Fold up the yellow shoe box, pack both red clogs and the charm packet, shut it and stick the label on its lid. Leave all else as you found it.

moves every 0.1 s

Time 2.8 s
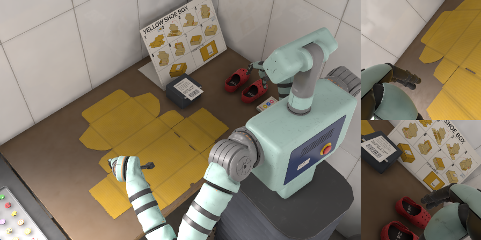C551 R577810555500600500441500581080t513490603i518589604m503590605e612823497 L449814443500600500559500419080t513510603i518411604m503411605e499791365

R501499500 L501498500
B497503502
B490510506
B480520510
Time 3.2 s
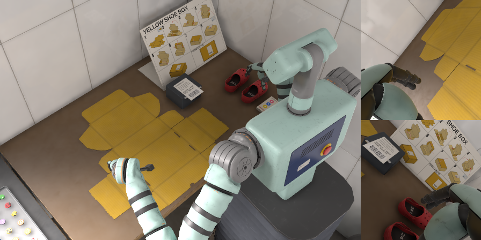C551 R576811554500600499440501580080t513490603i518589604m503590605e611823495 L449814441500600499560499420080t513510603i518411604m503411605e500791361

B471529515
B464536519
B459540522
B458542523
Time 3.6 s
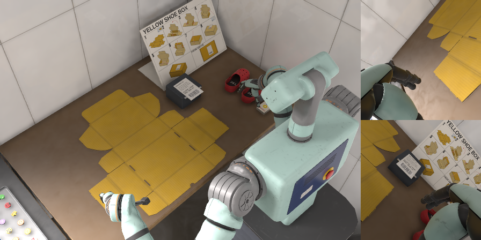C551 R566810526500600500435500576080t513490603i518589604m503590605e606823475 L446814406500600500565500424080t513510603i518411604m503411605e502791335

B459540522
B463536519
B470530516
B479522512
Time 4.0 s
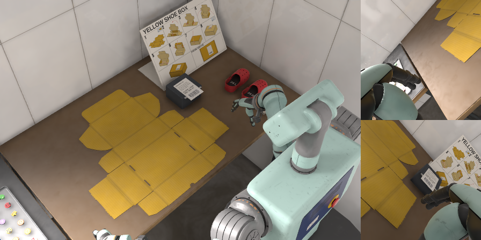C551 R559810504500600501431500572080t513490603i518589604m503590605e601823454 L446814377500600501569500428080t513510603i518411604m503411605e505791308

B488512506
hold
hold
hold
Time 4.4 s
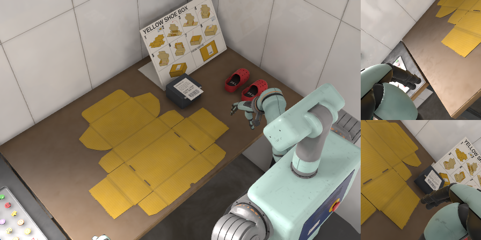C551 R558811502500600500431500572080t513490603i518589604m503590605e601823450 L446814375500600500569500428080t513510603i518411604m503411605e506791303

hold
hold
hold
hold
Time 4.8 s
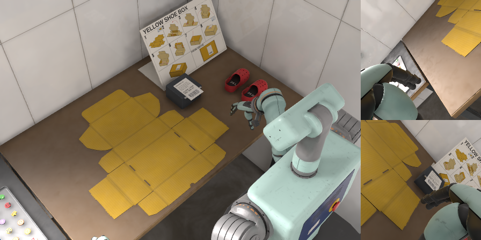C551 R557810502500600500431500572080t513490603i518589604m503590605e600823450 L446815374500600500569500428080t513510603i518411604m503411605e506791303

hold
hold
hold
Lm500501500
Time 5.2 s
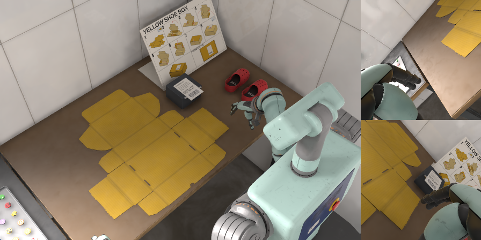C551 R558811502500600500431500572080t513490603i518589604m503590605e600823450 L446814375500600500569500428080t513510603i518411604m503411605e506791303

Li498500500m500513500
Li497500500m500540488
Li496500500m501546471
Li497500500m502534461
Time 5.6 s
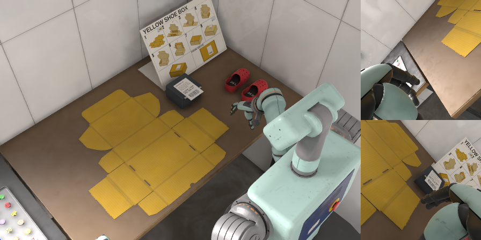C551 R558810502500600500431500572080t513490603i518589604m503590605e600823450 L446814375500600500569500428067t513510603i515411604m504449593e506791303

Lm502515470
Lm501504485
hold
hold
Rm500499500
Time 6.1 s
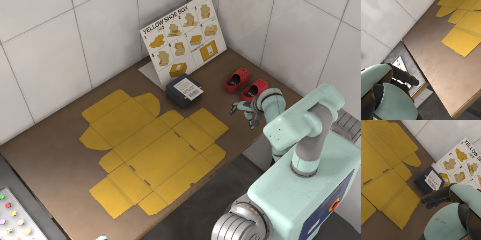C551 R558810502500600500431500572080t513490603i518589604m503590605e600823450 L446814375500600500569500428060t513510603i513411604m505463563e506791303

Ri498500500m500487500
Ri497500500m500460488
Ri496500500m501454471
Ri497500500m502466461
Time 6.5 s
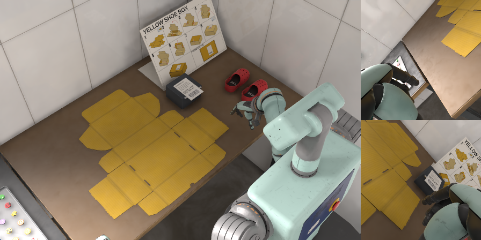C551 R558810502500600500431500572064t513490603i514589604m504545585e600823450 L446814375500600500569500428060t513510603i513411604m505463563e506791303

Rm502485470
hold
Rm500499495
hold
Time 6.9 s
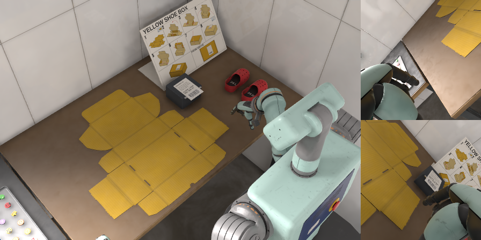C551 R558810502500600500431500572061t513489603i513589604m505537563e600823450 L446814375500600500569500428060t513510603i513411604m505463563e506791303

R495500504501495501500t500505501i500495501e508501512 L500499512501505501500t500495501i500505501
R484502512503487502500t500509500i499490499e523501535 L498500534501513503500t500491500i499510499
R476503519504482502500t500511495i500488493e532497550 L497501549502518504500t500489495i500512493
R474504521504480502500t500513489i500487487e532491553 L497501554502520504500t500487489i500513487
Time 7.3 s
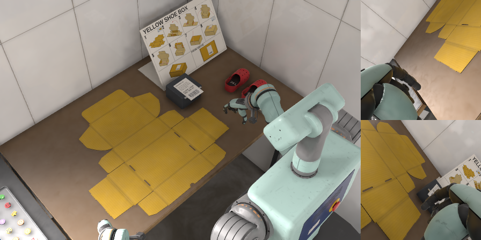C551 R549812508499600505418496557042t513501602i513575600m505537563e608823462 L445815390497600502553504415042t513499602i513425600m505463563e498793310

R475504520503480503500t500511488i500490489e523488545 L497500554502520504500t500489488i500510489
R475504519503480503500t500511491i500490494 L497500553503520504500t500489491i500510494
R475503519504480504500t501511495i501491498 L497501552504521504500t501489495i501509498e476510540
R474503519504479504500t500506499i501495498m500500499 L496501552503521505500t500494499i501505498m500500499e478510543
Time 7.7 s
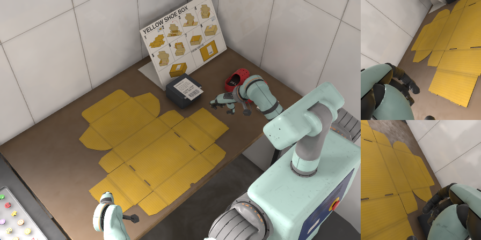C551 R538814517494599508405491529022t514515591i514562592m505537563e613818478 L442817414492599507524509403022t514485591i514438592m505463563e486796326

R474503519504480503500t500502500i500498500 L496500553503520505500t500498500i500502500e479507545
R475503519504480503500t500502500i500499500 L497500553503520504500t500498500i500501500e481505547
R475503519505480504500 L497500553503520504500e484503549
R474503519505480504500t500501499i500498499 L497501553503520505500t500499499i500502499e486500551
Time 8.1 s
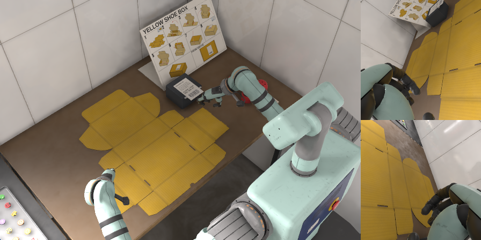C551 R526816526487598512401487498019t513517591i514561591m505537562e608812486 L440818437490599513493513401018t513483591i514439591m505463562e477798346

R474503519504480503500t501509497i502489496m500500499 L497501552503521505500t501491497i502511496m500500499e488497553
R475503519504480503500t500501500i500500501m500500501 L496500552503521504500t500499500i500500501m500500501e490494556
R474502519505480503500m500500501 L496500553503520504500t500501501m500500501e493489558
R474502520505480503500t500496501i499505502 L496501553503520505500t500504501
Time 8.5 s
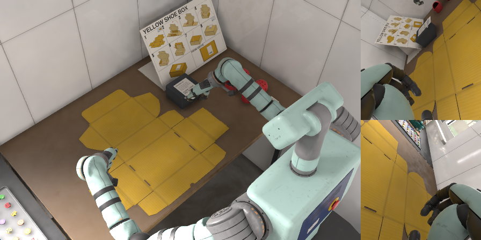C551 R514819534480597512407485468016t514520590i514560592m505537562e598804494 L438819461489597520462515409016t514480590i514440592m505463562e472795370

R480502515504484502500 L498500540503515504500i500498500
L501498518502507502500
R499497499 L502497503
L502497498500500501500
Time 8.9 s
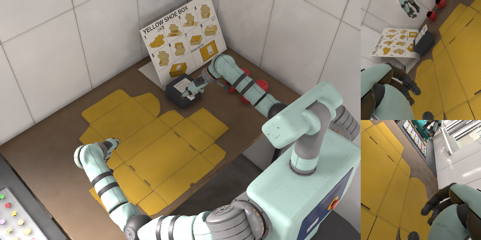C551 R510819537478597512411485458018t514518590i514560592m505537563e592798498 L437819469489597523453516413018t514482590i514439591m505463563e472791382

R501498498500500501500
R501499500
hold
hold
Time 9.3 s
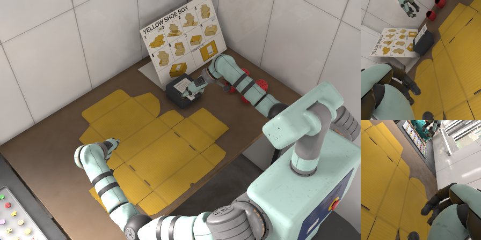C551 R510819537477597512411484458018t514518590i514560592m505537563e592798498 L437819469489597523453515413018t514482590i514439591m505463563e472791382

hold
R502496498 L502497498
hold
hold
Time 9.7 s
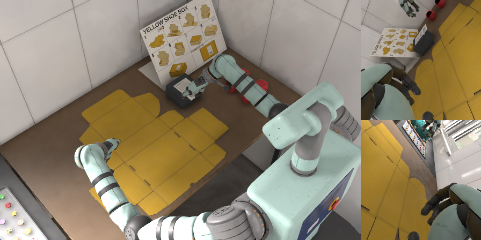C551 R510819537477597512411484458018t514518590i514560592m505537563e592798498 L437819469489597523453515413018t514482590i514439591m505463563e472791382

hold
R501499499
R501504499e502502505 L501504499e498504501
R501513499e507509510 L501512499e496512499
R501521500500500499500e508516513 L501520500e494519498
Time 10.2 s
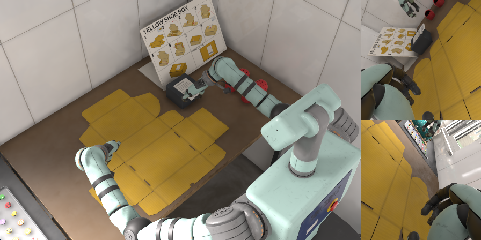C551 R510824537478597512411485458018t514518590i514560592m505537563e594800499 L438823469489597523453515413018t514482590i514439591m505463563e471793382

R500525500e508519513 L500525500e493522498
R500524500e508520512 L500525500e493522497
R501519500e507519511 L501519499500500499500e493521498
R502516499e506518511 L501516498e493520498
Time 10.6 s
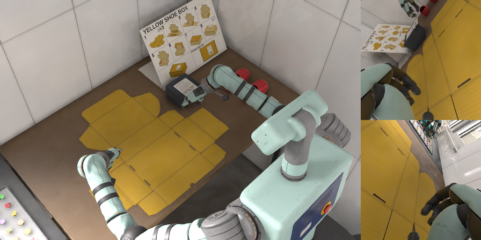C551 R510834537478597512410485458018t514518590i514560592m505537563e598809505 L437834469490597523453515413018t514482590i514439591m505463563e468803379

R502516499e506517512 L501516499e492520498
R501516499e506516513 L501515499e491519497
R500511499e507514515 L501511500501500501500e489517496
R501502499500500501500e507505515 L501503499e490509496
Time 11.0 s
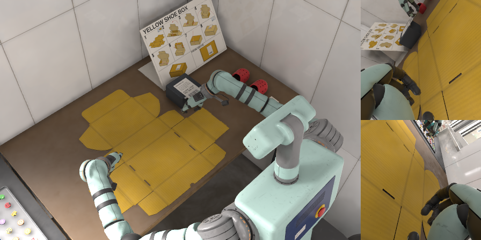C551 R510841537478597513410485458018t514518590i514560592m505537563e602817510 L437841469489597523453515413018t514482590i514439591m505463563e464812377

Re504498509 L501497499e495501499
hold
hold
hold
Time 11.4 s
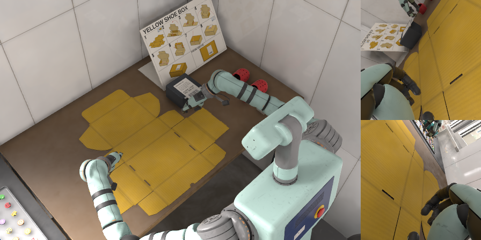C551 R510840537477597513411484458018t514518590i514560592m505537563e604816513 L438840469489597524453516413018t514482590i514439591m505463563e463812376

R490506511503502502500 L489506510500501501500
R480511522506504503500 L478512521501503502500
R478516524506505503500 L475517525502503503500
R481521521506505503500 L478520522502502503500
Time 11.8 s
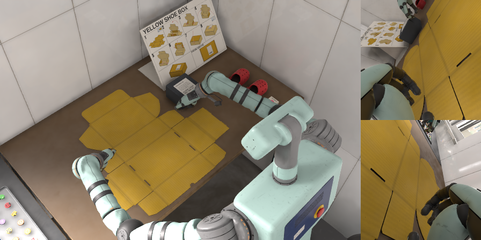C551 R502846546475595520409484462018t514518590i514560592m505537563e597816511 L428846477488596526449516415018t514482590i514439591m505463563e464810388

R488527513505504502500 L488527513
R496530505 L496531505500500502500
R500519500 L499520501
R501506499
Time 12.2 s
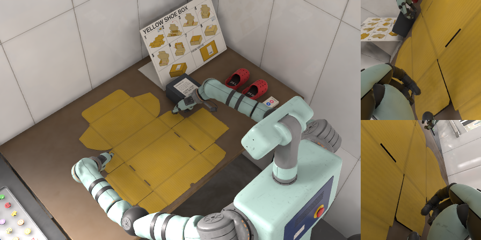C551 R499856549474594524408484464018t514518590i514560592m505537563e592818508 L426857480487596526448516416018t514482590i514439591m505463563e466809398

L502499499
hold
hold
R500501499501500500500 L501501498
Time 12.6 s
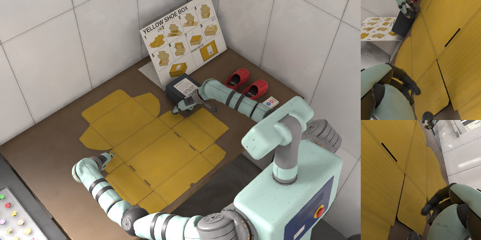C551 R499857549474594524408484464018t514518590i514560592m505537563e592818508 L426857480486596526448516416018t514482590i514439591m505463563e467809397

R500503499 L501503498
R500504499 L501504499
R501504500 L501504499
R501504500 L502503498
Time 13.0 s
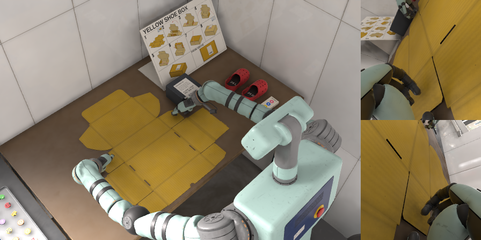C551 R499859549474593525408484464018t514518590i514560592m505537563e591819507 L425859480486595526448516416018t514482590i514439591m505463563e467809399

R500504499 L502503498
R500503499 L501504498
R500505499 L501505498
R500499500 L501499499
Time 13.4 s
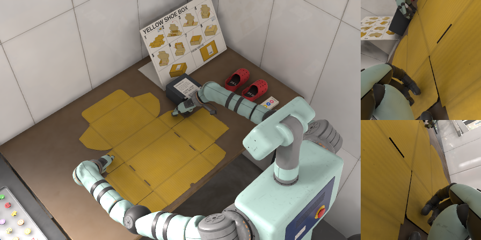C551 R499860549474593525408484464017t513519589i514560592m505537563e590819507 L426860480486595526448515416017t513481589i514439591m505463563e468809399

L501498500t501501502
Rt501499502 Lt501501502
R501499498
Lt500501501
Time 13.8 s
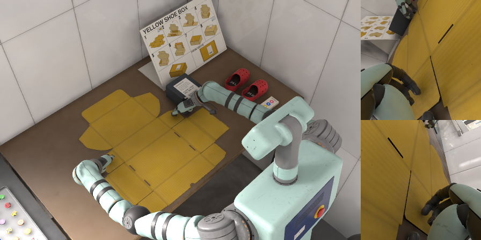C551 R499860549474593525408484464018t513518591i514560592m505537563e591819507 L426860480486596526449515416017t514481591i514439591m505463563e467809399

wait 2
Lt500502501
R500501500t502499500 L501500499
R497501498 L503500501501500500500
R495501494 L506500504
R493501492 L508501506
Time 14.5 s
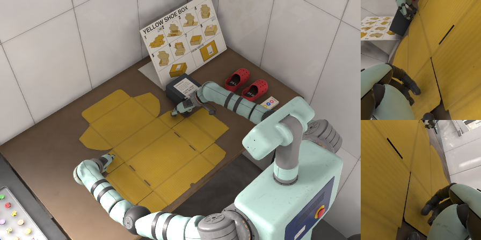C551 R498860548474593525408484464018t513518590i514560592m505537563e590819507 L426860481486595527449516416019t513483591i514439591m505463563e468809399

R493501492 L508501506
R495501495 L507501504500500500500t501500500
R497501496t503501500 L505501503t502498499
R498499497498500505500t503503500 L503499502505500497500
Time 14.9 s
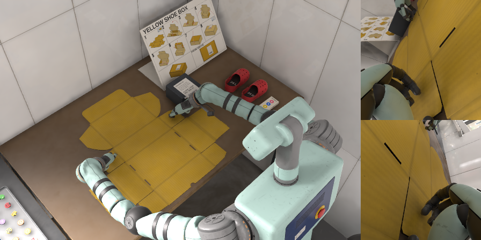C551 R496860546474593525408485463020t512515591i514560592m505537563e589819506 L428860482485595526449515416021t511485592i514439591m505463563e468810399

R498497498496500510500t504503499 L503496502510500494500t504496499
R499494498494500514500t504504499 L503493501513500493500t504495498
R500493497494500515500t504506498 L503492501513500492500
R499492497496500511500 L504491501509500494500t504493497
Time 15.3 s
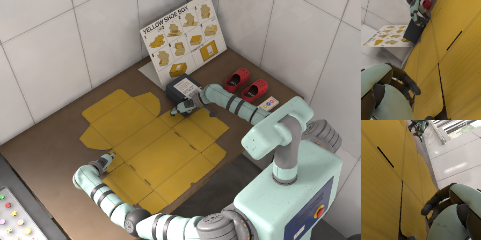C551 R496858546459589519412467465022t512514592i514560592m505537563e592822505 L428858482495591541451533420022t513486592i514439591m505463563e469812398

R498491496t505508497 L505490502t504492497
R497490495 L505490502502500499500t504491497
R497490494t505510496 L506490503t504491496
R497493494t505510496 Lt505490496
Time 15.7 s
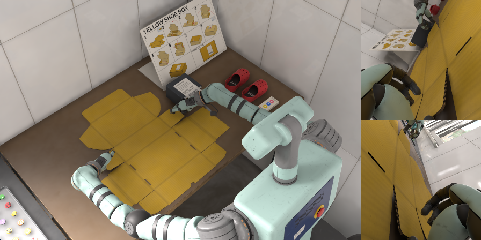C551 R496855546456588518414463465022t512514592i514560592m505537563e593822505 L428855482496590544451537421022t512486591i514439591m505463563e468812397

Rt506511496 L505497503t505490496
Rt499500500 Lt501498500
Rt497496502 Lt498503502
Rt497495502 Lt497505503
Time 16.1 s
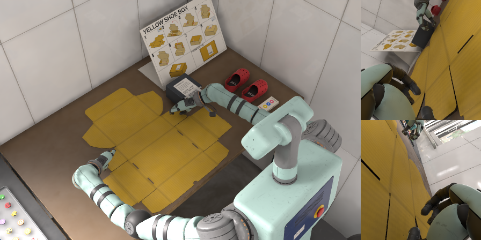C551 R495854545455588517414463466015t515521589i514560592m505537563e593823504 L429854483497589545451538421014t516478589i514439591m505463563e469812397

hold
R502498501501500497500 L500498497497500502500
R506497505504500490500 L496497494491499506500
R508498507506500486500 L493498492487499508500
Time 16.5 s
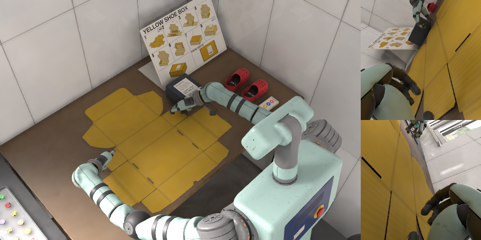C551 R496854546459589518413467465017t514518590i514560592m505537563e593821506 L428854483495591541451533420017t514481591i514439591m505463563e468812396

R508504506505500487500 L495503492488500507500
R505506504503501491500 L497506494491500505500
R503503502 L499504497
R501499500501500499500
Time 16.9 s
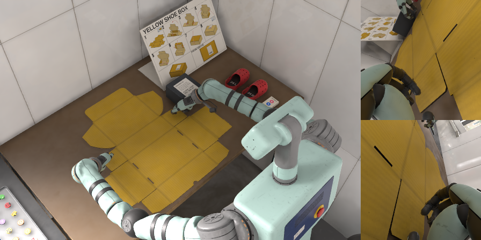C551 R499856549474593524408484464018t514518590i514560592m505537563e591818508 L425857480486595526449516415017t514482591i514439591m505463563e467809397

hold
hold
hold
R504502501 L504502502
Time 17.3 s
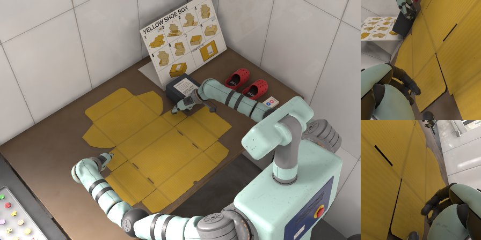C551 R499856549474593525408484464018t514518590i514560592m505537563e591818508 L425857480486595526449516415017t514482591i514439591m505463563e467809397

R507506504 L508505505
R509507505 L509506505
R508506504 L509505505
R502503499 L509503505
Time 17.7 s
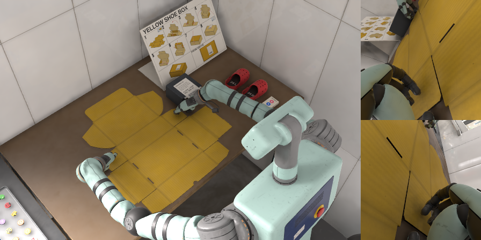C551 R502860551474593525408484464018t514518590i514560592m505537563e593819508 L428860482486595526449516415017t514482591i514439591m505463563e468811398

R497500494 L508500505
R494500492 L508499505
R494500493 L508499506500500500500
R496500495
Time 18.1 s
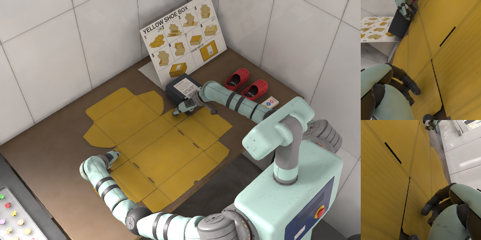C551 R500860549474593525408485464020t511516591i514560592m505537563e592819507 L431860484485595526449515415020t512484592i514439591m505463563e469811399

R496500496499499501500 L504499503501500499500
R497498497497499506500t504503499 L503497503505500497500t502497498
R498495498495500511500 L503495502510500494500t503496498
R499493498494500514500t505505498 L503493501513500492500t503495497
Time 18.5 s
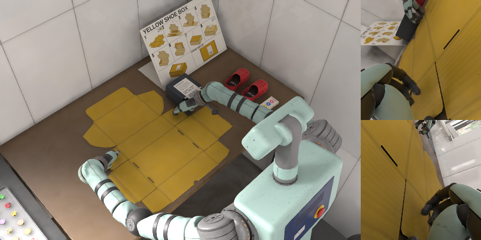C551 R500859549465591521410474464022t512514592i514560592m505537563e593820507 L431859485491593535450526417022t512486592i514439591m505463563e469812399

R499491497495500514500 L503491501513500492500
R499491496497501509500t505507497 L504489501509500495500t504493496
R498490495t505508496 L505490501
R497490495499500502500t505509496 L505491502t504492496
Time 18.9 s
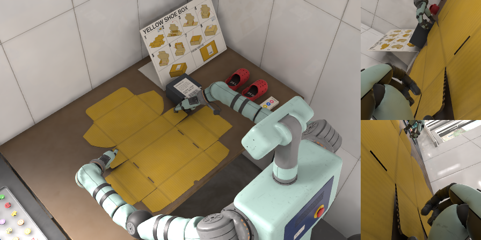C551 R500855549456588518414464465022t512514591i514560592m505537563e595823505 L431855485496590544451536421021t512485590i514439591m505463563e470813397

R496491495t505510496 L506492503
Rt506510496 L505495503t505492497
Rt506510496 L505498503t506492497
Rt507510496 Lt506492498
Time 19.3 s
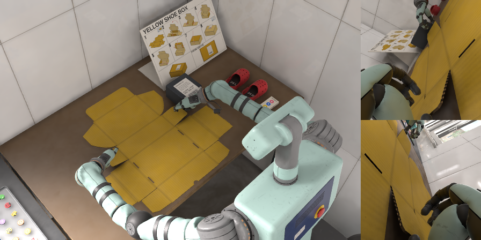C551 R500854549455588517414463465020t512516590i514560592m505537563e595822506 L431853485496590544451536421019t512483589i514439591m505463563e469813397

Rt507510497 Lt506492498
hold
Lt507492498
R495499495t508509498 L505500504
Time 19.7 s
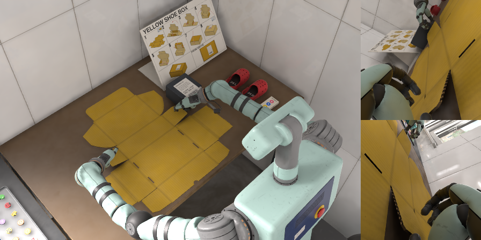C551 R500853549456588517414463465019t512517589i514560592m505537563e595822506 L431853485496590544451536421018t512482589i514439591m505463563e469813397

R494494494 L507495505
R493489492t508509499 L509490506t507492499
R491486490498500500500t508509499 L510488507
R489485489497499499500 L511486509t508493500
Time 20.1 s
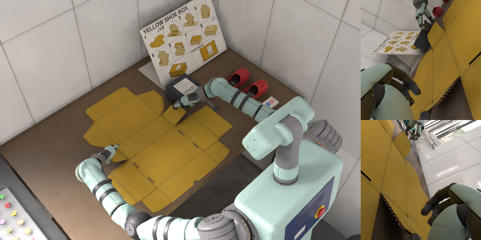C551 R498848547456588516414463465019t512517590i514560592m505537563e595821507 L433848487496590544451536421016t513480588i514439591m505463563e469813396

R484482486497499498500t509509500 L516483513500500500500
R479481483497499496500t509508500 L519482517498499501500t508495502
R475485480497500493500 L522486520494497501500
R475485481498502491500t497497501 L522485521491495501500t498504502
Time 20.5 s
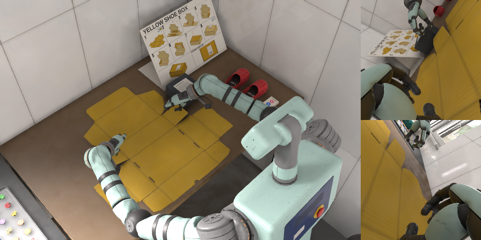C551 R489842540464593512411470466011t521525589i514560592m505537563e589816509 L441842494494593537453530417011t520475589i514439591m505463563e469812398

R476490479499503490500t494494501 L523490522490494501500t494506501
R476497479499503490500t494494501 L523497522490494500500t494506501
R477506480498503491500 L521506521491494499500
R480513482497503493500 L518514520493493498500
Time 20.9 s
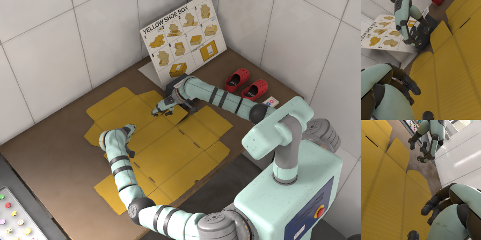C551 R479843532478597510406482471017t514519591i514560592m505537563e577810507 L450843504492597522462518409017t514482590i514439591m505463563e471808406

R484520486496503495500 L514521516495493497500
R488525490496503497500 L510525511497493496500
R493528494497503499500 L506527507499495497500
R497527496498502500500 L504527504499496498500
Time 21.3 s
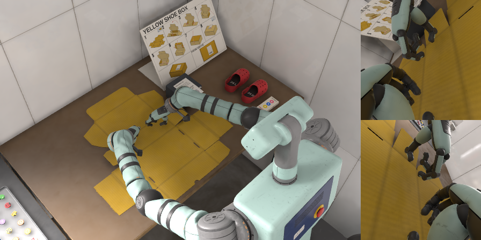C551 R474855529483598505404484476017t514519591i514560592m505537563e569809502 L453855509495598518471515406018t514482591i514439591m505463563e476808413

R499516498499501500500 L502516501
R501501499 L501501499
R504484500501499500500 L500484495501502501500
R508471502503498501500 L498471492501504502500
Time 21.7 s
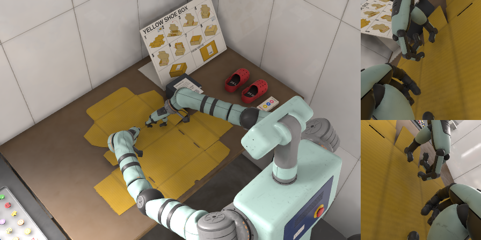C551 R474854529482598506404484475017t514519591i514560592m505537563e568809501 L453854508495598518470515406018t514482591i514439591m505463563e477809414

R511466504504498502500 L496466490502505504500e485493488
R512467505504497502500 L495467488503506504500
R513468507504497503500 L493468486504507503500
R513471508503497504500 L492471487504506502500
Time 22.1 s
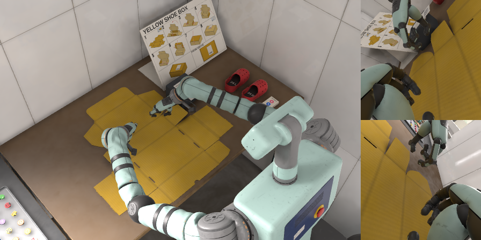C551 R479840532478597511406482470017t514519591i514560592m505537563e575809507 L449840504491597523461518410018t514482591i514439591m505463563e471807407

R509482505501498503500 L495482492
L499493496501501500500
hold
hold
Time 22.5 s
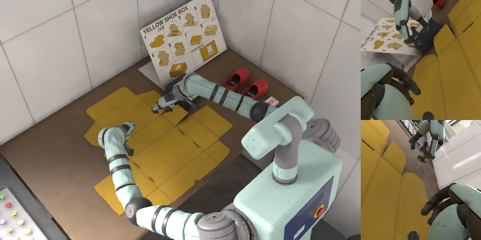C551 R480837533476596511407481469017t514519591i514560592m505537563e578809508 L448837502491596525459519411018t514482591i514439591m505463563e469806405

R514502503500502501500 L497502487502497501500
R528505507501504502500 L494505475503493501500
R533506508501504503500 L493507470503492501500
R532506508501504503500 L493508470503492501500
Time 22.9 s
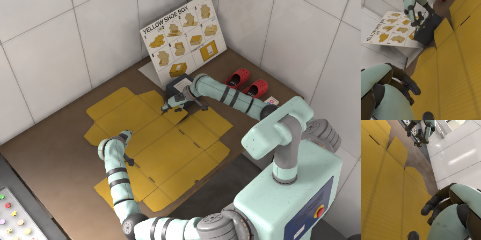C551 R491840536474595514406478474017t514519591i514560592m505537563e588814510 L445840492487595528468522408018t514482591i514439591m505463563e467812394

R530511508502504503500 L492512472504494501500
R528515509503503504500 L492516475504495502500
R524520508503502504500 L493521479503497503500
R520525506503502503500 L494524483503498504500
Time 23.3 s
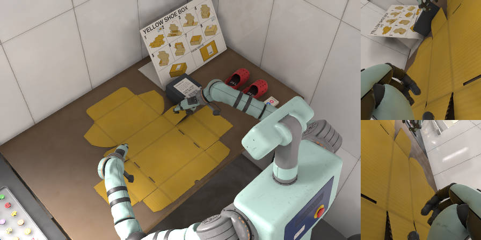C551 R502848540469593520406474477017t514519591i514560592m505537563e601821508 L442848482481593532473526407018t514482591i514439591m505463563e468819381

R513528505503501502500 L495526489503499503500
R507528503502501501500 L497526494
R500517504501500501500 L495516501
R495504507 L494504506
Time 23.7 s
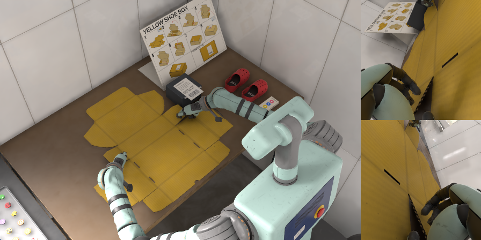C551 R504857542467592522407472477017t514519591i514560592m505537563e604825505 L440857481480592534473528408018t514482591i514439591m505463563e472823380

R492498508 L493499508
R492498508 L493498508
R492498508 L492497509
R492496507500501501500 L493496508501500500500
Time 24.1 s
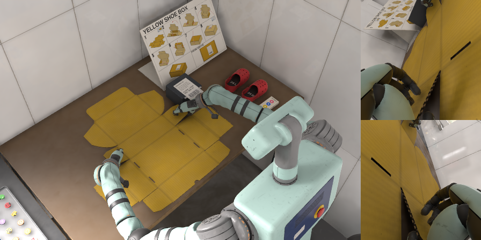C551 R501857546467592522407472477017t514519591i514560592m505537563e598823506 L436857485480592533473528408018t514482591i514439591m505463563e471821385

R493485502499501505500 L498485507505500499500
R493474497497500509500 L503475507509500497500
R490471492497499507500 L508471510507500497500
R485474489498499501500 L512473514501500498500
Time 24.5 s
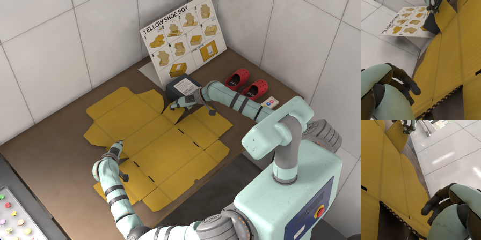C551 R495848545459590518410463478018t514518591i514560592m505537563e597822507 L437848490483589541474536411018t514482591i514439591m505463563e470820387

R480479486498499495500 L515479519495501498500
R477484483498499491500 L518484522491502498500
R476490482498499489500 L520490523489502499500
R476495481498498489500 L521495523489501498500
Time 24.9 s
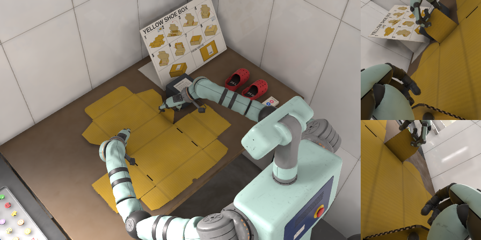C551 R485843538472595515406476478018t514518591i514560592m505537563e587815509 L445843500487595529472525407018t514482591i514439591m505463563e469813397

R477502480497498490500t500500499 L521502522490501497500
R479508480496499492500 L520508520491501497500
R483515484496499495500 L517515517494501496500t500499500
R486521488496499497500 L513521513497501496500
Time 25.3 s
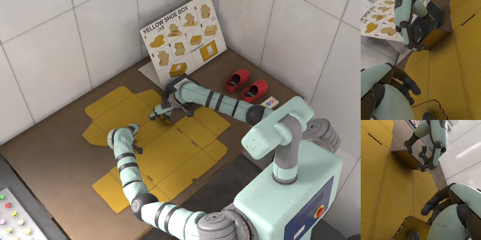C551 R476849531482598508404484476018t514518590i514560592m505537563e574810505 L453849508493598518472516405018t514482591i514439591m505463563e473808410

R491526492496500498500 L509525509499500497500
R495526495497500499500 L505526504499500498500
R499516497t500499501 L502516501
R501501499 L501501499
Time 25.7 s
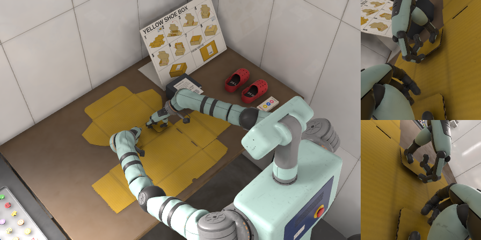C551 R474858529483599504404485477018t514518590i514561592m505537563e567809501 L454858510496598517472515405017t514481590i514439591m505463563e478807416

R505484501502501501500 L499484496501500501500
R508471503503501501500t500499501 L497471492501500503500
R511466504504500502500 L495465489502499504500
R512465506504500503500t500501500 L494465488503499504500t501501500
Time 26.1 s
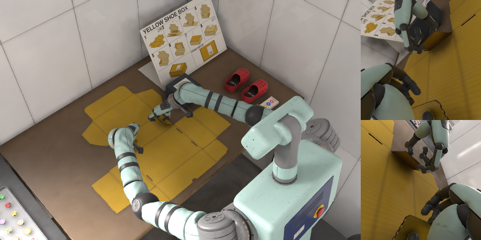C551 R477848531482598509404484477019t514517591i514560592m505537563e573810505 L453848508492598519472516405017t514481591i514439591m505463563e474808410

R513466508504501503500t500501500 L492467487504499503500t500501500
R513470508503501504500 L491470488504499503500
R508481505 L494482492
L498493497
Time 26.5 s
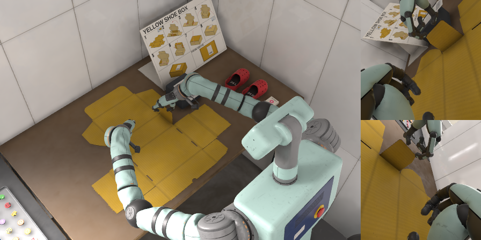C551 R481836534477596513405481477018t514518591i514560592m505537563e580809509 L449836504487596523473519406018t514482591i514439591m505463563e469807404

hold
hold
hold
hold
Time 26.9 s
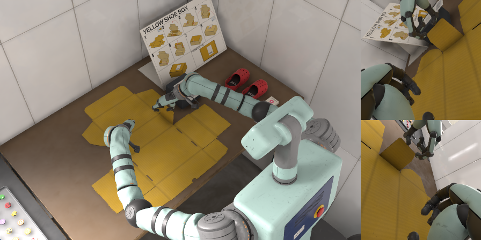C551 R481836534477597513405481477018t514518591i514560592m505537563e580809509 L449836504488597523473519406018t514482591i514439591m505463563e469807404

hold
R517488488492505497500 L501494497498506496500
R531481476485510494500 L503489495495512492500
R533489465488515496500 L507488495493514492500
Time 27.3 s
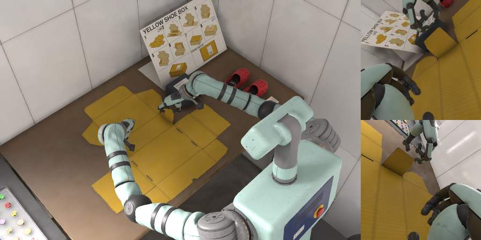C551 R488832529482598504402483487018t514518591i514560592m505537563e586811511 L449835503496598520465518408018t514482591i514439591m505463563e468804406

R530501457493518498500 L511493496493515493500
R528509452497520499500e525528487 L517498497493516496500
R526512451499521499500e519531480 L522504498493516500500
R524513451499521499500e513530475 L527509499494516503500
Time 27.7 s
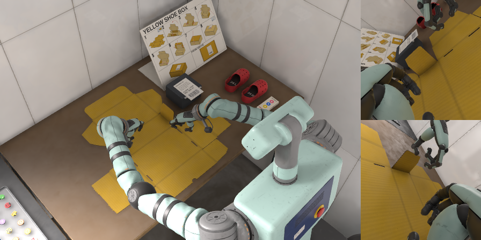C551 R501836507485599504403484521018t514518591i514560592m505537563e598822507 L458835502504600508443509419018t514482591i514439591m505463563e471798414

R524513452499519500500e509530471 L530513500494516504500
R524515452500517500500e508530467 L529518502495513505500
R523518453500515499500 L528522506498510505500
R522519454500513499500 L525524510500506504500
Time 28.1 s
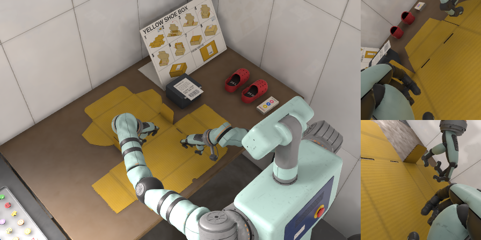C551 R511844487486599507412484544018t514518591i514560592m505537563e603835492 L470844504499600503428501430018t514482591i514439591m505463563e476800420

R521522455500512500500 L522526512502503503500
R518528461500510500500 L520526513503501503500
R514531469500507500500 L518525513503500503500
R508520482500504500500e509504490 L512515508
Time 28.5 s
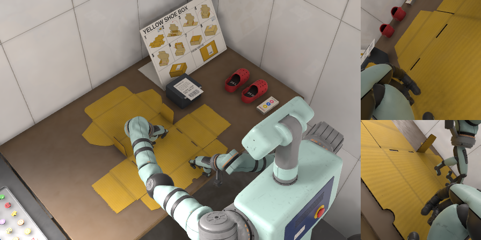C551 R518856472486599509418484555018t514518591i514560592m505537563e609844477 L478856510495600506427500432018t514482591i514439591m505463563e484802425

R503506494
hold
hold
hold
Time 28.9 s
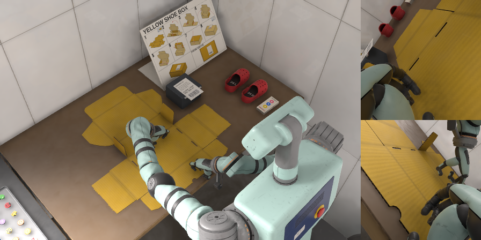C551 R518857472487599509419484556018t514518591i514560592m505537563e610844477 L478857510494600506427500431018t514482591i514439591m505463563e485802426

hold
hold
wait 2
L501504498
R501500499 L501510498
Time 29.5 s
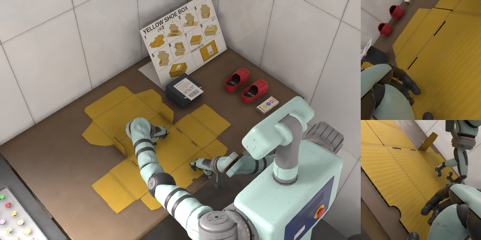C551 R519857472487599509419484556018t514518591i514560592m505537563e610844477 L478858510494600506427500431018t514482591i514439591m505463563e486802426

R500506500500500499500 L501513498
R499511501 L500512498500499501500
R495508504 L500509498
R491502509 Lt500500501
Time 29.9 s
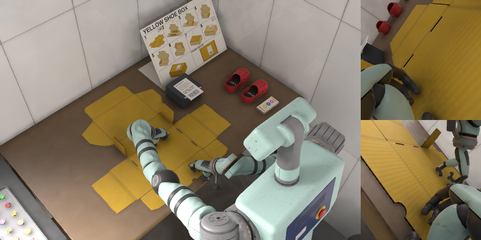C551 R517860473487599509419484556018t514518591i514560592m505537563e610843478 L478861510494600507428500431018t513482589i514440590m505463563e488801428

R493500508
R497499503500500501500 Lt501496500i500503501m500500498
R499497501503500505500 Lt501492499i501507499m500500497
R499495501507500510500t500502499 Lt501490498i501509498
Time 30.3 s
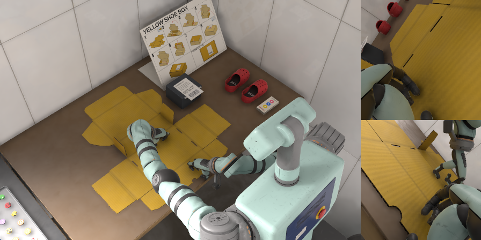C551 R516860474485598511419481556020t514516591i514560592m505537563e610843479 L478861510494600507428500431016t513481589i514441589m505463561e488801429

R499492501509500512500 Lt501491499i501507499m500500497
R499491501508500512500t499504498 Lt501496501i500502501
R499491501505500508500e506496508 Lt500502502i499498503m500500497
R499491501t498505498e500497506 Lt500504503i499496504
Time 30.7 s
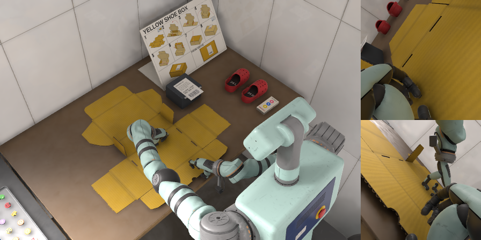C551 R516856474470593521423463553021t515515591i514560592m505537563e614842481 L478861510494600506428500431006t514474587i515447587m505463557e488801429

R498491502t499506498e497499503 Lt501505503i499495504m500500497
R497491503t499506497e497500502 Li499494504
R498493503 Lt500506503m500499500
Rt498507497 Lt500506503i498493504m500500502
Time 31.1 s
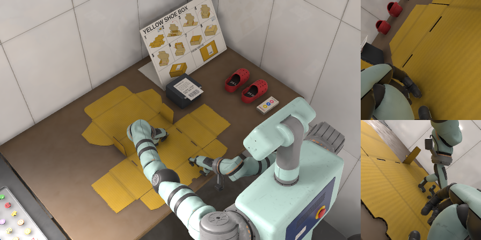C551 R515854475470593521424463553016t514520589i514560592m505537563e613842482 L478861511494600507428500431007t514475587i515447587m505463555e488801429

Rt500500501 Lt500506503m500500503
Rt500498502 L500506497m500501503
Rt501497502
Lt500506503m500500502
L500506497500500500500
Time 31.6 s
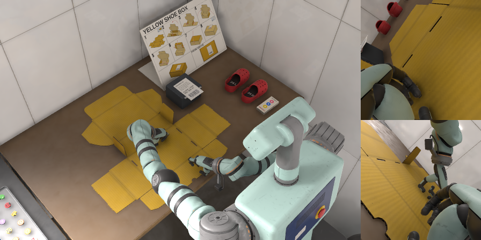C551 R515853475469593521424463553017t514519591i514560592m505537563e613842482 L478861511494600507428500431008t514476587i515447588m505463559e488801428

R499499500
Lm500500501
R499499500
Lm500500501
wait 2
R503499496496499493500
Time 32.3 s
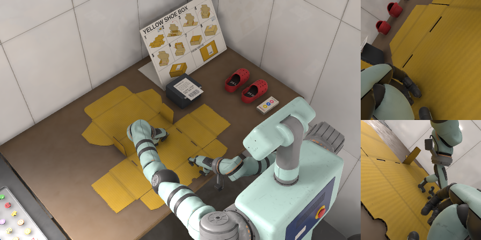C551 R515854475471593521423464553017t514518591i514560592m505537563e612842482 L478861511494600507428500431008t514476587i515446588m505463561e488801428

R506500493491499487500
R506505493491500488500
R504509495494500491500
R502506498497500495500
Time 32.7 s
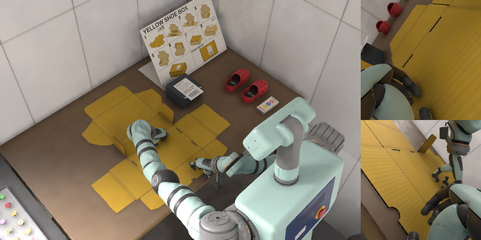C551 R518856472486599509418483555017t514518591i514560592m505537563e610844476 L478861511494600507428500431009t514476587i515446588m505463561e488801428

R501501499499500498500
hold
hold
R499506501500501500500
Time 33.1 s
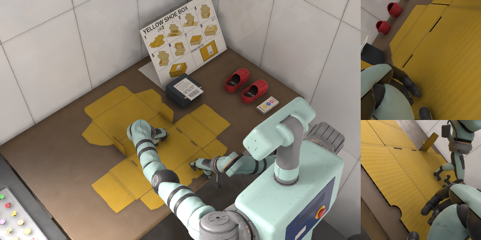C551 R518857472487599509418484555017t514518591i514560592m505537563e609844476 L478861511494600507428500431009t514476587i515446588m505463561e488801428

R498512503
R494509506
R491502509e493496509
R494500506e495497507
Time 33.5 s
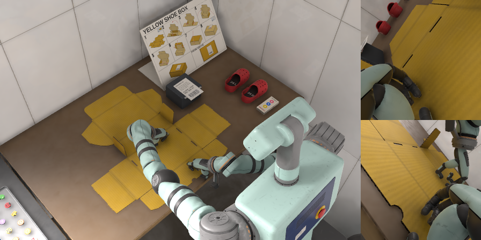C551 R516860474487599509419484556019t515517591i514560592m505537563e609843478 L478861510494600507428500431009t514477588i515446588m505463561e488801428

R498500503500501501500e499499504
R498498502503501505500t499502499
R498495502507500509500
R499493502509500512500t498503498
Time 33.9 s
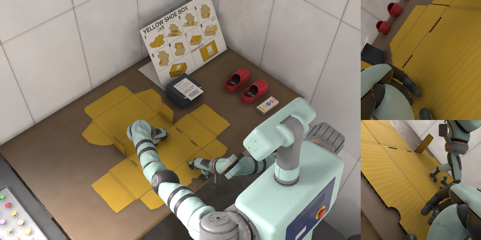C551 R516859474478596515421473555021t515515592i514560592m505537563e610843479 L478861510494600507428501431011t514478588i515445588m505463561e488801428

R500492501508500512500 Li499495503
R499492501505500508500t498505497
R498491502
R498491503t498506497
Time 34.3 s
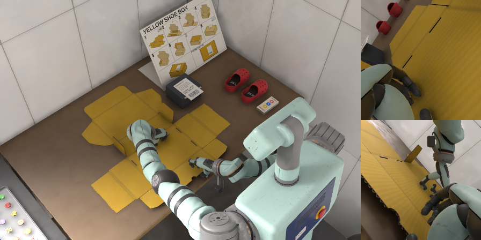C551 R516855475470593521424463553021t515515591i514560592m505537563e613843480 L478861510494600507428500431011t513478588i515444589m505463561e488801428

R497491503
R497494503t498507498
hold
Rt498507497
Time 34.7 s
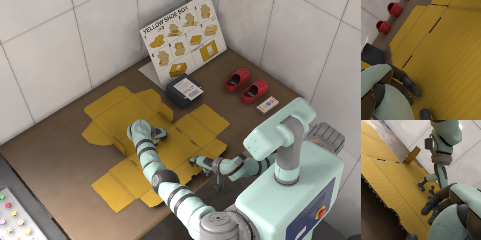C551 R515854475470593521424463553020t514515591i514560592m505537563e613843480 L478861510494600507428500431011t513478588i515444589m505463561e488801428

Rt498508497
R498498503
R498494502t500501500
R497488503t501497502e494498504
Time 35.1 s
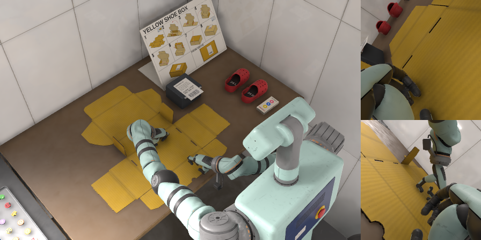C551 R514852476469593521424463553014t513522589i514560592m505537563e612843481 L478861511494600507428500431012t514478588i515444589m505463561e488801428

R495484505t501496502
R493482507
R490480510
R487479514499500499500
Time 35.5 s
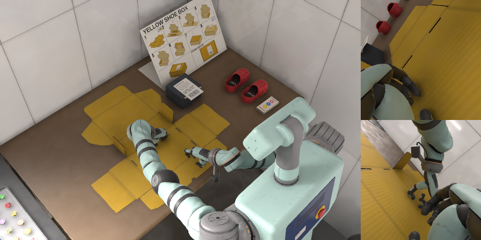C551 R511844480470593521424463553017t513519590i514560592m505537563e607842482 L478861511494600507428500431012t514478588i515444589m505463561e488801428

R484482517497500496500e476493508
R482486519496500494500
R480489520496500494500
R480493520496500493500
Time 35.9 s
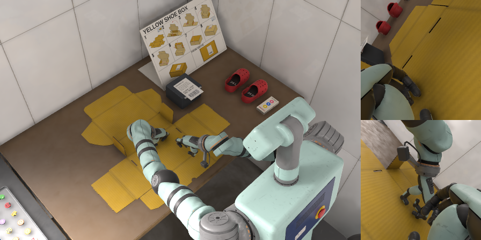C551 R503839488478596515421473555017t513519590i514560592m505537563e596838485 L478861511494600507428500431012t514478588i515444589m505463561e488801428

R481499521495500493500
R481504521496500494500
R482510519497500496500e487488513
R484514517498500497500
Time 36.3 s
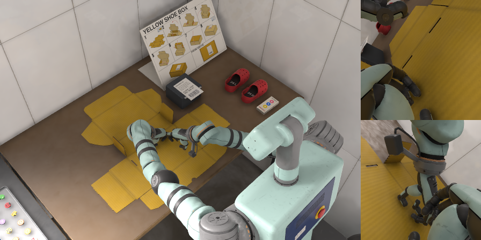C551 R495842496487599509419484556017t513519590i514560592m505537563e587833489 L478861511494600507428500431012t514478588i515444589m505463561e488801428

R489514512
R494512507
R496511505
R496510505
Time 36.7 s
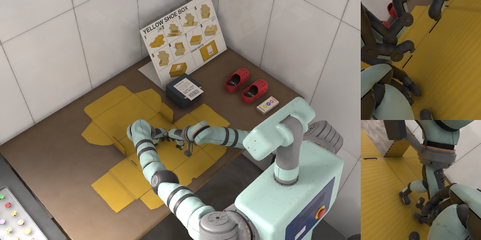C551 R492847500487599509419484556017t513519590i514560592m505537563e587832491 L478861511494600507428500431012t514478588i515444589m505463561e488802428

R497505504
hold
hold
hold
R514500484
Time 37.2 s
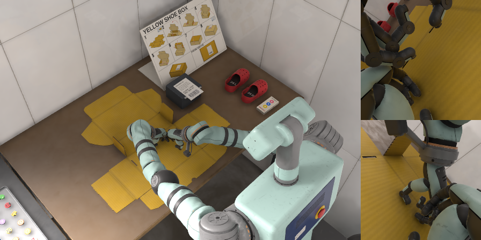C551 R492848500487599509419484556017t513519590i514560592m505537563e587831491 L478861511494600507428500431012t514478588i515444589m505463561e488802428

R528500469501500499500
R533500465502500498500e520517481
R533502465501500497500e519515481
R532507465501500496500
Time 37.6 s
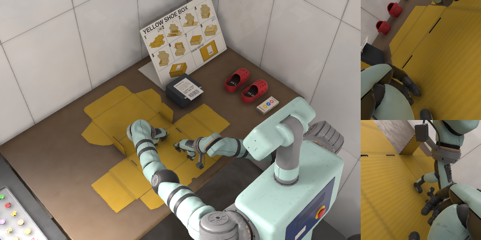C551 R503849488488599511419484556017t513519590i514560592m505537563e595839483 L478861511494600507427500431012t514479588i515444588m505463561e488801428

R530512467501500495500
R527519471501500495500
R522523476501501495500
R513517487e511503494
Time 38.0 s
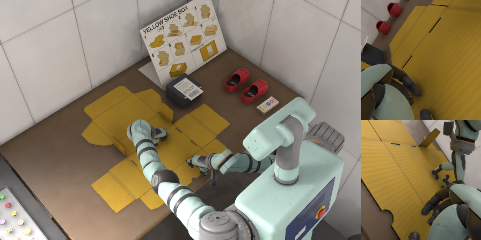C551 R517857474495599513418489556017t513519590i514560592m505537563e604844474 L478861511494600507428500431012t514478588i515444588m505463561e488801428

R504509496
R500505500
R500503500
R500501500
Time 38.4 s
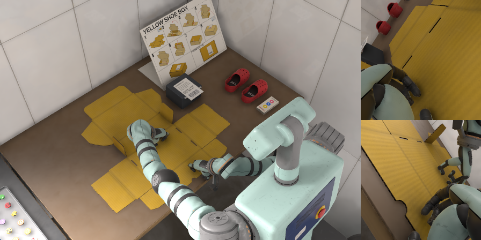C551 R518860473496599513418489556017t513519590i514560592m505537563e606844474 L478861511494600507428500431012t514478588i515444588m505463561e488801428

hold
hold
R499501501
R498502501500499501500
hold
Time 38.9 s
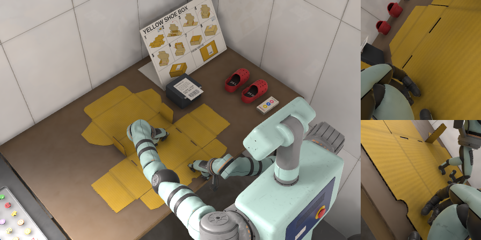C551 R518860473496599513418489556017t513519590i514560591m505537563e606844475 L478861511494600507428500431012t514478588i515444588m505463561e488801428

Rt501499500i500501500
hold
Rt501499501
hold
R498500503499500502500
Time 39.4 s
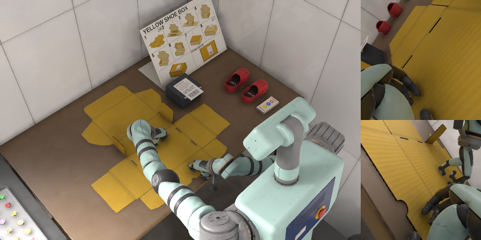C551 R518860473495599513418489556018t513518590i514561591m505537563e606844475 L478861511494600507428500431012t514478588i515444588m505463561e488801428

R496500505498500504500
R495501506497499505500
R495501506497499505500
R497501505
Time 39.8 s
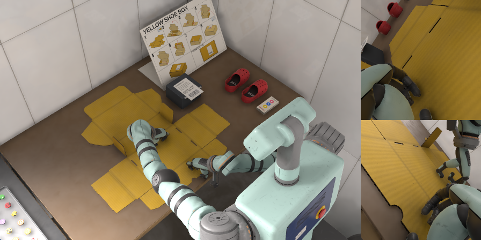C551 R516860475488599508418486555020t515516591i514561591m505537563e608843479 L478861510494600507428500431012t513478588i515444589m505463561e488801428

R498501503500500502500
R498500502503500506500t499502500
R498497502507500510500t499503499
R499495502509501512500t499504499e512497509
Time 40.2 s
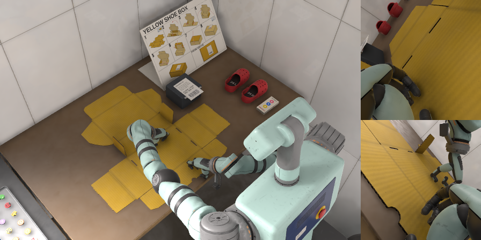C551 R515859475478597515420474554022t515514592i514561591m505537563e611842480 L478861510494600507428500431012t513478588i515444589m505463561e488801429

R499493502508500512500
R498492502505500508500t498506498
R498492503t498508497
R497491503501500501500
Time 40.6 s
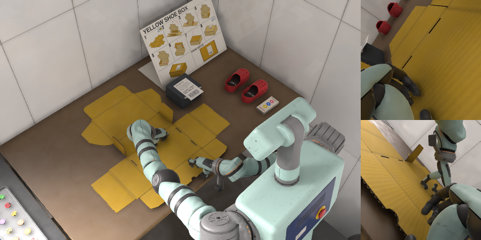C551 R515856475470593520423464553022t515514592i514561591m505537563e613842482 L478861510494600507428500431012t513479588i515443589m505463561e488801428

R497491503t498509497
R497494503
Rt500499500
R500499500t501497501
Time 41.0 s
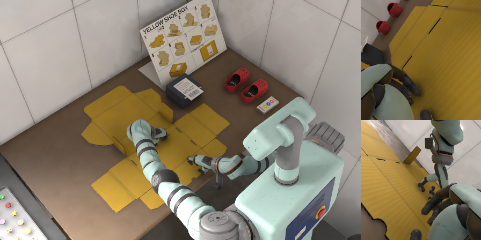C551 R514854476469593521423463552014t513522589i514561591m505537563e612842482 L478861511494600507428500431013t513479588i515444589m505463561e488801428

hold
R501500499500500499500t500495501i500503500
R502500497497501493500
R504500495495501487500
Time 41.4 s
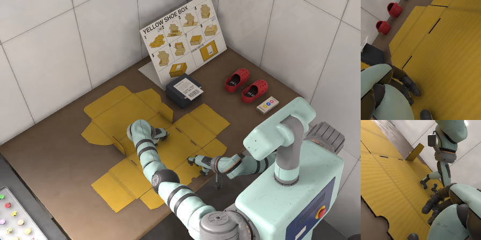C551 R515854475476595518421470554022t514516591i514563591m505537563e611842480 L478861511494600507427500431013t513479588i515444589m505463561e488801428

R504502495495501485500t500498500
R504504495494501484500e482505484
R503507496493501484500e480502490
R501508498494500485500e481499496
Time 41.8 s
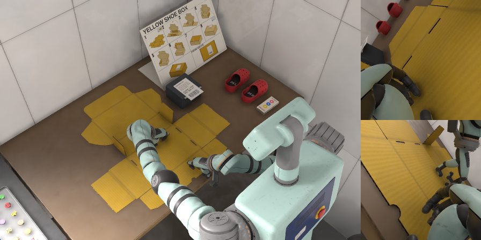C551 R518857473499600509418494556023t514515591i514564591m505537563e604844474 L478861511494600507428500431013t513479588i515444589m505463561e488801428

R500505500497500491500e488498499
R500501500499500497500
hold
hold
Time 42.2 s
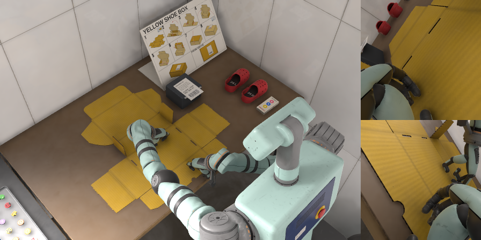C551 R518858473505600507417500556023t514514591i514564591m505537563e601844474 L478861511494600507428500431013t513479588i515444589m505463561e488801428

R499503500499500498500t500503500i500497500e498499503
R499507500498500497500i500497499e497497506
R499506500498500498500t500511498i501490497m500500498e498497508
R500504500t500501500i500499500m501500500e499497509
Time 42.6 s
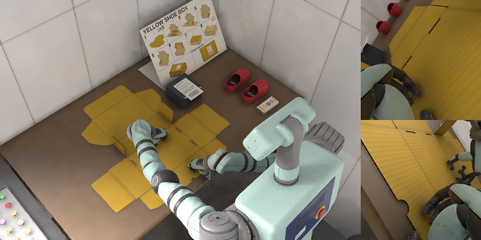C551 R518860473508600505417503556014t514521590i514557589m505537562e600843476 L478861511494600507428500431013t513479588i515444589m505463561e488801428

R500504500t500507498i501492498m500500499e501498506
R500504500t500497501i499504503m500500501e501499503
Ri499505504e501500502
R501504500i498507504
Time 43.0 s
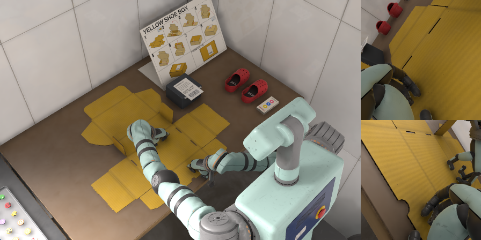C551 R518861473507600505417503556014t514520591i515557589m505537562e601843477 L478861510494600507428500431013t513479588i515444589m505463561e488801428

Ri498507504
Ri498508505
Ri498509505
R500503501502501502500i498510505
R499503502504501504500
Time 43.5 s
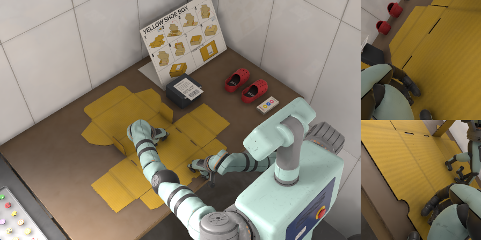C551 R518860473504600507418499557016t514519591i514558590m505537562e601843478 L478861510494600507428500431013t513479588i515443589m505463561e488801428

R499503502503500503500i498511505
hold
Ri498510505
Ri498510504
Rt500497500i498513504
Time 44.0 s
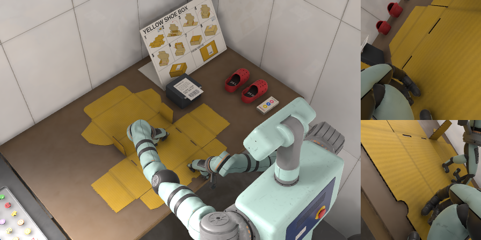C551 R518860473501600509418496556017t514519591i514560591m505537562e602842479 L478861510494600507428500431013t513479588i515443589m505463561e488801428

R499501502501500500500t498492500i498520502
R498498503502500502500t499487504i498528504
R498497503502500503500i499525503
R498495503502500503500i500515501
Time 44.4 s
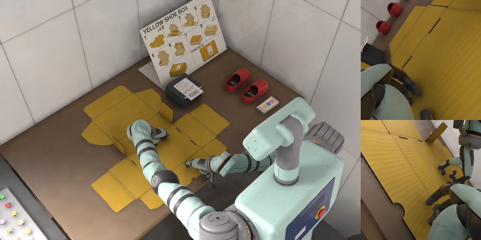C551 R517859474498599512418492556041t513508594i512586595m505537562e603842480 L478861510494600507428500431013t513479588i515443589m505463561e488802428

Rt500496502i501494501
Ri501485501
Rt500499500i501486500
Rt500501500i500492500
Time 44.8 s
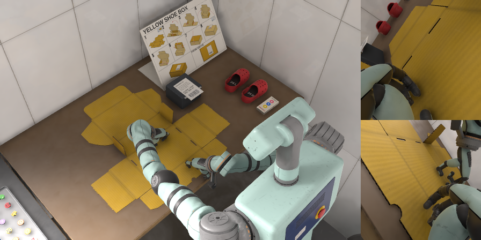C551 R517859474497599513418490556039t513505595i513575596m505537562e603842481 L478861510494600507428500431013t513479588i515443589m505463561e488802428

hold
Ri500499500
Rt500502498i500497497
R500499499500500501500t500507495i500492495
R501500499501500502500t501511496i501488496
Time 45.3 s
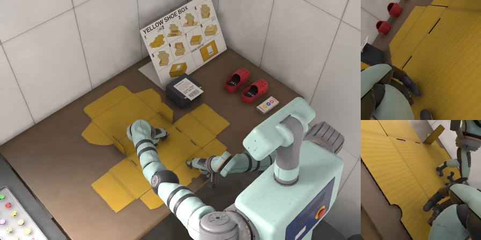C551 R517859474496599513418489556029t513510592i513568592m505537562e603842480 L478861510494600507428500431013t513479588i515443589m505463561e488802428

R501500499501500502500t501510497
R501500499t501507498i501494498m500500499
R501499499500500502500t500499500i500498500m500499500
R501499499t500500501m500499500
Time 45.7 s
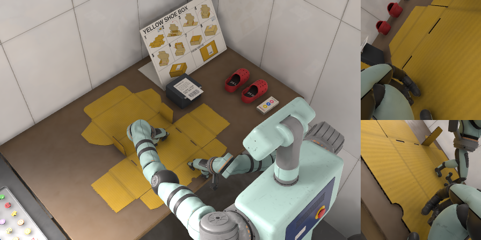C551 R517859473493599514418486556019t514517591i514560591m505536562e605842481 L478861510494600507428500431013t513479588i515443589m505463561e488802428

R501500499501500502500t500500501m500500501
R501500499501500502500t500506498i501493498m500500499
R500502500t500501499i500501500m500501500
R499505501i500502501
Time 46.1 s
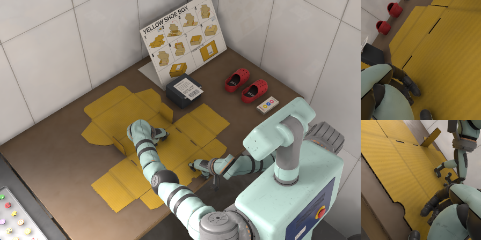C551 R517860473491598515419484556015t514519590i514559591m505537562e606842481 L478861510494600507428500431013t513479588i515443589m505463561e488802428

R499504501
R499501501i500501500
R498500502
R497500503t500499501
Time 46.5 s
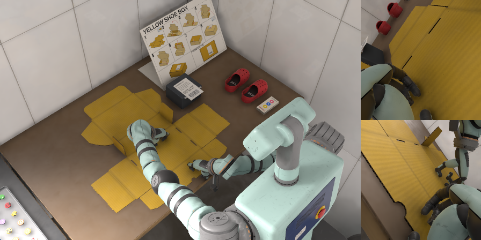C551 R517860474491599515419484556018t514518590i514561591m505537562e606842482 L478861510494600507428500431013t513479588i515443589m505463561e488801428

R497500503
R497500503e498497506
R497501504
R497501504
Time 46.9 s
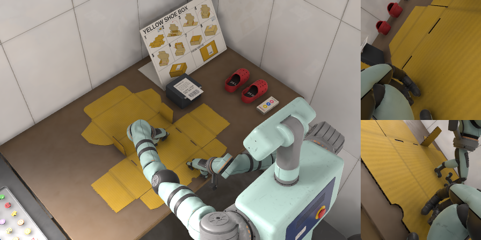C551 R516860475491599515419484556019t514517591i514561591m505537562e605841483 L478861510494600507428500431013t513479588i515443589m505463561e488801428

hold
Rt499502500
hold
Rt499503500
hold
R498501502501500502500t499504499
R498500502503500504500
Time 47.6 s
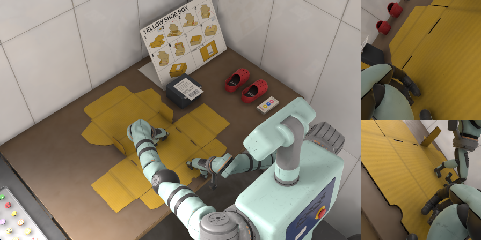C551 R516860475491599514419484556021t514515591i514561591m505537562e605841484 L478861510494600507428500431013t513479588i515443589m505463561e488801428

R499499502504500506500t499505499
R499497502505500508500t499506499
R499495502507500510500
R499492502508500512500t499508498
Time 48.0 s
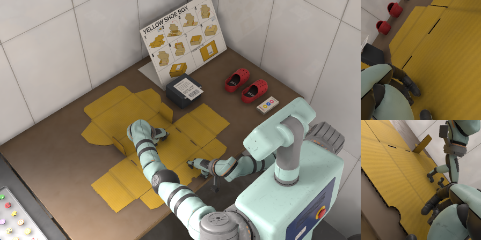C551 R515859475481596521421473555021t514515592i514561591m505537562e608840485 L478861510494600507428500431013t513479588i515443589m505463561e488801428

R499491502505500508500t499509497
R498492502501499503500
R497492503499499502500t498510497
R496491504e498496507
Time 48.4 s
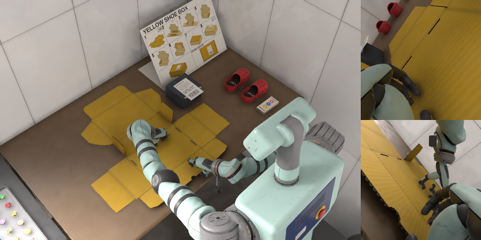C551 R515855475472593525423463552021t514515591i514561591m505537562e610840486 L478861510494600507428500431013t513479588i515443589m505463561e488801428

R496489505499499501500t499511496
R496488504498499501500t500504499
R496487503498499502500t501496501
R496487504498499502500t501494502
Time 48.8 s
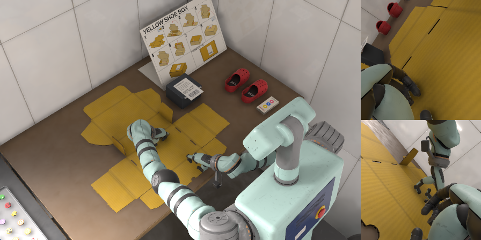C551 R513850477470593522424462552013t513523589i514561591m505537562e609838489 L478861511494600507428500431013t513480588i515443589m505463561e488801428

R495487505
R494487506
R493486508
R492487508e490495507
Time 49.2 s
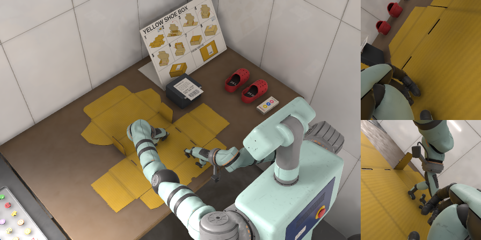C551 R511844480469593521424462552018t514518590i514561591m505537562e606837490 L478861511494600507428500431013t513480588i515443589m505463561e488801428

R495492505
R498497502
hold
hold
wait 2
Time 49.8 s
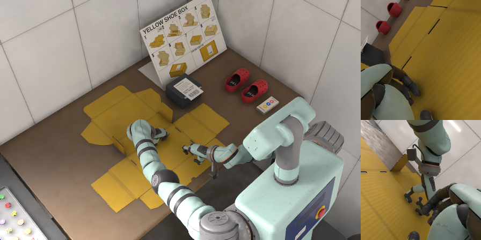C551 R510843481469593521424462552018t514518590i514561591m505537562e604836491 L478861511494600507428500431013t513480588i515443589m505463561e488801428

R504494515501491495500 L497493496501500501500
R508489530503482490500 L495480495502500503500
R510486535504478489500 L494470496503500503500t500502501m500500502
R512485534504478489500 L494468494504500503500i500499500
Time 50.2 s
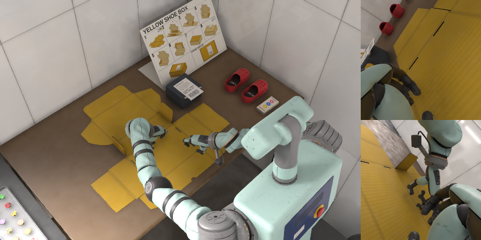C551 R512840492475595519410470533018t514518590i514561591m505537562e609825506 L475854510491599509428500431017t514481590i514440591m505463561e482804422

R510485533504478489500 L491469491504500503500
R506486533504478489500 L486472489504499503500
R497489535505478491500 L480477487504500503500
R487492536506478493500 L477482486503500503500
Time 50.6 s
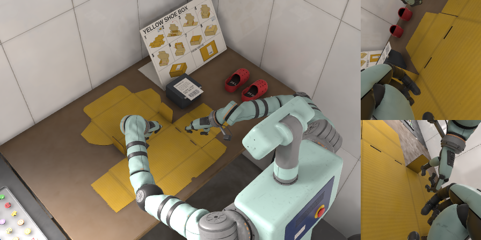C551 R515835507484597519401484499018t514518590i514561591m505537562e614805520 L469842506485598516428500431018t514482590i514439591m505463563e475805415

R480494535507477494500 L476485485503500503500
R475495535507477496500 L475485484504500503500
R474495534508478497500 L475486485504500503500
R473496533508478497500 L474488487503500503500
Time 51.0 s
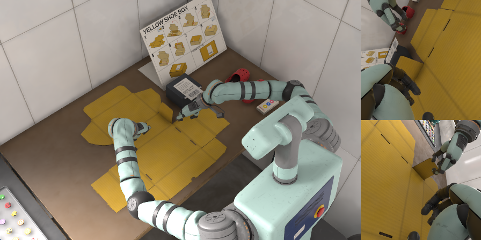C551 R504833523484596524407493465018t514518590i514561591m505537562e605795524 L458836500480596521428500431018t514482590i514439591m505463563e470804408

R472498534508479497500 L472492490503499504500
R471501534507481499500 L470495493504498504500
R470504533505483500500 L470499496504498503500
R472506529504487501500 L472502498503498503500
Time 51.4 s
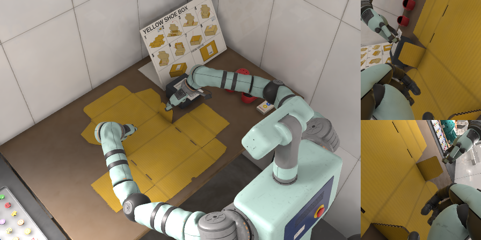C551 R491834539478594527421499439018t514518590i514561591m505537562e586793520 L444834498475593526429501429018t514482590i514439591m505463563e467802406

R483512515503493501500 L483509499
R495517503502498501500 L495515499
R502519499 L501517499500499501500
R503520498501500500500 L503518500
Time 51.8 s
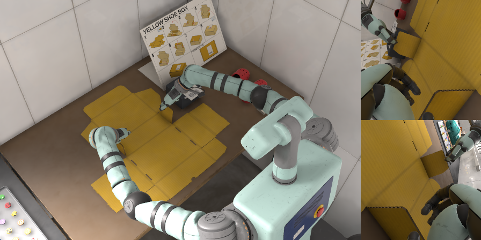C551 R486841543475593527425500434018t514518590i514561591m505537562e578795516 L439840498473593526430500428018t514482590i514439591m505463563e468802408

R502519498 L502519499
R501518498 L501518498
R501511499 L501510499
hold
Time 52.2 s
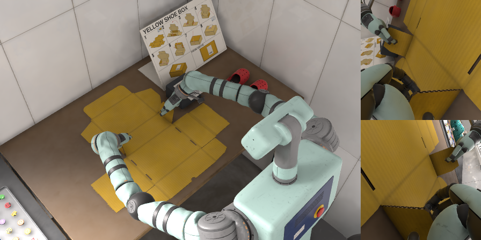C551 R486848543475593527425500433018t514518590i514561591m505537561e576798513 L440848498473593526431500428018t514482590i514439591m505463562e470804409

hold
R501499498t500502500i500497500 L501498499t500497500i500502500
R501498499t500505500i500495500 Lt501495500i501505500
L501497499
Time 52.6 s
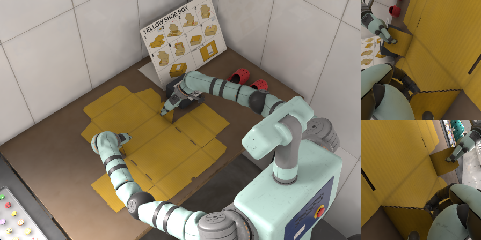C551 R486848543476593528425500433015t514520590i514558591m505537561e576798513 L440848498473593526431500428015t514480591i514441591m505463562e470804409

R501497499t501503500i501495500 L501496499i500505500
R502496498t501502500i501495500 L501496498t500498500i500505500
R502496498i501495500m500500501 L501495498t500498500i500505500
R501496499t500502500i500495500 Lt500498500i500505500
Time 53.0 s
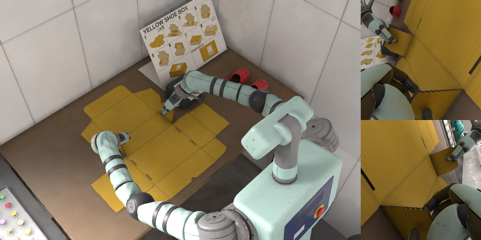C551 R486848543476593528425500434008t515524590i515552592m505537562e576798514 L440847498473593526431500428008t514476591i515448591m505463563e470804408

R501495499t500503500i500495500 L501496499t500497500i500505500
R501495498t500503500i500495500 L501496499t500497500i500505500
R502496497t500503500i501495500 L503496497t500497500i500505500
R507497490t500503500i501495500 L508497490t500497500i501505500
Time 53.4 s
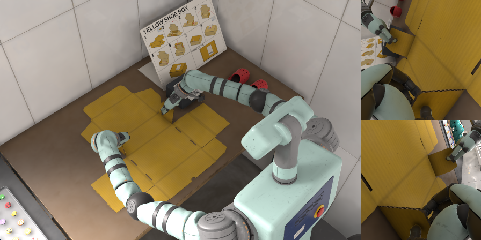C551 R486846543476593528425500433002t515527591i516546592m505537562e577797514 L440846498473593526431500428002t515473591i515453592m505463563e470804408

R514498481t500504500i501496500 L513498481t500496500i501504500
R516498477t500504500 L515498477t500496500e493514472
R516498476t500500499 L516498476t500495500e494511473
R516498476t501505497i501495496m500500499 L516499477t500497498i500503498m500500499
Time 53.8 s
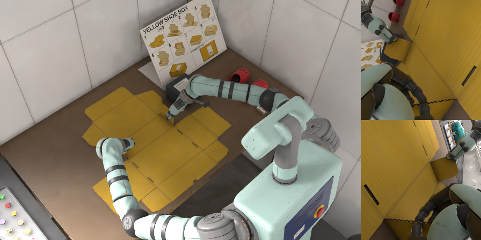C551 R492846534476593528425501434000t515529591i516543592m505537562e588800518 L446845489472592526431500428000t514470591i516456592m505463563e467811395

R515498477t502511494i502490493m500500497 L515499477t501492495i501509494m500500497
R515499477t502515491i502487490 L515500477t502487491i503513490
R516499478i502488491m500500497 L516500477t502486491i503514490m500500497
R516499478t502515492i503487491m500500497 L516499477t502485491i503514490m500500497
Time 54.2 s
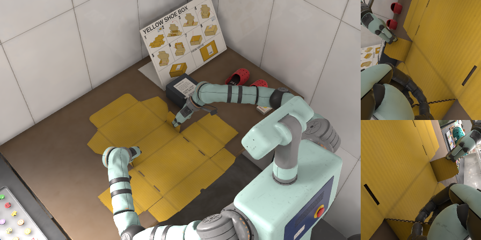C551 R498846524475593528425500434000t515530590i516542591m505537559e597802520 L452846479472592526431500428000t515469590i516458591m505463560e466815383

R515498479 L514499479
R509498487m500500497 L509499487m500500497
L503499495
hold
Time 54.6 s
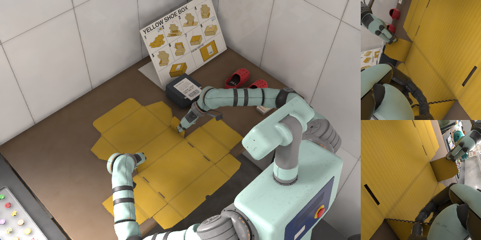C551 R502846519475593528425500434000t515530590i516542591m505538557e602802520 L456846473473593526430500428000t514469591i516458592m506463557e466816377

Rt502515491i503487490m500500498 Lm500500498
hold
hold
R501497499m500500498 L500499499m500500498
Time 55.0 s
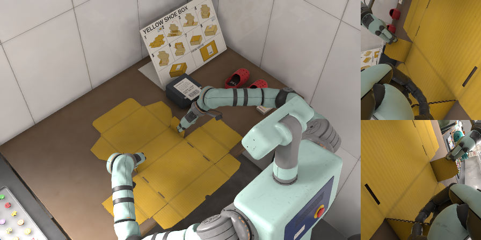C551 R502846519475593528425500433000t515530590i516542591m505538556e602802520 L456846474473593526430500428000t514469591i516458592m506462555e466816377

R502497499 L499500500
hold
hold
hold
B496500500
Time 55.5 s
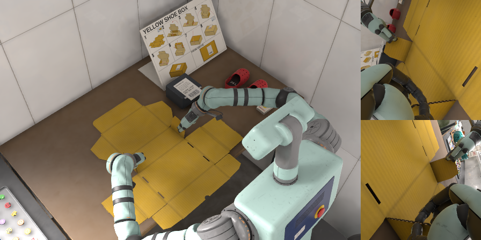C551 R503846519475593528425500433000t515530590i516542591m505539554e602802520 L456846474473593526430500428000t514469591i516458591m506463553e466816378

B486500500
B477500500
L504499495 B477500500
B487500500
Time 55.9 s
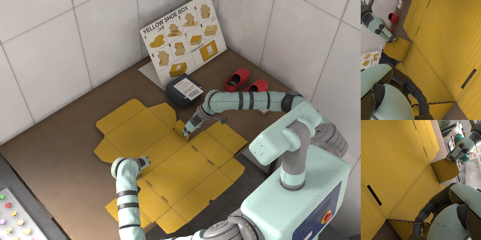C551 R509846512475593528425500433000t515530590i516542591m505539554e608802515 L462845468473593526430500428000t514469590i516458592m506463553e471816372

Rm500499499 L499501501500500500500
hold
hold
hold
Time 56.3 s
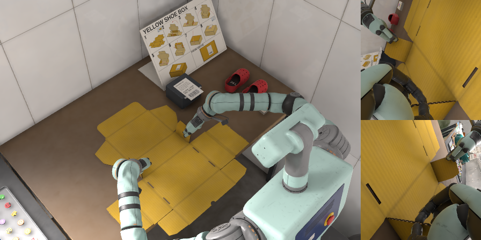C551 R508847513476593527425500433000t515530590i516542591m505538553e608802514 L462846468474593526430500428000t514469590i516458591m506463553e472816371

hold
hold
R500498499
hold
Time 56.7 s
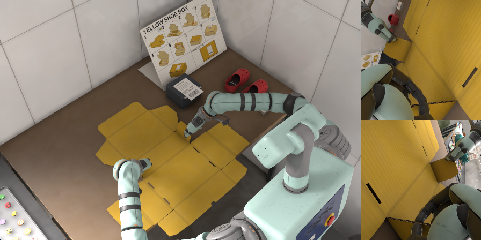C551 R509846512475593528425500433000t515530590i516542591m505538553e608802514 L462846467473593527430500428000t514469590i516458592m506463553e472816371

hold
R505498495 L505498494
R509498490 L510498490
R510498489 L511499488
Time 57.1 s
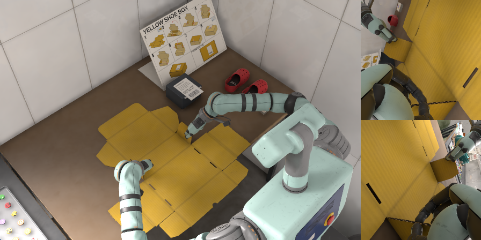C551 R510846510475593528425500433000t515530590i516542591m505538553e610802514 L464846466473593526430500428000t514469590i516458592m506463553e472817369

R510498490 L510499488
R506499494 L507499492
hold
R501499500
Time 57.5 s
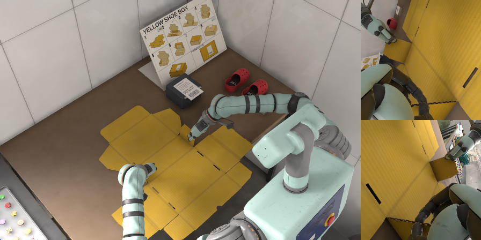C551 R513846508475593528425500433000t515530590i516542591m505538553e612803515 L467846462473593527430500428000t514469590i516458592m506463553e472818365

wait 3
Rt501508496i501493496 Lt502492496i502508495
Rt500499500i500499500 Lt500499500i500501500
Ri500501500 Lt500501500i500499500
Rt500498500i499502500 Lt500502500i500498500
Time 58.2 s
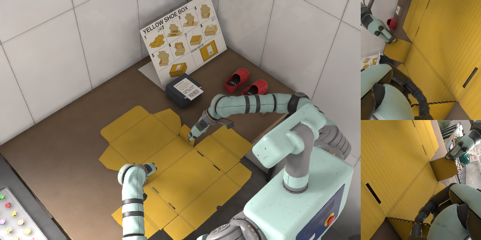C551 R513846508475593528425500433000t515528591i516542592m505538553e612802515 L467846462473593526430500428000t514470591i516457592m506463553e472817365

Rt500498499i500503500 Lt500502500i500498500
Rt500497499i500503500 Lt500503500i499497500
Rt500493500i499511500m500499504 Lt500508500i499489500m500501503
Rt499488500i498516500m500499506 Lt499513500i498485500m500500505
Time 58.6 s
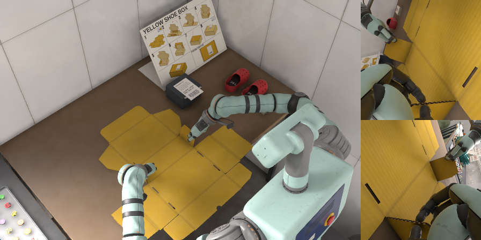C551 R513846508476593528425500434003t515526590i516546592m505538553e612802515 L467846462473593526430500428002t514473591i516454592m506463553e472818366

Rt499491500m500499506 Lt500510500i499487500m500500505
Rt499496500m500500505 Lt500504500m500500505
Rt500501500 Lm500500504
Rm500500502 Lt500499500
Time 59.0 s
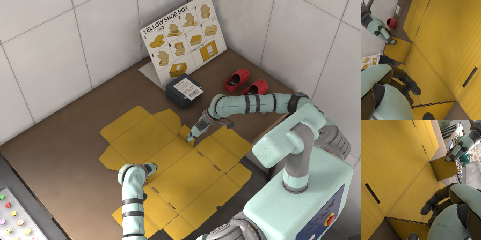C551 R513846508476593528425500434019t514517590i514560592m505537561e612802515 L467846462473593526430500428019t513483591i514439592m506463561e472818366

hold
Rm500500501 Lm500500501
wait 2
R509494492 L508494491
R524486479499500501500 L520485475501500499500
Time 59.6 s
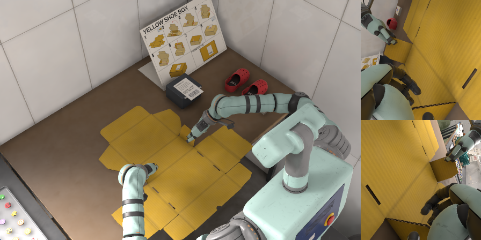C551 R514845507476593528425500434018t514518590i514561592m505537562e614802515 L468845461473593526430500428018t513482591i514439592m506463562e472817364

R538484479496500502500 L519484461502500495500
R548490492490499504500 L505490452504500490500e506499453
R553497504486499506500 L493497448505501486500e511499449
R553500511485499507500 L487501447506501485500e514497450
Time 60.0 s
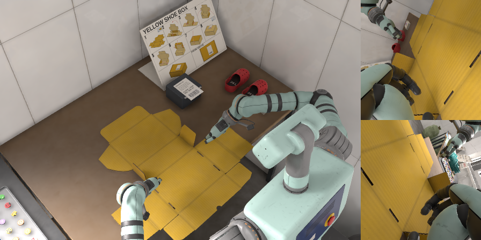C551 R533841502470594516426487434018t514518590i514561592m505537562e635798514 L471841442485594532431513429018t513482591i514439592m506463562e474816343

R553502512484499507500 L485502447506500484500e516497455
R553504512484499507500 L485504447506500484500e518498461
R553507511485499507500 L486507447506501484500e519499467
R553510510485499507500 L488510447506502484500e518499473
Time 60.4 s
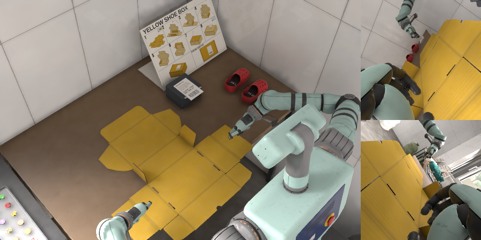C551 R556843506460591494430465438018t514518590i514561592m505537562e657797506 L466843419507591541437536431018t513482591i514439592m506463562e483815325

R546517509486499506500e525522473 L490517453505502487500e516502482
R535529507489499505500e511534473 L492528464504501490500
R523528504493499503500e503530480 L496528477503501493500
R510514501 L499514490
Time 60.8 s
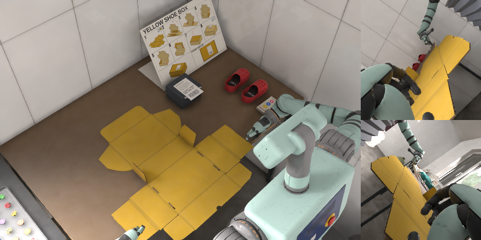C551 R572853509453586479434450444018t514518590i514561592m505537562e664808495 L463853403522586547442550436018t513482591i514439592m506463562e489818320

hold
R501499500 L500499499499500500500
hold
R501503499 L501503499
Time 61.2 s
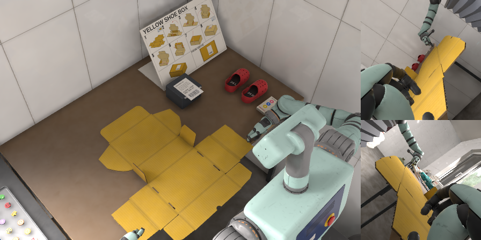C551 R572854509453586479434450444018t514518590i514561592m505537562e664808495 L463854403523586546442550435018t513482591i514439592m506463562e489818320

R501511498 L500510499
R502517498 L500516499
R502518498 L500517499
R498513496 L504513502
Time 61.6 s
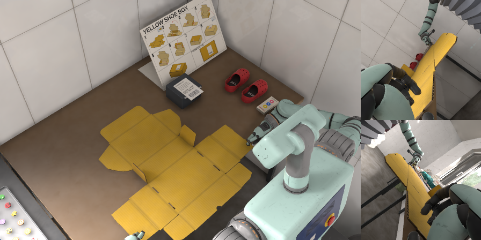C551 R573861508453586479434450444018t514518590i514561592m505537562e663812493 L463860403523586546442550436018t513482591i514439592m506463562e490821322

R492504490 L510505507
R488499486 L514499512
R487498485 L515498513499500500500i499500500
R490494489 L511494510
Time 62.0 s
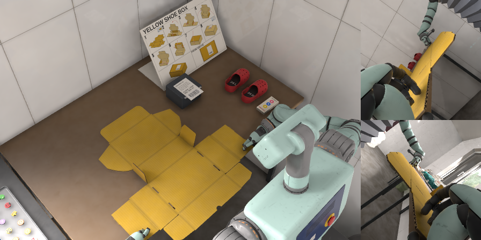C551 R568862503453586479434450444018t514518590i514561592m505537562e661815492 L468862407523586545442550435018t513482591i514439592m506463562e492823323

R495487495 L506487505
R499482498 L502482501
R500481499501499500500 L501481499500501501500
R500481500502498498500 L501481499499502502500
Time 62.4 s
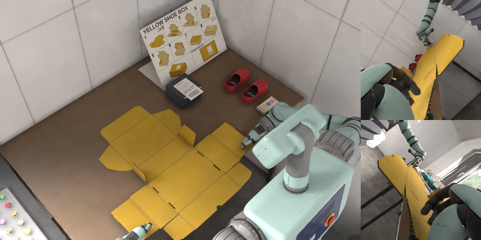C551 R566857502454586479434451444018t514518590i514561592m505537562e662812494 L469857408523586545442549435018t513482591i514439592m506463562e491821321

R500481500502497497500e501483511 L500481500497503503500
R500485500502498498500e500486509 L500485500
L501493500499501501500
Lt501499500
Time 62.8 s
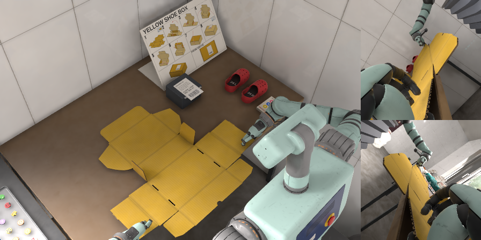C551 R566850502457588480434455441018t514518590i514561592m505537562e663807497 L469850409521589541438545435018t513482591i514439592m506463562e488817321

R501498499 Lt501499499
L500498499
Ri500495500 Li501505500
R501499499
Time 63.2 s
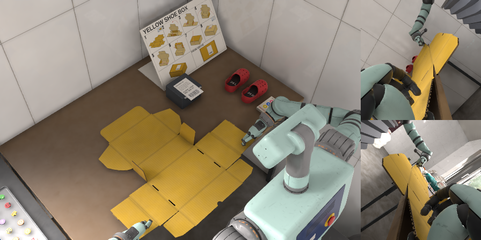C551 R566850502457588480434454440017t514518590i514558592m505537562e663807497 L469850408521589541438545435016t514482590i514442592m506463562e488817321

Ri500495500 Li501505500
Ri501495500 Lt499500501i500505500
Ri501495500 Li500505500
Ri501495500 Li501505500
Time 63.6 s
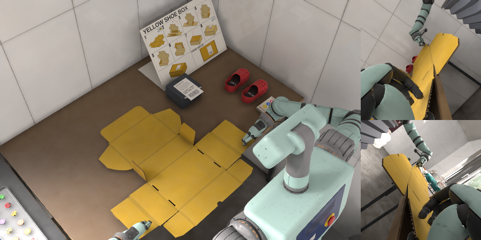C551 R566850502457588480434454440014t514518590i515552592m505537562e663807497 L469850408521589541438545435014t514482591i515448592m506463562e488817321

Ri501495500 Li501505500
Ri500495500 Li500505500
Ri500495500 Li500505500
Lt500500499i500505499
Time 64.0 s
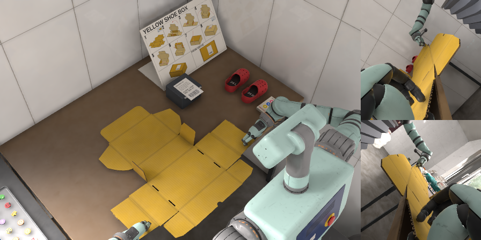C551 R566850502457588480434454441011t514518590i515547592m505537562e663807497 L469850408521589541438545435011t514482591i515453592m506463562e488817321

Rt500504499i501498498 Lt500499499i500502499
Rt500508498i501495496m500500497 Lt501495498i501503498m500500499
Rt500510497i501493495 Lt501491497i501505496m500500497
Lt501490497i502507496
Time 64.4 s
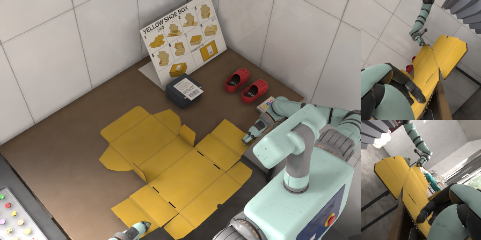C551 R566850502457588480434454441003t514524590i516544589m505537560e663807497 L469850409521589541438545435004t515477590i516456590m506463560e488817321

Rt500508497i501493498m500500497 Li501506497m500500497
Ri501493498 Lt500493497i501508497m500500497
Rt500507497i501492498m500500497 Lt499493497i500508497
Rm500500497 Lt500493496m500500497
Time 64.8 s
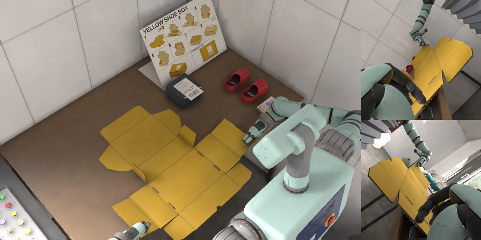C551 R566850502457588480434454441002t515525591i517543591m506537556e663807497 L469850409521588542438545435001t515475591i516458590m506463557e488817321

Ri500492496 Li501508497
hold
Rt500508495m500501498 Lt500492495m500500498
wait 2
Lm500499499
hold
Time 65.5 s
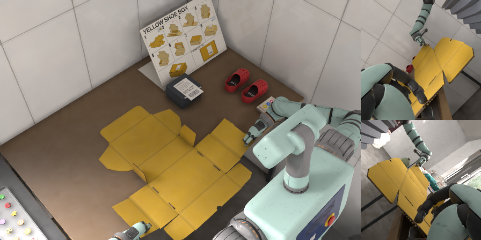C551 R566850502457588480434454441002t515525591i518543591m506538553e663807497 L469850409521588542438545435001t516474591i517458591m506462553e488817321

hold
R498495497502500497500 L503495502498500502500
R493489493506499493500 L508489506494500506500
R489487489509499490500 L512487510490501509500
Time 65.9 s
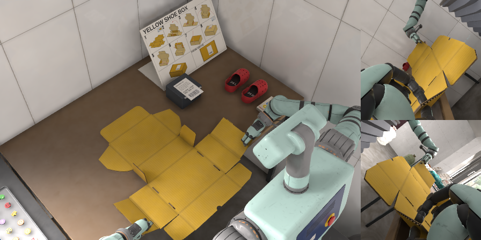C551 R564848501463592485431462438001t515526590i518541590m506538553e662804499 L471848410516592536436537433000t515474590i517460590m506462553e487815320

R487488486511500488500 L514488513489501511500
R486490485512500487500i500495498 L516490514488500512500
R486492485512500488500 L516492515488500512500
R489494488509500491500t501510496i501493496 L512495511491500509500t500491497i501508495
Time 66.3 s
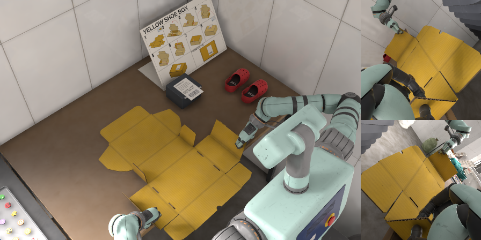C551 R559845495481598502427487434000t515527589i517540590m506538553e655795508 L476845416499598519431513429000t515472589i517461590m506461553e479809323

R495496494504500496500i501493496 L506497505496500504500
L503498501499500501500
Lm500501499
Ri501494496 Lt501490496
hold
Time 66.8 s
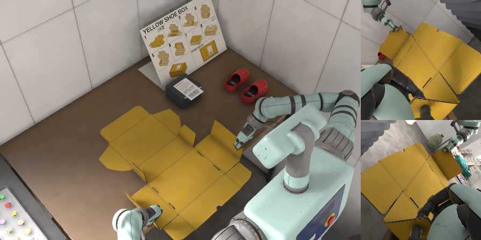C551 R558844494483598504426490433000t515527590i517539591m506538554e653794509 L477844416497599516431509428000t515473590i517462591m506461553e477807324

R497496500500500499500t502510495 L499496503500500500500
R491490504501500498500 L496490509499500501500
R486489509 L492489514
R485493514 L486493515
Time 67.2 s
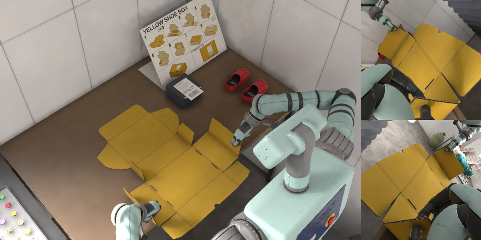C551 R555841497485599505426492433000t515527590i517539591m506539554e649793511 L475842420496599515431508428000t515473590i517462591m506461554e474806328

R486497517498500502500 L483497514502500499500
R487499518498500503500 L482498514503500498500
R489500519497501503500 L482500513503500497500
R490502520496501505500 L481502511504499496500
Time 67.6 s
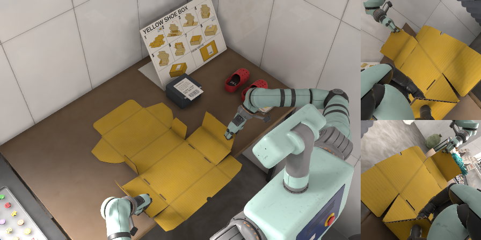C551 R549841505482598502426488433000t515527590i517539591m506538554e644796513 L467841426499598517431512429000t515473590i517461591m506462553e471807335

R493504521495500507500 L480504508506499495500
R496506521494500508500 L479506505508500494500
R500509520492501510500 L480509500510500491500
R507511519489501513500 L481511493513499488500
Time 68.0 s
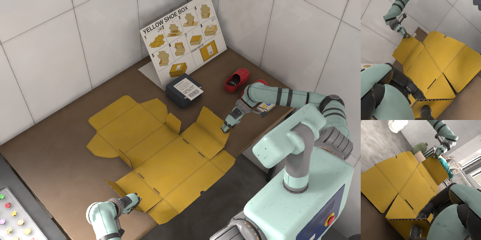C551 R546844514470595491429472436000t515527590i516540591m506538553e642803510 L458845429510595529433528431000t515473590i517461591m506462553e473812340

R509509513491500511500 L486509491511499491500
R506504505496500505500 L494504495505500496500
L500500498
R501499500
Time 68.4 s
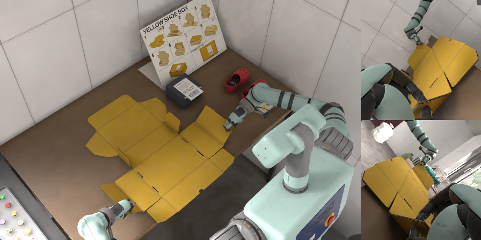C551 R548847517460590483432459439000t515527590i516540591m506538553e643808507 L455847427519590538436541435000t515474591i516460591m506462552e475815341

R501499500
Rt501506497i501496498 Lt500494497i501504497
Rt500501500i500499500 Lt500499500i500501500
Rt500499500i500501500 Lt500501500i500499500
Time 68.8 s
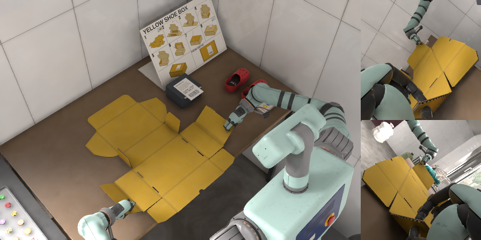C551 R548847517461590483432459439001t516526591i517541592m506538553e643808507 L455847427518591538436541434001t515474592i516460591m506462552e475815340

Rt499498499i499501500 Lt500502500
Rt500498499i500502500 Lt500502499i500498500
Rt500497500i499503501 Lt500503499i499497501
Rt499492501i498512500m500499503 Lt499507500i498488501m500501504
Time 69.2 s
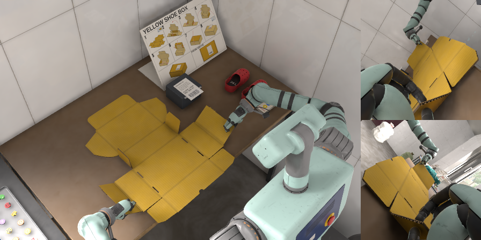C551 R548847517461591484432460439005t515523591i516544592m506538553e643808507 L455847427518591538436540434005t515478591i516457592m506462553e475815340

Rt498487500i497517500m500500505 Lt499510500i498482500m500500505
Rt498486501i498520499m500500505 Lt499509501i498485500m500502506
Rt498488504i498516499m500500505 Lt499505499m500500505
Rm500499504 Lm500500504
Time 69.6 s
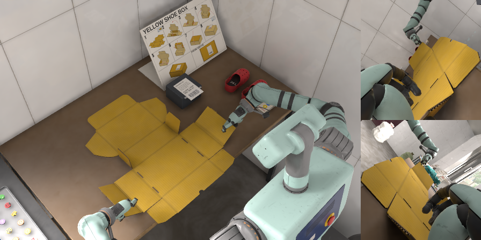C551 R548847517461591484432460439030t513508592i513564591m506537559e643808507 L455847427518591538436540434022t513487591i514441592m506464559e475815340

Rm500499503 Lm499500503
Rt500499501
Lm500500501
hold
hold
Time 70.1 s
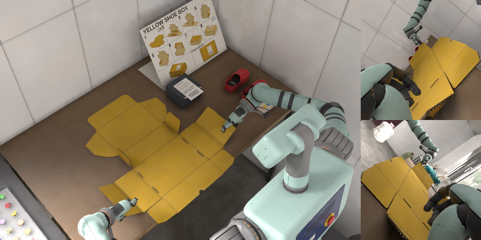C551 R548847517461591484432460439035t513505595i513568591m506536562e643808507 L455847427518591538436540434023t513488590i514440592m505464562e475815340

R508498490500501500500m500500501 L497491499499500501500
R522498473 L491477499496500504500
R521498462499507498500 L495472510494501505500t502500500
R504498459497516496500t500501499e524489493 L508479529493502505500
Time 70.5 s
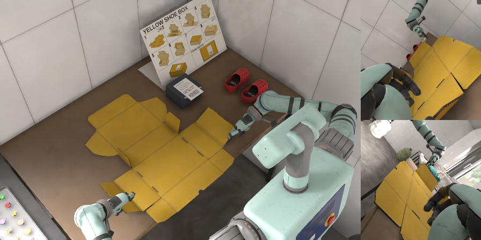C551 R554847505462592487426461445035t513505595i513568591m506536563e653806504 L453839430514594532434532433023t514488590i514440592m505464562e471810342

R488499463497521495500t500502498e509486502 L516486541493502505500
R479498468497522494500t500503497e496488509 L517489543493501505500
R476496469496522495500t500504496e488506504 L517490543494501504500t499499500
R474496466497523496500e483535490 L518490544494501504500t499497500
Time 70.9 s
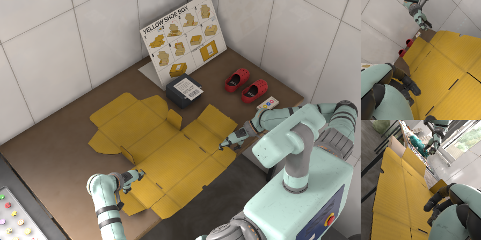C551 R545847491467594493409467474031t513509591i513568591m506536563e654803505 L460835450508597521430521431023t514487590i514440592m505464562e466807358

R473496466498525497500e476558474 L520492544494501505500t499496500
R474497467499526499500e470568460 L521498544495501505500t500495500
R476498467500527501500 L520504544496500504500
R477499466501527502500 L520510543496500504500t500498500
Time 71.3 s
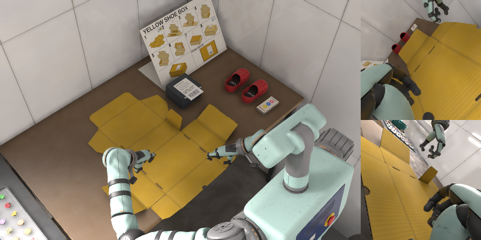C551 R534847477467594504406467511030t513510591i513569591m506536563e642830489 L468836469502599512428510431018t514482590i514440592m505464562e466805377

R477500465501527503500 L520513542497500504500
R478500465501527503500 L520514542498500504500
R480505467501525502500e464524435 L521515541498500505500
R483518472502520501500e477511456 L521518540497500504500
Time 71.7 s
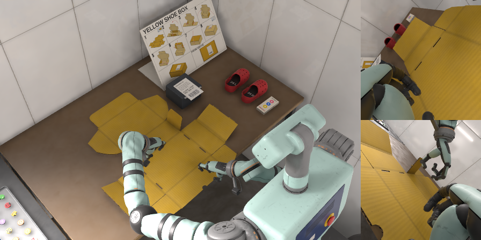C551 R525849463468593517418464545030t513510591i513569591m506536563e626847458 L477843488497600507428503431017t514482590i514440592m505464562e473804397

R488524480502514501500e488504472 L519525535498500503500
R495514489501507501500 L516535525
L513535513500499502500
L507520504
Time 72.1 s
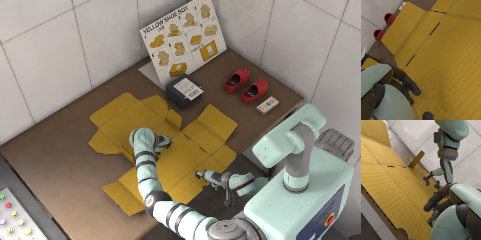C551 R523855460469593521423462552030t513510591i513569591m506536563e623848451 L483857497494600505428499431017t514482590i514440592m505464562e483805410

hold
hold
hold
hold
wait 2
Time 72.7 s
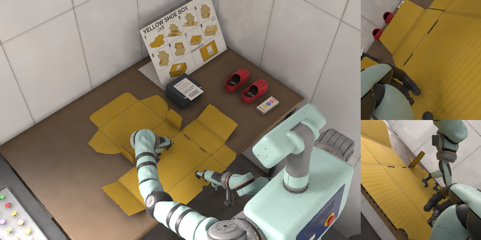C551 R523855459469593521423463552030t513510591i513569591m506536563e623848451 L482858497494600505428499431017t514482590i514440592m505464562e484806410

R500499500
hold
R501499499
R501499499
R501499500 L501498500
R503505503 L502501502
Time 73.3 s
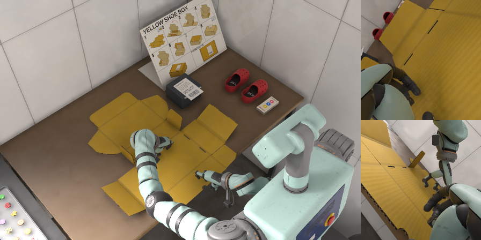C551 R522855460469593521423463552030t513510591i513569591m506536563e623848451 L482858497494600505428499431017t514482590i514440592m505464562e484806411

R505512508500499500500 L504505504
R506515511 L505507505501499500500
R506515511 L505507505
R500509510500499500500 L504507505i500499500
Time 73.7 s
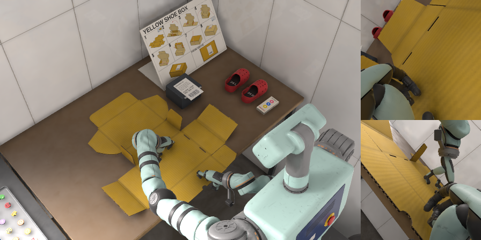C551 R525861464469593521423463551030t513510591i513569591m506536563e628847455 L484860500494600506429500430016t514482590i514442590m505464562e487806413

R493503510 L505509505
R490500511e490499511 L504509504i499495502
R490498512e490499511 Lt500500502i499494503
R492490509e490500506 Li499493503
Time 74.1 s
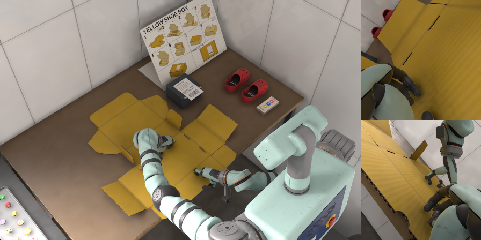C551 R521862467469593521422463550030t513510591i513569591m506536563e624847460 L485861501494600506429500430016t514482589i515443589m505464562e489804416

R496480506e490501501 Li499492504
R497474505e489501500 Li498491504
R495473506t500501500 Lt500501503
R496481505 Li498491504
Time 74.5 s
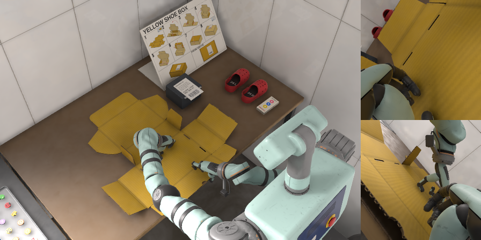C551 R519853470469593521422463550031t513508591i513569591m506536563e620847460 L485861501494600506429500430016t514481589i514442589m505464562e489804416

Lt500501503i498490505
Rt499503499 Li498490505
Lt500502503i498489505
R499497502t499501499i500499500 Lt500502503
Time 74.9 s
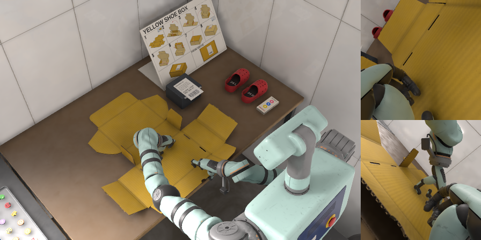C551 R519851470469593521422462550031t513509592i513569591m506536563e619847460 L485860501494600506429500430016t514481590i514442590m505464562e489804416

R497490504499500500500i501495501e493498507 Lt500502504i498488506
R495481508e487496516 Lt499502504
R490479513498500498500t500501500i501495500e478493520 Lt499503504i497487506
R485482517497500495500t500502499i500499499e471491521
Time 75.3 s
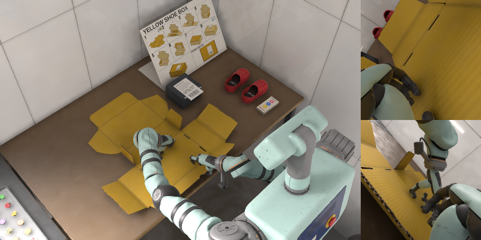C551 R516846473470593519422464551029t514508592i514564592m506536563e614845466 L485860501494600507429500430016t514481590i514441591m505464562e489804416

R483486519496500493500t499506499i500498499m500500498e469488522 Li497486505
R481490521495500492500t499510498i500495498m500500497e469486522
R480494521494500492500t500511498i501493498e471486519
R480499521495500493500t500510498m500500497e475485518 Li497486505
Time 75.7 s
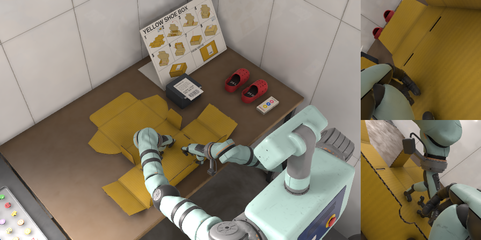C551 R509842481480597513419476553023t513512591i514559590m506536560e601840475 L485860501494600507429501430017t514482591i514440591m505464562e489804416

R481503520496500494500t501511497i501493499m500500497e480486517
R482506520497500496500t501510497
R486508516498500498500t501502500i499506502m500500502 L501511500i497486504
R491508511t500500501m500500505 Lt499503502
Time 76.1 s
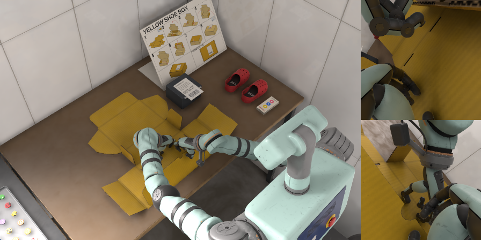C551 R502845488487599509417484554013t514519589i515554589m506536558e594835480 L485860501494600507429501430017t514481591i514440591m505464562e489804416

R494509508 Lt499504502i497485504
R495509507t499499501
R497507506
Rt499499502
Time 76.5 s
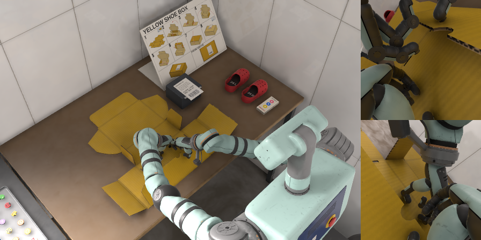C551 R499848490487599508417484554018t514518589i514561591m506536562e594834481 L485860501494600507429501430017t514481591i514439591m505464562e489804416

hold
hold
R506489496 Lt500504502
R514475489501500501500
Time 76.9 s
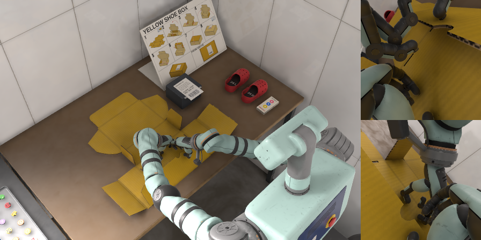C551 R500846489487599508417484554019t514517591i514561591m506536562e594834481 L485860501495600507429501430018t514482591i514439591m505464562e489805416

R521471487501498502500
R527475489500496500500t499501500e511506497
R534483496499493497500
R538491503497491494500
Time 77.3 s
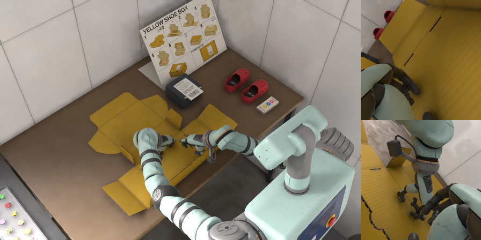C551 R510836485485599508415483550019t513517592i514561591m506536562e599837479 L485860501495600507428501430018t514482590i514439591m505464562e489805416

R540495508496490493500t501500499 Li497486505
R539498511497490493500t501500499
R538501515498492494500
R537504518498493494500
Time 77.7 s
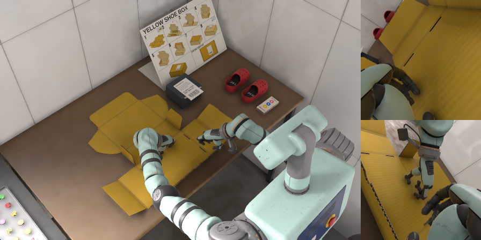C551 R529835489494600502407494537018t514518591i514561591m506536562e611838482 L485860501495600507428501430018t514482591i514439591m505464562e489805416

R537505519498494495500
R534505518498495496500
R521503511499497497500
R507501504
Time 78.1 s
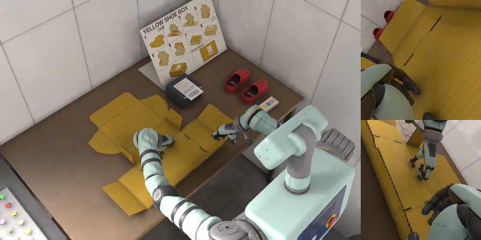C551 R543836495499600500405499530018t514518591i514561591m506536562e623836486 L485860501494600507429501430018t514482591i514439591m505464562e489805416

Lt499503502
hold
hold
R500500501
R500501502
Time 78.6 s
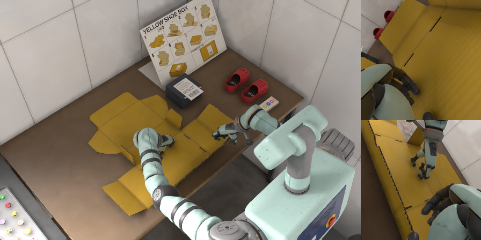C551 R543837495500600500405500530018t514518591i514561591m506536562e624836486 L485860501494600507429501430018t514482591i514439591m505464562e489805416

R499501503
R499501502
hold
hold
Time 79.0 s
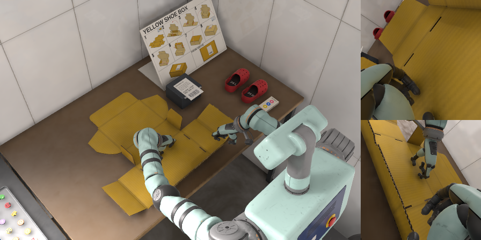C551 R543837496500600500405500530018t514518591i514561591m506536562e624836486 L485860501494600507429501430018t514482591i514439591m505464562e489805416

hold
R498511502499498500500
R495523504499496500500
R494526505500493500500
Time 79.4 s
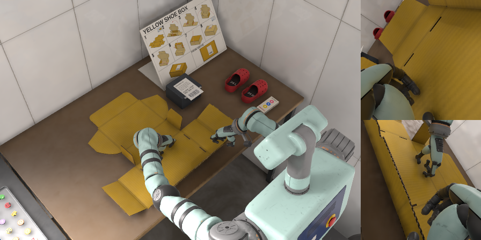C551 R541844497500600499403500526018t514518591i514561591m506536562e625838484 L485860501494600507429501430018t514482591i514439591m505464562e489805416

R492523506500490500500
R488511511500485500500e494497506 Lt499502501i498487505
R484498515500480501500
R480493515500478501500
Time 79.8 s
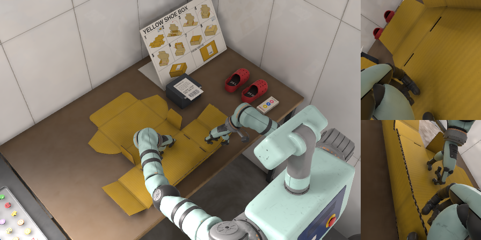C551 R535847501500600500400500500018t514517591i514561591m506536562e623836486 L485860501495600507429501430018t514482590i514439591m505464562e489805416

R479493512500478500500
R479494506500477500500 Li498487506
R480495501500476500500e475488512
R481495496500476501500t499502499e474490508
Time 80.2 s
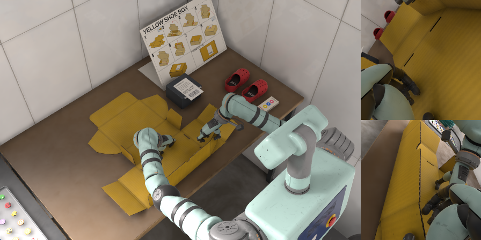C551 R527845503500600500406500465022t517514592i514561591m506536562e613829494 L485860502494600507429501430018t514483590i514440591m505464562e489805416

R480496491499476501500e474490507 Lt499501501
R480497486499475500500t495506497e474489506 Lt499500500
R482497482500475500500t494508496e475490504
R484498478500477500500e477492501 Lt499499500i498485506
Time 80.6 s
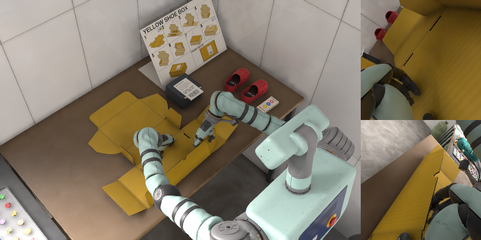C551 R522843498500600500423500437025t522511593i514561591m506536562e603825497 L485859502495600508429502430018t513483590i514441591m505464562e489804416

R486500474500479500500t491510496e479495498
R488501469499483500500t487509497e483500494 Li497484506
R492502466500487500500t485508498i500497500m500500499 L501511498499500501500
R497505466501490500500t485512497i501494498m500500497 Li497483505
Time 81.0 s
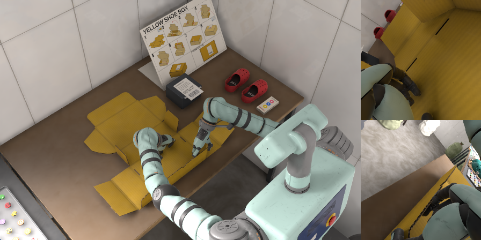C551 R519844485499600499439499421025t531509592i514558591m506536562e598825496 L485860502495600507429501430017t513482590i514441591m505464562e489805416

R500508468t484515496i501493498 Lt501500500i497482505
R500507479t484516496m500500497 L502510498
R498504492m500500497 Li497482505
R494497511
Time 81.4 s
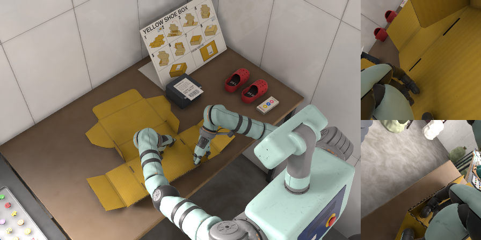C551 R520846479499600499441499419015t521517591i515553589m506537558e598828493 L485860502495600508429502430019t513482590i514437591m505464562e489805416

R493490527500499499500t493508498i500497500m500500497 Li499492504
R498490535500502499500t496497501i498509503m500500505 Lt501496500i500503501m500500499
R505492537500505499500t497494502e503491510 Lt501492499i501509499m500500497
R515491532500509500500t498493502 Lt501491498i501510498
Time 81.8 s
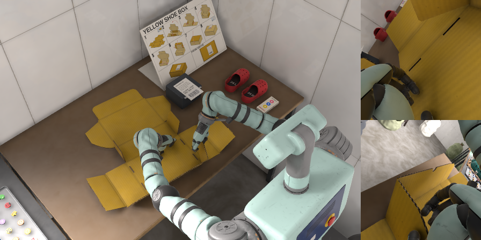C551 R520842495500600499437499422017t514518591i514560592m506536562e597822498 L485861502495600508429501430015t513479589i514440589m505463560e489805416

R521489525501512500500t499497500i500502500 Lt501492499m500500497
R517479515501509500500t500500499 Li501505500m500500497
R510471507500504499500 Lt501498502i500502502
R505479502t501501500 Lt501502502i500500502m500500497
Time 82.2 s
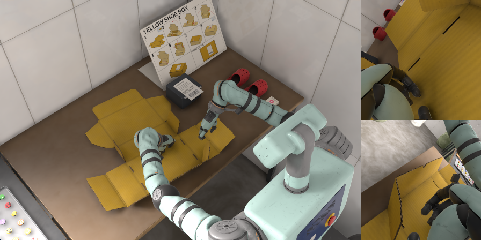C551 R526832501500600500429500429018t513518590i514560591m506536562e605818504 L485861502494600507429501430007t514474588i515445588m505463557e489805416

Lt500503502i499498502
R499499499500500500500 Lt500504502m500500498
Lt500505503i499497503
Li499496503m500500501
Lt500506503m500500503 B500501499
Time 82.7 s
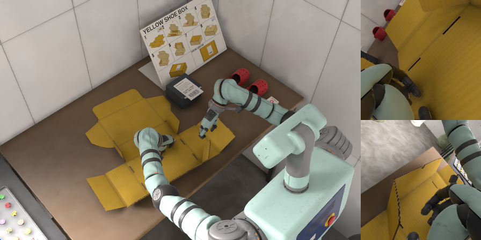C551 R527832501500600500429500430018t514518591i514560591m506536562e605817505 L485861502494600507429501430008t514475587i515445588m505463555e489805416

R501499500 L501507496i499495503 B501503498
R501499500500499500500 L501507496500499500500m500500503 B501504497
R501500500 L501507495 B502506495
R502500500500499500500 L502507495499499500500m500500502 B503508493
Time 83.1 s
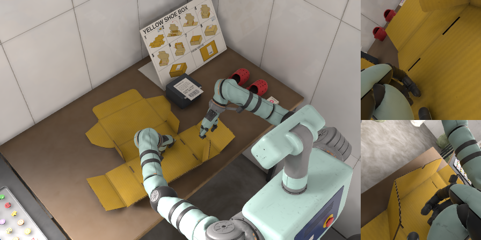C551 R527832501500600500429499430018t514518591i514560591m506536562e605817504 L485861502494600507429501430009t513476588i515444588m505464559e487806415

R501499500500498500500 L502507495499499500500 B503509492
R502499501500498499500 L502507496500498501500m500500501 B503511491
R503499501500498499500 L503507495500498501500m500500501 B504512490
R503499501500498500500 L503507495500498500500 B504513489
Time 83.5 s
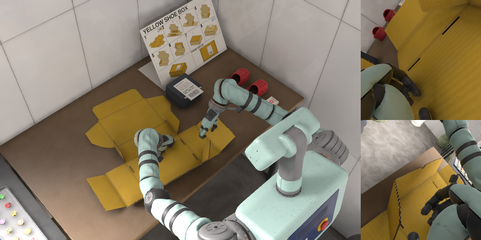C551 R527832501500600500429500430018t514518591i514560591m506536562e605816502 L485861502494600507429501430010t513476588i515444588m505464560e482807414

R503500502500498500500 L504508496499498500500 B504514488
R504499501500497500500 L504507495499497500500 B504515488
R504499501500497500500 L504507495 B505515488
R504499501500498500500 L504507495500498500500m500500501 B505515487
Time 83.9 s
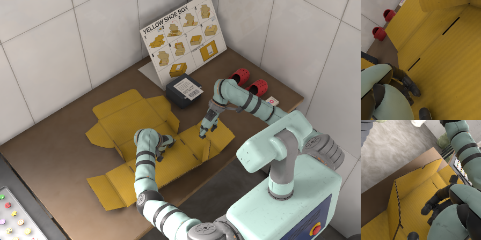C551 R527832501500600500429500429018t514518591i514560591m506536562e604816499 L485861502494600507429501430010t513477588i515444588m505464561e476809413

R504500502500498500500 L504507495500497500500 B505515487
R504499502500497500500e499501499 L504507496 B504515488
R503499501 L504507496499498500500 B504515488
R503499501500498500500 L504507495500498501500 B504514488
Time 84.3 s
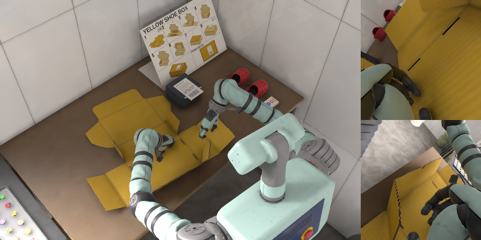C551 R527832501500600499429499430018t514518591i514560591m506536562e603816495 L485861502494600507429501430010t513477588i515444588m505464561e470810412

R503499501500498500500 L504507495500498501500 B504513489
R504499501500498500500 L503508496499498500500 B504512490
R504499501500498499500 L503508496499498500500 B504510491
R502499501500498499500 L502507496 B503509493
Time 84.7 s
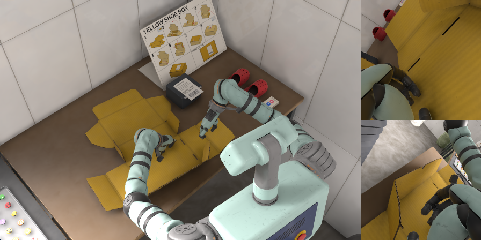C551 R527832501500600499429500430018t514518591i514560591m506536562e602815493 L485861502494600507429501430010t513477588i515444588m505464561e465811412

R502500502 L502507497500499500500 B502508494
R502499500500499500500 L501507497 B502506495
L501507497500499501500 B501504496
hold
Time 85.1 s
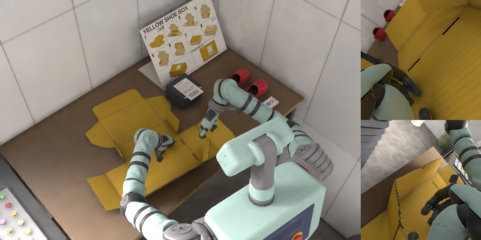C551 R527832501500600500429500430018t514518591i514560591m506536562e602815491 L485861502494600507429501430010t513477588i515444588m505464561e463812412

hold
hold
L492479490498503499500
L484459481497507498500
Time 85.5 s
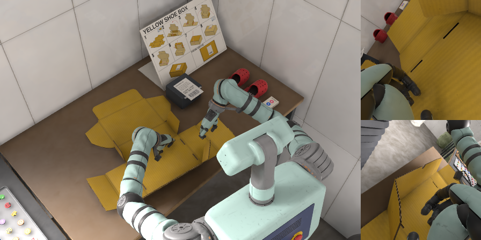C551 R527832501500600499429500430018t514518591i514560591m506536562e602815491 L483855499495600506427500432015t513480590i514441591m505464561e460811411

L482450478497509497500t500503501i499498501m500500501
R497498497 L482452475496508497500
R482500493501503501500 L482455470496503498500i500499500
R464502490502505502500 L482462466497497498500
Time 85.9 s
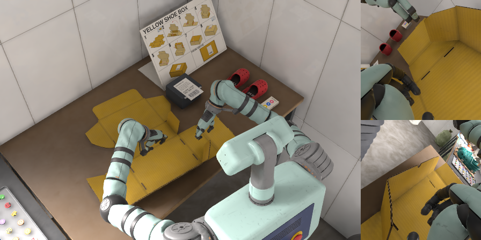C551 R521832499499600500427499432018t514518591i514560591m506536562e599816491 L476836488499600502422500437018t513482590i514439591m505464562e449803405

R455503488503506502500 L482476459498487498500
R453503488503506502500e460506489 L483488452498479499500
R454503488503506502500e460505487 L486493449499475499500
R455503487503506502500e462502486 L488495449499474499500
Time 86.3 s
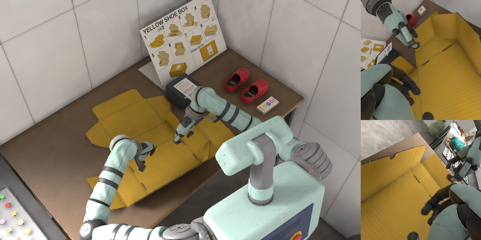C551 R503834496498600503422500437018t514518591i514560591m506536562e583817487 L469831471499600501442500419018t513482590i514439591m505464562e436801384

R457507487503505503500 L492498451499474499500
R459513487503505503500 L495502453499474499500
R463521487503503502500 L499508455499474500500
R467528486503502502500e480500489 L502512457499474500500
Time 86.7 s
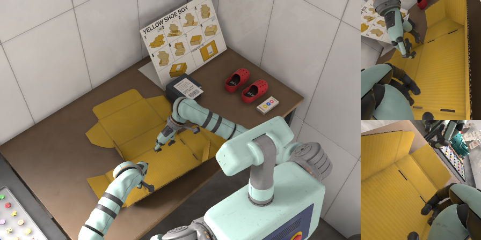C551 R483842489496600507418500442018t514518591i514560591m506536562e569818480 L466833448500600500483500401018t513482590i514439591m505464562e432799361

R470532485503501502500e487496496 L505514459499474500500
R475533488503500502500e488493498 L506513463500476500500
R486530493502500502500e493498496 L504507477500485500500
R496525498
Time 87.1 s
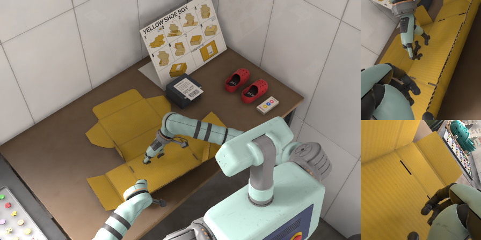C551 R473855485494599510418501443018t514518591i514560591m506537562e564816479 L468838435500600501512501401018t513482590i514439591m505464562e434800347

R501524500
R502521500
R502512499
hold
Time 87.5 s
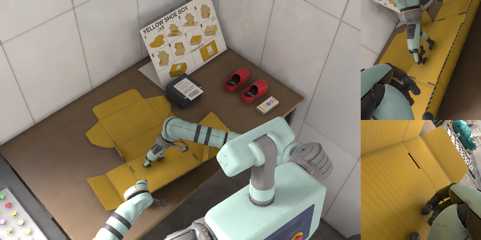C551 R473860485493599510418500443018t513518589i514560590m506537562e564818477 L468838435500600500512500401018t513482590i514439591m505464562e434800348

R502509500t500500501i499501502 L500500500
Ri499501503
Ri499502503 L500501501
Ri499502504 L497510505500501500500
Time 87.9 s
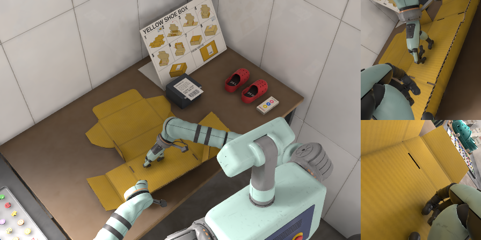C551 R473861485493599510418500443017t513518589i514560589m506537562e563818477 L468839435500600500511500401018t513482590i514439591m505464562e434801348

L495520509500503500500
Rt501500502 L495525510499506500500
Ri499503504 L494523510500510500500
Ri499503505 L491510514500515500500
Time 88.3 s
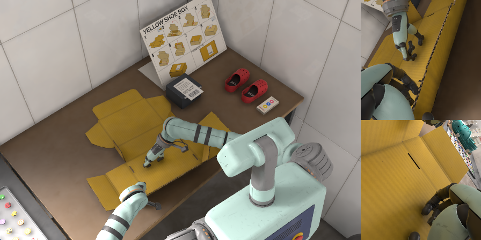C551 R473860485493599510418499443017t513518590i514560590m506537562e563818477 L465849440500600499499499400018t513482590i514439591m505464562e436805349

Rt501500503i499504505 L489496519500520500500e494492514
L490491523500522500500
L492491525500522500500
Ri499505504 L497492524501523500500t500499500
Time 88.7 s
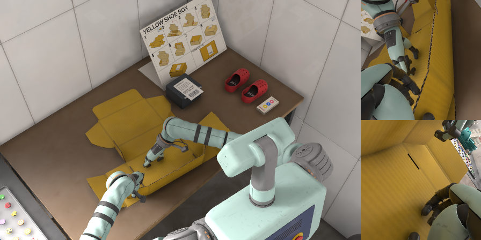C551 R473860485493599510418499443017t513518590i514559591m506537562e563818477 L461846450500600499466499406019t514483591i514439591m505464562e433802357

Ri499506504 L502494521501524500500
L508495519500524500500
L512495516500524500500
Ri498507505 L516495513500525500500t500498499
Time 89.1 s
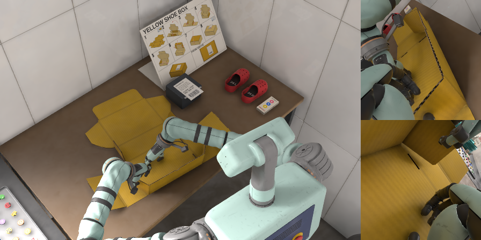C551 R473860485493599510418499443017t513518590i514559591m506537562e563818477 L465845457500600500434500425019t514483591i514439591m505464562e433801369

L520496511500525500500
Ri498508505 L524497508500523500500
L527498505500521500500
L528500500500517500500t500498499
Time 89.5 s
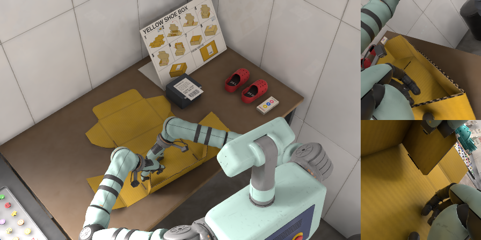C551 R473860485492599510418499443017t513519591i514559591m506537562e564818477 L476844460500600500413500451019t513483591i514439591m505463562e436802380

Rt502499502i499509505 L529502497500511500500
L529505493499505500500
Ri498509505 L527508491t504495498
Ri498510505 L516507494t505494497
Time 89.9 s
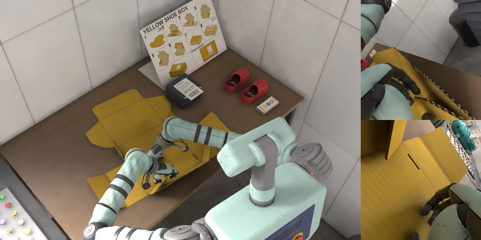C551 R473860485492599509418499443017t514519591i514560591m506537562e564818477 L487846457499600500409499458018t513482590i514439591m505463562e438805383

L502500499
Rt502498502 L486494505t502498499
Ri498510505 L472489510
L465489508500497500500
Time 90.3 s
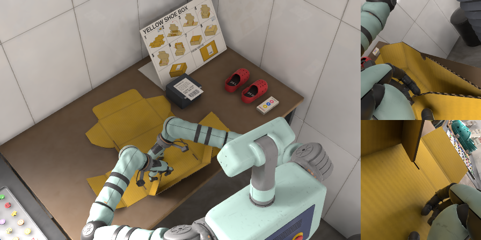C551 R473860485492599509418499443017t513519591i514560591m506537562e564818477 L479843459500600499410500457015t515479589i514439591m505464562e437803383

Ri498511505 L463491502500494500500t500502501
L466492492500490500500t499503501
Rt502497502 L471489485500488500500t498503501
L481478486500492500500
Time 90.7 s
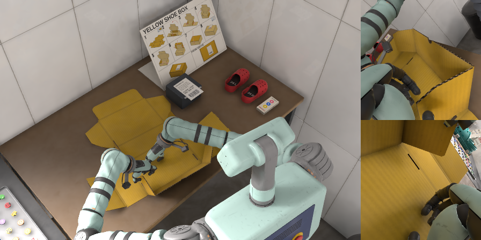C551 R473860485492599510418499443017t513519591i514560591m506537562e564818477 L466839455500600500417500445018t514482590i514439591m505464562e433798375

Ri498512505 L489471494501496501500
L484480515504498503500
L475492534507500505500
L471498543508500506500
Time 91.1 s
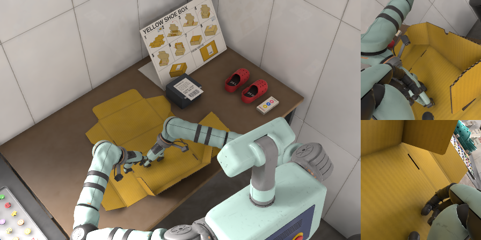C551 R473860485492599509418499443017t514519591i514560591m506537562e564818477 L457831464495600507418500443018t514482590i514439591m505464562e432794377

Rt503496502i498513505 L470500544509500507500
L470500544510500507500
L471500544510500507500
L471500544510500507500
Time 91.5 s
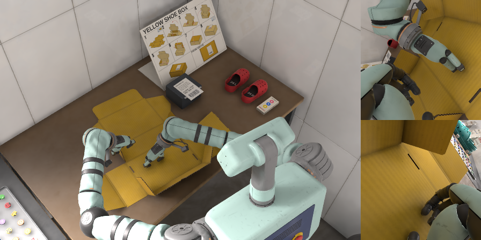C551 R473860485492599509418499443017t514518591i514560591m506537562e564818477 L444831484487597521418501443018t514482590i514439591m505464562e437795391

Ri497514505 L471502543509499507500
L476514535508499507500
L483526526506500505500
Rt502496502 L491526514504500503500
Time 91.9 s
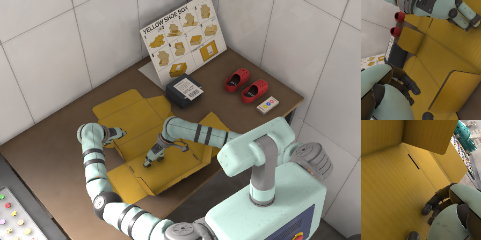C551 R473860485492599509418499443017t514519590i514560591m506537562e564818477 L434839498480593530418501443018t514482590i514439591m505464562e445796404

L497521504
Ri498515505 L499518500
L500516500
L501510500
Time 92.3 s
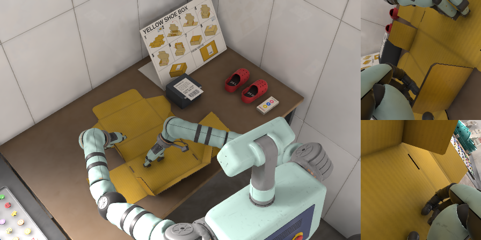C551 R473860485492599509418499443017t514518591i514560591m506537562e564818477 L434846498479593531418500443018t514482590i514439591m505464562e447799406

Rt501495502i497515505
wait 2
Ri497515505
hold
Ri497516505 L499500501
L499501501
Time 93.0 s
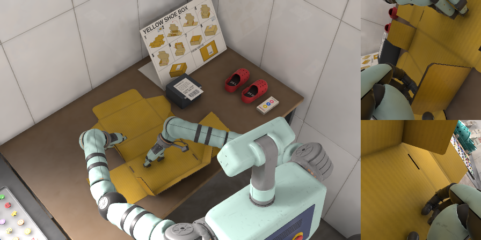C551 R473860485492599509418499443018t514518591i514560591m506537562e564818477 L434847498479593531418500443018t514482590i514439591m505464562e448800406

hold
hold
hold
R510490502499501497500t500496501 L502478500
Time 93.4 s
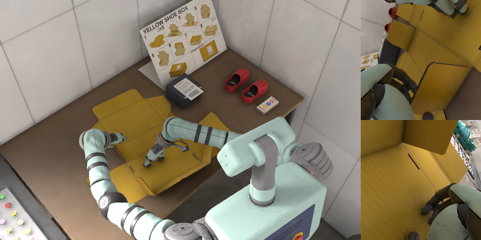C551 R474860485493599509418499443021t515517591i513563593m506537562e564818477 L434846498479593531418500443018t514482590i514439591m505464562e448800406

R518470504497501496500 L507458499499501500500
R520456504496501497500t499501499i500501500 L523462494496502498500
R523452503496501497500t499503499i502489497 L540476488493501495500
R526453503496502497500i502487496 L548490486492500494500
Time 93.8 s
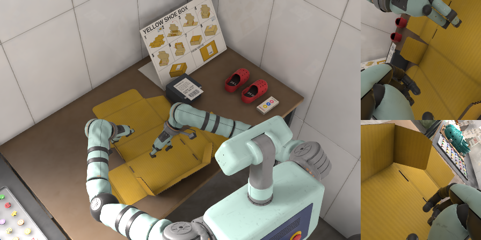C551 R483842487497600504417500445023t514516591i513567594m506537562e571815484 L446833495483596524417500444018t514482590i514439591m505464562e443796402

R529457505496505497500 L550501488491500494500
R537468507496511498500t500501500i501496498 L549511494493500495500
R545480508497517498500 L547519498494501496500
R550487507499521499500 L547524500495501497500
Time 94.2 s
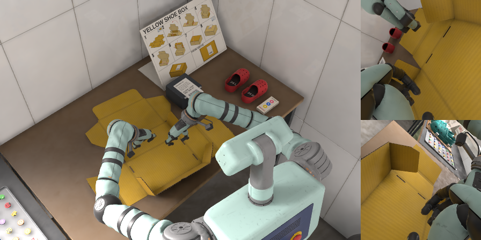C551 R500830490500600500407500462018t514518591i514561591m506537562e585811492 L467839493489598514417499444018t514482590i514439591m505464562e445799403

R551491503500522499500e552506503 L546525501497500497500
R550499495499519499500 L545525501497500497500
R548508487499517499500 L541525500497500498500
R546513481499516499500 L525522500
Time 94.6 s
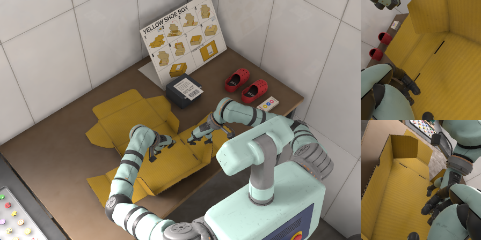C551 R519831488499600500401499487018t514518591i514561591m506537562e609815491 L484849494492599510417499444018t514482590i514439591m505464562e452806407

R541514480500513499500e543511482 L509519499500500499500
R525509486500508499500 L501519498
L499518499
L499518499
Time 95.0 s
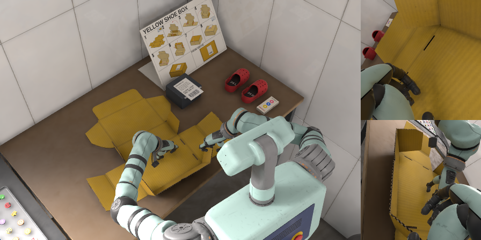C551 R530835483500600500400500501018t514518591i514561591m506537562e621818486 L486859494493599510417500444018t514482590i514439591m505464562e456810407

R500499499 L499517499
L500510499
hold
Lt500500502i499500503
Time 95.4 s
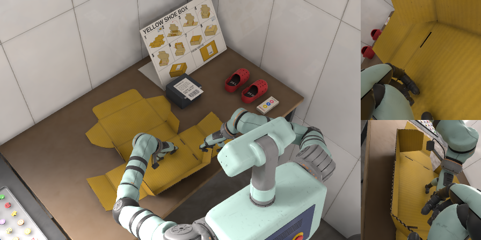C551 R530835482500600500400500500018t514518591i514561591m506537562e621818486 L486861494493599510417500444018t513482589i514439589m505464562e457811407

hold
Lt501500502i500499504
hold
Lt501500502i499499504
R499498500
Lt501500502i499498504
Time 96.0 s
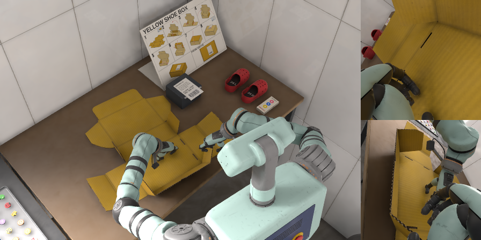C551 R530834483500600500400500500018t514518591i514561591m506537562e621818486 L486860494493599510417500444017t513482590i514440590m505464562e457811407

Lt501500502i499498504
Li499498505
Li499497505
R498505503 Lt501500502
R494515508
R491521512 Li499496504
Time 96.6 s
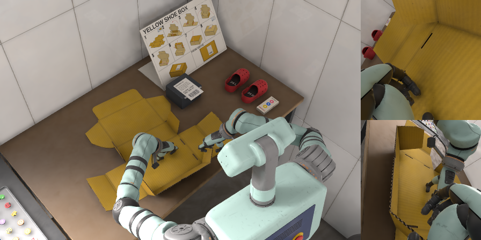C551 R529838484500600500400500500018t514518591i514561591m506537562e620819485 L486860494494599511417501444017t513482591i514441591m505464562e457811407

R490523513
R487517512500494500500 Lt502499502i499495504
R480505511500485501500e478500506
R476497508500479501500e471496511
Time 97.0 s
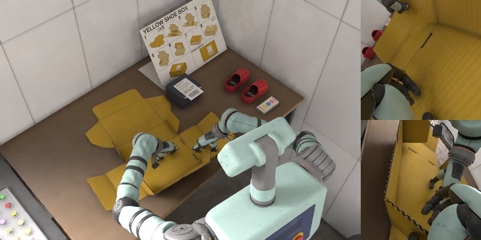C551 R523845489500600500401500489018t514518591i514561591m506537562e614822484 L486860494494599511417501444017t513482591i514440591m505464562e457811407

R476496503500477500500e469493511 L499510498i499494505
R478496497500476500500e470493509
R481497492500476500500
R483498486500477500500t500501499
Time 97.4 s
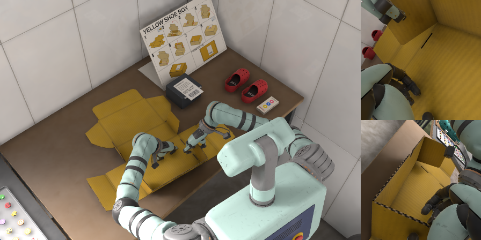C551 R514844489500600500409500459019t514517591i514561591m506537562e601819489 L486860494494599511417501444017t513482591i514440591m505464562e457811407

R485498480500479500500 Li499493504
R488499476500483501500
R491501474500487501500t501503499
R494503472500492500500
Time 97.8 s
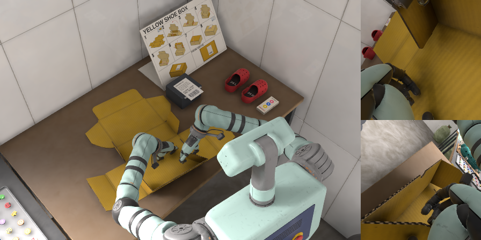C551 R508844479500600500427500432023t511514592i514561591m505538564e593818489 L486860494494599511417501444017t513482591i514440591m505464562e457811407

R498506471t503506497m500499499
R499506476t505508496 Li498492504
R500503489t504506497m500499499
R500497506499501500500 Lt503501501
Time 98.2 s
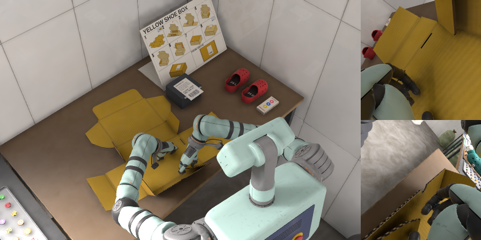C551 R507846470500600500428500430017t514520589i514561591m505537563e592820487 L486860494494599511417501444017t513481591i514439591m505464562e457812407

R500491524t502502498e499493505
R503489534499502500500
R508491536500505500500t500499500 Li499492505
R516492532500508500500t499497502 Li498492505
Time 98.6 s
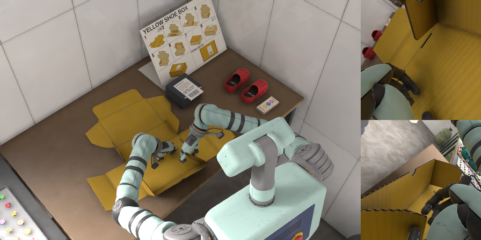C551 R509842482500600499426500433015t516521588i514561591m505537562e594817490 L486860494494599511417501444017t513481590i514439591m505464562e457811407

R524490525500511500500t498497503 Lt503501502
R524484517500510500500 Lt503502502
R516473509500506500500
R507474503
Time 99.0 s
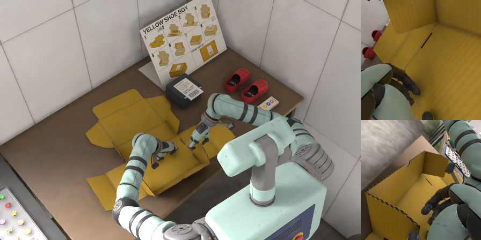C551 R518835490499600500418499443017t514519590i514561591m505537562e604812493 L486860494494599511417501444017t513482590i514440591m505464562e457811407

R502486500500501499500
Re498501500
Li498491506
hold
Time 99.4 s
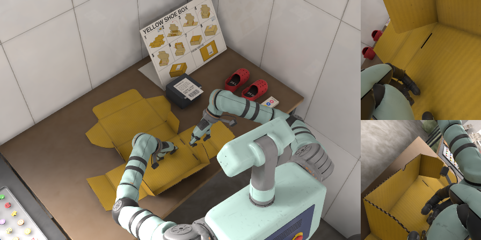C551 R519831490500600500417500444017t514519590i514561591m505537562e604811494 L486860494494599511417501444017t514482590i514440591m505464562e457812407

hold
L488490496501500502500i498490505
L477471493503500504500
L472457494504500504500t499500499i500499500
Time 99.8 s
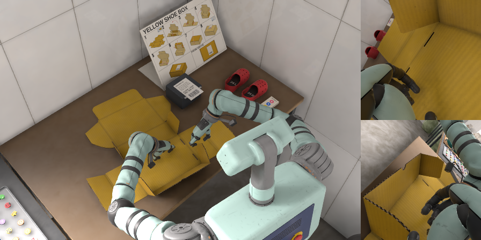C551 R519832491500600499417500444017t514519590i514561591m505537562e604811494 L482857493492599512417500444022t516483592i512432596m505464562e452809404

R497498498 L471454494504500503500t498499499i501506497
R481501498502500501500 L465462497505500503500t498499499i502508496
R462503500503500502500 L457472502505500504500
R453505501503500502500 L451482506505500504500
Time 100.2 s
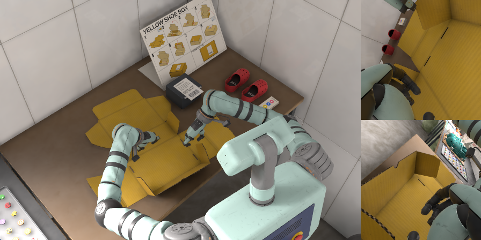C551 R513832491499600501417500444017t514519590i514561591m505537562e596811494 L468840492487597519417500444019t514482591i514438593m505464562e445801401

R451506500504500502500 L449487509505500504500i500501499
R453508498504500503500 L450488509505500504500
R456512496504500503500 L453489508506500504500
R461521492504500503500 L461503506505500504500
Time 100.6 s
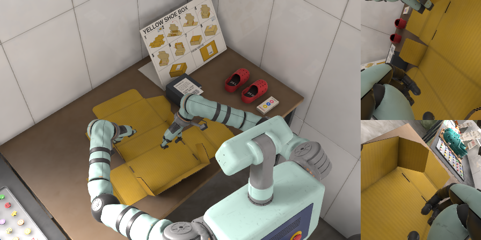C551 R489837491496600506417500444017t514519590i514561591m505537562e578811490 L442834497481594528417500445018t514482591i514440591m505464562e444796403

R465528489 L471518504504499503500
R469533487503500502500 L484521502
R473534487503500502500 L496518501
R485530491502501502500 L501516499
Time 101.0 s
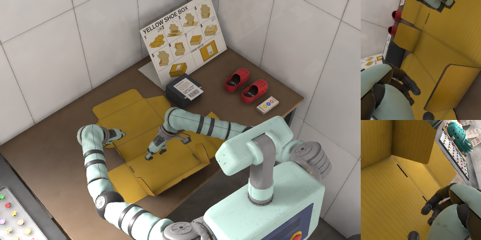C551 R476849487495600508418500443017t514519590i514561591m505537562e566814482 L434841498480593531417500444018t514482591i514440591m505464562e447798406

R496525496 L503515499
R501523499 L503509499
R502521500
R501512499
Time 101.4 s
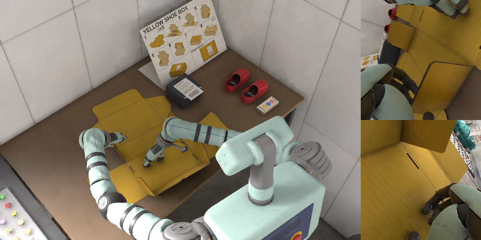C551 R473860485493599509417500444017t514519590i514561590m505537562e564817478 L434846499479593531417500444018t514482591i514440591m505464562e448800406

hold
R502508500t500499501i500500502
Rt500499502
Ri499500503
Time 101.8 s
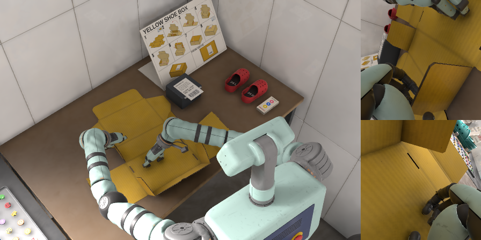C551 R473860485493599510417499444017t514519589i514560590m505537562e564817478 L434846498479593531417500444018t514482591i514440591m505464562e448800407

R502508500t500499502
Ri499501504
Rt500498502 L501498500
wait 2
Rt500499502i499502504
hold
Rt501499503 Lt500495499i500505500
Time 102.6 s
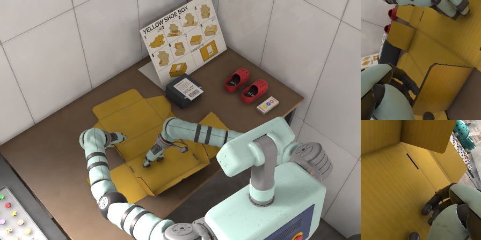C551 R473860485492599509417499444017t514518590i514560590m505537562e564817478 L434846498479593531417500444018t514482591i514440591m505464562e448800406

Ri499503505
Ri499504504 Li501505500
Ri499504504 Li501505500
Lt501498500i501505500
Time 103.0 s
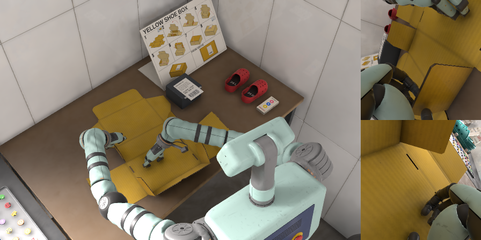C551 R473860485492599509417499444017t514518591i514559591m505537562e564817478 L434846498479593531417500444010t514477590i515446591m505464562e448800407

Ri499505504 Li500505500
Lt500497500i500505500
Lt500497500i500505500
Rt501498502i499506504 Lt500496500i501505500
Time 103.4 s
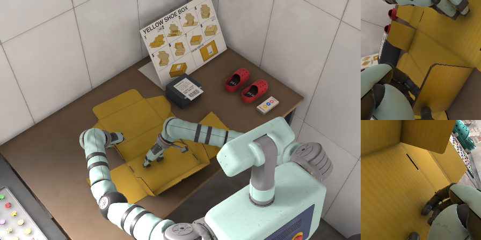C551 R473860485492599509417499444017t514518591i514560591m505537562e564817478 L434846498479593531417500444004t515474590i515452592m505464562e448800407

Li501505500
Lt500497501i501505500
Lt500496500
Ri499507504 Lt500496500
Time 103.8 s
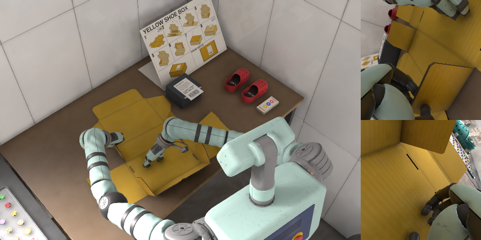C551 R473860485492599509417499444017t514518591i514560591m505537562e564817478 L434846498479593531417500444000t515471591i516457592m505464562e448800407

Lt500497498i500504497
Lt501490494i502511492m500500498
Lt502483489i504516487m500500497
Ri499508504 L503495497t503481488i505517485
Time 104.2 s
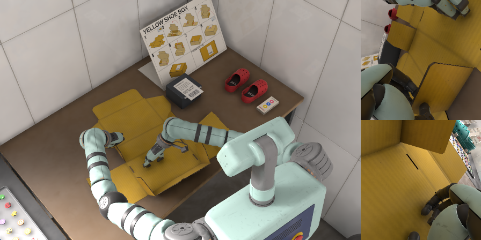C551 R473860485492599509417499444017t514519591i514560591m505537562e564817478 L435846498479593531417500444000t515469590i516458592m506463560e448800407

Rt502497502 L508490491501501501500i505518485m500500497
L512487485502501502500e485504475
Ri498508504 L513488482502500501500t503481487m500500497
L514491481502500501500t503480486
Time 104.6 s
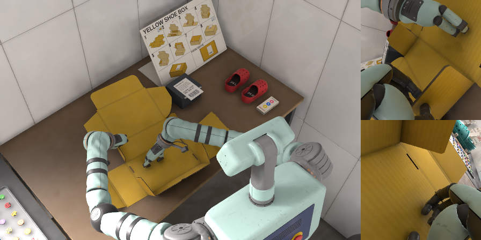C551 R473860485492599509417499444017t514519590i514560591m505537562e564817478 L439841493477591534417499444000t515470591i516458592m506462557e443802397

L515494481502500501500
L515497480502500500500m500500498
L514500479502500501500
Ri498509504 L513503479501500501500m500500498
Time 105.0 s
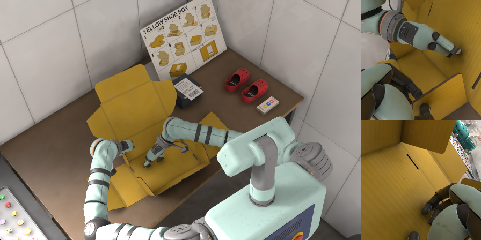C551 R473860485492599509417499444017t514519590i514560591m505537562e564817478 L446839484474589538417500444000t515470591i516458592m506462555e439804386

Rt502496502 L513506480501500501500
Ri498509505 L512509480502500501500m500500498
L511512481502500501500
L511515483501500501500
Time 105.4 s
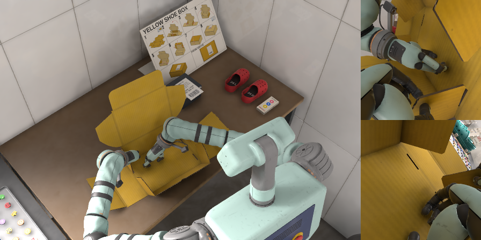C551 R473860485492599509417499444017t514519590i514560591m505537562e564817478 L451842476473587541417500444000t515470591i516458592m506462553e437807376

Rt502495502 L510517484
Ri498510505 L507516488500500500500
L502513495
L500512499
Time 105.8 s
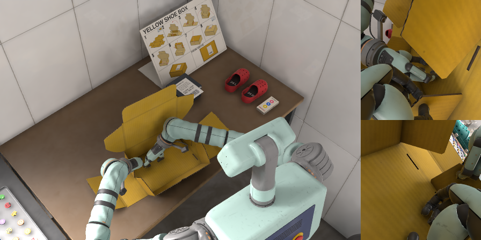C551 R473860485492599509417499444018t514517591i514560591m505537562e564817478 L454847472472586542417501444000t513470590i516458592m506463553e438810371

Rt501496502 L500514499
L499514499
L499513500
Rt501497502
hold
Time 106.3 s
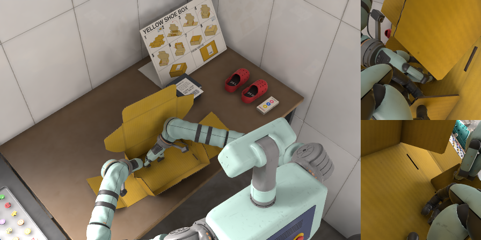C551 R473860485492599509417499444018t514517591i514561591m505537562e564817478 L454848472472586542417501444000t511470589i516458591m506462553e439811371

Rt500497502
R505498501500502498500i498510504
R512477501500506498500
R515457500499508499500t500501499e518497514
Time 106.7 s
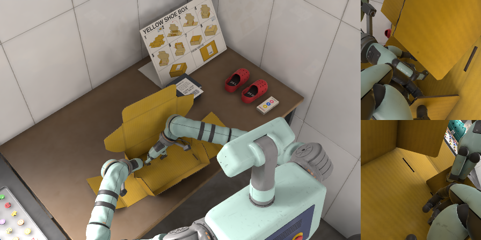C551 R477853485494599509414500449025t514515592i512570595m505537562e567817480 L454848472473587542417501444000t511470589i516459591m506462552e439811371

R518448500498509499500t500503498i501495498e516492516
R523452497498513500500i502491496
R530463491497519501500
R535477487496523503500
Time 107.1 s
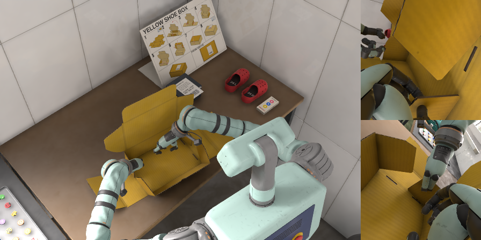C551 R486836483494600508406497467019t514518591i514562592m505537562e578816486 L454848472473587542417501444000t511470589i516459591m506462552e439811371

R537488485495524504500
R538494483495525505500e538520492
R538496482496526505500e536522486
R538501481496525505500e534522482
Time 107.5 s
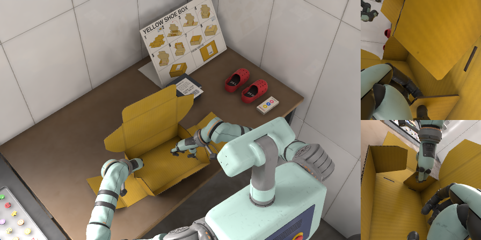C551 R504833475488599505401487509018t514518590i514561592m505537562e595824484 L454848472472587542417501444000t511470589i516459591m506462552e439811371

R538511480496523504500e535525474
R535524480497519503500
R528536482499514501500
R515533492500508499500
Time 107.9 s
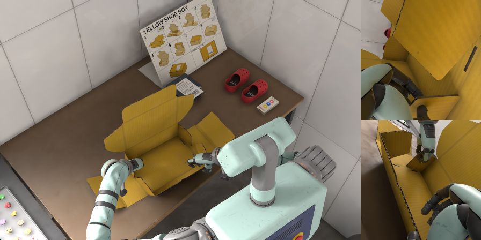C551 R518845467485599505407484534018t514518590i514561592m505537562e611835470 L454848472472586542417501444000t511470589i516459591m506462552e439811371

R498516509500503499500
R487501520
R484493523
R485490522
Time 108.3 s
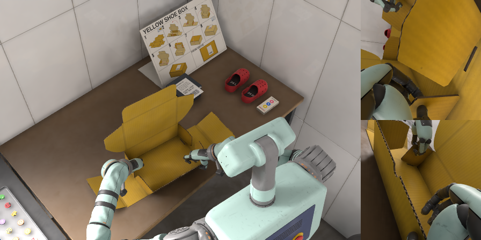C551 R514846474486599506408485535018t514518590i514561592m505537562e609834472 L454848472472587542417501444000t511470589i516459591m506462552e439811371

R485490522t499500500
R488492517 L499510500502500502500
R494496508 L499510499507500506500
L499510499510500508500
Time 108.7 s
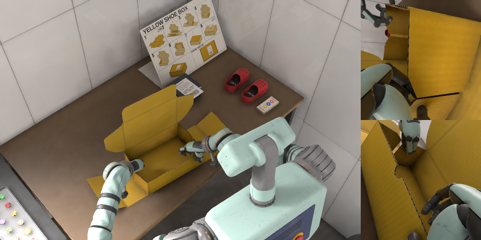C551 R509843481486599505408485535019t514517591i514561592m505537562e605831476 L454848472468581548417500444000t511470589i516459590m506462552e439813369

L499510499511501508500
Rt499501499 L499509499509501507500
hold
Rt499502499 L499509500501500501500
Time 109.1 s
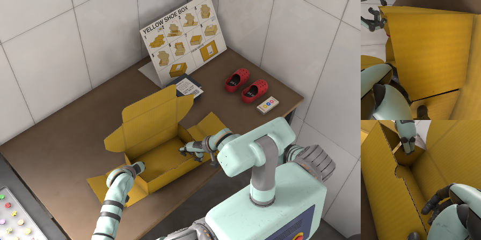C551 R509843481485599506408484535019t514517590i514561592m505537562e605831476 L454848472462573557417500445000t511470590i516459590m506462552e442817365

hold
hold
L499508500501500501500
L499508500503500503500
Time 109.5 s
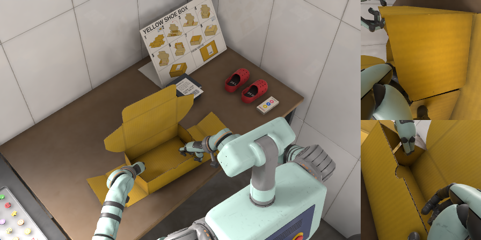C551 R509843481485599506408484535018t513518590i514561592m505537562e605831476 L454848472461571558417500445000t511470590i516459590m506462552e442817364

Rt500501500 L499509500505500504500
L499508500505500504500
L498508500505500504500
L498508500506500504500
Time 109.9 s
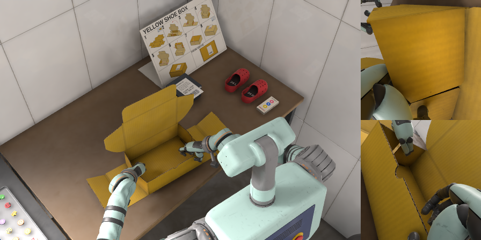C551 R509843481485599506408484535018t514518590i514561592m505537562e605831476 L454848473458564564417500445000t511471590i516459590m506462552e444820362

L499508500506500505500
L499508500506500505500
Rt500501500 L498508500506500504500
L498508500506500504500
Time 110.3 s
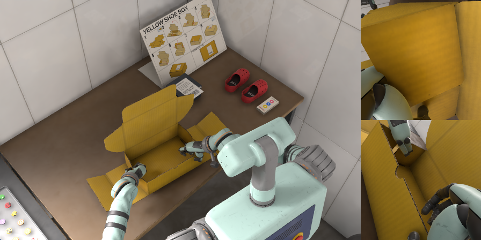C551 R509843481485599506408484535018t514518590i514561592m505537562e605831476 L454848473454555570417501445000t511471590i516459590m505462552e446823359

L498508500506500505500
Rt500499500 L498508500506500505500
L498508499506500505500
L499500500499500499500
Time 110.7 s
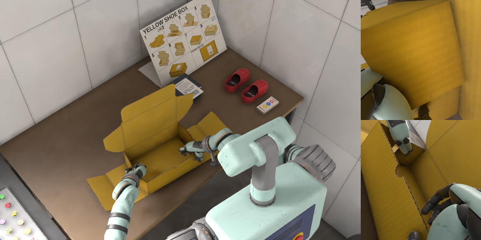C551 R509843481485599506408484535018t514518590i514561592m505537562e605831476 L454847473453553570417500445000t512471591i516459590m506462552e448824358

hold
hold
hold
hold
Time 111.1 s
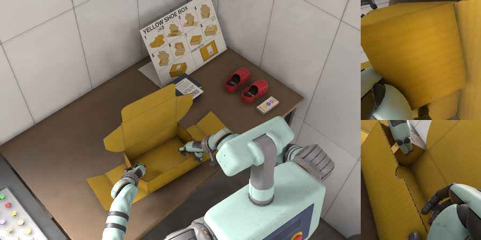C551 R509843481486599506408485535019t514518590i514561592m505537562e605831476 L453847473454555570417501445000t512471591i516459591m506462552e447823358

hold
L500502499
R502496498 L500504499
R509482491
R516469487500498500500
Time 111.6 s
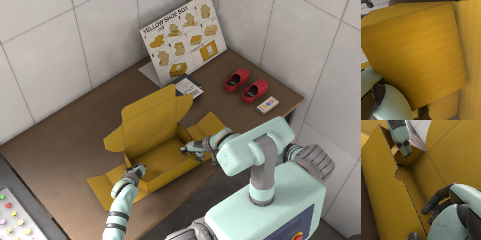C551 R511839479485599506408484535019t514518590i514561592m505537562e605831476 L453847473454554570417501445000t512471591i516459591m506462552e447823358

R523472503500490500500
R528482524500481500500
R531490535499477500500e541473517
R530495539499477500500e536476510
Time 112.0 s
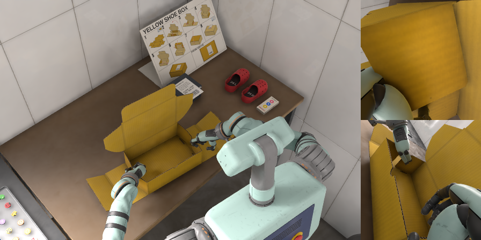C551 R522831486485599502402484512019t514518590i514561592m505537562e618821484 L453847473454554570417501445000t512471591i516460591m506462552e447823358

R529498541500477501500e528479507 L500504499
R529498542500478502500e520484504
R528501541501480507500e513495498
R525505540502482513500e507504493
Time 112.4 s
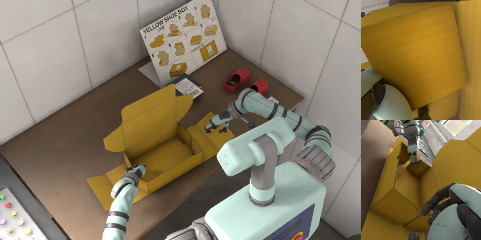C551 R534831504479598497404479480019t514518590i514561592m505537562e628815485 L453847473454554570417501445000t512471591i516460591m506462552e447823358

R522508537502485517500e500511492
R519510534502488519500e493514492
R517513533502489519500e487513495
R515516531502490519500
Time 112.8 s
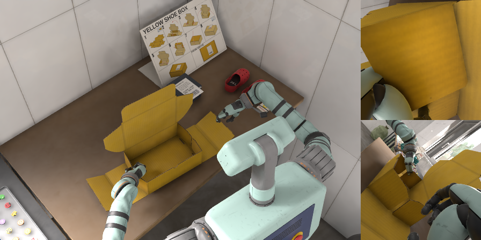C551 R543835521454588492420454461019t514518590i514561592m505537562e626820481 L453847473454554570417501445000t512471591i516460591m506462552e447823358

R511528523501493515500
R507537515501495510500
R503526506
hold
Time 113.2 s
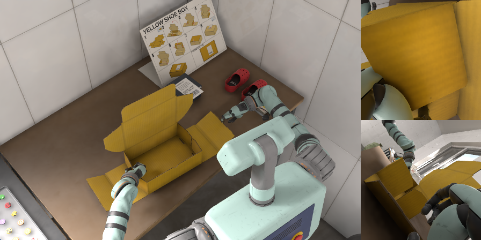C551 R546847528440579488433442455019t514518590i514561592m505537562e619823482 L454847473454555570417501445000t512471591i516460591m506462552e447823358

R499500498501500499500
hold
R498499499
R493503497
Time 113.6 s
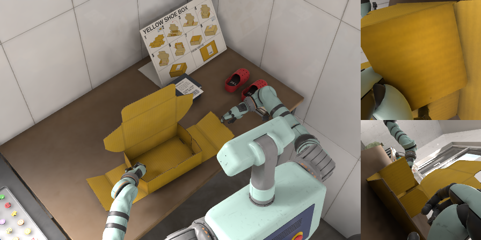C551 R546848528440579489432442454019t514518590i514561592m505537562e618824481 L453847473454554570417501445000t512471591i516460591m506462552e447823358

R487507494500499500500
R485509493
R486508493500499499500
R491504495
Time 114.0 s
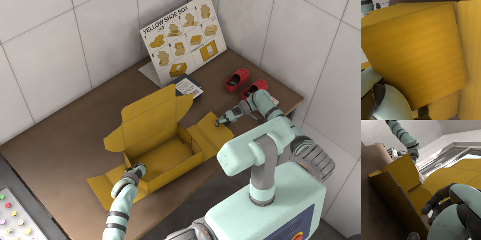C551 R540852525440579488433443453019t514518590i514561592m505537562e614825481 L453847473454554570417501445000t512471591i516460591m506462552e447823358

R497500498
hold
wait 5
Rt501505500i501495500
hold
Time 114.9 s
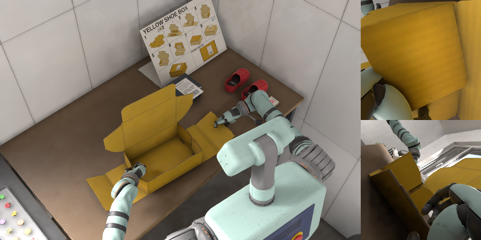C551 R539852525441580488433443453018t514518590i514561592m505537562e614826481 L453847473454554570417501445000t512471591i516460591m506462552e447823358

Ri500495500
Rt500502500i500495500
Ri500495500
Rt500502500i501495500
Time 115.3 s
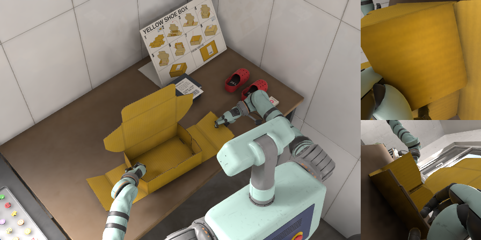C551 R539852525441580488433443453009t514523590i515553592m505536562e614826481 L453847473454554570417501445000t512471591i516460591m506462552e447823358

Rt500503500i500495500
Rt500504500i500495500
Rt500504500i500495500
Rt500503500i500495500
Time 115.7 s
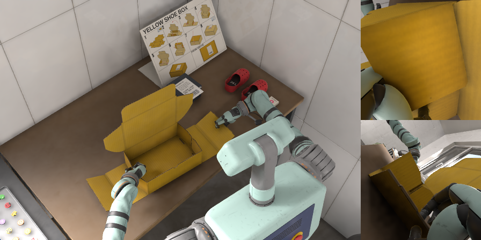C551 R539852525441580488433443453003t514527591i515548592m505536562e614826481 L453847473454554570417501445000t512471591i516460591m506462552e447823358

Rt500503500i501495500
Rt500503500
Rt500500499i500499499
Rt501508496i501492495m500500499
Rt502515491i503486489m500500497
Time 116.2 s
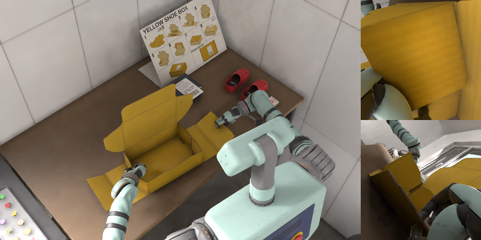C551 R539852525441580488433443453000t515528591i516544592m505536562e614826481 L453847473454554570417501445000t512471591i516460591m506462552e447823358

Rt503519487i505482485
R501499499m500500497
Rt503519488i505481486m500500497
R498492497503500496500t502519488
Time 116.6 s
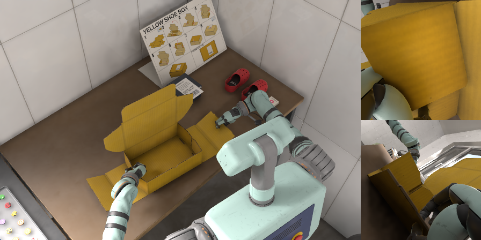C551 R539852525440579488433442453000t515530590i516544591m506537558e614826481 L454847473454554570417501445000t512471591i516459591m506462552e447823358

R492478493508500490500m500500497
R487469490511500486500
R484467488511500485500
R482469487510500485500i505482485m500500498
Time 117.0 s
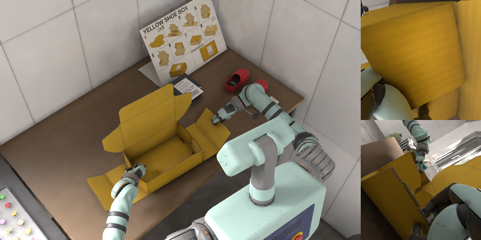C551 R534842522456590499424462447000t515531590i516542592m506537555e618822484 L454847473454554570417501445000t512471591i516459591m506462552e447823358

R480471485510500485500
R477473483510500485500m500501498
R475476482511500485500
R473479481511500485500
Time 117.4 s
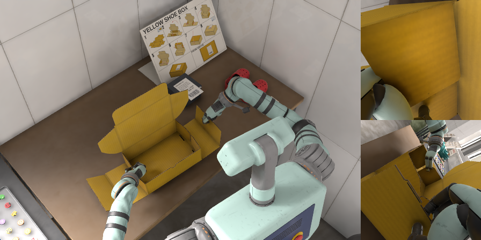C551 R526831515478596515418490443000t515531590i516542592m506538553e613812492 L453847473454554571417501445000t512471591i516459591m506462552e447823358

R471482480510500486500
R470486479509500486500e463481513
R469491478509499486500
R468495478509499487500
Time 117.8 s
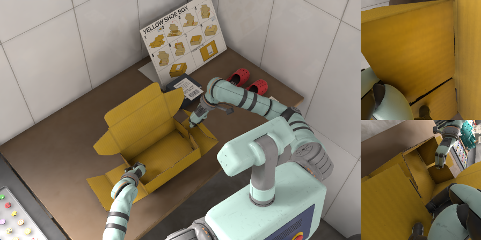C551 R514825507500595530419517444000t514531589i516543593m506538553e598802498 L453847473453553571417501445000t513472591i516459591m506462552e447823358

R468498478509500487500t504518490i505482482
R468502478508500488500
R469506478508500488500t504516492i505482481
R477506483506500491500
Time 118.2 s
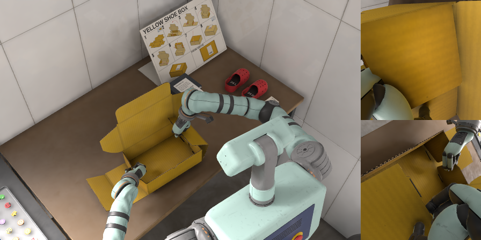C551 R501827498519589542425541448000t514532588i516543594m506538552e579795498 L454848473454555570417501445000t512472591i517460591m506462552e447823358

R489502492503500497500
hold
R501499500
hold
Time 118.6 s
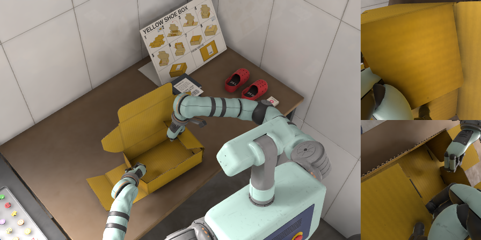C551 R498827496521587545426544449000t514531588i516543593m506538552e575794497 L454848473454555570417500444000t512472591i517460591m506462552e447823358

hold
R500499499
R510496506496500505500t502508497i503489492
R528491519490500513500t501500500i500499500e544516506
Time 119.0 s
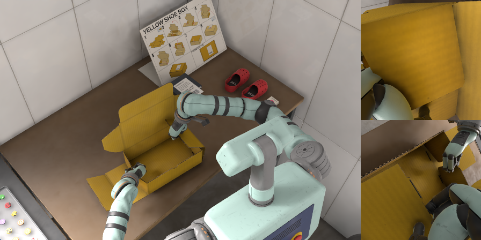C551 R500827497519589543425541448000t514531588i516543593m506538552e578795498 L453848473454555570417501444000t512471591i517460591m506462552e447823358

R542489529487500518500t500499500i500501500e561522504
R547492532486500520500t500498500i500502500e564522498
R545488530487500518500t500498500i500502500e556515495
R541478527488501515500t500497500i500503501e544504496
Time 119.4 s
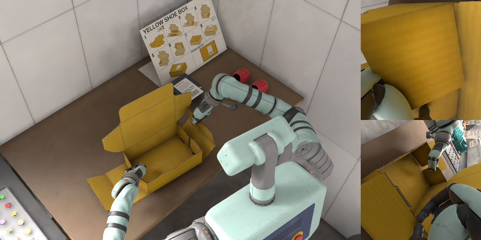C551 R520821511489597522418504443000t514529589i516545594m506538552e604803498 L454848473454555570417500445000t512472591i517460591m506462552e447823358

R539477524485504510500t500492501i499511499m500499503
R540486523481507504500t499487502i498516498m500498506
R543499521482510504500t499483503i498518498m500498506
R544511517488513509500t499488503i498514499m500500506
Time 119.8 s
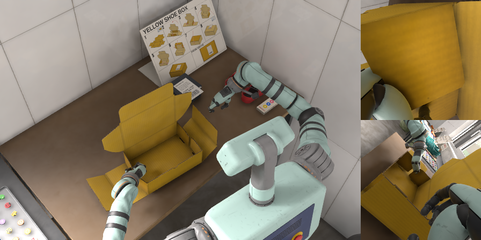C551 R538818520480598500412482456023t513514591i514563592m506536558e620801496 L454848473454555570417500445000t512471591i517460591m506462552e447823358

R541520512495515514500t500492501
R537524508501515517500t499498499m500500503e536539459
R527519505503512514500t500500499e524534464
R512509501502506506500t500501499
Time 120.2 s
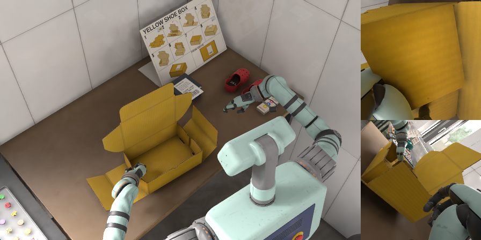C551 R551826524460591505411462473029t512510591i513568592m506536562e636815481 L454848473454555570417500444000t512472591i517460591m506462552e447823358

R501502499501502501500
hold
hold
Rt501500501i500501501m500500501
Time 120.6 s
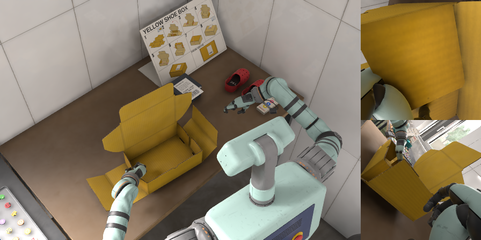C551 R551827524459591506411462474029t513510591i513568592m506536562e636816480 L454848473454555570417500444000t512471591i517460591m506462552e447823358

Rt501497506i500505507m499501510
Rt502490511i502513512m498509527
Rt502483511i503516510m498532539
Rt500483506i504512505m499550531
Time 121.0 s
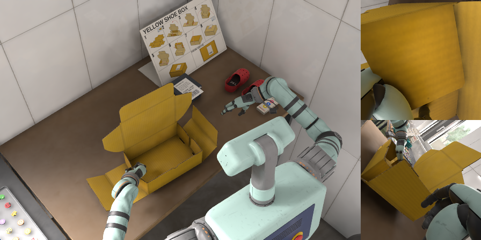C551 R551827524460591506411462474060t515497603i515585604m503554599e636816480 L454848473454555570417500444000t512471591i517460591m506462552e447823358

Rt500489501i504505501m500538514
Rt498495500i502503500m500523502
Rm500510500
Rm500506500
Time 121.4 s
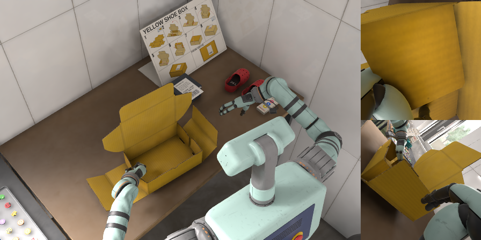C551 R551827524460591506411462473080t513490603i518589604m503587606e636816480 L454848473454555570417500444000t512471591i517460591m506462552e447823358

hold
hold
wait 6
R494504500t500504501i500496501m500499499
R489510500t500510501i500492501m500494499
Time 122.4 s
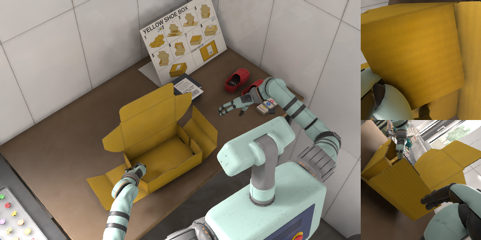C551 R549828524460591506411462474080t513491604i517587605m503588605e635816480 L454848473454555570417500444000t512471591i517460591m506462552e447823358

R487512498i500493501m500490500
R487512497i500494500m500494500
R488512495t500502500i500499500m500499500
R488511493500499500500t500509501i500494501m500498500
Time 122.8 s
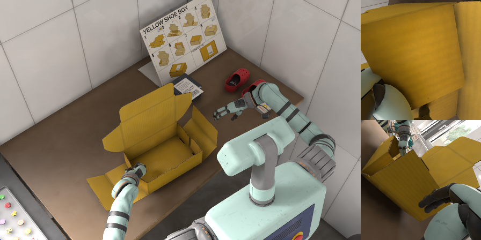C551 R544834522460591506411462473068t513500604i517580605m503581605e631820479 L454848473454555570417500444000t512471591i517460591m506462552e447824358

R483507489499498504500t500501500i500499500
R477501485497497509500
R474499483497496511500
R474499483497496511500
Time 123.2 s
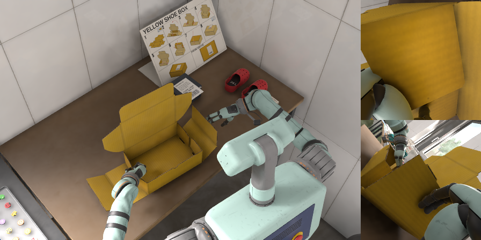C551 R535836517450587501417452471065t513501604i517578605m503579605e625826477 L454848473454555570417500444000t512471591i517460591m506462552e447824358

R474499483495495512500
R474499483495494512500
R474499484495494512500i501500500
R474499484495494512500
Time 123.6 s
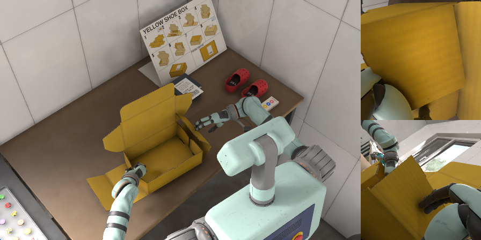C551 R522835509434574488432434469065t513501604i517578605m503579605e616832473 L454848473454555569417500444000t512471591i517460591m506462552e447824358

R473499483496493509500
R474498484497491506500
R476498487502489500500i500501500
R479499490506489495500
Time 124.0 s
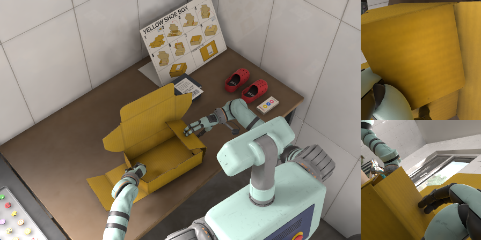C551 R511835502433570478441430460066t513500604i518579605m503579605e606832474 L454848473454555569417500444000t512471591i517460591m506462552e447824358

R480499491508488493500
R482499491509489492500
R487500494509495489500
R493501496509500487500
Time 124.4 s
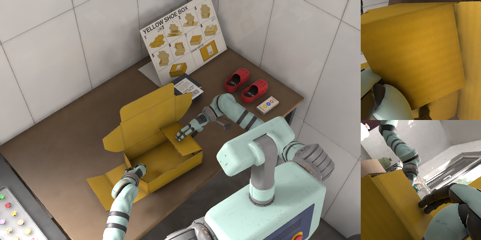C551 R505836500446582480437446445067t514499604i518579605m503579605e599826481 L454848473454555570417500444000t512471591i517460591m506462552e447824358

R496501497510502486500t499501501i500499500
R496502497510503486500e496491508
R495502497510503486500
R495503497510503486500t499502500
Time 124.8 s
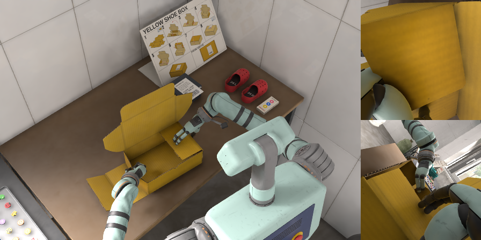C551 R503838499465594496425469441067t513499605i518578605m503579605e598822486 L454848473454555569417500444000t512471591i517460591m506462552e447823358

R496503498509503486500i500498500m500499500
R496503498509503487500t500509501i500494501m500497500
R496503498510503487500t500515501i500490501m500494500
R497503498510503486500t500513501i500492501m500496500
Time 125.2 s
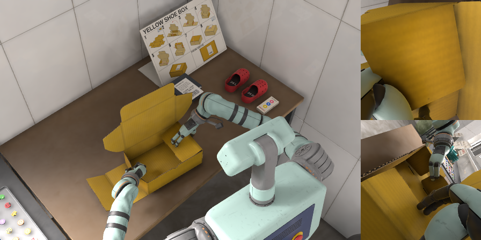C551 R503840499485598511419494442060t513502605i518573606m504575605e594816490 L454848473454555569417500444000t512471591i517460591m506462552e447823358

R497503498510503486500t500509500i500496500
R496504498509503486500t500505500i500500499m500501500
R496504498509503486500t500503500i500502499
R496503498510503486500t500502500m500502500
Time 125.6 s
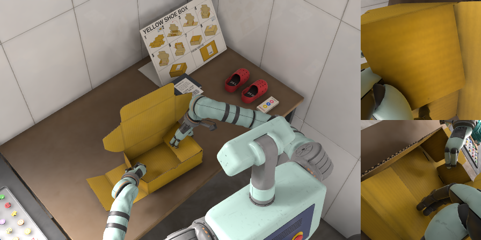C551 R503842500507597525417520447060t513501605i518573605m504575605e588810493 L454848473454555569417500444000t512472591i517460591m506462552e447823358

R497503499510503486500t500501500i500503500
R498504499509502487500
R498502499506501492500t500502500m500501500
Rt500502500
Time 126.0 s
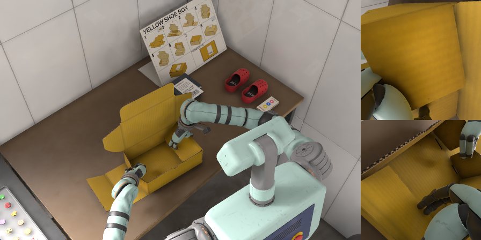C551 R502843500521591535420537453065t513498604i518575605m504576605e582805494 L454848473454555569417500444000t512471591i517460591m506462552e447823358

R499499498500500499500i500501500m500501500
hold
R500500498t500505501i500499500
R501501499499500501500t500517501i499491500m500495500
R502502500498499502500t501531498i499482499m500491499
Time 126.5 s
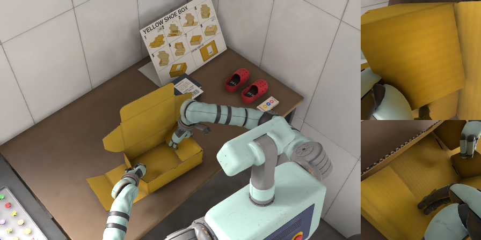C551 R503843500521591535420536453063t513500604i518575605m504576605e582806494 L454848473454555569417500444000t512471591i517460591m506462552e447823358

R503502500497499503500t502540495i499476498m500488499
R502503499497499503500
R501505499498499503500t504537489i500480494m500487497
R500507499498499503500t504534487i500482493m500486497
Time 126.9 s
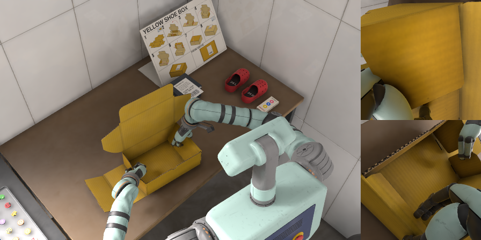C551 R504844501516593532419531451026t512520604i517555604m504562604e586807494 L454848473454555570417500444000t513472591i517461591m506461552e447823358

R501506499497499503500t503531488i500483494m500487498
R501505499497499503500t503530488m500492499
R501506499497499503500
R502508500497499502500
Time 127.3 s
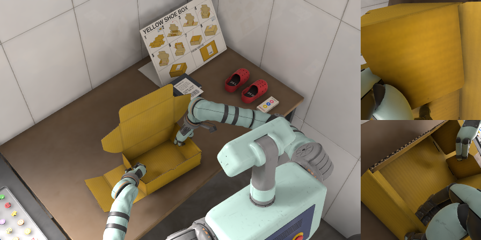C551 R505844501511595529418525449015t512523603i516550603m503551602e588809494 L453848472454555570417500444000t513472591i517461591m506461552e447823358

R503509501497499502500t504529487
R504511501497499502500e506512494
R505512501497498502500
R505514502497498502500
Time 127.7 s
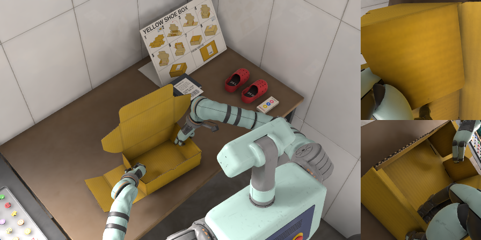C551 R505845501506596526417519447015t511524603i516551603m503552602e590812493 L453848472454555570417500444000t513472591i517461591m506461552e447823358

R506515503498499502500
R506516503498499502500
R506517504497499501500
R507518504497499501500
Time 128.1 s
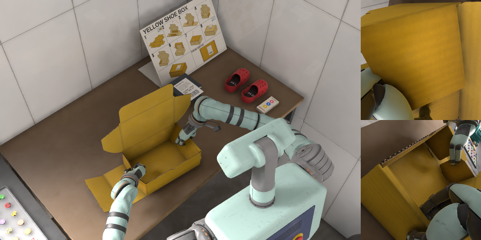C551 R506845502500597522417513446015t511526602i516553603m503554602e593813492 L453848472454555570417501445000t513472591i517461591m506462552e447823359

R508519505498499501500
R508520505498499501500
hold
hold
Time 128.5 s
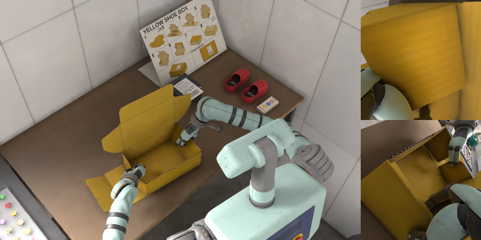C551 R507847502496598520417507444016t510527602i516556603m503557603e595815491 L453848472454555570417501445000t513472591i517461591m506462552e447823359

hold
hold
hold
R505514505500500498500
R505513505499500499500
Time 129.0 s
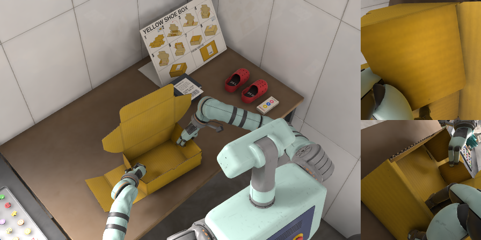C551 R507847502495598519417507444016t510527601i516556604m503557603e595815491 L453848472454555570417501445000t513472591i517461591m506462552e447823359

R505513505498499501500
R505512505498499502500
R505511505498499502500
R505510505497499502500t505523490i501480493
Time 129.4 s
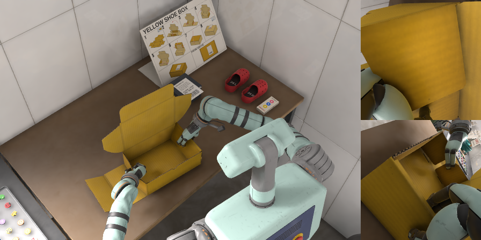C551 R507847502490598516418500443015t511529601i516557604m503557604e597817490 L454848472454555570417501445000t513472591i517461591m506462552e447823358

R505509504497499502500
R504508504498499502500
R504508503498499502500
hold
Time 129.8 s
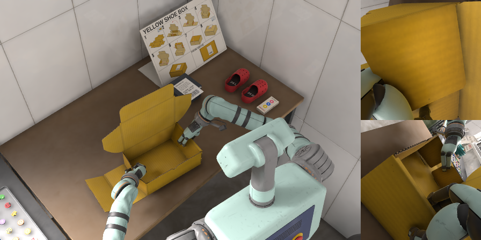C551 R507847503485598512419495442014t512530601i518557604m503557604e598818489 L454848472454555570417501445000t513472591i517461591m506462552e447824358

hold
hold
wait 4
R504507502499499501500
R504507503497499502500
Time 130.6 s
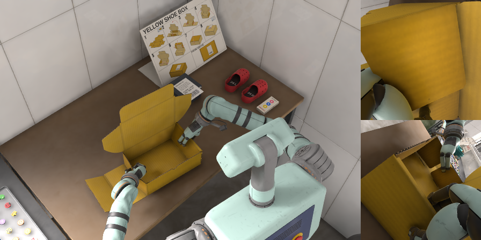C551 R508847503484598511419493442014t512531601i518557604m503558604e598818489 L454848472454555570417501445000t513472591i517461591m506462552e447824358

R504507503497499503500
R504506503498499503500
R504505502498499503500
R504505502497499503500t504519492m500489496
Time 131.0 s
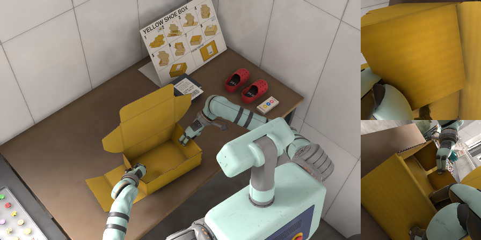C551 R508847503479597507420487442014t512532601i518558605m503558605e600819488 L454848472454555570417501445000t513472591i517461591m506462552e447824358

hold
hold
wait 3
R503503502499500501500t505523489i498474490m501487495
R503502502498499502500t505524487i498473489
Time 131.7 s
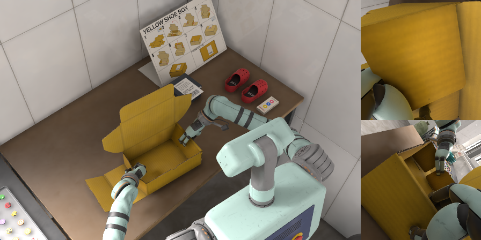C551 R508847503477597505420484442013t513532601i521558605m503558605e600820488 L454848472454555570417501445000t513472591i517461591m506462552e447824358

R503501501498499502500
R503500500498499502500
R502498500498499502500
R501497500498499502500
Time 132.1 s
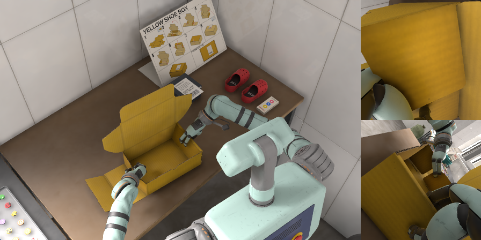C551 R508846503474596502421480442012t513532601i522556605m504556605e600820487 L454848472454555570417501445000t513472591i517461591m506462552e447824358

R501497500499499502500t504529484i494471487m500484494
hold
Rt505529483
hold
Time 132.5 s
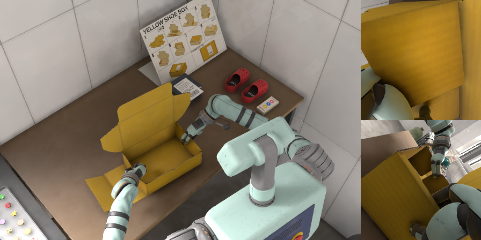C551 R508846503472596502422478441002t513535600i518550604m504550603e601821487 L454847473454554570417500445000t513472591i517461591m505462552e447823358

hold
hold
hold
R499504499502500498500t505525486i498478490m500490496
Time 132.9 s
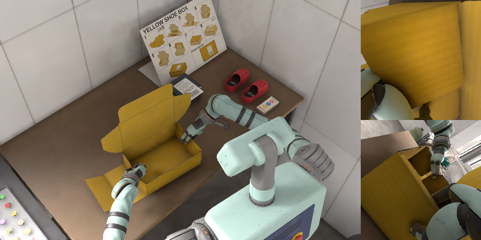C551 R508846503472596501422478441003t513535600i518550604m504551604e601821487 L454847473454554570417500445000t513472591i517461591m506462552e447824358

R498510499503501495500t503519491i499482493m500492498
R497511498504501494500t502514495i498487495m500495499
R497516497504501494500t502511496i496489495m500496498
R497519497504501494500t502510497i495491497
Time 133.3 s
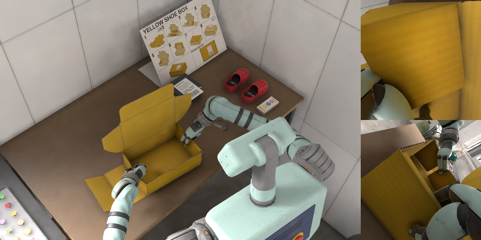C551 R508849503479597507420487442004t512532602i519549604m504550604e599820487 L454847473454555570417500445000t513472591i517461591m506462552e447823358

R497518498503501494500t502509497i499493498m500498499
R498515498502500496500t502509497i499495498m499500500
R499513498t502508498i499496499m499501501
R499513499i500498499
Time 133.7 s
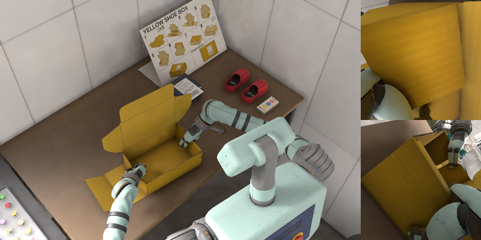C551 R507853503484598511419493442006t512530603i518547604m503549603e598820487 L454848473454555570417500445000t513472591i517461591m506462552e447823358

R499515499t502508498i500496499m500499500
R500514499i500497499
Rt502509497
Rt502509497
hold
Rm500501500
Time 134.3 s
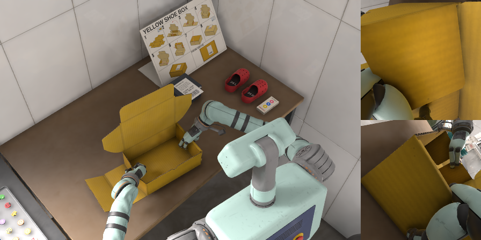C551 R507854502485598510419494442007t512528603i518546604m503549604e597821487 L454848472454555570417500445000t513472591i517461591m506462552e447823359

hold
Rt501506498i500499499
R500515500t500502500i500499500m500499500
R500516500t500499500i500501500m500499500
R501516501i500502500m500501500
Rt500500499i500503500m500503500
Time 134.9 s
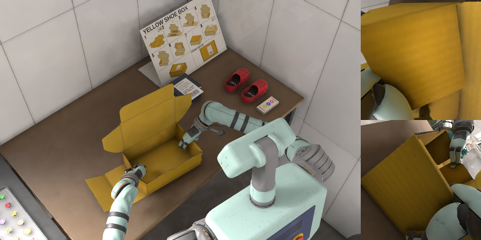C551 R507855502485598510419494442011t511524604i518547603m503549604e597821487 L453848472454555570417501445000t513472591i517461591m506462552e447823359

Rt501500499i500503500m500504500
Rt501496500i500508501m500507501
Rt501493500i500510501m500508501
Rt501493501i500509501m500507501
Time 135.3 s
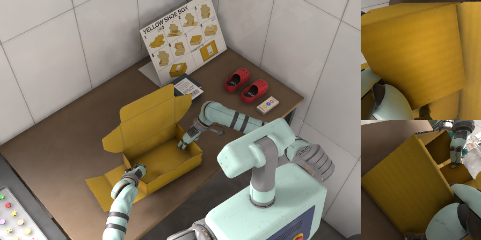C551 R506855502486598510419494442022t512521604i518555604m503556604e596821487 L453848472454555570417501445000t513472591i517461591m506462552e447823359

Rt501497501i500505501
R503514502501500501500t501503501i500499501m500498501 L501504502t504483490i503512490m500500501
R503513502502501499500t500507500m500496500 L503503504498500499500t501494497i501505497
R503513502504501496500i500496500m500495500 L506502506495499497500t500501500i500499500m500500501
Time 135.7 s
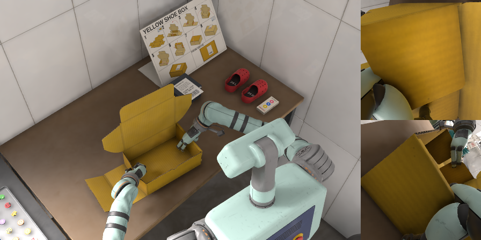C551 R506855502487599511418496443024t513520605i518558605m503557605e596820487 L454848473455557569417500445000t513472591i517461591m506462552e447823360

R502512502505501495500t500505500i500495500m500495500 L508500507494499496500t500501500
R502510502505501495500t500502500i500495500m500495500 L508499508493499496500t501502500i500498501
R502508501504501495500t500499500i500495500m500495500 L508498508492499495500t501502499i500497501
R502507500504501496500i500495500m500495500 L507497506491499494500t501504499i499493501m500501501
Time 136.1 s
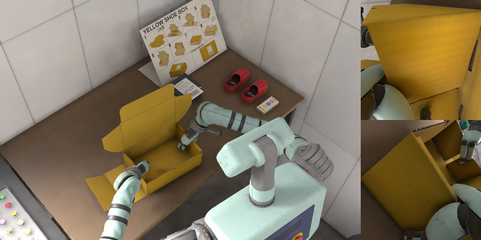C551 R507856502496598518417507444015t513523605i518552605m503551605e595819488 L457848475458567561418500443002t513475591i517459591m506462552e446822365

R501506500503500497500i500495500m500495500 L499497501486500491500t501509500i498486500m500502505
Ri500494500m500495500 L492497496481500487500t500514499i497483500m500502506
Ri500494500m500495500 L487496493479500485500t500509500i498487500m500501506
Rt500502500i500498500m500499500 L486496491479500485500t500502499m500500505
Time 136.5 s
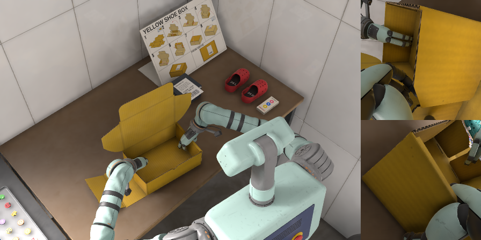C551 R507856503499598520418510444013t513522604i518547606m503547606e594818489 L456848474469584545418500443019t513486591i514443592m506464558e440813372

Rt501516496i499491496m501496497 L489497487479500486500t501496500
Rt503528490i498483491m501492495 L494498482481500487500t501495500m500499502
Rt504532485i498478487m501488493 L505499477488500491500
L515500476494500496500t500498500
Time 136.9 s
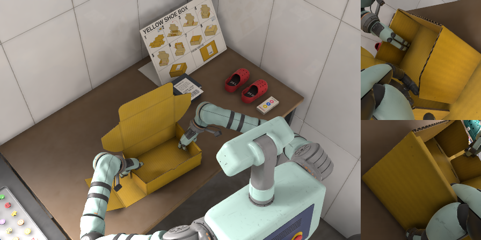C551 R507856502498598519418509444004t513528603i519544605m505545605e594818489 L454847465488598518418500443019t514483591i514439592m506463562e436805374

Rt504528486 L519500489
L519499505
R502506500 L519500512
L517496511
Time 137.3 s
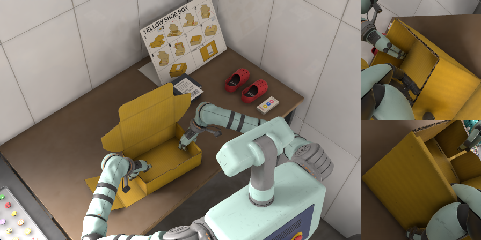C551 R507856502498598519417509444003t513528603i518544605m506545604e594818489 L461847464488598516418500443018t514482591i514439592m506463562e436806375

L503480503501500500500e499495504
L486464493503500500500
L472465486506500497500
L463474483509500493500
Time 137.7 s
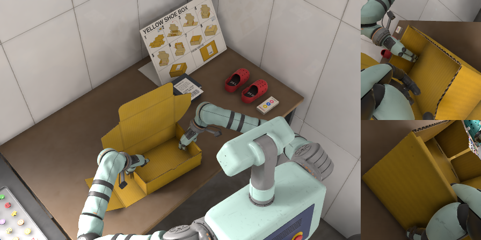C551 R507856502498598520418510444003t513529603i518544605m506545604e594818489 L460837464489597519418502443018t514482591i514439592m506463562e433801371

L456485480511500489500
L452493477512500487500
L451500475513500486500
L452505475513500484500
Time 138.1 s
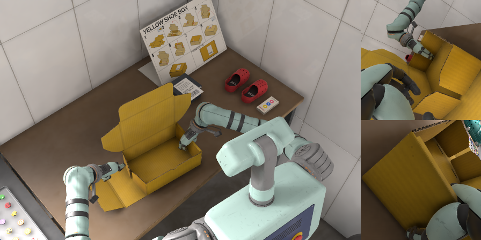C551 R507856502498598519417510444003t513529603i518544605m506545604e594818489 L438831454508592538421529446018t514482591i514439592m506463562e434803357

Rt505528485m498488493 L454513473512501483500
L459522474511501484500e512525508
Rm499489494 L471534481508500488500e517531520
Rm502491495 L484542490504500493500e517527527
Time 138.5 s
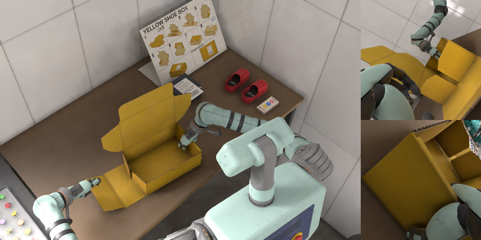C551 R507856502499598519418510444003t513528603i518544605m501545604e594818489 L421840444529580552430555454018t514482591i514439592m506463562e439813359

L495529496501500497500e510515519
L500511499
Rt504529485 L501502499
L501500500499500500500
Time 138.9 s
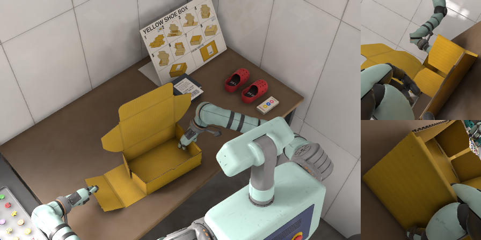C551 R507856502498598519418510444003t513529603i518544605m503545604e594818489 L419848442531579553432557455018t514482591i514439592m506463562e442817363

hold
hold
hold
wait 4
L506504504
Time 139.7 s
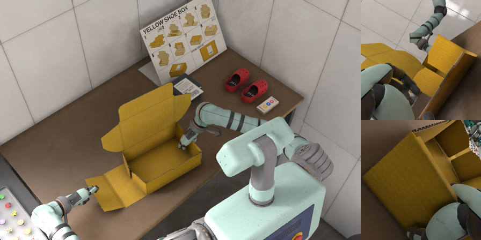C551 R507856502498598519418510444003t513529603i518544605m503545604e594818489 L419848442531579553432557454018t514482591i514439592m506463562e442817364

L510508507499500500500
L512509508499500499500
L511508507499500499500
L507505505
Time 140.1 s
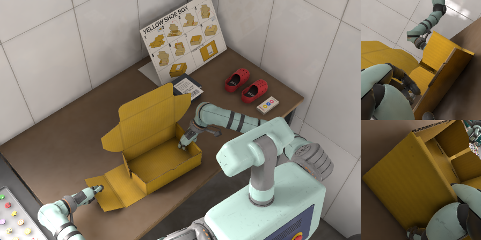C551 R507856502498598519418510444003t513529603i518544605m503545604e594818489 L424852445532579552433558454018t514482591i514439592m506463562e444819365

hold
hold
hold
Lt501496500i501505500
hold
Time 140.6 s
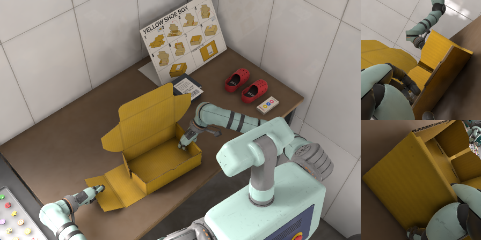C551 R507856502498598519418510444003t513529603i518544605m503545604e594818489 L424853446532579552433557454015t514481591i514442592m506463562e444820366

Lt500496500i500505500
Lt500497500i500505500
Li501505500
Lt500498500i501505500
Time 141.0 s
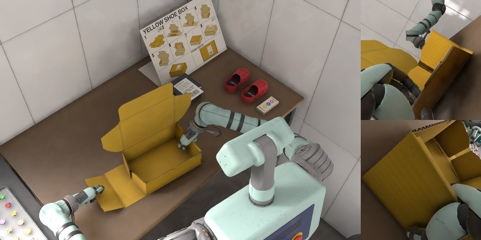C551 R507856502498598519418510444003t513529603i518544605m503545604e594818489 L424853446532579552433557454008t514477591i515448592m506463562e444820366

Lt500497500i500505500
Lt500497500i500505500
Lt500496500i500505500
Li501505500
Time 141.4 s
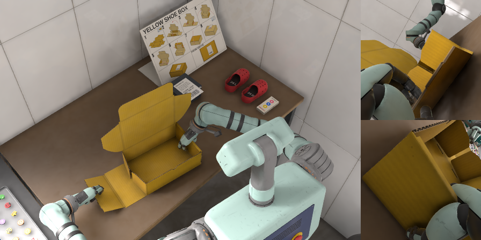C551 R507856502498598519418510444003t513529603i518544605m503545604e594818489 L424853446532579552433557454002t514473591i515454592m506463562e444820366

Lt500497499i501505499
Lt500496499
Lt501497498i501504498
Lt501489494i502511493m500500498
Rt505529485 Lt503482489i504517487m500500497
Lt502481488i504518485
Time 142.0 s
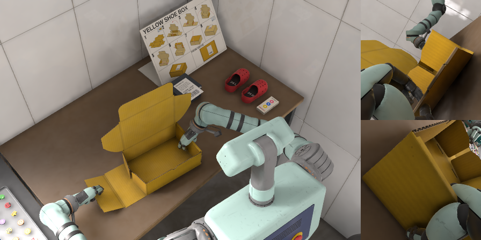C551 R507856502498598519418510444003t513529603i518544605m503545604e594818489 L424852446532579552433558454000t515471590i516456592m506463560e444820366

Lt502480488i504519485m500500497
hold
L503492501497500504500m500500497
L508478505492501511500t503481487
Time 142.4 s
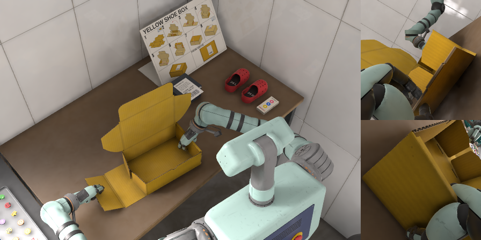C551 R507856502498598519418510444003t513529603i518544605m503545604e594818489 L425850447529582549431553452000t515469591i516456592m506463556e444819365

L513469509490501515500
L517467511490500515500m500500498
L519468512490500515500
L521470514489500515500
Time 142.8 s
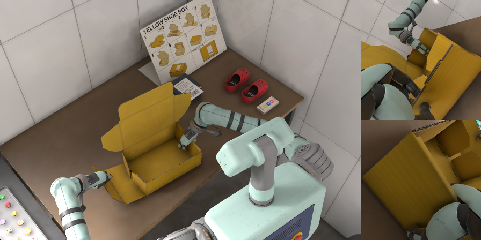C551 R507856502498598519418509444003t513529603i518545605m503545604e594818489 L432837451509593535421528446000t515469590i516458591m506463554e439813361

L523472515489500515500m500499498
L525474516490500515500
L527478518490500515500
L529482519490500515500
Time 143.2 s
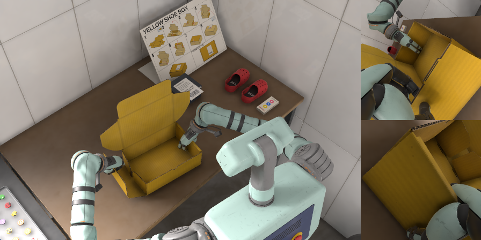C551 R507856502498598519418509444003t513529603i518545605m503545604e594818489 L442828458486597520418500443000t515469590i516458592m506462553e434803368

L531486520490500515500
L531490521490500514500
L532494521491500513500
L532498521491500513500
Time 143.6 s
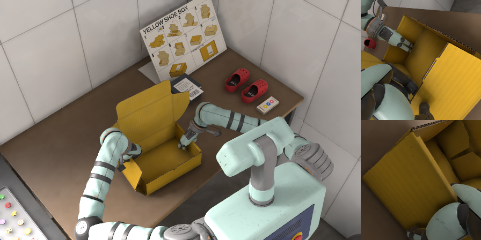C551 R507856502498598519418510444003t513529603i518545605m503545604e594818489 L455825467465594505421474445000t515469590i516457592m506462553e434795384

L532503521491501513500
L531507521492501512500e519495542
L524506516494500509500
L512503507
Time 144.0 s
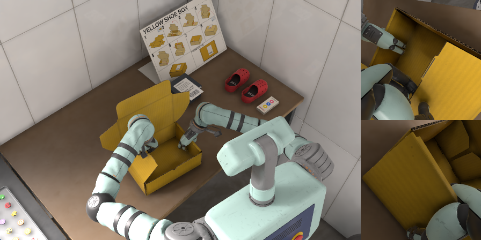C551 R507856502498598519418510444003t513529603i518545605m503545604e594818489 L465827474451587496426456449000t515469589i516457592m506462553e441791401

Rt506528485 Lt502483489i504518484
hold
hold
L481495487506501490500t501491496i502510493
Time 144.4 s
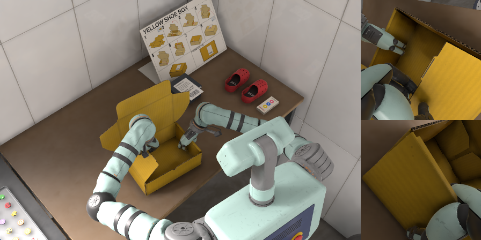C551 R507856502498598519418510444003t513529603i518545605m503545604e594818489 L466827474450587495427455449000t514469589i516457592m506462553e441791402

L462489474512501482500t501500500i500501500
Rt503528485 L452490467514500479500t500501500i500499500
L452492467513500480500t500501499i500498500e488517442
L458484471511499482500t500502499i500497500
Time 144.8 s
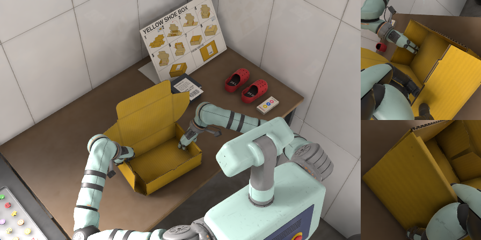C551 R507856502499598520418510444003t513529603i518545605m503545604e594818489 L448823462477596513418488444000t514470589i516456592m506462553e433797377

L462476473508498483500t500503500i500497500
L463480471502495482500t500508501i499490500m500501504
L464491468497491480500t499513501i498485499m500502506
L466505466501488483500t498516502i497482499m500502506
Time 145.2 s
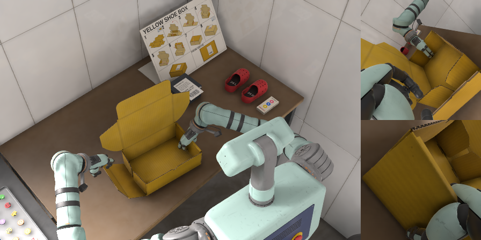C551 R507856502499598519418510444003t513529603i518545605m503545604e594818489 L431817448506598517425516435014t514481590i515443592m506464557e430795362

L470516465508486488500t499514502i498486499m499500505
L477522467514485493500t499507501m499499504
L482523471516485497500t500501499
L490514483511491499500t500499499
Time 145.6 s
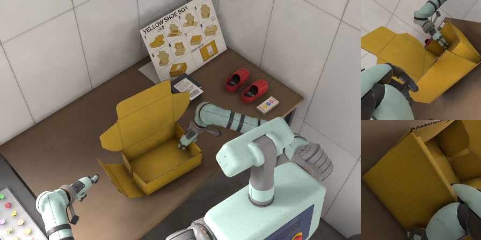C551 R507856502499598519418510444003t513529603i518545605m503545604e594818489 L422825436510593536441535427029t513490591i513433591m505463562e437804342

L497504495504497500500
hold
hold
hold
Lt501501503i500497505m500501504
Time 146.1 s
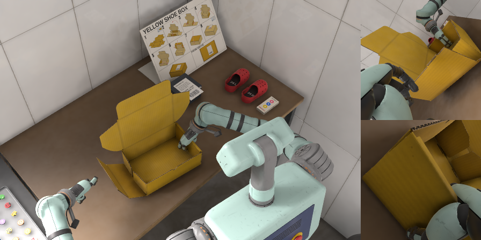C551 R507856502499598519418510444003t513529603i518545605m503545604e594818489 L421826435509591540443538427029t513489591i513432591m505463562e438806340

Lt502507509i501490511m499496519
Lt501514512i503484512m499477537
Lt499518509i504486508m500456536
Lt500513504m500458522
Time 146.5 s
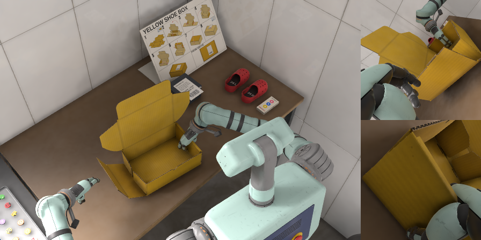C551 R507856502499598519418510444003t513529603i518545605m503545604e594818489 L421826435509591540443538427061t514503603i516414604m505443599e438806340

Lt499507500i502497500m499469507
Lt499503499m499484500
hold
hold
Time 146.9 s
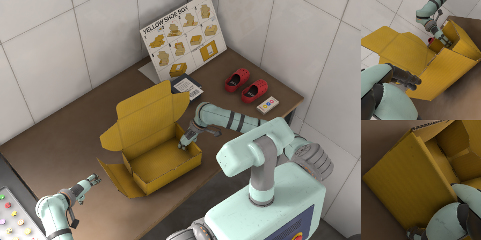C551 R507856502499598519418510444003t513529603i518545605m503545604e594818489 L421826435509591540443538427080t513510603i518412605m504412605e438806340

hold
hold
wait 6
L503505505t500494501i500502500m500502500
L506511510t500490501i500505500m500508500
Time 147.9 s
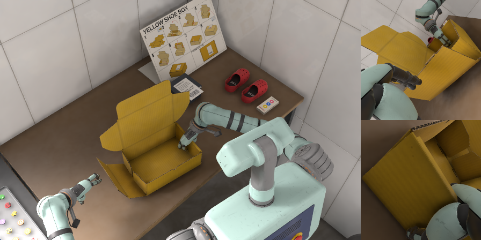C551 R507856502499598519418510444003t513529603i518545605m503545604e594818489 L422828436509591540443538427080t513508604i518415606m503412605e438807341

L507513511t500491501i500504500m500506500
L508512510i500500499m500506500
L509512509499499500500m500505500
L511511509500500500500i500497498
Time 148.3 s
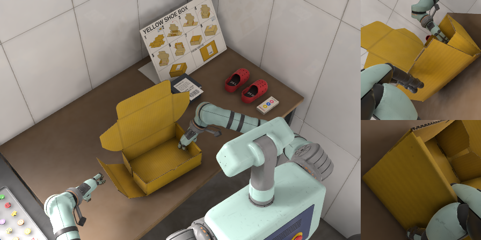C551 R507856502499598519418510444003t513529603i518545605m503545604e594818489 L425834440509592539444537426068t513501604i517420607m503420605e440811344

L517507512504502497500t500498500i500494498m500501500
L522502517507503494500t500489501i500499500m500502500
L525499519508504493500t500499500i500494498m500501500
L525499519509504493500t500502500i500498498
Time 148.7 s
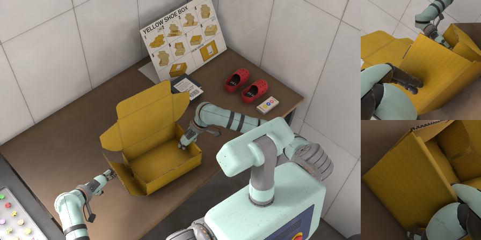C551 R507856502499598519418510444003t513529603i518545605m503545604e594818489 L435836448519586548444549433063t513496605i517419607m503422605e443817348

L525499519510505492500i500498499
L524499519510505491500i501498499
L524499519510506491500i501497498
L525499519509507491500t500501500i501496498
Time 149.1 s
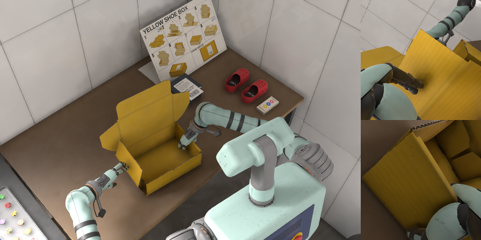C551 R507856502499598519418510444003t513529603i518545605m503545604e594818489 L446835456534574558447566447065t513499605i517421607m503422605e448825355

L525499519507507493500t500496500i500494498m500501500
L524499519505508495500t501485500i500502500m500505500
L521499518501510501500t501474498i500510501m500509499
L517499516497512508500t500506500i501497498m500498500
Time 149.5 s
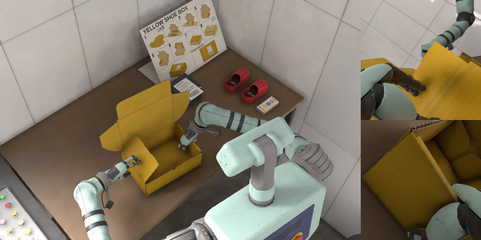C551 R507856502499598519418510444003t513529603i518545605m503545604e594818489 L456835464544570556442570458041t513482604i517429608m504428605e451827366

L515500516495513510500i501494496
L515500515495511511500i501491495
L511500510493505512500i501493493
L506501505491500514500i501494495
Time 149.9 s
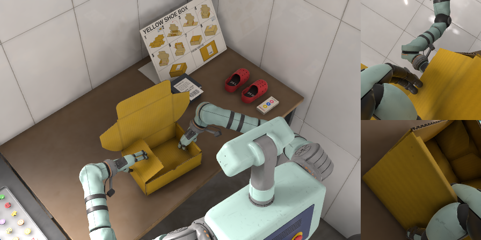C551 R507856502499598519418510444003t513529603i518545605m503545604e594818489 L461836469537582543426554460067t513500605i518420602m503422605e447822375

L504502504491498514500i500497499
L504503504491497514500i500502503
L504503503490496514500
L504503503490497514500i500503503m500500501
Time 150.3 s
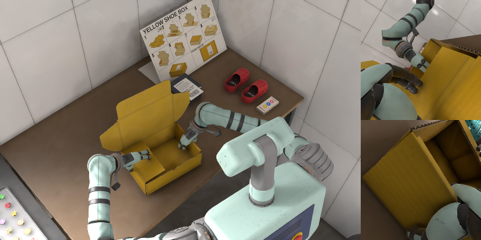C551 R507856502499598519418510444003t513529603i518545605m503545604e594818489 L461838470517593532419531450067t513501605i518420604m504421605e443816376

L504503503490497514500
L503503503490497514500i499502501
L503503503490497514500
L503504503490497514500
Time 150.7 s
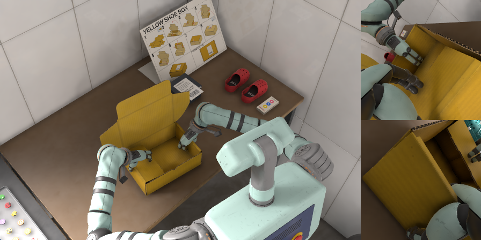C551 R507856502499598519418510444003t513529603i518545605m503545604e594818489 L462840471498598519417509445067t513501605i518421605m504421606e440810381

L502504503491498514500
L501504503491498514500i500501500
L501503502490497514500
L501503502490497514500
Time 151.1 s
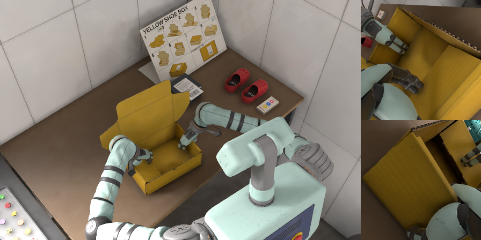C551 R507856502499598519418510444003t513529603i518545605m503545604e594818489 L462842471474597502421480442066t513501605i518422605m504421606e439804388

L501504502491497514500t500495500i500503500m500501499
L501504501491497513500t500488501i500507501m500504500
L500502501494498508500t500483501i500510501m500505500
Lt500489501i500507501m500503500
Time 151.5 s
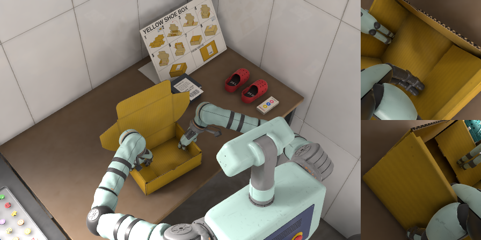C551 R507856502499598519418510444003t513529603i518545605m503545604e594818489 L461843471460591492427463442060t513498605i518425606m504424605e440800394

Lt500494500i500502500m500499500
Lt500497500i500499500
Lt500495500i500501500
L501500500501501499500t500482500i500508500m500504500
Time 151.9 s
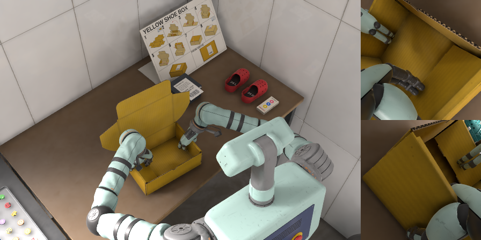C551 R507856502499598519418510444003t513529603i518545605m503545604e594818489 L461843471460591492427463442060t513498605i518426606m504424605e440800394

L500502498502501498500t501469497i500517499m500509499
L499503498502501497500t502464495i500521498m500510499
L499505498502501496500t502466493i500519496m500510498
L500506499502501496500t503464488i499520493m500513497
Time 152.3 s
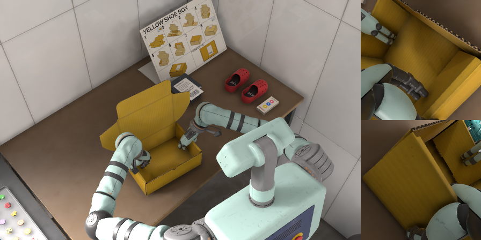C551 R507856502499598519418510444003t513529603i518544605m503545604e594818489 L459844470464593495425468442032t512484604i518444604m504436604e439801391

L501507500502501496500t504465487i499517493m500513497
L502507500502501496500t504466487i500513495
L502505500502501496500i500508498m500504500
L502505500502501496500t504470488
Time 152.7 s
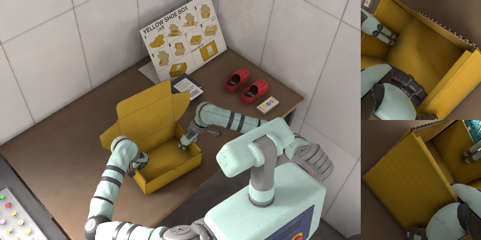C551 R507856502499598519417510444003t513528603i518544605m503545604e594818489 L458845469468595499423474441017t512479603i517451602m504447602e439803388

L502507499502501496500
L501509499502501496500
L500510499501501496500t505472489
L499511498501501497500
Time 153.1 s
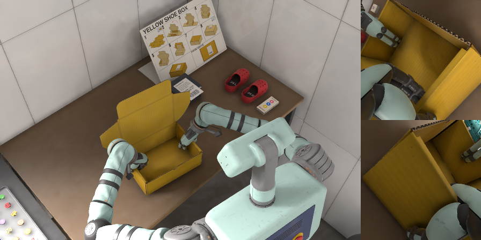C551 R507856502499598519417510444003t513529603i518544605m503545604e594818489 L458845469473596502422480441016t511478603i516450602m504447602e439805386

L498511498502501497500
L497511498502501497500t506467486i501517494m500508499
L497512497501501497500
L496514497501501497500
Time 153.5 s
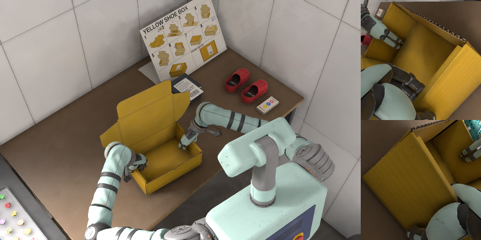C551 R507856502499598519417510444003t513529603i518545605m503545604e594818489 L458846469478597506420486441016t511476603i520448604m503447603e439806383

L495515496501501497500
L495516495501502497500
L494517495500502497500
hold
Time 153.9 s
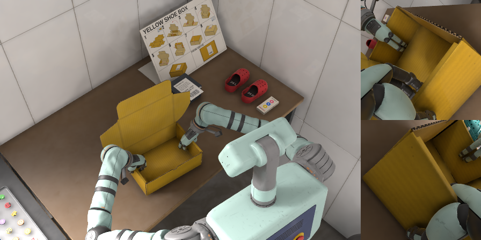C551 R507856502498598519417510444003t513529603i518545605m503545604e594818489 L458846468483598510419492442015t512475603i520447604m503447604e439808381

hold
hold
L495514496500501498500t506465482i496522490m501510496
L494511495502502495500t506464481i496523490m501511496
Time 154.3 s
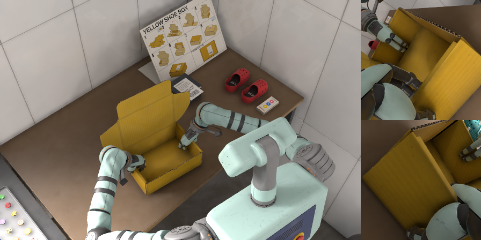C551 R507856502498598519417510444003t513529603i518545605m503545604e594818489 L457846468485598511419494442015t512474603i520447604m503447604e439808380

L495509495503502494500
L496506496503502494500
L497503497503502494500
L497501498504502494500
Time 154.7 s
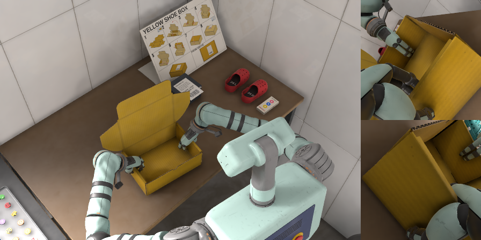C551 R507856502499598519418510444003t513529603i518545605m503545604e594818489 L456845467496598518417507444013t512471602i520445605m504445605e439810377

L497499498504502494500i496526488m500513494
L498496498504502495500
L499496498503501497500
L499497499
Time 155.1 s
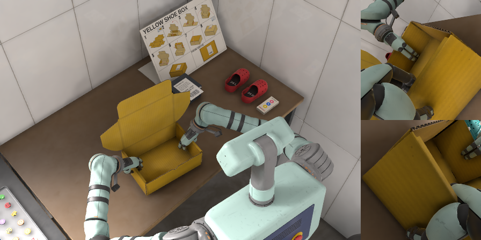C551 R507856502498598519418509444003t513529603i518545605m503545604e594818489 L456845467502597522417514446009t512468601i519447605m504447605e440812375

Lt505471483i497525487
Lt505469482i497527486m500515494
Li498523488
Lt505472485i498521490m500511496
Lt504478490i499517493m500508497
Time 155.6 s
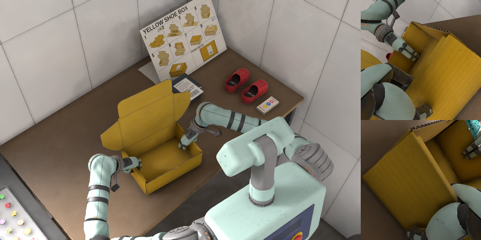C551 R507856502498598519418509444003t513529603i518545605m503545604e595818489 L456845467502597523417515446003t512466601i517451604m503451604e440812375

Lt504479490i499516493m501507497
L501500500
L502505500499500501500t502485494i499511495m501505498
L502511501498500502500t502487495m500504498
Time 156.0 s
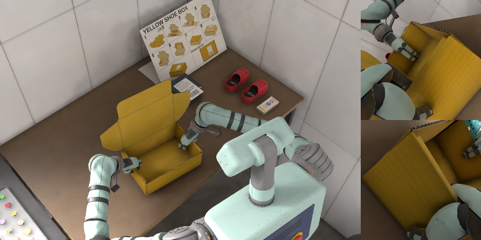C551 R507856502498598519418510444003t513529603i518544605m503545604e594818489 L456845467502597522417514446004t511467602i515451604m504450604e440812375

L502514502498499503500t502487495i502510496
L503518502497499503500t502488496i500509497
L503520501497500503500t502489496i500506498m500502499
L502519501497500503500t502490497i500505499m500501500
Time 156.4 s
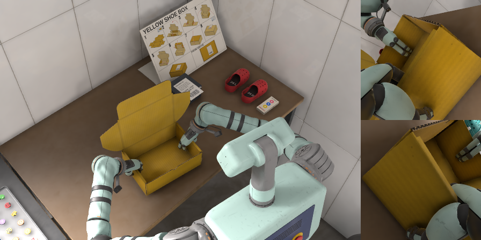C551 R507856502499598519418510444003t513529603i518544605m503545604e594818489 L456851467497598519417509445004t510469603i517452604m504451604e441813376

L502516501t502490497i500504499
L502513501t502491497i500503499m500500501
L502513501
L501515500t504491497i500504498m500501499
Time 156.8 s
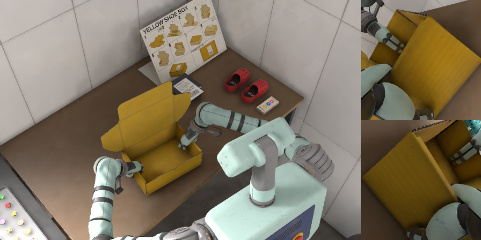C551 R507856502499598520417510444003t513529603i518545605m503545604e594818489 L456854467496598518417507444006t510471603i518453604m504451605e442814377

L501514500
Li500503499
Lt503490497
Lm500499500
Li499502499
hold
L500513500t502493498
L500514500t501497499i501500500
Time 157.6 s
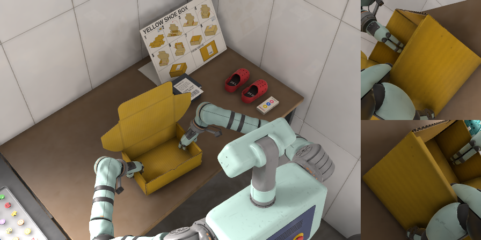C551 R507856502499598519417510444003t513529603i518545605m503545604e594818489 L457854468496598517417506444006t511472603i517454603m504451603e442814378

L500515499t500501500
L499515499i501498500m500499500
Lt500501500i500497500m500498500
Li500496500m500497500
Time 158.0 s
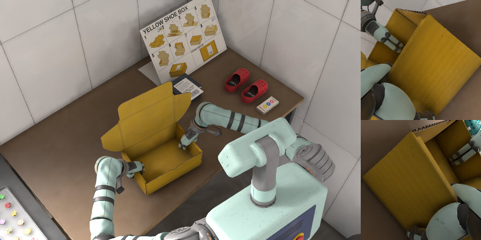C551 R507856502499598519417510444003t513529603i518545605m503545604e594818489 L457855468496599517417506444011t510475604i518452603m504450603e442814378

Lt501504500i500493501m500493501
Lt502507500i500491501m500492501
Lt503508500i500492501m500493501
Lt502504500i500494501m500495501
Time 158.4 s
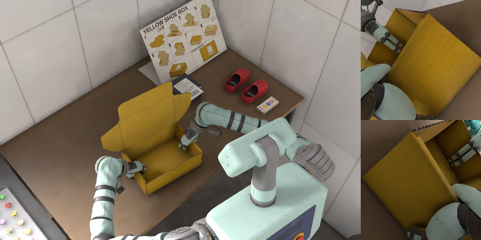C551 R507856502499598519417510444003t513529603i518545605m503545604e594818489 L457855468496599517417506444026t512482604i518443604m504442604e442814378

Rt503522491i499484492m501493496 Li500496501m500496501
R500505501t501508498i499494498m500497499 L497510498t500506501i500491501m500492501
R500503501t500499500i501500500m500501500 L497507498t500511500i500487500m500488500
R500502501t500499500i501501500 L497504498t500516500i500484500m500484500
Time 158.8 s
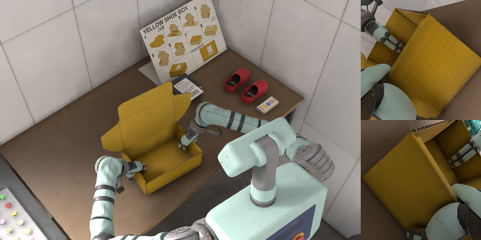C551 R507856502499598519418510444005t513528603i517546605m504546605e594818489 L457855468496599516417506444037t513486604i518436605m504436605e442814378

R500497500t500499500i501501500m500502500 L498498498t500512500i500488500e502503497
R500477500t500498500i500502500m500502500 L499481499
R501454499t500495500i500507500m500507500 L501462499
R503442497t500488501i500515499m500513500e499475515 L503452498
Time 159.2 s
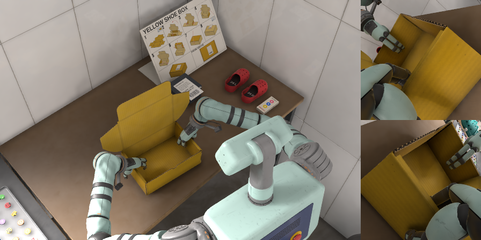C551 R507849503499598520417510445010t513525603i518548606m504549605e595813492 L456849468496598517417506444065t513500604i518422605m504422605e440811377

R507442497499501501500t500485501i500517500m500517500 L503451497
R519450500496504503500t500483501i500518500m500518500 L498455491499497499500
R532460504494508505500t500484500i500516500m500517500 L493460484498493499500
R542475513493513504500t500490500 L489468473497489498500
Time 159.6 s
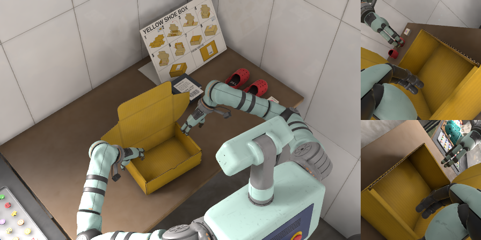C551 R514824503495599517414504450053t512506605i518571606m504571605e603804498 L455827464495599516420506440066t513500604i518421605m504422605e434800375

R548489522494518503500e547497495 L485476465495486497500
R549497529495521502500t500499500e547500491 L482481461495485497500
R547501533497522501500e543497490 L481483460495485497500
R546502534497523500500e539495489 L481484460494485497500
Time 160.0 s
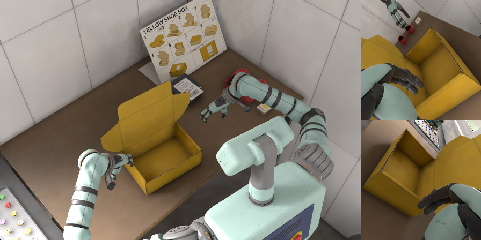C551 R535822515495599511403498477063t512501604i518577605m503577605e624802495 L448817448496600509436504423066t513500604i518421605m504422605e429791357

R546502534497523500500e535493488 L481484460494485497500
R546502533498523500500e532493487 L481484459494485497500
R547501534498523500500e528493487 L482484462495486497500
R547502534498523500500e524492488 L489490476497491498500
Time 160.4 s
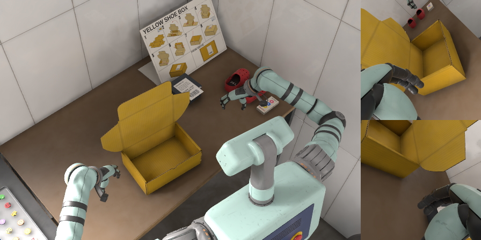C551 R555822530498600508401497512063t512501604i518577605m503577605e639799489 L440810431499600501455500411066t513500604i518421605m504422605e431777339

R547502534498523499500e521492489
R546502534498523499500 L499500499
R545502534498523500500
R546502534498523500500
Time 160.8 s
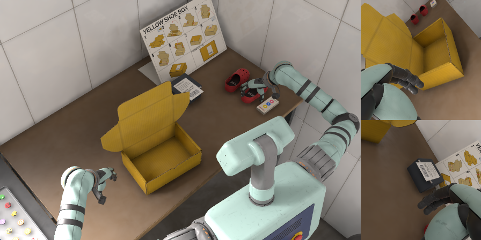C551 R575823545500600504411498546063t512501604i518577605m504577605e648795484 L439810429500600500457500410066t513500604i518421605m504422605e431775337

R547502533498523500500
R545508532498522500500
R540518529498520499500
R526535519499513499500e494519497
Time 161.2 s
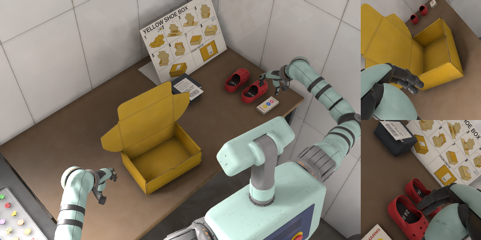C551 R594828559500600500430500572063t512501604i518577605m504577605e650793482 L439810428500600500457500410066t513500604i518421605m504422605e431775337

R512545508500506499500
R504531501
R500511499
R500501498501500500500
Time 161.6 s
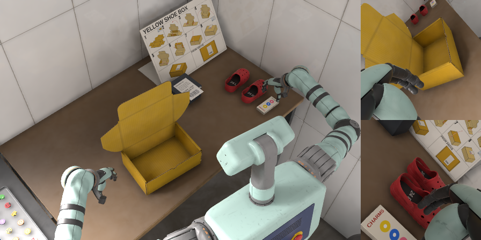C551 R598841561500600500434501575063t512501604i518577605m504577605e648800481 L439810429500600500457500410066t513500604i518421605m504422605e431775337

hold
hold
hold
hold
L500499498
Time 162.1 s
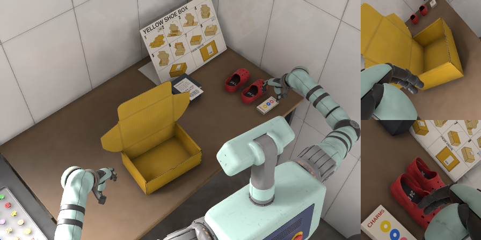C551 R597841561500600500434500575063t512501604i518577605m504577605e648801480 L439810429500600500457500410066t513500604i518421605m504422605e431775337

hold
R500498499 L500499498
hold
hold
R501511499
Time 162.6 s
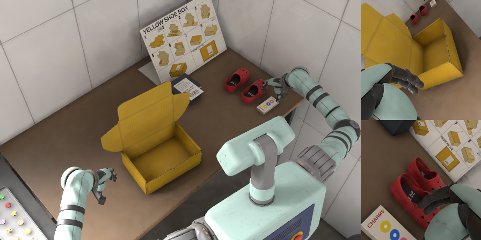C551 R597841561500600500434500575063t512501604i518577605m504577605e648801480 L439810428500600500457500410066t513500604i518421605m504422605e431775336

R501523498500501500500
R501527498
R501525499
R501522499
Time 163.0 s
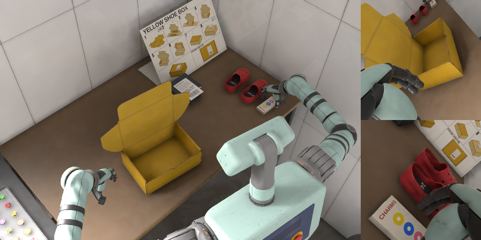C551 R598851561500600500435500576063t512501604i518577605m504577605e646806479 L439810428500600500457500410066t513500604i518421605m504422605e431775336

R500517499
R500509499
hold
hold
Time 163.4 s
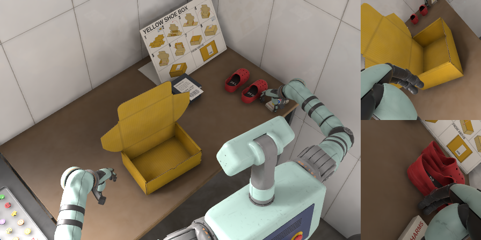C551 R598857561500600500435500576063t512501604i518577605m504577605e645809478 L439810428500600500457500410066t513500604i518421605m504422605e431775336

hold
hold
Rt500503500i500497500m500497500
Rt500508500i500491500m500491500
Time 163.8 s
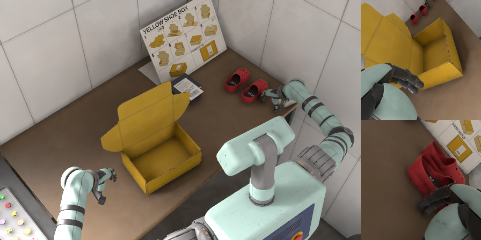C551 R598857561500600500435500576059t512503605i518575605m504575605e645809478 L439810428500600500457500410066t513500604i518421605m504422605e431775336

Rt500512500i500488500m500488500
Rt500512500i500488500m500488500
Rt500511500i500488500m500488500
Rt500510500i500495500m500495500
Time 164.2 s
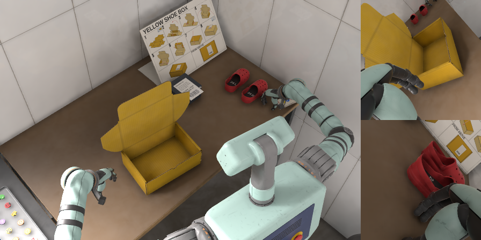C551 R598857561500600500435500576030t512517605i518560605m504560605e645809478 L439810428500600500457500410066t513500604i518421605m504422605e431775336

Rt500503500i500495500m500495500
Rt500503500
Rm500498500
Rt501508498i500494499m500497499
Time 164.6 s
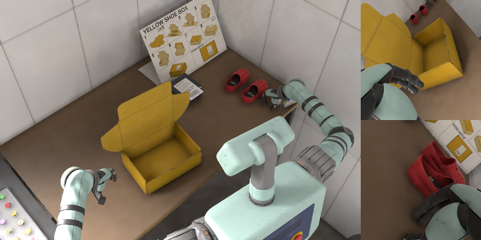C551 R598857561500600500435500576023t513521605i518556605m504557605e645809478 L439810428500600500457500410066t513500604i518421605m504422605e431775336

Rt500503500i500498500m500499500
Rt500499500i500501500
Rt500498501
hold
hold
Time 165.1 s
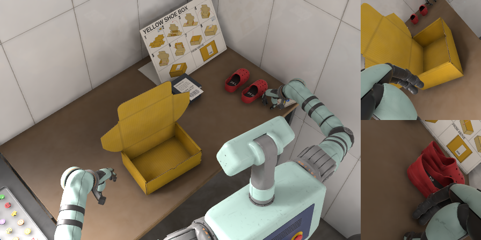C551 R598857561500600500435500576021t513522605i518556605m504556605e645809478 L439810428500600500457500410066t513500604i518421605m504422605e431775336

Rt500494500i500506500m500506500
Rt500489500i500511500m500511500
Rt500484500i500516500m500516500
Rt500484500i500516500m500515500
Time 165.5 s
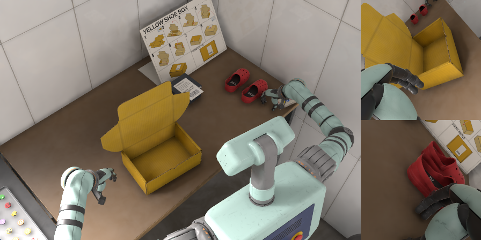C551 R598857561500600500435500576047t513510605i518570605m504570605e645809478 L439810428500600500457500410066t513500604i518421605m504422605e431775336

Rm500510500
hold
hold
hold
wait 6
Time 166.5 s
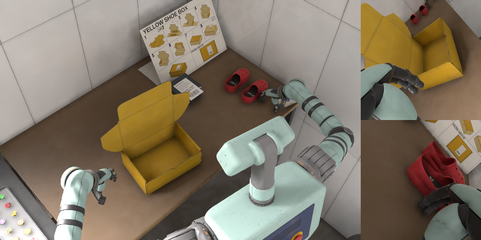C551 R598857561500600500435500576063t513501605i518577605m503577605e645809478 L439810428500600500457500410066t513500604i518421605m504422605e431775336

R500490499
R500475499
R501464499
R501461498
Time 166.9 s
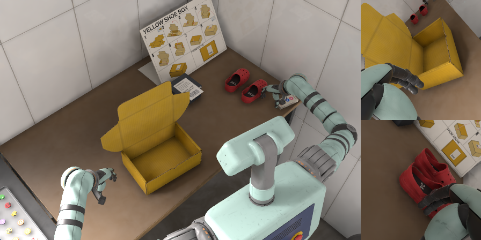C551 R598848561500600500435500576063t513501605i518577605m503577605e647804479 L439810428500600500457500410066t513500604i518421605m504422605e431775336

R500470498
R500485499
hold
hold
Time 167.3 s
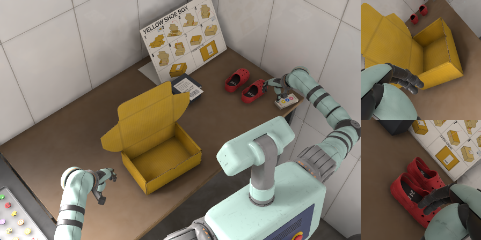C551 R598841561500600500435500576063t513501605i518577605m503577605e649800480 L439810428500600500457500410066t513500604i518421605m504422605e431775336

hold
R515499503500504501500
R529499507500508501500
R533499508500509500500
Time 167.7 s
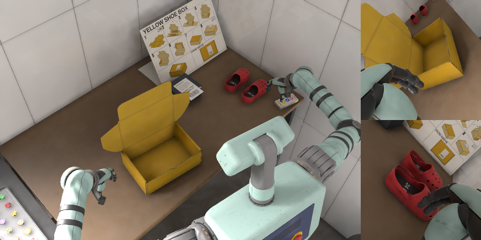C551 R604841563499600500440500580063t513501605i518577605m503577605e651799479 L439810428500600500457500410066t513500604i518421605m504422605e431775336

R534499508500509500500
R534498509500509500500e503500498
R531499508500508500500
R518499504500505500500
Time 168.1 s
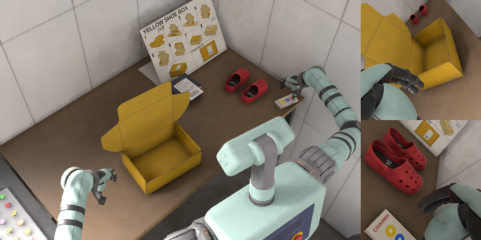C551 R617841566499600500449500586063t513501605i518577605m503577605e653799478 L439810428500600500457500410066t513500604i518421605m504422605e431775336

R506498500500502499500
R501498499
hold
R500500499
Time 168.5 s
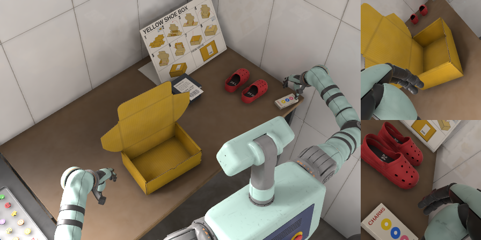C551 R620841567500600499452500588063t513501605i518577605m503577605e653798478 L439810428500600500457500410066t513500604i518421605m504422605e431775336

R499510499501501500500
R499520499
R500524499
R499524499
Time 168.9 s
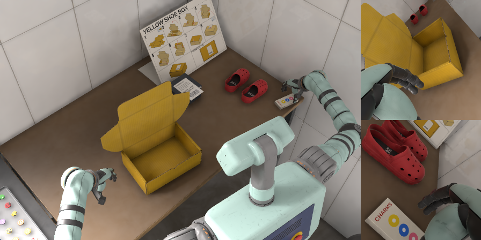C551 R620849567499600500453500588063t513501605i518577605m503577605e651802477 L439810428500600500457500410066t513500604i518421605m504422605e431775336

R500521499
R500516499
R500509498
hold
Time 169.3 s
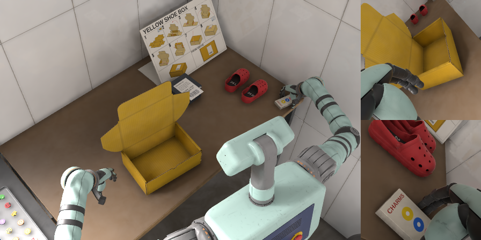C551 R619856567499600500453500588063t513501605i518577605m503577605e649806477 L439810428500600500457500410066t513500604i518421605m504422605e431775336

hold
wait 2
Rt500501500i500497500m500497500
Rt500507500i500491500m500492500
Rt500511500i500488500m500488500
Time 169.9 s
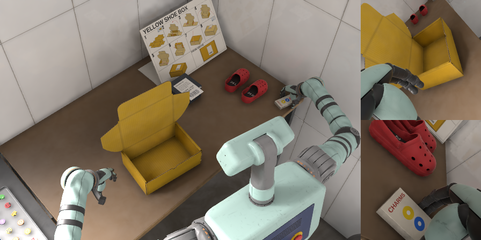C551 R620857567500600500453500588054t513505605i518571605m504572605e649806477 L439810428500600500457500410066t513500604i518421605m504422605e431775336

Rt500510500i500488500m500488500
Rt500510500i500488500m500488500
Rt500498500i499500500m500499500
Rt500506499i500498499m500500499
Rt501513498i500495498m500499498
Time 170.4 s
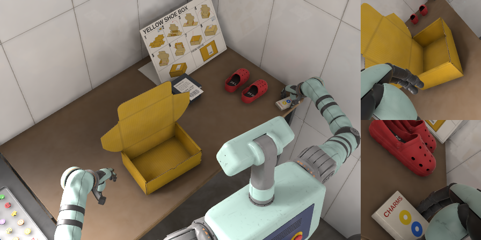C551 R620857567500600500453500588042t513509605i518564605m503564606e649806477 L439810428500600500457500410066t513500604i518421605m504422605e431775336

Rt501518497i500491498m500496498
Rt501515498m500495499
Rt501516498i499488499m500492499
hold
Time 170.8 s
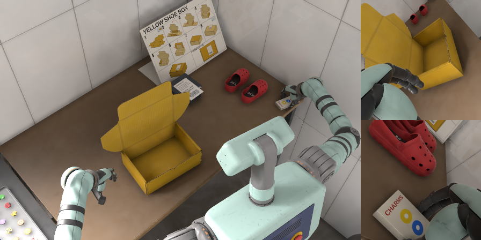C551 R620857567500600500453500588039t513512605i518564605m503564605e649806477 L439810428500600500457500410066t513500604i518421605m504422605e431775336

hold
R500473500500500499500t501517497i500489498
R500448500
R500439498
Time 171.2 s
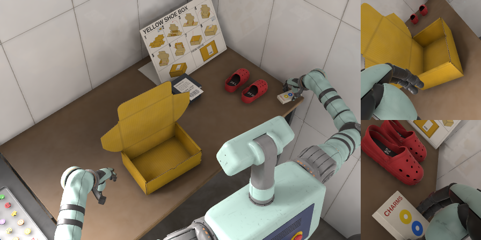C551 R620843567501600500453500588039t513511605i518563606m503563605e652801477 L439810428500600500457499410066t513500604i518421605m504422605e431775336

R497441496500499500500
R483451488501493500500
R468465479501486500500
R458480472501481500500
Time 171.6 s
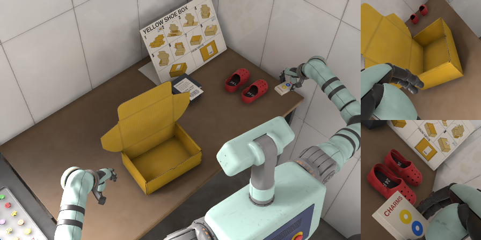C551 R610825561501600502441499581039t513511605i518563606m503563605e656790477 L439810428500600500457499410066t513500604i518421605m504422605e431775336

R452491468501478500500
R450495467502477500500e494509503
R451497467502477500500
R451497467501477500500
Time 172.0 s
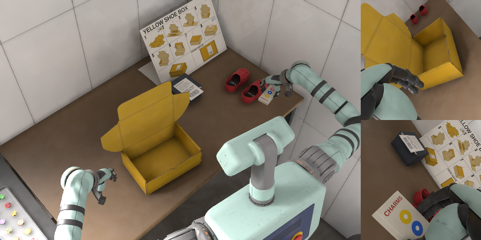C551 R588824547502600506417498556039t513511605i518563606m503563605e655792478 L439810428500600500457499410066t513500604i518421605m504422605e431775336

R450497467501477500500
R450497468501477501500
R450497467501477501500e478512515
R450497467502477500500e474513516
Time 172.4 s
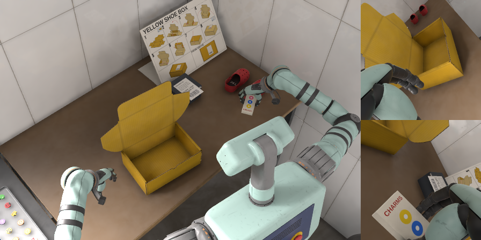C551 R567823533500600508403498525039t513511605i518563606m503563605e648795483 L439810428500600499457499410066t513500604i518421605m504422605e431775336

R450497467502477500500e470512517
R450496467502477500500e467511518
R450497467502477500500t500517497e463511518
R450497467501477501500e459510517
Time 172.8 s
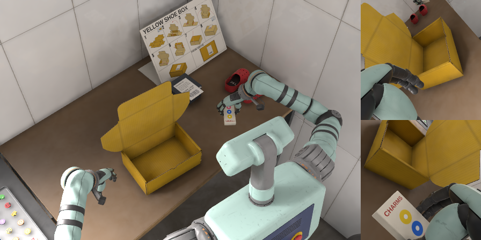C551 R547823521499599511400499495039t513511604i518563606m503563605e635799491 L439810428500600499457499410066t513500604i518421605m504422605e431775336

R450496467501477501500e455509515
R450497467502478500500e452508514
R450497467501479500500e449506512
R450497468500482500500e448504508
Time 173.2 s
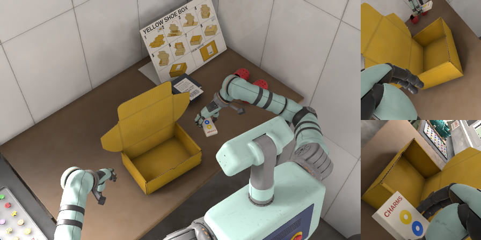C551 R522822506495599511408500460039t512511604i518563606m503563605e614802497 L439810428500600499457499410066t513500604i518421605m504422605e431775336

R451498469499487500500e448503504
R451499469498491499500e448502500
R450500469498494499500e447501497
R450501470498496499500e448500493
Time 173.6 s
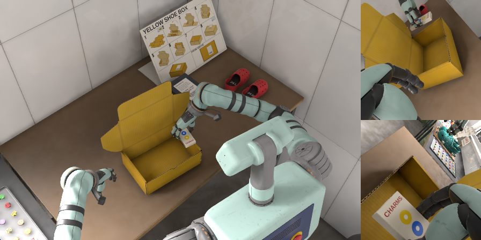C551 R503822494496600509414501449039t512511604i518563606m503563605e591802498 L439810428500600500457499410066t513500604i518421605m504422605e431775336

R450501470497498499500e448499489
R450501470496498499500
R451501470497498499500
R451501470497498499500
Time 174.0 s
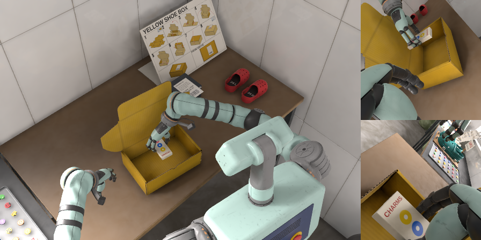C551 R478824479500600503417502445039t512511604i518563606m503563605e568800492 L439810428500600500457500410066t513500604i518421605m504422605e431775336

R454500472497498500500
R473500482498499500500
R492499494
hold
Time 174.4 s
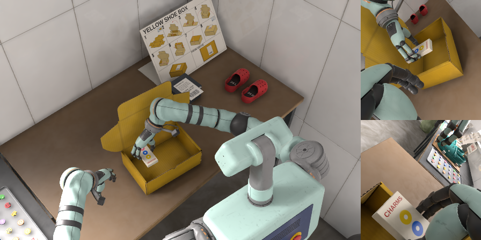C551 R467824473502600500418501443039t512511604i518563606m503563605e556797485 L438810428500600500457500410066t513500604i518421605m504422605e431775336

hold
hold
hold
R501512499
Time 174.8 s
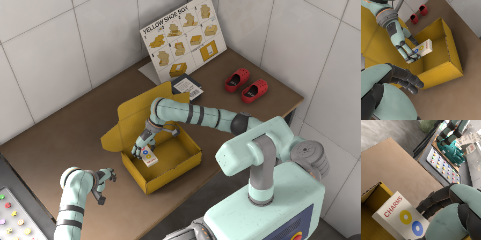C551 R467825473501600500418501443039t512511604i518563606m503563605e556797485 L439810428500600500457500410066t513500604i518421605m504422605e431775336

R502525499
R502529500500499501500
R502529500
R502530500
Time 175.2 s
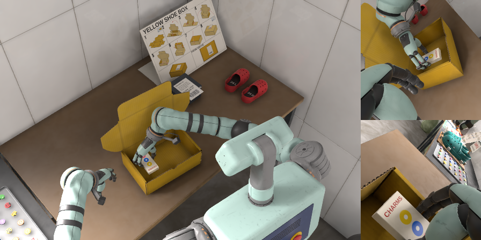C551 R468839473500600500418500443039t512511604i518563606m503563605e557804483 L439810428500600500457500410066t513500604i518421605m504422605e431775336

R501529500
R501529499
R502528499
R502521500
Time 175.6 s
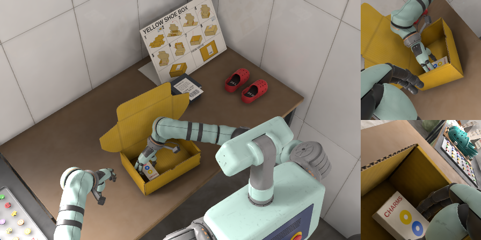C551 R468851473500600500418500443039t512511604i518563606m503563605e557810479 L439810428500600500457500410066t513500604i518421605m504422605e431775336

R502513500
R502510500
R501508499
R501504499
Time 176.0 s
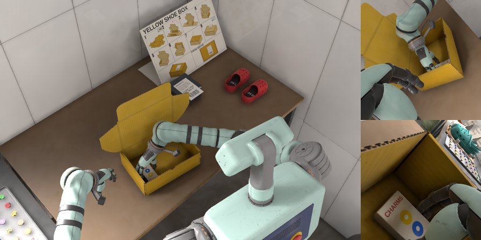C551 R468856473500600500418500443039t512511604i518562605m503563605e557812477 L439810428500600500457500410066t513500604i518421605m504422605e431775336

hold
Rt502518498m500495499
hold
R501499500
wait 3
Rt502515498i499492498
Rt501506500i500497500m500498500
Rt500499500i500501500m500501500
Rt500499500m500501500
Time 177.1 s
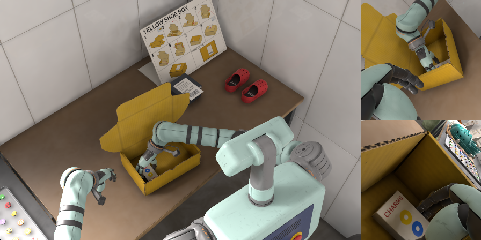C551 R468856473500600500418500443042t512509605i518564605m503564606e557811477 L439810428500600500457500410066t513500604i518421605m504422605e431775336

Rt500499500i500502500m500502500
Rt500498500i500502500m500503500
Rt500496500i500505500m500506500
Ri500508500m500508500
Rt500499500i500508500m500508500
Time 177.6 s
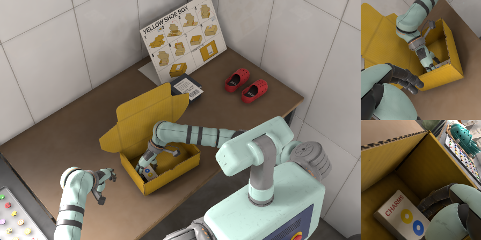C551 R468856473500600500418500443050t512505605i518569605m503568605e557812477 L439810428500600500457500410066t513500604i518421605m504422605e431775336

Rt500502500i500504500m500507500
Ri500500499
Ri500498500
R501496499
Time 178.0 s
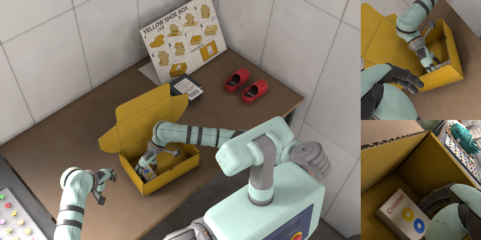C551 R468856473500600500418500443053t512507605i518572605m503574605e557812477 L439810428500600500457500410066t513500604i518421605m504422605e431775336

R501478500m501500500
R501454501
R504442502m500498500
R509441505501501500500m500497500
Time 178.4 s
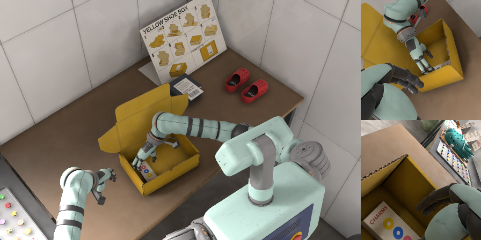C551 R468840473500600500418500443053t512507605i518571605m504574605e558806482 L439810428500600500457500410066t513500604i518421605m504422605e431775336

R523452513
R539467523502502501500
R549481529503502502500
R553489530503502502500
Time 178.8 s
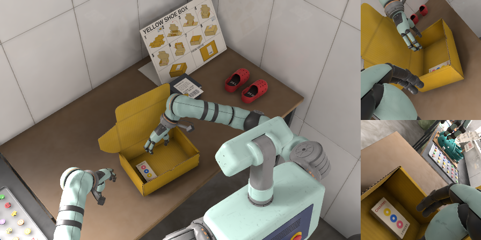C551 R482825482497600505416500445051t512507605i518571605m504572605e571802492 L439810428500600500457500410066t513500604i518421605m504422605e431775336

R554493530503502502500
R554494530503503501500
R554494531503503501500
R554495533503504501500e549500504
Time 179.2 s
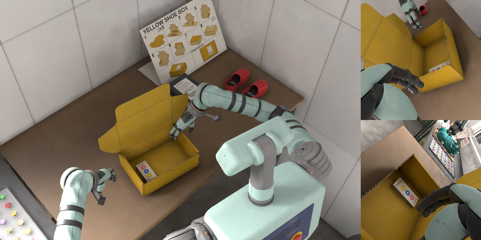C551 R502823494495599509414500448051t512507605i518571605m504571605e595802498 L439810428500600500457500410066t513500604i518421605m504422605e431775336

R551496536503508500500e547499500
R548496539503513500500e544495498
R545497542504517500500e540493496
R543498544504520499500e535493496
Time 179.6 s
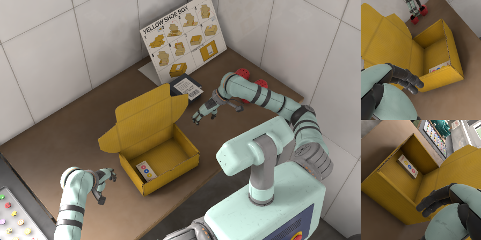C551 R526821513495599516406501465051t512507605i518571605m504571605e615801497 L439810428500600500457500410066t513500604i518421605m504422605e431775336

R541498545504521499500e530493495
R540499545504521499500e526493495
R540498545504522499500e523493494
R541498545504522499500
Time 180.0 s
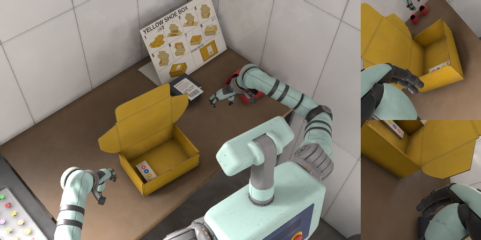C551 R544821533502598521400503497051t512507605i518571605m504571605e628798495 L439810428500600500457500410066t513500604i518421605m504422605e431775336

R541498546504522499500
R540499545504522499500
R540498545505522499500
R540498546505522499500
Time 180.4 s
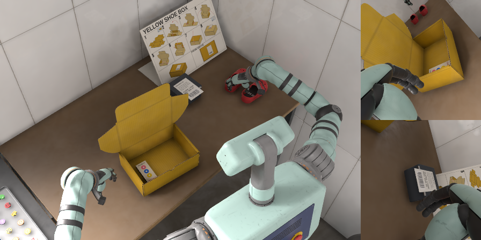C551 R561820553511596524405503530051t512507605i518571605m504571605e634794493 L439810428500600500457500410066t513500604i518421605m504422605e431775336

R540498546505522499500
R540498545505522499500e495499503
R539503544505522499500
R538510543504521499500
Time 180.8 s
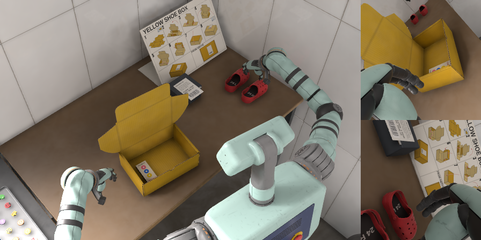C551 R579821574520595525419501559051t512507605i518571605m504571605e633793494 L439810428500600500457500410066t513500604i518421605m504422605e431775336

R527528530503515499500
R513545514503507499500
R505536505502503499500
R502514500
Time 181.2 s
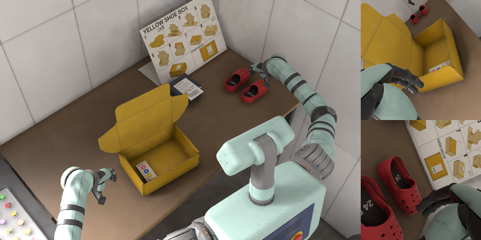C551 R587835583524594524429500570051t512507605i518571605m504571605e630798494 L439810428500600500457500410066t513500604i518421605m504422605e431775336

hold
hold
R499511500t500498500i500503500m500502500
R498523501501499500500t500492500i500508500m500508500
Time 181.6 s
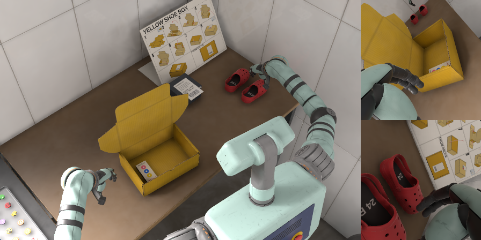C551 R587838583524594524429500570052t512507605i518572605m504572605e629799493 L439810428500600500457500410066t513500604i518421605m504422605e431775336

R499526500t500487500i500513500m500513500
R500525499t500485498i500513499m500515500
R500522499i500510498
R501517499i500505499
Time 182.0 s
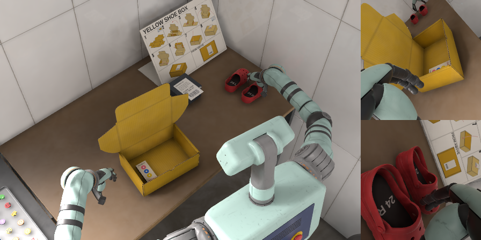C551 R586850583524594525428500570080t512492604i518587605m504588605e627804492 L439810428500600500457500410066t513500604i518421605m504422605e431775336

R500509498
hold
hold
R501498499
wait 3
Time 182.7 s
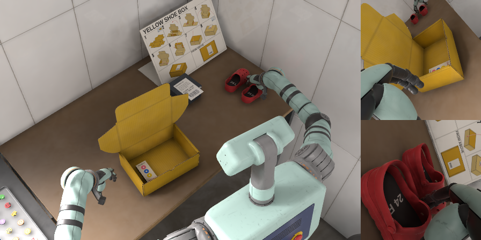C551 R586852583524594525428500570080t512490603i518589604m504589605e626805492 L439810428500600500457500410066t513500604i518421605m504422605e431775336

R501497499
hold
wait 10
Rt500505502i500498501m500499500
Rt500513502i500493501m500493500
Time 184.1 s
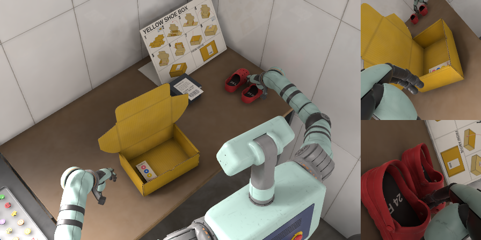C551 R586852583524594525428500570080t512490603i518589604m504589605e626805492 L439810428500600500457500410066t513500604i518421605m504422605e431775336

Rt500516501i500489501m500488500
Ri500488500m500488500
Rt500509500i500489500m500488500
Rt500510500i500489500m500488500
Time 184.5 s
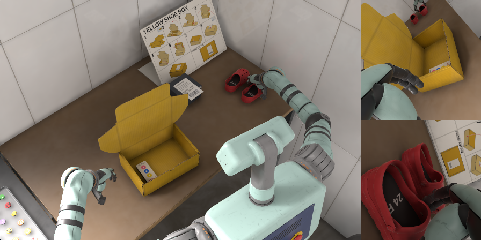C551 R586852583524594525428500570056t512506605i518575605m504575605e626805492 L439810428500600500457500410066t513500604i518421605m504422605e431775336

Rt500502500i500501500
Rt501509499i500498500m500500499
Rt501518498i499493500m500499499
Rt501524497i499487499m500496499
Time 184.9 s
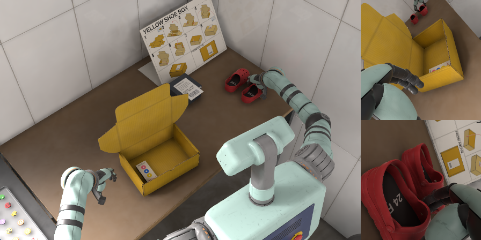C551 R586852583524594525428500570054t513507604i518574605m504574605e626805492 L439810428500600500457500410066t513500604i518421605m504422605e431775336

Rt501521497m500493499
Ri500486499m500492499
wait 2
R500474499
R500449499499500501500
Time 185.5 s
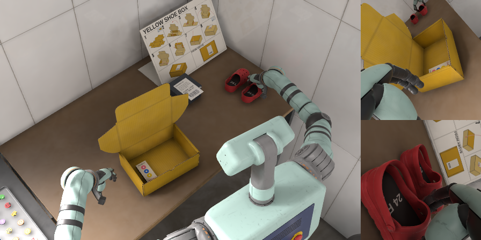C551 R586851583524594525428500570053t512508604i518574605m504574605e627804492 L439810428500600500457500410066t513500604i518421605m504422605e431775336

R501440498
R499442496499499500500
R488452485498494500500
R477464472497487500500
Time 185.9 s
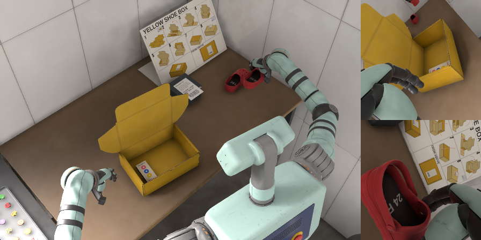C551 R584825580523594525426500567053t512508604i518574605m504574605e631794494 L439810428500600500457500410066t513500604i518421605m504422605e431775336

R470479462497483501500
R465491457497481501500
R464497455496479501500
R464499455495479501500
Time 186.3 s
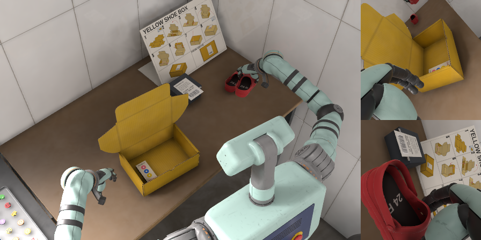C551 R569820563515595526410502543053t512508604i518574605m504574605e635793493 L439810428500600500457500410066t513500604i518421605m504422605e431775336

R463499455495479501500
R463499455495479501500
R463499455496479501500
R463499455496479501500e484511504
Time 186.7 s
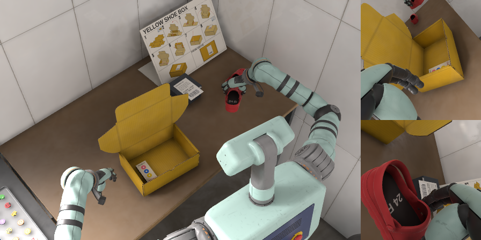C551 R553820544507597524401504514053t512508604i518574605m504574605e632795494 L439810428500600500457500410066t513500604i518421605m504422605e431775336

R463499455495479501500
R463499455495479501500
R463499455496479501500
R463499455496479501500
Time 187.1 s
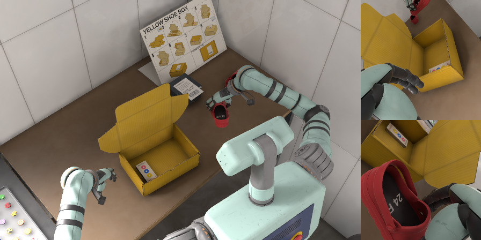C551 R536820524500598520402503482053t512508604i518574605m504574605e623798496 L439810428500600500457499410066t513500604i518421605m504422605e431775336

R462498455496480501500
R461499457497481501500e463510504
R459500460498483502500
R456500463500486503500
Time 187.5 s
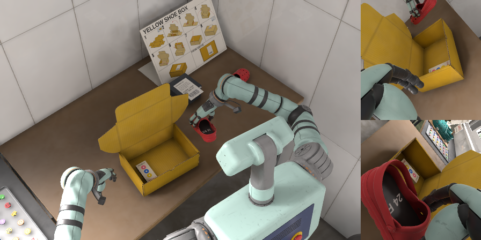C551 R519821506494599515410501456053t512508604i518574605m504574605e608802498 L439810428500600500457499410066t513500604i518421605m504422605e431775336

R453500468503491503500
R450501473505494504500
R449501475506496505500e452509490
R449501476506497505500e452509487
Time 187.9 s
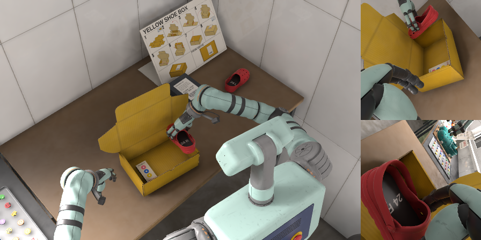C551 R496822494487597520416500446053t512508604i518574605m504574605e588804496 L439810428500600500457499410066t513500604i518421605m504422605e431775336

R449502476507497505500
R452501478507497505500
R471499486504498504500
hold
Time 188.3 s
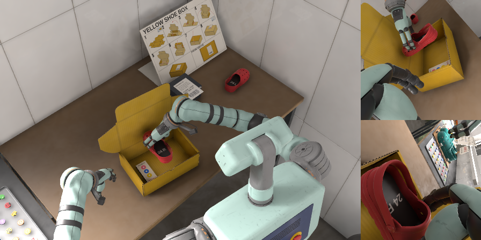C551 R477823485481594527418501443053t512508604i518574605m504574605e571805491 L438810428500600500457500410066t513500604i518421605m504422605e431775336

R501498500
hold
R500501500
R497513497
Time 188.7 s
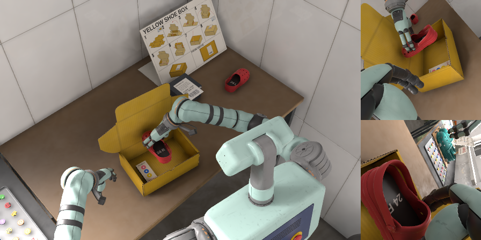C551 R477823485480594527418500443053t512508604i518574605m504574605e571806491 L439810428500600500457500410066t513500604i518421605m504422605e431775336

R494525495501501501500
R495531495
R498533497500501500500
R500532499
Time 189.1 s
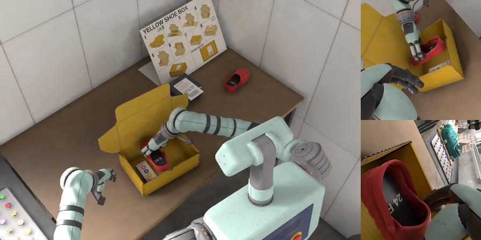C551 R474837484481594528417500444053t512508604i518574605m504574605e571812486 L439810428500600500457500410066t513500604i518421605m504422605e431775336

R501531500
R502523499
R502514499
R502510500
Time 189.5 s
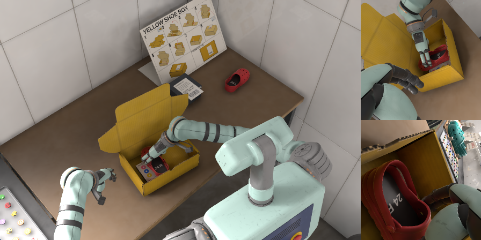C551 R474848484481594528417500444053t512508604i518574605m504574605e572817483 L439810428500600500457500410066t513500604i518421605m504422605e431775336

R501508500
R501507500
R501506500
Rt501522497i500488500m501494500
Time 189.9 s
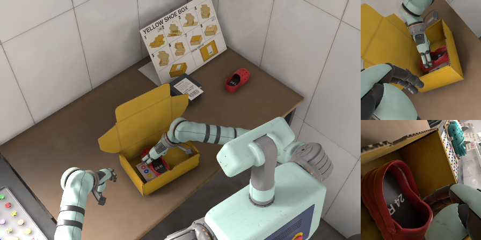C551 R474849483479594528417499444053t512507604i517573605m503573604e572818482 L439810428500600500457500410066t513500604i518421605m504422605e431775336

hold
R501499500500500500500
hold
hold
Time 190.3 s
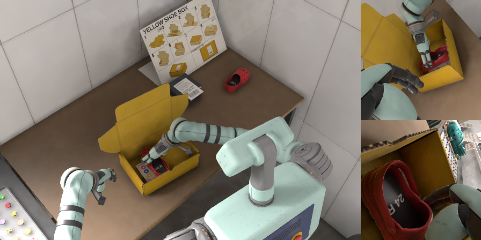C551 R474849484479594528417498444054t511507604i517573605m504574605e573818482 L439810428500600500457500410066t513500604i518421605m504422605e431775336

hold
R501500500
R501498500500500500500
hold
hold
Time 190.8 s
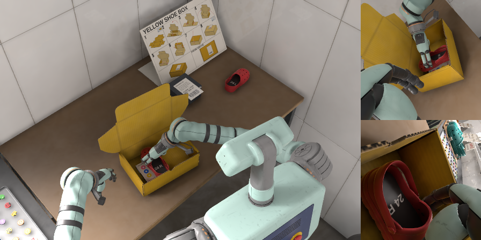C551 R474849484479594528417498444054t511507604i518573605m504574605e573818483 L439810428500600500457500410066t513500604i518421605m504422605e431775336

hold
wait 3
Rt503522497
Rt502519498i500489499m500494499 L500498499
Rt501508500i500495500m500498500 L488498490
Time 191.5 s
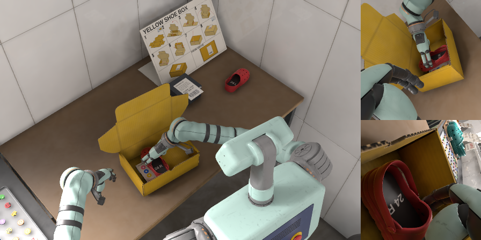C551 R474849484479594528417498444054t512507604i518574605m504574605e573818483 L438810428500600500457500410066t513500604i518421605m504422605e431775336

Rt499500500i500501500m500501500 L473498478
R501498499t500499500i500501500m500501500 L464499471
R501497499t500499500i500502500m500502500 L463499470
R501481500500500499500t500498500i500502500m500502500 L463498470
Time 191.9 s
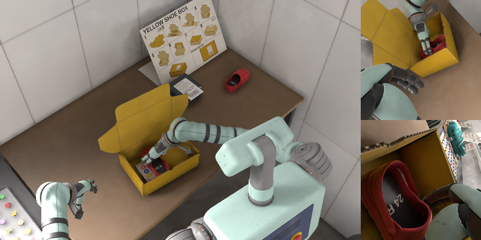C551 R474848483479594528417498444058t511505604i518576605m504576605e573818483 L422810416500600500457500410066t513500604i518421605m504422605e434771328

R502460501500500498500t500495500i500504500m500504500 L463498470
R510449503500501498500t501494500i500504500m500504500 L463498470
R521448506498501498500t501496500i500501500m500501500 L464499471
R536460511495502498500 L477499480
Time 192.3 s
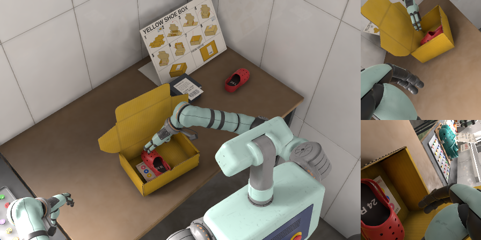C551 R480827485482595526417500445066t512500604i518579605m504579605e574808490 L406810404501600501457501410066t513500604i518421605m504422605e436771325

R549477517494503497500 L493498492
R556488520493503496500
R558491521492503495500e546494511
R558492520492503495500e546493508
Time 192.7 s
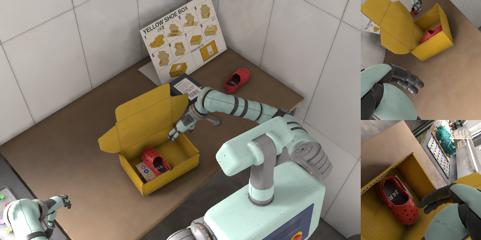C551 R504822494488598517414499449066t512500604i518578605m504579605e593805497 L405809403500600500457500410066t513500604i518421605m504422605e436771325

R556493519493503495500e546490506
R538495513495502496500e530492503
R516497505
hold
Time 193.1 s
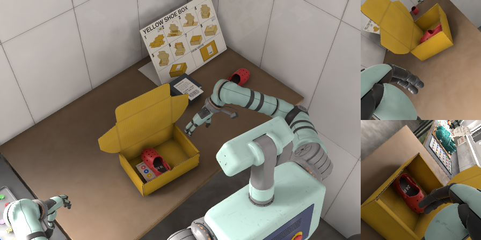C551 R517820498492599512413499451066t512500604i518578605m504579605e607802498 L405810403500600500457500410066t513500604i518421605m504422605e436771325

hold
R501499500
hold
R502499500
R503500501 L503497499
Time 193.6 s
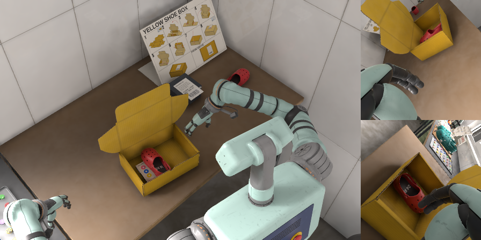C551 R517820498493599512413500451066t512500604i518578605m504579605e607802498 L405810403500600500457500410066t513500604i518421605m504422605e436771325

hold
hold
L502498500
B500495500
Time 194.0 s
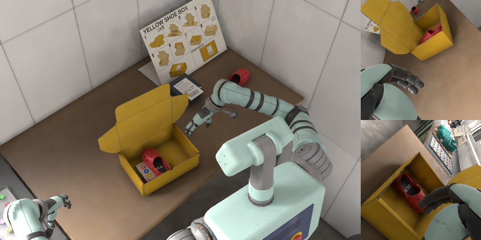C551 R517821499493599512413500451066t512500604i518578605m504579605e607802498 L405809403500600500457500410066t513500604i518421605m504422605e436770325

B501482500
B502467500
B503455500
L507495503 B503447500
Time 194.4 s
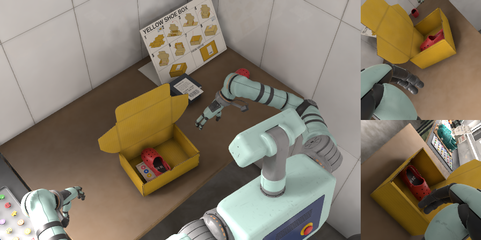C551 R527821506493599512413500451066t512500604i518578605m504579605e618802506 L415810411500600500457500410066t513500604i518421605m504422605e446770333

B503445500
B503449500
R497497496 B503457500
B502469500
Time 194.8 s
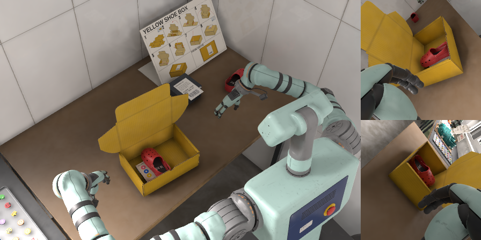C551 R547821522493599512413499451066t512500604i518578605m504579605e635802520 L435809426499600499457499410066t513500604i518421605m504422605e464770347

B501484500
hold
hold
hold
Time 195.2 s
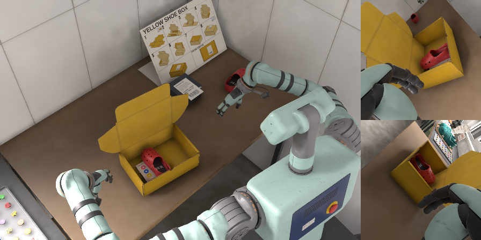C551 R548821522493599512413500451066t512500604i518578605m504579605e638802523 L436810427500600500457500410066t513500604i518421605m504422605e467770349

hold
hold
hold
hold
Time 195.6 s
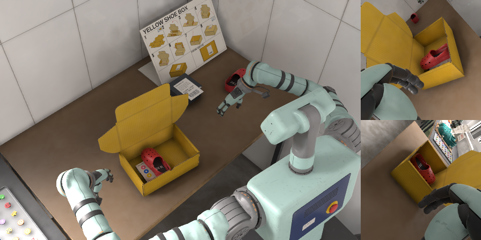C551 R548821523493599512413499451066t512500604i518578605m504579605e638802522 L436809427500600500457499410066t513500604i518421605m504422605e467770349

hold
R507498523502511500500t500497500i500503500m500503500
R514498549504522500500t501492500i500509500m500509500
R517498557505525500500t501490499i500510499m500511500
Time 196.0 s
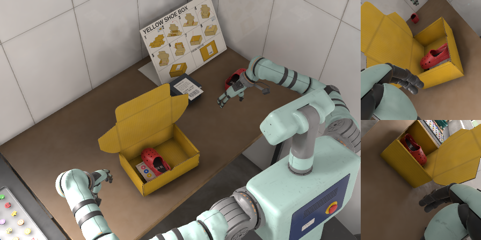C551 R551820536496599516404501470079t513494604i518586605m504585605e641801523 L436809427500600500457500410066t513500604i518421605m504422605e467770349

R516498558505526499500
R516499558505526499500
R515498557506526500500t500499500e499498501
R515497557506526500500
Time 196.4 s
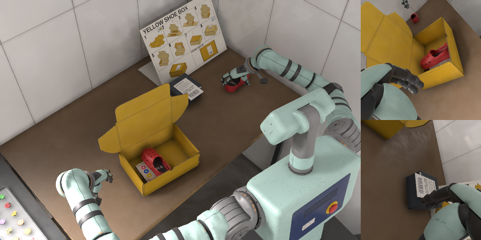C551 R558820562505597523400503509080t513489603i518589604m504590605e643798523 L436809427500600500457500410066t513500604i518421605m504422605e467770349

R515497557506526499500
R516498557506526499500
R515499557507526499500
R515504556507525499500
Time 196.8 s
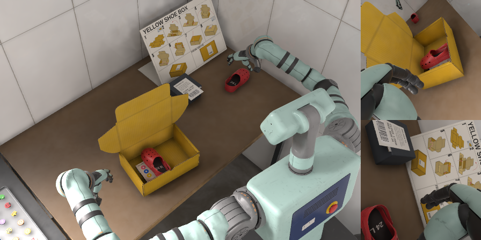C551 R565820588516595526411502546080t513489603i518589604m504590605e638795525 L436809427500600500457500410066t513500604i518421605m504422605e467770349

R514513551506523499500
R509532534504515500500
R505545515503507500500
R503531504
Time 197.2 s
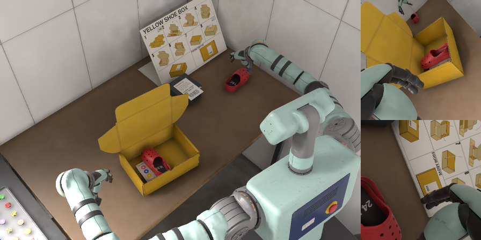C551 R568835600521594526422501562080t513489603i518589604m504590605e630797525 L436809427500600500457500410066t513500604i518421605m504422605e467770349

R502510500
hold
hold
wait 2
R500499499
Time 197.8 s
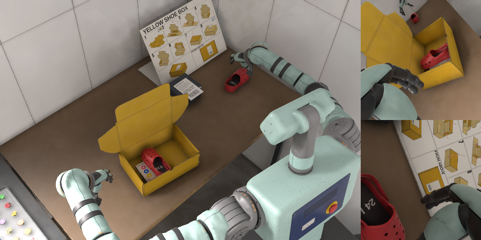C551 R568836600521594527422500562080t513489603i518589604m504590605e630799524 L436809427500600500457500410066t513500604i518421605m504422605e467770349

hold
hold
hold
R501510500500501500500
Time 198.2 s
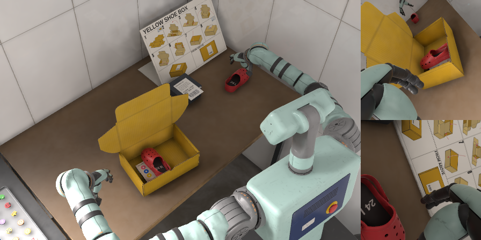C551 R568836600521594527422500562080t513489603i518589604m504590605e630799524 L436809427500600500457500410066t513500604i518421605m504422605e467770349

R501522501500502500500
R501527501501502500500
R501525500
R502522500
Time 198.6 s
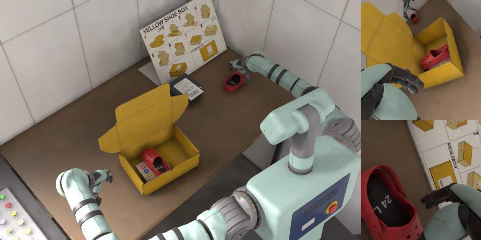C551 R568848601522594527423500564080t513489603i518589604m504590605e628803523 L436809427500600500457500410066t513500604i518421605m504422605e467770349

R502517499
R501509499
hold
hold
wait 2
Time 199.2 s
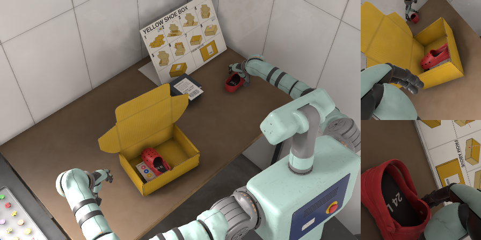C551 R568852601522594527423500564080t513489603i518589604m504590605e627804522 L436809427500600500457500410066t513500604i518421605m504422605e467770349

Rt500504501i500497501m500497500
Rt500510501i500492501m500491500
Rt500513501i500489501m500488500
Ri500488500m500488500
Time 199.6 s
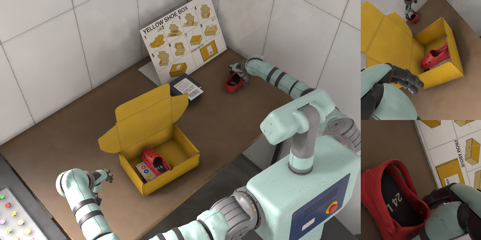C551 R568852601522594527423500564068t513499605i518579606m504580605e627804522 L436809427500600500457500410066t513500604i518421605m504422605e467770349

Rt500508500i500489499m500488500
Ri500489500m500488500
Rt499498499i500501500m499488500
Rt499500500i500498500m500501500
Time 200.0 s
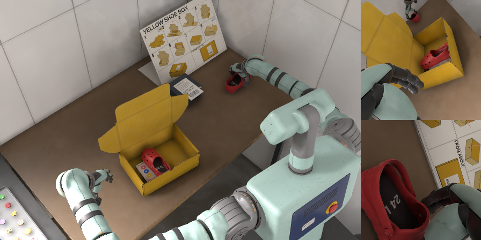C551 R568852601522594527423500564056t513501604i518571605m504569606e627804522 L436809427500600500457500410066t513500604i518421605m504422605e467770349

Rt500512501i500494499m500502499
Rt501521500i500488499m500500499
Ri499489499m500496499
Rt501519499i499486499m500493499
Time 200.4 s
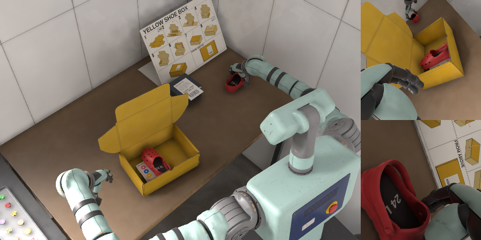C551 R568852601522594527423500564054t513504605i518570605m503571605e627804522 L436809427500600500457500410066t513500604i518421605m504422605e467770349

hold
hold
R502474499
R502449500499500501500
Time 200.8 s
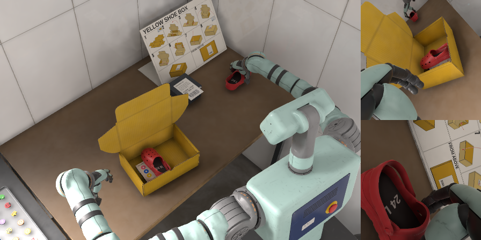C551 R568848601522594527423500564053t513504605i518570605m503570605e628803522 L436809427500600500457500410066t513500604i518421605m504422605e467770349

R502440500
R500442496499499500500
R493452482498494500500
R485464468498489500500
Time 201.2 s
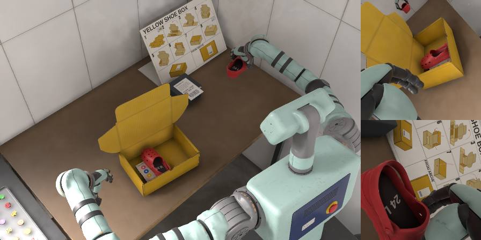C551 R565823596520594526419500559053t513504605i518570605m503570605e631795525 L436809427500600500457500410066t513500604i518421605m504422605e467770349

R480479457497485500500
R477491450496483500500
R475497448496482500500
R475499448496482500500
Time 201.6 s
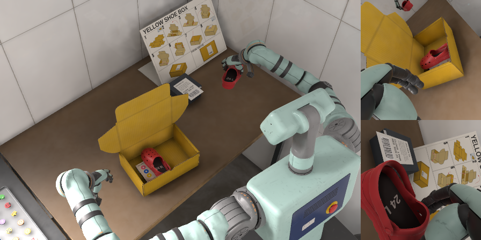C551 R554820575513595527407502537053t513504605i518570605m503570605e633797525 L436809427500600500457500410066t513500604i518421605m504422605e467770349

R475499448496482501500
R475500448496482501500
R475500448495482500500
R475499447495482500500
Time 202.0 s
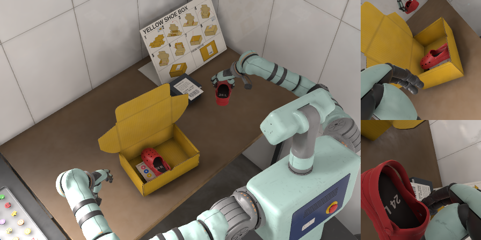C551 R543820552506597524401503511053t513504605i518570605m503570605e631800524 L436809427500600500457500410066t513500604i518421605m504422605e467770349

R475499447496482500500
R475499448496482501500
R475499448496482501500
R475499448496482500500
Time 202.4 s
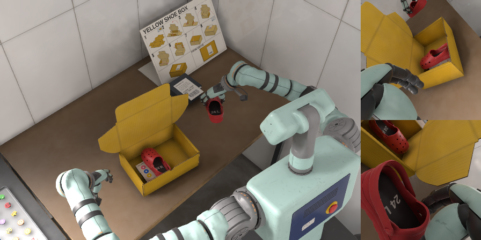C551 R531820529499598520401503484053t513504605i518570605m503570605e623802523 L436809427500600500457500410066t513500604i518421605m504422605e467770349

R475498448496482500500
R475499449496482501500
R472500451498483502500
R467500455499484502500e463505485
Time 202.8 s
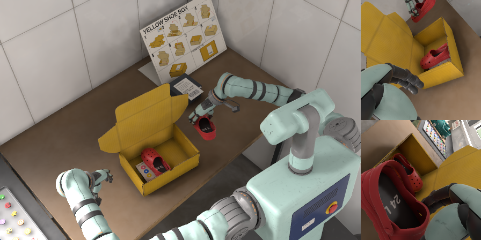C551 R518821508494599516409501459053t513504605i518570605m503570605e611803520 L436809427500600500457500410066t513500604i518421605m504422605e467770349

R460500463503487503500e458504481
R454503471507489505500
R450504479509492507500
R452503485510494508500
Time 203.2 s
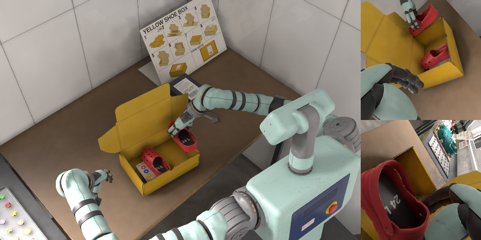C551 R496822496484596524416500445053t513504605i518570605m503570605e592803511 L436809427500600500457500410066t513500604i518421605m504422605e467770349

R471501492507497505500
R491499497
R501498500501500502500
hold
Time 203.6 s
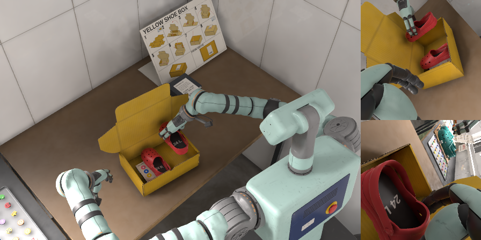C551 R491823495481594528417500444053t513504605i518570605m503570605e587802507 L436809427500600500457500410066t513500604i518421605m504422605e467770349

hold
hold
hold
R501513500
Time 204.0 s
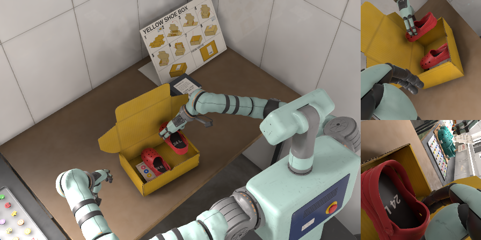C551 R491824495480594528417500444053t513504605i518570605m503570605e587802507 L436809427500600500457500410066t513500604i518421605m504422605e467770349

R501527500e503510497
R502532500e505508499
R502532500e504510497
R502532499
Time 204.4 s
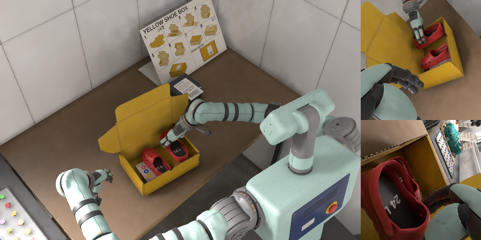C551 R491839495481594528417500444053t513504605i518570605m503570605e589807506 L436809427500600500457500410066t513500604i518421605m504422605e467770349

R501531499
R501522500
R502513500
R502510499
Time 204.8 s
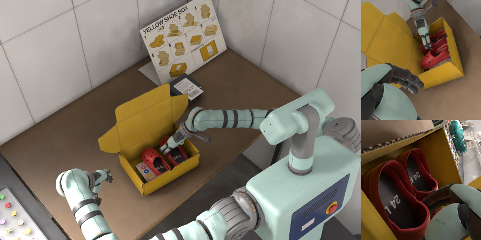C551 R491848495480594528417500444053t513504605i518570605m503570605e590812503 L436809427500600500457500410066t513500604i518421605m504422605e467770349

R502509499
R501504500
R501500500
hold
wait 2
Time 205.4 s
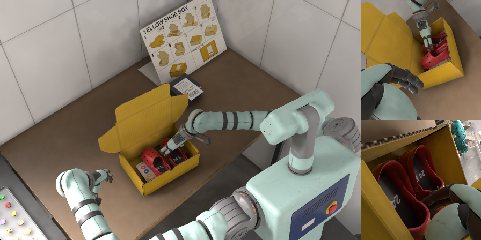C551 R491851495480594528417500444053t513504605i518570605m503570605e590813502 L436809427500600500457500410066t513500604i518421605m504422605e467770349

hold
hold
R502497500
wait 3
Rt501510500i499493500m500497500 L503498498t500494500i500505500m500506500
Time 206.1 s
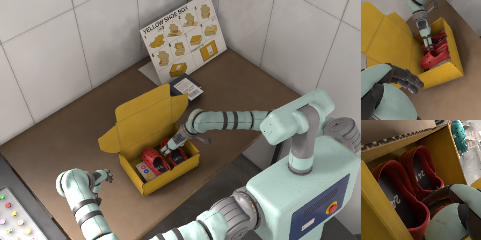C551 R491850495480594528417500444053t513504605i518570605m503570605e591813503 L436809427500600500457500410066t513500604i518421605m504422605e467770349

Rt500501500i500499500m500499500 L503499498t500489500i500510500m500510500
Rt500499500i500501500m500501500 Lt500491500i499505500m500503500
R501495499t500499500i500502500m500502500 Lt500499500m500501500
R501478499t500499500i500502500m500503500 L502498499t500498500i500503500m500503500
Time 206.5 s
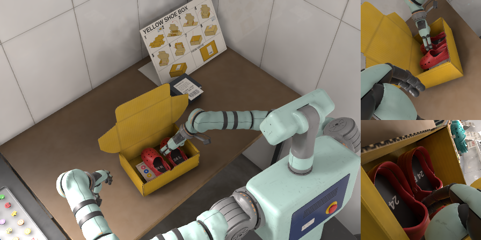C551 R491850495480594528417500444057t513502605i518572605m503571605e590813503 L436810427500600500457500410050t513491605i517428605m504428605e467770349

R502459500t500498500i500503500m500503500 Lt501487499i500509499m500506499
R504451500i500505500m500506500 Lt500499500i500501500m500502500
R507451500498499499500i500505500 Lt500495500i500504500m500503500
R517456499496499497500 Lt500505500i500498500m500500501
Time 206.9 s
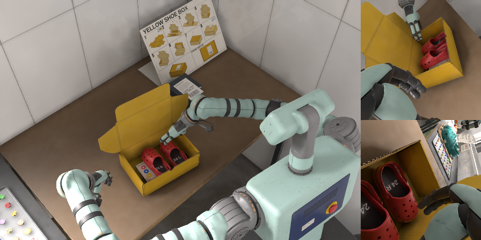C551 R493828495481595526418499443065t513500605i518577606m503578605e590804508 L436810426500600500457500410040t513486605i518434605m504433605e467770349

R527462498493500495500t500501500 Lt500503500
R536469498491500494500i500501500 Lm500499500
R538475498491500493500
R526486499494500495500
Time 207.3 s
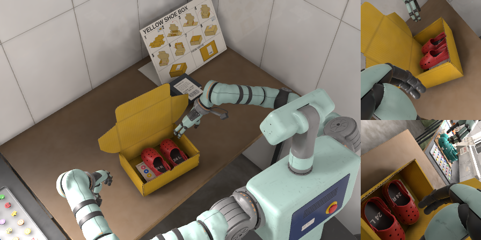C551 R508816494489598516417500444065t513501605i518579606m503578605e597798516 L436810427500600500457500410044t513489604i518432605m504432605e467770349

R510495500497500498500t500499500
hold
hold
R501499499
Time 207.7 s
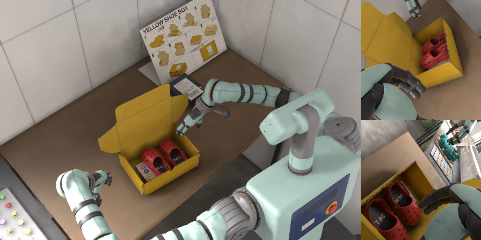C551 R508816494490598514417500444066t513500605i518579606m503578605e598797517 L436810427500600500457500410044t513489604i518432605m504432605e467770349

hold
B499504500
B498514500
B496529500
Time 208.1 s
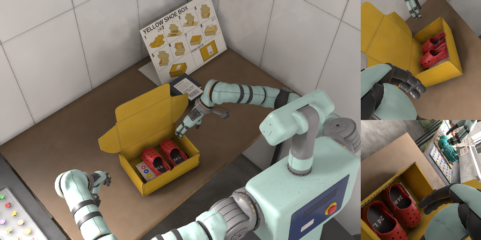C551 R507816492489598514417499444066t513500605i518579606m503578605e596797515 L434809425499600499457499410044t513489604i518432605m504432605e465770347

B493542500
B492550500
B491554500
B491553500
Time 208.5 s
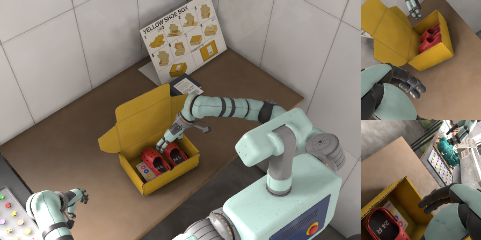C551 R489816475490598514417500444066t513500605i518579606m503578605e581797500 L416810407500600500457500410044t513489604i518432605m504432605e450770332

B493545500
B495534500
B497520500
hold
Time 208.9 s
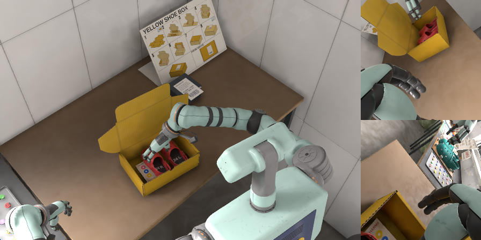C551 R479816466490598514417500444066t513500605i518579606m503578605e570798490 L407810399500600500457500410044t513489604i518432605m504432605e439770322

hold
hold
hold
hold
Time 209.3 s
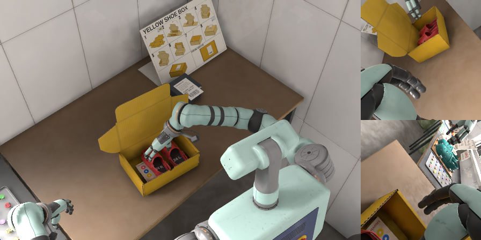C551 R480816467490598514417499444066t513500605i518579606m503578605e570797490 L408809400500600500457500410044t513489604i518432605m504432605e439770322

hold
hold
hold
hold
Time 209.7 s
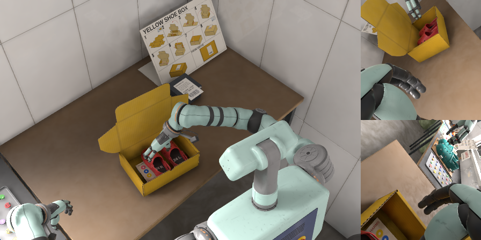C551 R480816467490598514417500444066t513500605i518579606m503578605e570797490 L408810399500600500457500410044t513489604i518432605m504432605e439770322

hold
R515493515501499502500t500503500i500496500m500495500 L512492515503505502500
R530487531503498505500t500509500i500491500 L522485532506510504500
R536485538503497506500t500510500i500490500m500495500 L526481538507512505500
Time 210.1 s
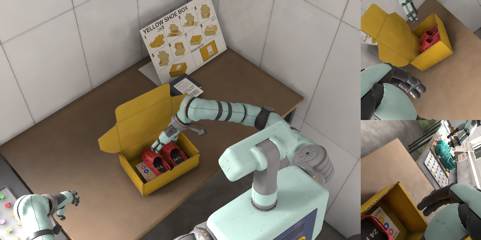C551 R488813476485597517419497442055t513505605i517572606m503574605e577797493 L413806409496600505448503414044t513489604i518432605m504432605e437771325

R536486539503497506500i500496500m500495500 L527480539507512505500
R535486538503498505500t500502500i500497500m500495500 L526482538508512505500
R534485537503497505500t500498500i500499500m501500500e533500506 L525483537508512505500
R531483539503494506500t500508499i500493499m500498500e528500503 L525483537508512505500
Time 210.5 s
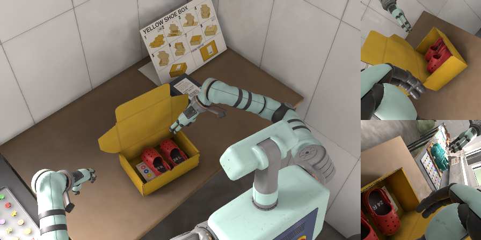C551 R502807492475595520422493438048t513508605i517568606m504570605e594797497 L424799426491598517433506426044t513489604i518432605m504432605e433776335

R526482541502491507500t500500499i500499500e520497502 L525482537508512505500
R516481541502486507500t500507500i500496500m500496500e505493503 L525482538508512505500
R505480539502482508500t500498500i500503500m500499500e488489503 L523483539508513504500
R496480536502480508500e475484503 L517487540508516503500
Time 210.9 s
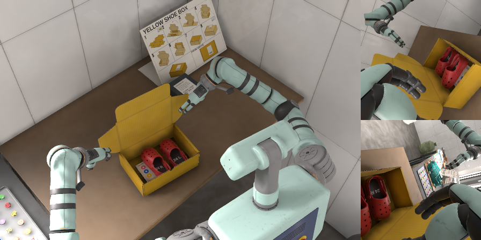C551 R507799510460591514440486421041t513513605i517566605m503568605e597795498 L434791444489595530419509442044t513489604i518432605m504432605e430780352

R492480533502479507500 L510491540509519502500
R491480532502479507500 L503495537509521500500
R492481529501480507500 L498498535508521499500
R496488516501488505500 L497500534508522499500
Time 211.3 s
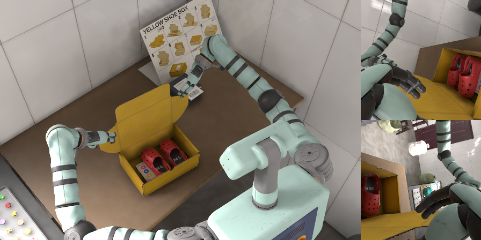C551 R502792523448585500469481407045t513511604i517568605m503568605e581781499 L435790461502590543405515472044t513489604i518432605m504432605e431783373

L496500533508522499500
R502497499 L496500533507521500500
L496500531507520500500
L499500518504512500500
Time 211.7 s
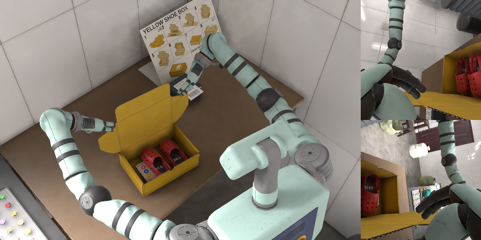C551 R502791524448585501469482407045t513511604i517568605m503568605e579780498 L433791476519585549402518505044t513489604i518432605m504432605e440776398

hold
hold
L499499497
L500499498
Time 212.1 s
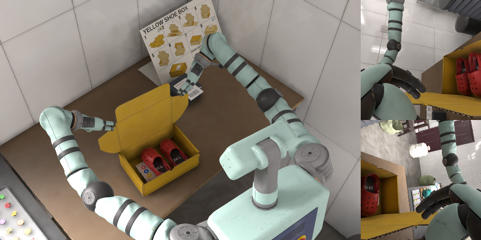C551 R502791523448585501469482407045t513511604i517568605m503568605e579780498 L433791476518585549402518505044t513489604i518432605m504432605e441774401

hold
hold
hold
R501499498 L501499497
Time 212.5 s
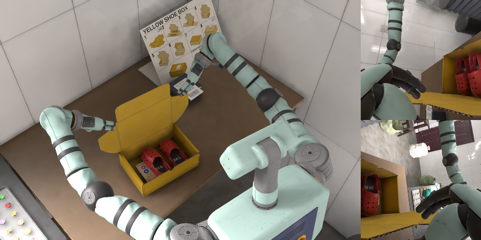C551 R502791524448585501469482407045t513511604i517568605m503568605e579780498 L433791476518585549402518505044t513489604i518432605m504432605e441774401

R501499497
L501499498
hold
hold
R501505499500499500500 L502505499
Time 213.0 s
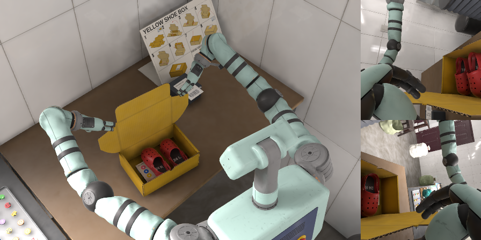C551 R502791523448585501469482407045t513511604i517568605m503568605e579780498 L433791476518585549402518505044t513489604i518432605m504432605e441775400

R501512499 L503511500
R500514500 L503514500
R500514500 L503514500
R501514500500500499500 L503514500
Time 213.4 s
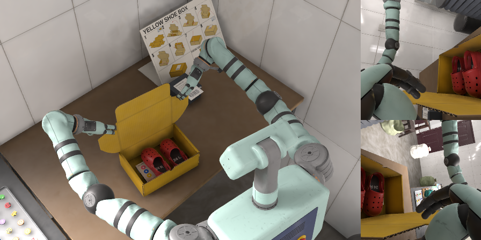C551 R502798524448585501470482406045t513511604i517568605m503568605e579783498 L433798477518585549402518505044t513489604i518432605m504432605e441778400

R501513500499500499500 L503513500499500499500
R501513499 L503513499
R501513499499501499500 L503513499499498500500
R501506496497510494500 L505506498494490500500
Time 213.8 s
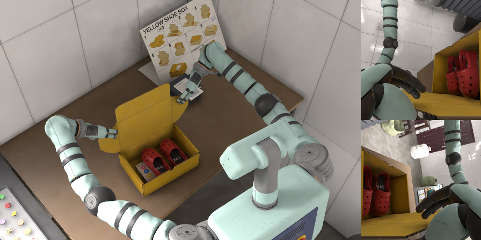C551 R502804524449586500469481407045t513511604i517568605m503568605e578786497 L434804477518586548402519504044t513489604i518432605m504432605e442782400

R502500492495519489500 L507499496488481499500
R503497490493523488500 L509497494486477497500
R503496490492523488500 L509497494486476496500
R502497491490523488500 L508497496486477495500
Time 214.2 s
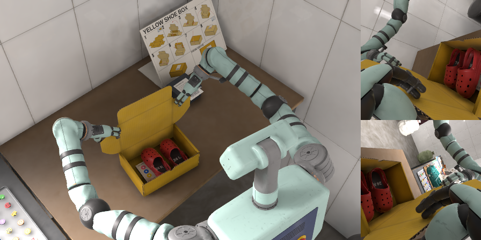C551 R503805521466594505438482424045t513510604i517568605m504568605e586789498 L437805475508594533407519468045t512490604i518432605m504432605e438786391

R500497492489523489500 L508497497486477493500
R499497493487523490500 L508497498486477491500
R500497493486523491500 L508497498486478490500m499500500
R500496492485522492500t502502500 L508496498487478488500t502498500
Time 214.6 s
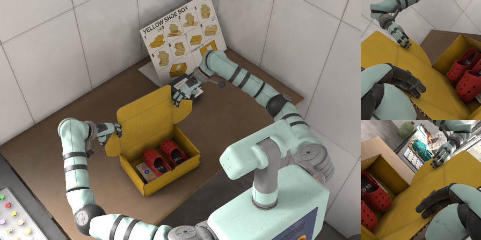C551 R503804518482598495413482454047t511509604i517568605m504568605e590788499 L440804474511598515426518435047t511491604i518432605m504432605e436785387

R499496492483521493500t503503500 L508496498488478487500t503497500
R498496492483521495500 L508496498489479486500
R499497492483522496500t504503500 L508496499491478486500t504497500
R499497492484523498500t504504500 L509497500493477486500t504497500
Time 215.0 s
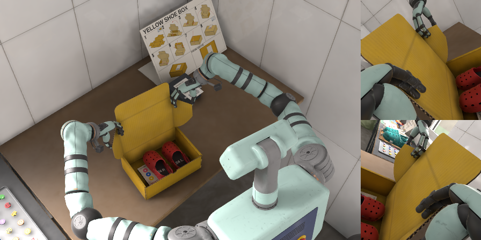C551 R502803514486596475402483489046t511510604i517568605m504568605e594788500 L443803473528596505456518412045t511490604i518432605m504432605e434784383

R498497491486524501500m499500500 L510497499495476486500t504497500
R497498490490526503500t504503500 L510497499499475489500t504498500
R497499490494527505500 L511498499503473493500t504499500e496508476
R497499490498528506500 L512499500505472496500m499500500e496505476
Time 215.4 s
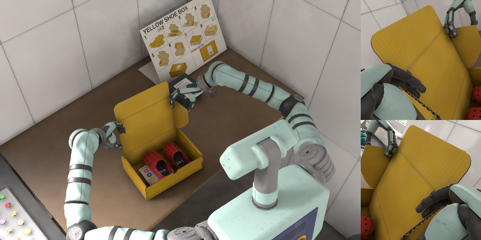C551 R500803511474591468405481524044t512512604i517568605m504569605e603790500 L447803474539591513490519402044t512488604i518432605m504432605e432786373

R496499489500528506500t503501500m499498500 L512499501506472498500e497499481
R494499490502528505500t503501501 L512499502506472500500e498499488
R494499492503526505500t503500501m498497500 L511499503506474501500t504500501m498502500e501505497
R496498495502517504500m498497500 L506498502504484500500e501507501
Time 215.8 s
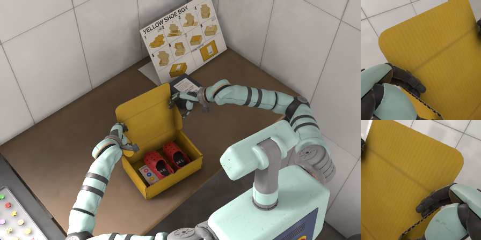C551 R496803506455588486427472562045t513511605i517568605m504569606e605792499 L453803476529588538534528410044t513488604i518432605m504431606e431786367

R500498499500505502500 L501498500501496500500t504501500e500501501
R505500505498489498500 L495499497497510499500e499493500
R509499509497477495500m498498499e505488503 L490498496495522499500t503501500m498502499e499491502
R509498511497473495500e498491502 L487498496495527499500e501496510
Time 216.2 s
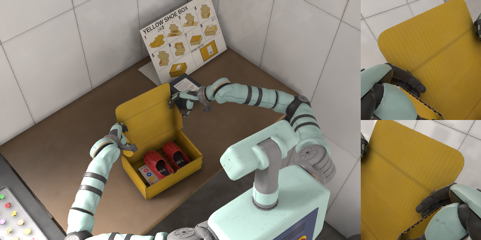C551 R497803507457588482422474557044t513511605i517568605m504569606e606790500 L452803475532588534527526407045t514489604i518432605m504431606e431784367

R508497512498472496500e489495502 L486497497495528499500e503502520
R506496512498472496500t502499499m498497500 L487496499496529500500t501500500
R505493510499471496500 L489493499497530501500
R505488509499471497500m499497500 L491487499497529500500m499502500
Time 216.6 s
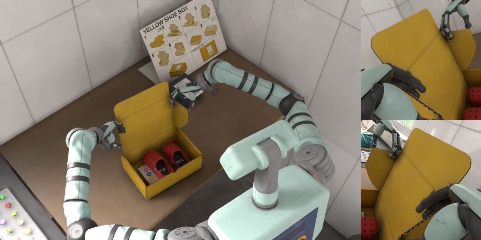C551 R501802511478591464403482513044t514511604i517568605m502568605e599787501 L446802474542590508478519404045t514490605i518432605m502432605e433784378

R504482508498471498500t501500500 L493481499497528499500
R503474506497474499500t499500500 L495475500498526498500t499500500
R502472504496479500500t498500500m500501500 L496472500498522498500t498500500m500499500e521476549
R501481501498488500500m501502500 L498481500498513499500m501499500
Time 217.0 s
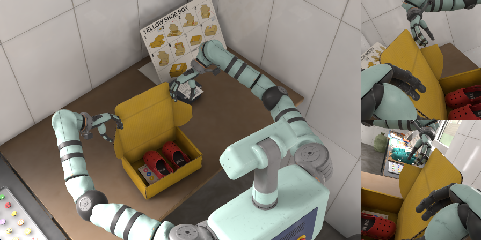C551 R502793515495589454404483476044t514511604i517568605m502566605e582777500 L443793473544589489445517419044t514490605i518432605m502434605e439776396

L501493499m501498500
Rt499500500
R501497498500500500500m501501500
hold
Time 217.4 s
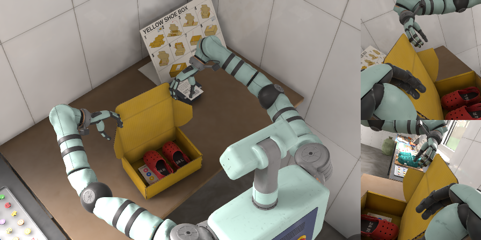C551 R502791515497589454405483473044t513511604i517568605m503567605e580775499 L443791473544589486442516421045t513490605i518432605m503432605e440774399

R501499499
hold
hold
R510500504498512501500t500494500i500505500m500506500 L494500493501488497500t500506500i500494500m501494501e492515484
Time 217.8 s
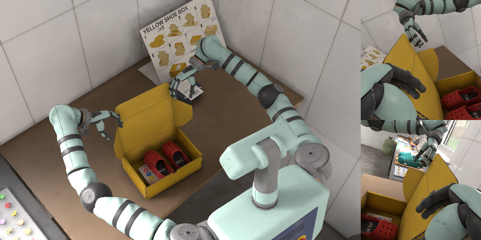C551 R502791515497589454405483473045t513511604i517568605m504568605e580775499 L443791473544589486442516421045t513490605i518432605m503432605e440774399

R518502509496523502500t500492500i500507500m500508500 L486502487501476495500t500507500i500493500m501490500e484526464
R521502510495527502500 L483502483501473495500i500494500m500493500
R522502510495528502500 L484502483501473494500m500498500
R521504510495528503500 L484503484501472494500
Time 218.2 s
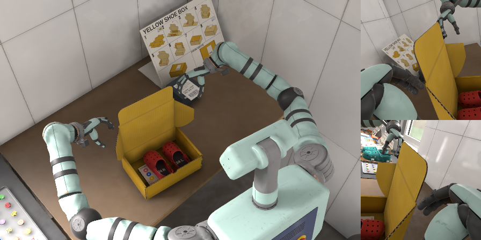C551 R509793519477586454403481512059t513503604i517575605m504576605e601782502 L436793468552585506477520405059t513496605i518425605m504424605e433784380

R519504510494527503500i500501500 L484504486500472494500t500501500
R515507510493527502500 L485507490500473493500
R508510510492527502500 L488510496499474492500
R496516510490525501500 L493515508498476490500
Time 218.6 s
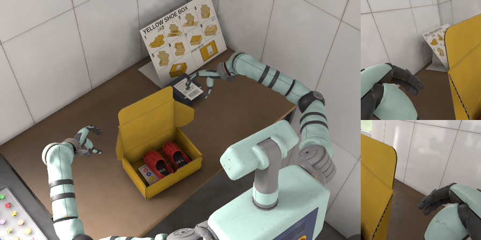C551 R515796524456580459417481553060t513503604i518576605m504576605e618784499 L429796465554580527520520404060t513497605i518425605m504424605e431787364

R484522510488522501500 L497521519497478488500
R474526509487520501500 L501526528496480487500
R471526507487518500500 L503526530496482488500
R482515503492511500500 L503516518497489493500
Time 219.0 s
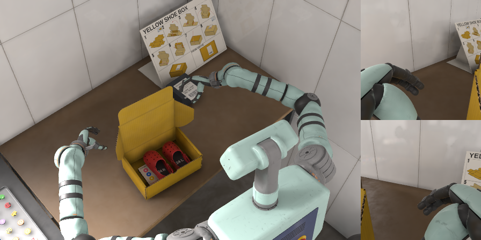C551 R505807529443572460438494578060t513503604i518576605m504576605e613787500 L429807476557571540551507414060t513497605i518425605m504424605e432791367

R494503500 L503503505
R500498498
L502498498500500500500
R501499498 L502499499
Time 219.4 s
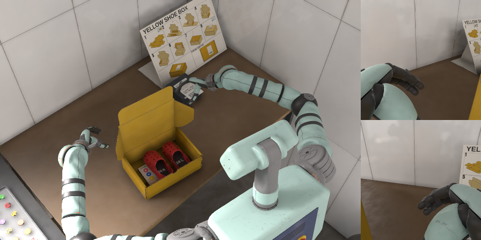C551 R503808529441571461440495580060t513503604i518576605m504576605e611788500 L429808477557571541554505416060t513497605i518425605m504424605e432791368

R502499490500499500500 L509499496500501500500
R503498481500497500500 L518498492501502500500
R502497477501496501500 L522497491501503500500
R499497477501495501500 L523497493500504501500
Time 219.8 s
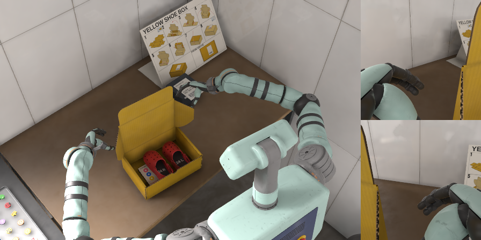C551 R503808522442571459438494578060t513503604i518576605m504576605e614788499 L435808475558570540552506415060t513497605i518425605m504424605e432791365

R494497478501493500500 L523497498500505501500
R490498480500492499500 L523498503500507500500
R486498483500491499500 L522498508500510500500
R483498485501489499500 L521498511499512501500
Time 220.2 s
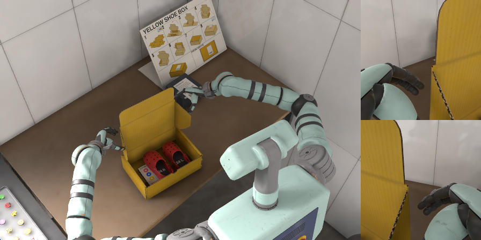C551 R499807514448571453429494570060t512503604i518576605m504576605e610788500 L445807476562571534542507410060t512497605i518425605m504424605e432792367

R481498487502485499500 L519498514499515502500
R481498489502484499500t502501501 L517498515499516503500
R489498493502490499500t502502501 L511498509500510502500t502499500
R497498497
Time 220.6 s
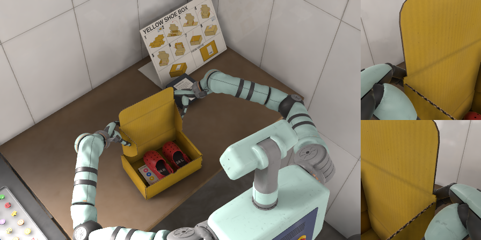C551 R493807509459573446417494555062t512501604i518576605m504576605e600789500 L452807481565573520524506403061t511498604i518425605m504424605e435792378

R501498498500500500500 Lt502498500
Rt502503500
Rt502503500 L501499500500500500500t503498500
R500499500
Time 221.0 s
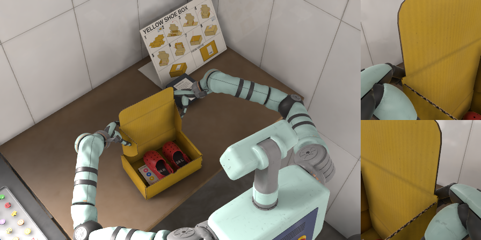C551 R493807509460574446416494554060t512503605i518576605m504576605e600789500 L452807481565573520522506403060t512498604i518425605m504424605e435793378

hold
hold
R500498499500501500500t501501500i500497500m500497500 L502498500500499500500t501498500i500503500m500503500
R499498499500502501500i500491500m500491500 L502498501500498500500i500509500m500508500
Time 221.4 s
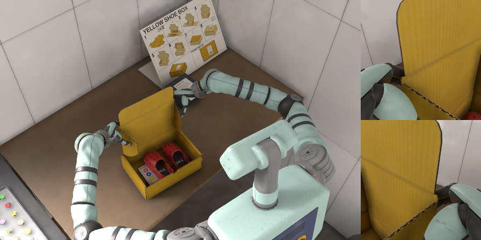C551 R492807509460574446416494554060t512502604i517575605m504575605e600789500 L452807481565573520523506403059t512497604i518425605m504425605e435793378

R498499498500503501500t501500500i500488500m500488500 L502498501500497500500t500499500i500513500m500512500
R498499498500503500500t501500500i500488500m500488500 L503498501500497500500i500512500m500512500
R498498498500502500500i500488500m500488500 L503499501500497500500i500512500m500512500
R498498498500502500500t501505501i500501500m500502500 L502499501501498499500t502493501i500499500m500499500
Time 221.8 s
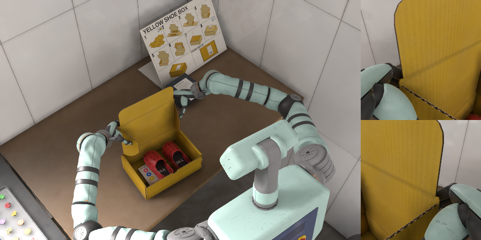C551 R491807509458573447418494557048t512501604i517562605m504562605e600789500 L452807482564573522526506404047t511497604i518438605m504438606e435792378

R499498498499503501500t501511501i500501500m500504500 L502498501501498499500t502489500i500498499m500496499
R499498498499503501500 L503498501500497500500t502485500i500501499m500499499
R498499499500502500500t501509500i500495499m500498500 L503498501500497500500t502489500i500505500
R498499499500502500500t501506500 L502498502t501493500i500507500
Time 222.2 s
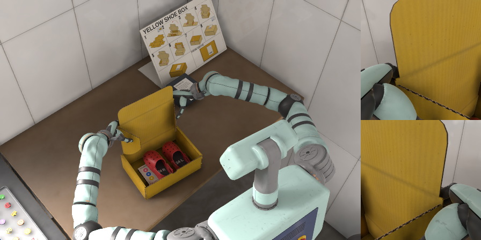C551 R490807509455573448420494560043t512507605i517562605m504564605e600789500 L453807483564573525530506405038t512489604i517438605m504438605e434792377

R498498498500503501500i500495499 L502499502500498499500t501493500i500508499m500503500
R500499497t501507499i500495499m500498499 L504499500501498500500t501491499i500509498m500504499
R506501490505501505500t501509499i500495499m500498499 L509500491507499503500t501490499m500504500
R512502483509500510500t501510499i500494499m500497499 L513502483512500505500t501489498i500508498m500504499
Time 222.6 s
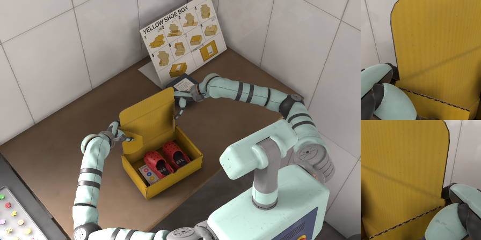C551 R490808508451572452423489562036t512510604i517558604m504561605e602790500 L454808483562572530532511406029t513485604i517444604m504442604e434794375

R515504479510499511500t500511499i500493499m500496500 L515505479514501506500t500489498i500508498m500504499
R515507479510499512500t500511499i500492499m500495500 L515507479515501506500t500489498i500509498m500504499
R514510480510499512500t501511498i500490498m500495499 L514510480515501506500t500490498i500510498m500503500
R513512481510498511500t501511498i500489497m500495499 L513512482514502505500t500490498i500511498m500503500
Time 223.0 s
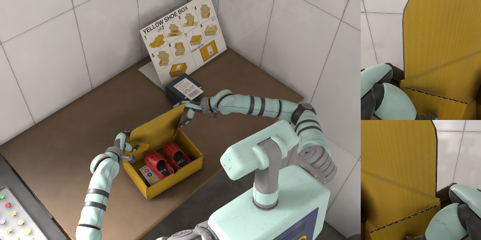C551 R496811499439570462426466558025t512517604i518555605m504555604e613799496 L460810474556569545530534411018t513478603i518447604m504447603e436802362

R512514482510498511500t501512498i499488497m500495499 L512514483514502505500t500489498i499511497m500504500
R511516483510498512500t501512498i499488497m500496500 L512516483514502505500t500489497i499511496m500504499
R511517485510498512500t501512497i499488496m500495499 L511518484514503506500t500489497i499510497m500504499
R510517487509498511500t501512497i500488496m500495499 L509517487513502505500t499495499i500505499m500502500
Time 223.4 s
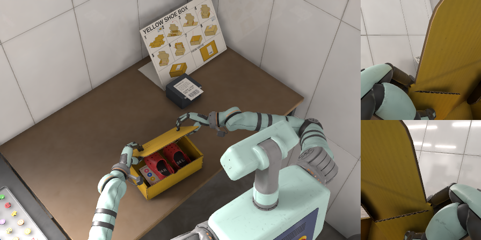C551 R501817492428563471432445549012t513525603i517548603m504550603e621812488 L465817468552563557523555419006t513471602i517453603m504451603e441813352

R506511492506498507500t500509498i500491498 L505510492508501503500t499500500i500502500m500500501
R502504497502499502500t500504499i500496500m500498500 Lt498502501i500500501e503504497
R501501500t499500500i500499500m500500501 L500500499t498502501i500499501m500499501
Rt499498500i500500501m500501501
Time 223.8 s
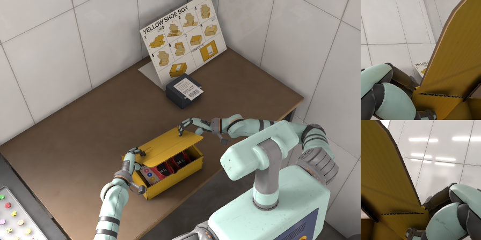C551 R502820491425560473435439545008t513527603i518547604m504548603e623814486 L466820466551560561521561423011t512475604i517452604m504451604e444816349

Rt499497501i500501501m500501501 Lt499499500m500500501
Rt499498501m500501501 Lt500499500
Rt499499501m500501501 L501499500501500500500
Rt500499500i500500499
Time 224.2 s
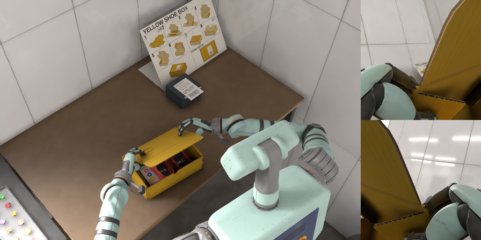C551 R502820491425560473435439545016t512521604i518549605m504550605e623814486 L466820466551560562521561424013t511477605i517452605m504451605e444816349

L501499500500500500500t501499500i500500501
hold
hold
Rt501501500 L501499500m500499500
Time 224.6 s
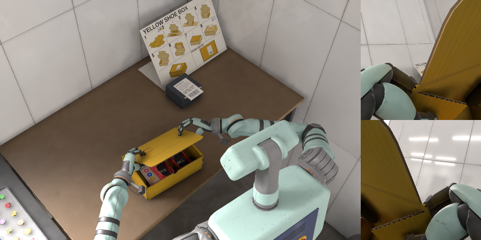C551 R502820491425560473435439545018t512519604i518550605m504550605e623814486 L466820466551560562521561424014t511478605i517451606m504451605e444816349

Ri500500501 Li500502499
R502498500504499496500t500501500i500500501 Lt502489497i500508496m500504498
R504497500510498490500t499500500i500500499 Lt503477492i499515493m500508497
R505497500513498486500t500499500i500500499m500501500 Lt503475491i499517493m500509497
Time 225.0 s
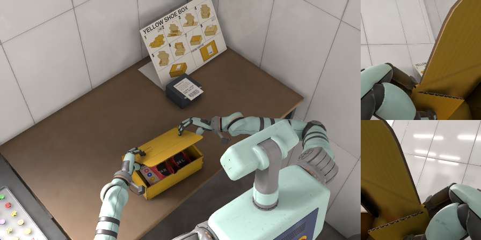C551 R503820491430567476430441540021t511518605i518551606m504551605e623810488 L466820466551560562521561424006t513472603i517454604m504453604e444816349

R505496500514498486500t500499500i500501499m500502500 Lt502480491i499516492m500508496
R505496499514497486500t500499500i500501500m500503500 Lt502478490i501517491m500508496
R505496499514497485500t500498500i500503500m500504500 Lt503475487i499519489m501509495
R505496500514497485500t501493500i500512500m500513500 Lt503474487i498518490
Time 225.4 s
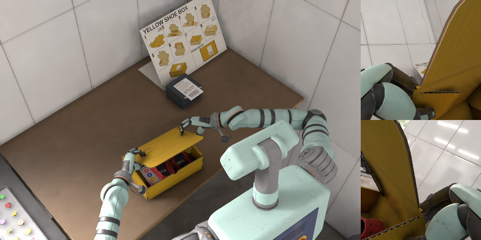C551 R505820492447584490417451525027t511515605i518556605m504554606e621801494 L466820466551559562521561424003t513471603i517456604m503454604e444816349

R505497500514497486500t502487499i499519499m500516500 Lt503472486i498520489m501511495
R505497499514498486500t502489499 Lt502474487i499520490
R505497499513498486500t501497500i500506500 Lt502472486i499521489
R507494502517496487500t500503500
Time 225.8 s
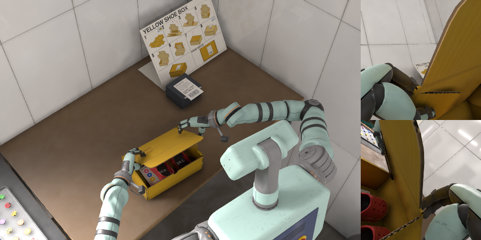C551 R508820493466594508407465513055t513504604i517573605m504570606e617792498 L466820466551559562521561424003t513471603i517456604m506454604e444816349

R510490506521495489500i500498500
R512488508523494491500m500501500
R512488508524493491500i500499500
R511488508524494491500
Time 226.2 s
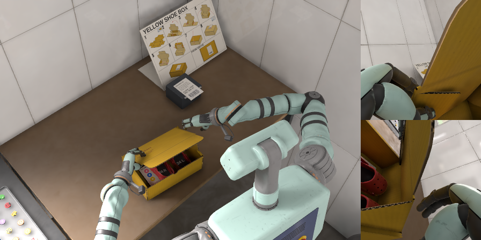C551 R513815497478590537402478495051t512507604i518571605m504571606e617784500 L466820466551559562521561424003t513471603i517456604m506454604e444816349

R511488508524494491500
R508486503521492490500
R503484495516491489500
R495484485506492490500
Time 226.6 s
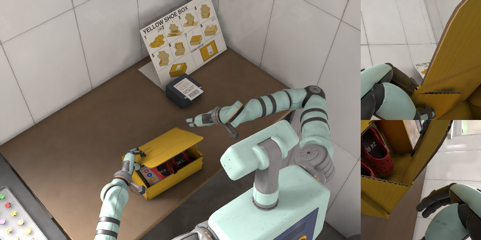C551 R516810500484578560402494481050t512507604i518570605m504571606e615777501 L466820466551559562521561424003t513471603i517456604m506454604e444816349

R487485475494493490500
R482485471488494491500
R481485470486494491500
R481485470486494491500
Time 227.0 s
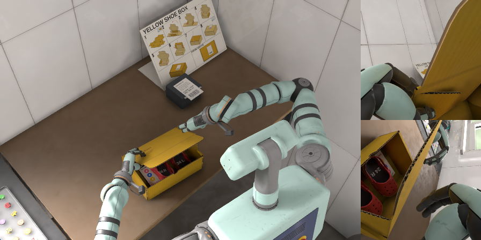C551 R509804487491586550405507469050t512507604i518570605m504571606e602769503 L466820466551559562521561424003t513471603i517456604m506454604e444816349

R482485470486494492500
R482486470486494492500
R482486471487494492500
R482486471487494492500 Lt502471485i499520489m498511494
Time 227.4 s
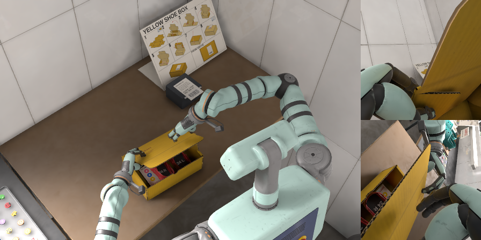C551 R501798474499595531410512458050t512507604i518570605m504571606e588763501 L466820466551559562521561424003t513471603i517456604m506454604e444816349

R482486471486494492500
R481487471486494492500
R481487471487494492500
R488490479491496495500
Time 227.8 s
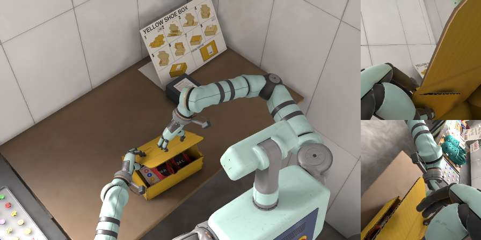C551 R493793460510599511416514448050t512507604i518570605m504571606e573760497 L466820466551559562521562424003t512471603i517457604m501454604e444816349

R496495491
R501498499499500500500
hold
hold
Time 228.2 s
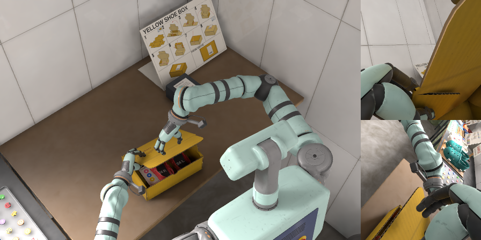C551 R492792458512599507417514446050t512507604i518570605m504571606e571759496 L466820466551559562521562424003t512471603i517457604m501454604e444816349

R503504496
R507511491
R509515488501500501500
R509516488502500502500
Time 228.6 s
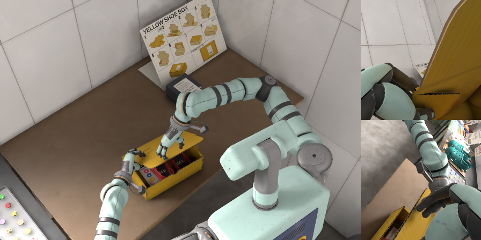C551 R494797455511599508417514446050t512507604i518570605m504571606e572761496 L466820466551559562521562424003t512471603i517457604m501454604e444816349

R509518489504500503500
R508520491506499504500
R506521493509498505500
R505522496512498506500 Lt503469484i499517490
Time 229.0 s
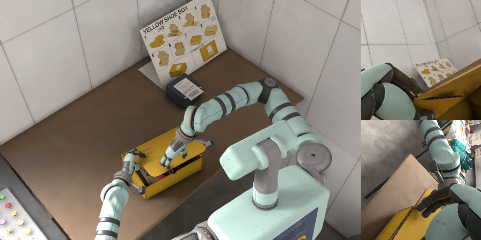C551 R496805451505598518417513447051t512507604i518571605m504571606e573765497 L466820466551559562521562424003t510473603i517458604m501454604e444817349

R504522498512498507500
R502523500513498508500
R499522503513498508500
R498522506513498508500
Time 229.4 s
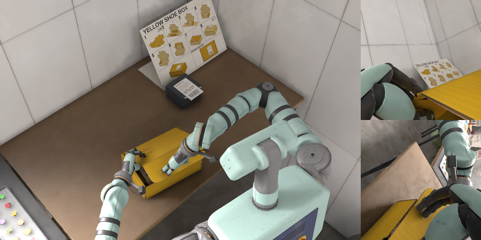C551 R496815452492593535417513447051t512507604i518571605m504570605e573771497 L466820466551559562521562424003t510472603i517458604m501454604e444817349

R496520509512498507500i500499501
R494518511511498506500
R493516514509499505500
R491513516506500503500i500500499
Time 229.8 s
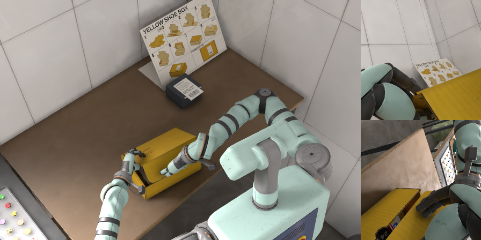C551 R493822455483586548417513446050t512507604i518570606m504570605e574778497 L466820466551559562521562424003t510472603i517458604m501454604e444817349

R494512512503500501500 L503500498501501502500
R499512504 L504504496503500503500m504512493
R502511499 L505506495505500504500
R503510498m499502500 L506507495505501504500
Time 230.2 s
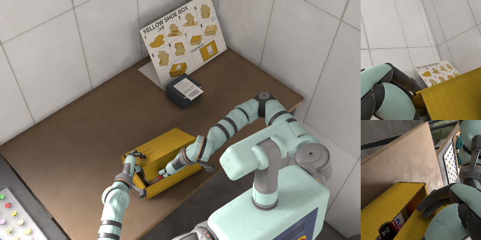C551 R491827459481584551417514446050t512507604i518570605m504569605e574782496 L466822465549558565520565427003t510472603i517458604m500454604e447820347

R504511498 L506508496505501504500
R504511497m499503500 L505509496505500504500
R502507498m499503501 L504507498503500503500
L503503499
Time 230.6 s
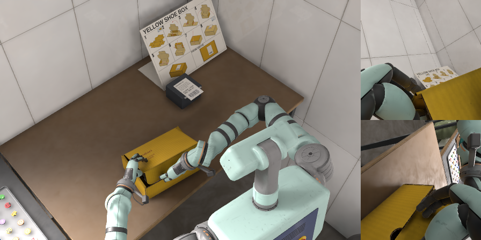C551 R492832457481584551417514446050t512508604i518570605m503570605e575786496 L468825464546555570515573433003t510472603i517458604m501454604e455828346

hold
Rm499503501 L502501500
hold
R505496495499500500500
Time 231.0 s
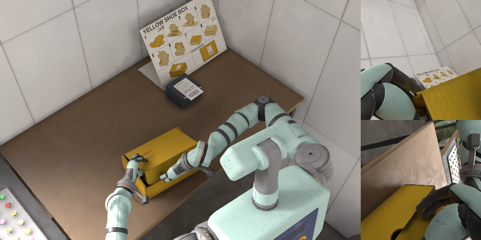C551 R493833457481584551417514446050t512508604i518570605m503570605e575786496 L468825464546555570515573433003t510472603i517458604m501454604e455828346

R511492488497501499500
R511483491495501497500
R506473499492501495500m501499499
R503469506490502493500 Lt503469485m504514493
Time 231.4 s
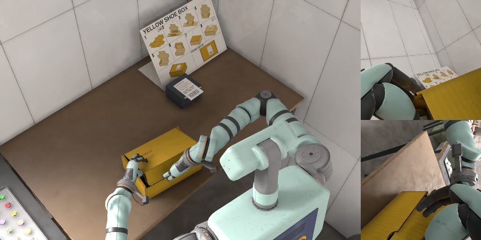C551 R496825454487589543417514446051t512508604i518570605m503572605e575781497 L468825464546555570515573433003t510472603i517458604m501454604e455828346

R502469509489502492500
R499473515487502491500m500499500
R495480522484503490500
R494492524485503492500
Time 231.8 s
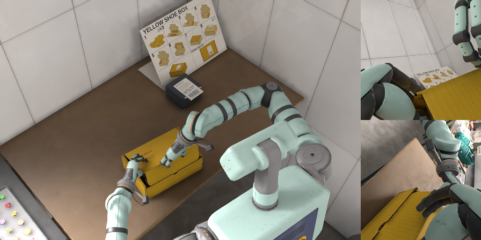C551 R495815461501597523417514447050t512508604i518570605m503571605e577771499 L468825464546555570515573433003t510472603i517458604m501454604e455828346

R494506524490502494500
R496510516495501497500
hold
R501502502 Lt503469484i499516491m504515491
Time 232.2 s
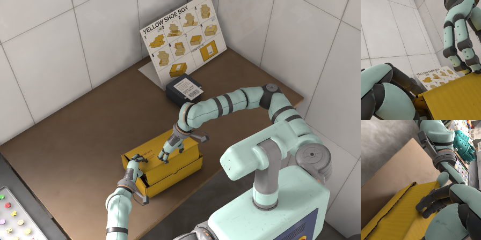C551 R493818466505599516417513446049t512508604i519570605m503569604e578774499 L468825464546555570515573433003t510473604i517458604m501454604e455829346

Rm500502501
Ri497501500 L502498499499501501500t502472487i499515492m503514491
Ri497501501 L502498497497500506500t501486496i499507497m501506497
Rm500502501 L502497495494499514500t500501500i499500500m498500501
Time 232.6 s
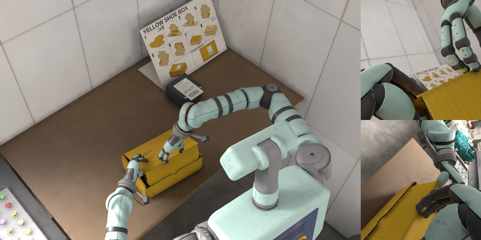C551 R493818466505599516417513446050t512508604i519571605m503570605e578774499 L468826464542559569511572432005t509473604i517456604m503454604e454827346

Ri496500500m500502501 L502497494492500518500i500499500m497498501
R501502501501501499500i496500500 L501497493492500519500t501502500i501500499m499498500
Rm501502501 L501498493492499520500i501501498m499498499
Ri496500500 L501498494492498520500t501502499i500501498m499496499
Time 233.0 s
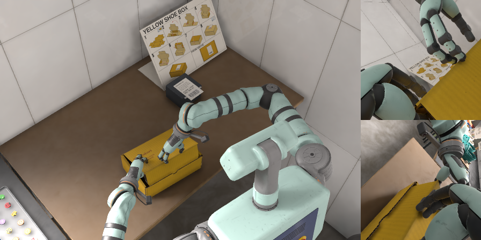C551 R494818466506599515417513446051t512508604i519571606m503571605e578774499 L468826461521576562492565424015t509478604i518449605m501451604e447820345

Ri496499500 L501498494492498520500t502506500i500492499m500489500
L501498494492499520500t503512500i500485499m500485501
L501498495492499520500t504518500i500478499m501482501
L501498495493499519500t504515499i500484500m502488500
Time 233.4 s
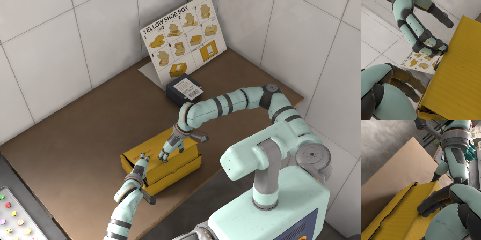C551 R493818467506599516417514446051t512508604i516571606m504571606e578774499 L467826458495585553476551417048t513493604i517431604m501434605e446819347

R501500500 L493494493494500512500t501504500i500494501
Ri499499499m501500500 L482488490495501503500t499497500i500501501m502498500
L478487488493504495500
L478489487489507490500e478456493
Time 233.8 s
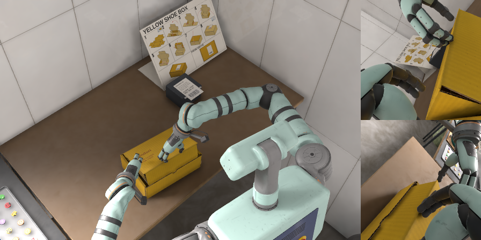C551 R493818467506599516417514447050t512508604i516570605m504571606e578774499 L459822453496590544472541413050t512493604i517429605m503430605e440808345

R502505498 L479489488487508487500e482459497
R504512497i500500501 L480489488486508487500e487467501
R504516496i500501500m500501500 L480489488486508487500
R504518496 L481490489487508487500
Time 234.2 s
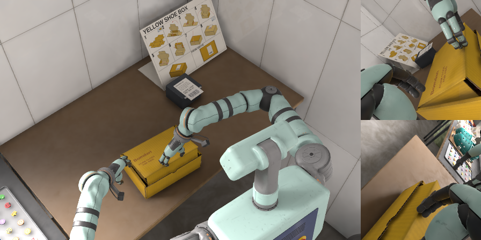C551 R494824465506598516417514447050t512508604i516570605m504571605e578776499 L450818447519595524468529410050t512492604i517429605m503430605e434793344

R503518497i501500500 L488492492491505490500
R503517498i501500500 L496495496
R503514498m499500500
R502511499
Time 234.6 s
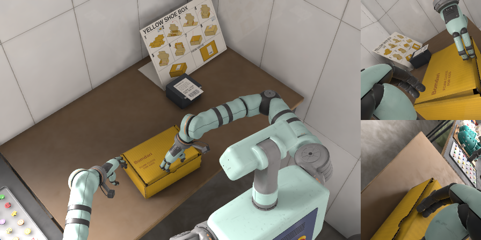C551 R495831464506598516417514447050t512508604i517570605m503571605e578781498 L448817446525595518467526409050t512492604i517429605m503430605e433791345

R501510500 L502499500
R501510500
R501506499
R502502500i501501500
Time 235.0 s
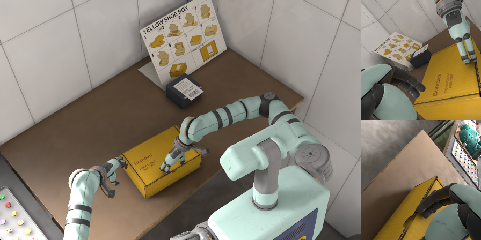C551 R495834464506599516416514447049t512508604i517569605m503570605e578784498 L448817446525595518467526409050t512492604i517429605m503430605e433791346

hold
hold
Ri501502501
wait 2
L501498501
hold
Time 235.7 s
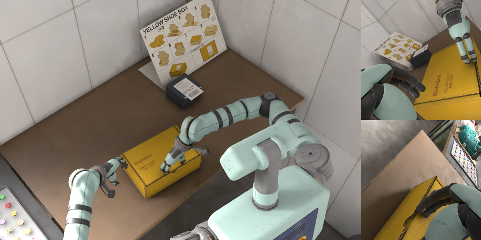C551 R495834464505599516416513447050t512508604i517570605m503571605e579784498 L448817446525595518467526409050t512492604i517429605m503430605e433791346

hold
R504481503500501500500t500502500i501500500m500499500 L501480501499503502500t500498500i500501500m500501500
R508462508498503502500t500506500i501496500m500493500 L500465503497506505500t500494500i500505500m500505500
R519464521495509506500i500491500m500495500 L500478505495511510500
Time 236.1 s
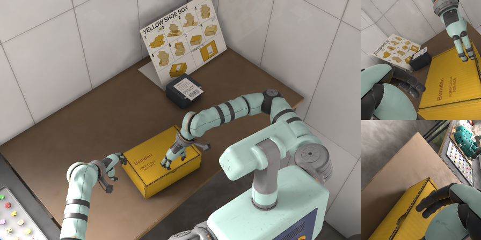C551 R495828466505599515416512448049t512508604i518570606m503570605e581779499 L448812447524596516464524410048t512491604i517430605m503430605e431786349

R530476533491514510500t500505500i500495500m500495500e553502509 L499499507493516514500t500495500i500505500m500505500
R535485539489517512500t500504500i500495500m500495500 L499512508492518516500t500496500i500505500m500505500
R536490541489518512500t500504500 L499515508493517515500t500496500i500505500m500505500
R535491541489518512500t500504500 L499509504496510510500t500496500
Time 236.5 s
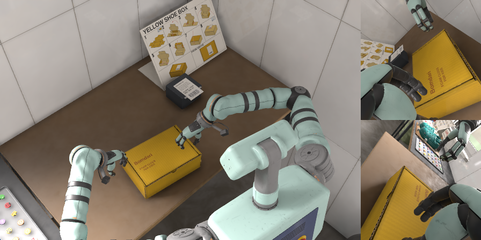C551 R509819482489599500405490470034t513515604i518562605m503562605e607781502 L446814450503600501438503422034t512485604i517438605m503438605e430785361

R535491541488518513500t501507499i499494499m500497499 Lt501493499i500505499m500502499
R535491540488518513500t500501500i500499500m500499500 Lt500499500i500501500m500501500
R535492540489519512500t500506499i500496499m500497499 L501499498500500500500t501494499i500505499m500503499
R534494542490519513500t500499500i500502500m500501500 Lt500502501i500498501m500500501
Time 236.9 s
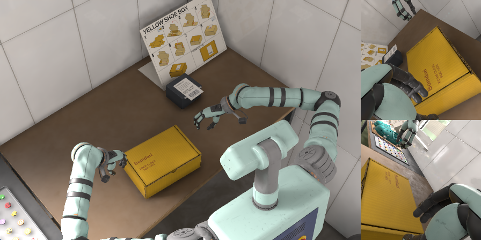C551 R523815499469594489405469501027t513520604i518558605m503560605e632781496 L446814450500600500436500424026t513480604i517441605m503440605e430785362

R530497543490518514500 Lt500502501
R520503546493517515500t500497501
R509510548496516517500 Lm500499500
R500515548499515517500
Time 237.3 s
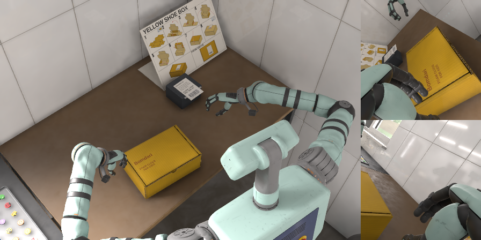C551 R531815517449585489416453525029t513518604i518560605m503561605e641788489 L446815450500600500436500424030t513482605i517439606m503440606e430785362

R494519547501515517500
R492520546502514517500
R492520546502514516500
R492520546502515516500
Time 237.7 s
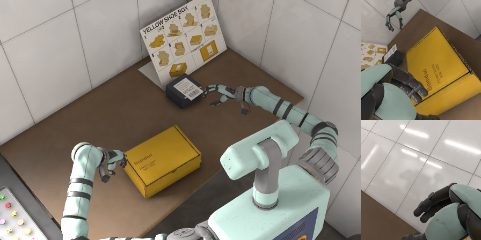C551 R528822538428569501437434540030t513518605i518560605m503561605e630812484 L446815450500600500436500424030t513482605i517439606m503439605e430785362

R492520542502514515500
R494514525501509509500
hold
L501498499
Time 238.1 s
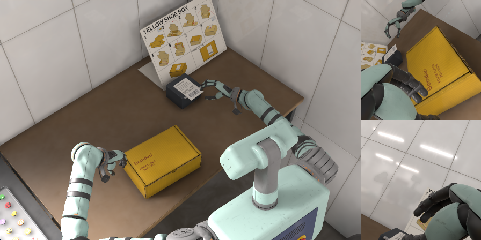C551 R525829553418556514456424547030t513518605i518560605m503561605e616824480 L446815450500600500436500424030t513482605i517439606m503439605e430785362

hold
hold
hold
R499500500 L500499499
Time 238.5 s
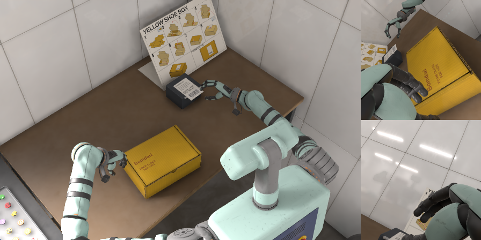C551 R525829553418556514456424547030t513518605i518560605m503561605e616824480 L446815450500600500436500424030t513482605i517439606m503439605e430785362

L500499499
L500499499
hold
hold
R499511502505500504500
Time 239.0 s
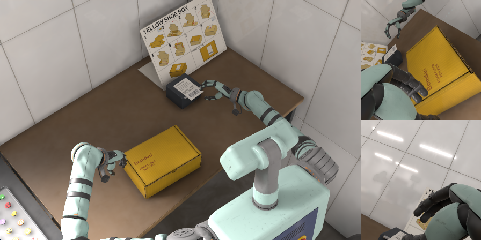C551 R525829553418556514456424547030t513518605i518560605m503561605e615824480 L445815450500600500436500424030t513482605i517439606m503439605e430785362

R497524505508500508500
R493526509507501507500
R489521512505501505500
R488511511
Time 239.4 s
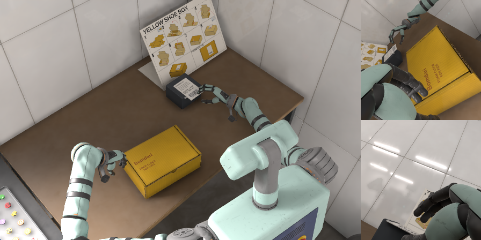C551 R522839558413546520464415539030t513518605i518560605m503561605e598828477 L445815450500600500436500424030t513482605i517439606m503439605e430785362

R490502509
R492498510
R492497509
R495498505
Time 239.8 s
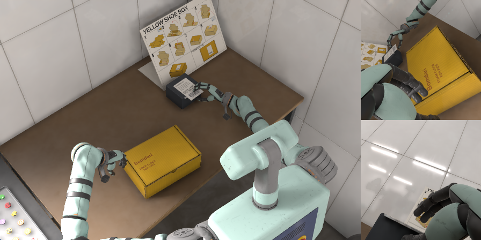C551 R517840562413545520465415539030t513518605i518560605m503561605e590821482 L445815450500600500436500423030t513482605i517439606m503439605e430785362

R499498501
hold
hold
hold
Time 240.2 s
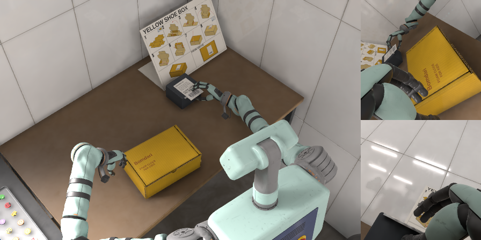C551 R517840563413545520464415539030t513518605i518560605m503561605e590821482 L445815450500600500436500424030t513482605i517439606m503439605e430785362

hold
R502497498
hold
hold
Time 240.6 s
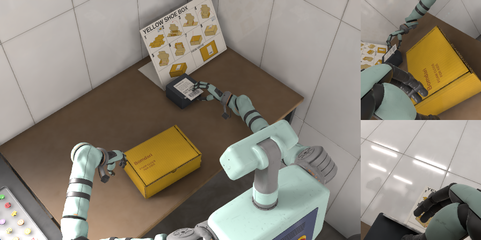C551 R517840563413546520464415539030t513518605i518560605m503561605e590821482 L445815450500600500436500424030t513482605i517439606m503439605e430785362

hold
Rt500504500i500498500m500498500
Rt500506500i500496500m500496500
hold
Rt500505500i500496500m500496500
Rt500504500i500496500m500496500
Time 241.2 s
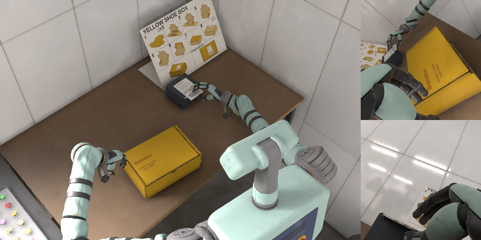C551 R517840563413546520464415539020t513524605i518556605m503557605e590821482 L445815450500600500436500424030t513482605i517439606m503439605e430785362

Rt500504500i500496500m500496500
Rt500504500i500496500m500496500
Rt500505500i500496500m500496500
Rt500505500i500496500m500496500
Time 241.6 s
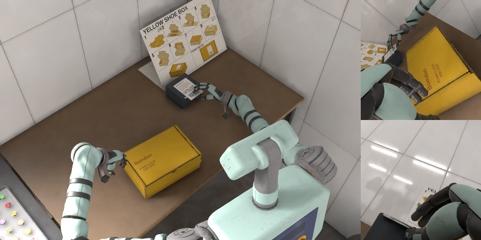C551 R517840563413546520464415539011t513528605i518552605m503552605e590821482 L445815450500600500436500424030t513482605i517439606m503439605e430785362

Rt500505500i500496500m500496500
Rt499505500i500495500m500496500
Rt499505500i500495500m500496500
Rt500503500i500495500m501500500
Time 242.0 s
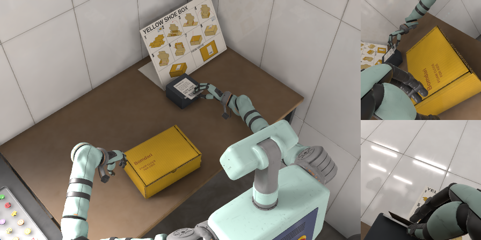C551 R517840563413545520464415539001t513534605i518546605m503548606e590821482 L445815450500600500436500424030t513482605i517439606m503439605e430785362

Rt500504498i500499499m500499499
Rt501509496i500496497m500497498
Rt501513495i499493497m500495498
Rt501513495i499492497m500494498
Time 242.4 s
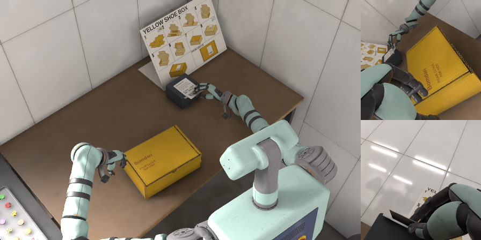C551 R517840563413545520464415539000t513536604i518545605m503549605e590821482 L445815450500600500436500424030t513482605i517439606m503439605e430785362

hold
hold
hold
R501493499
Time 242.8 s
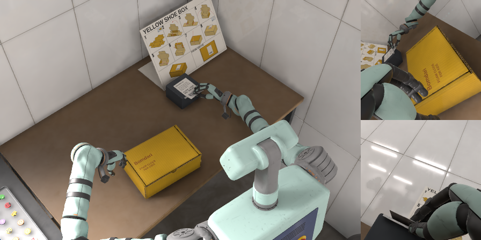C551 R517840562413545520464415539000t512536604i517545605m503548605e590821482 L445815450500600500436500423030t513482605i517439606m503439605e430785362

R500488500
R500486500500499500500
R500483499
R499470500
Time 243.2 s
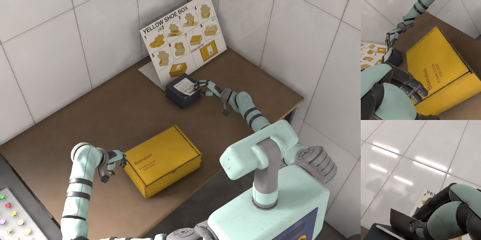C551 R516835563413546519464415539000t512537604i517545605m503546605e592821482 L445815450500600500436500424030t513482605i517439606m503439605e430785362

R498458500
R495457491500501500500
R492462480499502500500
R489474468498502500500
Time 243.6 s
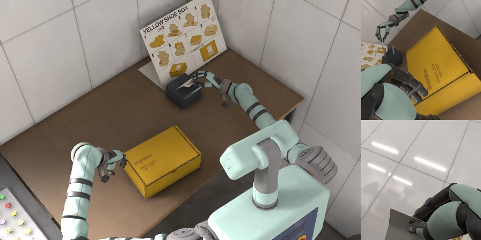C551 R514820561414547520464416540000t512537604i517545605m503546605e600823482 L445815450500600500436500424030t513482605i517439606m503439605e430785362

R487486460498502500500i500491496
R486492457498502500500
R485492455498502500500
R485493454498502501500e534449532
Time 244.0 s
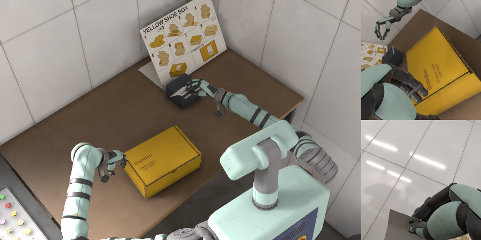C551 R507814541415548523465417544000t513537604i518544605m503546605e615817485 L445815450500600500436500424030t513482605i517439606m503439605e430785362

R488496455497502501500
R488497456497503499500
R487497456497503498500
R487497456497502499500
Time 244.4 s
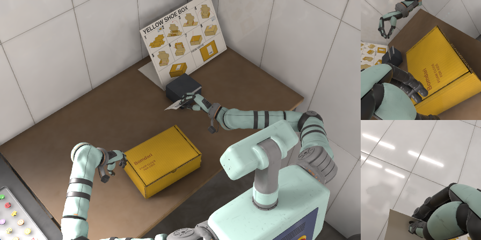C551 R502813524416549524467419548000t513537604i518544605m503546605e619803493 L445815450500600500436500424030t513482605i517439606m503439605e430785362

R487496456498502499500
R486495456498502499500
R486495455497502499500
R486496456497503499500
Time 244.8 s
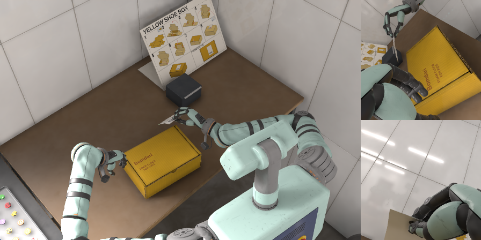C551 R495812502418551526468422554000t513537604i518544605m503546605e611805493 L445815450500600500436500424030t513482605i517439606m503439605e430785362

R486496456498503500500
R486496455498502500500
R487496457498502499500
R492496473498502499500
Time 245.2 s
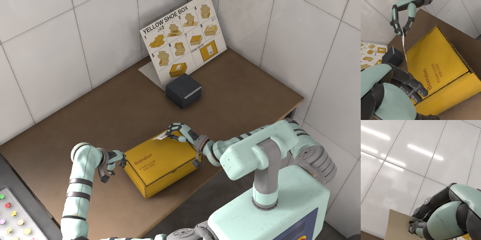C551 R489811483420553527470424557000t513537604i518544605m503546605e598813490 L445815450500600500436500424030t513482605i517439606m503439605e430785362

R498497490
hold
hold
hold
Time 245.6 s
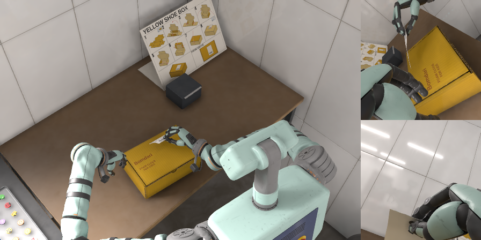C551 R488811481420554527470425559000t513537604i518544605m503546605e596814489 L445815450500600500436500424030t513482605i517439606m503439605e430785362

hold
R501499500t502511496m501496498
hold
R501499500
hold
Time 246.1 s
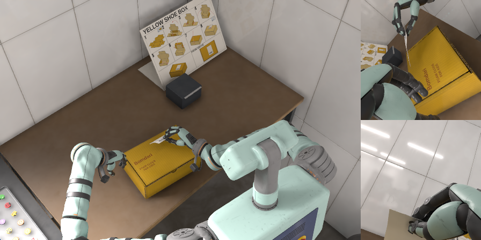C551 R488811481420554527470425559000t513537604i518544605m504546605e596814489 L445815450500600500436500424030t513482605i517439606m503439605e430785362

hold
R500507503499503500500 L513502518498502498500
R498515504497505500500 L525505536496503495500
R501518501497504501500 L530505544495503495500
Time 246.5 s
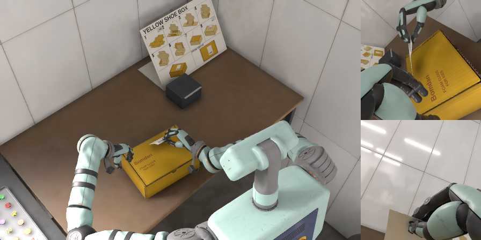C551 R487816482421554529472426562000t513537604i518544605m504546605e595816487 L452817460505600496433500425030t513482605i517439606m503439605e432787372

R505518496 L531505544495504495500
R508516491 L532506542496503496500
R509515488 L532507540497503496500
R508516489 L533511537498502497500
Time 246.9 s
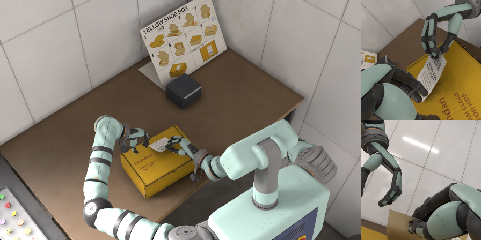C551 R490824479421554530473426562000t513537604i518544605m504546605e598821483 L465821478512599488429500429030t513482605i517439606m503439605e440788394

R506517491 L534516535499501499500
R505519493 L535519533
R504518495 L534519529
R503510497 L522512517
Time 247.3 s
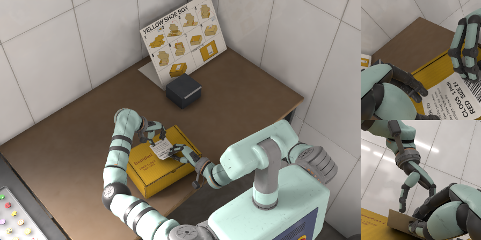C551 R492832476421554530474426562000t513536604i518544605m504546605e600826479 L479829492512598487429499430030t513482605i517439606m503439605e452792409

R501502498500500499500
L501498500
L500498499
hold
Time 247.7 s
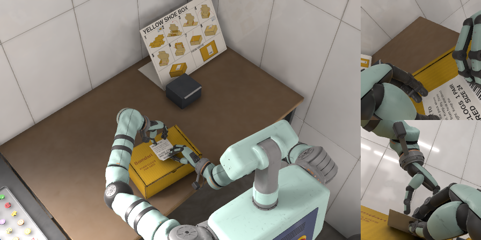C551 R492832476422554530473427562000t513537604i518544605m504546605e600826479 L480830492512598488429500429030t513482605i517439606m503439605e453792411

hold
R501499499t503511496 L503507497
L505514495501499500500
L504512496
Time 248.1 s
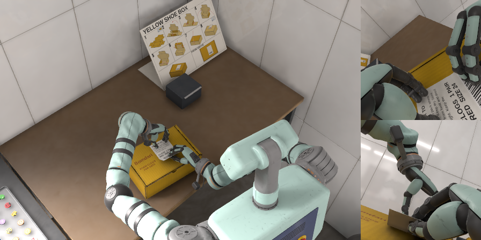C551 R492832476422554530473427562000t513536604i518544605m504546605e600826479 L481834491512599488430500429030t513482605i517439606m503439605e453794409

L501507498
L501507498
L500509498
hold
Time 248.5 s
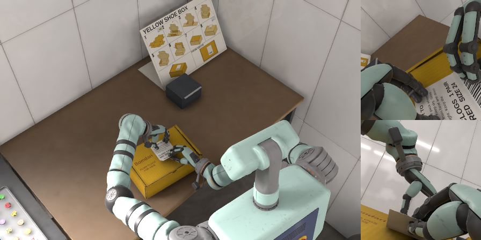C551 R492833476422554530473427562000t513536604i518544605m504546605e600826479 L481835491512599489430501429030t513483605i517439606m504440604e453796409

Lt499499500
Lm499498502
hold
Lt499498500
hold
R500499500 Lm499497502
hold
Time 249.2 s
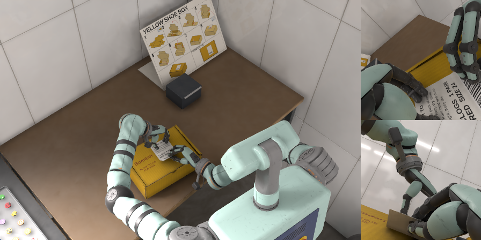C551 R492833476422554530473427562000t513536604i518544605m504546605e600826479 L481835491512599489430501429030t513483605i517439606m504440604e453796409

Lm499497503
hold
Rt503510496i499493497 Lt499498499
R500497500t501504498i499497499m500499499 Lt499497499m499496503
R500496499t500499500i500501500m500501500
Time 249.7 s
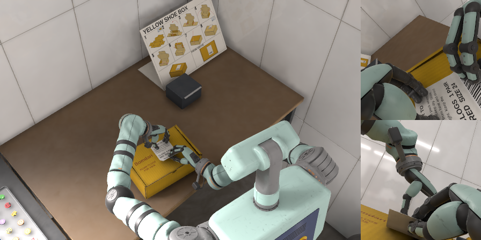C551 R492833476422554530473427562000t514536604i518544605m504546604e600826479 L482835491512599490430501429029t513482604i517439606m503441604e453796409

Rt500499500 Lm499495503
Rt500499500i500502500m500502500 Lm499494503
Rt501499500i500503500m500503500
Rt501496499i500505500m500505500 Lt500500501m499493504
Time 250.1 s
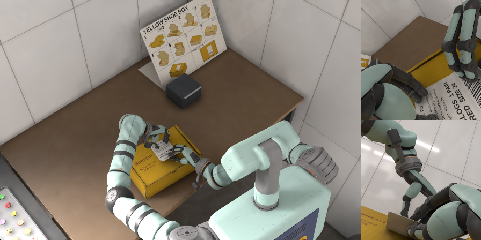C551 R492832476422554530473427562002t512532605i518546605m504548604e600826479 L482835491513599490430502429027t512480604i517439606m503441604e453796409

R500498500t501490499i500508500m500508500
Rt501490499i500507501m500505501 Lt500501501
Rt501492499 Lm499493504
Rt502495500 Lt500502500
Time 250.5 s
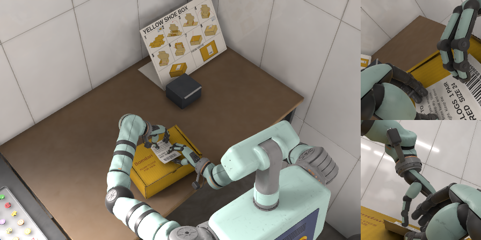C551 R492832476422554530473427562019t511522604i518554605m504554605e600826479 L481835491512599490430502429027t512480605i517439606m504441605e453796409

Lm499492504
Rt503499500 Lt500503500m499491504
R500498499t503501500
R500497499 Lt501502500
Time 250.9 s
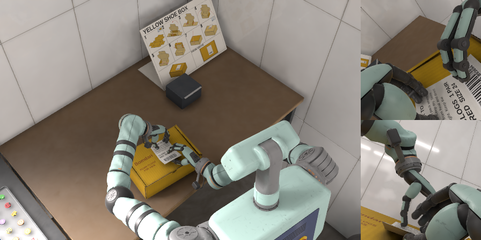C551 R492832476421554530473427562021t512520604i518554606m504554605e600826479 L482835491513599490430502429029t512482604i517439606m504441605e453796409

Rt503502501 Lm499490503
hold
R500498499t503502501
Lm499490504
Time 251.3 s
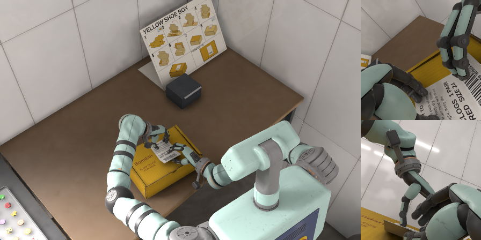C551 R492831476422554530473427562019t513523605i518554606m504554605e600825480 L481835491512599490430502429029t513482604i517439606m504440605e453796409

Rt502501500 Lm499490504
Rt499501500 Lm499489504
L500508499
Rt498500500
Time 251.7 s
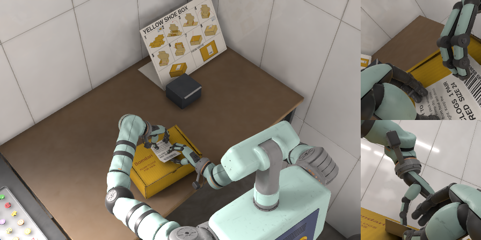C551 R492831476421554530473427562018t514524605i518554606m504554605e600826479 L481835491512599490430502429030t513482604i517439606m504440605e453796409

hold
hold
Lm499488504
hold
R500500501
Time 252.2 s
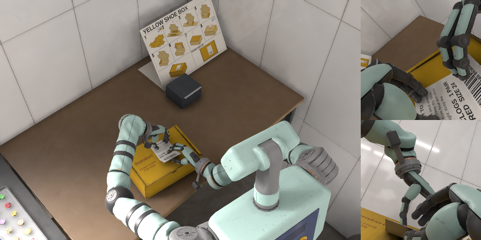C551 R492831476421554530473427562018t513524605i518554606m504554605e600826479 L481835491512599490430502429030t513482604i517439606m504440605e453796409

hold
R500500501
hold
Lm498487505
hold
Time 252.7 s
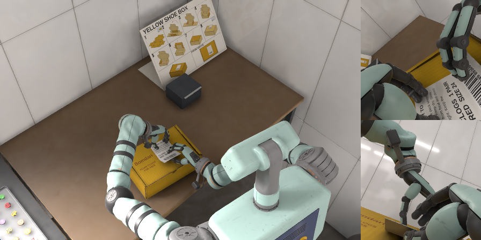C551 R492832476422554530473427562018t513524605i518554606m504554605e600825480 L481835491512599490430502429030t513482604i517439606m504440605e453796409

R501499498
R503498496 Lt500499500
R504498494 Lm499486504
R504499494
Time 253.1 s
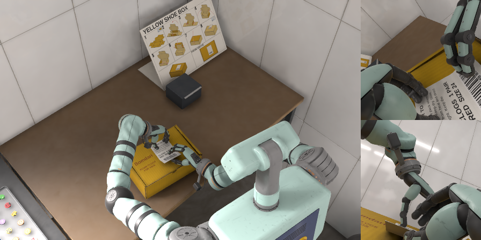C551 R493831474422554530473427562018t513524605i518554606m504554605e601826479 L481835491513599490430502429030t513482604i517439606m503440605e453796409

R504499494
R505499494
R506499492
R509499490 Lm499486504
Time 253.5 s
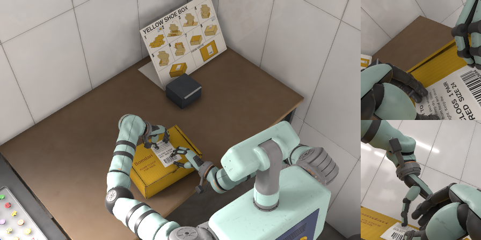C551 R495831472422554530473427562018t513524605i518554606m504554605e602828477 L481835491513599490430502429029t513482604i517439606m503440605e453796409

R517495499 Lm499485504
R525491513500500501500
R530489521
R530488522
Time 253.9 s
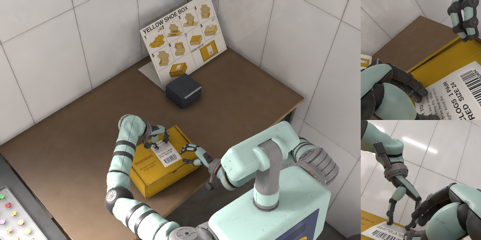C551 R505828474421554530473426562018t513524605i518554606m504554605e613824480 L481835491513599490430502429030t513482604i517439606m503440605e453796409

R529487522
R529486523
R528484523
R527483522 Lm499485504
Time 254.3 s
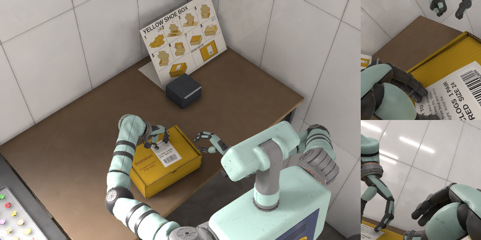C551 R518822484421554530473426562018t513524605i518554606m504554605e627812486 L481835491513599490430502429030t513482604i517439606m503440605e453796409

R527483522
R526483522
R517488515
R506495506
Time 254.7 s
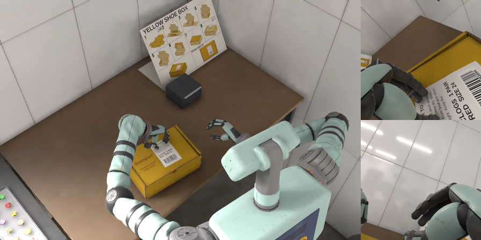C551 R528815492421554530473426562018t513524605i518554606m504554605e639798487 L481835491513599490430502429030t513482604i517439606m504440605e453796409

Lm499484504
hold
hold
hold
L504497494500500503500t500504500i500496500m499480503
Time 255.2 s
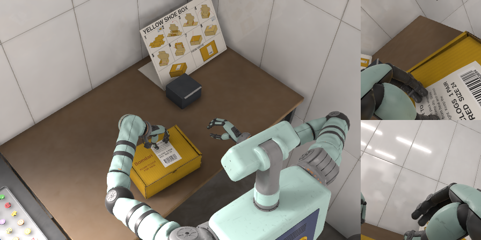C551 R529815493421554530473426562018t513524605i518554606m504554605e639798487 L481835491513599490430502429030t513482604i517439606m504440605e453796409

L508489488503500506500m499479502
L511495484506500507500m499485500
R501497497500500500500 L512504482507500507500m500508498
L508509486504501505500m501514498
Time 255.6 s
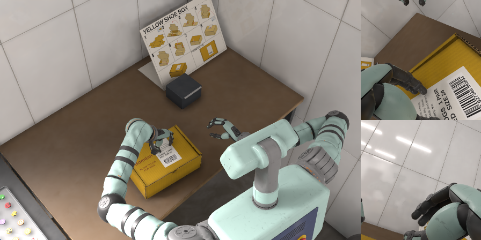C551 R529815493421554530473427563018t513524605i518554606m504554605e640797487 L484833487504600497430501429045t513485604i517435606m502419608e448798401

L503511494m501513498
L500508499m501507499
L499505499499500500500m501506500
L500496496t500499500i500501499m501502500
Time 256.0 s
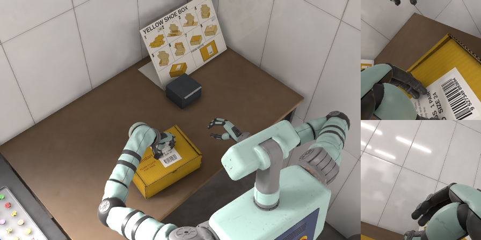C551 R529815493421554530474427563018t513524605i518554606m504554605e639797487 L486835485501600501429501429040t513486604i517436606m503431605e448799400

L502486493499500501500t500491499i500505499m500503500
L507484488t499500500i500499500m500502500
L512490482500500500500t500502500
L511502482m500501500
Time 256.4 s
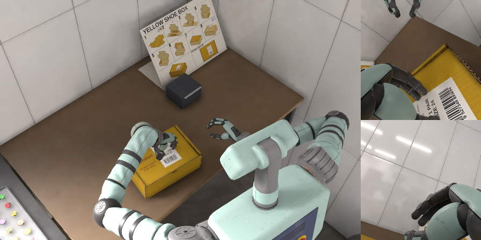C551 R529815493421554530473427563018t513524605i518554606m504554605e639797487 L489831480500600500430500429035t513484604i517436605m503435605e445797398

L509511487t500502500
L504512493
L501509498
L500507499
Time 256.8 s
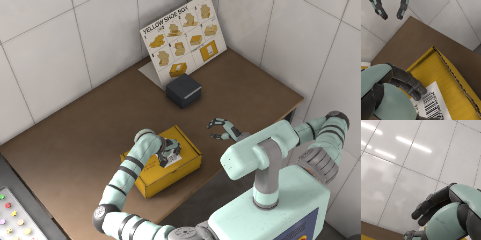C551 R529815493421554530473427563018t513524605i518554606m504554605e639797487 L491836477500600500430500429037t513486604i517435605m503436605e445800395

L500506499
hold
Li501500500m500499501
L499506499
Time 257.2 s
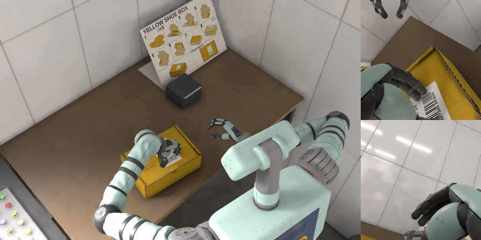C551 R529815493421554530473427563018t513524605i518554606m504554605e639797487 L491836477501600501430501429037t513486604i517436605m503436605e445800395

hold
Lm500498501
hold
Rt500498500i499502500m500502500 L499503498t500503501i501496500m500494502
Rt500493500i499508500m500508500 L499486498t500510500i501489500m500487501
Rt500488500i500513500m500513500 L496467496t500519500i500482500m500480501
Rt500484500i500516500m500516500 L487460489500497500500t500518500i499483500m500482499
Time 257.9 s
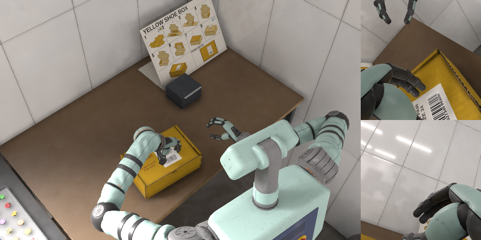C551 R529815493421554530473427563031t513518605i518562606m504562605e639797487 L490829477500600500430500429058t513495605i519425606m503424606e443796396

Rt500482500i500517500m500517500 L476466480500495500500t500516498i499489499m500486499
Rt500481500i500517500m500518500 L468477474500493500500i500493498
Rt500482498i500514499m500517500 L463486472500493500500t500504499i500496499m500497500
Ri500511498 L461489471499493500500
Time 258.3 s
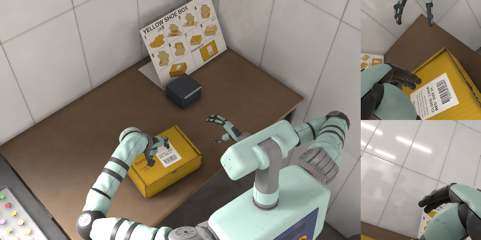C551 R529815493421554530473427563071t512498605i518581606m504581606e640797487 L480819468500600501436501423080t513510603i518412604m503411605e435789383

L462489471499492500500
L462489471500492500500
L462489471500492500500
L462490471499492500500
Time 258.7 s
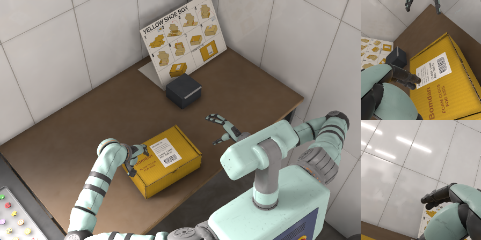C551 R529815493421554530473427563080t512489603i518590604m504589606e640797487 L461814454500600501447501415080t513511603i518411604m503410605e430783365

L462490472499492500500
L462489472499492500500
L465489473499493500500
L479493483500496500500
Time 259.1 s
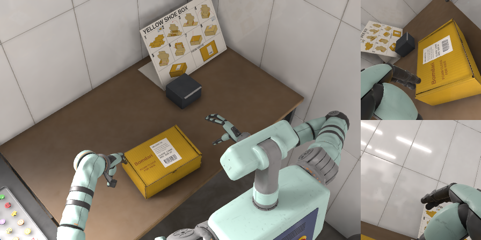C551 R529815493421554530473427563080t512489603i518590604m504589606e639797487 L444810442500600500457501410080t513511603i518411604m503410605e430776350

hold
hold
hold
hold
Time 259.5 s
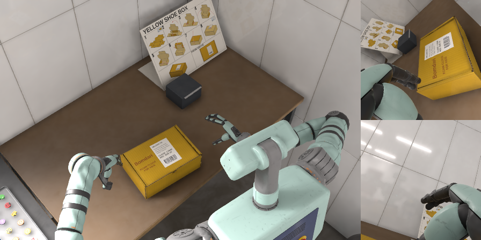C551 R529815493421554530473427563080t512489603i518590604m504589606e639797487 L442810441500600501458501409080t513511603i518411604m503410605e430775348

hold
hold
hold
R501499499
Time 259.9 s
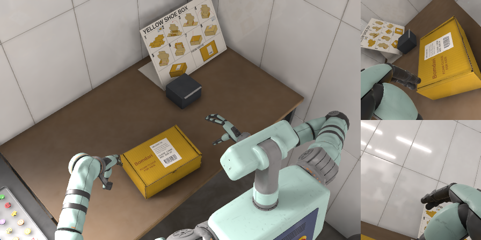C551 R529815493421554530473427563080t512489603i518590604m504589606e639797487 L442810441500600501458501409080t513511603i518411604m503410605e430775348

hold
L501498499
R501498499
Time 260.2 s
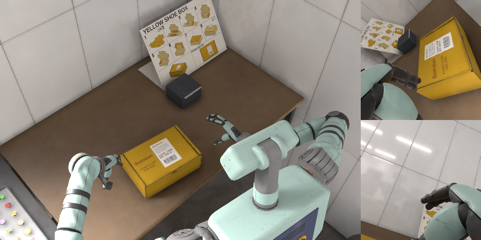C551 R529815493421554530473427563080t512489603i518590604m504589606e639797487 L442810441500600500458501409080t513511603i518411604m503410605e430775348

hold
L501499499
done
